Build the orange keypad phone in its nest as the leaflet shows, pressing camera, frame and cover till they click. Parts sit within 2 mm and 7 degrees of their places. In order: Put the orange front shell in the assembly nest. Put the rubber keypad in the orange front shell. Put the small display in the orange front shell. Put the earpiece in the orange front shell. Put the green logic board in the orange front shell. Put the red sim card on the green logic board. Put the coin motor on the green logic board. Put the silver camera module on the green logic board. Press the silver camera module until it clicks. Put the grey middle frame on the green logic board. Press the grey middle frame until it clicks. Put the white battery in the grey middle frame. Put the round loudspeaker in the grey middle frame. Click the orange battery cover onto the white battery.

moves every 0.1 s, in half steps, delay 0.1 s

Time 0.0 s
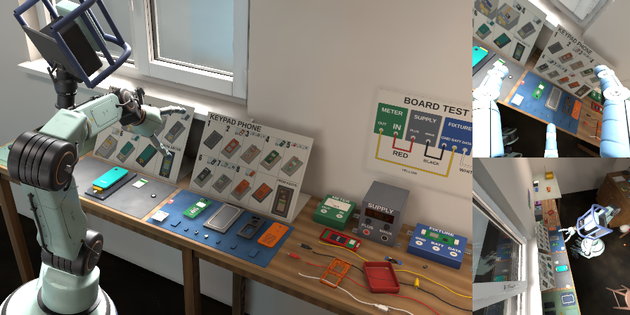C531 R447684587536565567589498454142t500418647i571541647m429541647e406635460

hold
B500499503
B502496511
B504492521
B505488532
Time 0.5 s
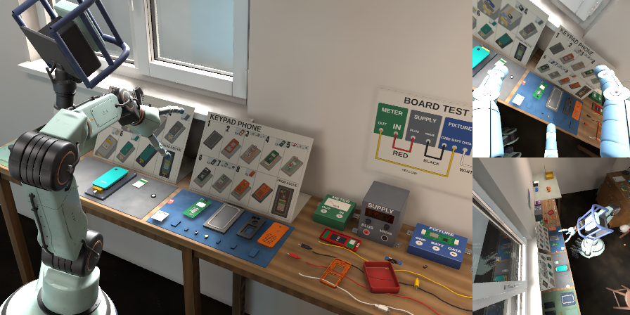C531 R445684587534565568590498457142t500418647i571541647m429541647e408635459

B506484541
B508481550
B510478558
B511476566
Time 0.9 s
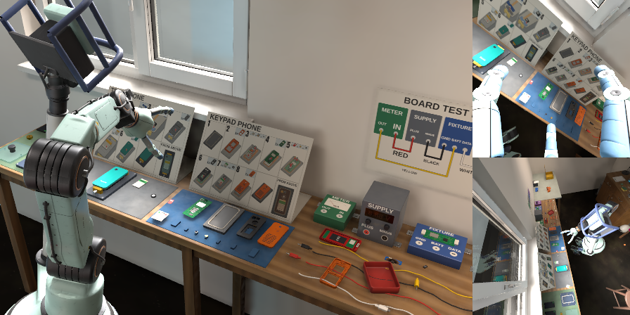C531 R438684585525565572595498469142t500418647i571541647m429541647e416635454

B512474571
B513472575
B514471577
B514471578
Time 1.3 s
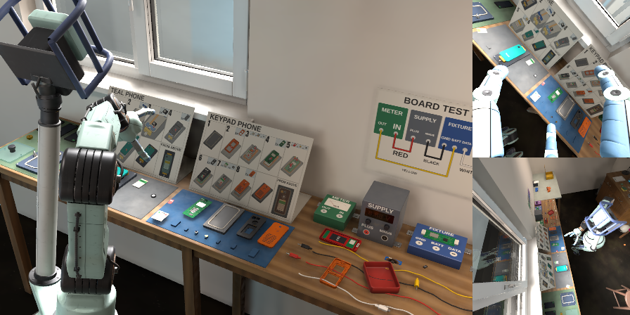C531 R424684578506565576600498494142t500418647i571541647m429541647e438635446

B514472577
B513473576
B513473573
B512474568
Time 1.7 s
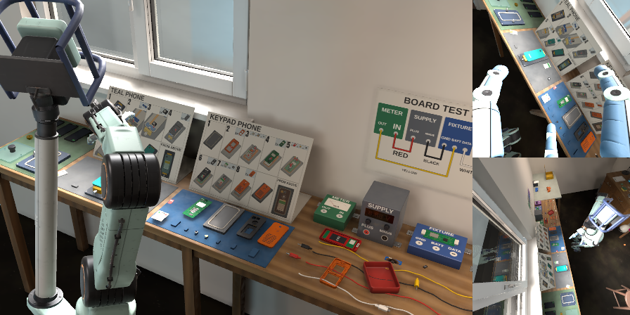C531 R413684569488565575599498517142t500418647i571541647m429541647e457635444

B510477562
B509480555
B508483546
B506486538
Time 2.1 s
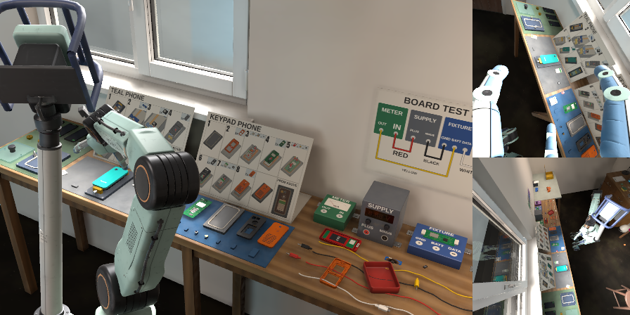C531 R408684562477565572595498532142t500418647i571541647m429541647e469635444

B504490528
B502494517
hold
hold
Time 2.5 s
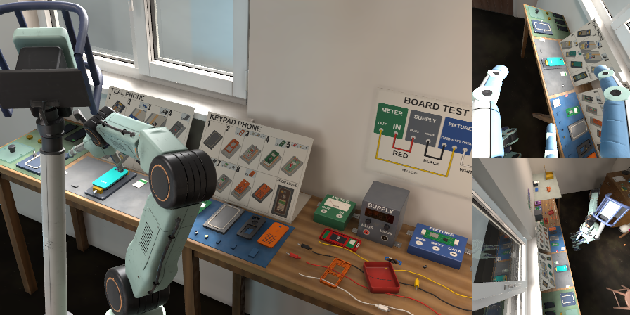C531 R405684558471565570592498539142t500418647i571541647m429541647e476635446

hold
R519506506502502494500t500512500i490494500m510494500 B500500501
R542514516506504490500
R562522523506506484500t500511500i491495500m509495500
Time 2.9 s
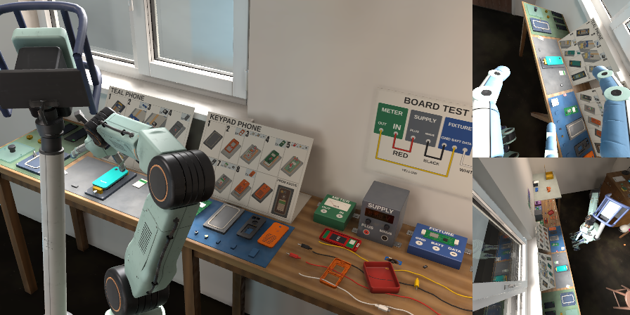C531 R409686560475564572592494538129t500427647i563536647m437536647e475635444

R580526530504508477500t500507499i491495499m509495499
R596530534501504472500t500506500i491495500m509495500
R606534534498500466500t500505500i491495500m509495500
R611536528496494459500t500506500i490494500m510494500
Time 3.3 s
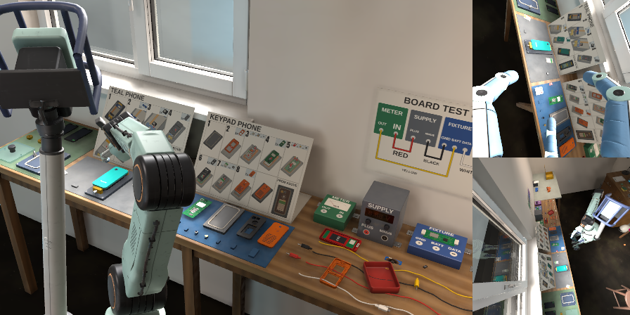C531 R427691566487567574591478536111t500435647i554531647m446531647e468634441

R613534523493490457500t500507500i490494500m510494500
R617534512491486455500t500508500i490494500m510494500
R616532501489482455500t500508500i490494500m510494500
R618532490483480456500t500508500i496498500m504498500
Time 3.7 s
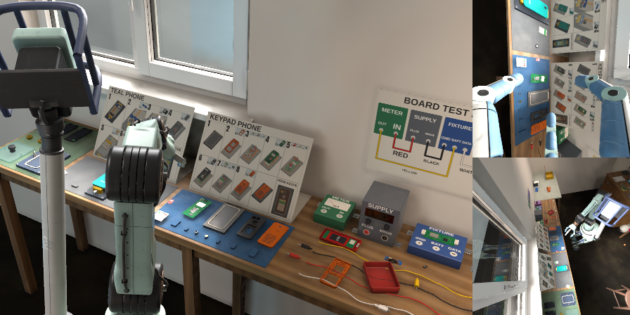C531 R455700570504572569572450548085t500444647i542524647m458524647e452630443

R615532481480478456500t500508500i496498500m504498500
R613532474479478457500t500508500
R614532470479478457500t500502500i495497499m505497499
R610532463479478457500t500513498i480488495m520488495
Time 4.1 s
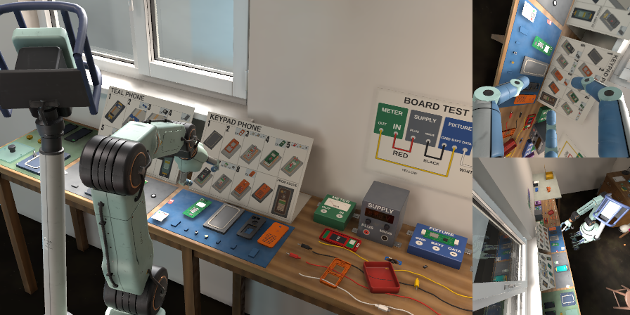C531 R477706566515578561549441564074t500453647i538522647m462522647e445629448

R609536455479478455500t500505499i494496499m506496499
R605536451479480455500t500518496i484491495m516491495
R603538447476480458500t500497501i511506502m489506502
R603540447472478462500
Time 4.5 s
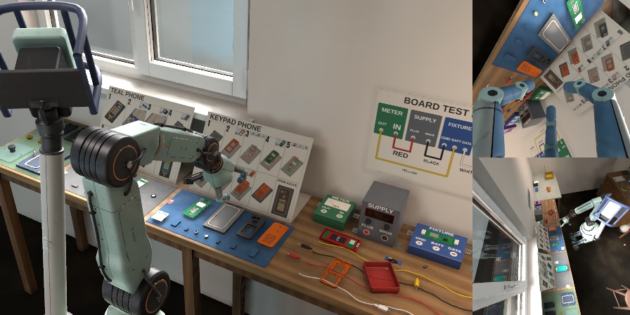C531 R501714556531579552517441579044t500465645i524514644m476514644e439628454

R603540449465478467500
R606542458460476476500
R611542467455474484500
R615542476451474495500
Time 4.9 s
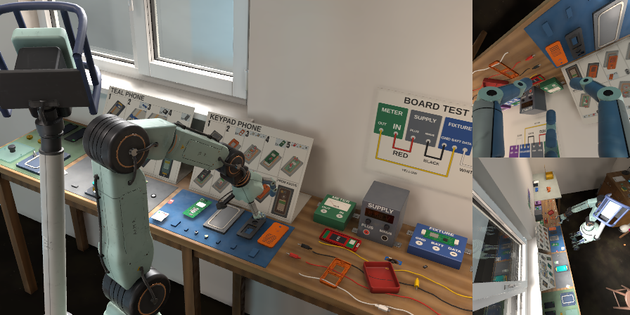C531 R527724545540585535487467594069t500457647i537521646m463521646e446629471

R617544483452472503500
R617544485454470510500
R617544488457470518500
R616544490466474526500
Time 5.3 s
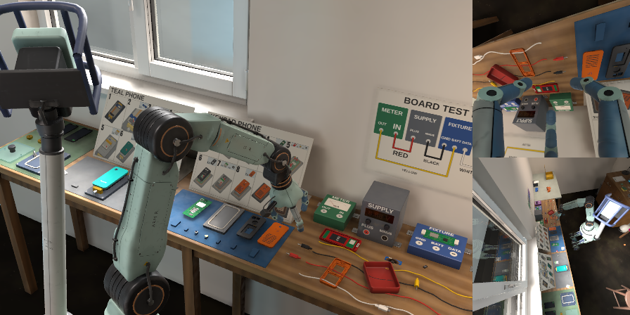C531 R552734540527596512467497594069t500457647i537521646m463521646e470636489

R616548490477476533500
R606548489485482529500
R591546490490488523500
R568538493497494513500
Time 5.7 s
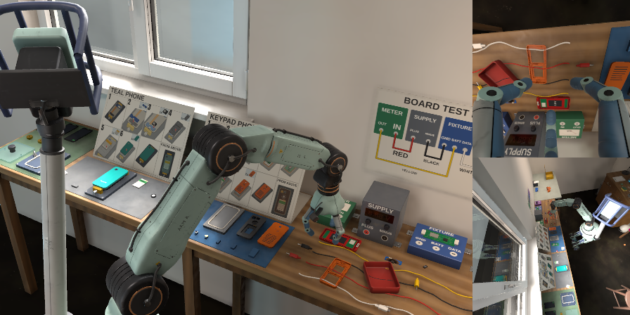C531 R574744538503600501454501589069t500457647i537521646m463521646e498655500

R546530496500498506500
R524516497
R508506499
hold
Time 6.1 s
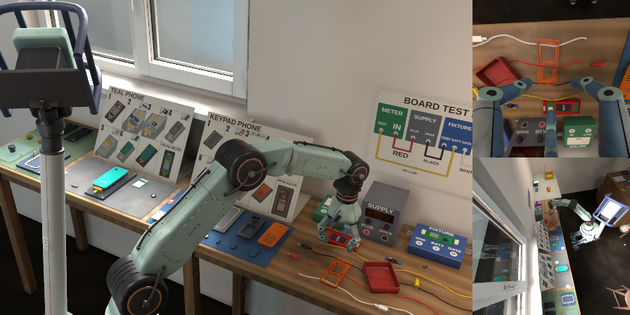C531 R580748537500600501453499588069t500457647i537521646m463521646e505661500

hold
hold
R503514500
R504532498
R507548498500502500500
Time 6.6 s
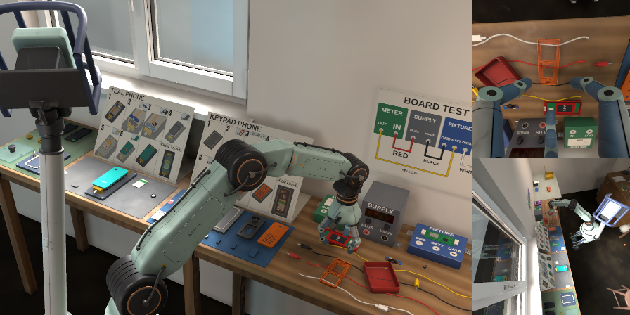C531 R581752537501600501453500588069t500457647i537521646m463521646e505662501

R508556497500506500500
R507550495
R505536497500504500500
R501520498
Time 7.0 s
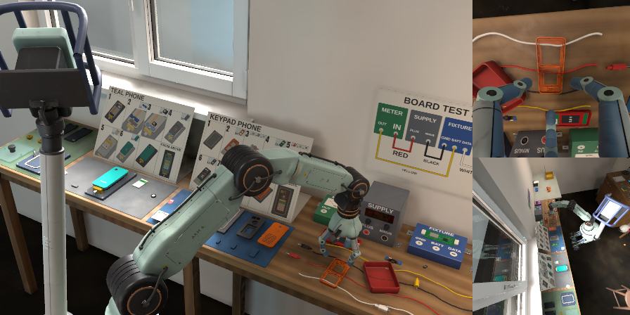C531 R582762536500600501456500590069t500457647i537521646m463521646e509667502

R501508498
hold
R500500500
hold
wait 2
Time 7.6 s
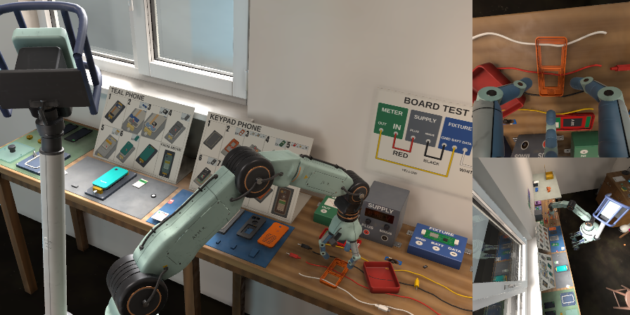C531 R583763536500600501456500590069t500457647i537521646m463521646e509667502

R500504500
R500508500
R500510500
R500510500
R500510500
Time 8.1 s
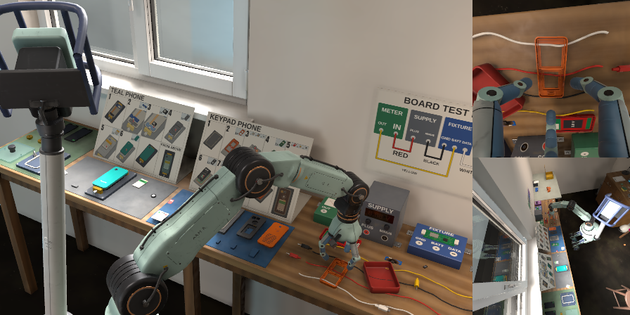C531 R583765536500600501456500590069t500457647i537521646m463521646e509667502

R499510502
R499510502
R500510500
R500510500
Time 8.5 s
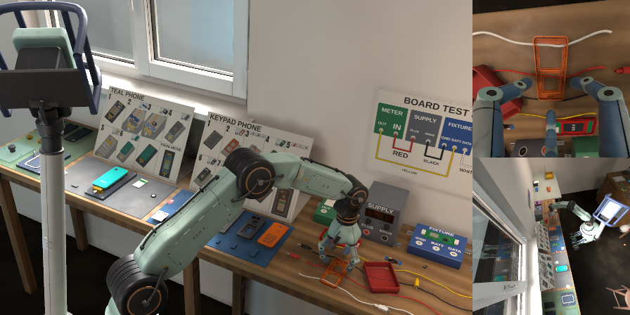C531 R582767536500600501456500590069t500457647i537521646m463521646e510669503

R500510500
R500510500
R500510500
R500512500
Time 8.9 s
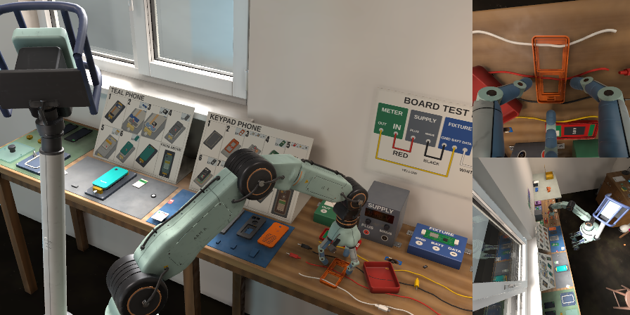C531 R582769536500600501456500590069t500457647i537521646m463521646e510669503

R500512500
R500508500
R500506500
R498506499
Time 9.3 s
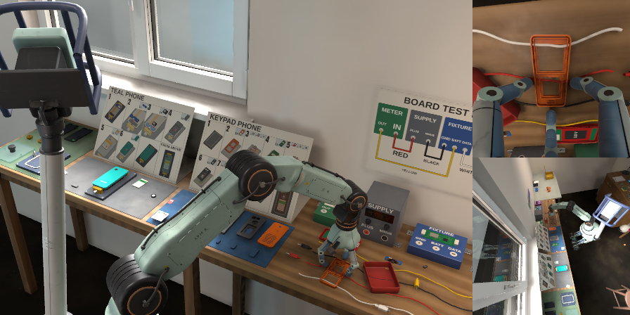C531 R582771536500600501456500590069t500457647i537521646m463521646e511670503

R498508499
R500506500
R502506501
R500500500
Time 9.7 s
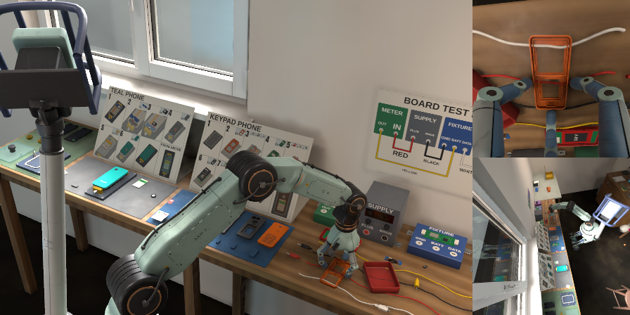C531 R582772536500600501456499590069t500457647i537521646m463521646e511671503

Ri499501501
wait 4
R503498500
R503494500t500506500i494497500m505498500
R500494500t500502500i498499500m502499500
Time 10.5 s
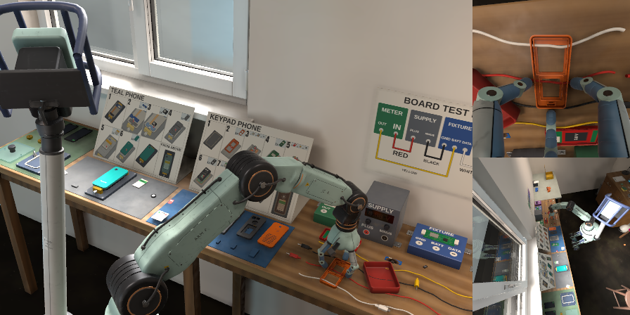C531 R583772536500600501456500590069t500457647i537522647m463521646e511671503

Rt500505499i493496498m507497499
Rt500505500i495497500m504498500
Rm504498500
Rt500504501i497498501m503498501
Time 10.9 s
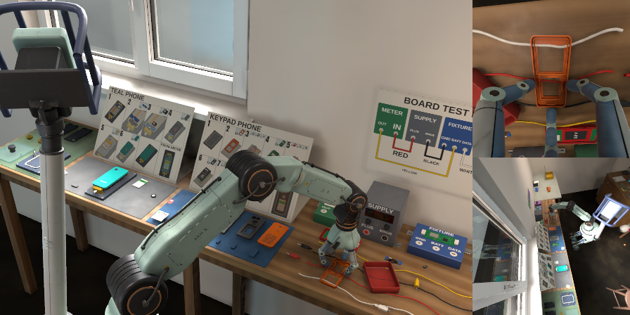C531 R582771536501600501456500590056t500464647i531518647m469518646e511670503

Rt500499500i501500500m504498500
Rt500502499i498499499m501500500
Rt500505498i494496498m504497498
Rt500508498i491495497m506496498
Ri492495498
hold
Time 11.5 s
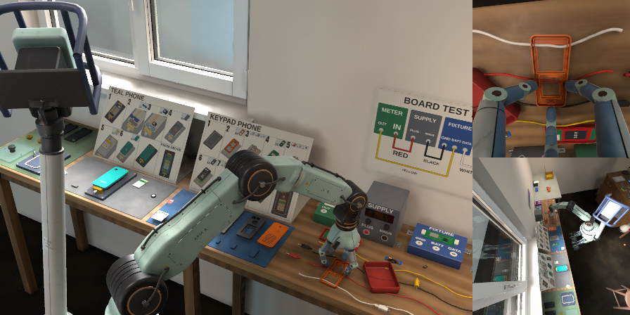C531 R582771536501600501456500590050t500467646i528517646m472516646e511670503

hold
R500502500
R500498500
R500484500
R499468502
R492448506
R478434516
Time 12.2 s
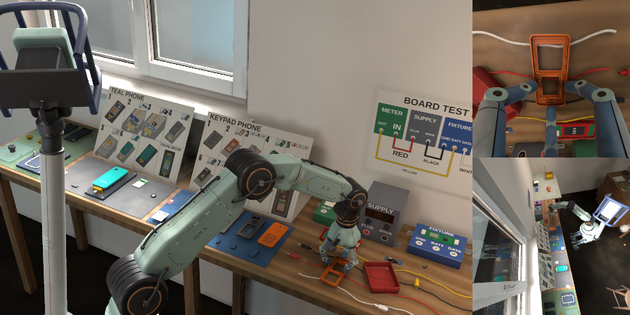C531 R582766536500600501456500590049t500467646i528517646m472516646e509667502

R454438531498498499500
R433452545
R421468556500496500500
R417484558
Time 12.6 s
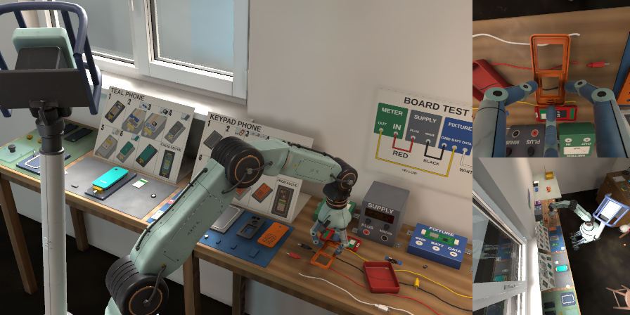C531 R571754544502600500455500589049t500467646i528517646m472516646e498658504

R416494556499496502500
R414500558
R413500559500496503500
R416500559
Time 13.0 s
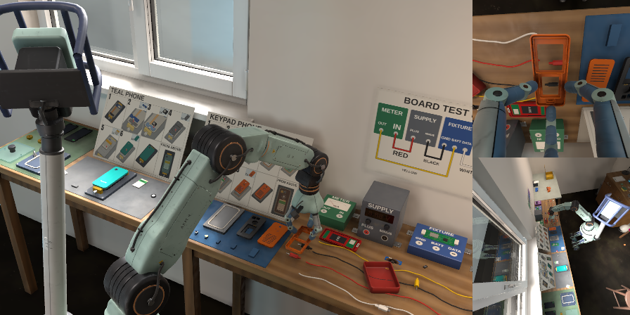C531 R552753557501600500453501588049t500467646i528517646m472516646e488653508

R417502558502496501500
R417502558502496501500
R416504556500496500500
R417508558500496500500
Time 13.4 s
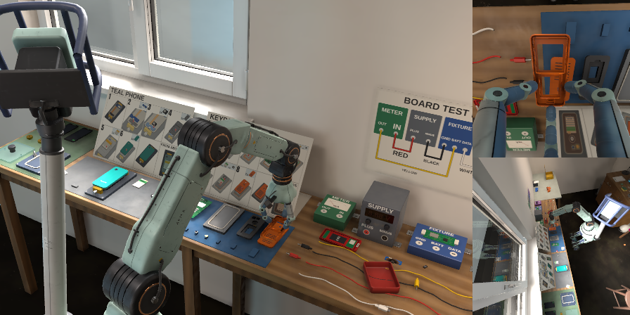C531 R535753568501600500451500587049t500467646i528517646m472516646e482651510

R423512555
R432516547500498503500
R448518534
R467516522
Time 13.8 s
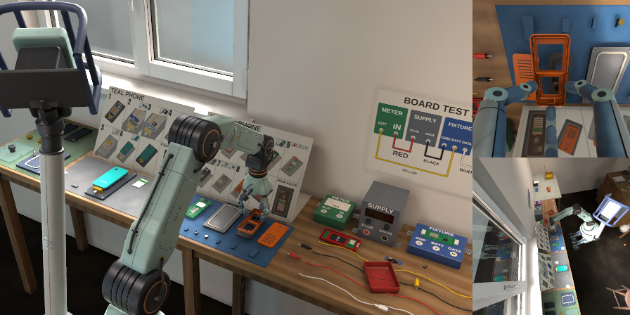C531 R518756580501600500449501586049t500467646i528517646m472516646e477652515

R482510511
hold
hold
hold
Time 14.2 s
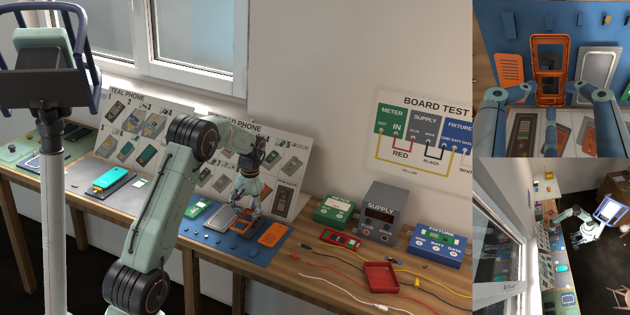C531 R514758583500600500449500586049t500467646i528517646m472516646e476653517

hold
R488502511
R475504523
R459508538
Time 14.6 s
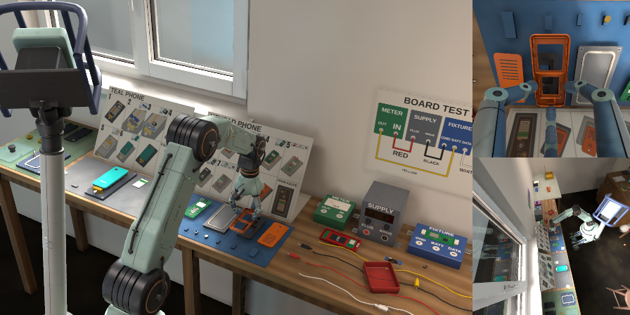C531 R512758585500600500449500586049t500467646i528517646m472516646e475653518

R446514549
R442520553
R444524552500502500500
R460528537
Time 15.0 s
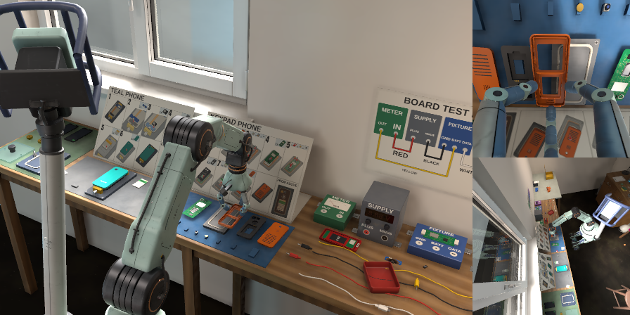C531 R500762595500600500449500586049t500467646i528517646m472516646e471658525

R476526521
R489516509
hold
hold
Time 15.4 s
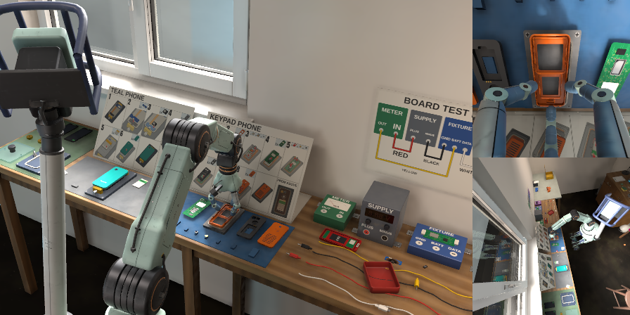C531 R496766599500600500449501586049t500467646i528517646m472516646e471661528

hold
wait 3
R500502506
R502506510
R503508508
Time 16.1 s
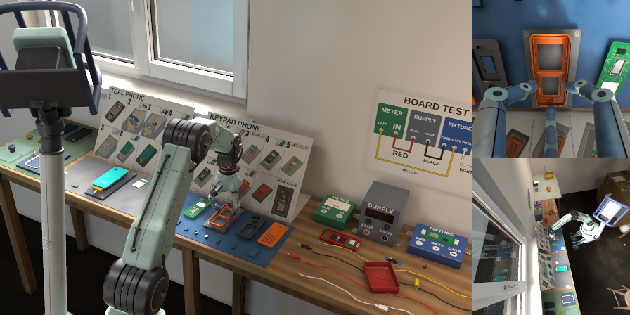C531 R496766600500600500449500586049t500467646i528517646m472516646e471661529

R502508504
R502506501
hold
hold
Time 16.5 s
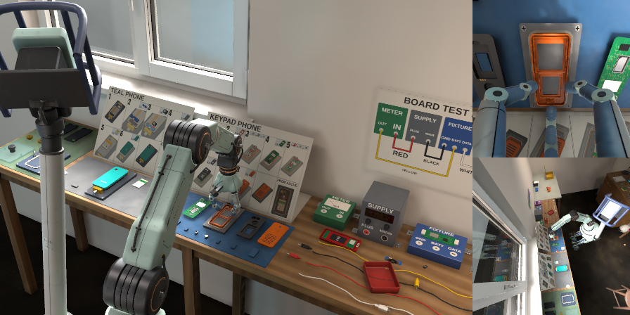C531 R496768601500600500449500586048t500467646i527518646m473515646e471662529

R500502500
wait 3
Rt500504499
Rt500501500i498497499m501500500
Rt500497501i502500500m497502501
Rt500494501i506502501m494504501
Ri507502501
R500502500t500494500
Rt500498500m498501500
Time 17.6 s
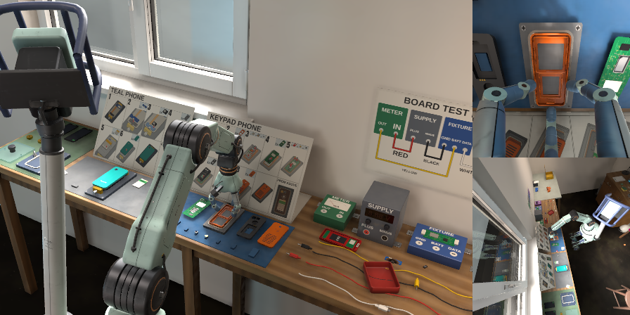C531 R496768601500600500449500586059t500462647i533519647m468519646e471662529

Ri501500500
R500498500
R497482497
R494466492
R490466481
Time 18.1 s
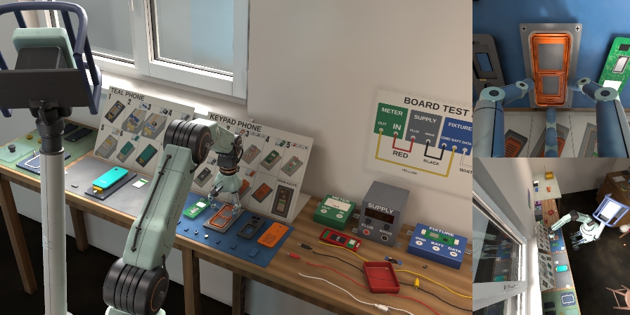C531 R496766601500600500449500586062t500461647i534519647m467519646e471662529

R487474475
R490484484
R495494493
hold
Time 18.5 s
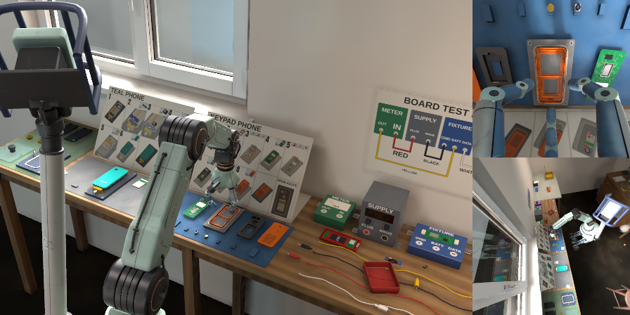C531 R494760597500600500449500586062t500461647i534519647m467519646e469656524

hold
hold
R482500500t500505500i495498500m504498500
R460500500
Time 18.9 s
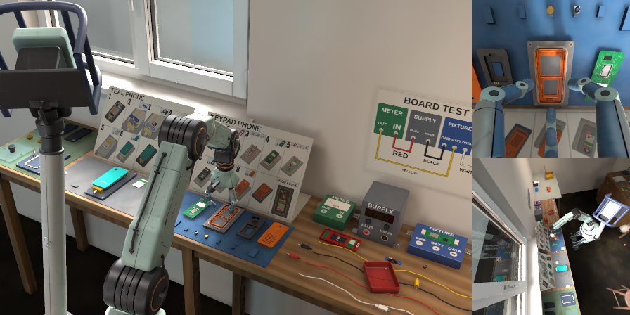C531 R492760597500600500449500586060t500461647i533519647m467519646e468656524

R438500501t500502500i498500500m501499500
R418500500t500504499i494497498m505497499
R401500501t500501500i499499500m500499500
R388500500t500504499i495497499m504497499
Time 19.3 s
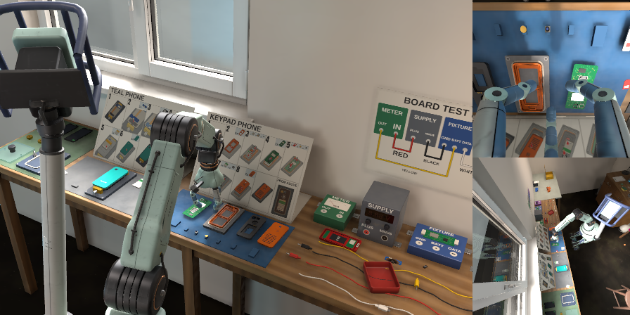C531 R475760597501600500449500586050t500466646i528516646m471516646e461653523

R385502500499498502500t500500501i501500500m500500501
R390502501
R399504499
R412506500
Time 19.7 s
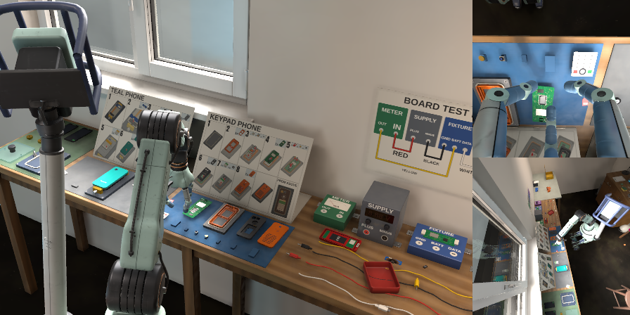C531 R453761597501600499449501586050t500467647i528516646m471516647e454652523

R431508500
R453508499
R474504499
R492502501
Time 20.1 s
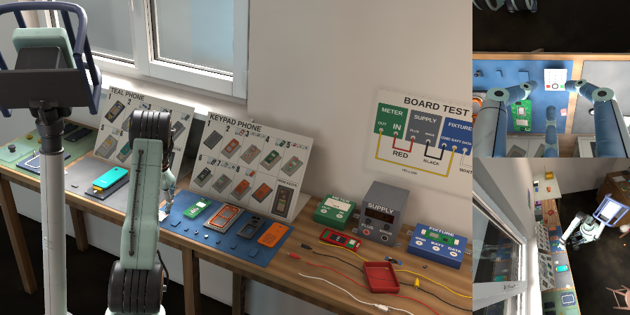C531 R439762597500600499449501586050t500466647i529516646m471516647e448652524

hold
hold
hold
R491514492
R483528485500502500500
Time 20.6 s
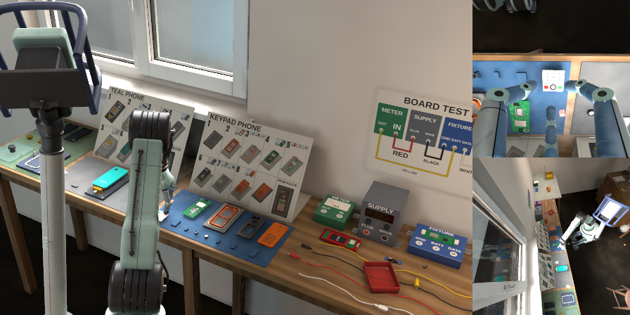C531 R439763597500600499449500586050t500466647i529516646m471516647e448652525

R488532489
R495528496
R500518497
hold
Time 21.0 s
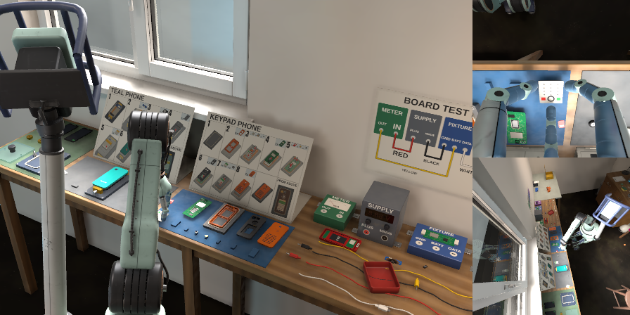C531 R437769595500600499449501586050t500466647i529516646m471516647e447654526

R500500500
Rt500506500i496498501m505497500
hold
Rt500507499i496498500m505497499
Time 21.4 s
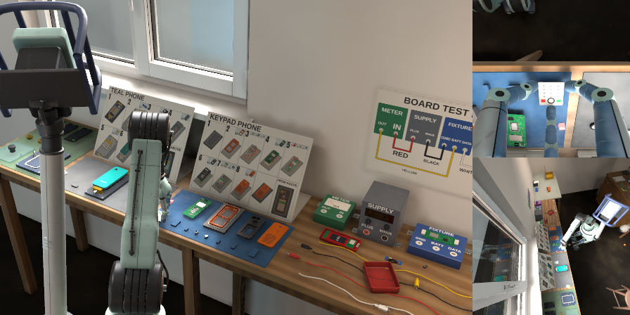C531 R437770595500600499449500586044t500470647i527515647m474515647e447654526

Rt500502500i498499500m501499500
Rt500504498i495497498m505497498
Rt500506498i492495497m508496497
hold
Rt500505499m506497498
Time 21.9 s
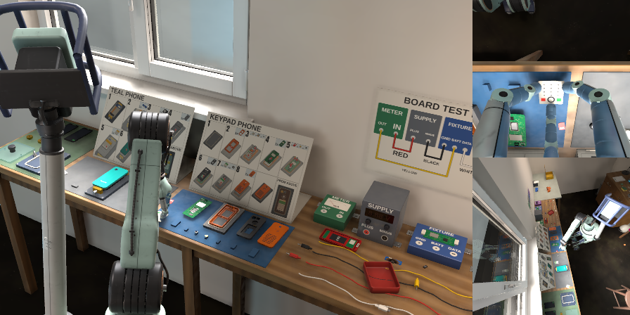C531 R437769595500600499449500586037t500474646i524514646m478513646e447654526

hold
hold
hold
R500498500
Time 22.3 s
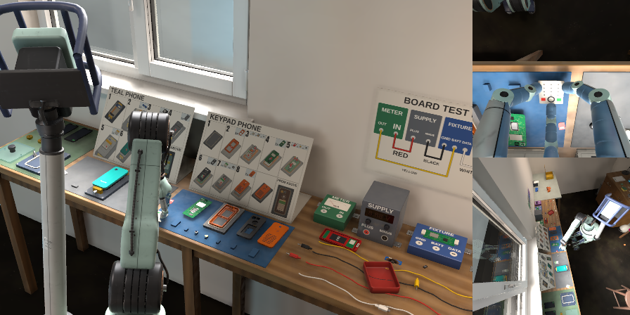C531 R437769595500600499449500586037t500474646i524514646m478513646e447654526

R501486498
R508474499
R531468495
R558470492
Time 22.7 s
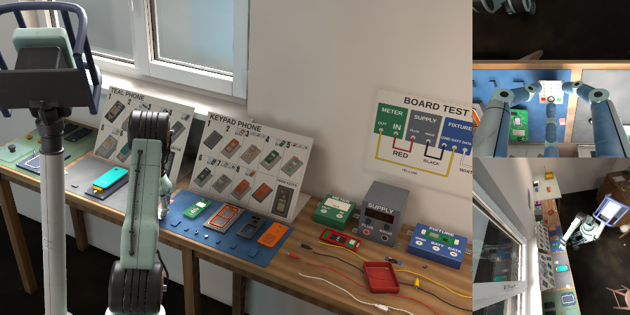C531 R440765594500600499449500586037t500474647i524514646m478513646e449651524

R579478489
R591488487
R595494485
R598498485
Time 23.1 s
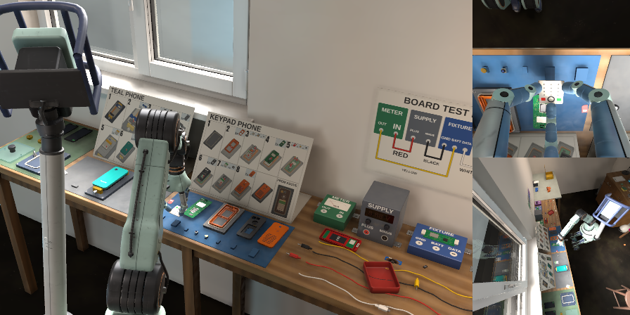C531 R459761591499600500449500586037t500474647i524514646m478513646e456649520

R598502485
R595504485
R588506487
R574510488
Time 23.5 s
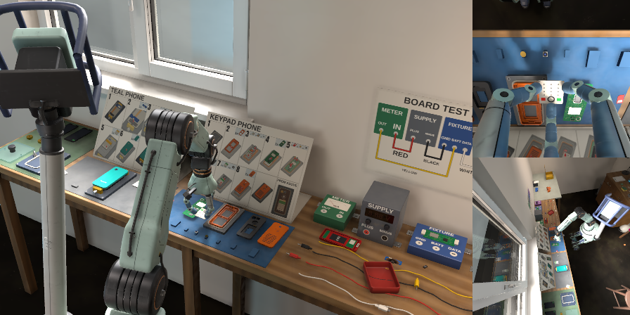C531 R480762588499600500449500586037t500474647i524514646m478513646e463650519

R553516491
R534516495
R517510499
R506504500
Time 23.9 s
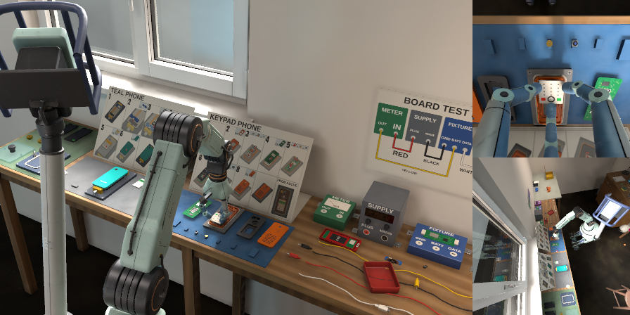C531 R488765587500600499449500586037t500474647i524514646m478513646e467651520

hold
hold
R500500500500502500500
hold
hold
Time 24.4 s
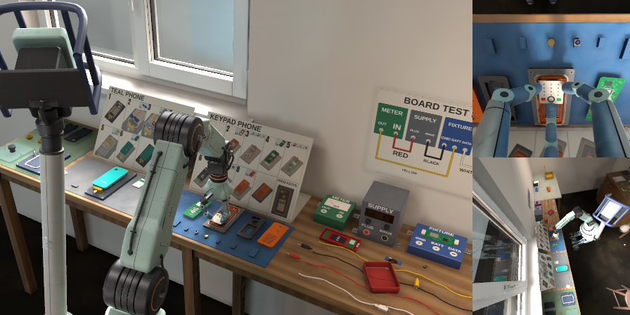C531 R488765587500600499450500587037t500474647i524514646m478513646e467652520

R500504503500498500500
R502506504
R503508503500498500500
R502508501500498500500
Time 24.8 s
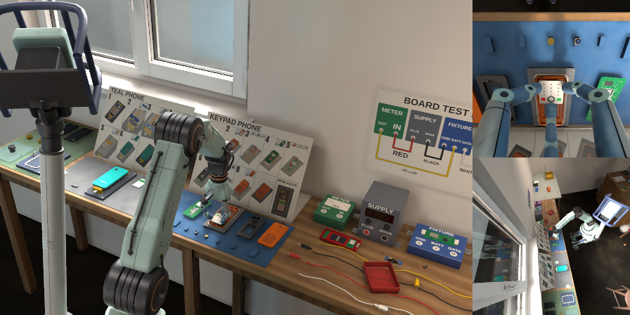C531 R489766587500600499449500586037t500474647i524514646m478513646e467652520

R500506500500498500500
hold
R500500500
hold
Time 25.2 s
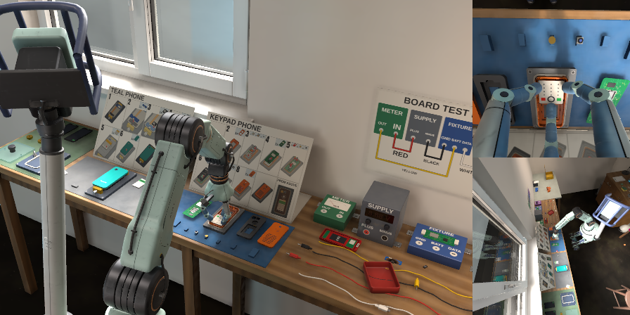C531 R489767588500600499448500586037t500474647i524514646m478513646e467653521

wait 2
R502500501
R502500501500502500500t500502499i496497499m503498499
Rt500498499i499499499m499501500
Rt500496500i502501500m496502501
Rt500495500m495503501
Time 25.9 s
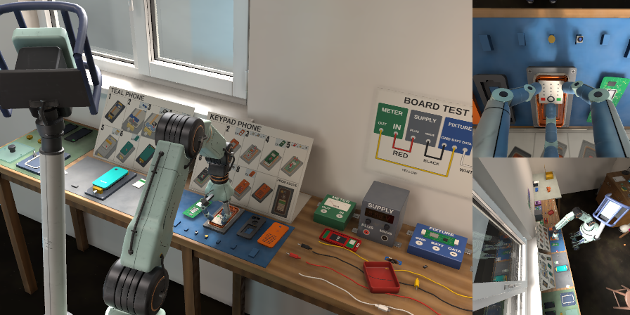C531 R489767588500600499449500586038t500472646i524514646m477513646e468653521

Ri503502501m496502501
R500498500
R498484499i501500500
R498472499
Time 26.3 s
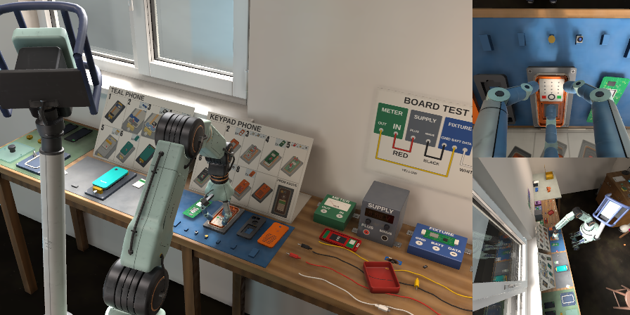C531 R489766588500600499449500586045t500469646i526516647m473515647e467652520

R497468495t500501500
R495470493
R497482495
R498494499
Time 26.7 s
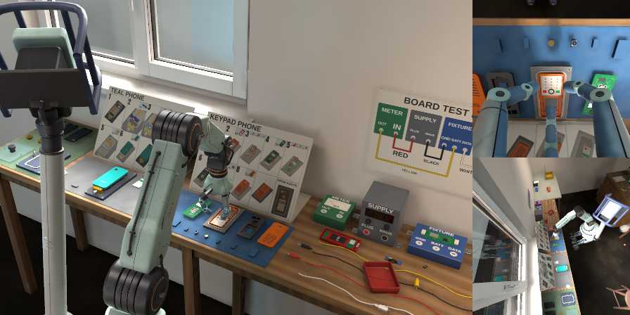C531 R488760586500600500449500586045t500470646i526515646m473515647e466649517

R500498500
hold
hold
hold
R500484500511500496500t500501500i498499500m503499499
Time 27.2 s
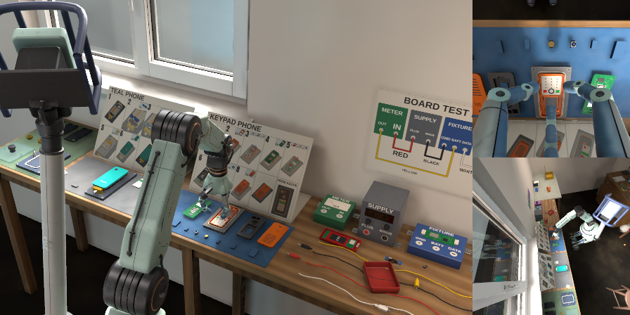C531 R488759586500600499449500586045t500470646i526515646m473515647e466649517

R500468497524500494500t500505499i494496498m508496498
R497460495538500491500t500501500i498499500m503499499
R497462495552500487500t500504499i495497498m505497498
R495462493556500485500t500499501i502501501m497502501
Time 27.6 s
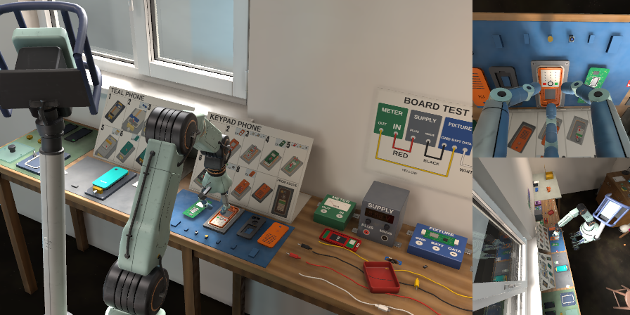C531 R488753587506598521448485584037t500473646i523513646m478513646e462640503

R494460492556500482500
R491462495554500481500
R491464498553500482500i501501501
R491464498542500486500
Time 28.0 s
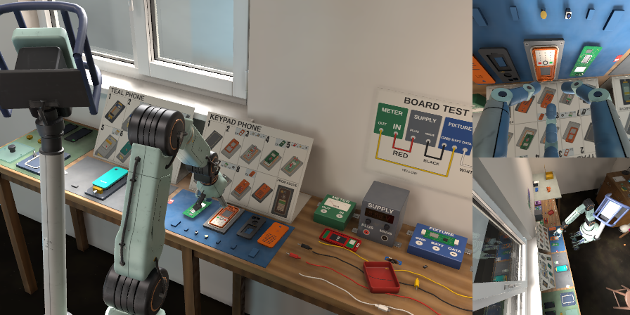C531 R487744586518579559444459572040t500472647i524514646m476514646e457633489

R491468498525500493500
R496482499513500498500
hold
hold
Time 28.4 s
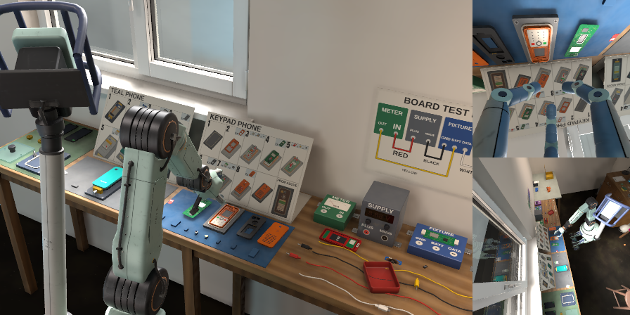C531 R486738586521567571442450564040t500472647i525514647m475514646e456632485

hold
hold
B500501500
B501503500
B501507500
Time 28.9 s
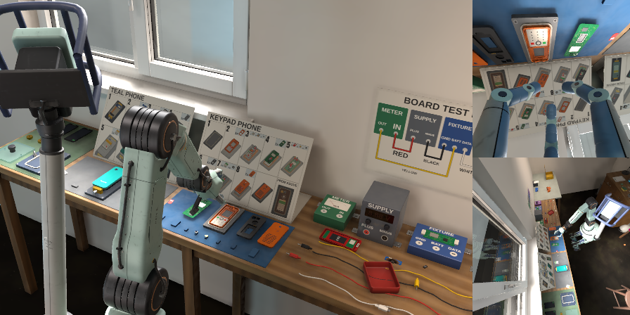C531 R485738587521567571442450564040t500472647i525514647m475514646e455632486

B501511500
B502515500
B503519500
B503522500
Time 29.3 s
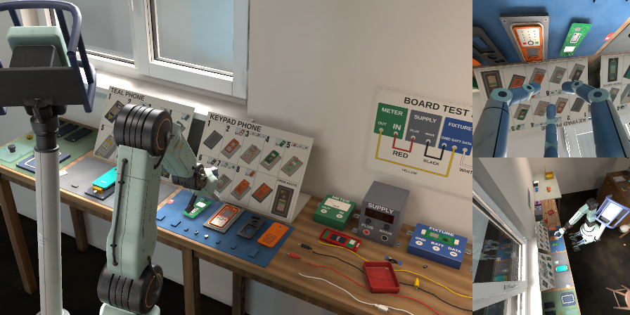C531 R480738590521567571442450564040t500472647i525514647m475514646e450632489

B504525500
B504527500
B504530500
B505532500
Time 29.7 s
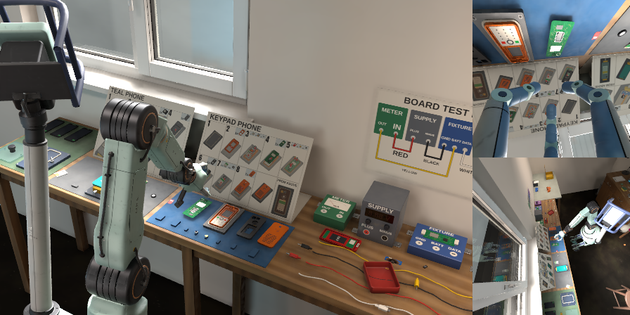C531 R471738598521567571442450564040t500472647i525514647m475514646e440632497

B505534500
B505536500
B505536500
B506537500
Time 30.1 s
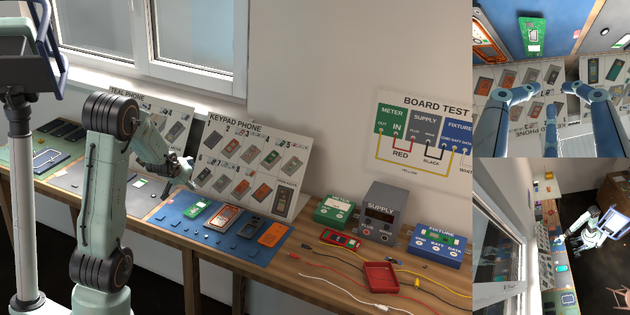C531 R460738606521567571442450564040t500472647i525514647m475514646e431632504

B506538500
B505539500
B505538500
B505537500
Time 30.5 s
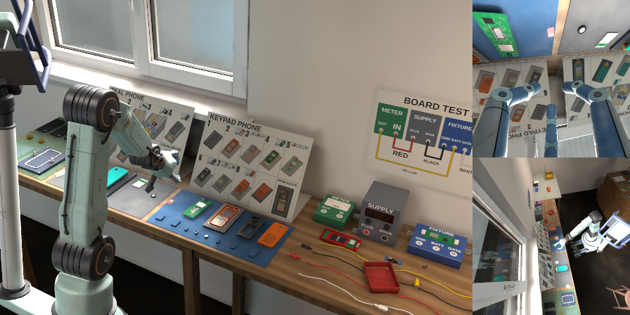C531 R444738617521567571442450564040t500472647i525514647m475514646e414632516

B505536500
B505534500
B505532500
B505529500
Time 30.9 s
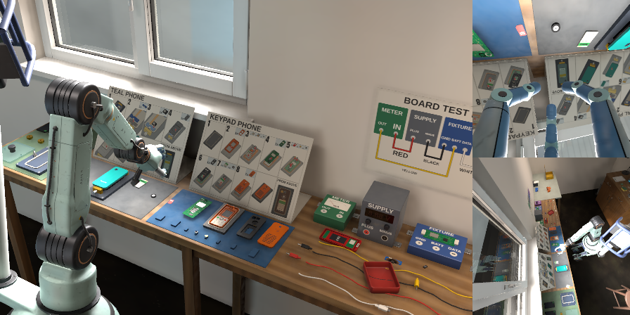C531 R433738626521567571442450564040t500472647i525514647m475514646e405632524

B504527500
B503524500
B503521500
B503518500
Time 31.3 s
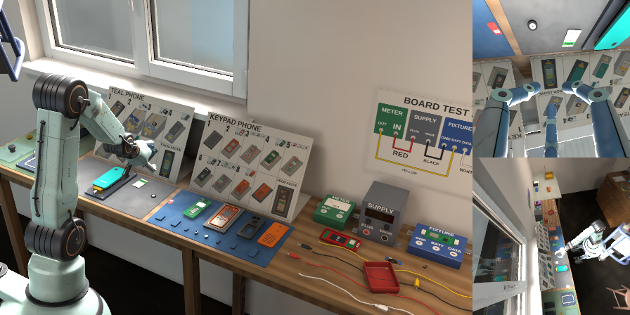C531 R423738633521567571442450564040t500472647i525514647m475514646e393632532

B502515500
B501511500
B501507500
B501504500
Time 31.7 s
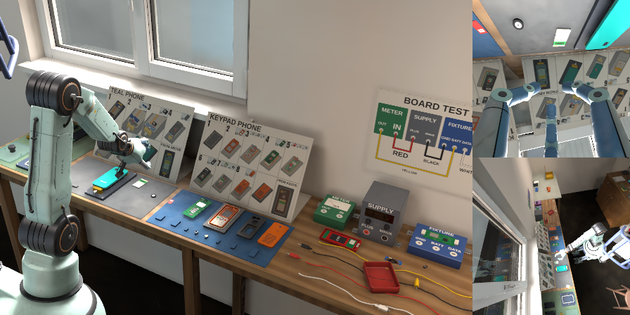C531 R419738636521567571442450564040t500472647i525514647m475514646e389632535

hold
hold
hold
R482500505502498504500
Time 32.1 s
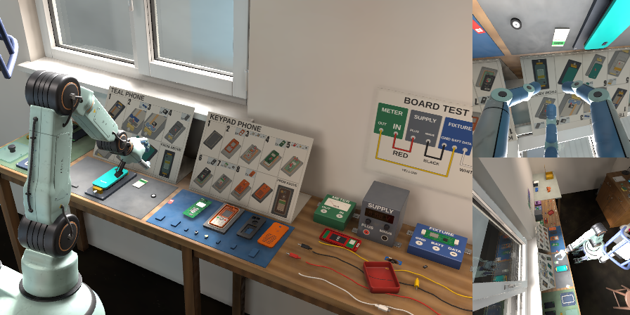C531 R419738637521567571442450564040t500472647i525514647m475514646e389632536

R463502512503496508500
R443502519504494511500
R425502525504494517500
R410504530504496522500
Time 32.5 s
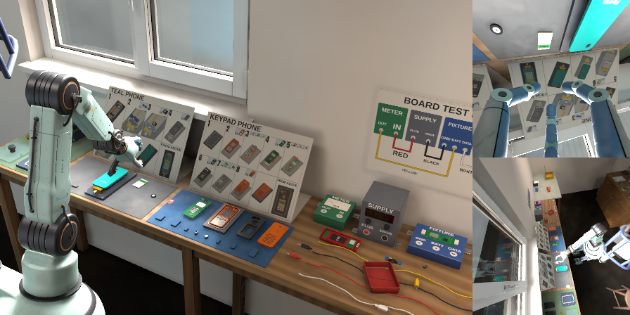C531 R407738641513566574445443561040t500472647i525514647m475514646e388632537

R399504533505498528500
R392504535505500531500
R389504535505502531500
R393502534503500532500
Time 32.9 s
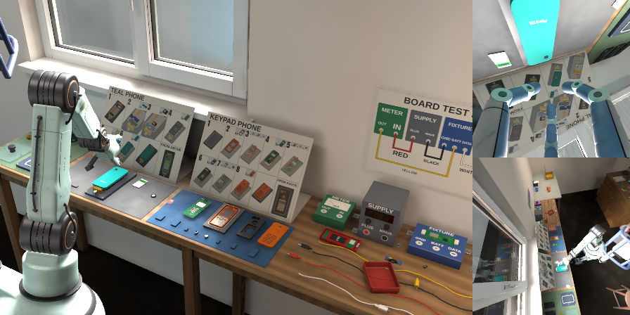C531 R384739648500565576459431559040t500472647i525514647m475514646e387634542

R392504535502500534500
R392504538494502532500
R395504535483500528500
R404508533466500523500
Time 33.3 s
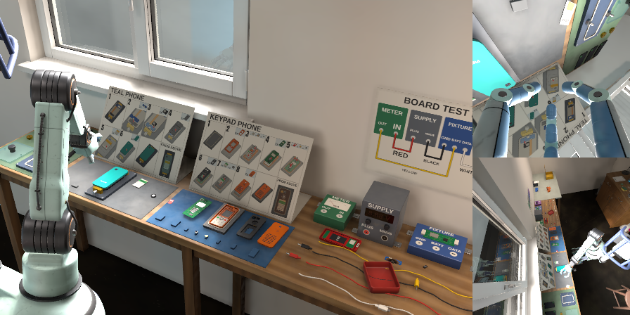C531 R363740655487566574475426562040t500472647i525514647m475514646e384636548

R417512531450502517500
R421520529443502511500
R422528528441504504500
R434538527443506495500
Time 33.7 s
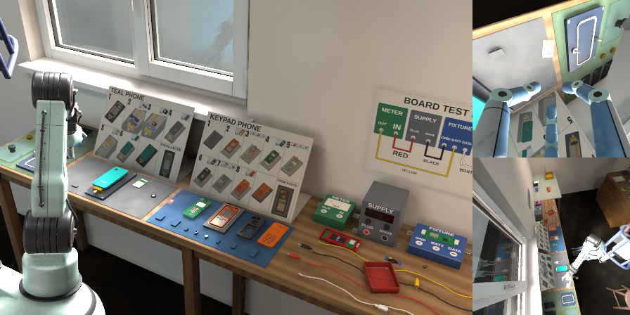C531 R343746662480589540484456589040t500472647i525514647m475515646e377644565

R442548524444506488500
R450558520451506480500
R461560517462506474500
R472552510476504479500
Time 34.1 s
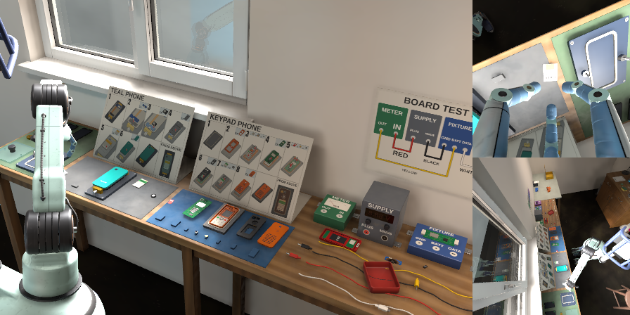C531 R333758665495600505486494599040t500472647i525514647m475515646e364664585

R481540507488502489500
R490522502
hold
hold
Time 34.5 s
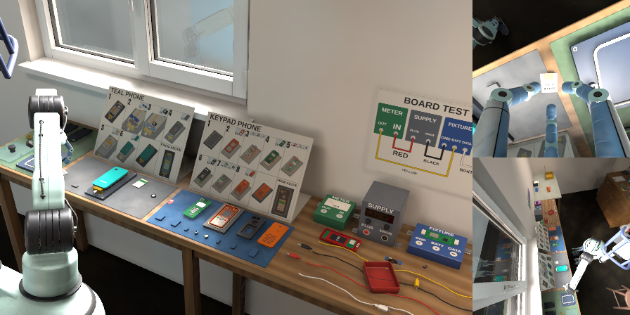C531 R330764666500600500486500599040t500472647i525514647m475515646e360671589

hold
hold
R500502500
R500506500
R501508498500498500500
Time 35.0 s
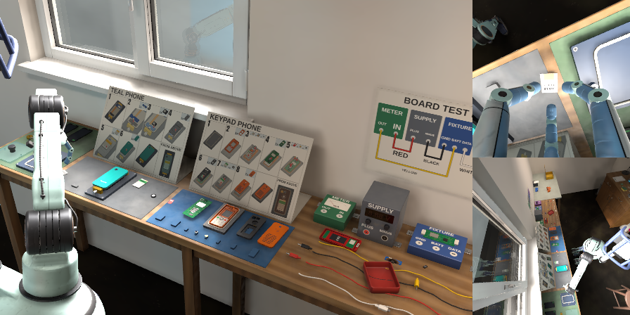C531 R330764666500600500486500599040t500472647i525514647m475515646e360671589

R501510498
R500510497500498500500
R500510497
R500508497500496500500
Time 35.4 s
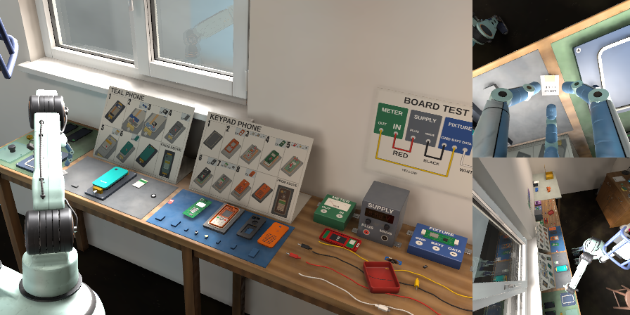C531 R330766665500600500485500599040t500472647i525514647m475515646e360672590

R501510498
R501510498500498500500
R500510500500498500500
R498510499
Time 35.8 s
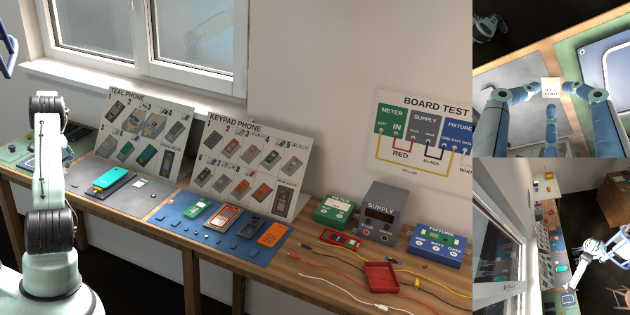C531 R330768665500600500483500598040t500472647i525514647m475515646e360672590

R500510500500498500500
R500508500
R500508500
R500508500
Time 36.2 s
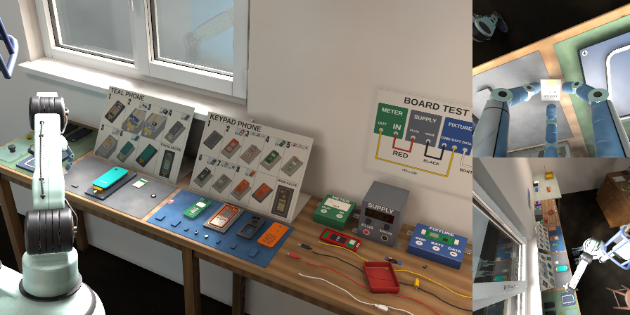C531 R330770665500600500482500598040t500472647i525514647m475515646e360673590

R500506500
R500506500
R500506500
R500506500
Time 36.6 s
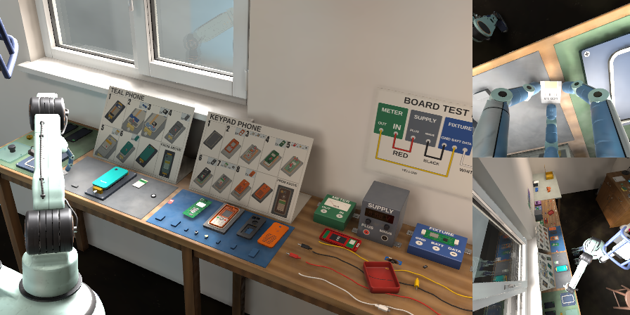C531 R330772665500600500482500598040t500472647i525514647m476515646e360673591

R500500500
hold
Rm500499500
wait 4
Rt500505500i495497500m504498500
hold
Rt500505500i495497500m504498500
Rt500505500i496498500m504498500
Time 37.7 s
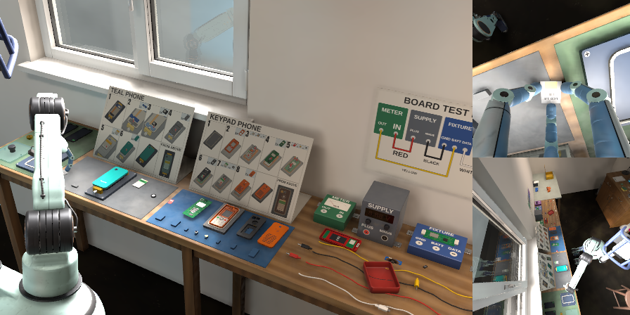C531 R330772665500600500482500598034t500475647i522512647m478513646e360673591

Rm504497500
Rt500502499i496498498m502499499
Rt500505497i492495496m506496497
Rt500506497i491495496m507496497
hold
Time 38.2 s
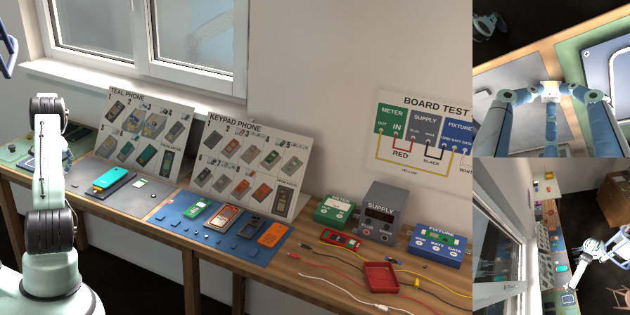C531 R330771665500600500482500598029t500478646i520512647m480512646e360673591

hold
R500500500
R500496500
R500482500t500505499i493495497m506497498
R503462500t500504499i494496497m505497498
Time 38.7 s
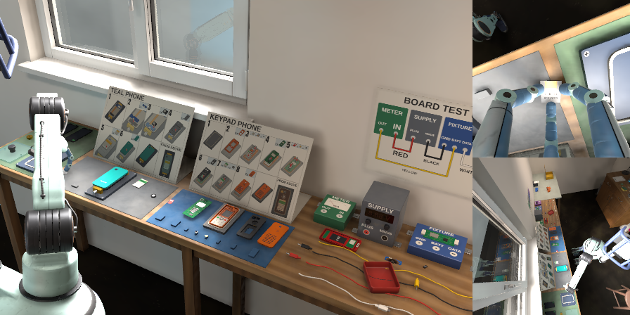C531 R330770665500600500482500598029t500478646i519512647m480512647e360673590

R514442493
R529428488
R557438478498498499500
R580454467
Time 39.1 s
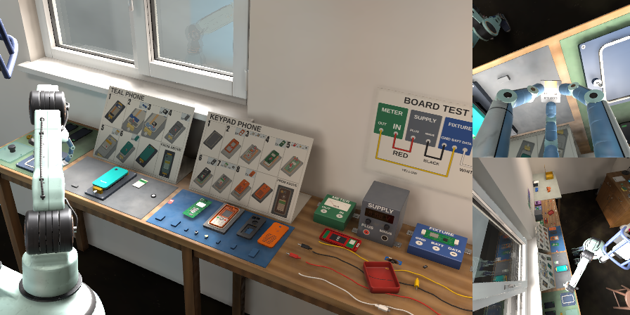C531 R335758663500600500481500598029t500478647i519512647m480511647e362667587

R592472461500496500500
R599484460500494500500t500505498i493495497m506497498
R598494461498494499500t500504498i494496498m505498498
R599498460498494499500t500505498i493495497m506497498
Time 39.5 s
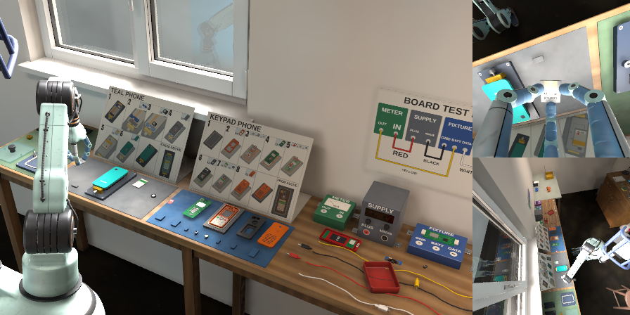C531 R359752653500600500477500597029t500478647i519512647m480511647e376653576

R599500460497494500500
R599500460498494499500
R599500460498494499500m506497497
R597500460498494499500t500506498i492495497m507496497
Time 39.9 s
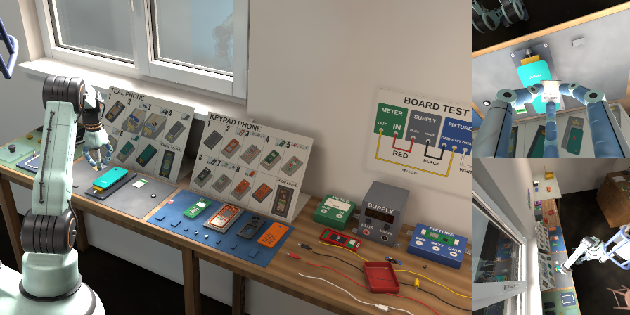C531 R378752645500600500473500596029t500478647i519512647m480511647e383648570

R598500461500492500500
R599500460500492500500t500505498i493495497m506497498
R597500460498494499500t500506498i492495497
R598498461498494499500i492495496m507497497
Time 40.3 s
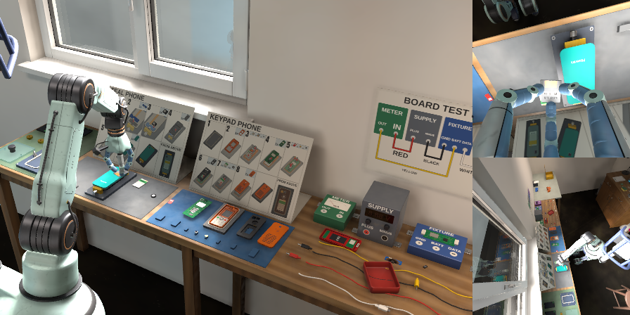C531 R402752636499600500468500595029t500478647i519512647m480511647e392644562

R601500461498494499500
R599500460498494499500
R598500461500494497500
R598500461500492497500
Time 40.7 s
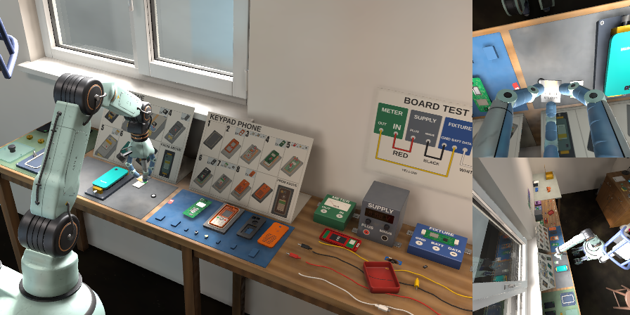C531 R425752627500600500463500593029t500478647i519512647m480511647e398643558

R598500461498492499500
R599500460498494499500
R599500460498494499500t500505498i493495497m506497498
R599498460498494499500t500506498i492495497
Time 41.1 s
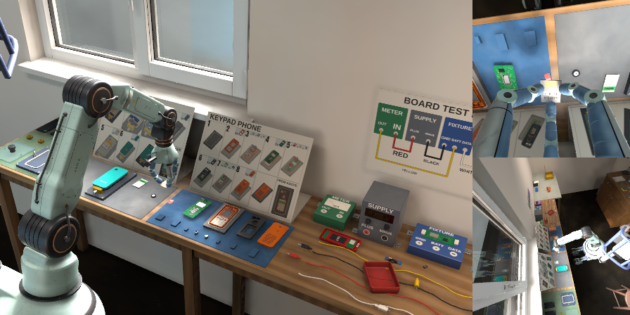C531 R444752619500600500458500591029t500478647i519512647m480511647e403643557

R598498461501494498500m507496497
R598500461501494498500
R598502461498494499500
R598504461498494499500
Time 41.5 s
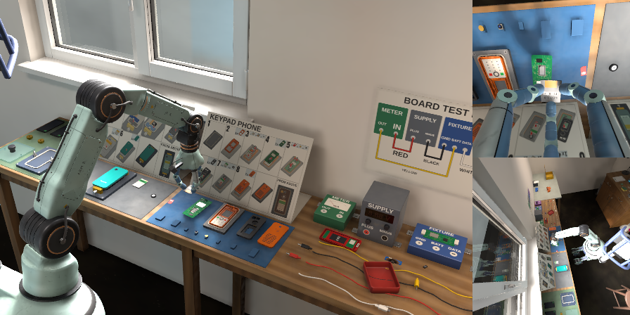C531 R469752609499600500453500589028t500478647i520512647m480511647e414647556

R598512461498494499500
R594522463t500505498m506497498
R582538468501498498500m506497497
R562550475501498498500
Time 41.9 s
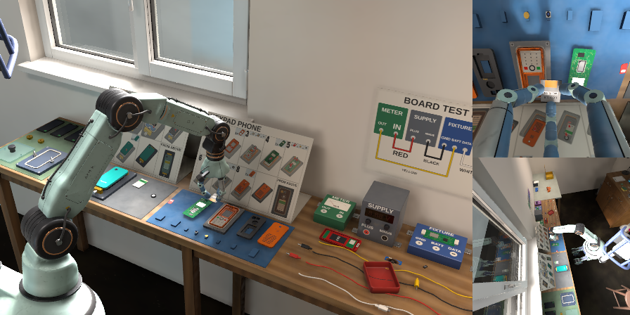C531 R489757601499600500451500587028t500478647i519512647m480511647e426655556

R539550483t500506498
R519544493t500505498m505497498
R507526498t500504498i493496497m505498498
Ri494496497m504498498
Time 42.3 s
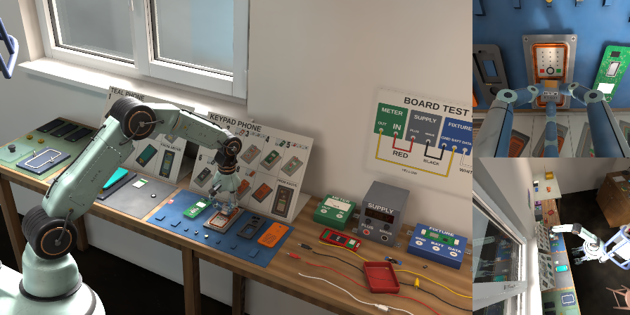C531 R495766598499600500450500587029t500478647i519512647m480511646e431660557

hold
hold
hold
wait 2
R500504503500498500500
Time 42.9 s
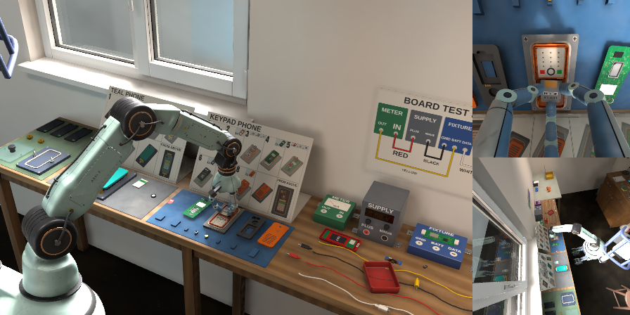C531 R495766598500600500450500587029t500478647i520512647m480511646e431660558

R502508504500494500500
R502508504500494500500
R500508503500496500500
R500506500500496500500
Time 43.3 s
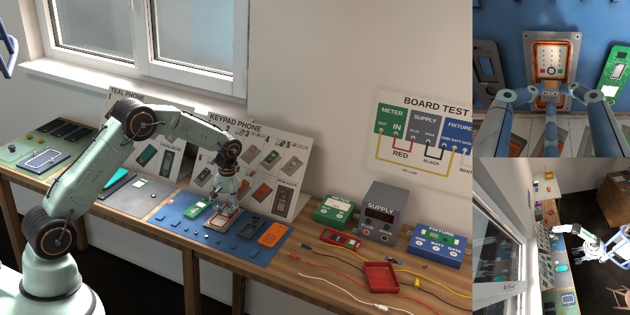C531 R495768599500600500447500585029t500478647i519512647m480511646e432661558

hold
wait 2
Rt500505498i492495497m506497498
Rt500506498i492494497m507497498
R500502500
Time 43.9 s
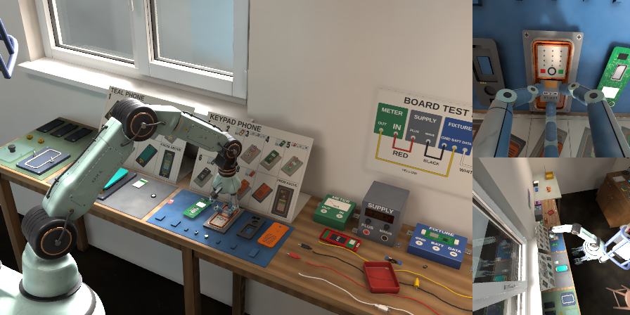C531 R495768599500600500446500584029t500478646i519512647m480511646e432661558

hold
Rm507497497
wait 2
Rt500504498i494496497m505498498
Rt500500499i499499499m501500499
Rt500497500i502500500m498502500
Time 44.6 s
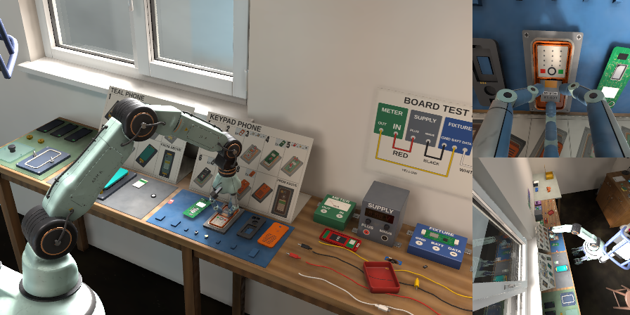C531 R495768599500600500446500584029t500478647i519512647m480511647e432661558

R498502499i503501500
Rt500497500
R500500500t500498500i504501500
R500488500
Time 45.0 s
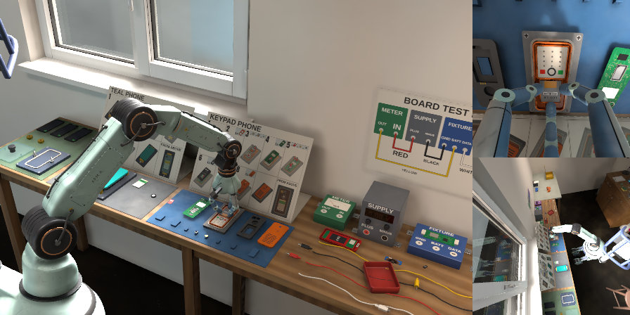C531 R495768599500600500446500584031t500476646i520512646m479512646e432661558

R500476500500498500500t500498501i503501501m498501501
R497462497i500500501m499500500
R497456495t500500501i499500500
R497462492t500501500
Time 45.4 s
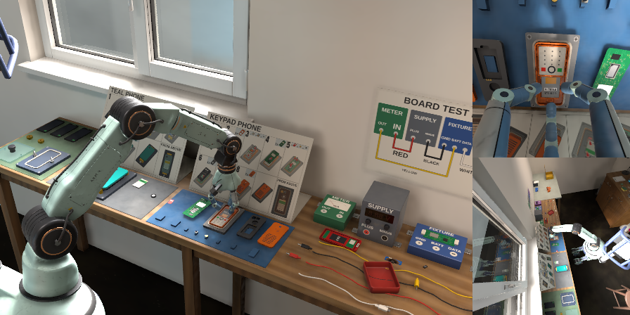C531 R495763599500600500445500584036t500474647i523513647m478513647e431659557

R497470495
R497484497
R498494499
hold
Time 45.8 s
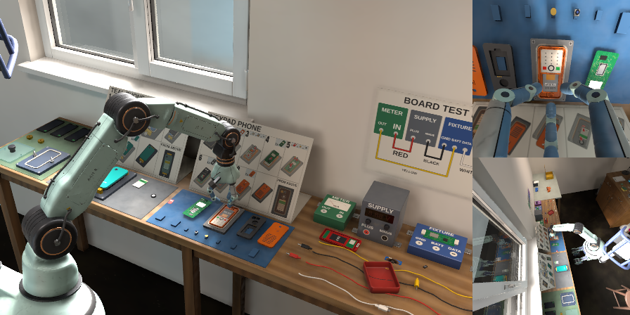C531 R494757598500600500445500584034t500475647i522513646m478512646e428656555

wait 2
Rt500497501i502501501m498502501
Rt500484504i514508504m486508504
Rt500464505i532518505m469518505
Rt500455500i543525500m458524500
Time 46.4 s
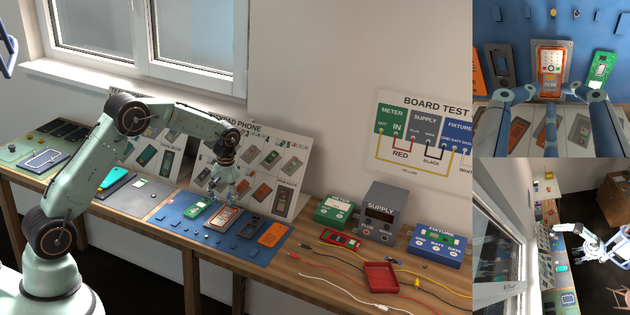C531 R494756597500600500445500584051t500466650i529516649m471517649e428656555

Rt500461496i537521496m464521496
Rt500475495
Rt500487497
hold
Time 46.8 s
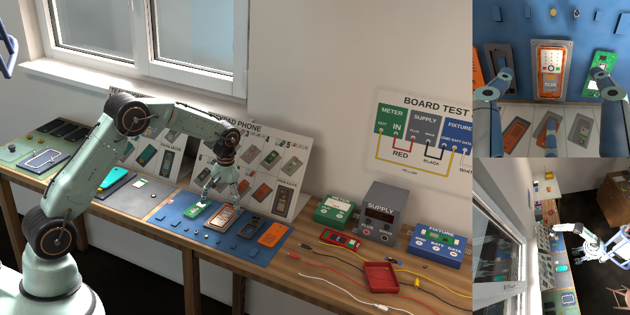C531 R494756597500600500445500584142t500420647i569540648m431539648e428656555

hold
R498482499505500488500t500504500i497499500m503499500
R494464498508500475500t500513500i490494500m510494500
R484458497516500461500
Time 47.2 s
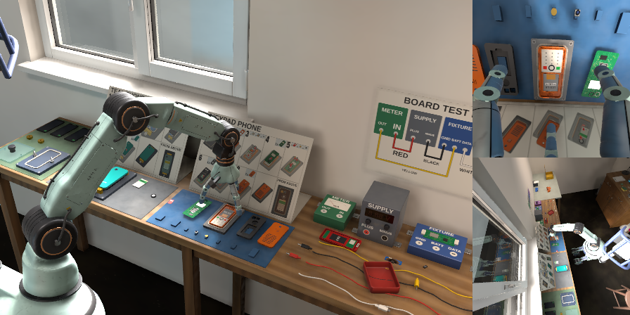C531 R494754597506600502445501584142t500419647i569540647m432540647e423651553

R478464494524500452500t500510499i491495499m509495499
R471466493531500450500t500507499i491495499m509495499
R467468492537498452500t500506500i490495500m510495500
R464470492540496455500t500506500i490494500m510494500
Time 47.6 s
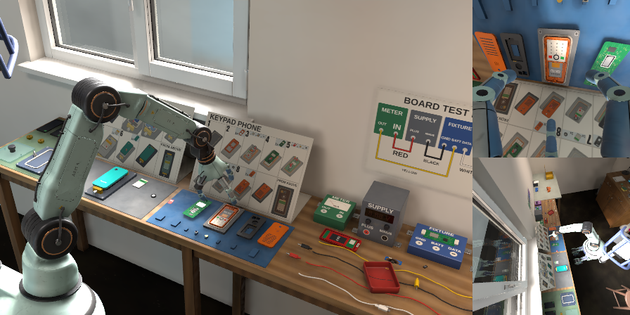C531 R491746597536592518447505584118t500432646i558533647m443533647e409640545

R463474491538496459500t500506500i489494500m511494500
R464476492529496470500t500507500i490494500m510494500
R469480496519498482500t500508500i490494500m510494500
R483490498t500509500i490494496m510494495
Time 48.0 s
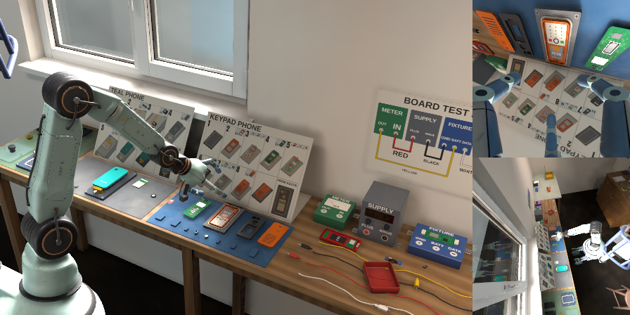C531 R483740596559570541445498583093t500440646i545526647m455526647e396633536

R494498498503500497500t500509500i490494492m510494492
R500500500t500509500i489494488m512493487
Rt500510498i490494490m510494490
Rt500512493i490494493m510494494
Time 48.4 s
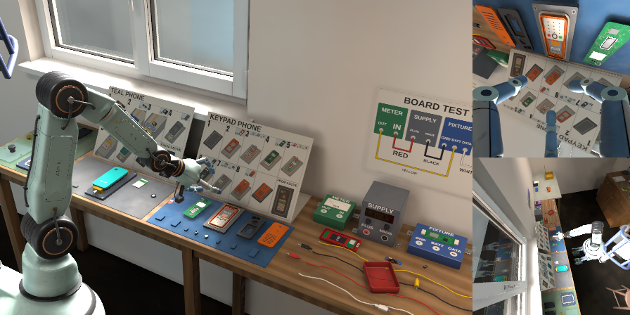C531 R481738595562565544444497583066t500451647i532519639m468518639e394632535

Rt500512490i491495497m509495498
Rt500512488i491495499m510494499 B500498500
Rt500511492i495497499m505497499 B500496500
Rt500508496i495497500m504498500 B500493500
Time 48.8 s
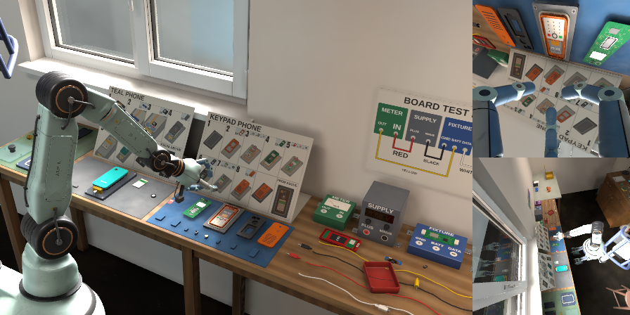C531 R481738595562565544444497583035t500468635i520512633m481511633e395632534

Rt500506499m502499500 B500491500
Rt500505500 B500489500
Rt500505500 B500488500
Rt500503500 B500486500
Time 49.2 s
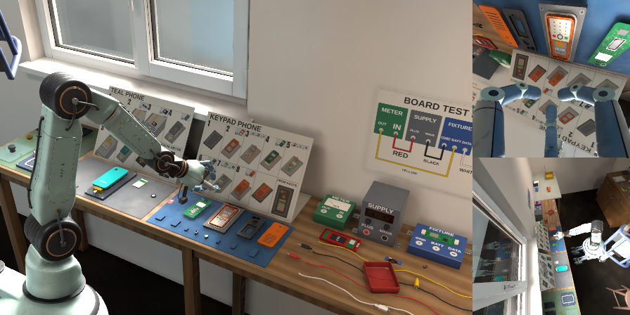C531 R485738593562565544444497583026t500475633i517510633m484510633e398632533

Rt500503499i496498498m503498498 B499484500
Rt500504500i499500500m500500501 B499481500
Rt500502499i498499499m502499499 B500479500
Rt500502501i502501501m499501501 B500478500
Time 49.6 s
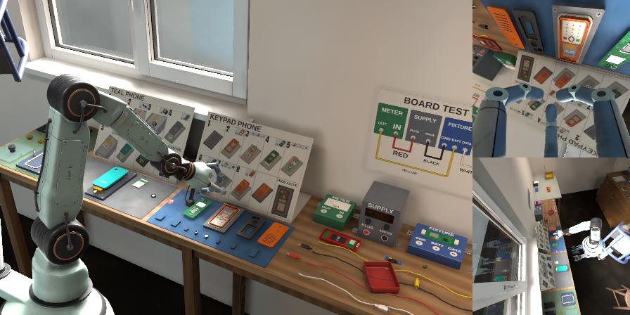C531 R491738590562565544444497583020t500479632i514508632m485509632e404632529

Rt500501500 B500476500
B500475500
B500473500
B499471501
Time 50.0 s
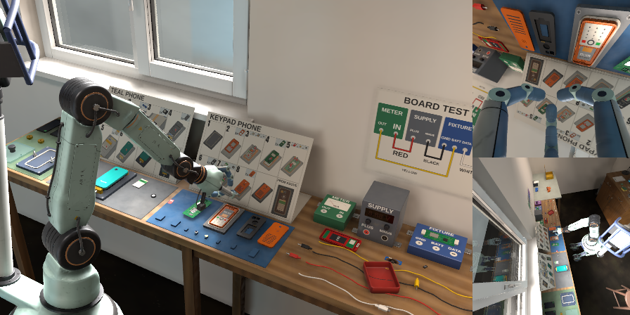C531 R500738585562565544444497583020t500481633i516509633m485509633e413632524

B499470501
B499468500
B500467500
B500466500
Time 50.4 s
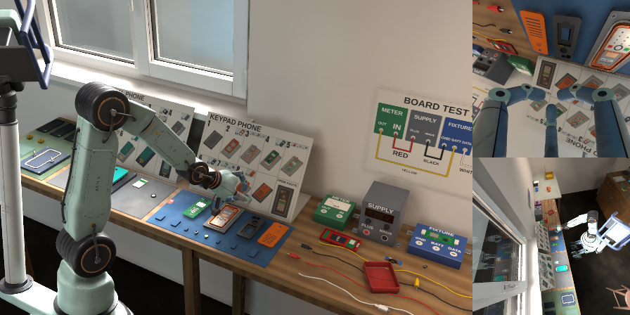C531 R513738577562566544444497583021t500481632i516509633m485509633e428632516

B500465500
B499465500
B499464500
B499463500
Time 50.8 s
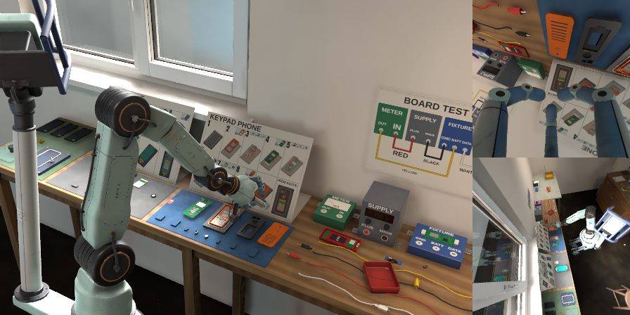C531 R525738571562566544444497583021t500481632i516509633m485509633e438632510

B500461500
B500461500
B499460500
B499460500
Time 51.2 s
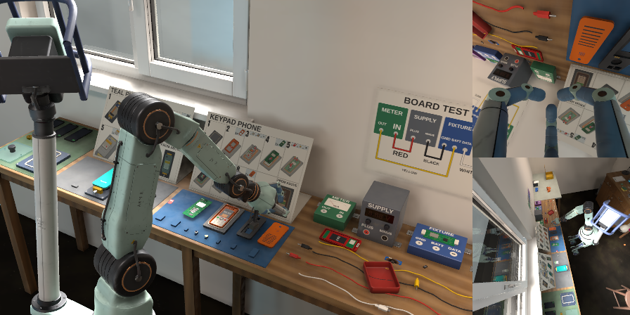C531 R542738561562566544444497583021t500481632i516509633m485509633e457632499

B500461501
B500460501
B499460500
B499460500
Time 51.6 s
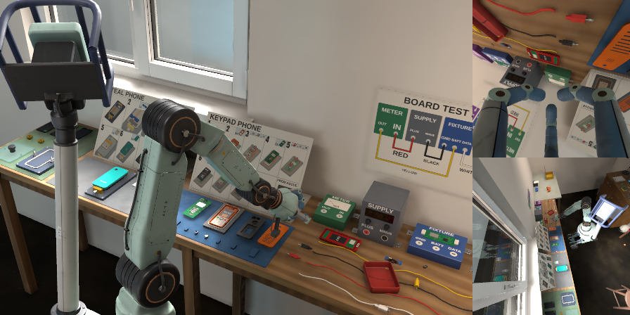C531 R557738553562566544444497583021t500481632i516509633m485509633e472632491

B499460500
B500461500
B500461500
B499462500
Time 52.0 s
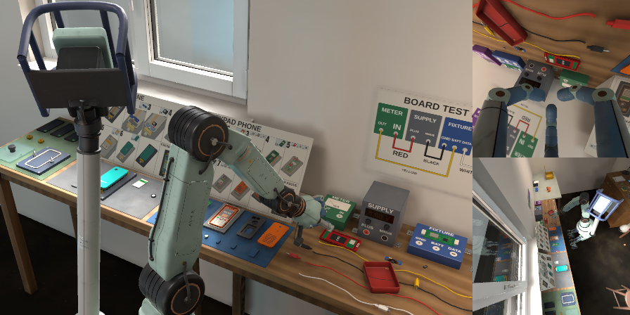C531 R572738544562566544444497583021t500481632i516509633m485509633e487632482

B499463500
B500464500
B500465500
B499466500
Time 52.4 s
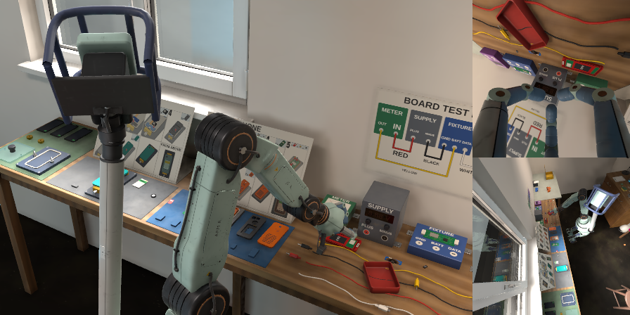C531 R586738536562566544444497583021t500481632i516509633m485509633e501632474

B499467501
B500468501
B500468500
B500470500
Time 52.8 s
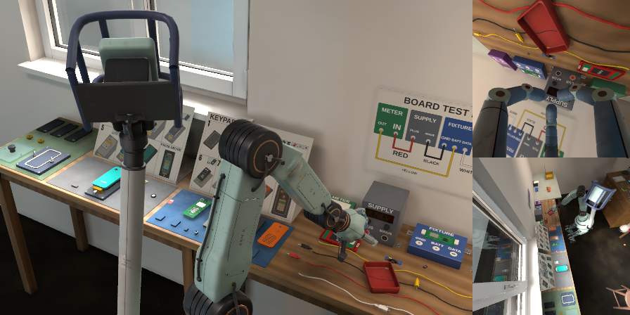C531 R599738529561566544444497583021t500481632i516509633m485509633e514632467

B499472500
B499474500
B500475500
B500477500
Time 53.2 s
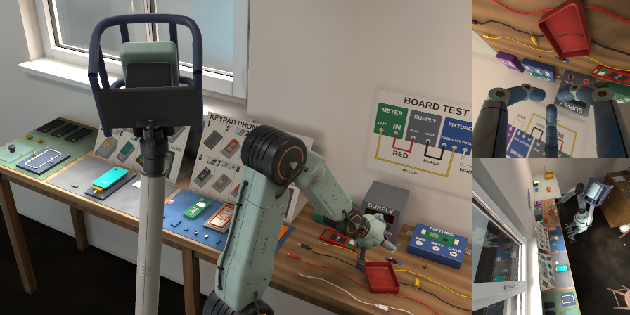C531 R610738523561566544444497583021t500481632i516509633m485509633e524632461

B500479500
B500481500
B500483500
B499485500
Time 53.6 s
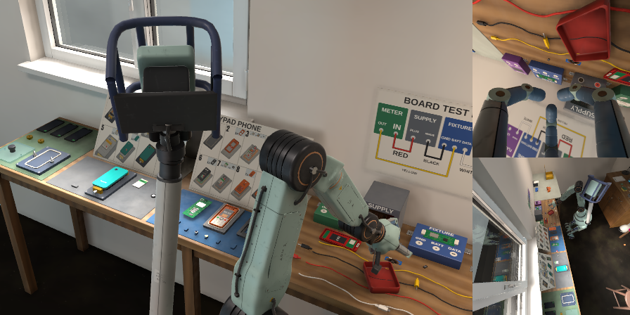C531 R618738519561566544444497583021t500481632i516509633m485509633e532632457

B499486500
B500488500
B500491500
B500493500
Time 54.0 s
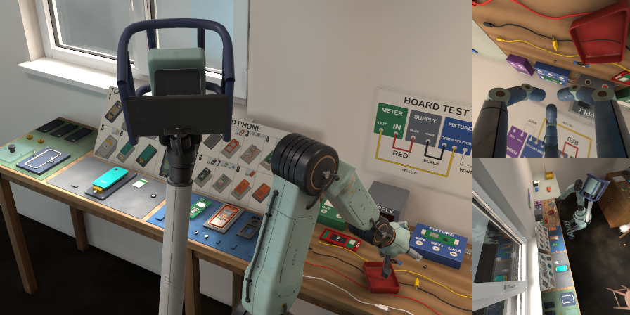C531 R623738516561566544444497583021t500481632i516509633m485509633e536632455

B500495500
B500497500
hold
hold
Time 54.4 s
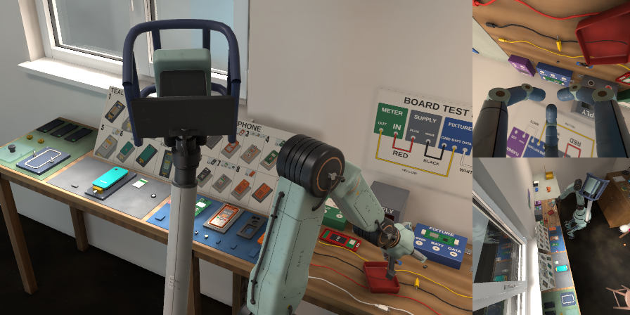C531 R624738515561566544444497583021t500481632i516509633m485509633e538632454

R512502513
R527504527
R541508541498494496500
R552512553495488490500
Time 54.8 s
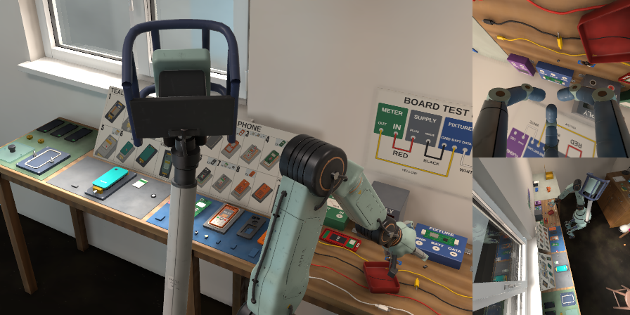C531 R628739519561565544444497582021t500481632i516509633m485509633e542635458

R561526564488480484500
R564538567480472480500
R555540556471474493500
R542536540461480511500
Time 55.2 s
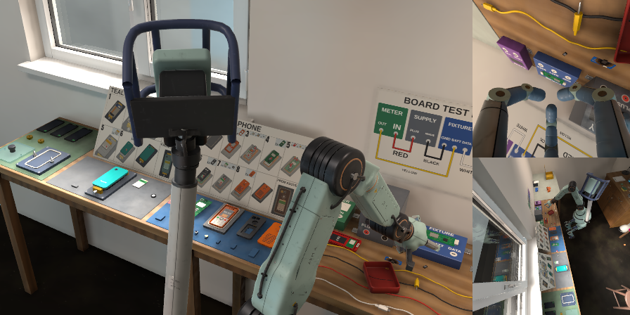C531 R641745532561565546431513571021t500481632i516509633m484509633e555643468

R529532528456484525500
R521528521455488533500
R517526520457488537500
R518526516459488538500
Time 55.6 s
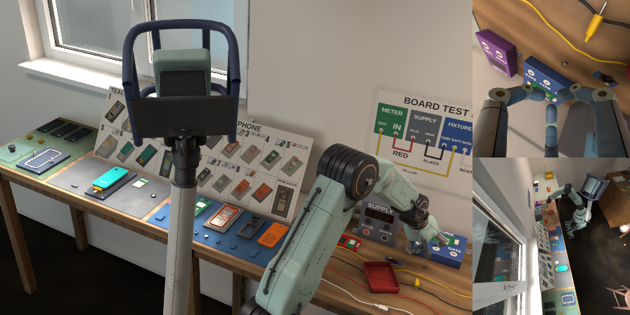C531 R647753538541587527420520557021t500481632i516509633m484509633e565653477

R517530515463488542500
R515532513469488545500
R515532513477492538500
R512530511485496526500
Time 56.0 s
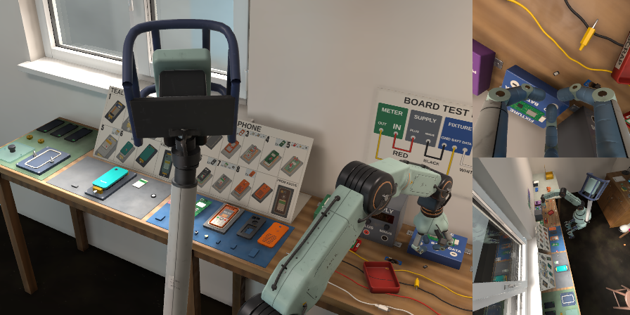C531 R649760541509599505411506546021t500481632i516509633m484509633e580674486

R505520507492498515500
hold
R500500500
hold
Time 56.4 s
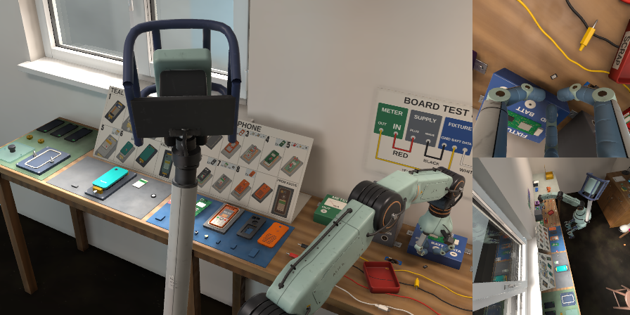C531 R650763542500600500410500544021t500481632i516509633m484509633e584682488

hold
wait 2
R490502494502488504500t500497500i503502500m497502500
R478506489502476507500
R474512485502466513500t500497500
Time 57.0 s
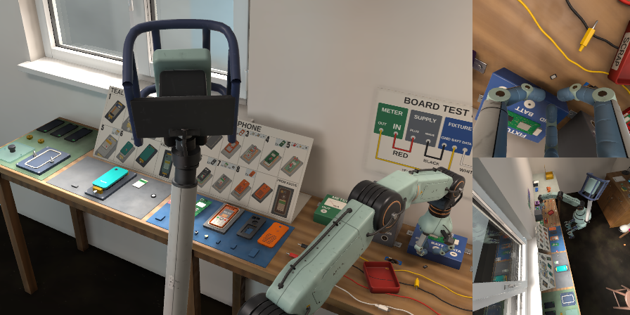C531 R649764541498600500408498539023t500480632i517510633m483510633e583680487

R475518486504460514500
R482528490504466511500m499500500
R490534494502478510500
R497534497500488506500
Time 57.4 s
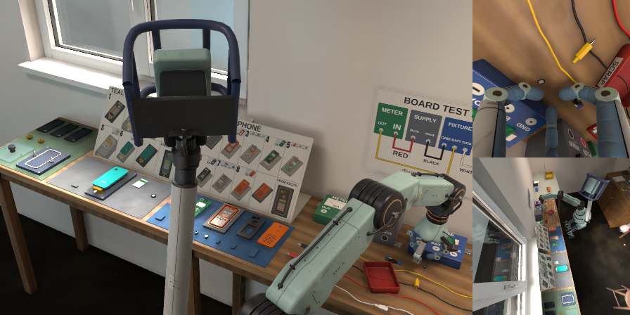C531 R644767538490600501402490516028t500478632i519511633m482511633e584680487

R500528500
R500514500
hold
R500500500
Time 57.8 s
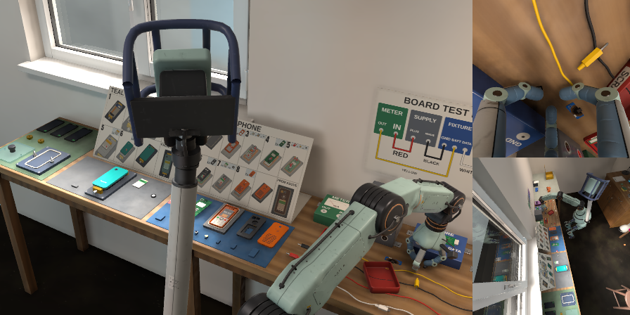C531 R643773538488599501401488510028t500478632i519511633m481511633e586683487

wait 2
R500502500
R500504500
R500506500
R500506500
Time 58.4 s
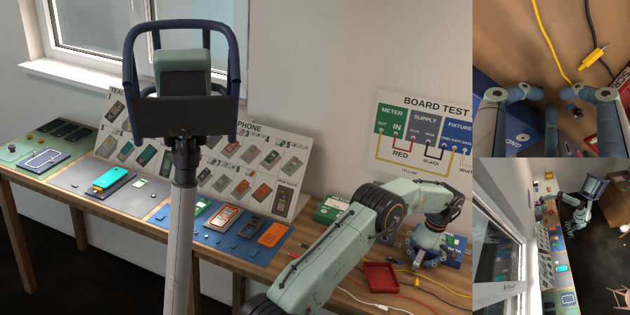C531 R643774538488599501401488511028t500478632i519511633m481511633e586683487

R500506500
R500506500
R500506500
R500506500
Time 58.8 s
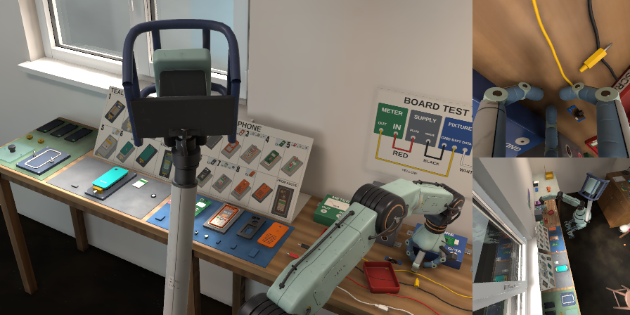C531 R643775538488599501401488511028t500478632i519511633m481511633e586684488

R500500500
hold
Rt500499501
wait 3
Rt500500501
R498502499502500501500
R498502493
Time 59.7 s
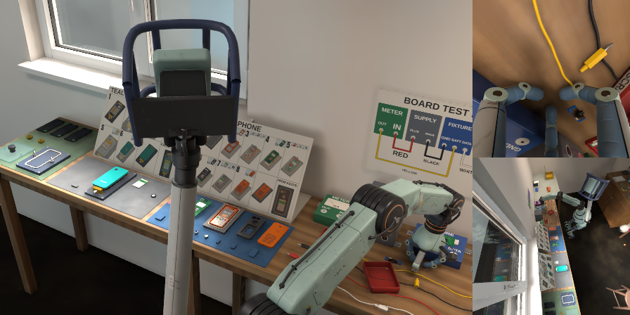C531 R643775538488599501401488511028t500478632i519511633m481511633e586684487

R496502486t500499501
R494502479
R494502479
R494502479t500498502
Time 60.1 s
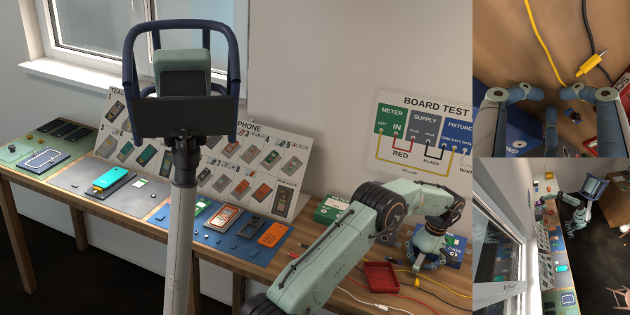C531 R643775535488599501401488511027t500479632i519511633m481511633e585681486

R496502483
R498502490
R498500496
R500494500
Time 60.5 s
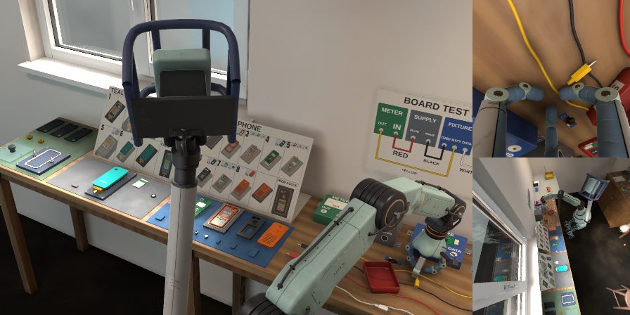C531 R642775532488599502401488511028t500479633i519511633m481511633e584678485

R500488500t500498501
R500490500t500499500
Rt500501499
hold
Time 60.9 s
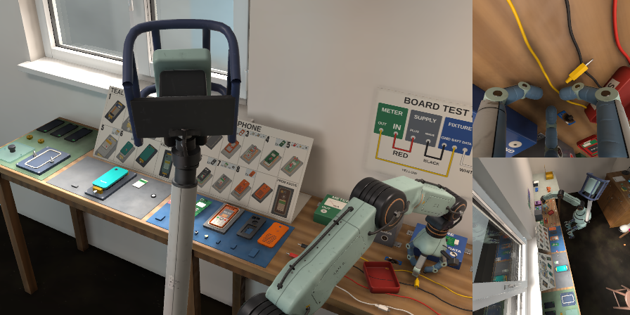C531 R642773532487599501401487511029t500477634i519511633m481511633e584677484

Rt500501499
R502498501t500501500i499499500m501499500
R503484503t500503498i497498498m503498498
R505472507500502497500t500504500i497498500m503498500
R508474512503506481500t500502499i497498499m503499499
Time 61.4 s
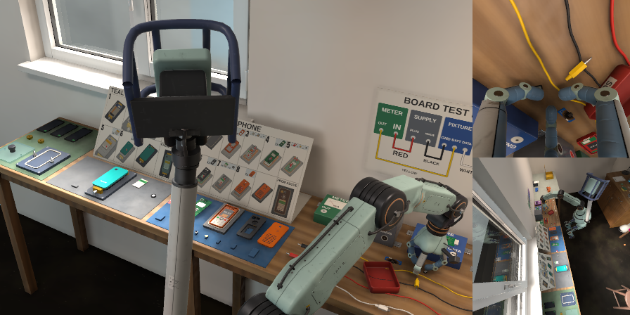C531 R642771532488599501401488511024t500479632i518510632m483510632e584677484

R510484516505514467500t500501501i499499501m501500501
R514490520501530477500t500501499i498499499m502499499
R522494527497542495500t500499500i500500501m499500500
R526500528496540505500t500501500
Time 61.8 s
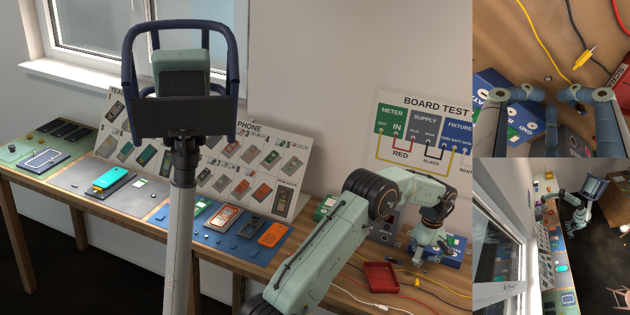C531 R646767537503600502405502531020t500482632i515509632m485509632e580673485

R520500526496532507500t500500501m499500501
R511500515498520506500
hold
hold
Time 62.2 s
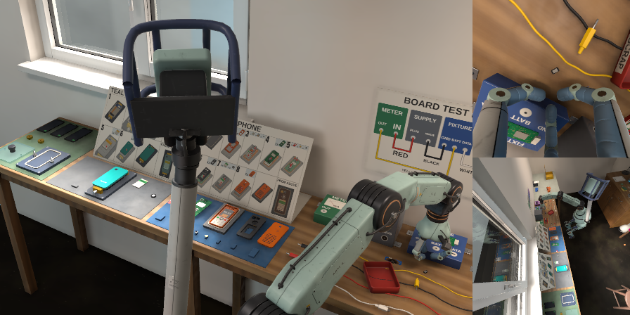C531 R649767541500600500411500546021t500481633i516509633m484509633e584681488

R500500500
hold
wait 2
R498504490
R494510479
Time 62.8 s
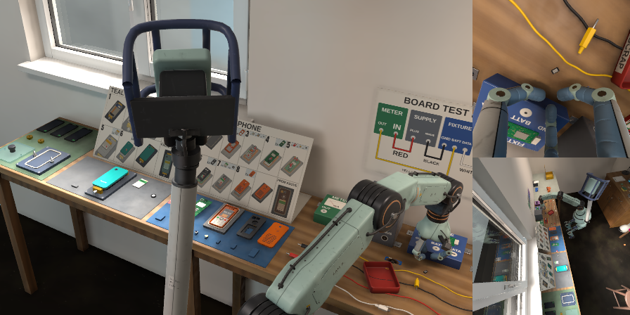C531 R649767540500600500411500546021t500481633i516509633m484509633e584680488

R493512475
R493510478
R495506488
R498502496500498500500
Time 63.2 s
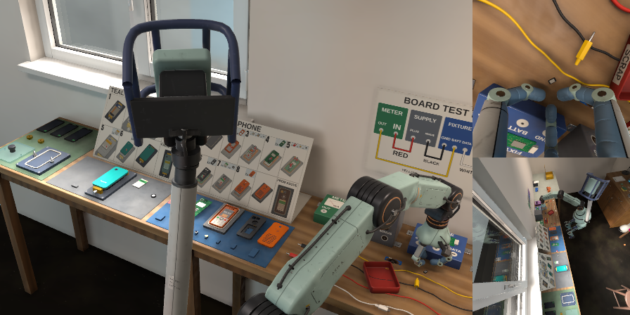C531 R648770536500600500411500546021t500481633i516509633m484509633e583677486

hold
hold
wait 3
R501502498
R500504494
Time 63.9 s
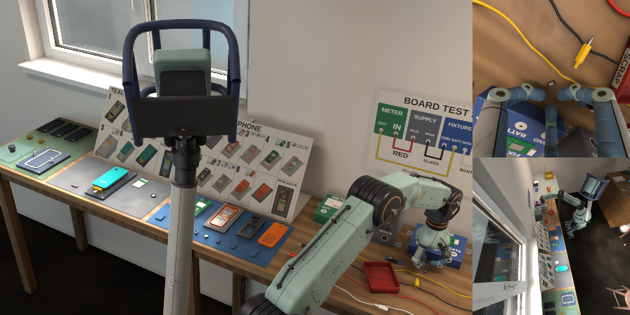C531 R647770535500600500411500545021t500481633i516509633m484509633e583677486

R499506492500502500500
R499506492
R501508493
R501510493
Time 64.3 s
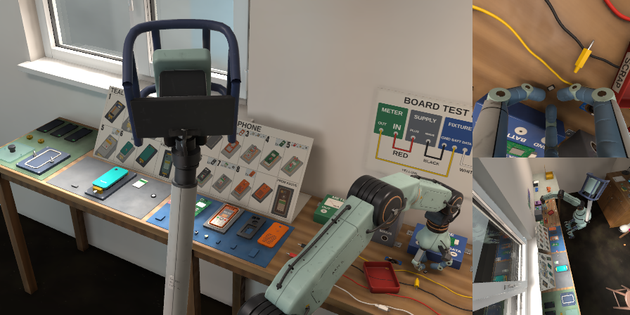C531 R648771534500600500411500546021t500481633i516509633m484509633e583676485

R501510493500502500500
R501510496
R500510497
R498510499
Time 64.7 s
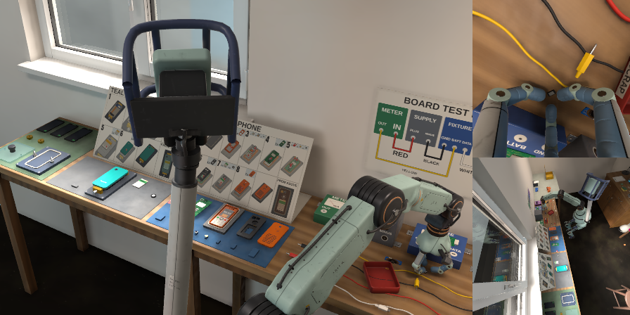C531 R648774532500600500412500547021t500481633i516509633m484509633e583676485

R500510500
R500508500
R500506500
R500506500
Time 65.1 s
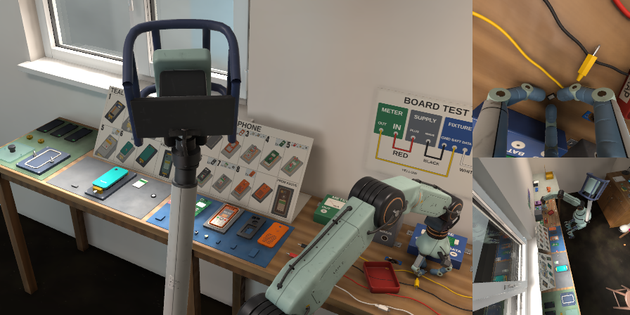C531 R648776532500600500412500547021t500481633i516509633m484509633e584677485

R500508500
R500508500
R500500500
hold
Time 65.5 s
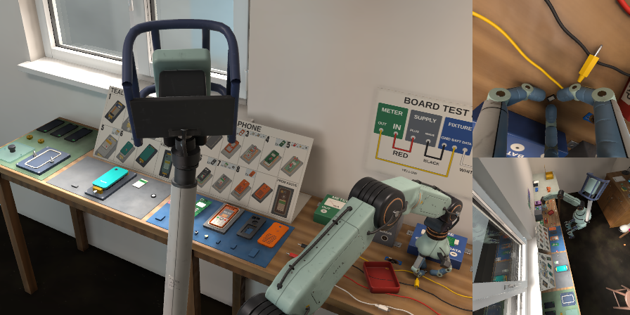C531 R648776532500600500412500547021t500482633i516509633m484509633e584677485

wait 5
Rt500505500i495497500m505498500
hold
Rt500505500m505497500
Rt500505500i495497500m505497500
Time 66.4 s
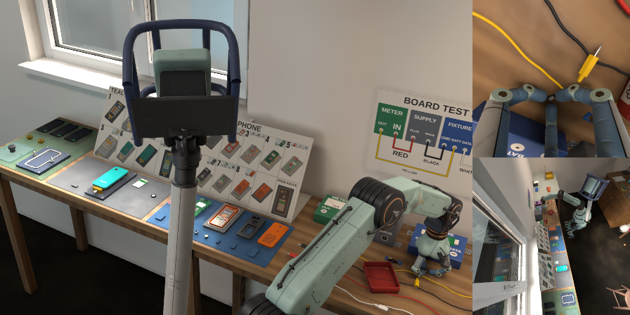C531 R648776532500600500412500547012t500486633i512507633m487508633e584677485

Rt500504500i495497500m504497500
Rt500504500i495497500m505497500
Rt500501498i498499498m502499498
Rt500503497i496498496m505497496
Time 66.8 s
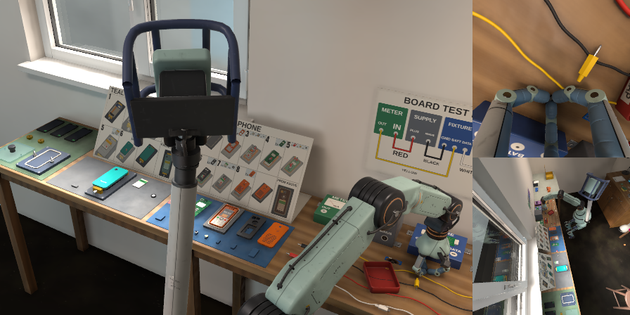C531 R648776532500600500412500547006t500489634i509505634m490506634e584677485

Rm505497495
hold
Ri497499498m504498497
Rt500502499i498499499m503498498
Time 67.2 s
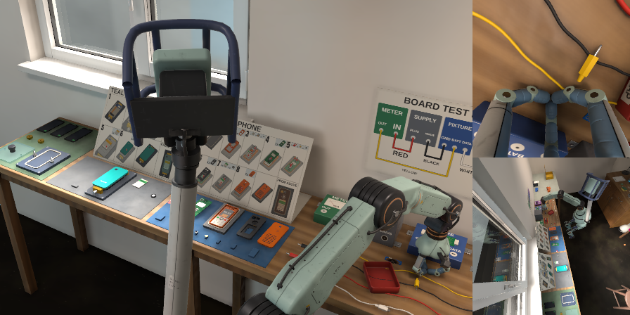C531 R648776532500600500412500547005t500489633i509505632m491506633e584677485

hold
R500498500
R500486500498502499500t500502498
R500472500
R500466500
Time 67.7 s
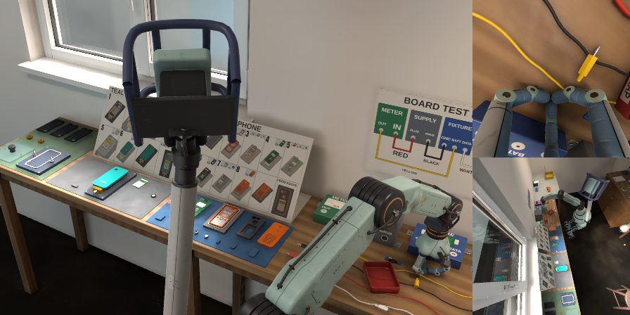C531 R648775532500600500412500547005t500489633i509505632m491506633e583677485

R500468500
R500480500499500502500m503497497
hold
hold
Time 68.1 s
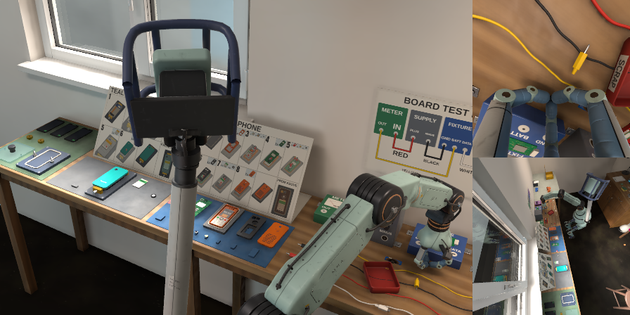C531 R648769532500600499412500547005t500488632i509505632m491506633e582675484

hold
R498480499t500503498i498498498
R493460496
R469448486
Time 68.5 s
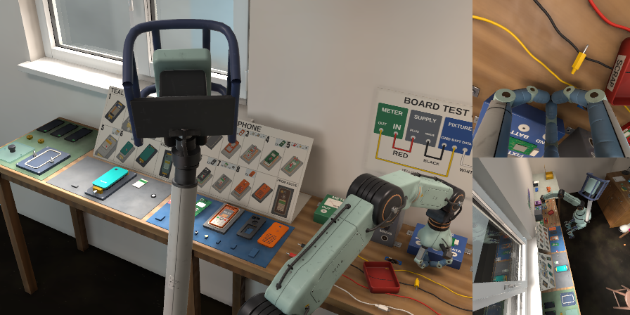C531 R647767532500600499412500547005t500488632i509505632m491506633e582674484

R443446477
R420448467i497498498m504496497
R408454459
R411462459
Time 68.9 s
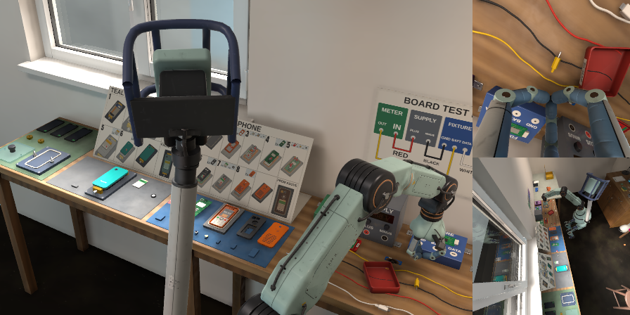C531 R636756528500600500412500547005t500488632i509505632m491506633e572659479

R423472467
R442482475
R459488483
R481494491i498499499m503497497
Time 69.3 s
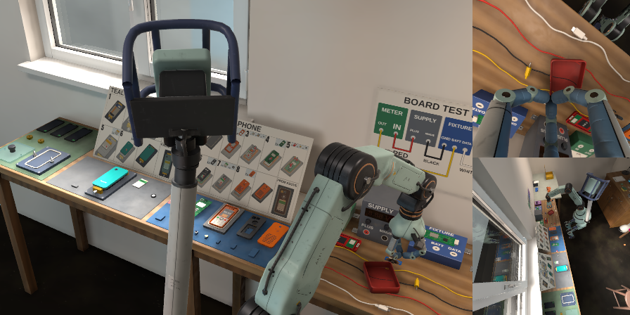C531 R619749520501600500412501547005t500488632i509505632m490505633e559646472

Rt500502499i499499499
R500500500
hold
hold
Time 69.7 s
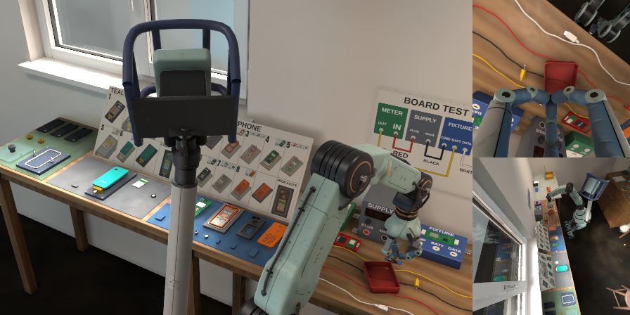C531 R617748519500600499412500547005t500488632i509505632m490505633e557645471

B500501500
B500503500
B500506500
B500509500
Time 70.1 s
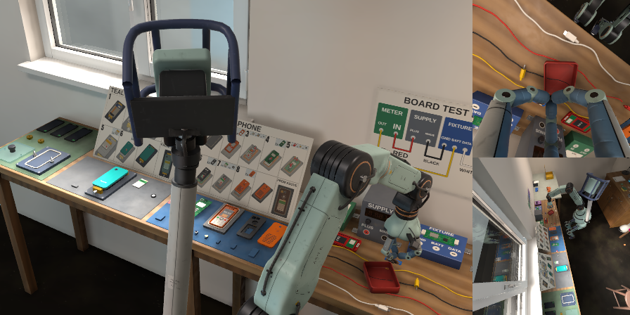C531 R616748519500600499412500547005t500488632i509505632m490505633e556645471

B500511500
B500513500
B501515500
B501517500
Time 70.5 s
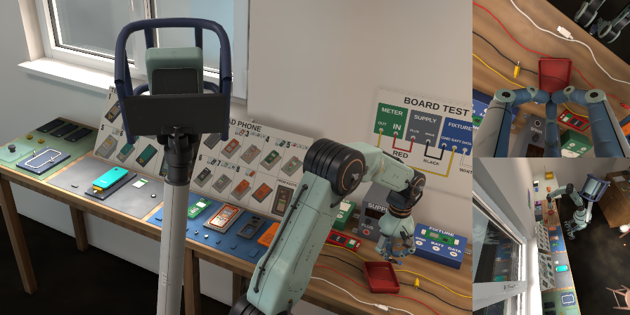C531 R612748522500600499412500547005t500488632i509505632m490505633e551645474

B500519500
B500521500
B500523500
B501525500
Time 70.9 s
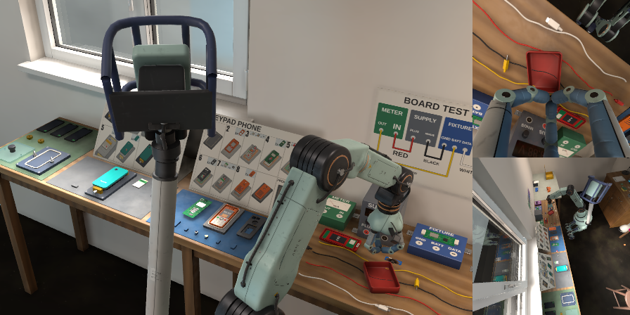C531 R604748526500600499412500547005t500488632i509505632m490505633e543645478

B501528500
B501529500
B500530500
B500531500
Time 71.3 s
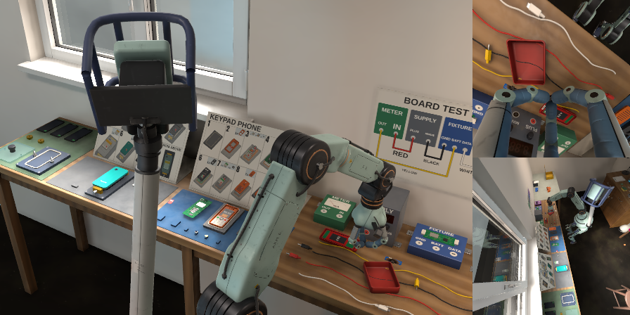C531 R595748532500600499412500547005t500488632i509505632m490505633e535645483

B501533500
B501535500
B501536500
B501537500
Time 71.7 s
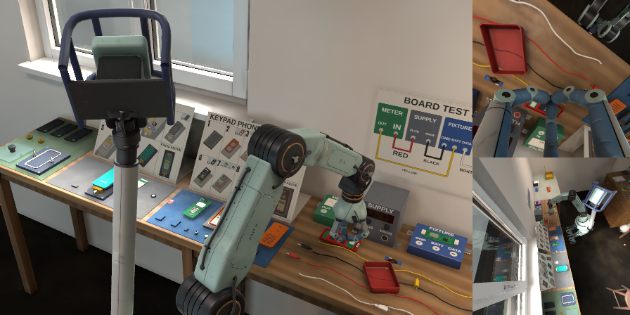C531 R580748540500600499412500547005t500488632i509505632m490505633e519645492

B501538500
B500539500
B500538500
B501538500
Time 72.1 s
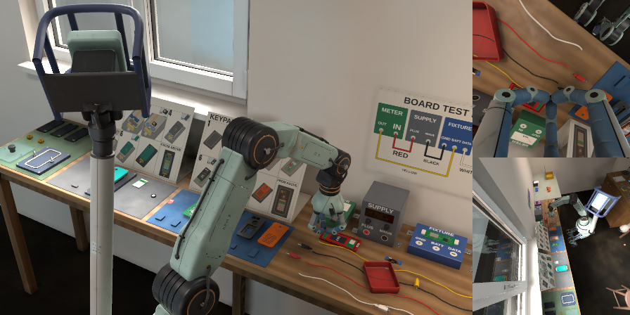C531 R566748548500600499412500547005t500488632i509505632m490505633e504645501

Ri500499500 B501539500
B501540500
B501541500
B501540500
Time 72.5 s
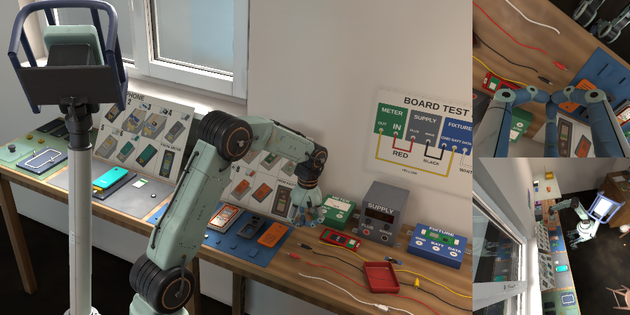C531 R551748557500600499412500547005t500488632i509504632m491505633e489645509

B501540500
B501539500
Rt500503498m503496497 B500538500
Ri499500499 B500537500
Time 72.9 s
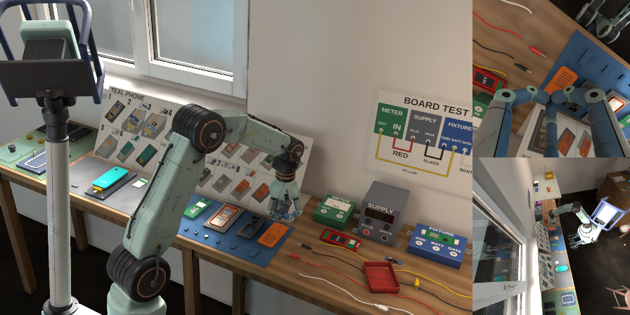C531 R537748564500600499412500547005t500488632i509504632m491505633e478645516

B501537500
B501536500
B501535500
B501533500
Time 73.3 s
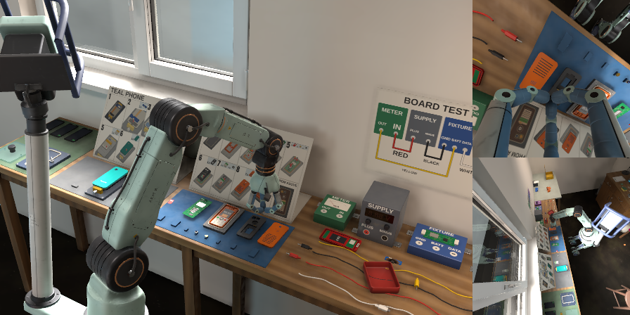C531 R523748572500600499412500547005t500488632i509504632m490505633e463645524

B500532500
B500531500
Rm504496496 B501530500
B501527500
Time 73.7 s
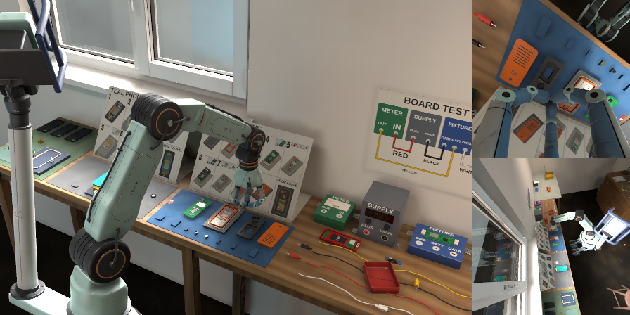C531 R509748580500600499412500547005t500488632i509504632m490505633e448645532

Rm504495496 B500526500
Ri498499499 B500524500
B500522500
B501520500
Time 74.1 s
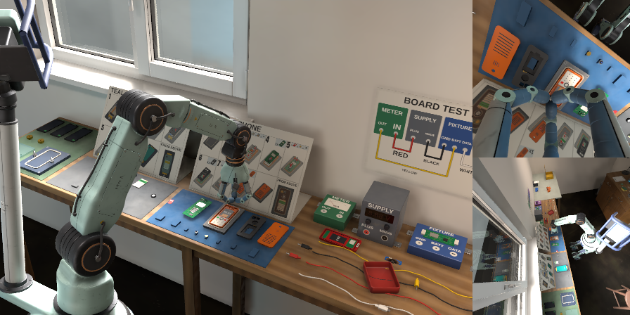C531 R499748585500600499412500547005t500488632i509504632m490505632e439645538

B501518501
B500515501
B500513500
B500511499
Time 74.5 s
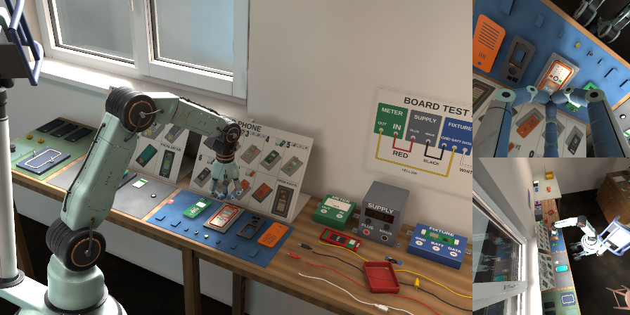C531 R493748589500600499412500547005t500488632i509504632m490505632e434645541

B500509500
B500507500
hold
B500501500
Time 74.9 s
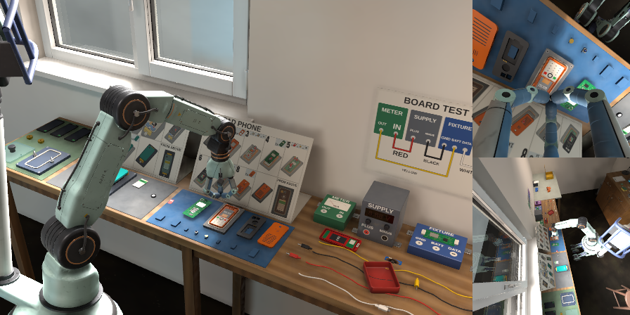C531 R490748591500600499412500547005t500488632i509504632m490505632e430645543

hold
hold
hold
R509504514
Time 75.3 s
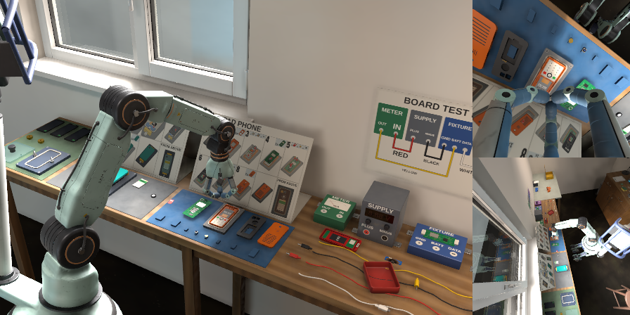C531 R490748591500600499412500547005t500488632i509504632m490505632e430645543

R519510527500502500500
R523518534500516500500
R525522538501534498500
R522524533501546498500
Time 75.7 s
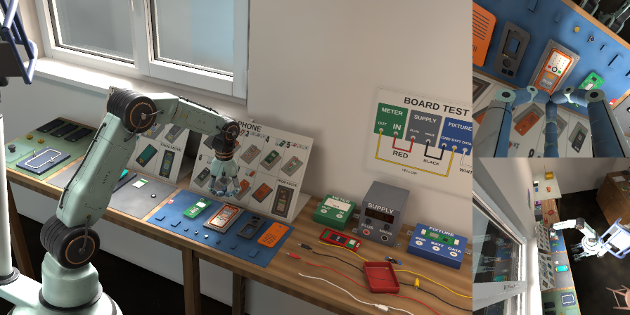C531 R494752598500600499419500558005t500488632i509504632m490505632e435650548

R517524523501552498500t500504498i499500500
R512526516501554498500
R511528515501554498500
R508530512500552500500
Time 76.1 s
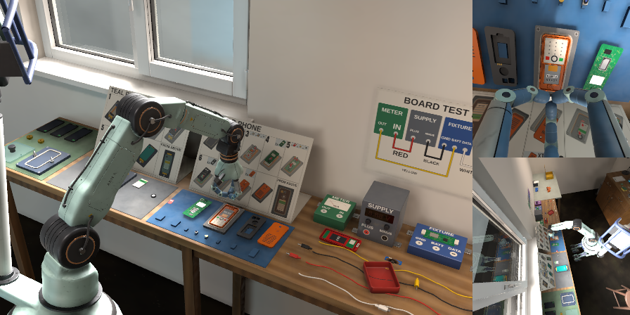C531 R498757602500600500448500586005t500489632i509504632m490505632e439655551

R506532511500552500500
R505532510501554498500
R505534507501552498500
R503536505500542500500
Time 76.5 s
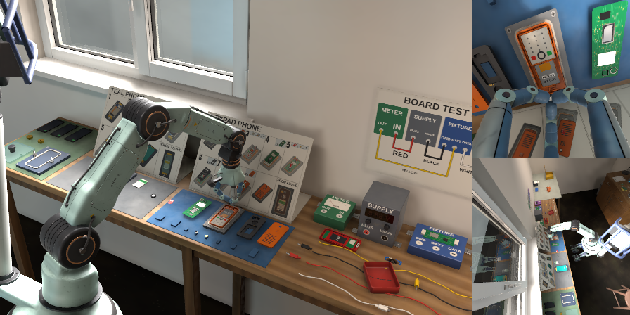C531 R499764604500600500482500598005t500489632i509504632m490505632e441658554

R503532505500526500500
R503522503500514500500
hold
hold
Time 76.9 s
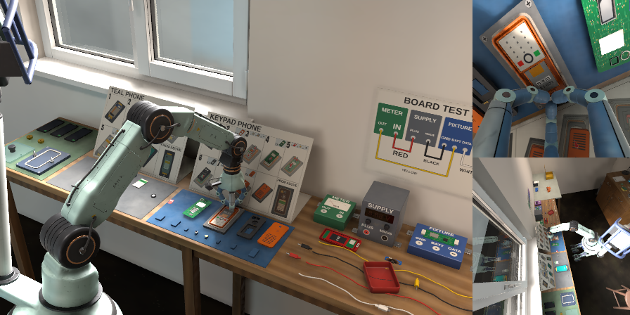C531 R499769605500600499499501600005t500489632i509504632m490505632e443662556

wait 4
R497502503
R493506505
R495508503
R499508502
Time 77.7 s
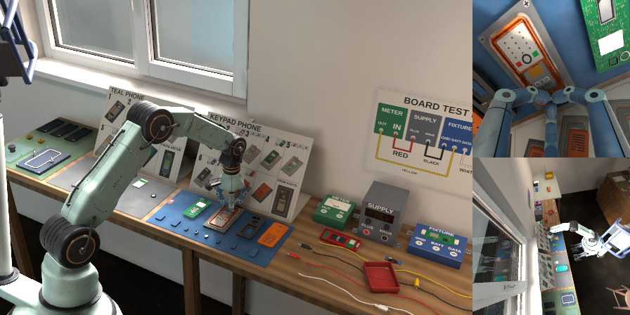C531 R498770606500600499499501600005t500489632i509504632m490505632e443662556

hold
R500502500
hold
hold
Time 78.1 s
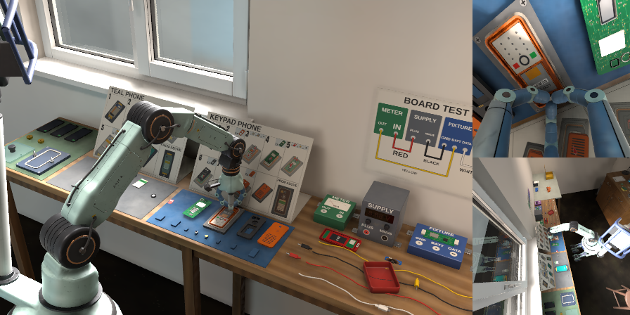C531 R498771606500600499499501600005t500489632i509505632m490505632e443662556

hold
Rt500502499m502498498
Rt500499500i499500500m501500500
Rt500498500i502501500m498501500
Rt500496500i504502500m497502500
hold
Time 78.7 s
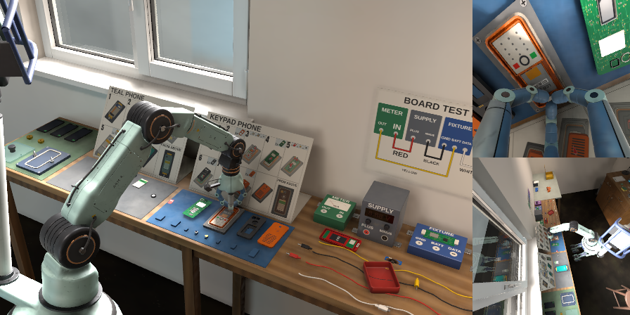C531 R498771606500600499499501600007t500487633i509505632m490506632e443662556

Rt500499500
Rm498501501
hold
R500492500t500497500i503502500m495502501
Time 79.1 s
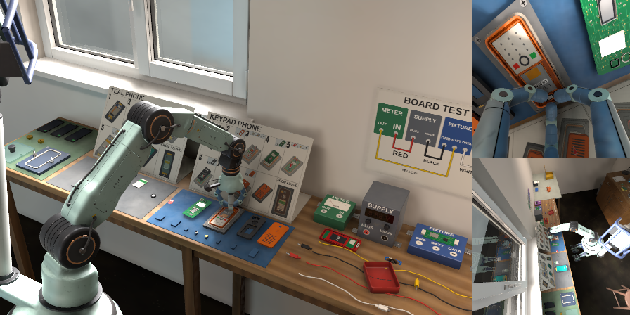C531 R498771606500600499499501600012t500485633i512507633m488507632e443662556

R498474499m495503501
R495458493i503502500m497502500
R492450485
R489448482m501500500
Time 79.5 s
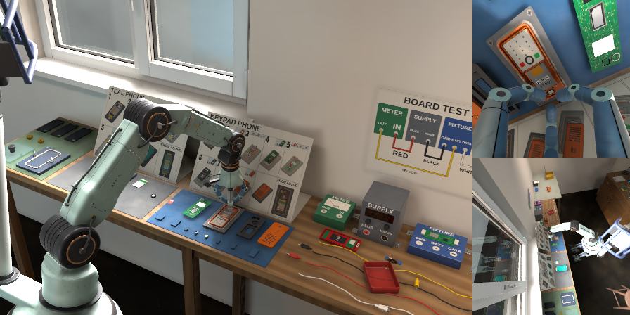C531 R497763604500600500499500600020t500482633i515508633m484509633e440658554

R490456484
R494472489
R497488495
hold
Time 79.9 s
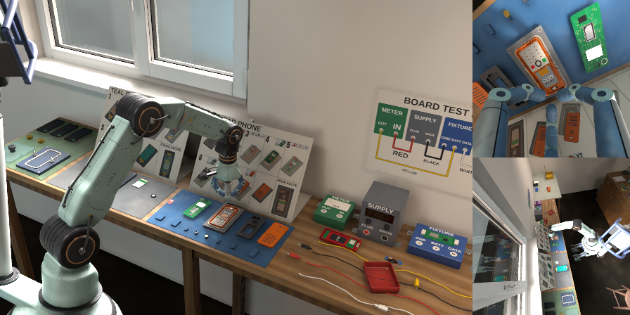C531 R496757602500600500499500600020t500482633i516509633m484509633e438654551

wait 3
Rt500497502i502502502m498501502
Rt500484511i514508511m486508511
Rt500464517i534520517m466519517
Rt500445512i548528512m452527512
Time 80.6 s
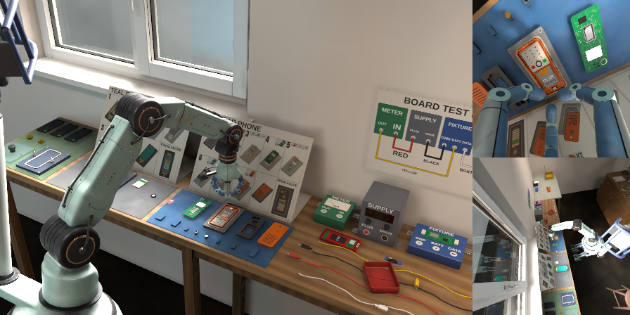C531 R496756602500600499499501600036t500473640i523513639m478513640e438654551

Rt500453504i543525503m457524503
Rt500470497i526515497
hold
hold
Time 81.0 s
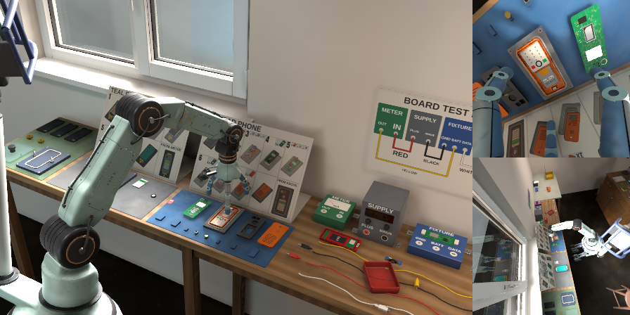C531 R496756602500600499499501600142t500420648i569540647m431540648e438654551

hold
R499500502t500513500i490494500m510495500
R495502503
R490502505t500511499i491495499m509495499
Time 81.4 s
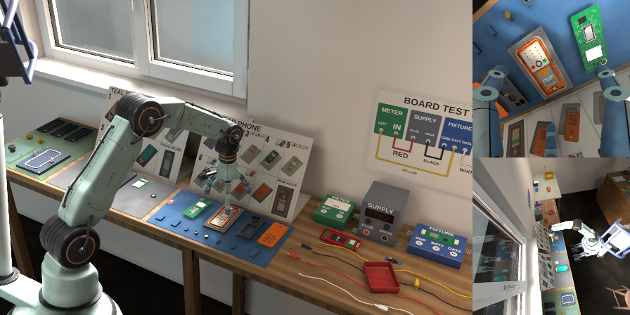C531 R496756602500600499499501600142t500421647i569540647m431539647e438654551

R489502506t500506499i492495499m508496499
R488504508t500505500i491495500m508495500
R485504508t500505500i490494500m510494500
R485504508t500506500i489494500m510494500
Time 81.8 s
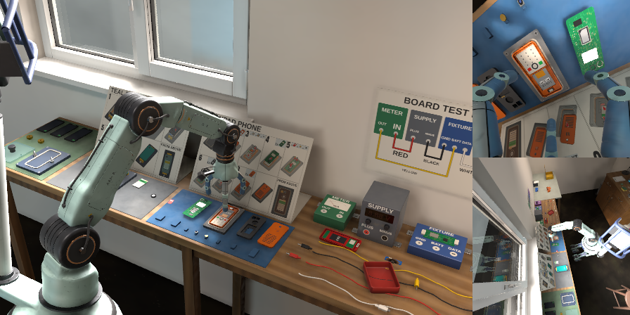C531 R493757603500600499499501600111t500435647i554531647m445532647e436653551

R484504510500498500500t500507500i490494500m509495500
R481504510500494500500t500508500i490494500m510494500
R479504511500490500500t500508500i490494500m510494500
R479506511502486501500t500508500i490494500m510494500
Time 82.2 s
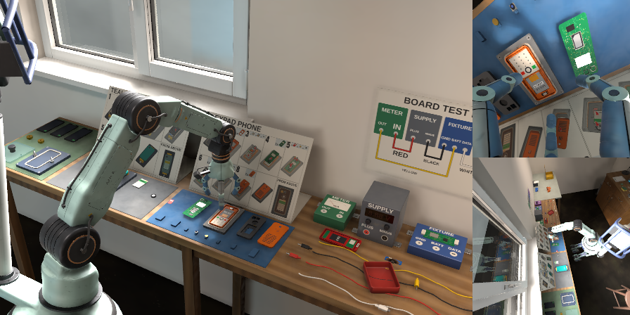C531 R490758605500600499497501600091t500442647i544525647m455526647e435653552

R478506513502482501500t500508500i491495500m510494500
R478506513500482500500t500508500i496498500m505497500
R478506513500482500500t500511500i496498500m505497500
R478506513500482500500t500512500
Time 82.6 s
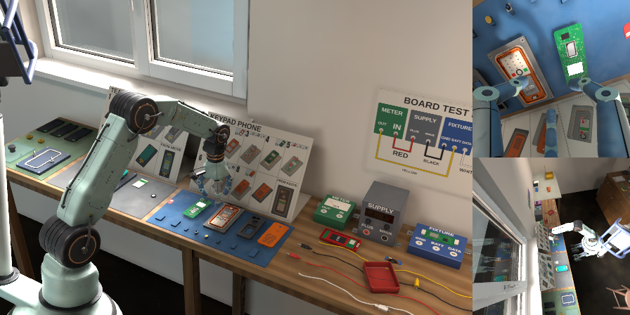C531 R484759608500600500483500599067t500453647i534519647m466520647e433653553

R479506511500482500500t500502500i494497499m506496499
R479506511500482500500t500504500i499499500m501500500
R479506511500484500500
R479506511500484500500t500504500i502501500
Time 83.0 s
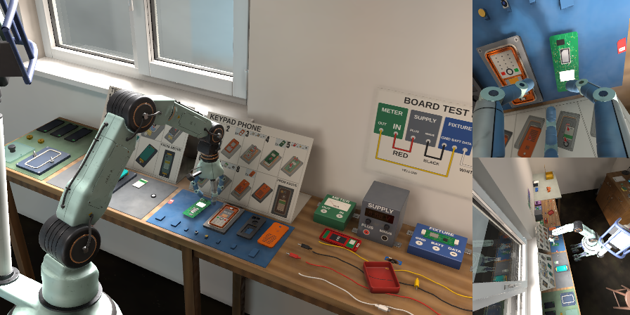C531 R480761611500600500470500595056t500461647i530517646m470517647e431652554

R482504511500484500500
R485504508500488500500
R485506508500492500500
R488506508500494500500
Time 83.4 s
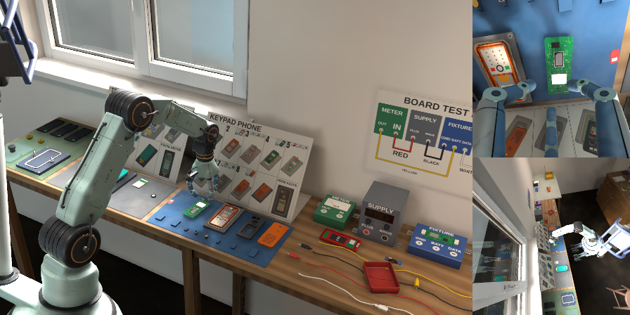C531 R476762613501600500460501592057t500464647i532518646m469518647e430652555

R489504506
R492502503500498500500
R495502503
R497502503
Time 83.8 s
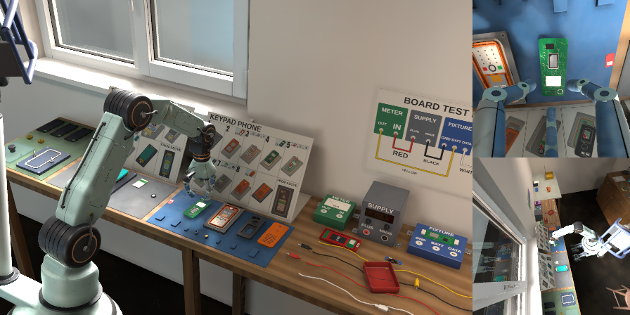C531 R474763614501600500458501591057t500464647i532518646m469518647e429653556

hold
hold
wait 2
R497516500
R496532502
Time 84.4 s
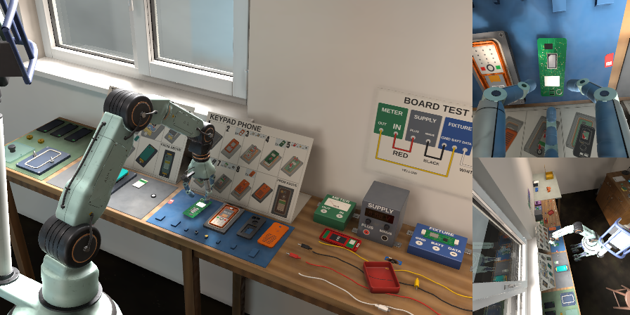C531 R473763614501600500458501591057t500464647i532518646m469518647e429653556

R497534500
R500528500
R500516500
hold
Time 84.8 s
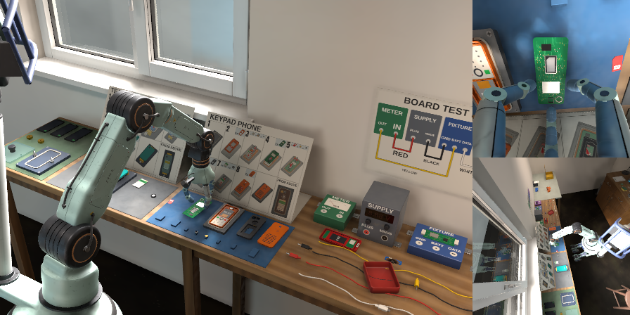C531 R473770614500600499458501591057t500464647i532518646m469518647e431655558

hold
Rt500505500i496498500m505497500
hold
Rt500505500i496498500
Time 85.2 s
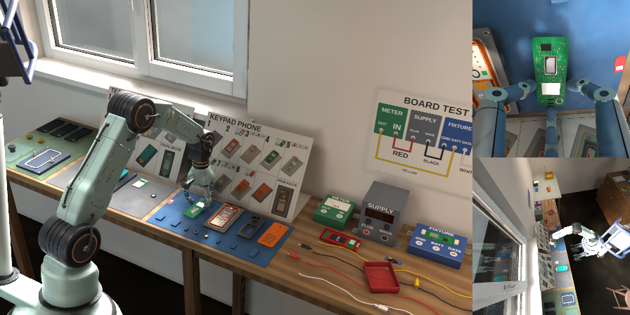C531 R473770615501600500458501591051t500467647i530517646m471517647e431655558

Rt500504500i496498500m504497500
Rt500501500i499499500m501499499
Rt500504499i496497499m506496498
Rt500506498i493496498m509495497
Rt500506498
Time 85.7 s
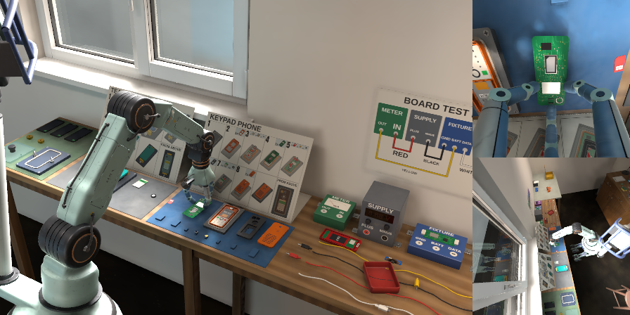C531 R473770615501600500458501591043t500470646i527515646m475514646e431655558

hold
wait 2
R500498500
R500486500
R504474498
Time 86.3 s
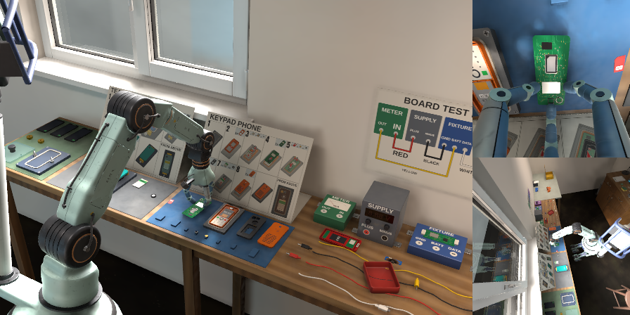C531 R473770614500600500458501591042t500471646i526515646m476514646e430655558

R519464487500498500500
R540462476499496502500
R562474466499492502500
R574490458500490500500
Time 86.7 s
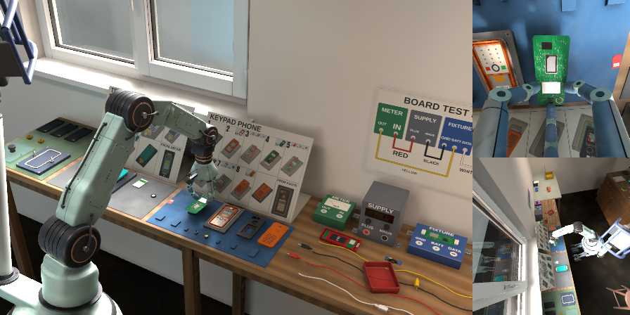C531 R479762611500600499456501590042t500471646i526515646m476514646e432653554

R572502457500490500500
R564512463500492500500
R545518476
R527518484500498500500
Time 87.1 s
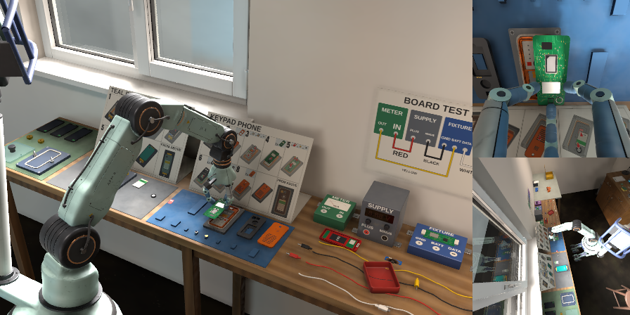C531 R494763602500600500450500587042t500471646i526515646m476514646e439656553

R512512492
hold
hold
R500500500
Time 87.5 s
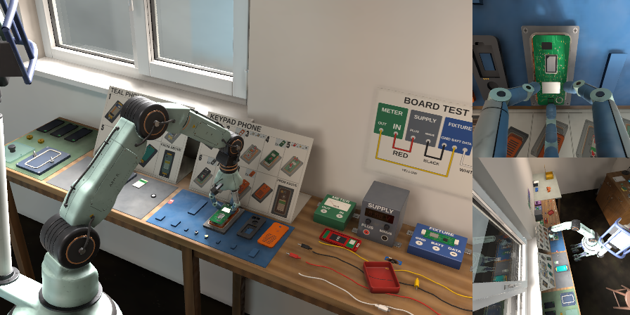C531 R496765601500600500449500586042t500471646i526515646m476514646e440657553

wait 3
R502504501
R503506503
R502506501
R500506500500498500500
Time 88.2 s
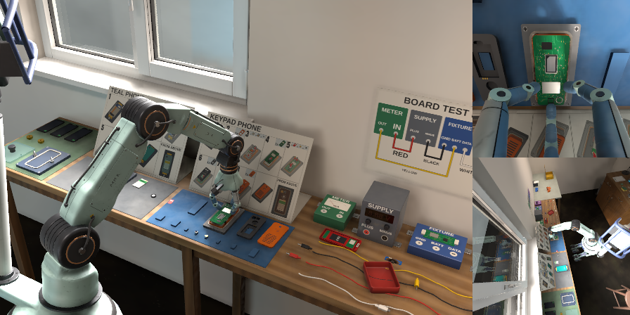C531 R497766601500600500449500586042t500471646i526515646m476514646e441658553

R500506500
hold
hold
hold
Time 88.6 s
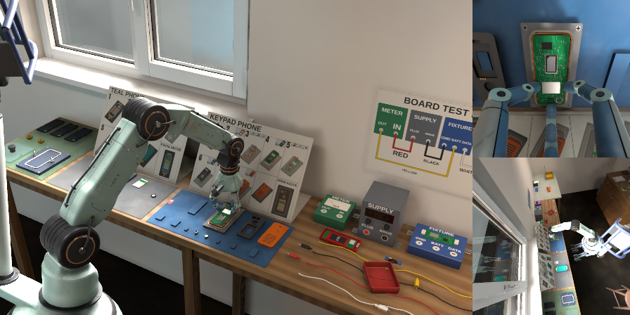C531 R497767601500600500449500586042t500471646i526515646m476514646e441658553

hold
Rt500504499i495497498m505497498
Rt500500499i498499499m501500499
Rt500496500i502501500m496503500
Rt500494500i504502500m494504500
Rt500494501i505502501m493504501
Ri503502501
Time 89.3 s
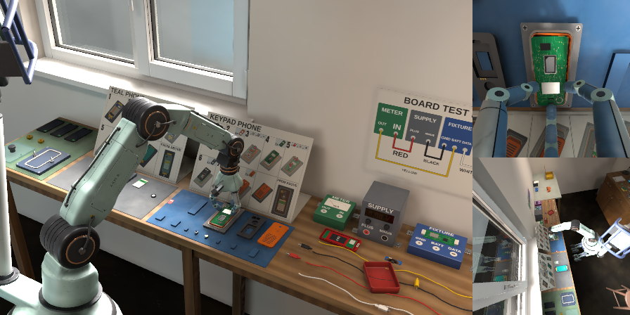C531 R497767601500600500449500586049t500467646i528517646m472516646e441658553

R500494500m498501500
R500482500
R500470497
R498462493
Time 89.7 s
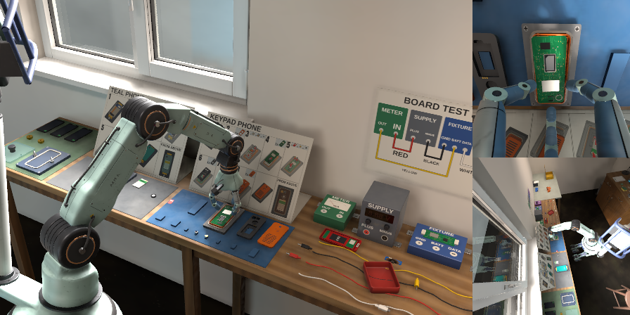C531 R497764601500600500449500586055t500465647i530518647m469518646e440656552

R497462492
R495468493
R495478496
hold
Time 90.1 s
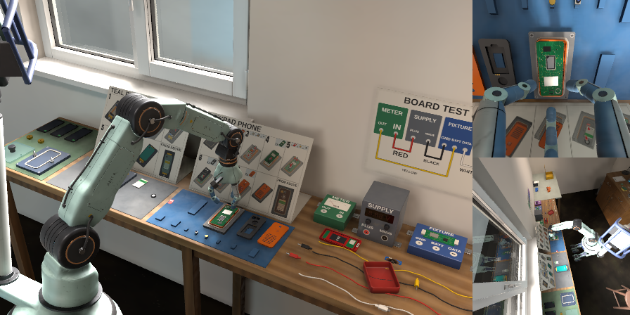C531 R496757600500600500449500586055t500465647i530518647m469518646e437653550

R500498500
hold
hold
hold
R492502485t500491500i508504500m493504500
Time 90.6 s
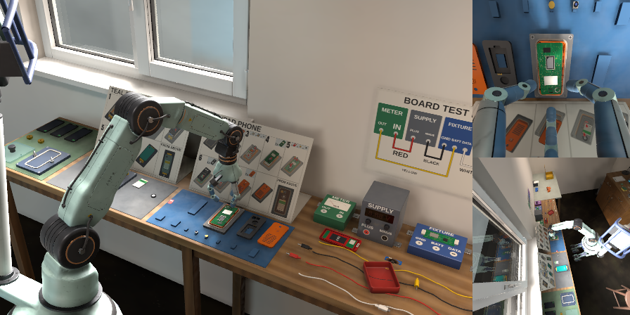C531 R496756599500600500449500586055t500465647i530518647m469518646e437653550

R484504470
R479504460t500493500
R477508456
R477510456
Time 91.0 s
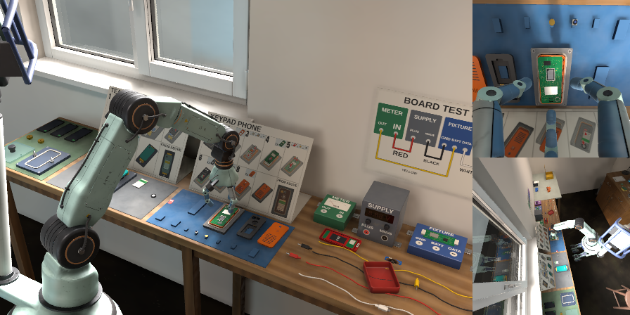C531 R492757592500600500448500586070t500456647i538522647m463521646e434648545

R476512458500502500500
R478518462
R482524466
R489530477
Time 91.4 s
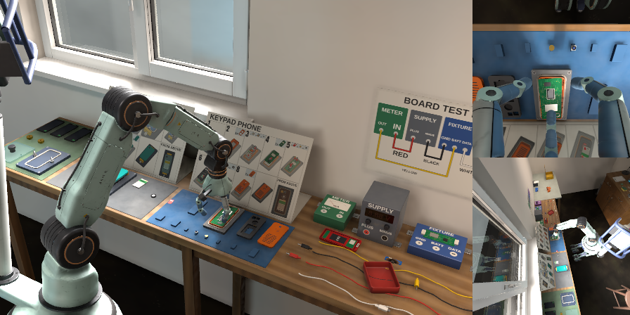C531 R487761583500600500449500586071t500456647i538522647m463522646e431645542

R495530490
R498520499
hold
hold
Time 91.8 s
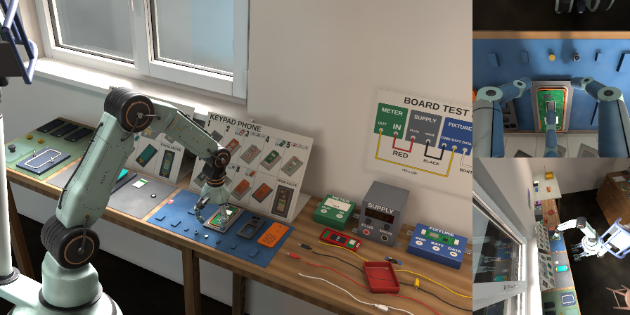C531 R486766582500600500449500586071t500456647i538522647m463522646e433646543

hold
R501500498
R501504498
R500506500
hold
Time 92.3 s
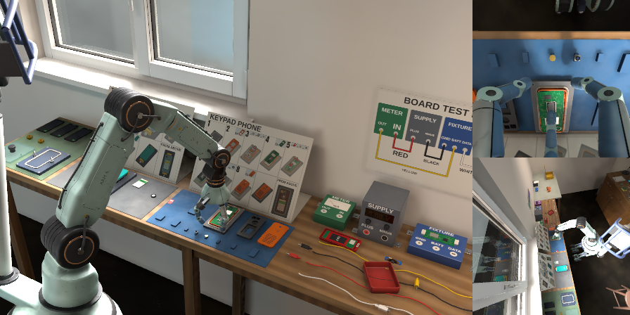C531 R486766582500600500449500586071t500456647i538522647m463522646e433646543

R500504500
R500506500
R500506500
R500504500
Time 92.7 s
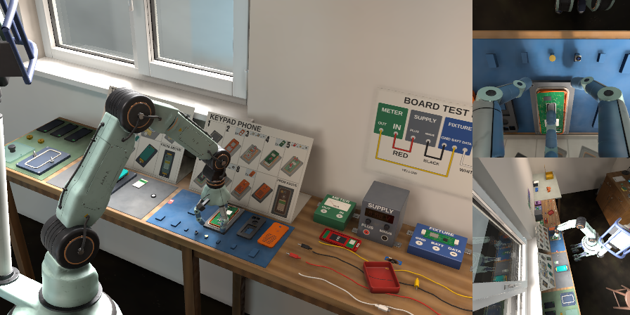C531 R486767582500600500449500586071t500456647i538522647m463521646e433647543

R500500500m499501501
hold
R500500500m499501501
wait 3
R500504500m498501500
R500506500
R497506500
hold
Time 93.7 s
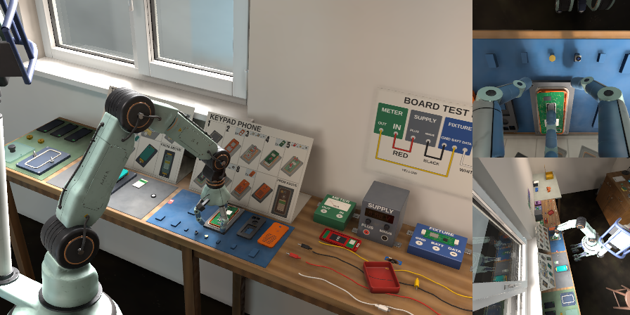C531 R486767582500600500449500586071t500456647i538522647m462522646e433647543

R496506502
Rm499502501
R496504502
R496502502
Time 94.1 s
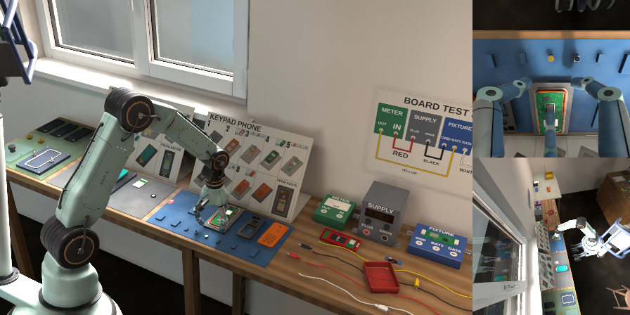C531 R486767582500600501449500586071t500456647i538522647m461520646e433646543

R498490506m500504501
R504476511497500500500
R514470523m501501500
R522476538m501499500
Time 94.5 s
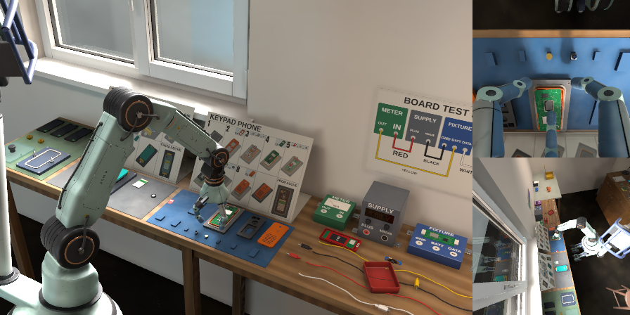C531 R486764584501600499449501586073t500456647i538522647m461524647e432646543

R530484548
R530488548
R525490538
R517492526500500500500
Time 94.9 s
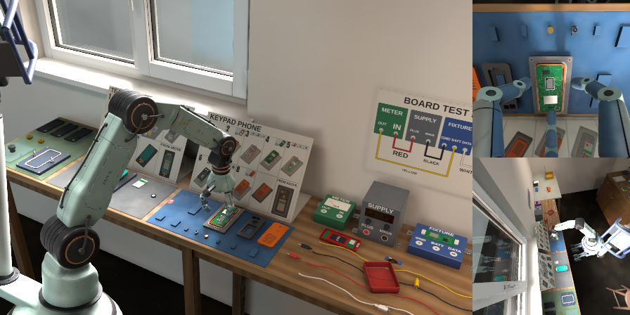C531 R492760593500600499449501586072t500456647i538522647m461523647e436651548

R510496516
hold
hold
hold
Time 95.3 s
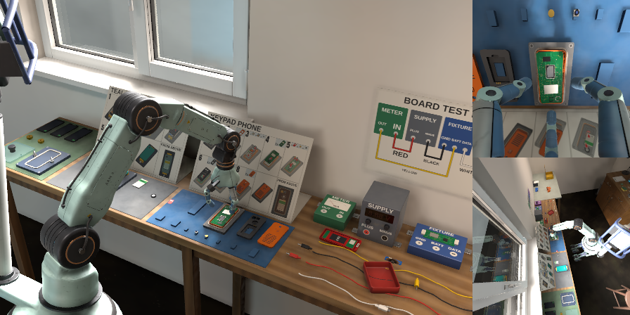C531 R494759596500600499449501586072t500456647i538522647m462523647e437652549

hold
R492502488
R486504474
R482504466
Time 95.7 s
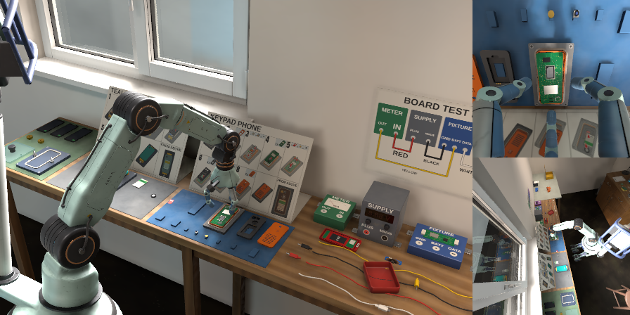C531 R493760594500600499449501586072t500456647i538522647m462523647e435650547

R479504463
R478506462
R478506462
R478510462
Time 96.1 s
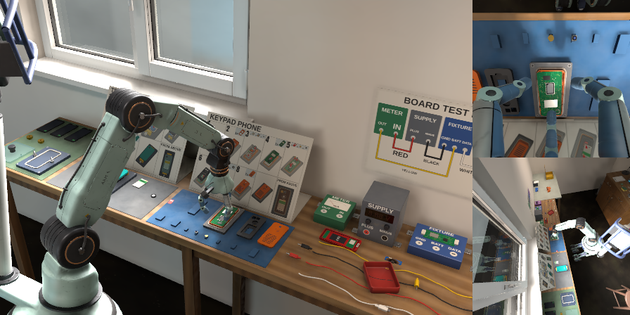C531 R488761586500600499449501586072t500456647i538522647m462523647e432646543

R479512466
R484516475
R490518484
R497514492
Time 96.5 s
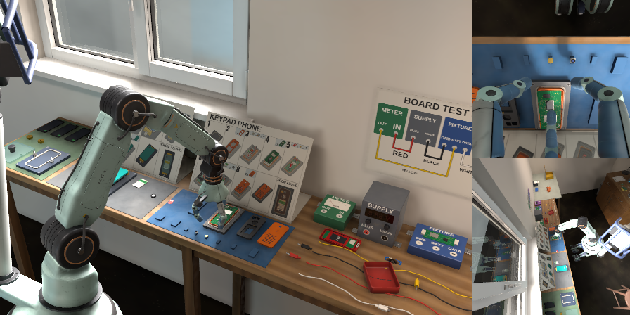C531 R484764580500600499449501586072t500456647i538522647m462523647e431644542

hold
hold
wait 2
R500502500
R500506500
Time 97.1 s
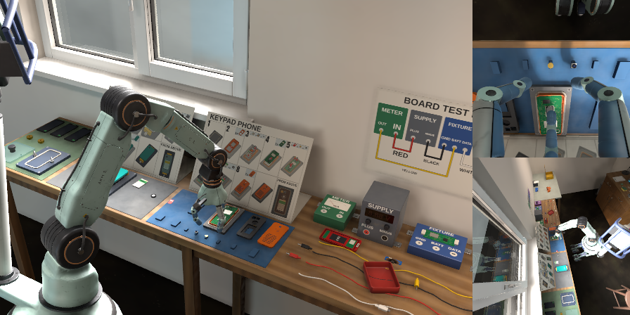C531 R484765579500600499449501586072t500456647i538522647m462523647e431645542

R500506500
R500504500
R500504500
R500506500
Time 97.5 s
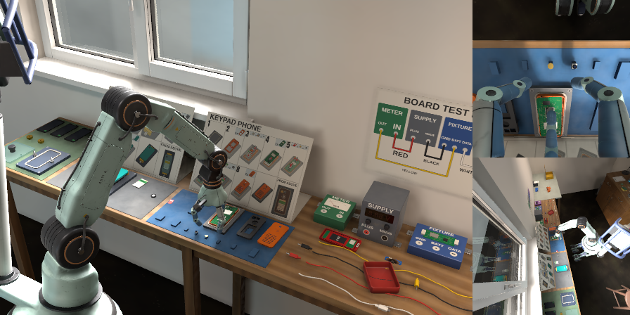C531 R484766579500600499449501586072t500456647i538522647m462523647e431645542

R500506500
R500506500
R500500500m500499500
hold
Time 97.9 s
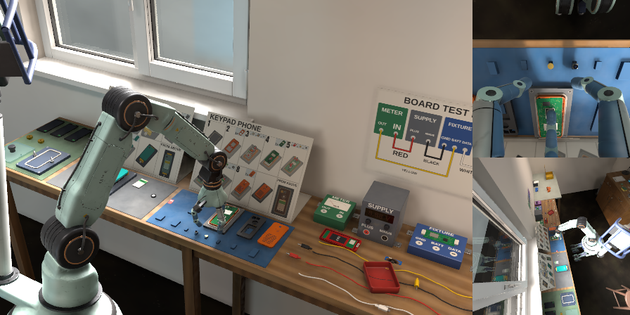C531 R484767579500600499449501586072t500456647i538522647m462522647e432645542

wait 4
R500502500
hold
R497504500
R496504502
R493504502m501501500
R493504502
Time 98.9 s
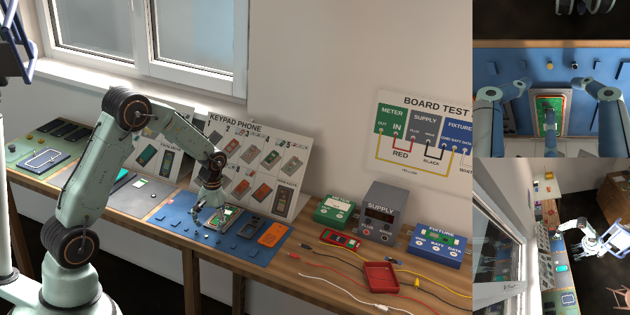C531 R484767579501600499449501586071t500456647i538522647m461520646e431645542

R493502502
R495502503
R495502503m501503500
R495502503m502504500
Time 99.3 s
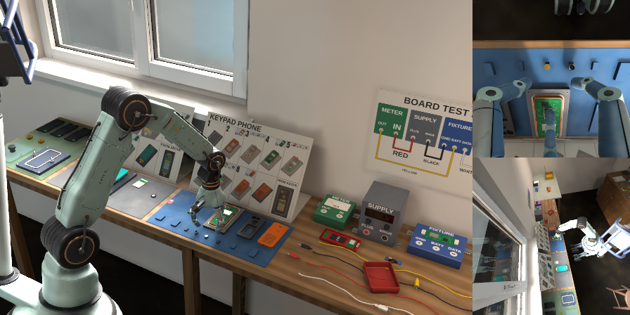C531 R483767580500600499450501586071t500456647i538522647m461519646e431645543

hold
R496502502
Rm503506501
hold
Rm504507501
Rm504508501
Rm504508500
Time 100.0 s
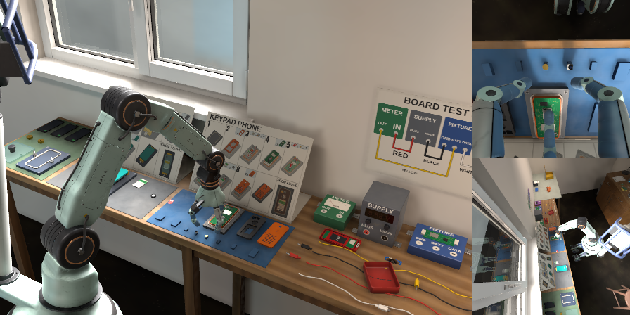C531 R482767580501600499450501587072t500456647i538522647m460518647e431645542

Rm505509500
R497502500m505510500
R500500500
R504496498m506511500
R503482500
R502468507
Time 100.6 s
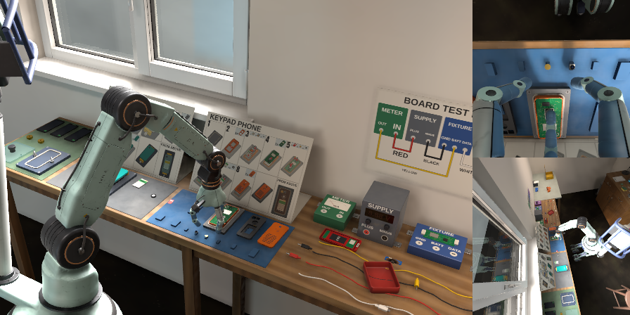C531 R483767579500600499450501587072t500456647i538522647m462523647e431645542

R513464525m500499500
R524466540502500501500m497494500
R529476549m496493500
R529482552
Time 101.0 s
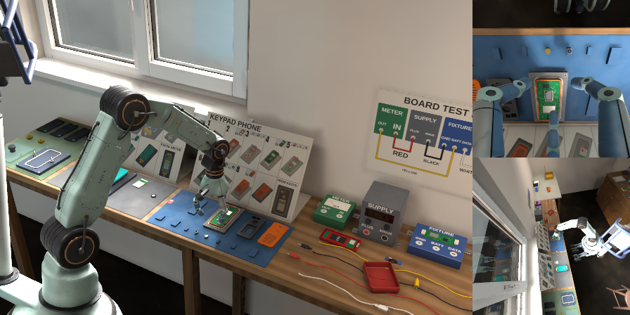C531 R486759586500600500450500586072t500456647i538522647m464525647e430645542

R526488547m499498500
R521490534
R511494518
R505498507
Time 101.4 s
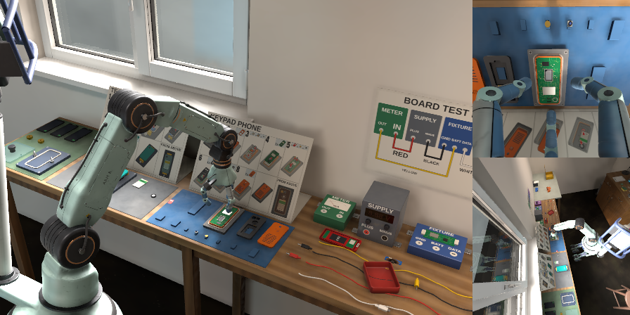C531 R492756595500600500450500586072t500456647i538522647m462522647e434649547

hold
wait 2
Rt500498500i502501500m498501500
Rt500489502i510506502m490505502
Rt500476503i521512502m479512503
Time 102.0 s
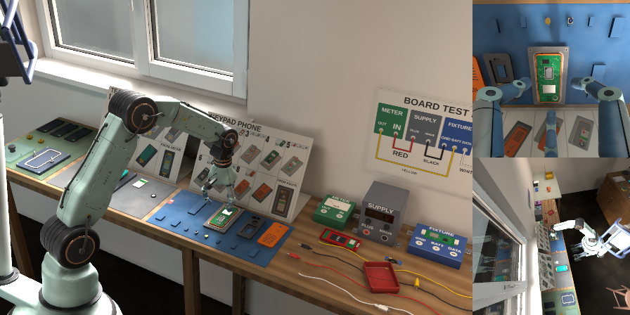C531 R492756595500600500450500586073t500455647i539522647m461523647e434649547

Rt500470501i528516500m472516500
Rt500475499i524514498m476514498
Rt500484497
Rt500491497
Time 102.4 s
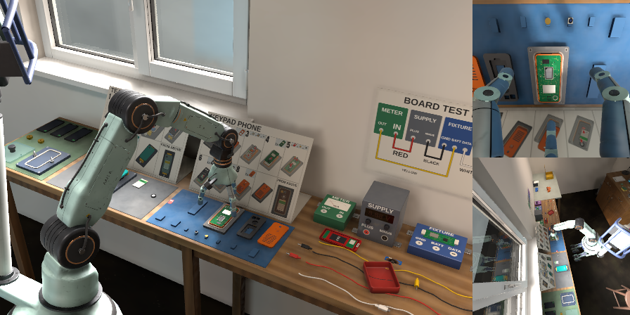C531 R492756595500600500450500586142t500421648i569540648m431540647e434649547

hold
Rt500499499
hold
R497500500t500513501i490494500m510494500
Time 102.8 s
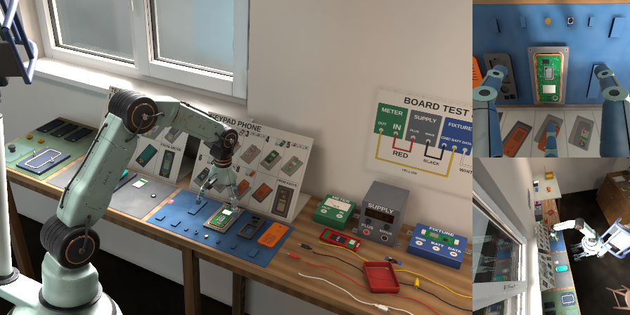C531 R492756595500600500450500586142t500418646i571541647m429541647e434649547

R495500503t500514501
R489500506t500512500i491495499m509495499
R488502508t500507499i492496499m508496499
R488502508t500505499i491495499m509495499
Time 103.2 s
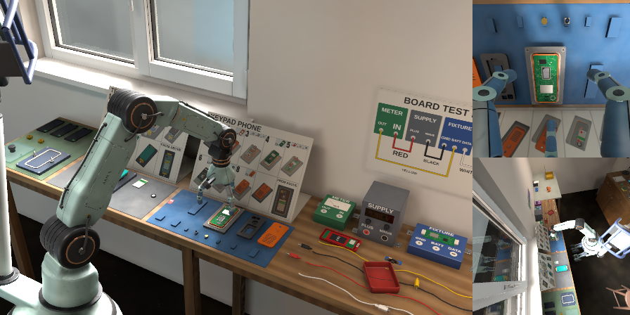C531 R490756596500600500450500586120t500433647i559534647m441534647e433649547

R485502508t500504500i490494500m510494500
R482502511t500505500i490494500m510494500
R481502513t500507500i489494500m511494500
R478502513500498500500t500508500i490494500m510494500
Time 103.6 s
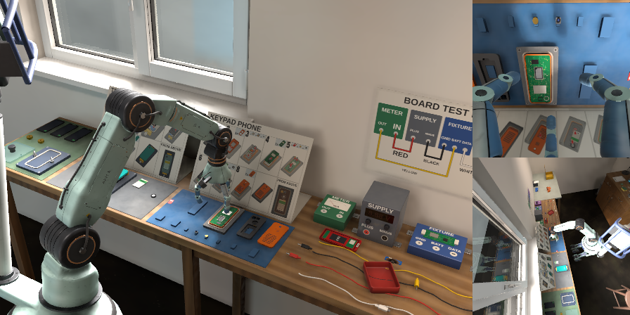C531 R486757599500600500450500586097t500439646i547527647m453527647e432649548

R475502516t500508500i490494498m510494498
R473502516500498500500t500508500i490494494m510494494
R471502517500498500500t500508500i490494490m510494490
R469502518500496500500t500508500i489493488m511494488
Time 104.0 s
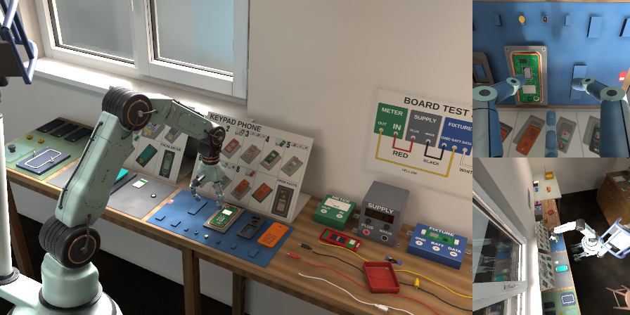C531 R480757602500600500448500586070t500449646i534520641m466519641e430648549

R467504519500496500500t500512494i490494491m510494491
R467504519500496500500t500512491i490494495m510494495
R467504519500496500500t500512489i491495499m509495499
R466504521502496501500t500512491i495498500m505497500
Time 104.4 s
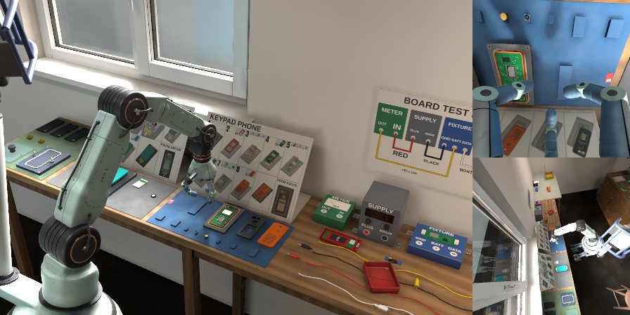C531 R473758606500600499445501584042t500464638i522513633m478513633e427647550

R469504520502496501500t500510494i495498500m504498500
R469504520500496500500t500507498
R466506521500494500500t500505499m502499500
R467506519t500504500i499499500
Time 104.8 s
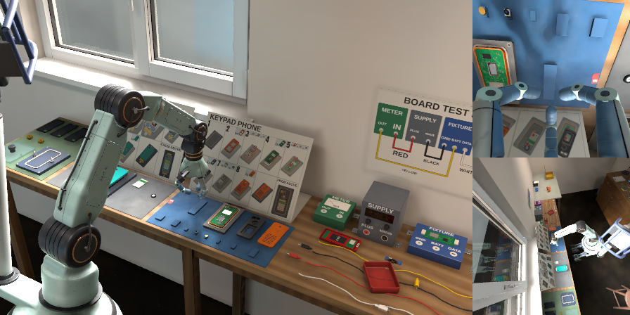C531 R466759610500600500443500582030t500474633i518511633m481511633e425647551

R467506519499496502500t500505500
R467508519499496502500t500504499i498498498m502499498
R467508519500496500500t500503500i501500500m501500500
R467508519502496501500t500501500i501500500m500500501
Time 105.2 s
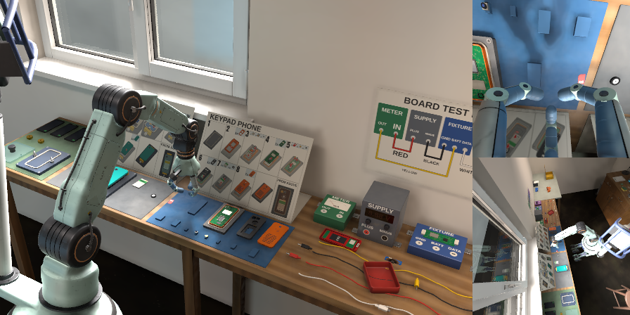C531 R459761615500600499440501580024t500479632i517510632m483510632e423648553

R470510519502496501500i501501501m499500501
R473510516500496500500
R473510516500496500500
R477510514500496500500
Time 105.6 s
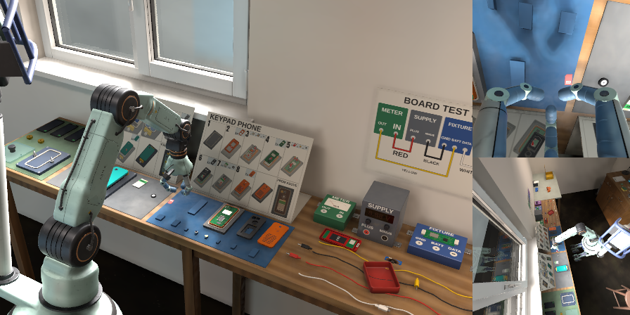C531 R452763619500600499438500578025t500480633i518510633m482510633e421649556

R478510513
R482512511
R485512508
R488510508500498500500
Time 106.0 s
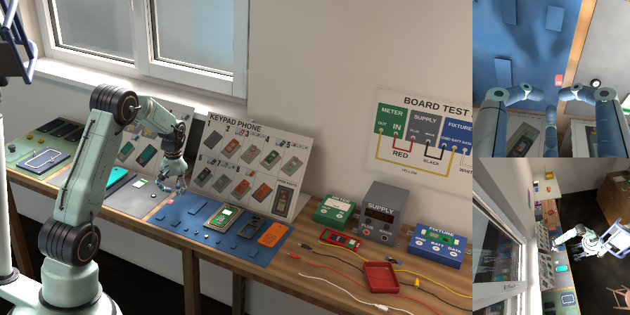C531 R448765621500600499437501578025t500480633i518510633m482510633e420650558

R488510508
R491508508
R493506505
R495504503
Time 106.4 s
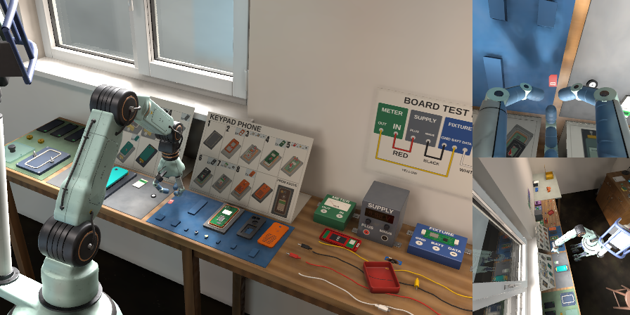C531 R445767623500600499436501577025t500480633i518510633m482510633e419651560

hold
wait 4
R498502499
R498506496
R498508493
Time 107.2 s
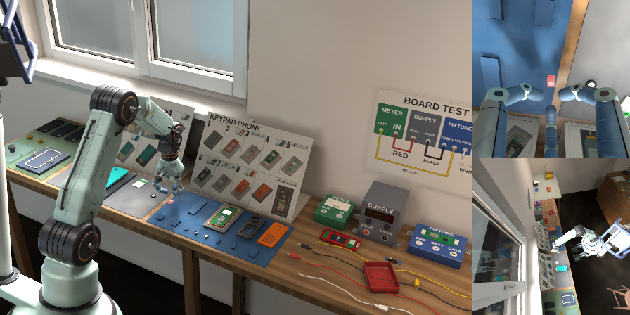C531 R445768623500600499436501577025t500480633i518510633m482510633e419651560

R499510492
R498510493502502501500
R498508493
R500508494
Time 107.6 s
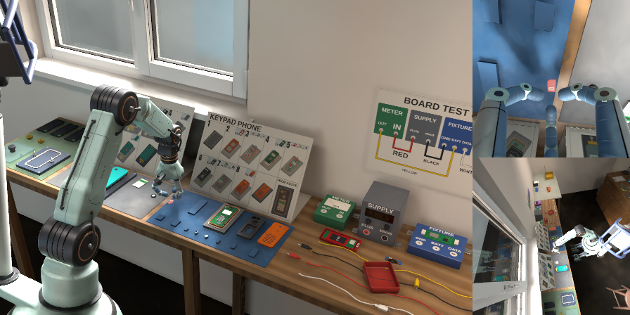C531 R444770621499600500437500578025t500479633i518510633m482510633e419651560

R500510494
R498510496
R498510496498502499500
R500512497
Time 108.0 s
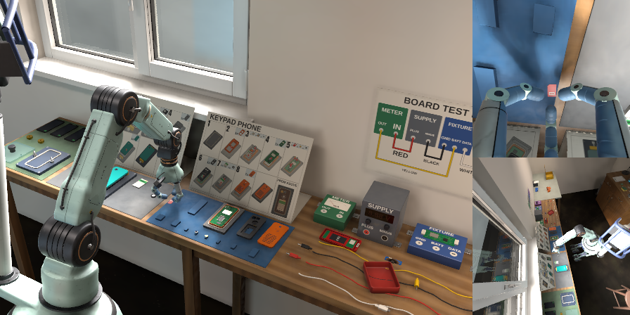C531 R444772620499600500437500578025t500479633i518510633m482510633e420652560

R500512500
R500510500502500501500
R500508500503500503500
R500506500
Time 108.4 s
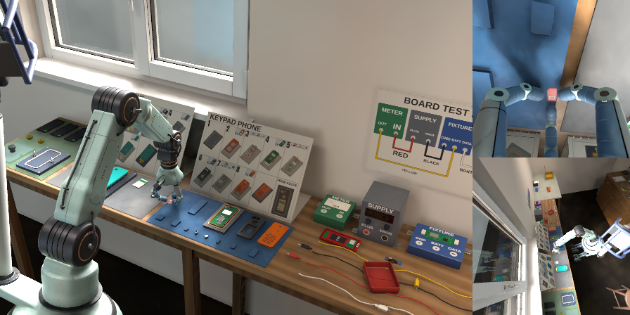C531 R444774620499600499438500578025t500479633i518510633m482510633e420653561

R500506500
R500506500
R500506500
R500500500
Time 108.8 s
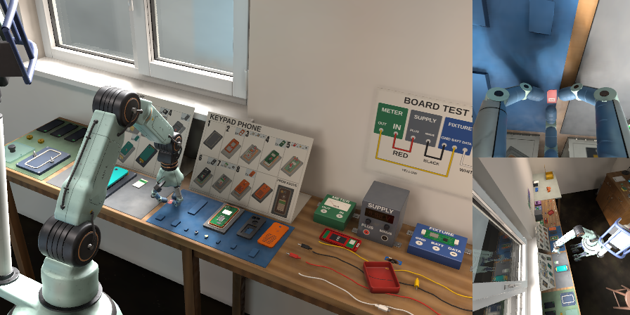C531 R444775620499600500438499578025t500480632i518510633m482510632e420653561

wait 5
Rm500501500
Rt500505500i496497500m505498500
hold
Ri496497500
Ri498499500m501499500
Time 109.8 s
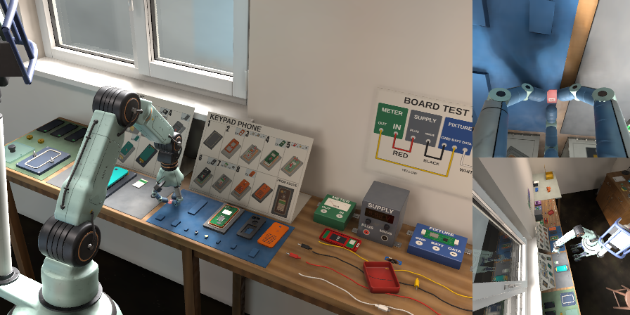C531 R444775620499600500438499578019t500483633i515509633m485509633e420653561

Rt500501499i497498498m502498498
Rt500502498i495497497m504497497
Rm504498497
Ri496498498m503499499
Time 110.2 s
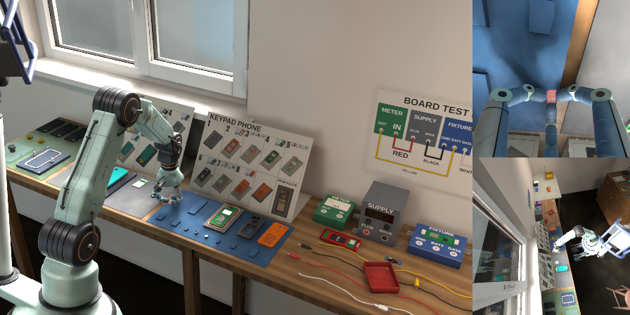C531 R444775620499600500438499578016t500483632i514508633m487507632e420653561

Rm502500500
Ri497497498
hold
R500498500
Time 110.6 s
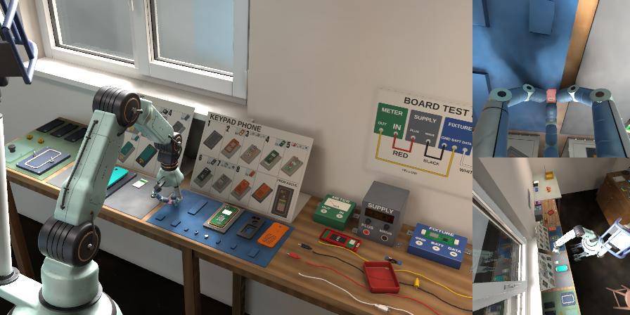C531 R444775620499600500438499578015t500483632i513509633m488507632e420653561

R501484498
R503470497
R514454491
R531448480500502500500
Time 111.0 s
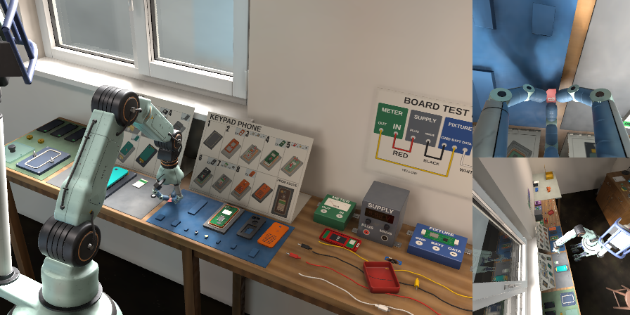C531 R445771620499600500438499578015t500483632i513509633m488507632e420650558

R554454465501504498500
R572468454500506497500t500503499i498496497m500499499
R580482448498508499500
R583492448498508499500
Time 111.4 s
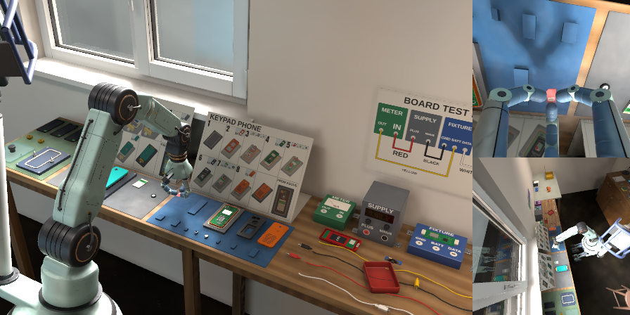C531 R455762613500600501440499580015t500483632i514509633m488507632e421647552

R583498448498508499500
R582502447498508499500t500504498i497495498m501499500
R583506448498508499500
R582510449498508499500
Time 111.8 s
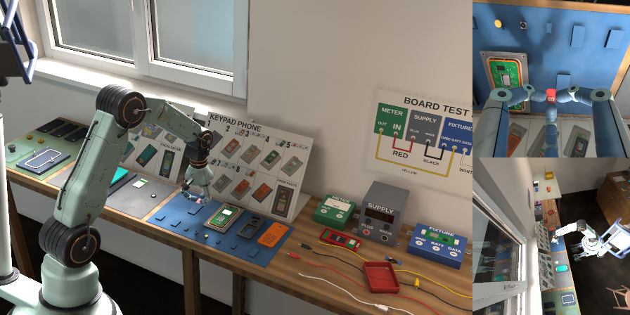C531 R476762599500600500445500584015t500483633i514508632m488507632e429647548

R574518453498508499500t500504497i497495497
R561526461
R541530475500502500500
R522528487
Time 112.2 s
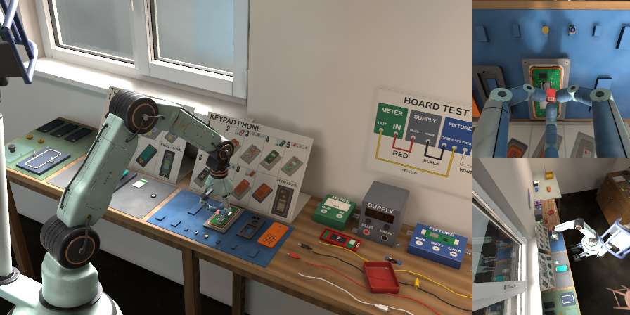C531 R491766590500600500449500586015t500483633i514508633m488507632e437651547

R507518495
R501506498
hold
hold
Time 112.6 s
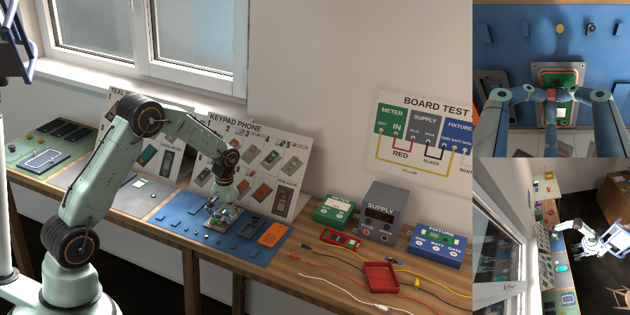C531 R493769589500600500449500586015t500483633i514508633m488507632e439652548

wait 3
R496500505500502500500
R492502509
R491502511
R492502509500502500500
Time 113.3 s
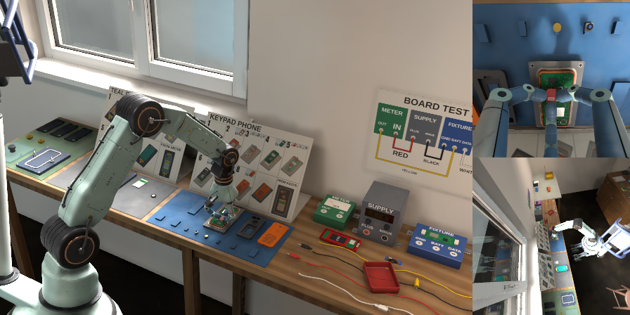C531 R492769590500600500450500587015t500483633i514508633m488507632e438652548

R495504506
R496508502
hold
R500504500
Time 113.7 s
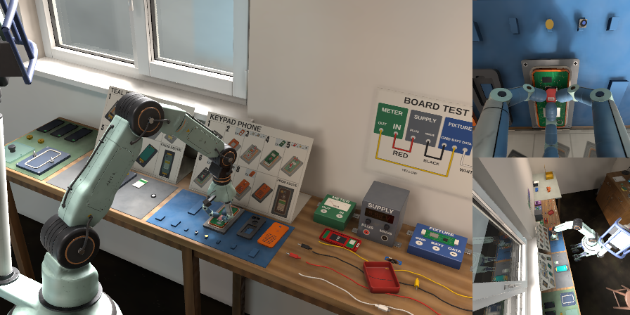C531 R491771591500600500451500587015t500483633i514508633m488507632e438653549

hold
hold
hold
Rt500502499i498497499
Rt500500499i499500500m501500500
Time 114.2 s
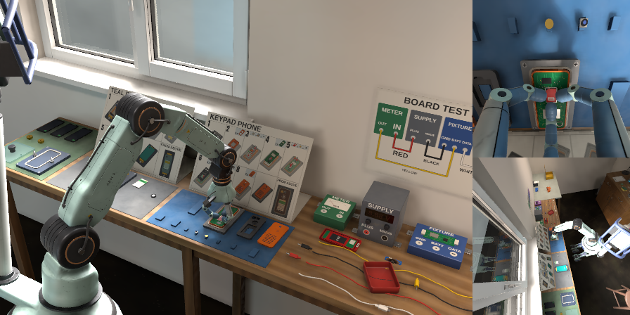C531 R491771591500600500451500587015t500483633i514508633m488507632e438653549

Rt500498500i502501500m498501500
Rt500496500i503502500m497502500
Rt500497500m496503500
Rm496502500
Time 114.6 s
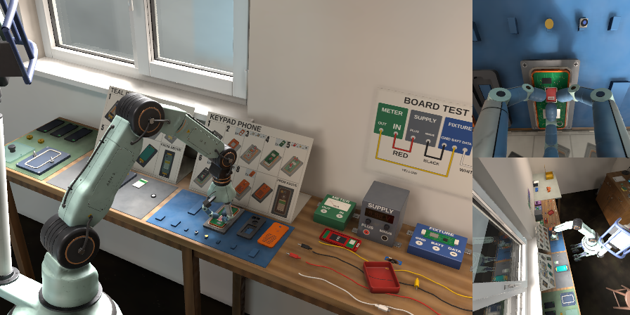C531 R491771591500600500451500587019t500481633i515509633m486508632e438653549

hold
hold
R500492500
R498478499
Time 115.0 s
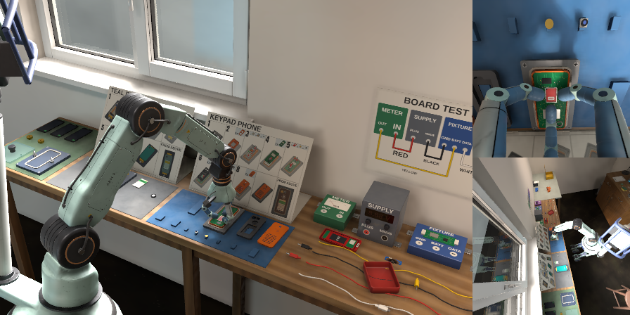C531 R491771591500600500451500587023t500480632i517510633m483509632e438653549

R497468497
R497466495
R497476492
R498488496
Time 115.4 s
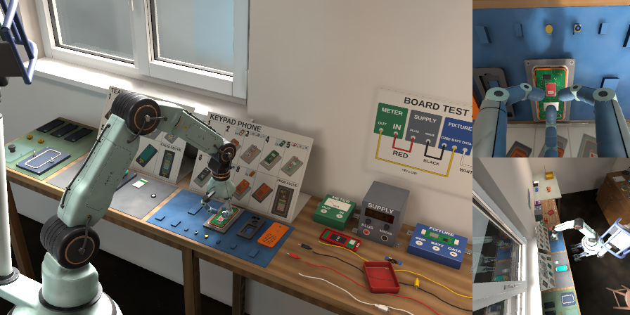C531 R490764590500600500451500587023t500480632i517510633m483509632e435649546

hold
hold
R500500500
hold
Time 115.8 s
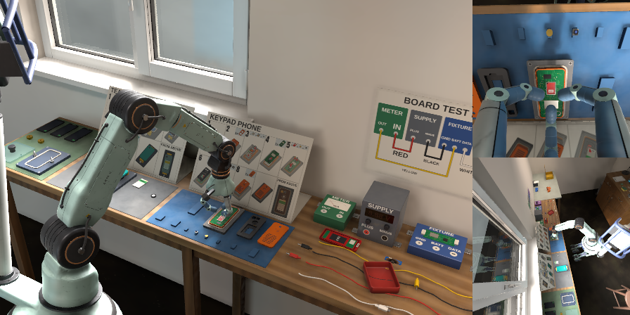C531 R490763590500600500451500587023t500480632i517510633m483509632e435649546

hold
R492492488t500501500i498499499m501500500
R486486474t500503499i496497497m504498498
R478486459t500501500i499499499m501500500
R468490448t500503499i497498499m503498499
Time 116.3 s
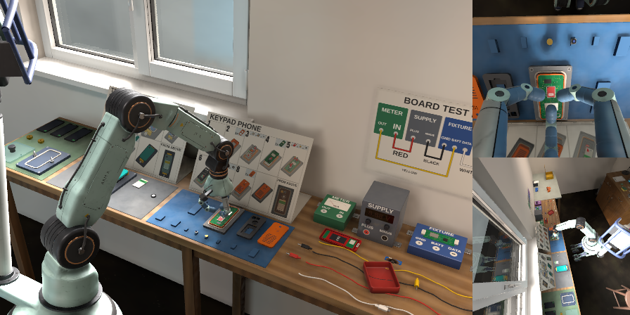C531 R487761585500600500451500587018t500482632i514508631m485508631e432646543

R467506444499498502500t500502501i500500502m501500502
R470522447t500501500i499499500m501499500
R478526462500498500500t500501501i500500501m500500501
R484522475t500501500i498498499m502499499
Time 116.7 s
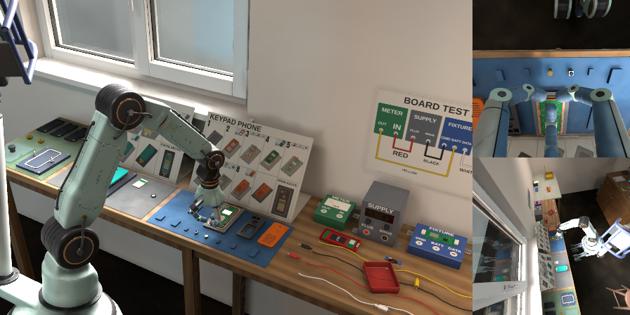C531 R481765574500600500450500587016t500483632i514508632m486508632e428642539

R493514486t500499500i500500501m500500501
R498506496t500501500
hold
R500500500t500501500
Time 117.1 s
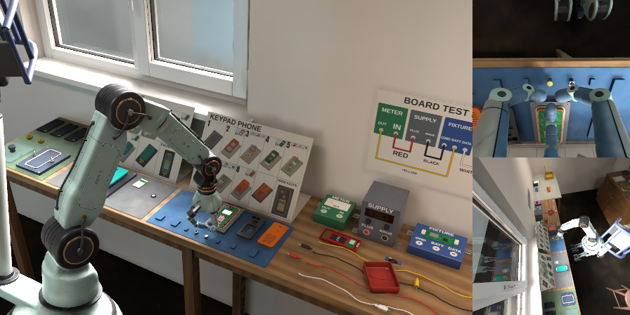C531 R480766572500600500450500586015t500484632i513508633m486508633e428642538

hold
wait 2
R495514490
R492528482
R496534486
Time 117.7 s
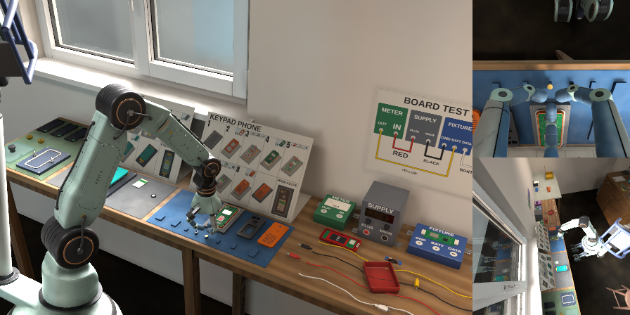C531 R479769570500600500450500586015t500484632i514508633m486508633e429643539

R498530493
R498518499
hold
hold
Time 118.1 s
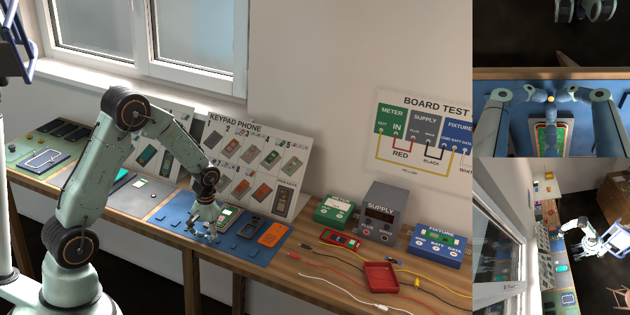C531 R479774569500600500450500586015t500484632i514508633m486508633e431644540

Rt500505500i495497500m505497500
hold
hold
Rt500504500i495497499m501500499
Rt500504500i495497500
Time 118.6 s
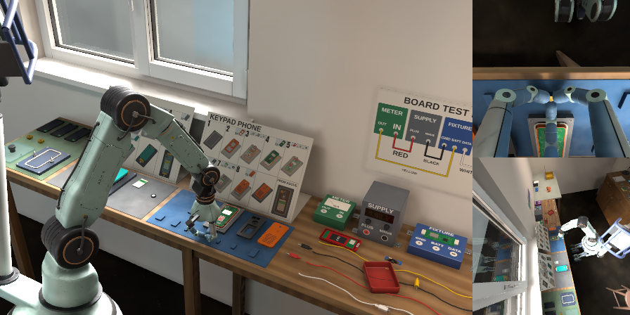C531 R479774569500600500450500586006t500489632i509505633m489506634e431644540

Rt500499500i499500499m502499498
Rt500501498i497498497m506497496
Rt500502498i496497496m506496497
Rt500501499i497499498m504498498
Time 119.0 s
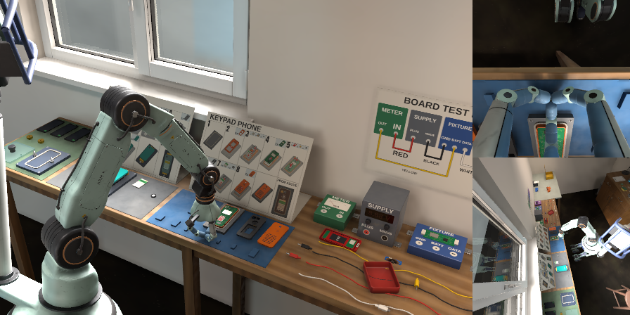C531 R479773569500600500450500586004t500490632i508504633m490506632e431644540

Rt500502499i497499498
Rm504498498
hold
hold
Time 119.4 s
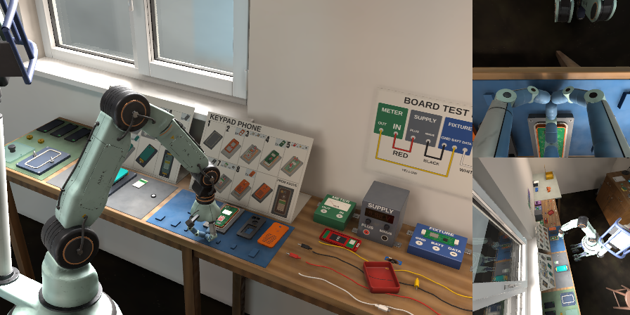C531 R479773569500600500450500586004t500489632i508504632m490506632e431644540

R500486500i496498497m505497497
R503468503t500503498
R511452521t500502499i497499498m504498498
R518448543
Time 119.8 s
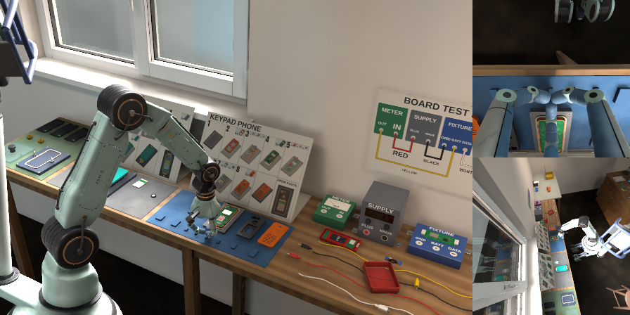C531 R479769570500600500450500586004t500489632i508504632m490506633e429643539

R528462568m503498498
R538480587
R543496596
R541506592
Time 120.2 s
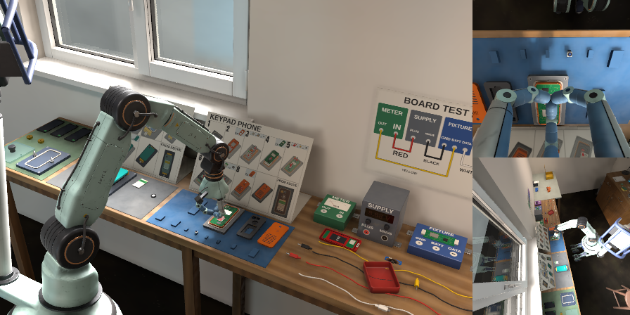C531 R487762589499600500450500586004t500489633i508504632m491506633e433647545

R538518584t500503498m504497497
R530528572
R523532552i496498497
R513528530501500498500
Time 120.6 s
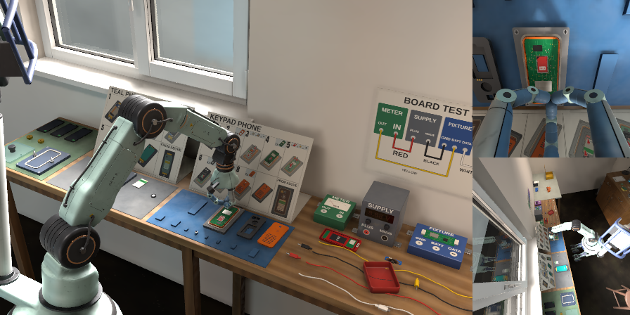C531 R494766604499600499450500586004t500489633i508504632m491506633e439656553

R505516512i497499498
R502506504t500502498i498499498m503497497
hold
hold
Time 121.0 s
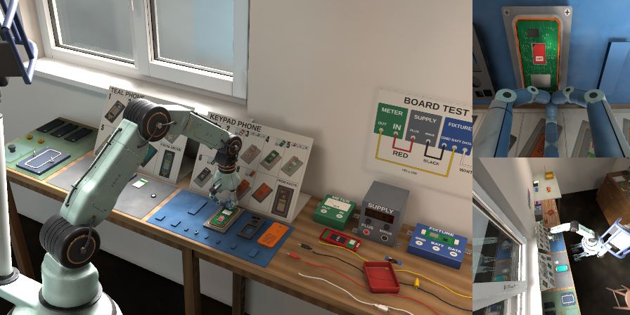C531 R495769606500600500450500586004t500489632i508504632m491505633e441660556

Ri498499499
hold
hold
R501504498
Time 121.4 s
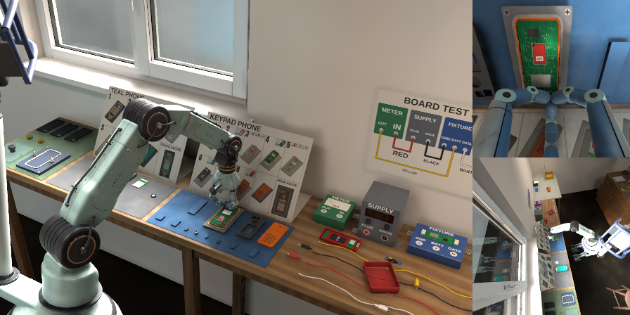C531 R495769606500600500450500586004t500489632i508504632m491505632e441660556

R501508498
R500508500
R500506500
R500504500
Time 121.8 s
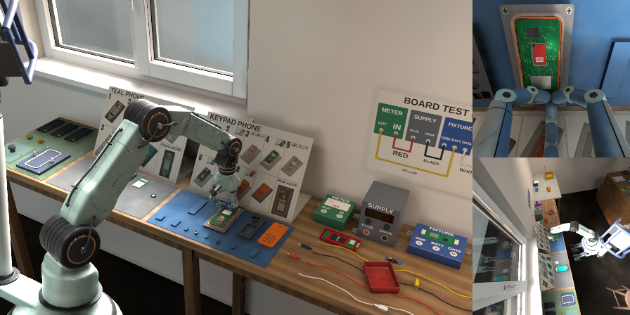C531 R495771606500600500450500586004t500489632i508504632m491505632e441661556

R500502500
hold
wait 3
Rt500502499i498499499m502498498
Rt500501500i499500500m501499500
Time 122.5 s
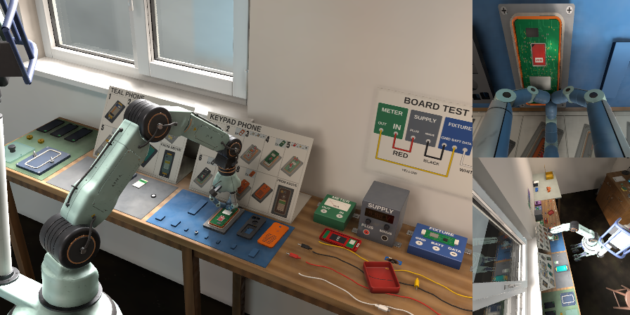C531 R495771606500600500450500586004t500489632i508504632m491505632e442661556

Rt500499500i501501500m499501500
Rt500496500i503502500m497502500
hold
Ri504502500
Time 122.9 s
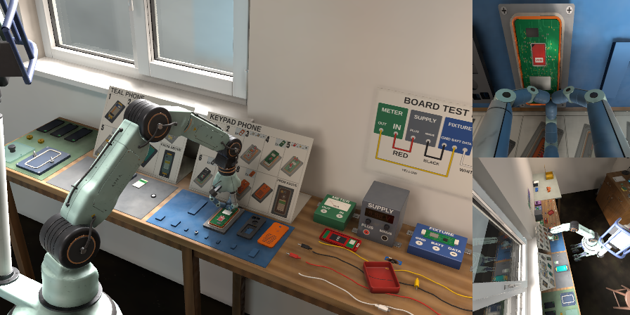C531 R495771606500600500450500586006t500488632i509505632m490506632e442661556

Rt500499500
hold
R500498500t500497500i504502500m497502500
R498486499
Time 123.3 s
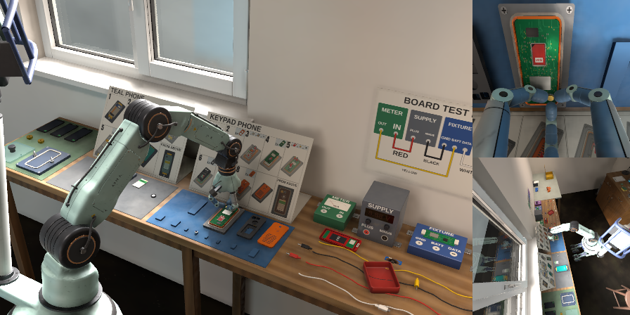C531 R495771606500600500450500586013t500485632i513507632m487507632e441661556

R500472497
R501466493i501501500m498501500
R502470489
R502482491
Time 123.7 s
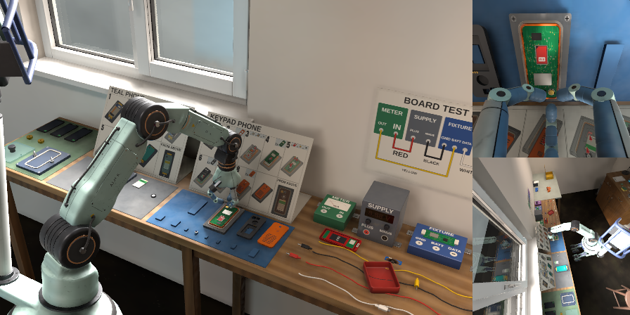C531 R495764605500600500450500586019t500483632i515509632m485509632e440657554

R500494497
hold
hold
hold
R489494488t500501500i498499499m502499499
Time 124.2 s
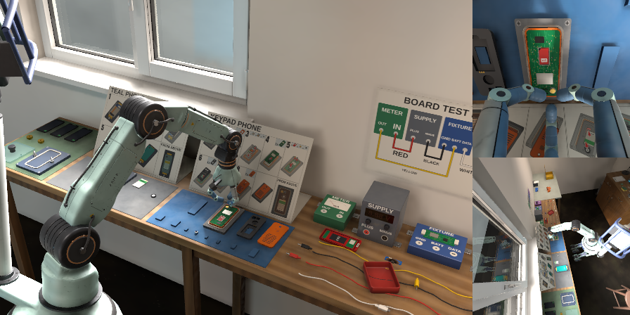C531 R495763604500600500450500586019t500483632i515509632m484509632e439657554

R476490473t500503499i495498498m504497498
R463486457t500501500i498499499m501499499
R454488446500498500500t500503499i497498498m503498498
R442494433499496502500t500499501i501501501m499501501
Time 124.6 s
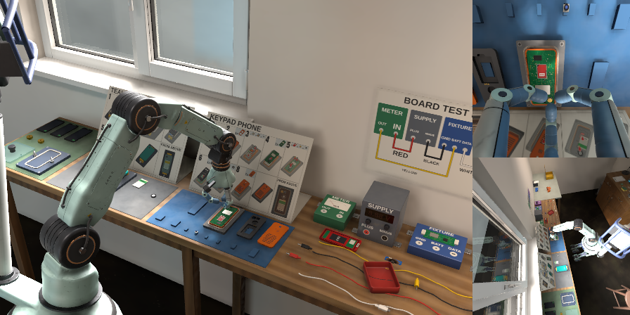C531 R488761596500600500449500586014t500485632i512507631m487507631e433649548

R434502426499496502500
R440512432i502501502m499501502
R448522441500498500500
R463524460
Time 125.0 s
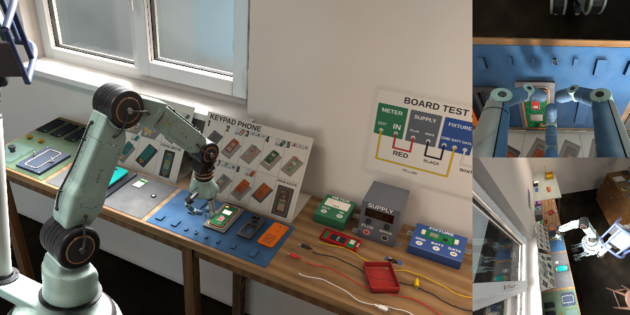C531 R475763581500600501447500585016t500484632i514508632m486508632e425641540

R474520472499498502500
R488510484
R497504495
hold
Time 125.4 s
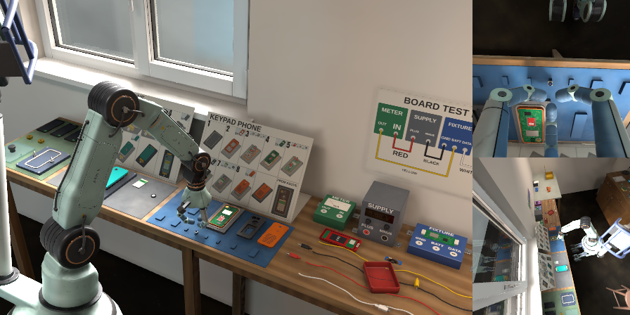C531 R471766577500600500446500584016t500484632i514508633m486508633e424641539

hold
hold
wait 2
R495514490500502500500
R492528482500504500500
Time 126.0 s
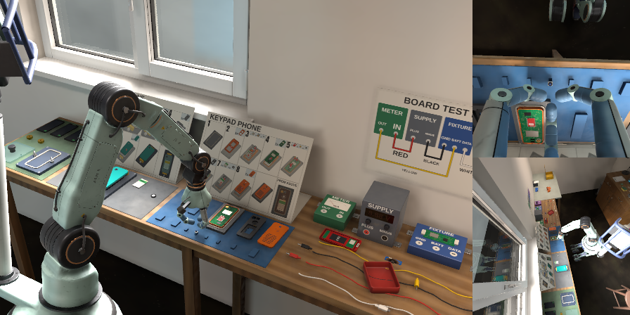C531 R471767577500600500447500585016t500484632i514508633m486508633e425641539

R495534485500504500500
R498530493500504500500
R498518499
hold
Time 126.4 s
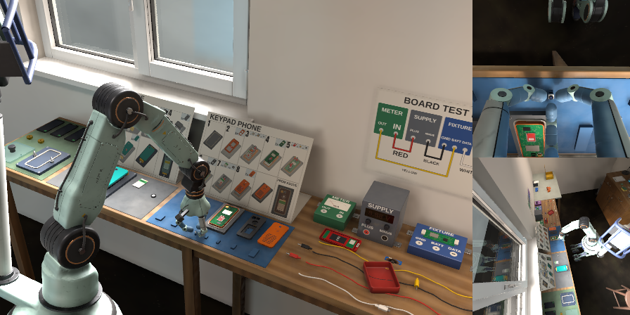C531 R470773574499600500449500586016t500484632i514508633m486508633e427642541

hold
Rt500505500i496498500m504497500
hold
Rt500505500i496498500m504497500
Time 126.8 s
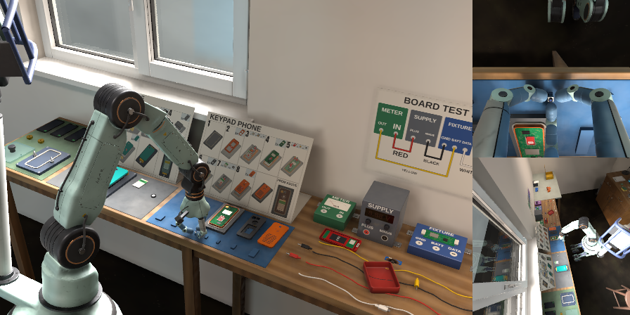C531 R470774574500600500449500586010t500487633i512507633m488506633e427643541

Rt500505500i495497500m505498500
Rt500504500m505498500
Rt500500499i499499499m501500499
Rt500502497i496498496m504498496
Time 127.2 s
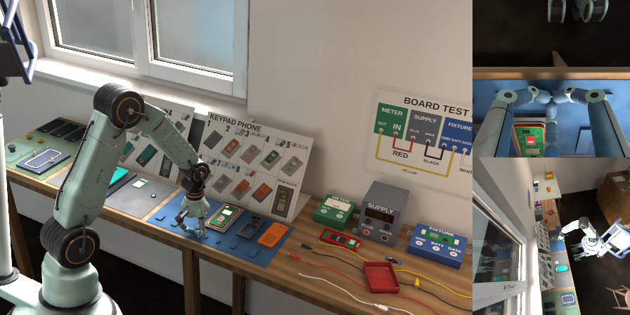C531 R470773574500600500449500586005t500490633i510506634m491505634e427643541

Ri495497495m505497495
Rt500503498
hold
Ri495498497m504497497
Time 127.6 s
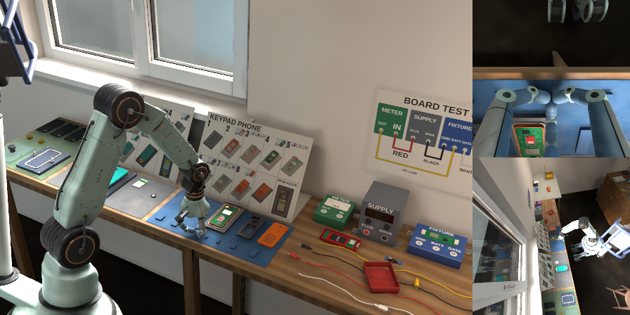C531 R470773574500600500449500586005t500490632i509505632m491505632e427643541

hold
hold
R500484500
R503466503
R517452517
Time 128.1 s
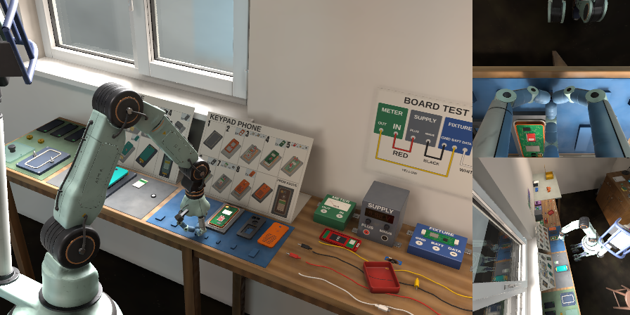C531 R470770574500600500449500586005t500490632i509505632m491505632e425641539

R534448538
R552462556
R565482571
R573496578
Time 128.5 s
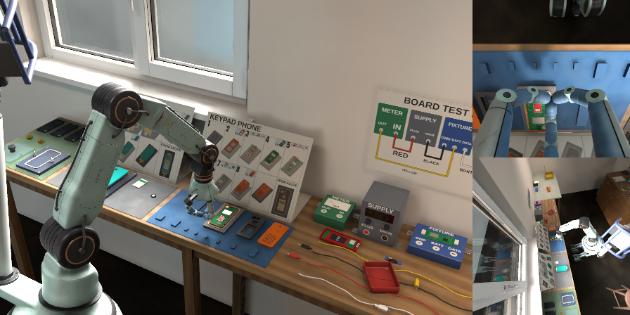C531 R479762584500600500449500586005t500490632i509505632m491505632e426642540

R571506576
R564518570
R553528560501502498500
R540530543
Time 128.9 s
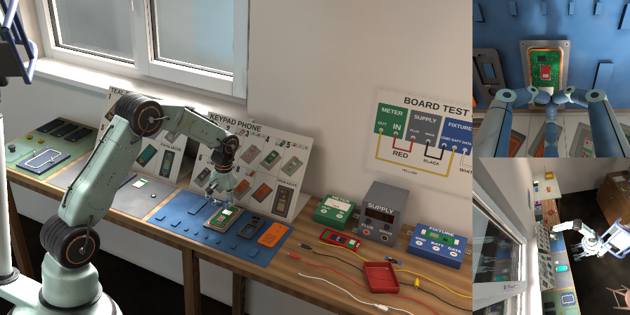C531 R495765601499600499450500586005t500490632i509505632m491505632e440656553

R524528524
R509516511
R502506504
hold
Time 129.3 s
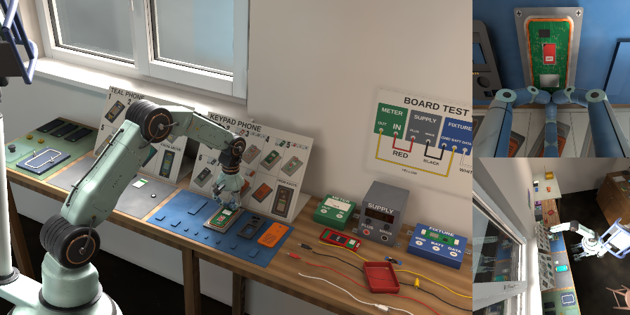C531 R498769605499600500450500587005t500490632i509505632m491505632e443661555

hold
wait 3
R503504500
R506508500
R504508501
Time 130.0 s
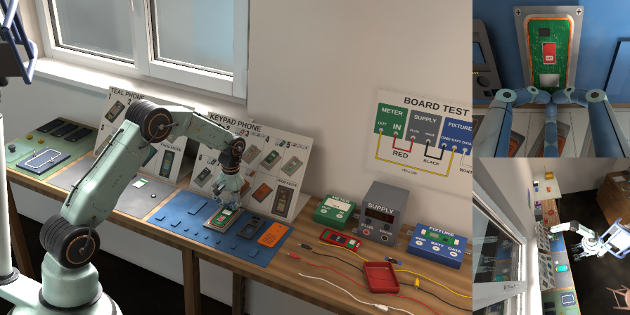C531 R498769605500600500450500587005t500490632i509505632m491505632e443661555

R502508501
hold
hold
hold
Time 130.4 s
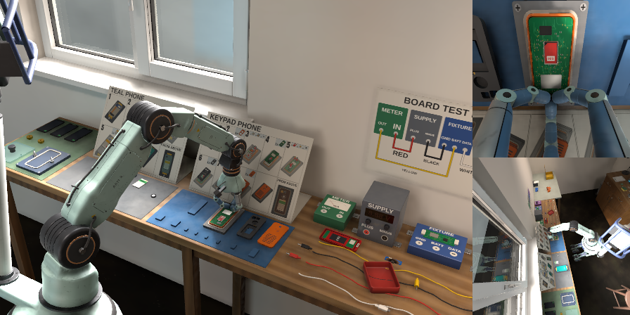C531 R499771605500600500450500587005t500490632i509505632m491505632e443662556

R500502500
hold
hold
Ri496497497
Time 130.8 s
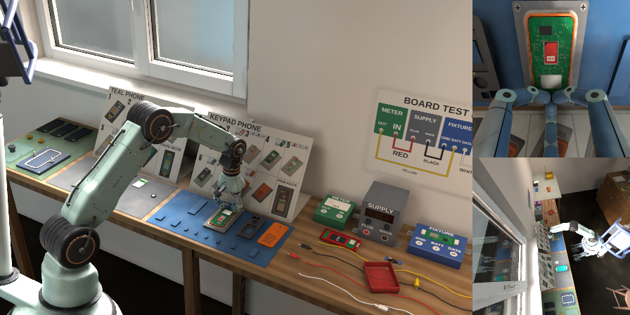C531 R499771605500600500450500587005t500490632i509505632m491505632e443662556

hold
R500500497
Rt500502499i498498498m502498498
Rt500501500i499500500m501500500
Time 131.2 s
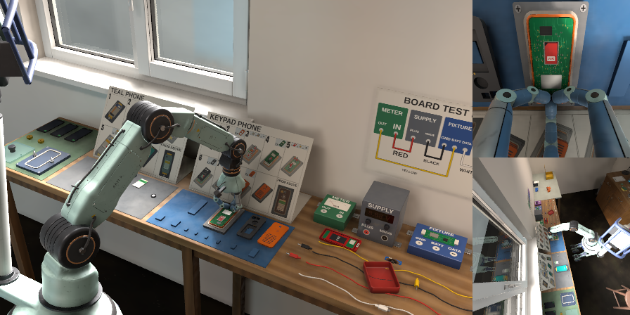C531 R499771604500600500450500587005t500489632i509505632m491505632e443662556

Rt500498500i502501500m498501500
Rt500496500i503502500m497502500
hold
hold
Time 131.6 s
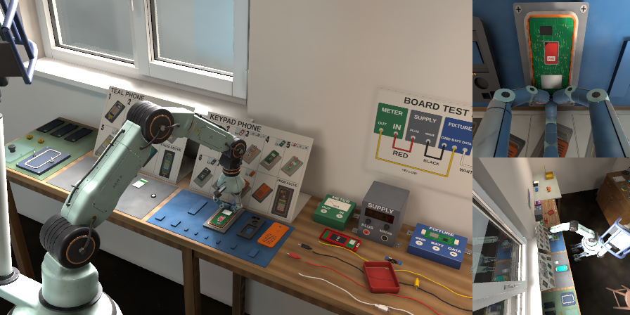C531 R499771604500600500450500587010t500486632i511506632m489506632e443662556

Rm499501500
hold
R500494500t500496500i505503500m496503500
R498480499
R497470497t500496500m496502500
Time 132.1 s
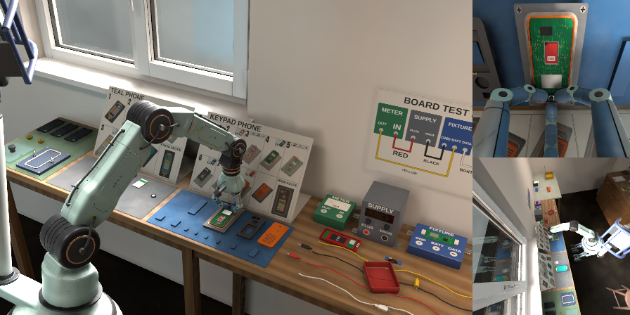C531 R499769604500600500450500587018t500483632i515509632m486508632e443661555

R497468495
R497474492
R497486495
hold
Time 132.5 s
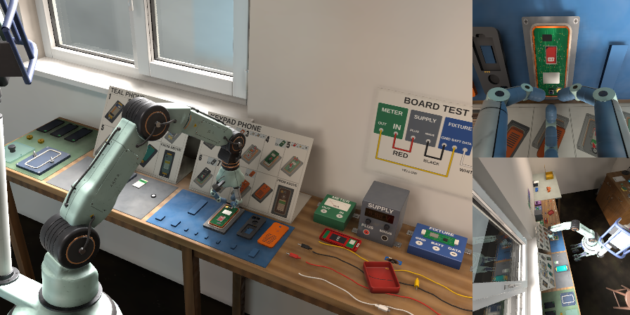C531 R498764603500600500450500587022t500481632i517510632m484509632e441658553

hold
hold
hold
R498512496
R495524490
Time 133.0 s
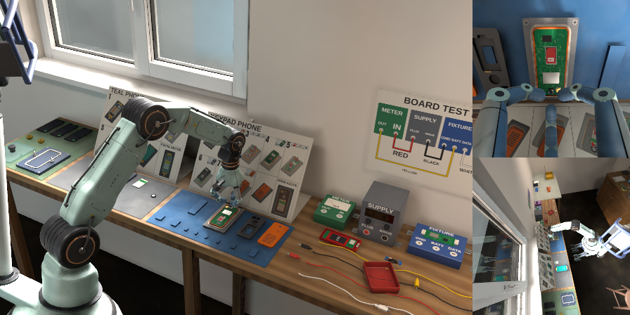C531 R498764603500600500450500587022t500481632i517510632m483509632e441658553

R495528493
R497524497500498500500
R498518499
R500512500
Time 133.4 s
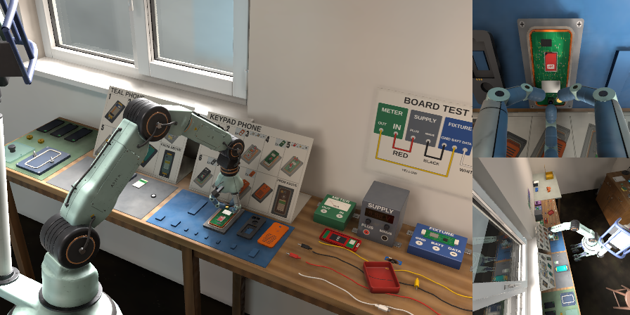C531 R497770602500600500449500586022t500481632i517510632m484509632e442659554

R500510500
R500512500
R498514499m499501502
R498514499m498502504
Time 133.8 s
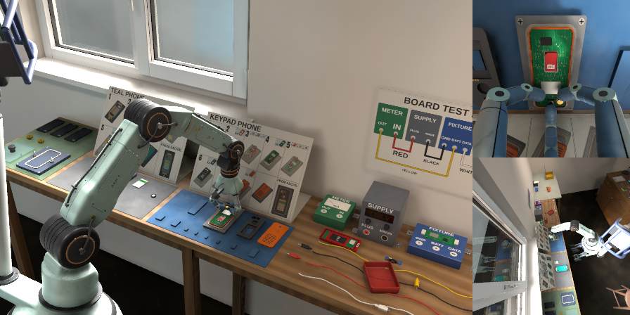C531 R497770602500600500449500586021t500481632i517510632m485508629e442660554

R498516496m498502505
R498518496m497502506
Rm497502507
Rm496502508
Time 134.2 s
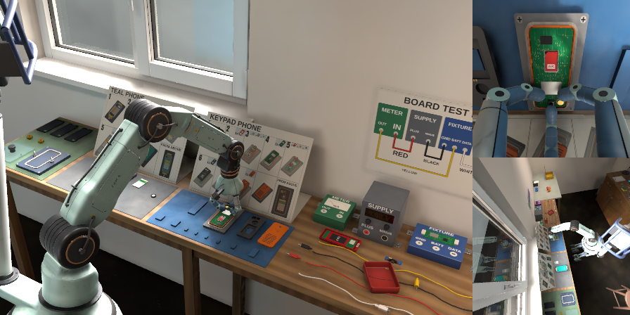C531 R497771602500600501449499586021t500481632i517510632m485509628e442660554

Rm496503509
Rm495503509
Rm494503510
Rm493504510
Rm493504510
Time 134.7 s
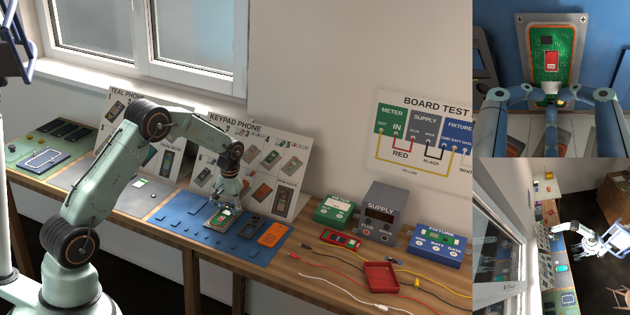C531 R497771602501600501449499586021t500481632i517510632m486509630e442660554

Rm492504510
R497516497m492505510
R495502496m491505511
R497484495
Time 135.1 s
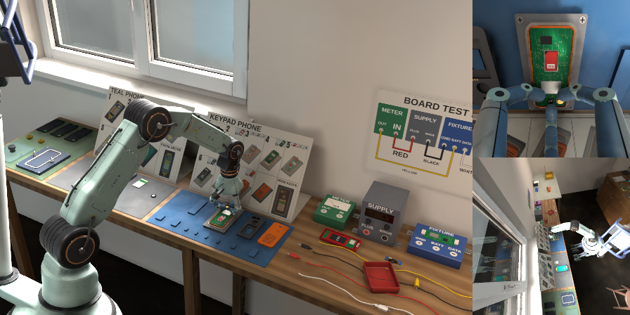C531 R497770602500600501449499586021t500481632i517510632m485509633e442659554

R497464492m491505509
R495446490
R492444488m503498495
R492454488m506497492
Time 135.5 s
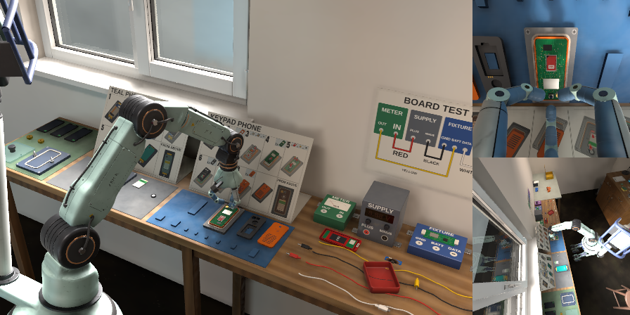C531 R496760600500600500449500586027t500481632i517510632m477513640e438654550

R497474492m506497492
hold
R500498500
hold
hold
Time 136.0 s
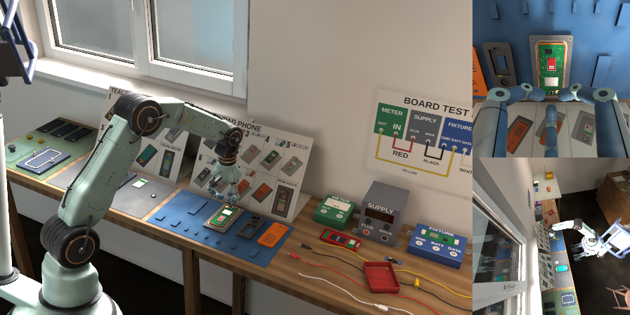C531 R495756599500600500449500586022t500481632i517510632m483510632e437652549

hold
Rt500498503i502501503m498501503
Rt500485511i513508511m487508511
Rt500462517i533519517m467519517
Rt500447512i547527512m453527512
Rt500457504i542524503m458524503
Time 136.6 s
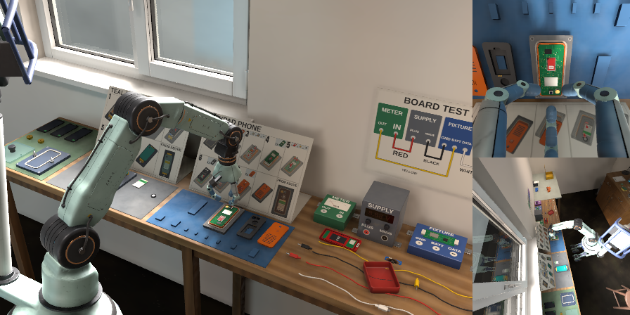C531 R495756599500600500449500586070t500456647i537521647m463521647e437652549

Rt500472497
hold
hold
hold
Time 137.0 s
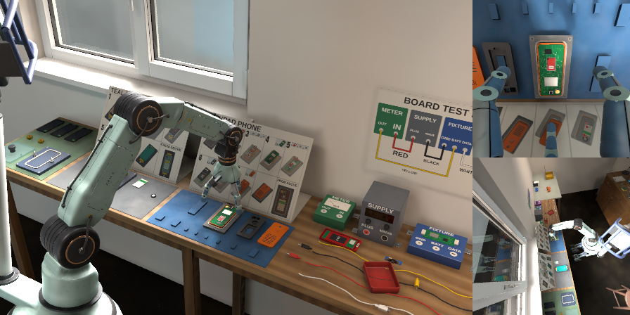C531 R495756599500600500449500586142t500419647i570540647m430541647e437652549

R504502498t500512500i490494500m510494500
R507502495t500514500
R510502495i490494500m509495500
R512502495t500507499i491495499m508495499
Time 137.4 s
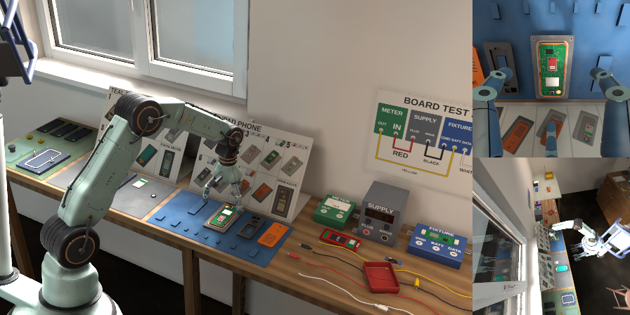C531 R496757598500600500449500586125t500430647i561535647m439535647e438653549

R514504493t500505500i491495500m509495500
R515504492t500505500i490495500m509495500
R518504492t500505500i490494500m510494500
R521504492t500507500i490494500m509494500
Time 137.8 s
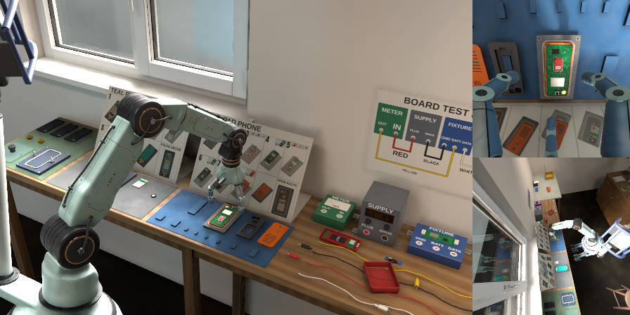C531 R499757597500600500449500586105t500437647i551530647m448530647e440654549

R522506490t500508500i490494500m510494500
R523506489500502500500t500508500i490494500m510494500
R528506487t500508500i490494500m510494500
R528506487t500508500i496497500m504498500
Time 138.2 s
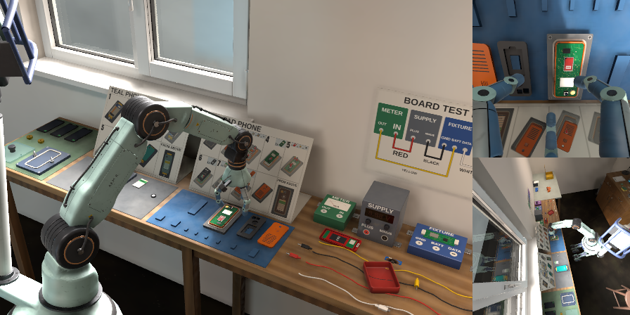C531 R504758595499600500450500586084t500445647i541523647m458524647e442655549

R528506487498502499500t500508500i496498500m505498500
R529508485t500508500i499500500m501500500
R528508487t500503500i493496499m507496499
R526506488t500504500i499499500m502499500
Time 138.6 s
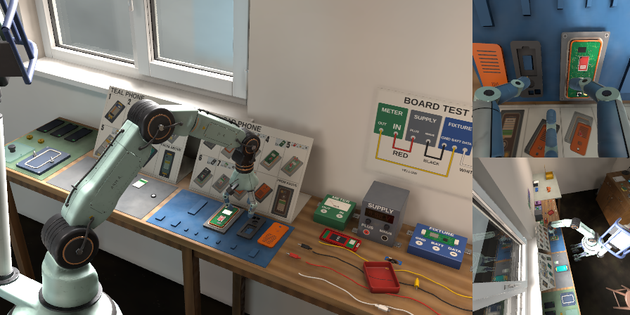C531 R510760592500600499451501587069t500455647i535520647m464521647e446658549

R521504489500502500500t500501500i499499500
R519504490t500506499i496498499m505497499
R518504492t500504500i501501500m499500500
R518504492t500503500i497498499m503498499
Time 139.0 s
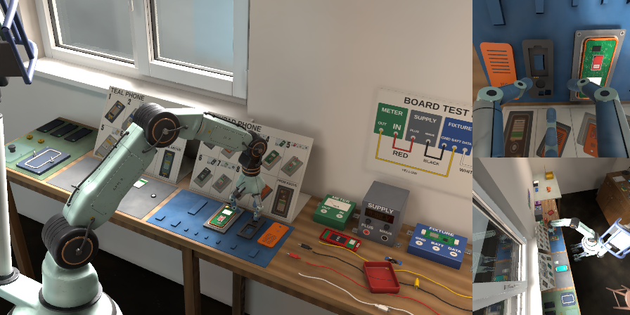C531 R515761589499600499451500587062t500458646i532518647m467519647e449660548

R517502493501502498500i503502500m497502500
R514502493
R510502495500500500500
R505502497
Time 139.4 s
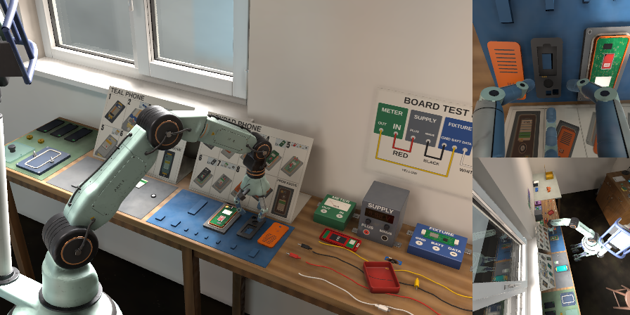C531 R519762587500600500452500588060t500461646i533519646m467519646e451662548

R504502498
hold
hold
hold
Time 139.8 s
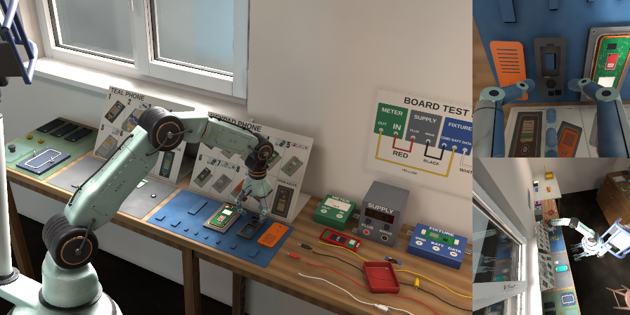C531 R520762587500600500452500588061t500461646i533519646m466520646e451663547

hold
R500516500
R502530501500498500500
R502534501
R502528501500498500500
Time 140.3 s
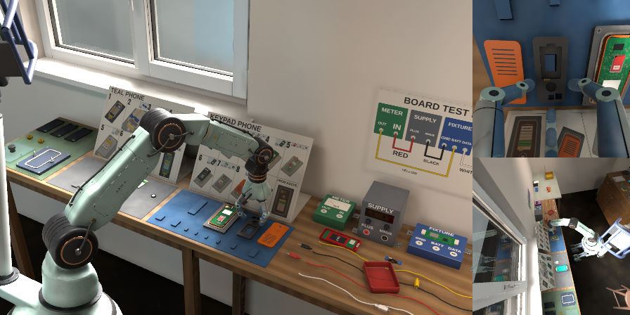C531 R520766587500600500451500587061t500461646i534519646m466520646e452664548

R500516500
hold
hold
Rt500505500i497498500m504498500
hold
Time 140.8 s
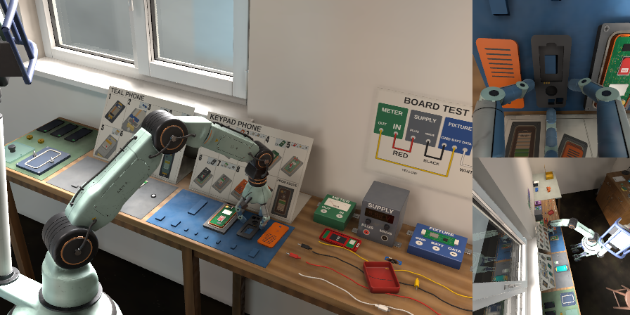C531 R520769587500600500451500587060t500462646i533519646m467519646e453666549

Rm504498500
Rt500504500i497498500m504498500
Rt500499500i497498500m499500500
Rt500499500
Rt500503499m504497499
Rt500507498i494496498m508495498
hold
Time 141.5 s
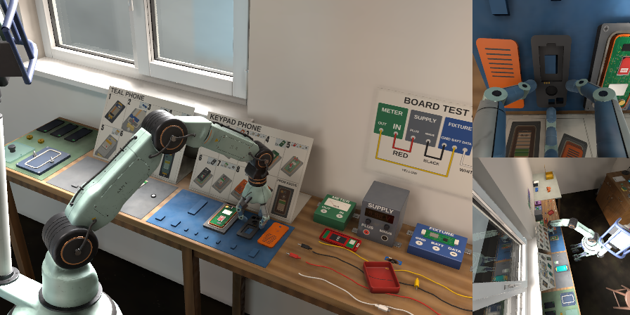C531 R520769587500600500451500587055t500465646i530518646m469518646e453665549

Rt500505499
hold
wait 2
R500498500
R499488502
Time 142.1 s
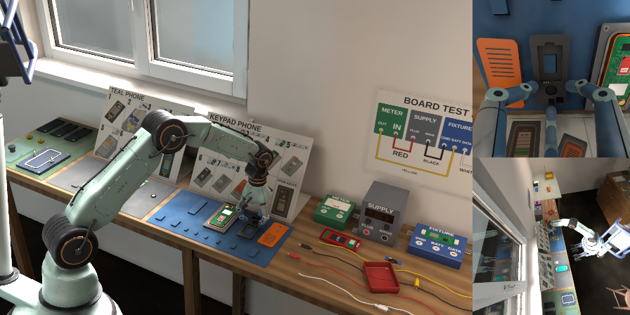C531 R520769587500600500451500587049t500468646i529517646m472516646e453665549

R495476503
R479468511
R460468521
R440478532
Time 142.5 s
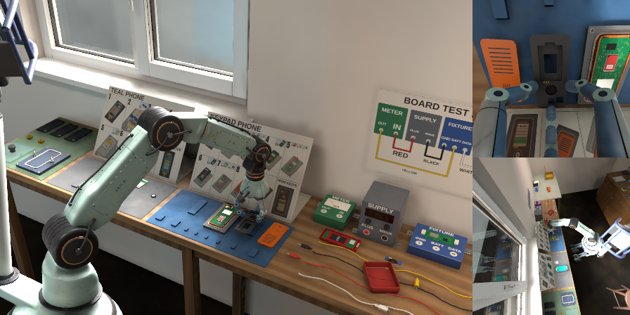C531 R515763590500600500450500587049t500468646i529517646m472516646e449661549

R426490542
R429500541500498500500
R440506535
R455510524
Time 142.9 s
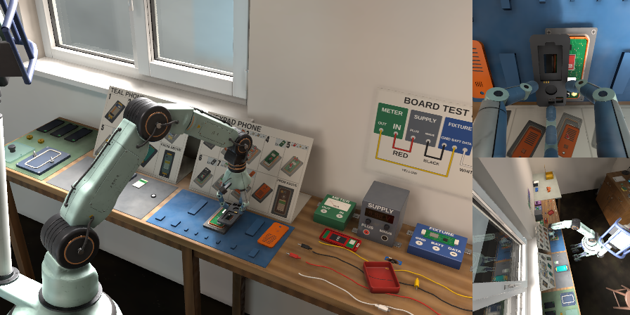C531 R502762598500600500450501586049t500468646i529517646m472516646e443657550

R473512516
R486508507
R496504502
R500500500
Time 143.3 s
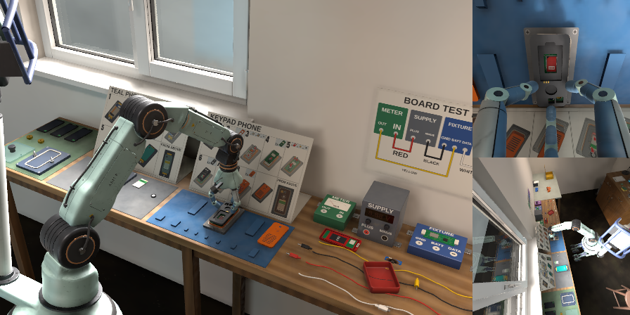C531 R496764600500600500450500586049t500468646i529517646m472516646e440656552

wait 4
R502504501
R502508504500502500500
R502508504500504500500
R502506501
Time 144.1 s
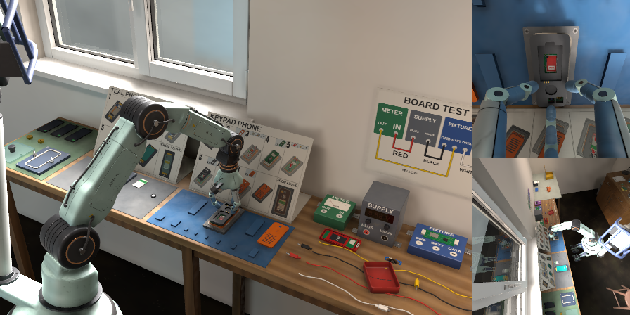C531 R497765601500600500450500587049t500468646i529517646m472516646e440657552

R500506500
hold
hold
hold
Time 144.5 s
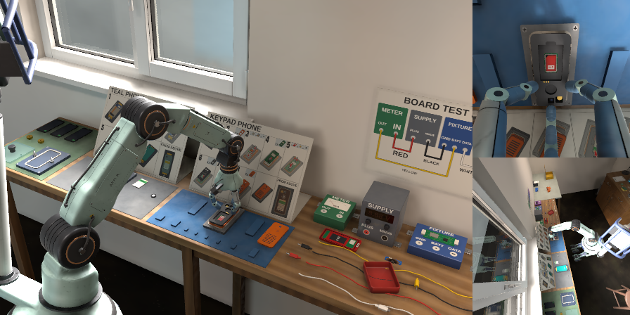C531 R497766601500600500451500587049t500468646i529517646m473515646e441657553

hold
hold
R500502500500498500500
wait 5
Rt500508498i491494497m508496497
R500502503t500512496i485491495m513493495
Rm514492495
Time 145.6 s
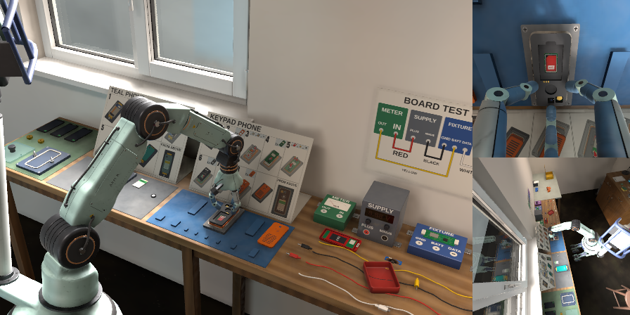C531 R497766601500600500451500587048t500468646i529518646m473515645e441657553

R500504500500498500500
R500508500
R500512500
R500516500
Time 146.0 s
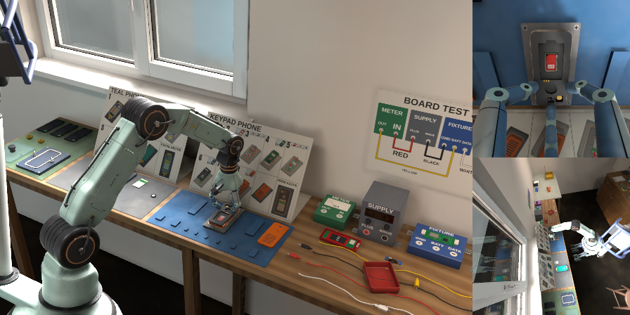C531 R497766601500600500450500586047t500468646i528518646m474515645e441658553

R500520500
R498524499
R498528499
R498532499
R498534499
hold
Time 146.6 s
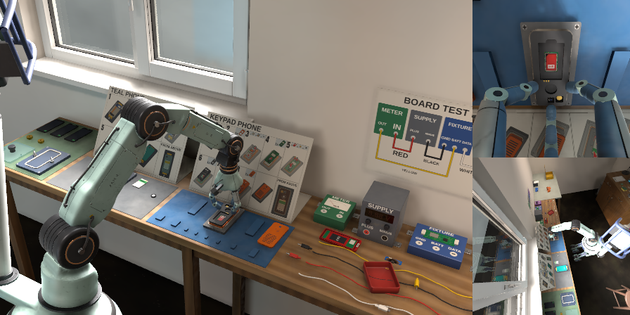C531 R497766602501600500450500586047t500468645i528518645m475515645e441658553

R498534499
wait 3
R498536499
R502536501
hold
R499534502
R496534502
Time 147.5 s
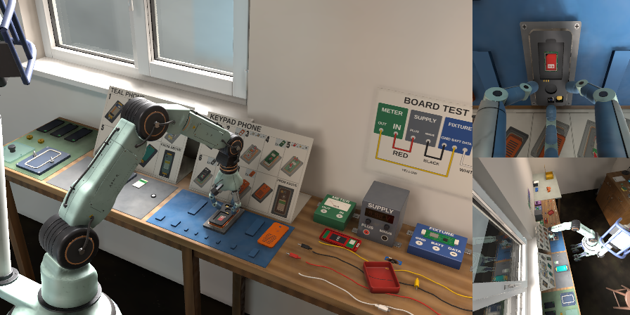C531 R497766602501600500450501587047t500468645i528518645m475514644e441658554

R494534498
R494534495
R498534493
R501534493
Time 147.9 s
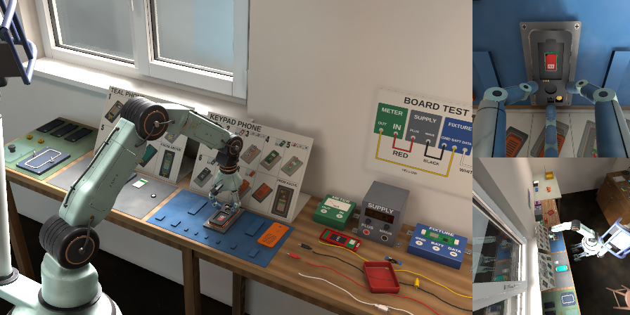C531 R497766602501600500450501586047t500468645i528518645m474514644e441658553

R504534495
R504534498
R500534500
R497534500
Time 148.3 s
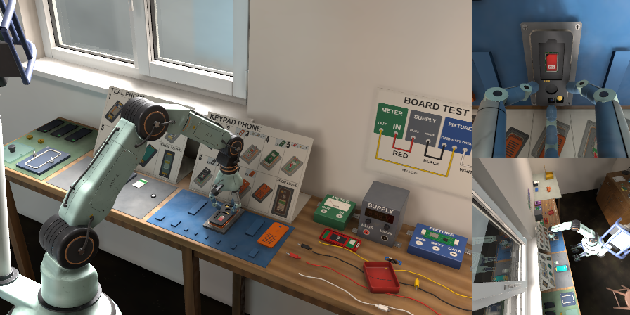C531 R497766601501600500450500587047t500469645i528519645m475515644e441658553

hold
hold
R498528499t500509498i488491497m509494498
R498522499t500508499i490492498m507496499
R498516499t500506499i492493498m506496499
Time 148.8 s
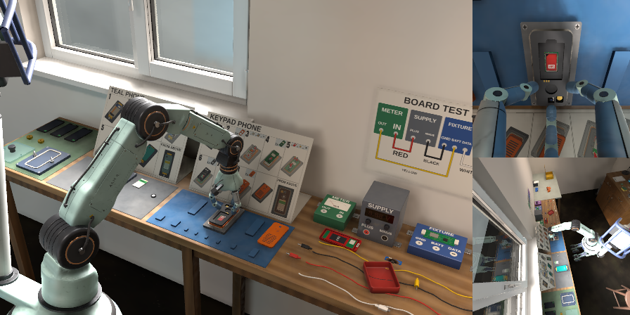C531 R497766601501600500450500586047t500468645i528518645m475515644e441658553

R498510499i493494498m505497499
R498504499t500505499i494494498m504498499
R498500499m503498499
R498498499i495495499
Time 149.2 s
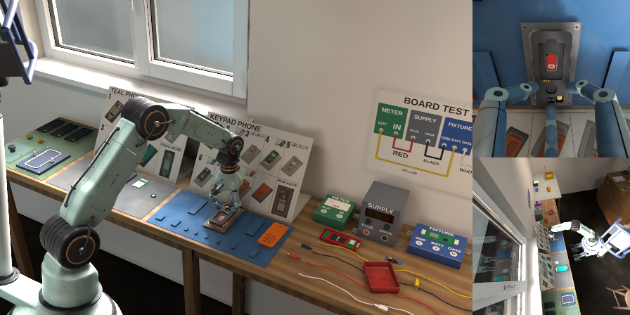C531 R497766601500600500450501586047t500468646i528518646m475515645e441657553

Rt500504499m503498500
hold
Ri496495499m503499500
hold
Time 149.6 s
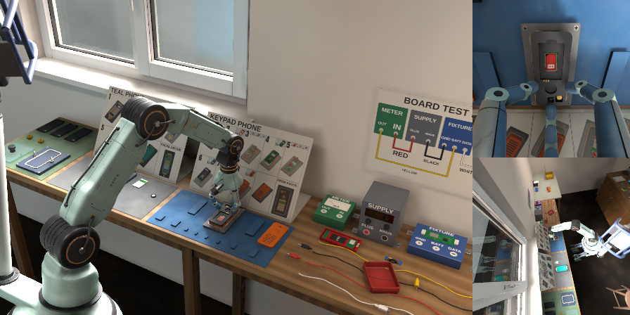C531 R497766601500600500450500586047t500468646i527518646m474514646e441657553

hold
R500498500m502499499
R502498501
hold
hold
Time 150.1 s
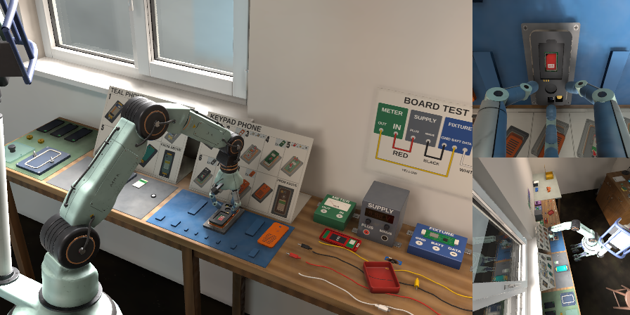C531 R497766602500600500450500586047t500468646i528518646m475515645e441657553

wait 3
R500500500500498500500t500507498i492493497m506496498
Rt500512496i487490494m511493495
R502502501i486490494m512493495
R502504501
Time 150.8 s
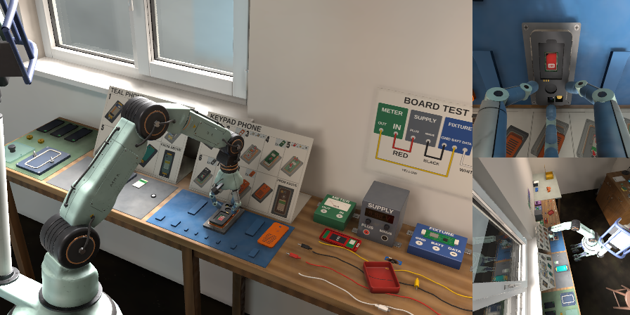C531 R497766602500600500449500586047t500468646i527518646m475514645e441657553

R500508500
R500510500
R500514500
R500518500
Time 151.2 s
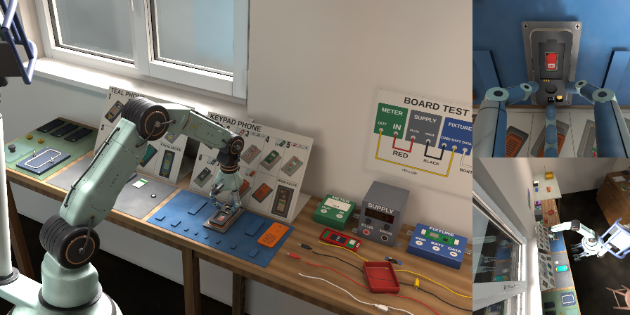C531 R497766602500600500449500586046t500468646i528518646m475514645e441658553

R500522500
R500526500
R498530499
R498534499
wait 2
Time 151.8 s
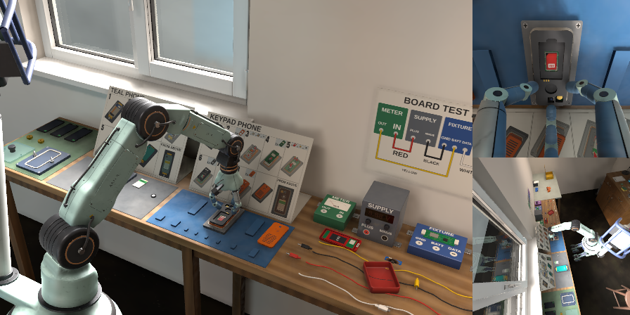C531 R497766602501600500449501586047t500468645i529518645m475514644e441658554

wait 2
R500534500
R500534503
R502534504
R497534503
R496532502
R496532499
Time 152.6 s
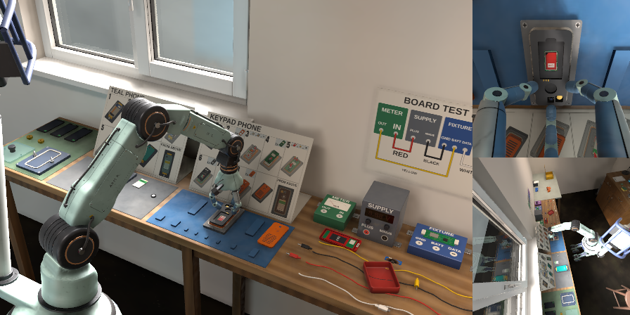C531 R497767602501600500449501586047t500468645i529517645m475514644e441658554

R495532496
R498532493
R501532493
R503532497
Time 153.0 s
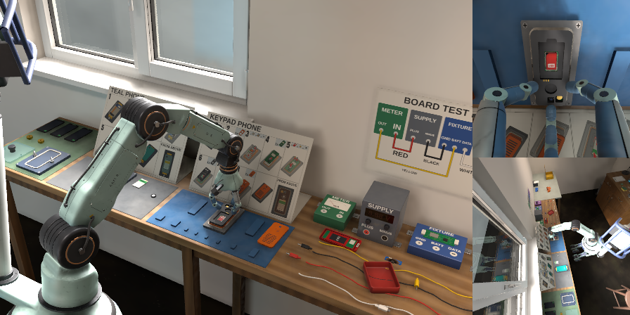C531 R497767602501600500449501586047t500468645i529518645m475514644e441658553

R503532500
hold
R499532502
hold
R498532499
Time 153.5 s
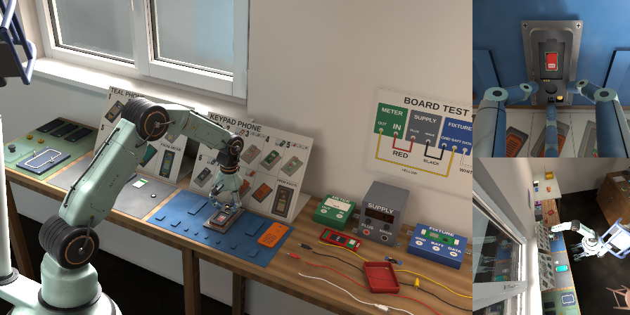C531 R497767602501600500449501586047t500468645i529518645m475515644e441658554

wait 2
R500526500
R500520500
R498514499
R498510499
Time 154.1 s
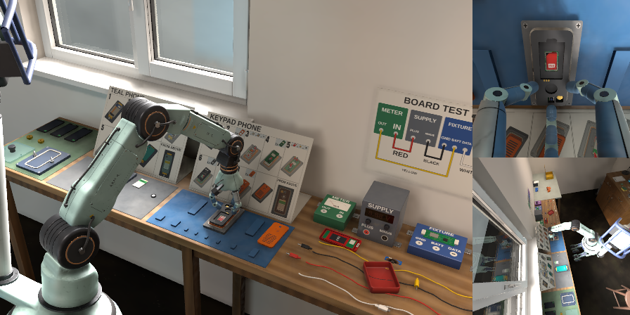C531 R497766602501600500449501586047t500468645i529518645m475515644e441658553

R500504500
R500500500
R500498500
hold
hold
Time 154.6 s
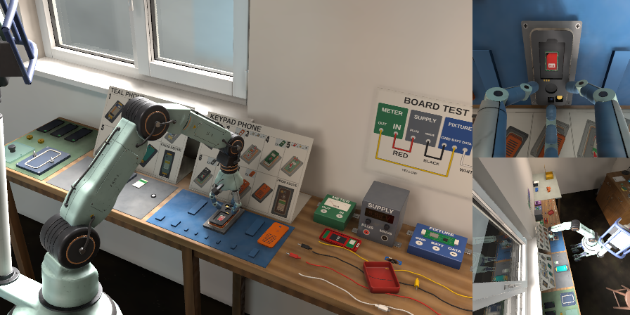C531 R497766602500600500449500586046t500468646i528518646m475514645e441658553

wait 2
R498502499
Ri486490495m511494496
Rt500507498i490492497m507496498
Rt500499500i498497499m498501500
Rt500494501i504500501m492505502
Rt500493501i505501501m491506502
Rt500493501i507501501
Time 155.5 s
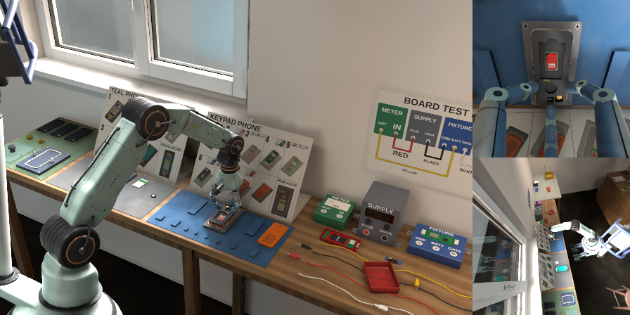C531 R497766602500600500449500586048t500467646i528518646m474515645e441658553

Rt500494501i505502501m497502500
R500502500i502501500
R500498500t500499500
R497482497t500502500i499500500
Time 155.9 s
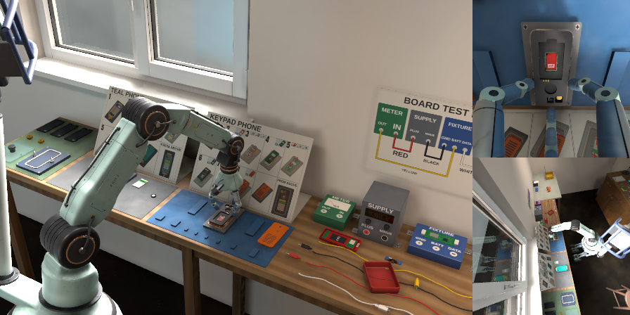C531 R497766602500600500449500586063t500459647i534519647m467519647e441658553

R495468490
R490466481
R486472477
R490486484
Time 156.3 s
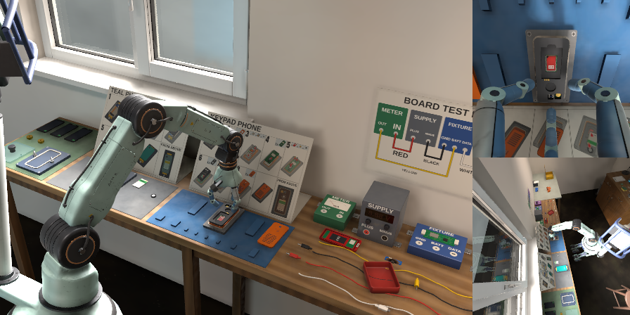C531 R495760599500600500449500586061t500461647i533519647m467519647e437653550

R497496495
hold
hold
hold
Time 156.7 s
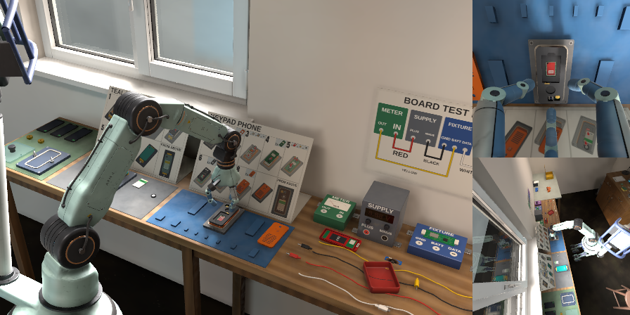C531 R494759597500600500449500586061t500462647i533519647m467519647e437652549

R506512511500502500500
R514526520
R512534516500502500500
R505530507500502500500
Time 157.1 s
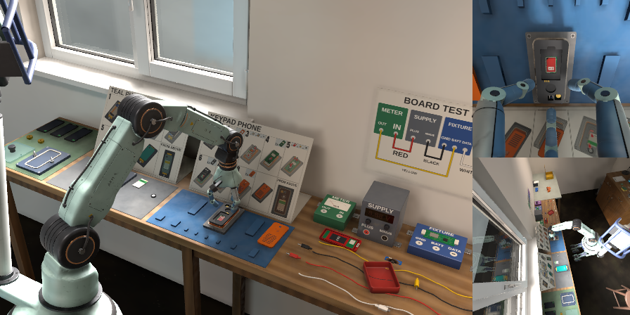C531 R496764600500600499450500587061t500462647i533519647m467519647e440656552

R502518501
hold
hold
Rt500506500i495497500m504498500
hold
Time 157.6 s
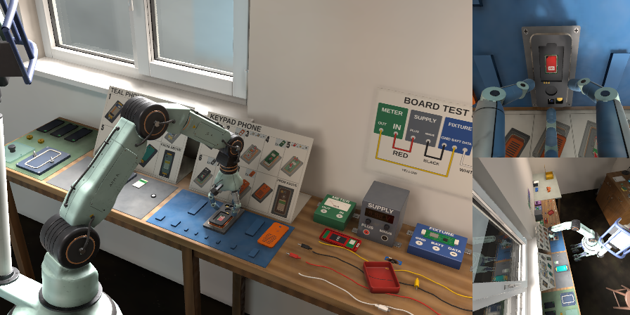C531 R497766600500600499451500587061t500462647i533519647m467519647e440657553

Rm504497500
Rt500504500i496498500m504497500
Rt500504499i495497499m504497499
Rt500507498i491495497m508496498
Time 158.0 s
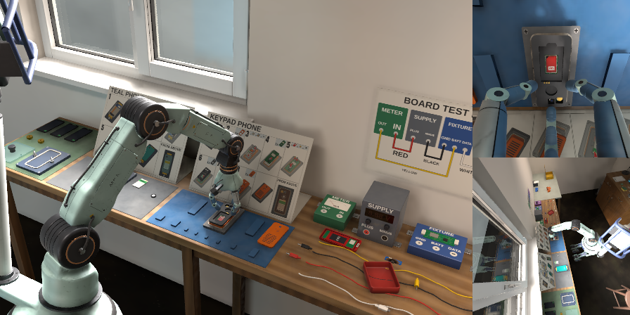C531 R497766600500600500451500587051t500468647i530517647m471517647e440657553

hold
R500502500
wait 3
R500500500
R500494500
R500488500500496500500
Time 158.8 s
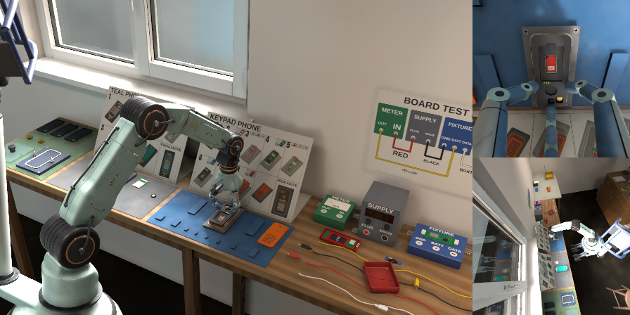C531 R496766600500600500451500587049t500468647i528518646m472517646e440657552

R500490500
hold
hold
hold
hold
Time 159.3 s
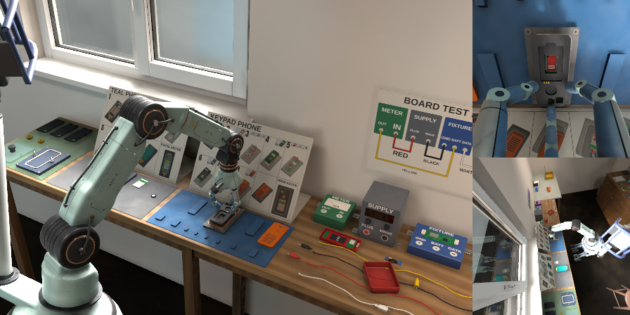C531 R496764600500600500449500586049t500468647i528518646m472516646e440656552

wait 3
R499502502500502500500
R499506502
R500508500
R500506500
hold
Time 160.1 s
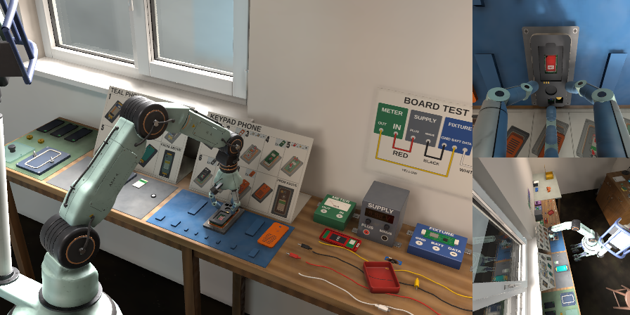C531 R496765601500600500450500586049t500468647i528518646m472516646e440657552

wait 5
Rt500509497i489492496m510494496
Rt500514496i484489494m516491494
R501502498t500514495i483488493
R501504498
R500508500
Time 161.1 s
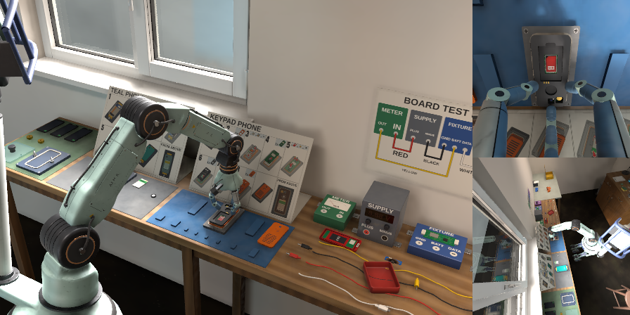C531 R496766601500600500450500587049t500468647i528518647m472516646e440657553

R500510500
R500514500
R500518500
R500522500
R500526500
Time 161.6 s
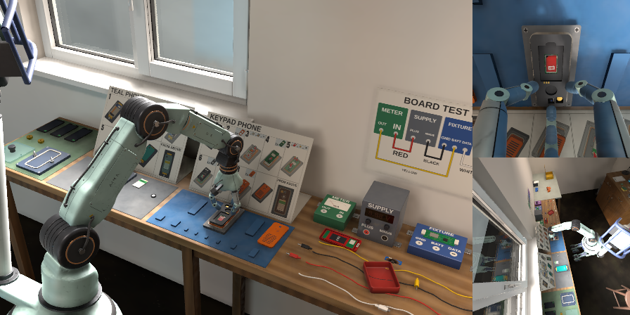C531 R497766601500600500450500586048t500468646i528518646m472516646e441657553

R500530500
R498532499
R498532499
hold
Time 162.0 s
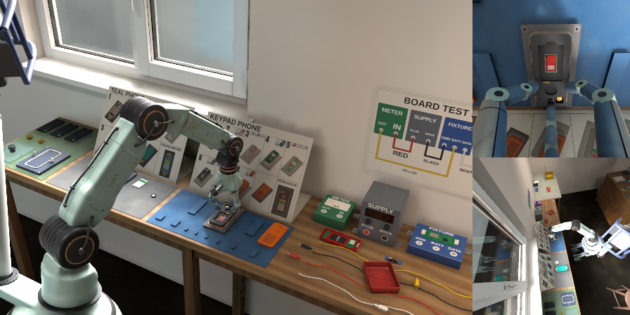C531 R496766601501600500450500587048t500468646i528518646m473516645e441657553

hold
R500526497
R500520497
R500514497
R498508499
R498504499
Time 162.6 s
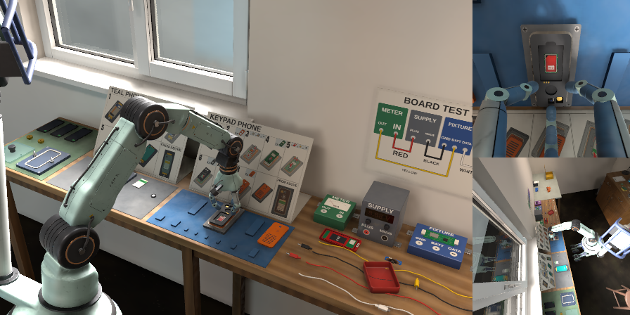C531 R497766601500600500450500587048t500468646i528518646m473516646e440657553

R500500497
R500498497
hold
R498498499
hold
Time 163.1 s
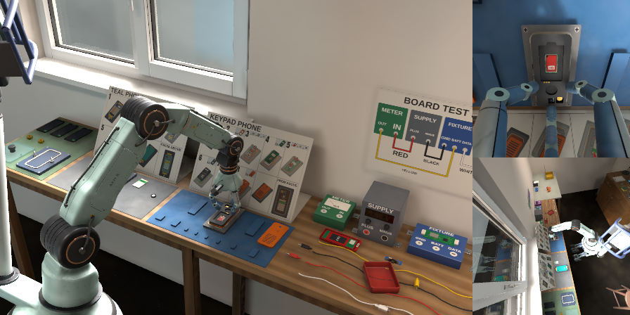C531 R497766601500600500450500586048t500469646i528519647m473516646e440657553

hold
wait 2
R498502499
Rt500509497i489490495m510494496
Rt500501499i498496498m502499499
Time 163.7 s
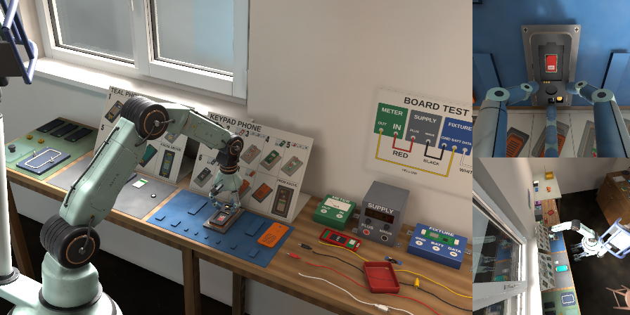C531 R497766601500600500450500586048t500468646i527519646m473516646e440657553

Rt500495500i505499500m496502500
Rt500494501i506500501m495503501
Rt500493501i507500501m494503501
Rt500497500i503501500m494503501
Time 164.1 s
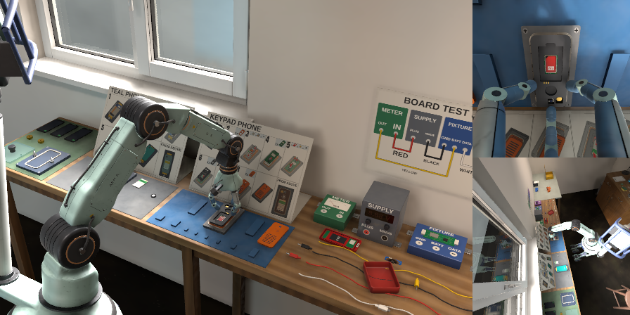C531 R496766601500600500450500586057t500463647i532518647m469518646e440657553

Rm497501500
R500498500t500501500m500501500
R498482496m501500500
R495468490
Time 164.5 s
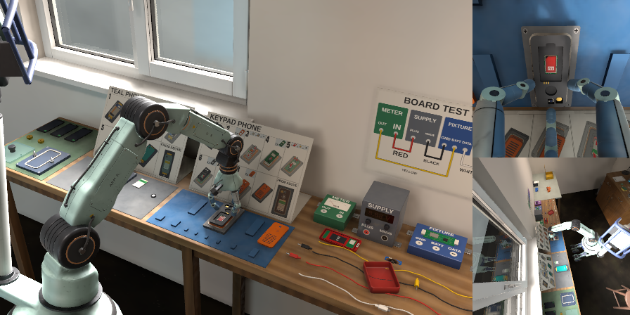C531 R496765600500600500450500587060t500462646i533519646m467520647e440656552

R492466482m501499500
R487474478
R490484484
hold
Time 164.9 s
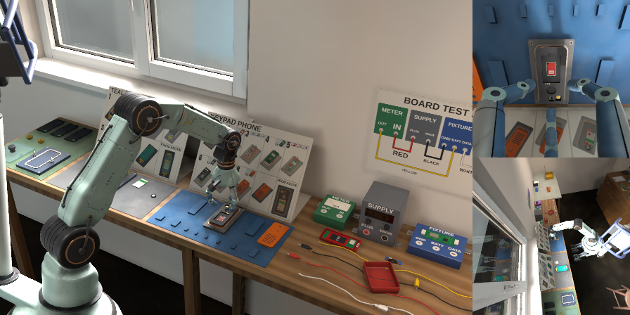C531 R494759596500600500450500587059t500463647i533519646m467519647e436652548

hold
R500500500
hold
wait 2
R492484506t500505500i496498500m504497500
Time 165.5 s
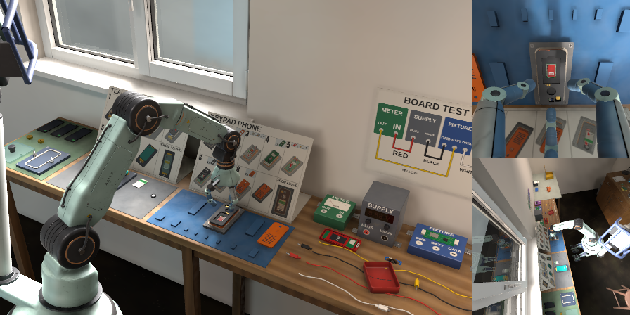C531 R494759596500600500450500587059t500463647i533519646m467519647e436651548

R482466511501500498500
R470450519508500491500t500505500i496498500m505498500
R456444525514500481500t500503500i496498500m504498500
R443448532525500471500t500502499m503498499
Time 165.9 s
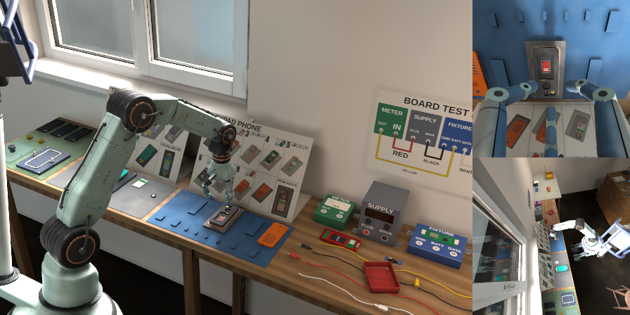C531 R491752599503600502450500587050t500467647i529517646m471516647e432647546

R433458537538500466500t500507498i492495498m508495497
R427472540548500467500t500502499i498499499m503498499
R426482542552498471500t500506499i493496498m508496498
R428492543554498478500t500497502i503502502m497502502
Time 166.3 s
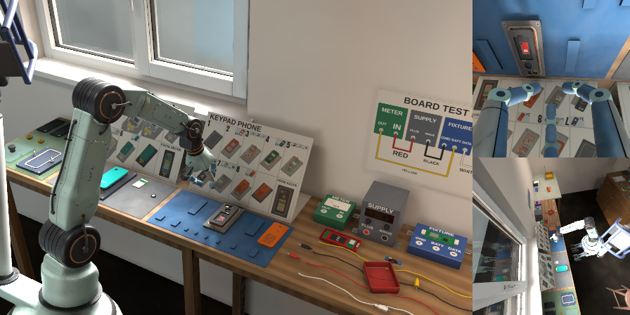C531 R475742609529590532448486584038t500472645i524514645m477513645e411634532

R426498544554496484500i503501502
R418500548546496493500t500496501
R409500555537494503500
R403502561523492513500
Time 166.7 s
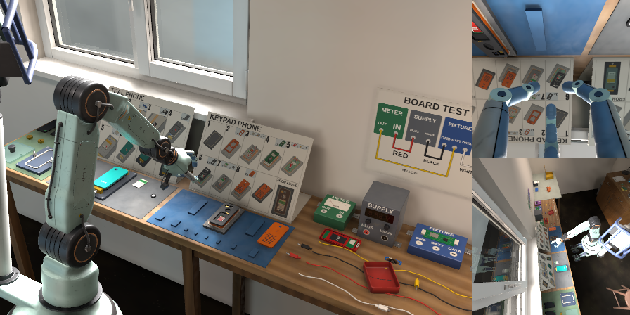C531 R458740620536569563444462574043t500470647i526514647m475514647e407633529

R409504561508492521500
R435502547496494520500
R458502530487496515500
R463502526484496515500
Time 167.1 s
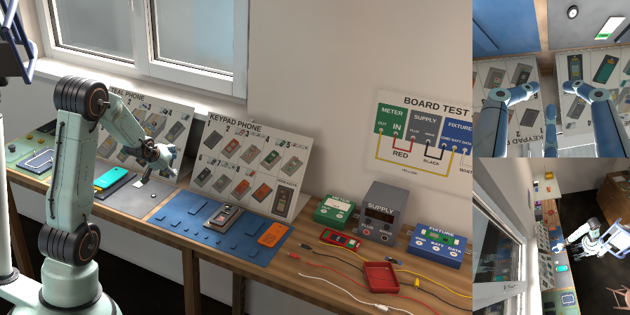C531 R442741631524571567447452570044t500470646i526515647m474515647e407634532

R465502525484496515500
R469502523484498512500
R458508532474498514500
R441518546459498522500
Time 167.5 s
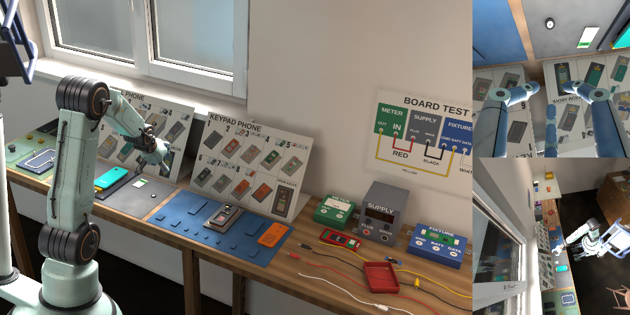C531 R434742635515581557450457575044t500470646i526515647m474515647e407635537

R435530552449498525500
R438544552445498521500
R448556547447500512500
R460564539454500504500
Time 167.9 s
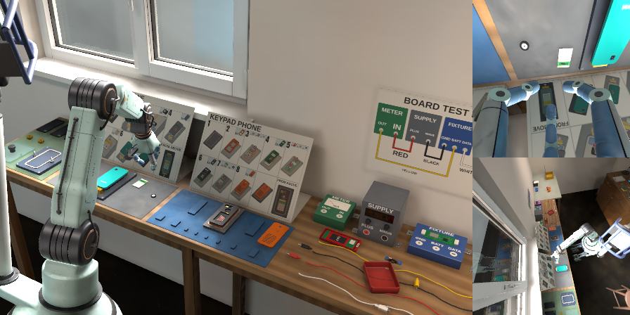C531 R421750646501598522455481587044t500470646i526515647m474515647e408648560

R469560529465500501500
R480548520482500500500
R491530511493500499500
hold
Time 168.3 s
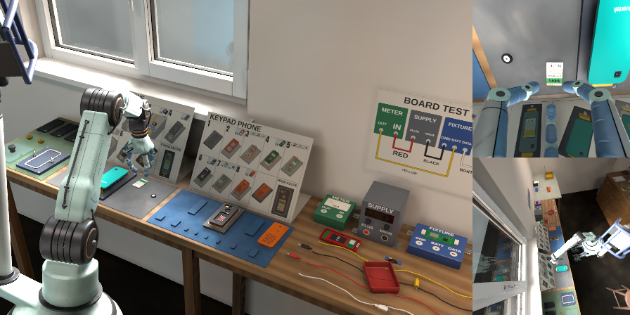C531 R415762651500600500455500589044t500470646i526515647m474515647e407661573

R500502500
hold
hold
hold
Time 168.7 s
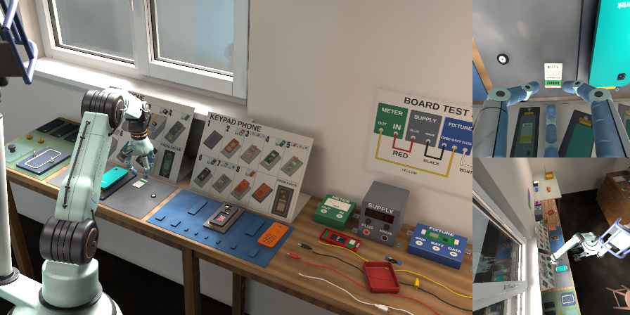C531 R415763651501600500455501589044t500470646i526515647m474515647e407661573

R498502499
R495506496
R495508496
R494508498
R495510496
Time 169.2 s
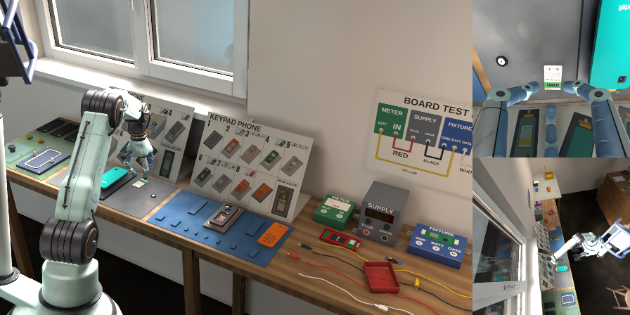C531 R414764650501600500455501589044t500470646i526515647m474515647e407661573

R495510496500502500500
R495508496
R495508496
R497510497
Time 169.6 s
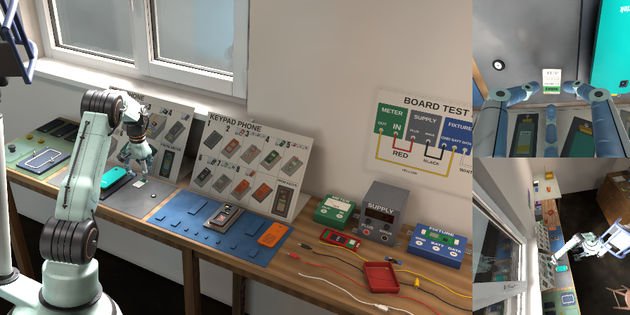C531 R413766649501600500456501590044t500470646i526515647m474515647e407661573

R497510497
R497510497
R497510497
R498510499
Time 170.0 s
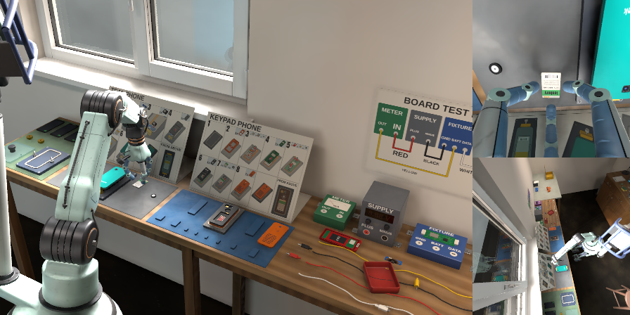C531 R412768649501600500455500590044t500470646i526515647m474515647e406661574

R500510500
R501510498
R501510498
R500508500
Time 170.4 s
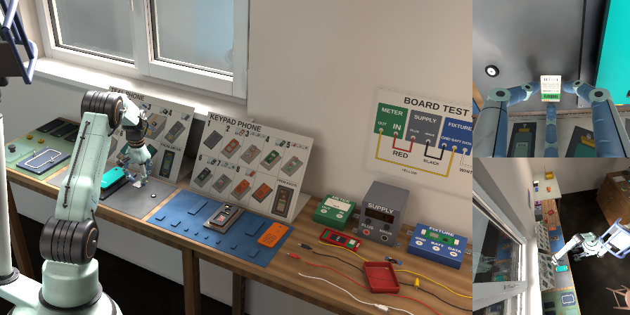C531 R412770648501600500455501590044t500470646i526515647m474515647e406662574

R500506500
R500506500
R500506500
R500500500i500501500
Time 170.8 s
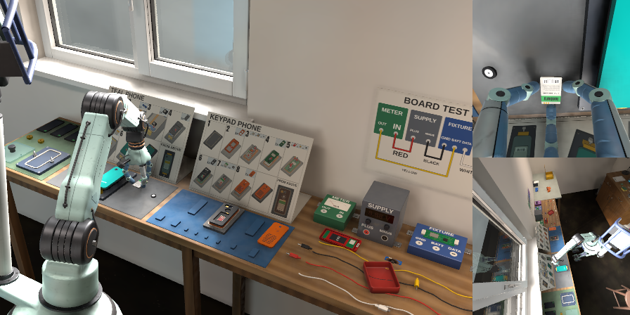C531 R412772648500600500455500590044t500470646i526514647m474515647e407662575

hold
hold
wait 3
R500498500
R500496500t500506500i496497500m505497500
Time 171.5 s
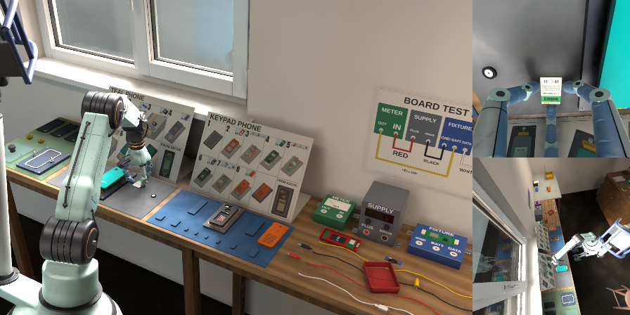C531 R412771648501600500455500590044t500470646i526515647m474515647e407662575

Rt500510500
Rt500505500i495497500
Rt500505500i495497500m505497500
Ri495498500m502499500
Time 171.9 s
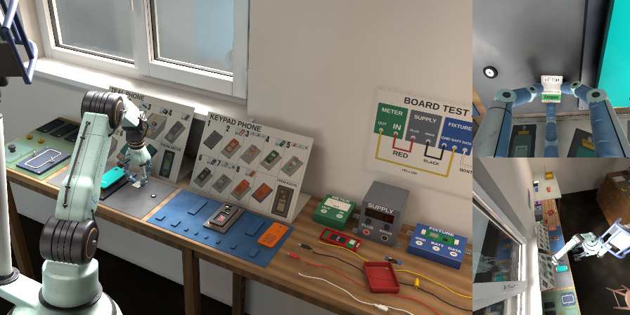C531 R412771648501600500455500590032t500477647i522512647m479512647e406662575

Rt500502499i497498498m503498498
Rt500506498i492495496m509495496
Rt500506498
Rt500505499i493496498m506497498
Rt500506498i493495497m507496498
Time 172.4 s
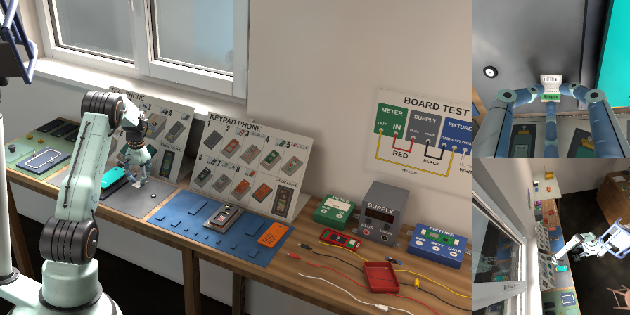C531 R412771648501600500456500590028t500479646i520512646m481511646e406662575

Ri493495497
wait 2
R500500500
R500498500
R500484500t500504498i495496498m504498498
R501468498
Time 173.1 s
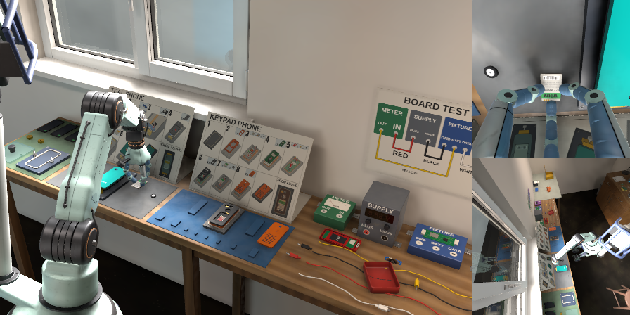C531 R412770648501600500456501590026t500479647i519512647m483510646e406661574

R508448494
R519436487
R541438472
R561452455499500502500
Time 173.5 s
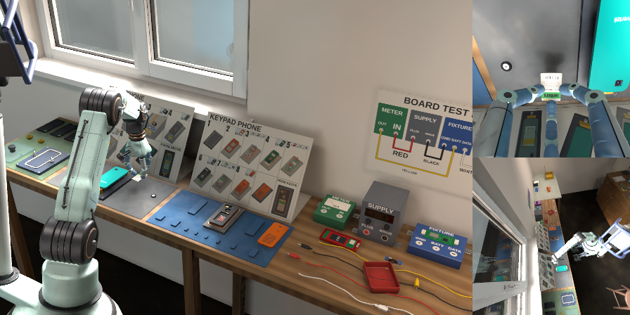C531 R414760647501600500456500590026t500479646i519512647m484510646e407657570

R574468446
R578484441500498500500
R581492441500496500500t500505498i494495497m503498498
R581496441m504497498
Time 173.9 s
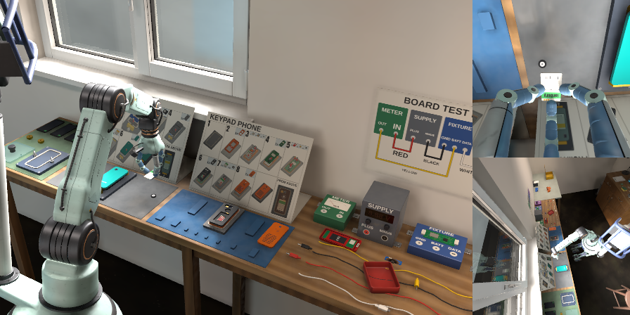C531 R431752634500600500455499589026t500479646i519512647m484510646e413648558

R581500441
R580502442498498499500
R580500442t500504499i495496498m502498499
R580500440497498500500
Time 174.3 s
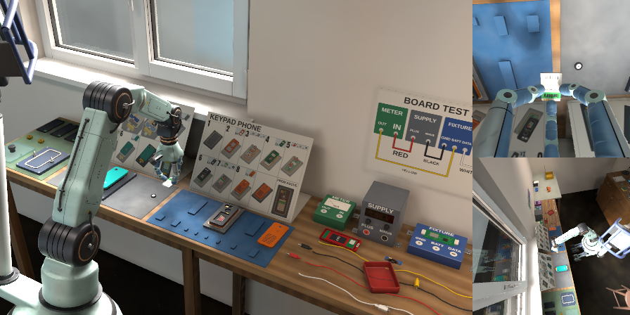C531 R450752621500600500453500588026t500479646i519512647m484510645e419645552

R578500441499498502500m503498499
R578500441500496500500
R581502441
R580504442498498499500
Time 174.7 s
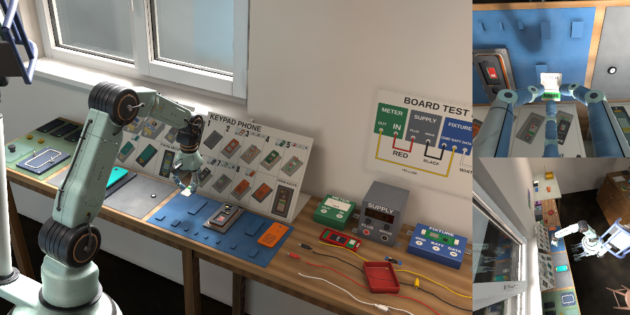C531 R467752608499600500451499587026t500479647i519512647m483509646e424645547

R580510442498498499500t500505498
R576518444i494496497m504498498
R566532452i494495497
R553542461498498499500
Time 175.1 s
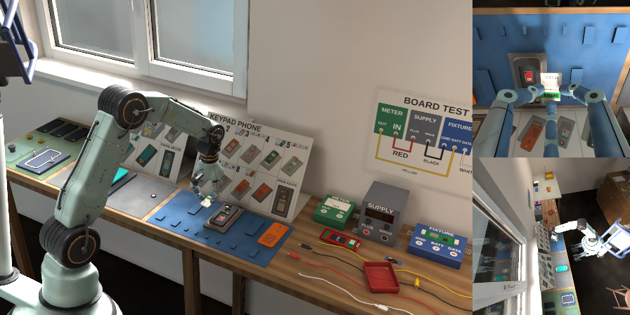C531 R482755597499600500450499587026t500479647i519512647m483510646e429646546

R531542477t500506498i494495497m504497498
R515536489
R504522495
Rt500505498i495495498m503498499
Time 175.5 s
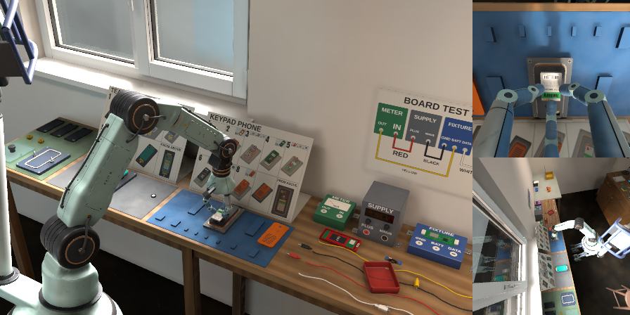C531 R490763591499600499449500586025t500479647i519512646m484510645e436650547

R500500500t500504498i496496498m502499499
hold
hold
hold
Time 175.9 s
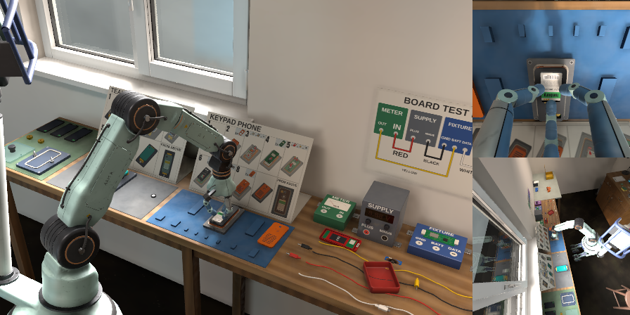C531 R491764591499600499449500586025t500479646i519513647m484509645e436650547

hold
R503500505i495496498m503498499
R506500508500498500500
R505504507i495495498
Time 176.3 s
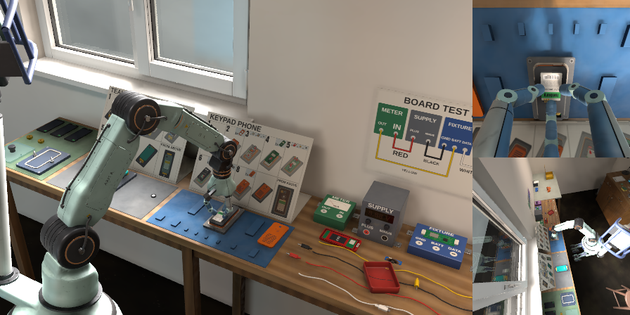C531 R491764592499600499449500586025t500479646i519513647m484509646e436651548

R503506505t500505498
R503506503
Rt500504499i496496498m500500499
R500500500t500503499i497496498m499501500
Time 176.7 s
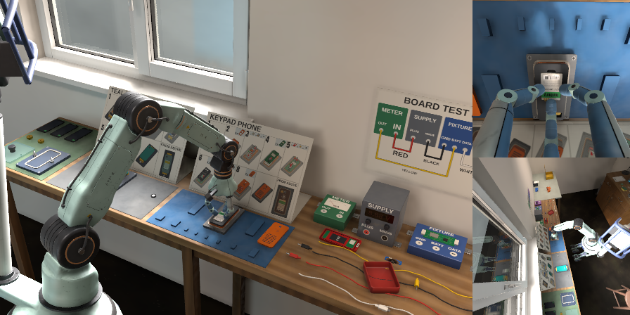C531 R492765592499600499449500586023t500479646i519513647m486508645e437652548

hold
hold
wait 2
Rt500501499i498497499m498501501
Rt500498500i501498500m495503502
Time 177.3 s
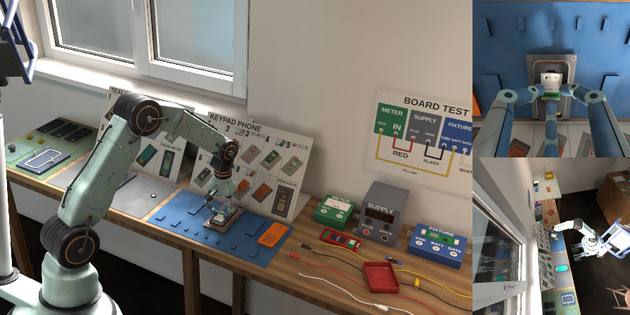C531 R492765592499600499449500586024t500479646i519513647m485509645e437652548

Rt500496500i503500500m493504502
Rt500496500i503500500
hold
R500498500
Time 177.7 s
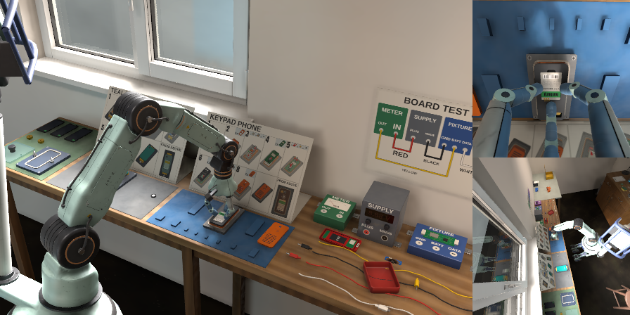C531 R492765592499600499449500586033t500475646i521512647m479512646e437652548

R498486499
R500472497
R497468495
R495470493
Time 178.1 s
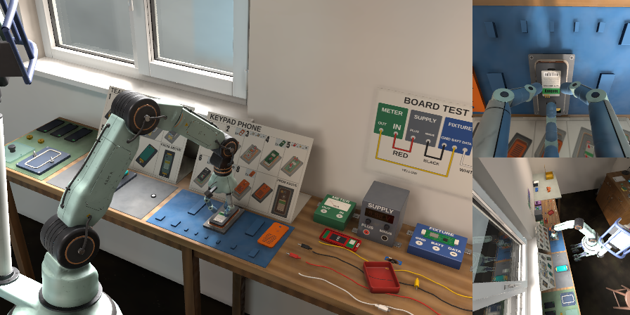C531 R491761592499600499449500586034t500475646i522512647m478513647e435650547

R497482495
R500494497
R500498500
hold
hold
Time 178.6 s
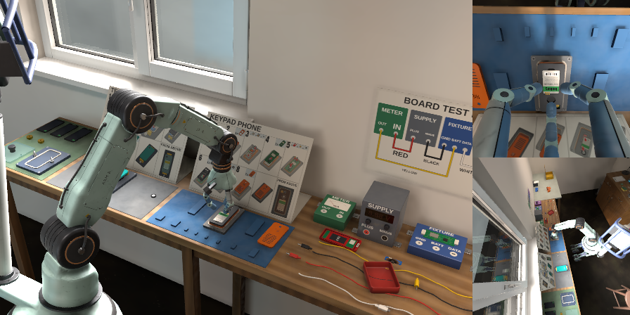C531 R491758591499600499449500586034t500475646i522512647m478513647e434648545

hold
R488488508t500504500i495497500m504497500
R473478516501500498500
R452472527505502494500t500504500m504497500
R436472537511506488500t500501500i499499499m501500499
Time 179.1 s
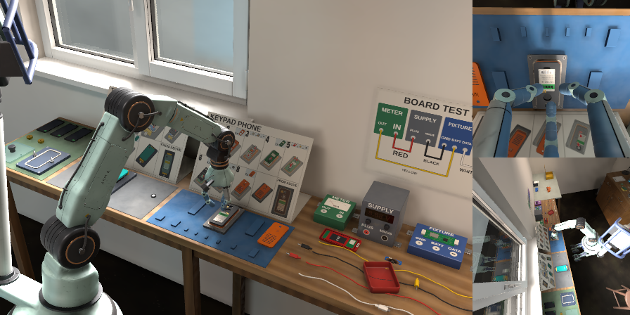C531 R487755594501600500449500586026t500478646i518510647m481510647e429645544

R419476546520516483500t500504499i495497498m505497498
R408484553529524483500t500503500i499499500m502499500
R403490556532526488500t500502499i496498499m504498499
R403496559528528498500t500504499i494497498m506497498
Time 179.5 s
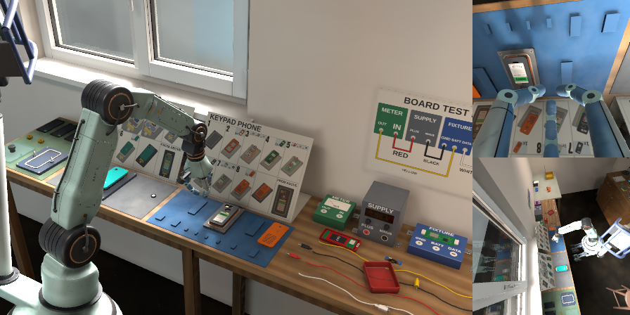C531 R469750605514598516460491591019t500482646i515508646m485509646e416637538

R405500560515528510500t500500501i501501501m499501501
R406506561501528520500
R409516561489528525500t500498501
R410526560478528526500
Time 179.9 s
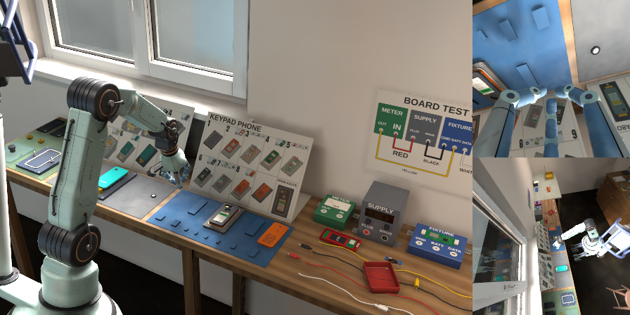C531 R451750616512597522479481596017t500482646i514508646m486508646e412637540

R421536553473522519500
R438544544477516511500
R458542530485510508500
R474534517493504505500
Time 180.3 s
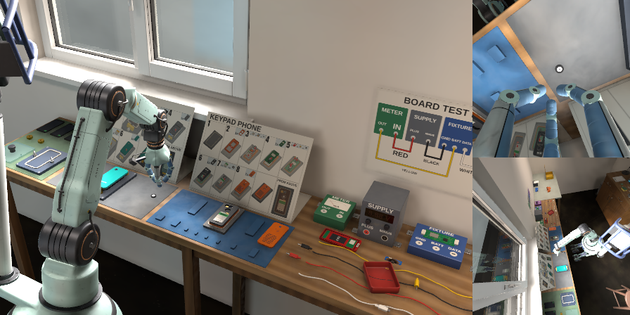C531 R433758627501600503498497600021t500481647i516509647m484509647e413646555

R486520507
R495508503
R500502500500500500500
hold
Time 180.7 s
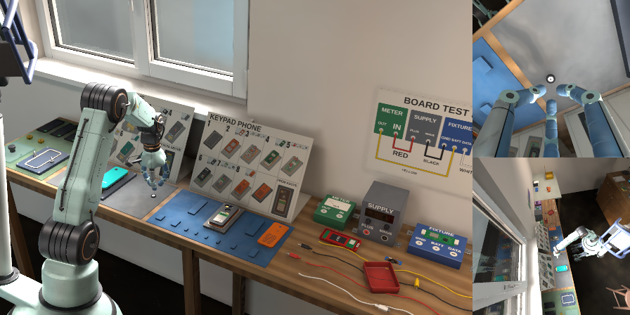C531 R429762629499600500500500600021t500481647i516509647m484509647e413650560

hold
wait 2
R500502500
R496506499
R494510498
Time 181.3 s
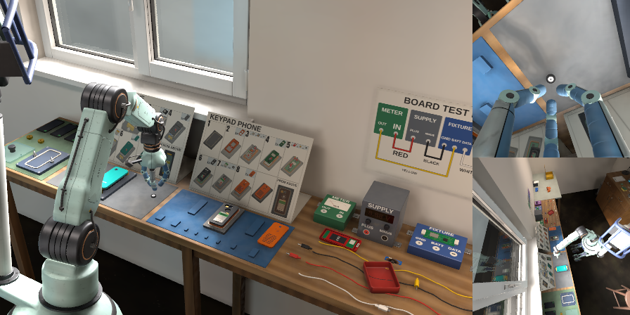C531 R429763629499600500500500600021t500481647i516509647m484509647e413650560

R497510497
R497508497
R495508496
R495510496
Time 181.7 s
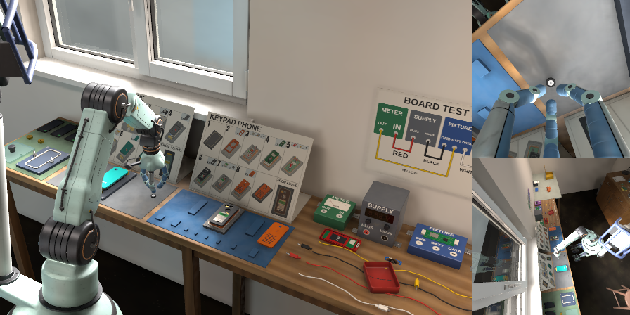C531 R428765628500600500500500600021t500481647i516509647m484509647e413650561

R496510499
R496510499
R497510497
R497510497
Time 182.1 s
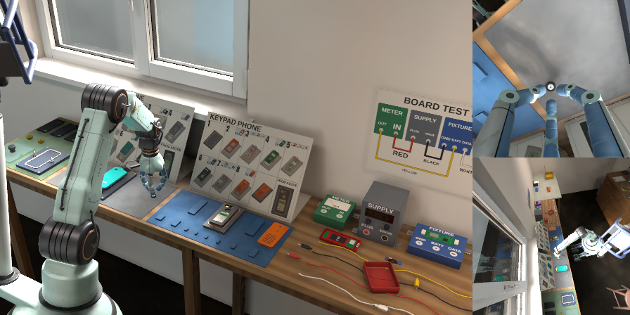C531 R427767628499600499500501600021t500481647i516509647m484509647e413650561

R498510499
R500510500
R500510500
R498510499
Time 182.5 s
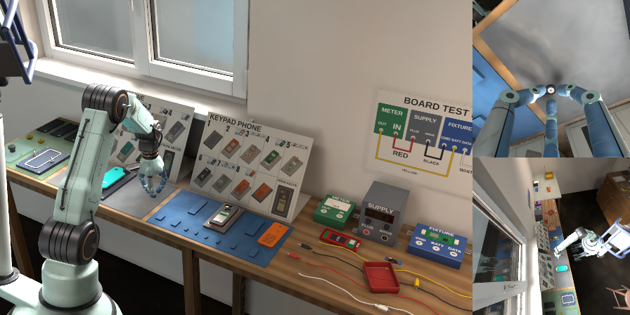C531 R427770628499600500500500600021t500481647i516509647m484509647e413651562

R498508499
R500506500
R500506500
R500508500
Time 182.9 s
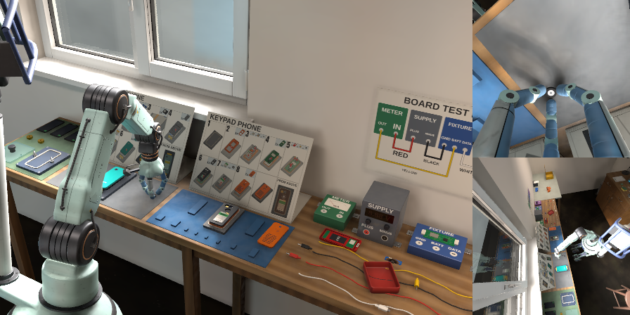C531 R427771628499600500500500600021t500481647i516509647m484509647e413652563

R500508500
R500500500
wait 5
R500498500
Rt500505500i495497500m504497500
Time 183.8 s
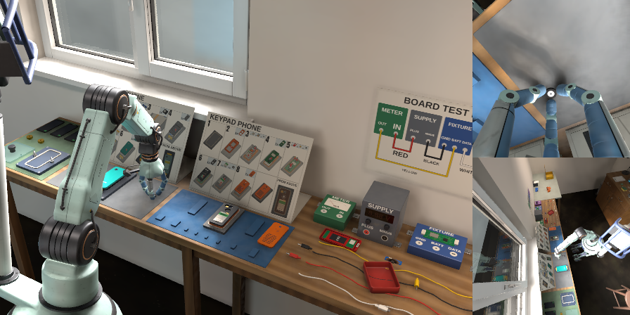C531 R427771628499600500500500600021t500481647i516509647m484509647e413652563

R500498500
Rt500505500i495497500m505497500
Rt500505500i495497500m505497500
Rt500501500i498499499m502499499
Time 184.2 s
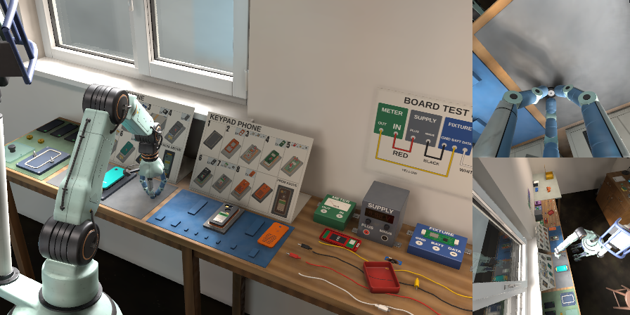C531 R427771628499600500500500600012t500486647i512507647m487507647e413652563

Rt500503498i494497497m506497497
Rt500504497i492496495m508496495
Rt500506498i492495496m508496496
Rt500504499
R500502500
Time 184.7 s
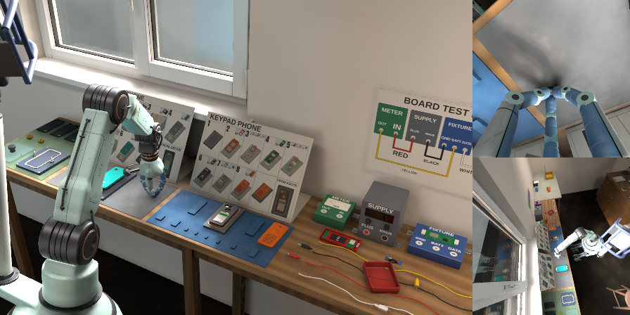C531 R427771628499600500500500600005t500490646i509505646m490505646e413652563

hold
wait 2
R500498500
R500486500
R501470498
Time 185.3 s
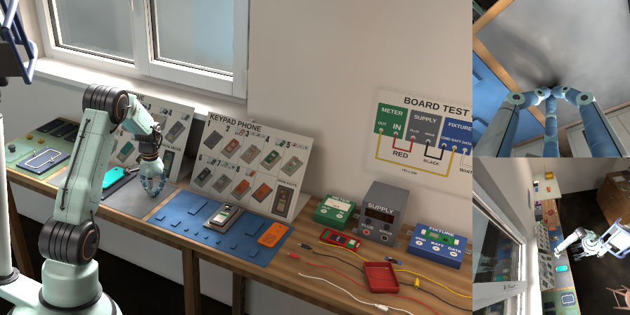C531 R427770628499600500500500600005t500490646i510505646m490505646e413652563

R508450497500498500500
R519436493500496500500
R546438481500492500500
R570448471500486500500
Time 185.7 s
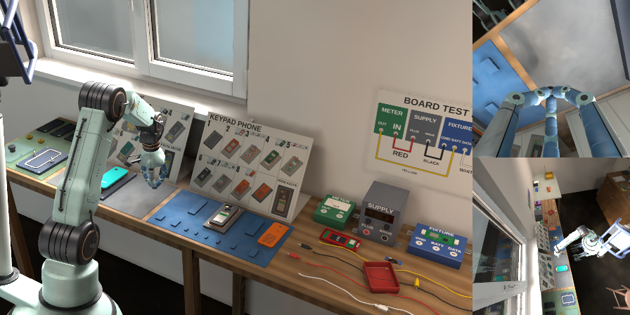C531 R432757626500600500496500600005t500489646i510505646m490505646e413646556

R584466465498480499500
R590482464498478499500
R590492464498478499500
R594498463500478500500
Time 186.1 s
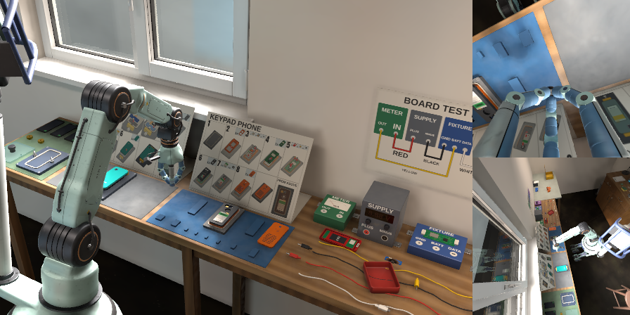C531 R449752619500600500483500598005t500489646i510505646m490505646e416645552

R591500463500478500500
R591502463498478499500
R591502463500480497500
R593504464500480497500
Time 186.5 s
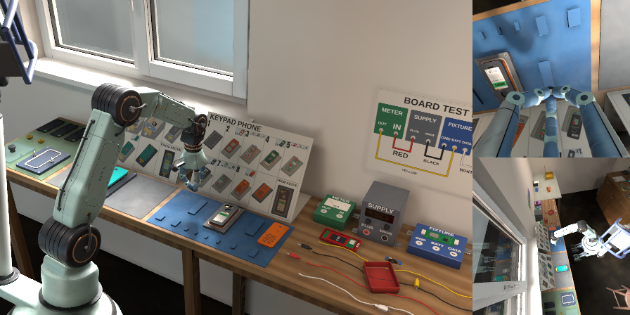C531 R469752611499600500466500594005t500489646i510505646m490505646e424646550

R594510463498478499500
R587520465500480500500
R575532470500484500500
R558542476498490499500
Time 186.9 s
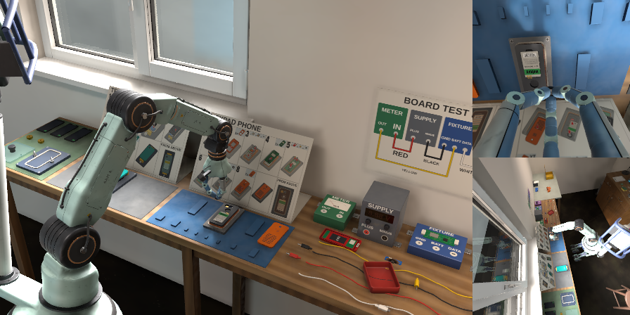C531 R489755603499600500453500588005t500489646i510505646m490505646e433650550

R537542485498494499500
R517534493
R505520497
hold
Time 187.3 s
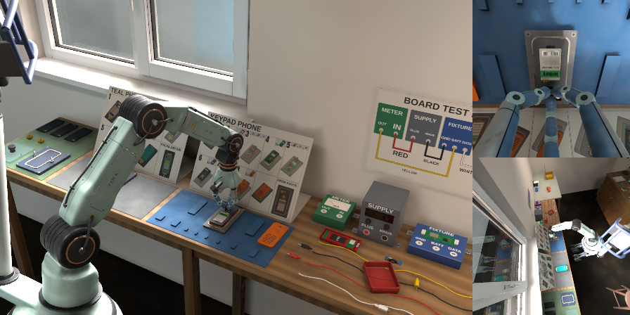C531 R496764600499600499449500586005t500489646i510505646m490505646e439656552

R500502500501500498500
hold
hold
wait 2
R500504500
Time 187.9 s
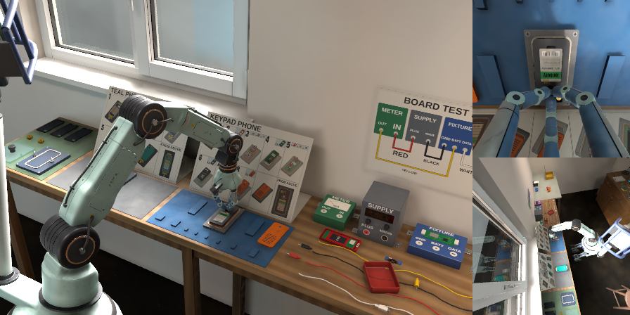C531 R496764600500600500449500586005t500489646i510505646m490505646e439656552

R498508499
R498508499
hold
hold
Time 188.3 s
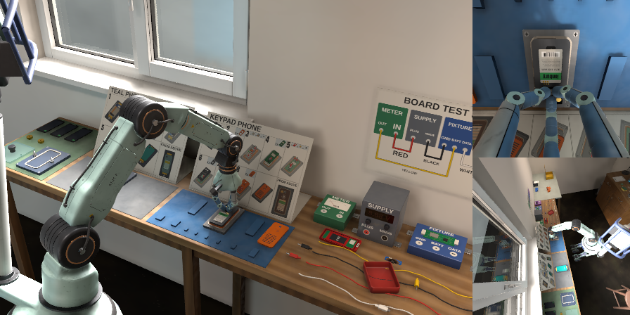C531 R496765600500600500449500586005t500490646i510505647m490506646e440656552

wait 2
Rt500503498i494497496m505497497
Rt500499499i498500498m502499498
Rt500496500i502502499m497501500
Rt500495501i504503500m496502500
Ri505503501m496502501
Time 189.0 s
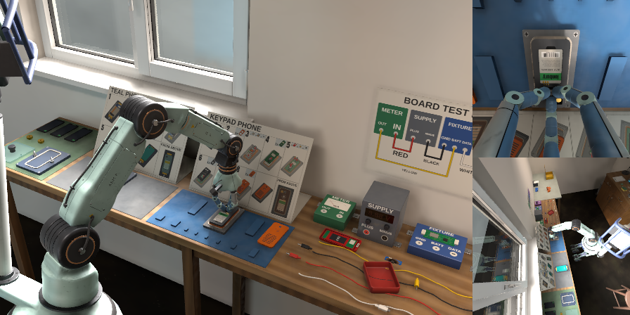C531 R496766600500600500449500586008t500488645i510505645m489506646e440656552

Ri503502501
R500492500t500497501i503502501m497502501
R500478500t500497500
R498468496
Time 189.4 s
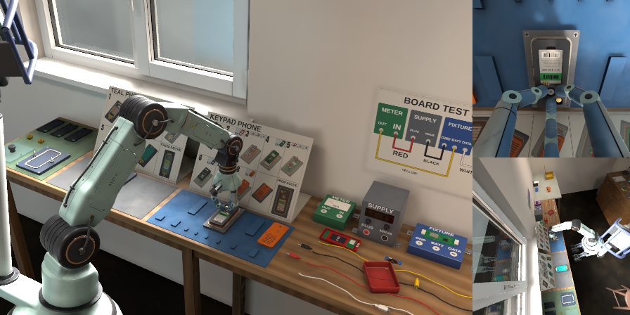C531 R496764600500600500449500586017t500484647i514508646m486508647e439655551

R495468493t500499500
R495476493
R498488496
hold
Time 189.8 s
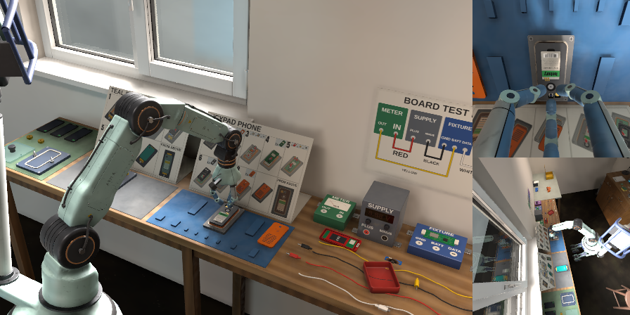C531 R495758599500600500449500586019t500482647i515509647m484509647e437653549

hold
hold
hold
R514500493t500489500i510506500m490506500
R532502485t500477500i520512500m481511500
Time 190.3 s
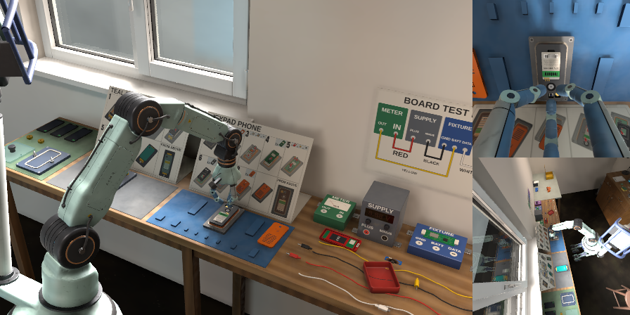C531 R496758598500600500449500586023t500480647i517510647m483510647e438653549

R550504477
R563504470500502500500i512507500
R576506465500504500500
R588508460500506500500
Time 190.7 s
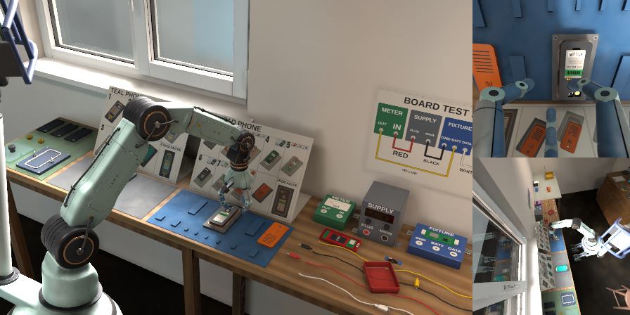C531 R510759592500600500450500587063t500459647i534520647m466520647e445657548

R594510457500506500500
R591510457498506499500
R581510462
R570512469501504498500
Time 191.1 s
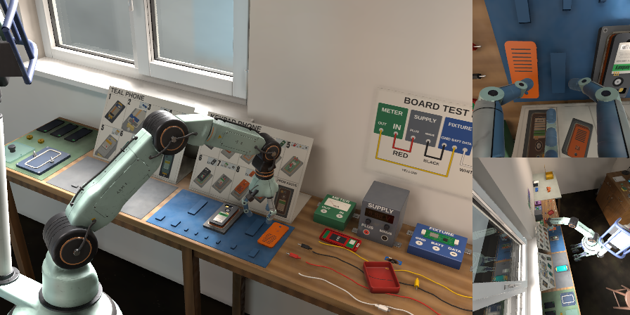C531 R529761583499600499454500589064t500459647i535520647m466520647e457667546

R552512477
R536510484
R518504492
R507502495
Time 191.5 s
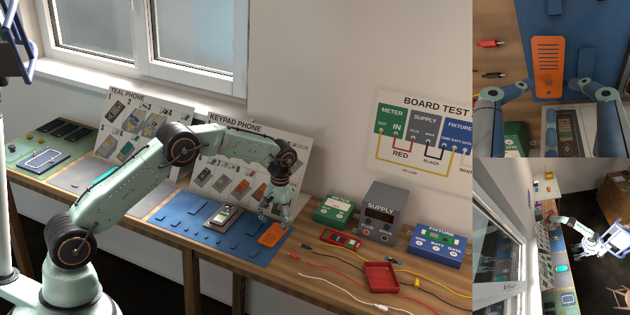C531 R538763579499600500455500589064t500459647i535520647m466520647e463673544

hold
hold
hold
R502516501
R502532501
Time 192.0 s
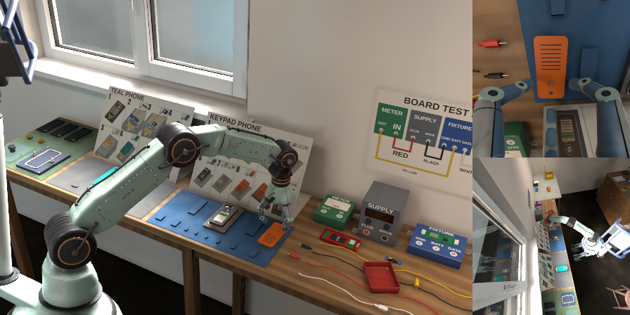C531 R538764578500600500455500589064t500459647i535520647m466520647e463674544

R500534500
R500528500
R500516500
R500506500
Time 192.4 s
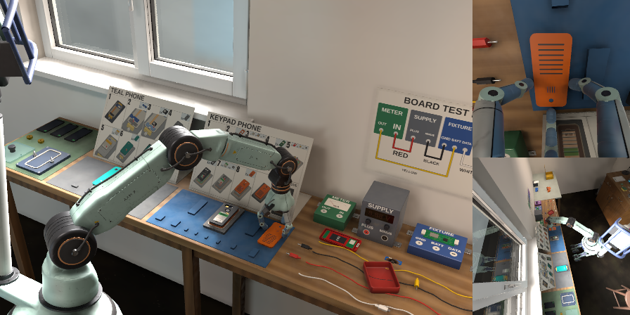C531 R538770579500600500455500589064t500459647i535520647m466520647e464676545

hold
Rt500505500i495497500m505497500
hold
Rt500505500
Rt500502499i497498499m503498499
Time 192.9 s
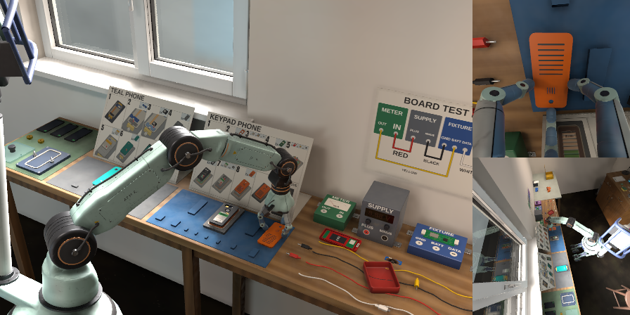C531 R538770579500600500455500589058t500462647i532519647m468518647e464676545

Rt500505499i493496498m507496498
Ri492495497m508496497
Rt500506499i492495498m508496498
hold
hold
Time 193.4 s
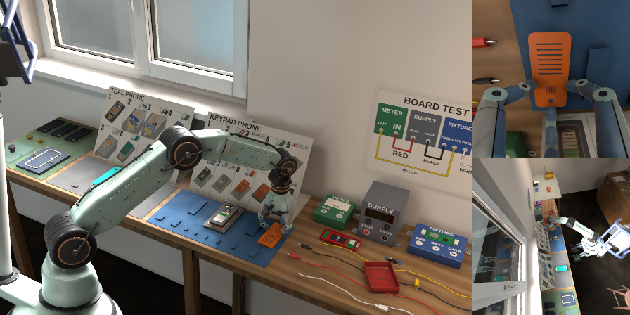C531 R538770579500600500455500589052t500465646i530518646m472517646e464676545

hold
R500498500
R497486500
R492470503
R469464518500498500500
R443466532
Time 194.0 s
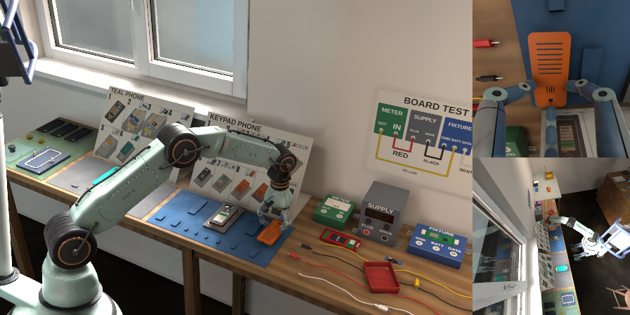C531 R535765580500600500454500589052t500465646i530517646m472516646e461672545

R419476543500496500500
R410488548499496502500
R404494551499496502500
R405500550500494500500
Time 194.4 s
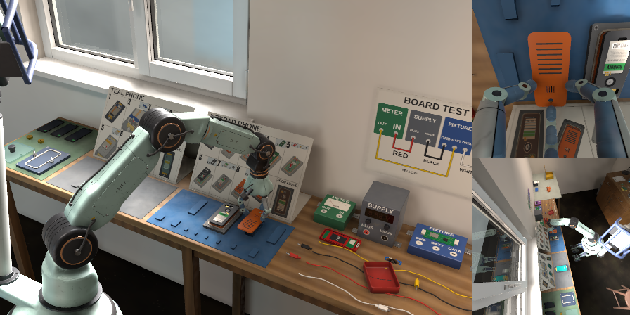C531 R516761591500600500452500588052t500465646i530517646m472516646e449661549

R411502547500494500500
R422504543499496502500
R443508532
R460510521
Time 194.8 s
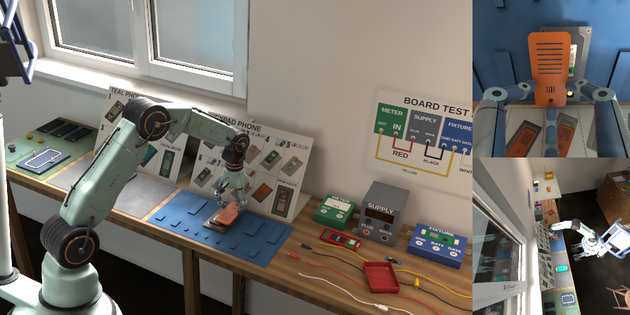C531 R499763600500600499449501586052t500465646i530517646m472516646e441656552

R479506511
hold
R500500500
hold
hold
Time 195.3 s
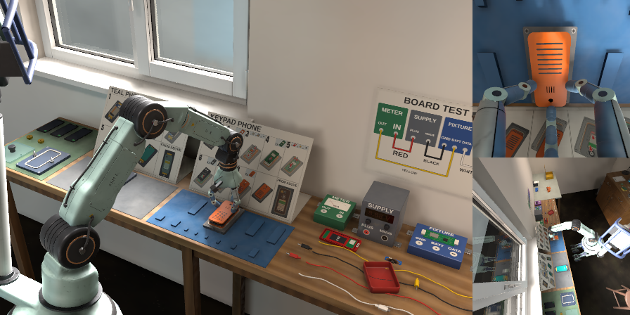C531 R496763601500600499449501586052t500465646i530517646m472516646e440656552

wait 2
R500504500
R503506500
R503508500
R500506500500502500500
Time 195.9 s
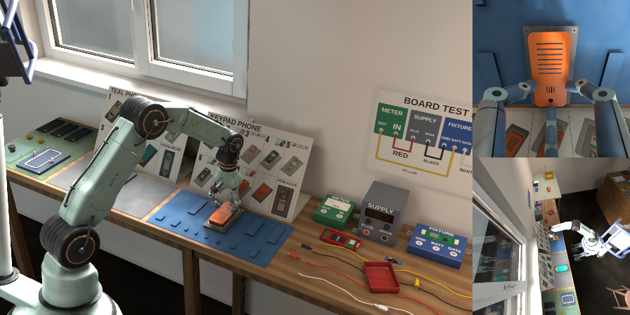C531 R496765601500600499449501586052t500465646i530517646m472516646e440657553

R500504500
R500504500
hold
hold
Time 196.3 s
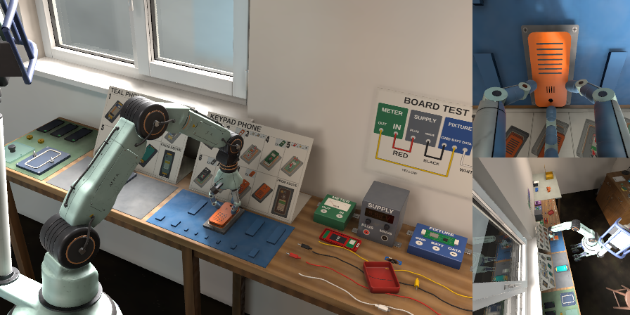C531 R496765601500600499450501587051t500465646i529518646m472516646e440657553

hold
R500502500t500508498i489493497m510494497
R500504500t500512496i484490494m515491494
R500506500
R500510500
R498512499
R498516499
R500518497
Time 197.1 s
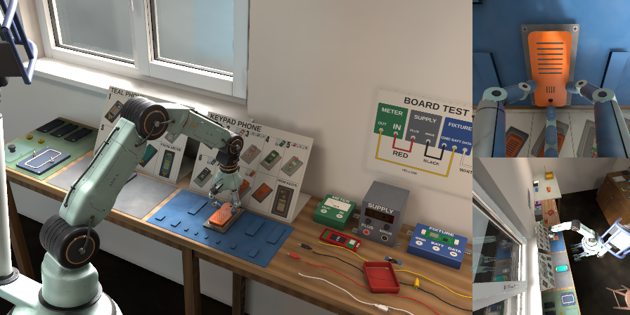C531 R496766601500600499450501587051t500465646i528518646m472516646e440657553

R500520497
R500520497
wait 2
R498516499
R500510500
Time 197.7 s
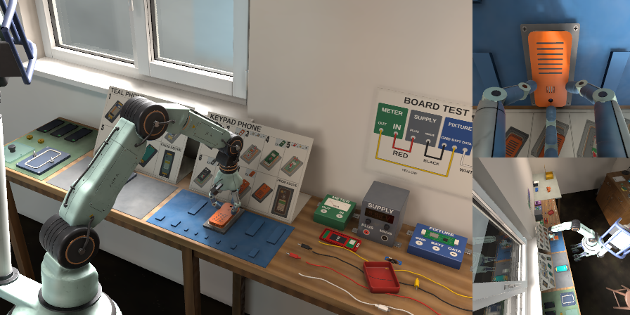C531 R496766601500600500450501587051t500465646i528518646m472516646e440657553

R501506498
R501502498500500500500
R501500498t500508498i490492496m510495497
Rt500501500i499497499m501500500
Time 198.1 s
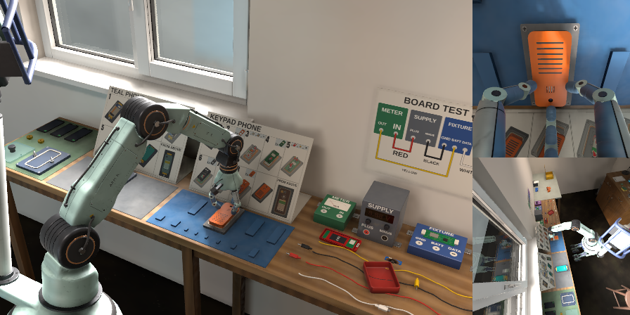C531 R497766601500600500450500587051t500465646i528518646m472516646e440657553

Rt500495501i505501500m494504501
Rt500494501i507502500m492504501
Rt500493501i507502501m491505501
Rt500497500i504501500m495503500
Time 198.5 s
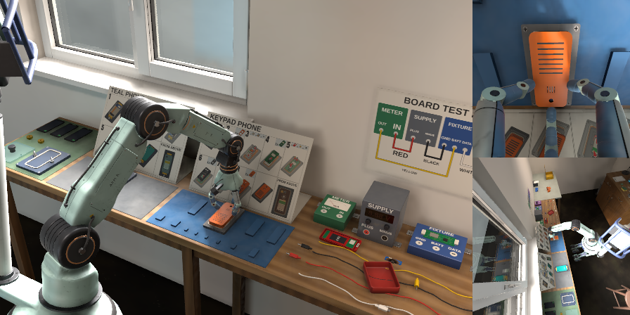C531 R497766601500600500450500587060t500461647i533519646m467519646e440657553

Ri501500500m499501500
R499498502t500495500i505503500m495503500
R497484500t500483500i515509500m485508500
R496466499t500478500i519511500m481511500
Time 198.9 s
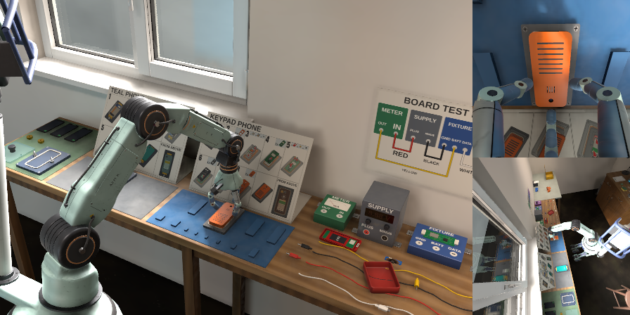C531 R496765601500600499450501587070t500457647i537521647m463522646e440657553

R486448495501500498500
R472436489504500495500
R452432482516500479500
R438436477527500463500
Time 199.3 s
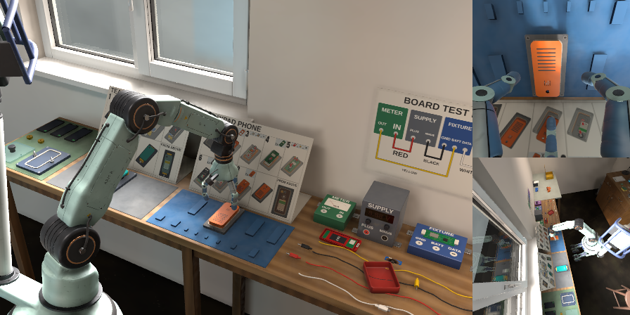C531 R491752599508600505450499587109t500437647i554531646m446531647e430646545

R427440473536500459500i501501500
R426446472540498463500
R432454472539498468500
R437460474534498477500
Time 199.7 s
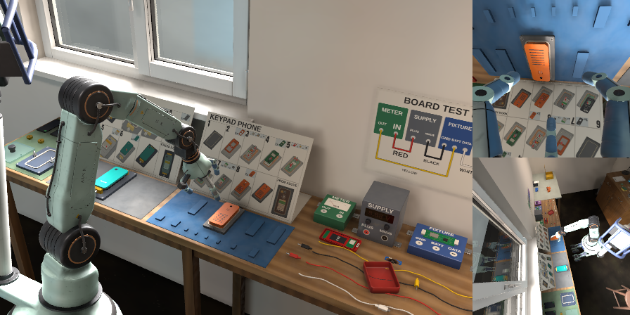C531 R476739594535588533448489585110t500437647i555532647m445532646e406631523

R452470482522498487500
R467480489
R484490497502500501500
R496498499
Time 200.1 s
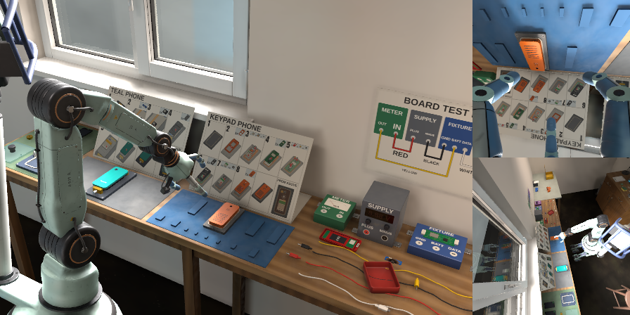C531 R468734591540581542447484583110t500437647i555532647m445532646e397629514

hold
hold
hold
hold
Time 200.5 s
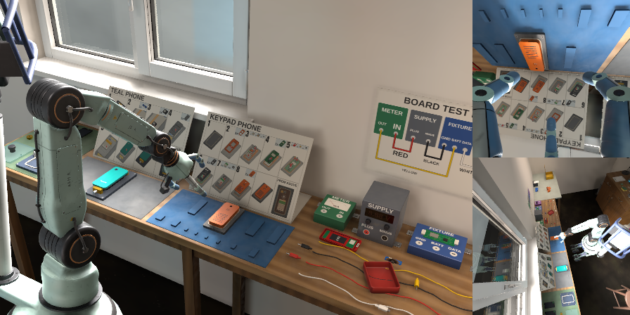C531 R468734591540582542447483583110t500437647i555532647m445532646e397629514

hold
hold
hold
hold
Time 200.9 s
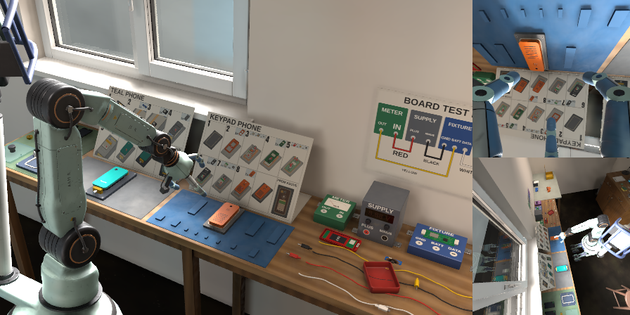C531 R468734591540582542447483583110t500437647i555532647m445532646e397629514

done
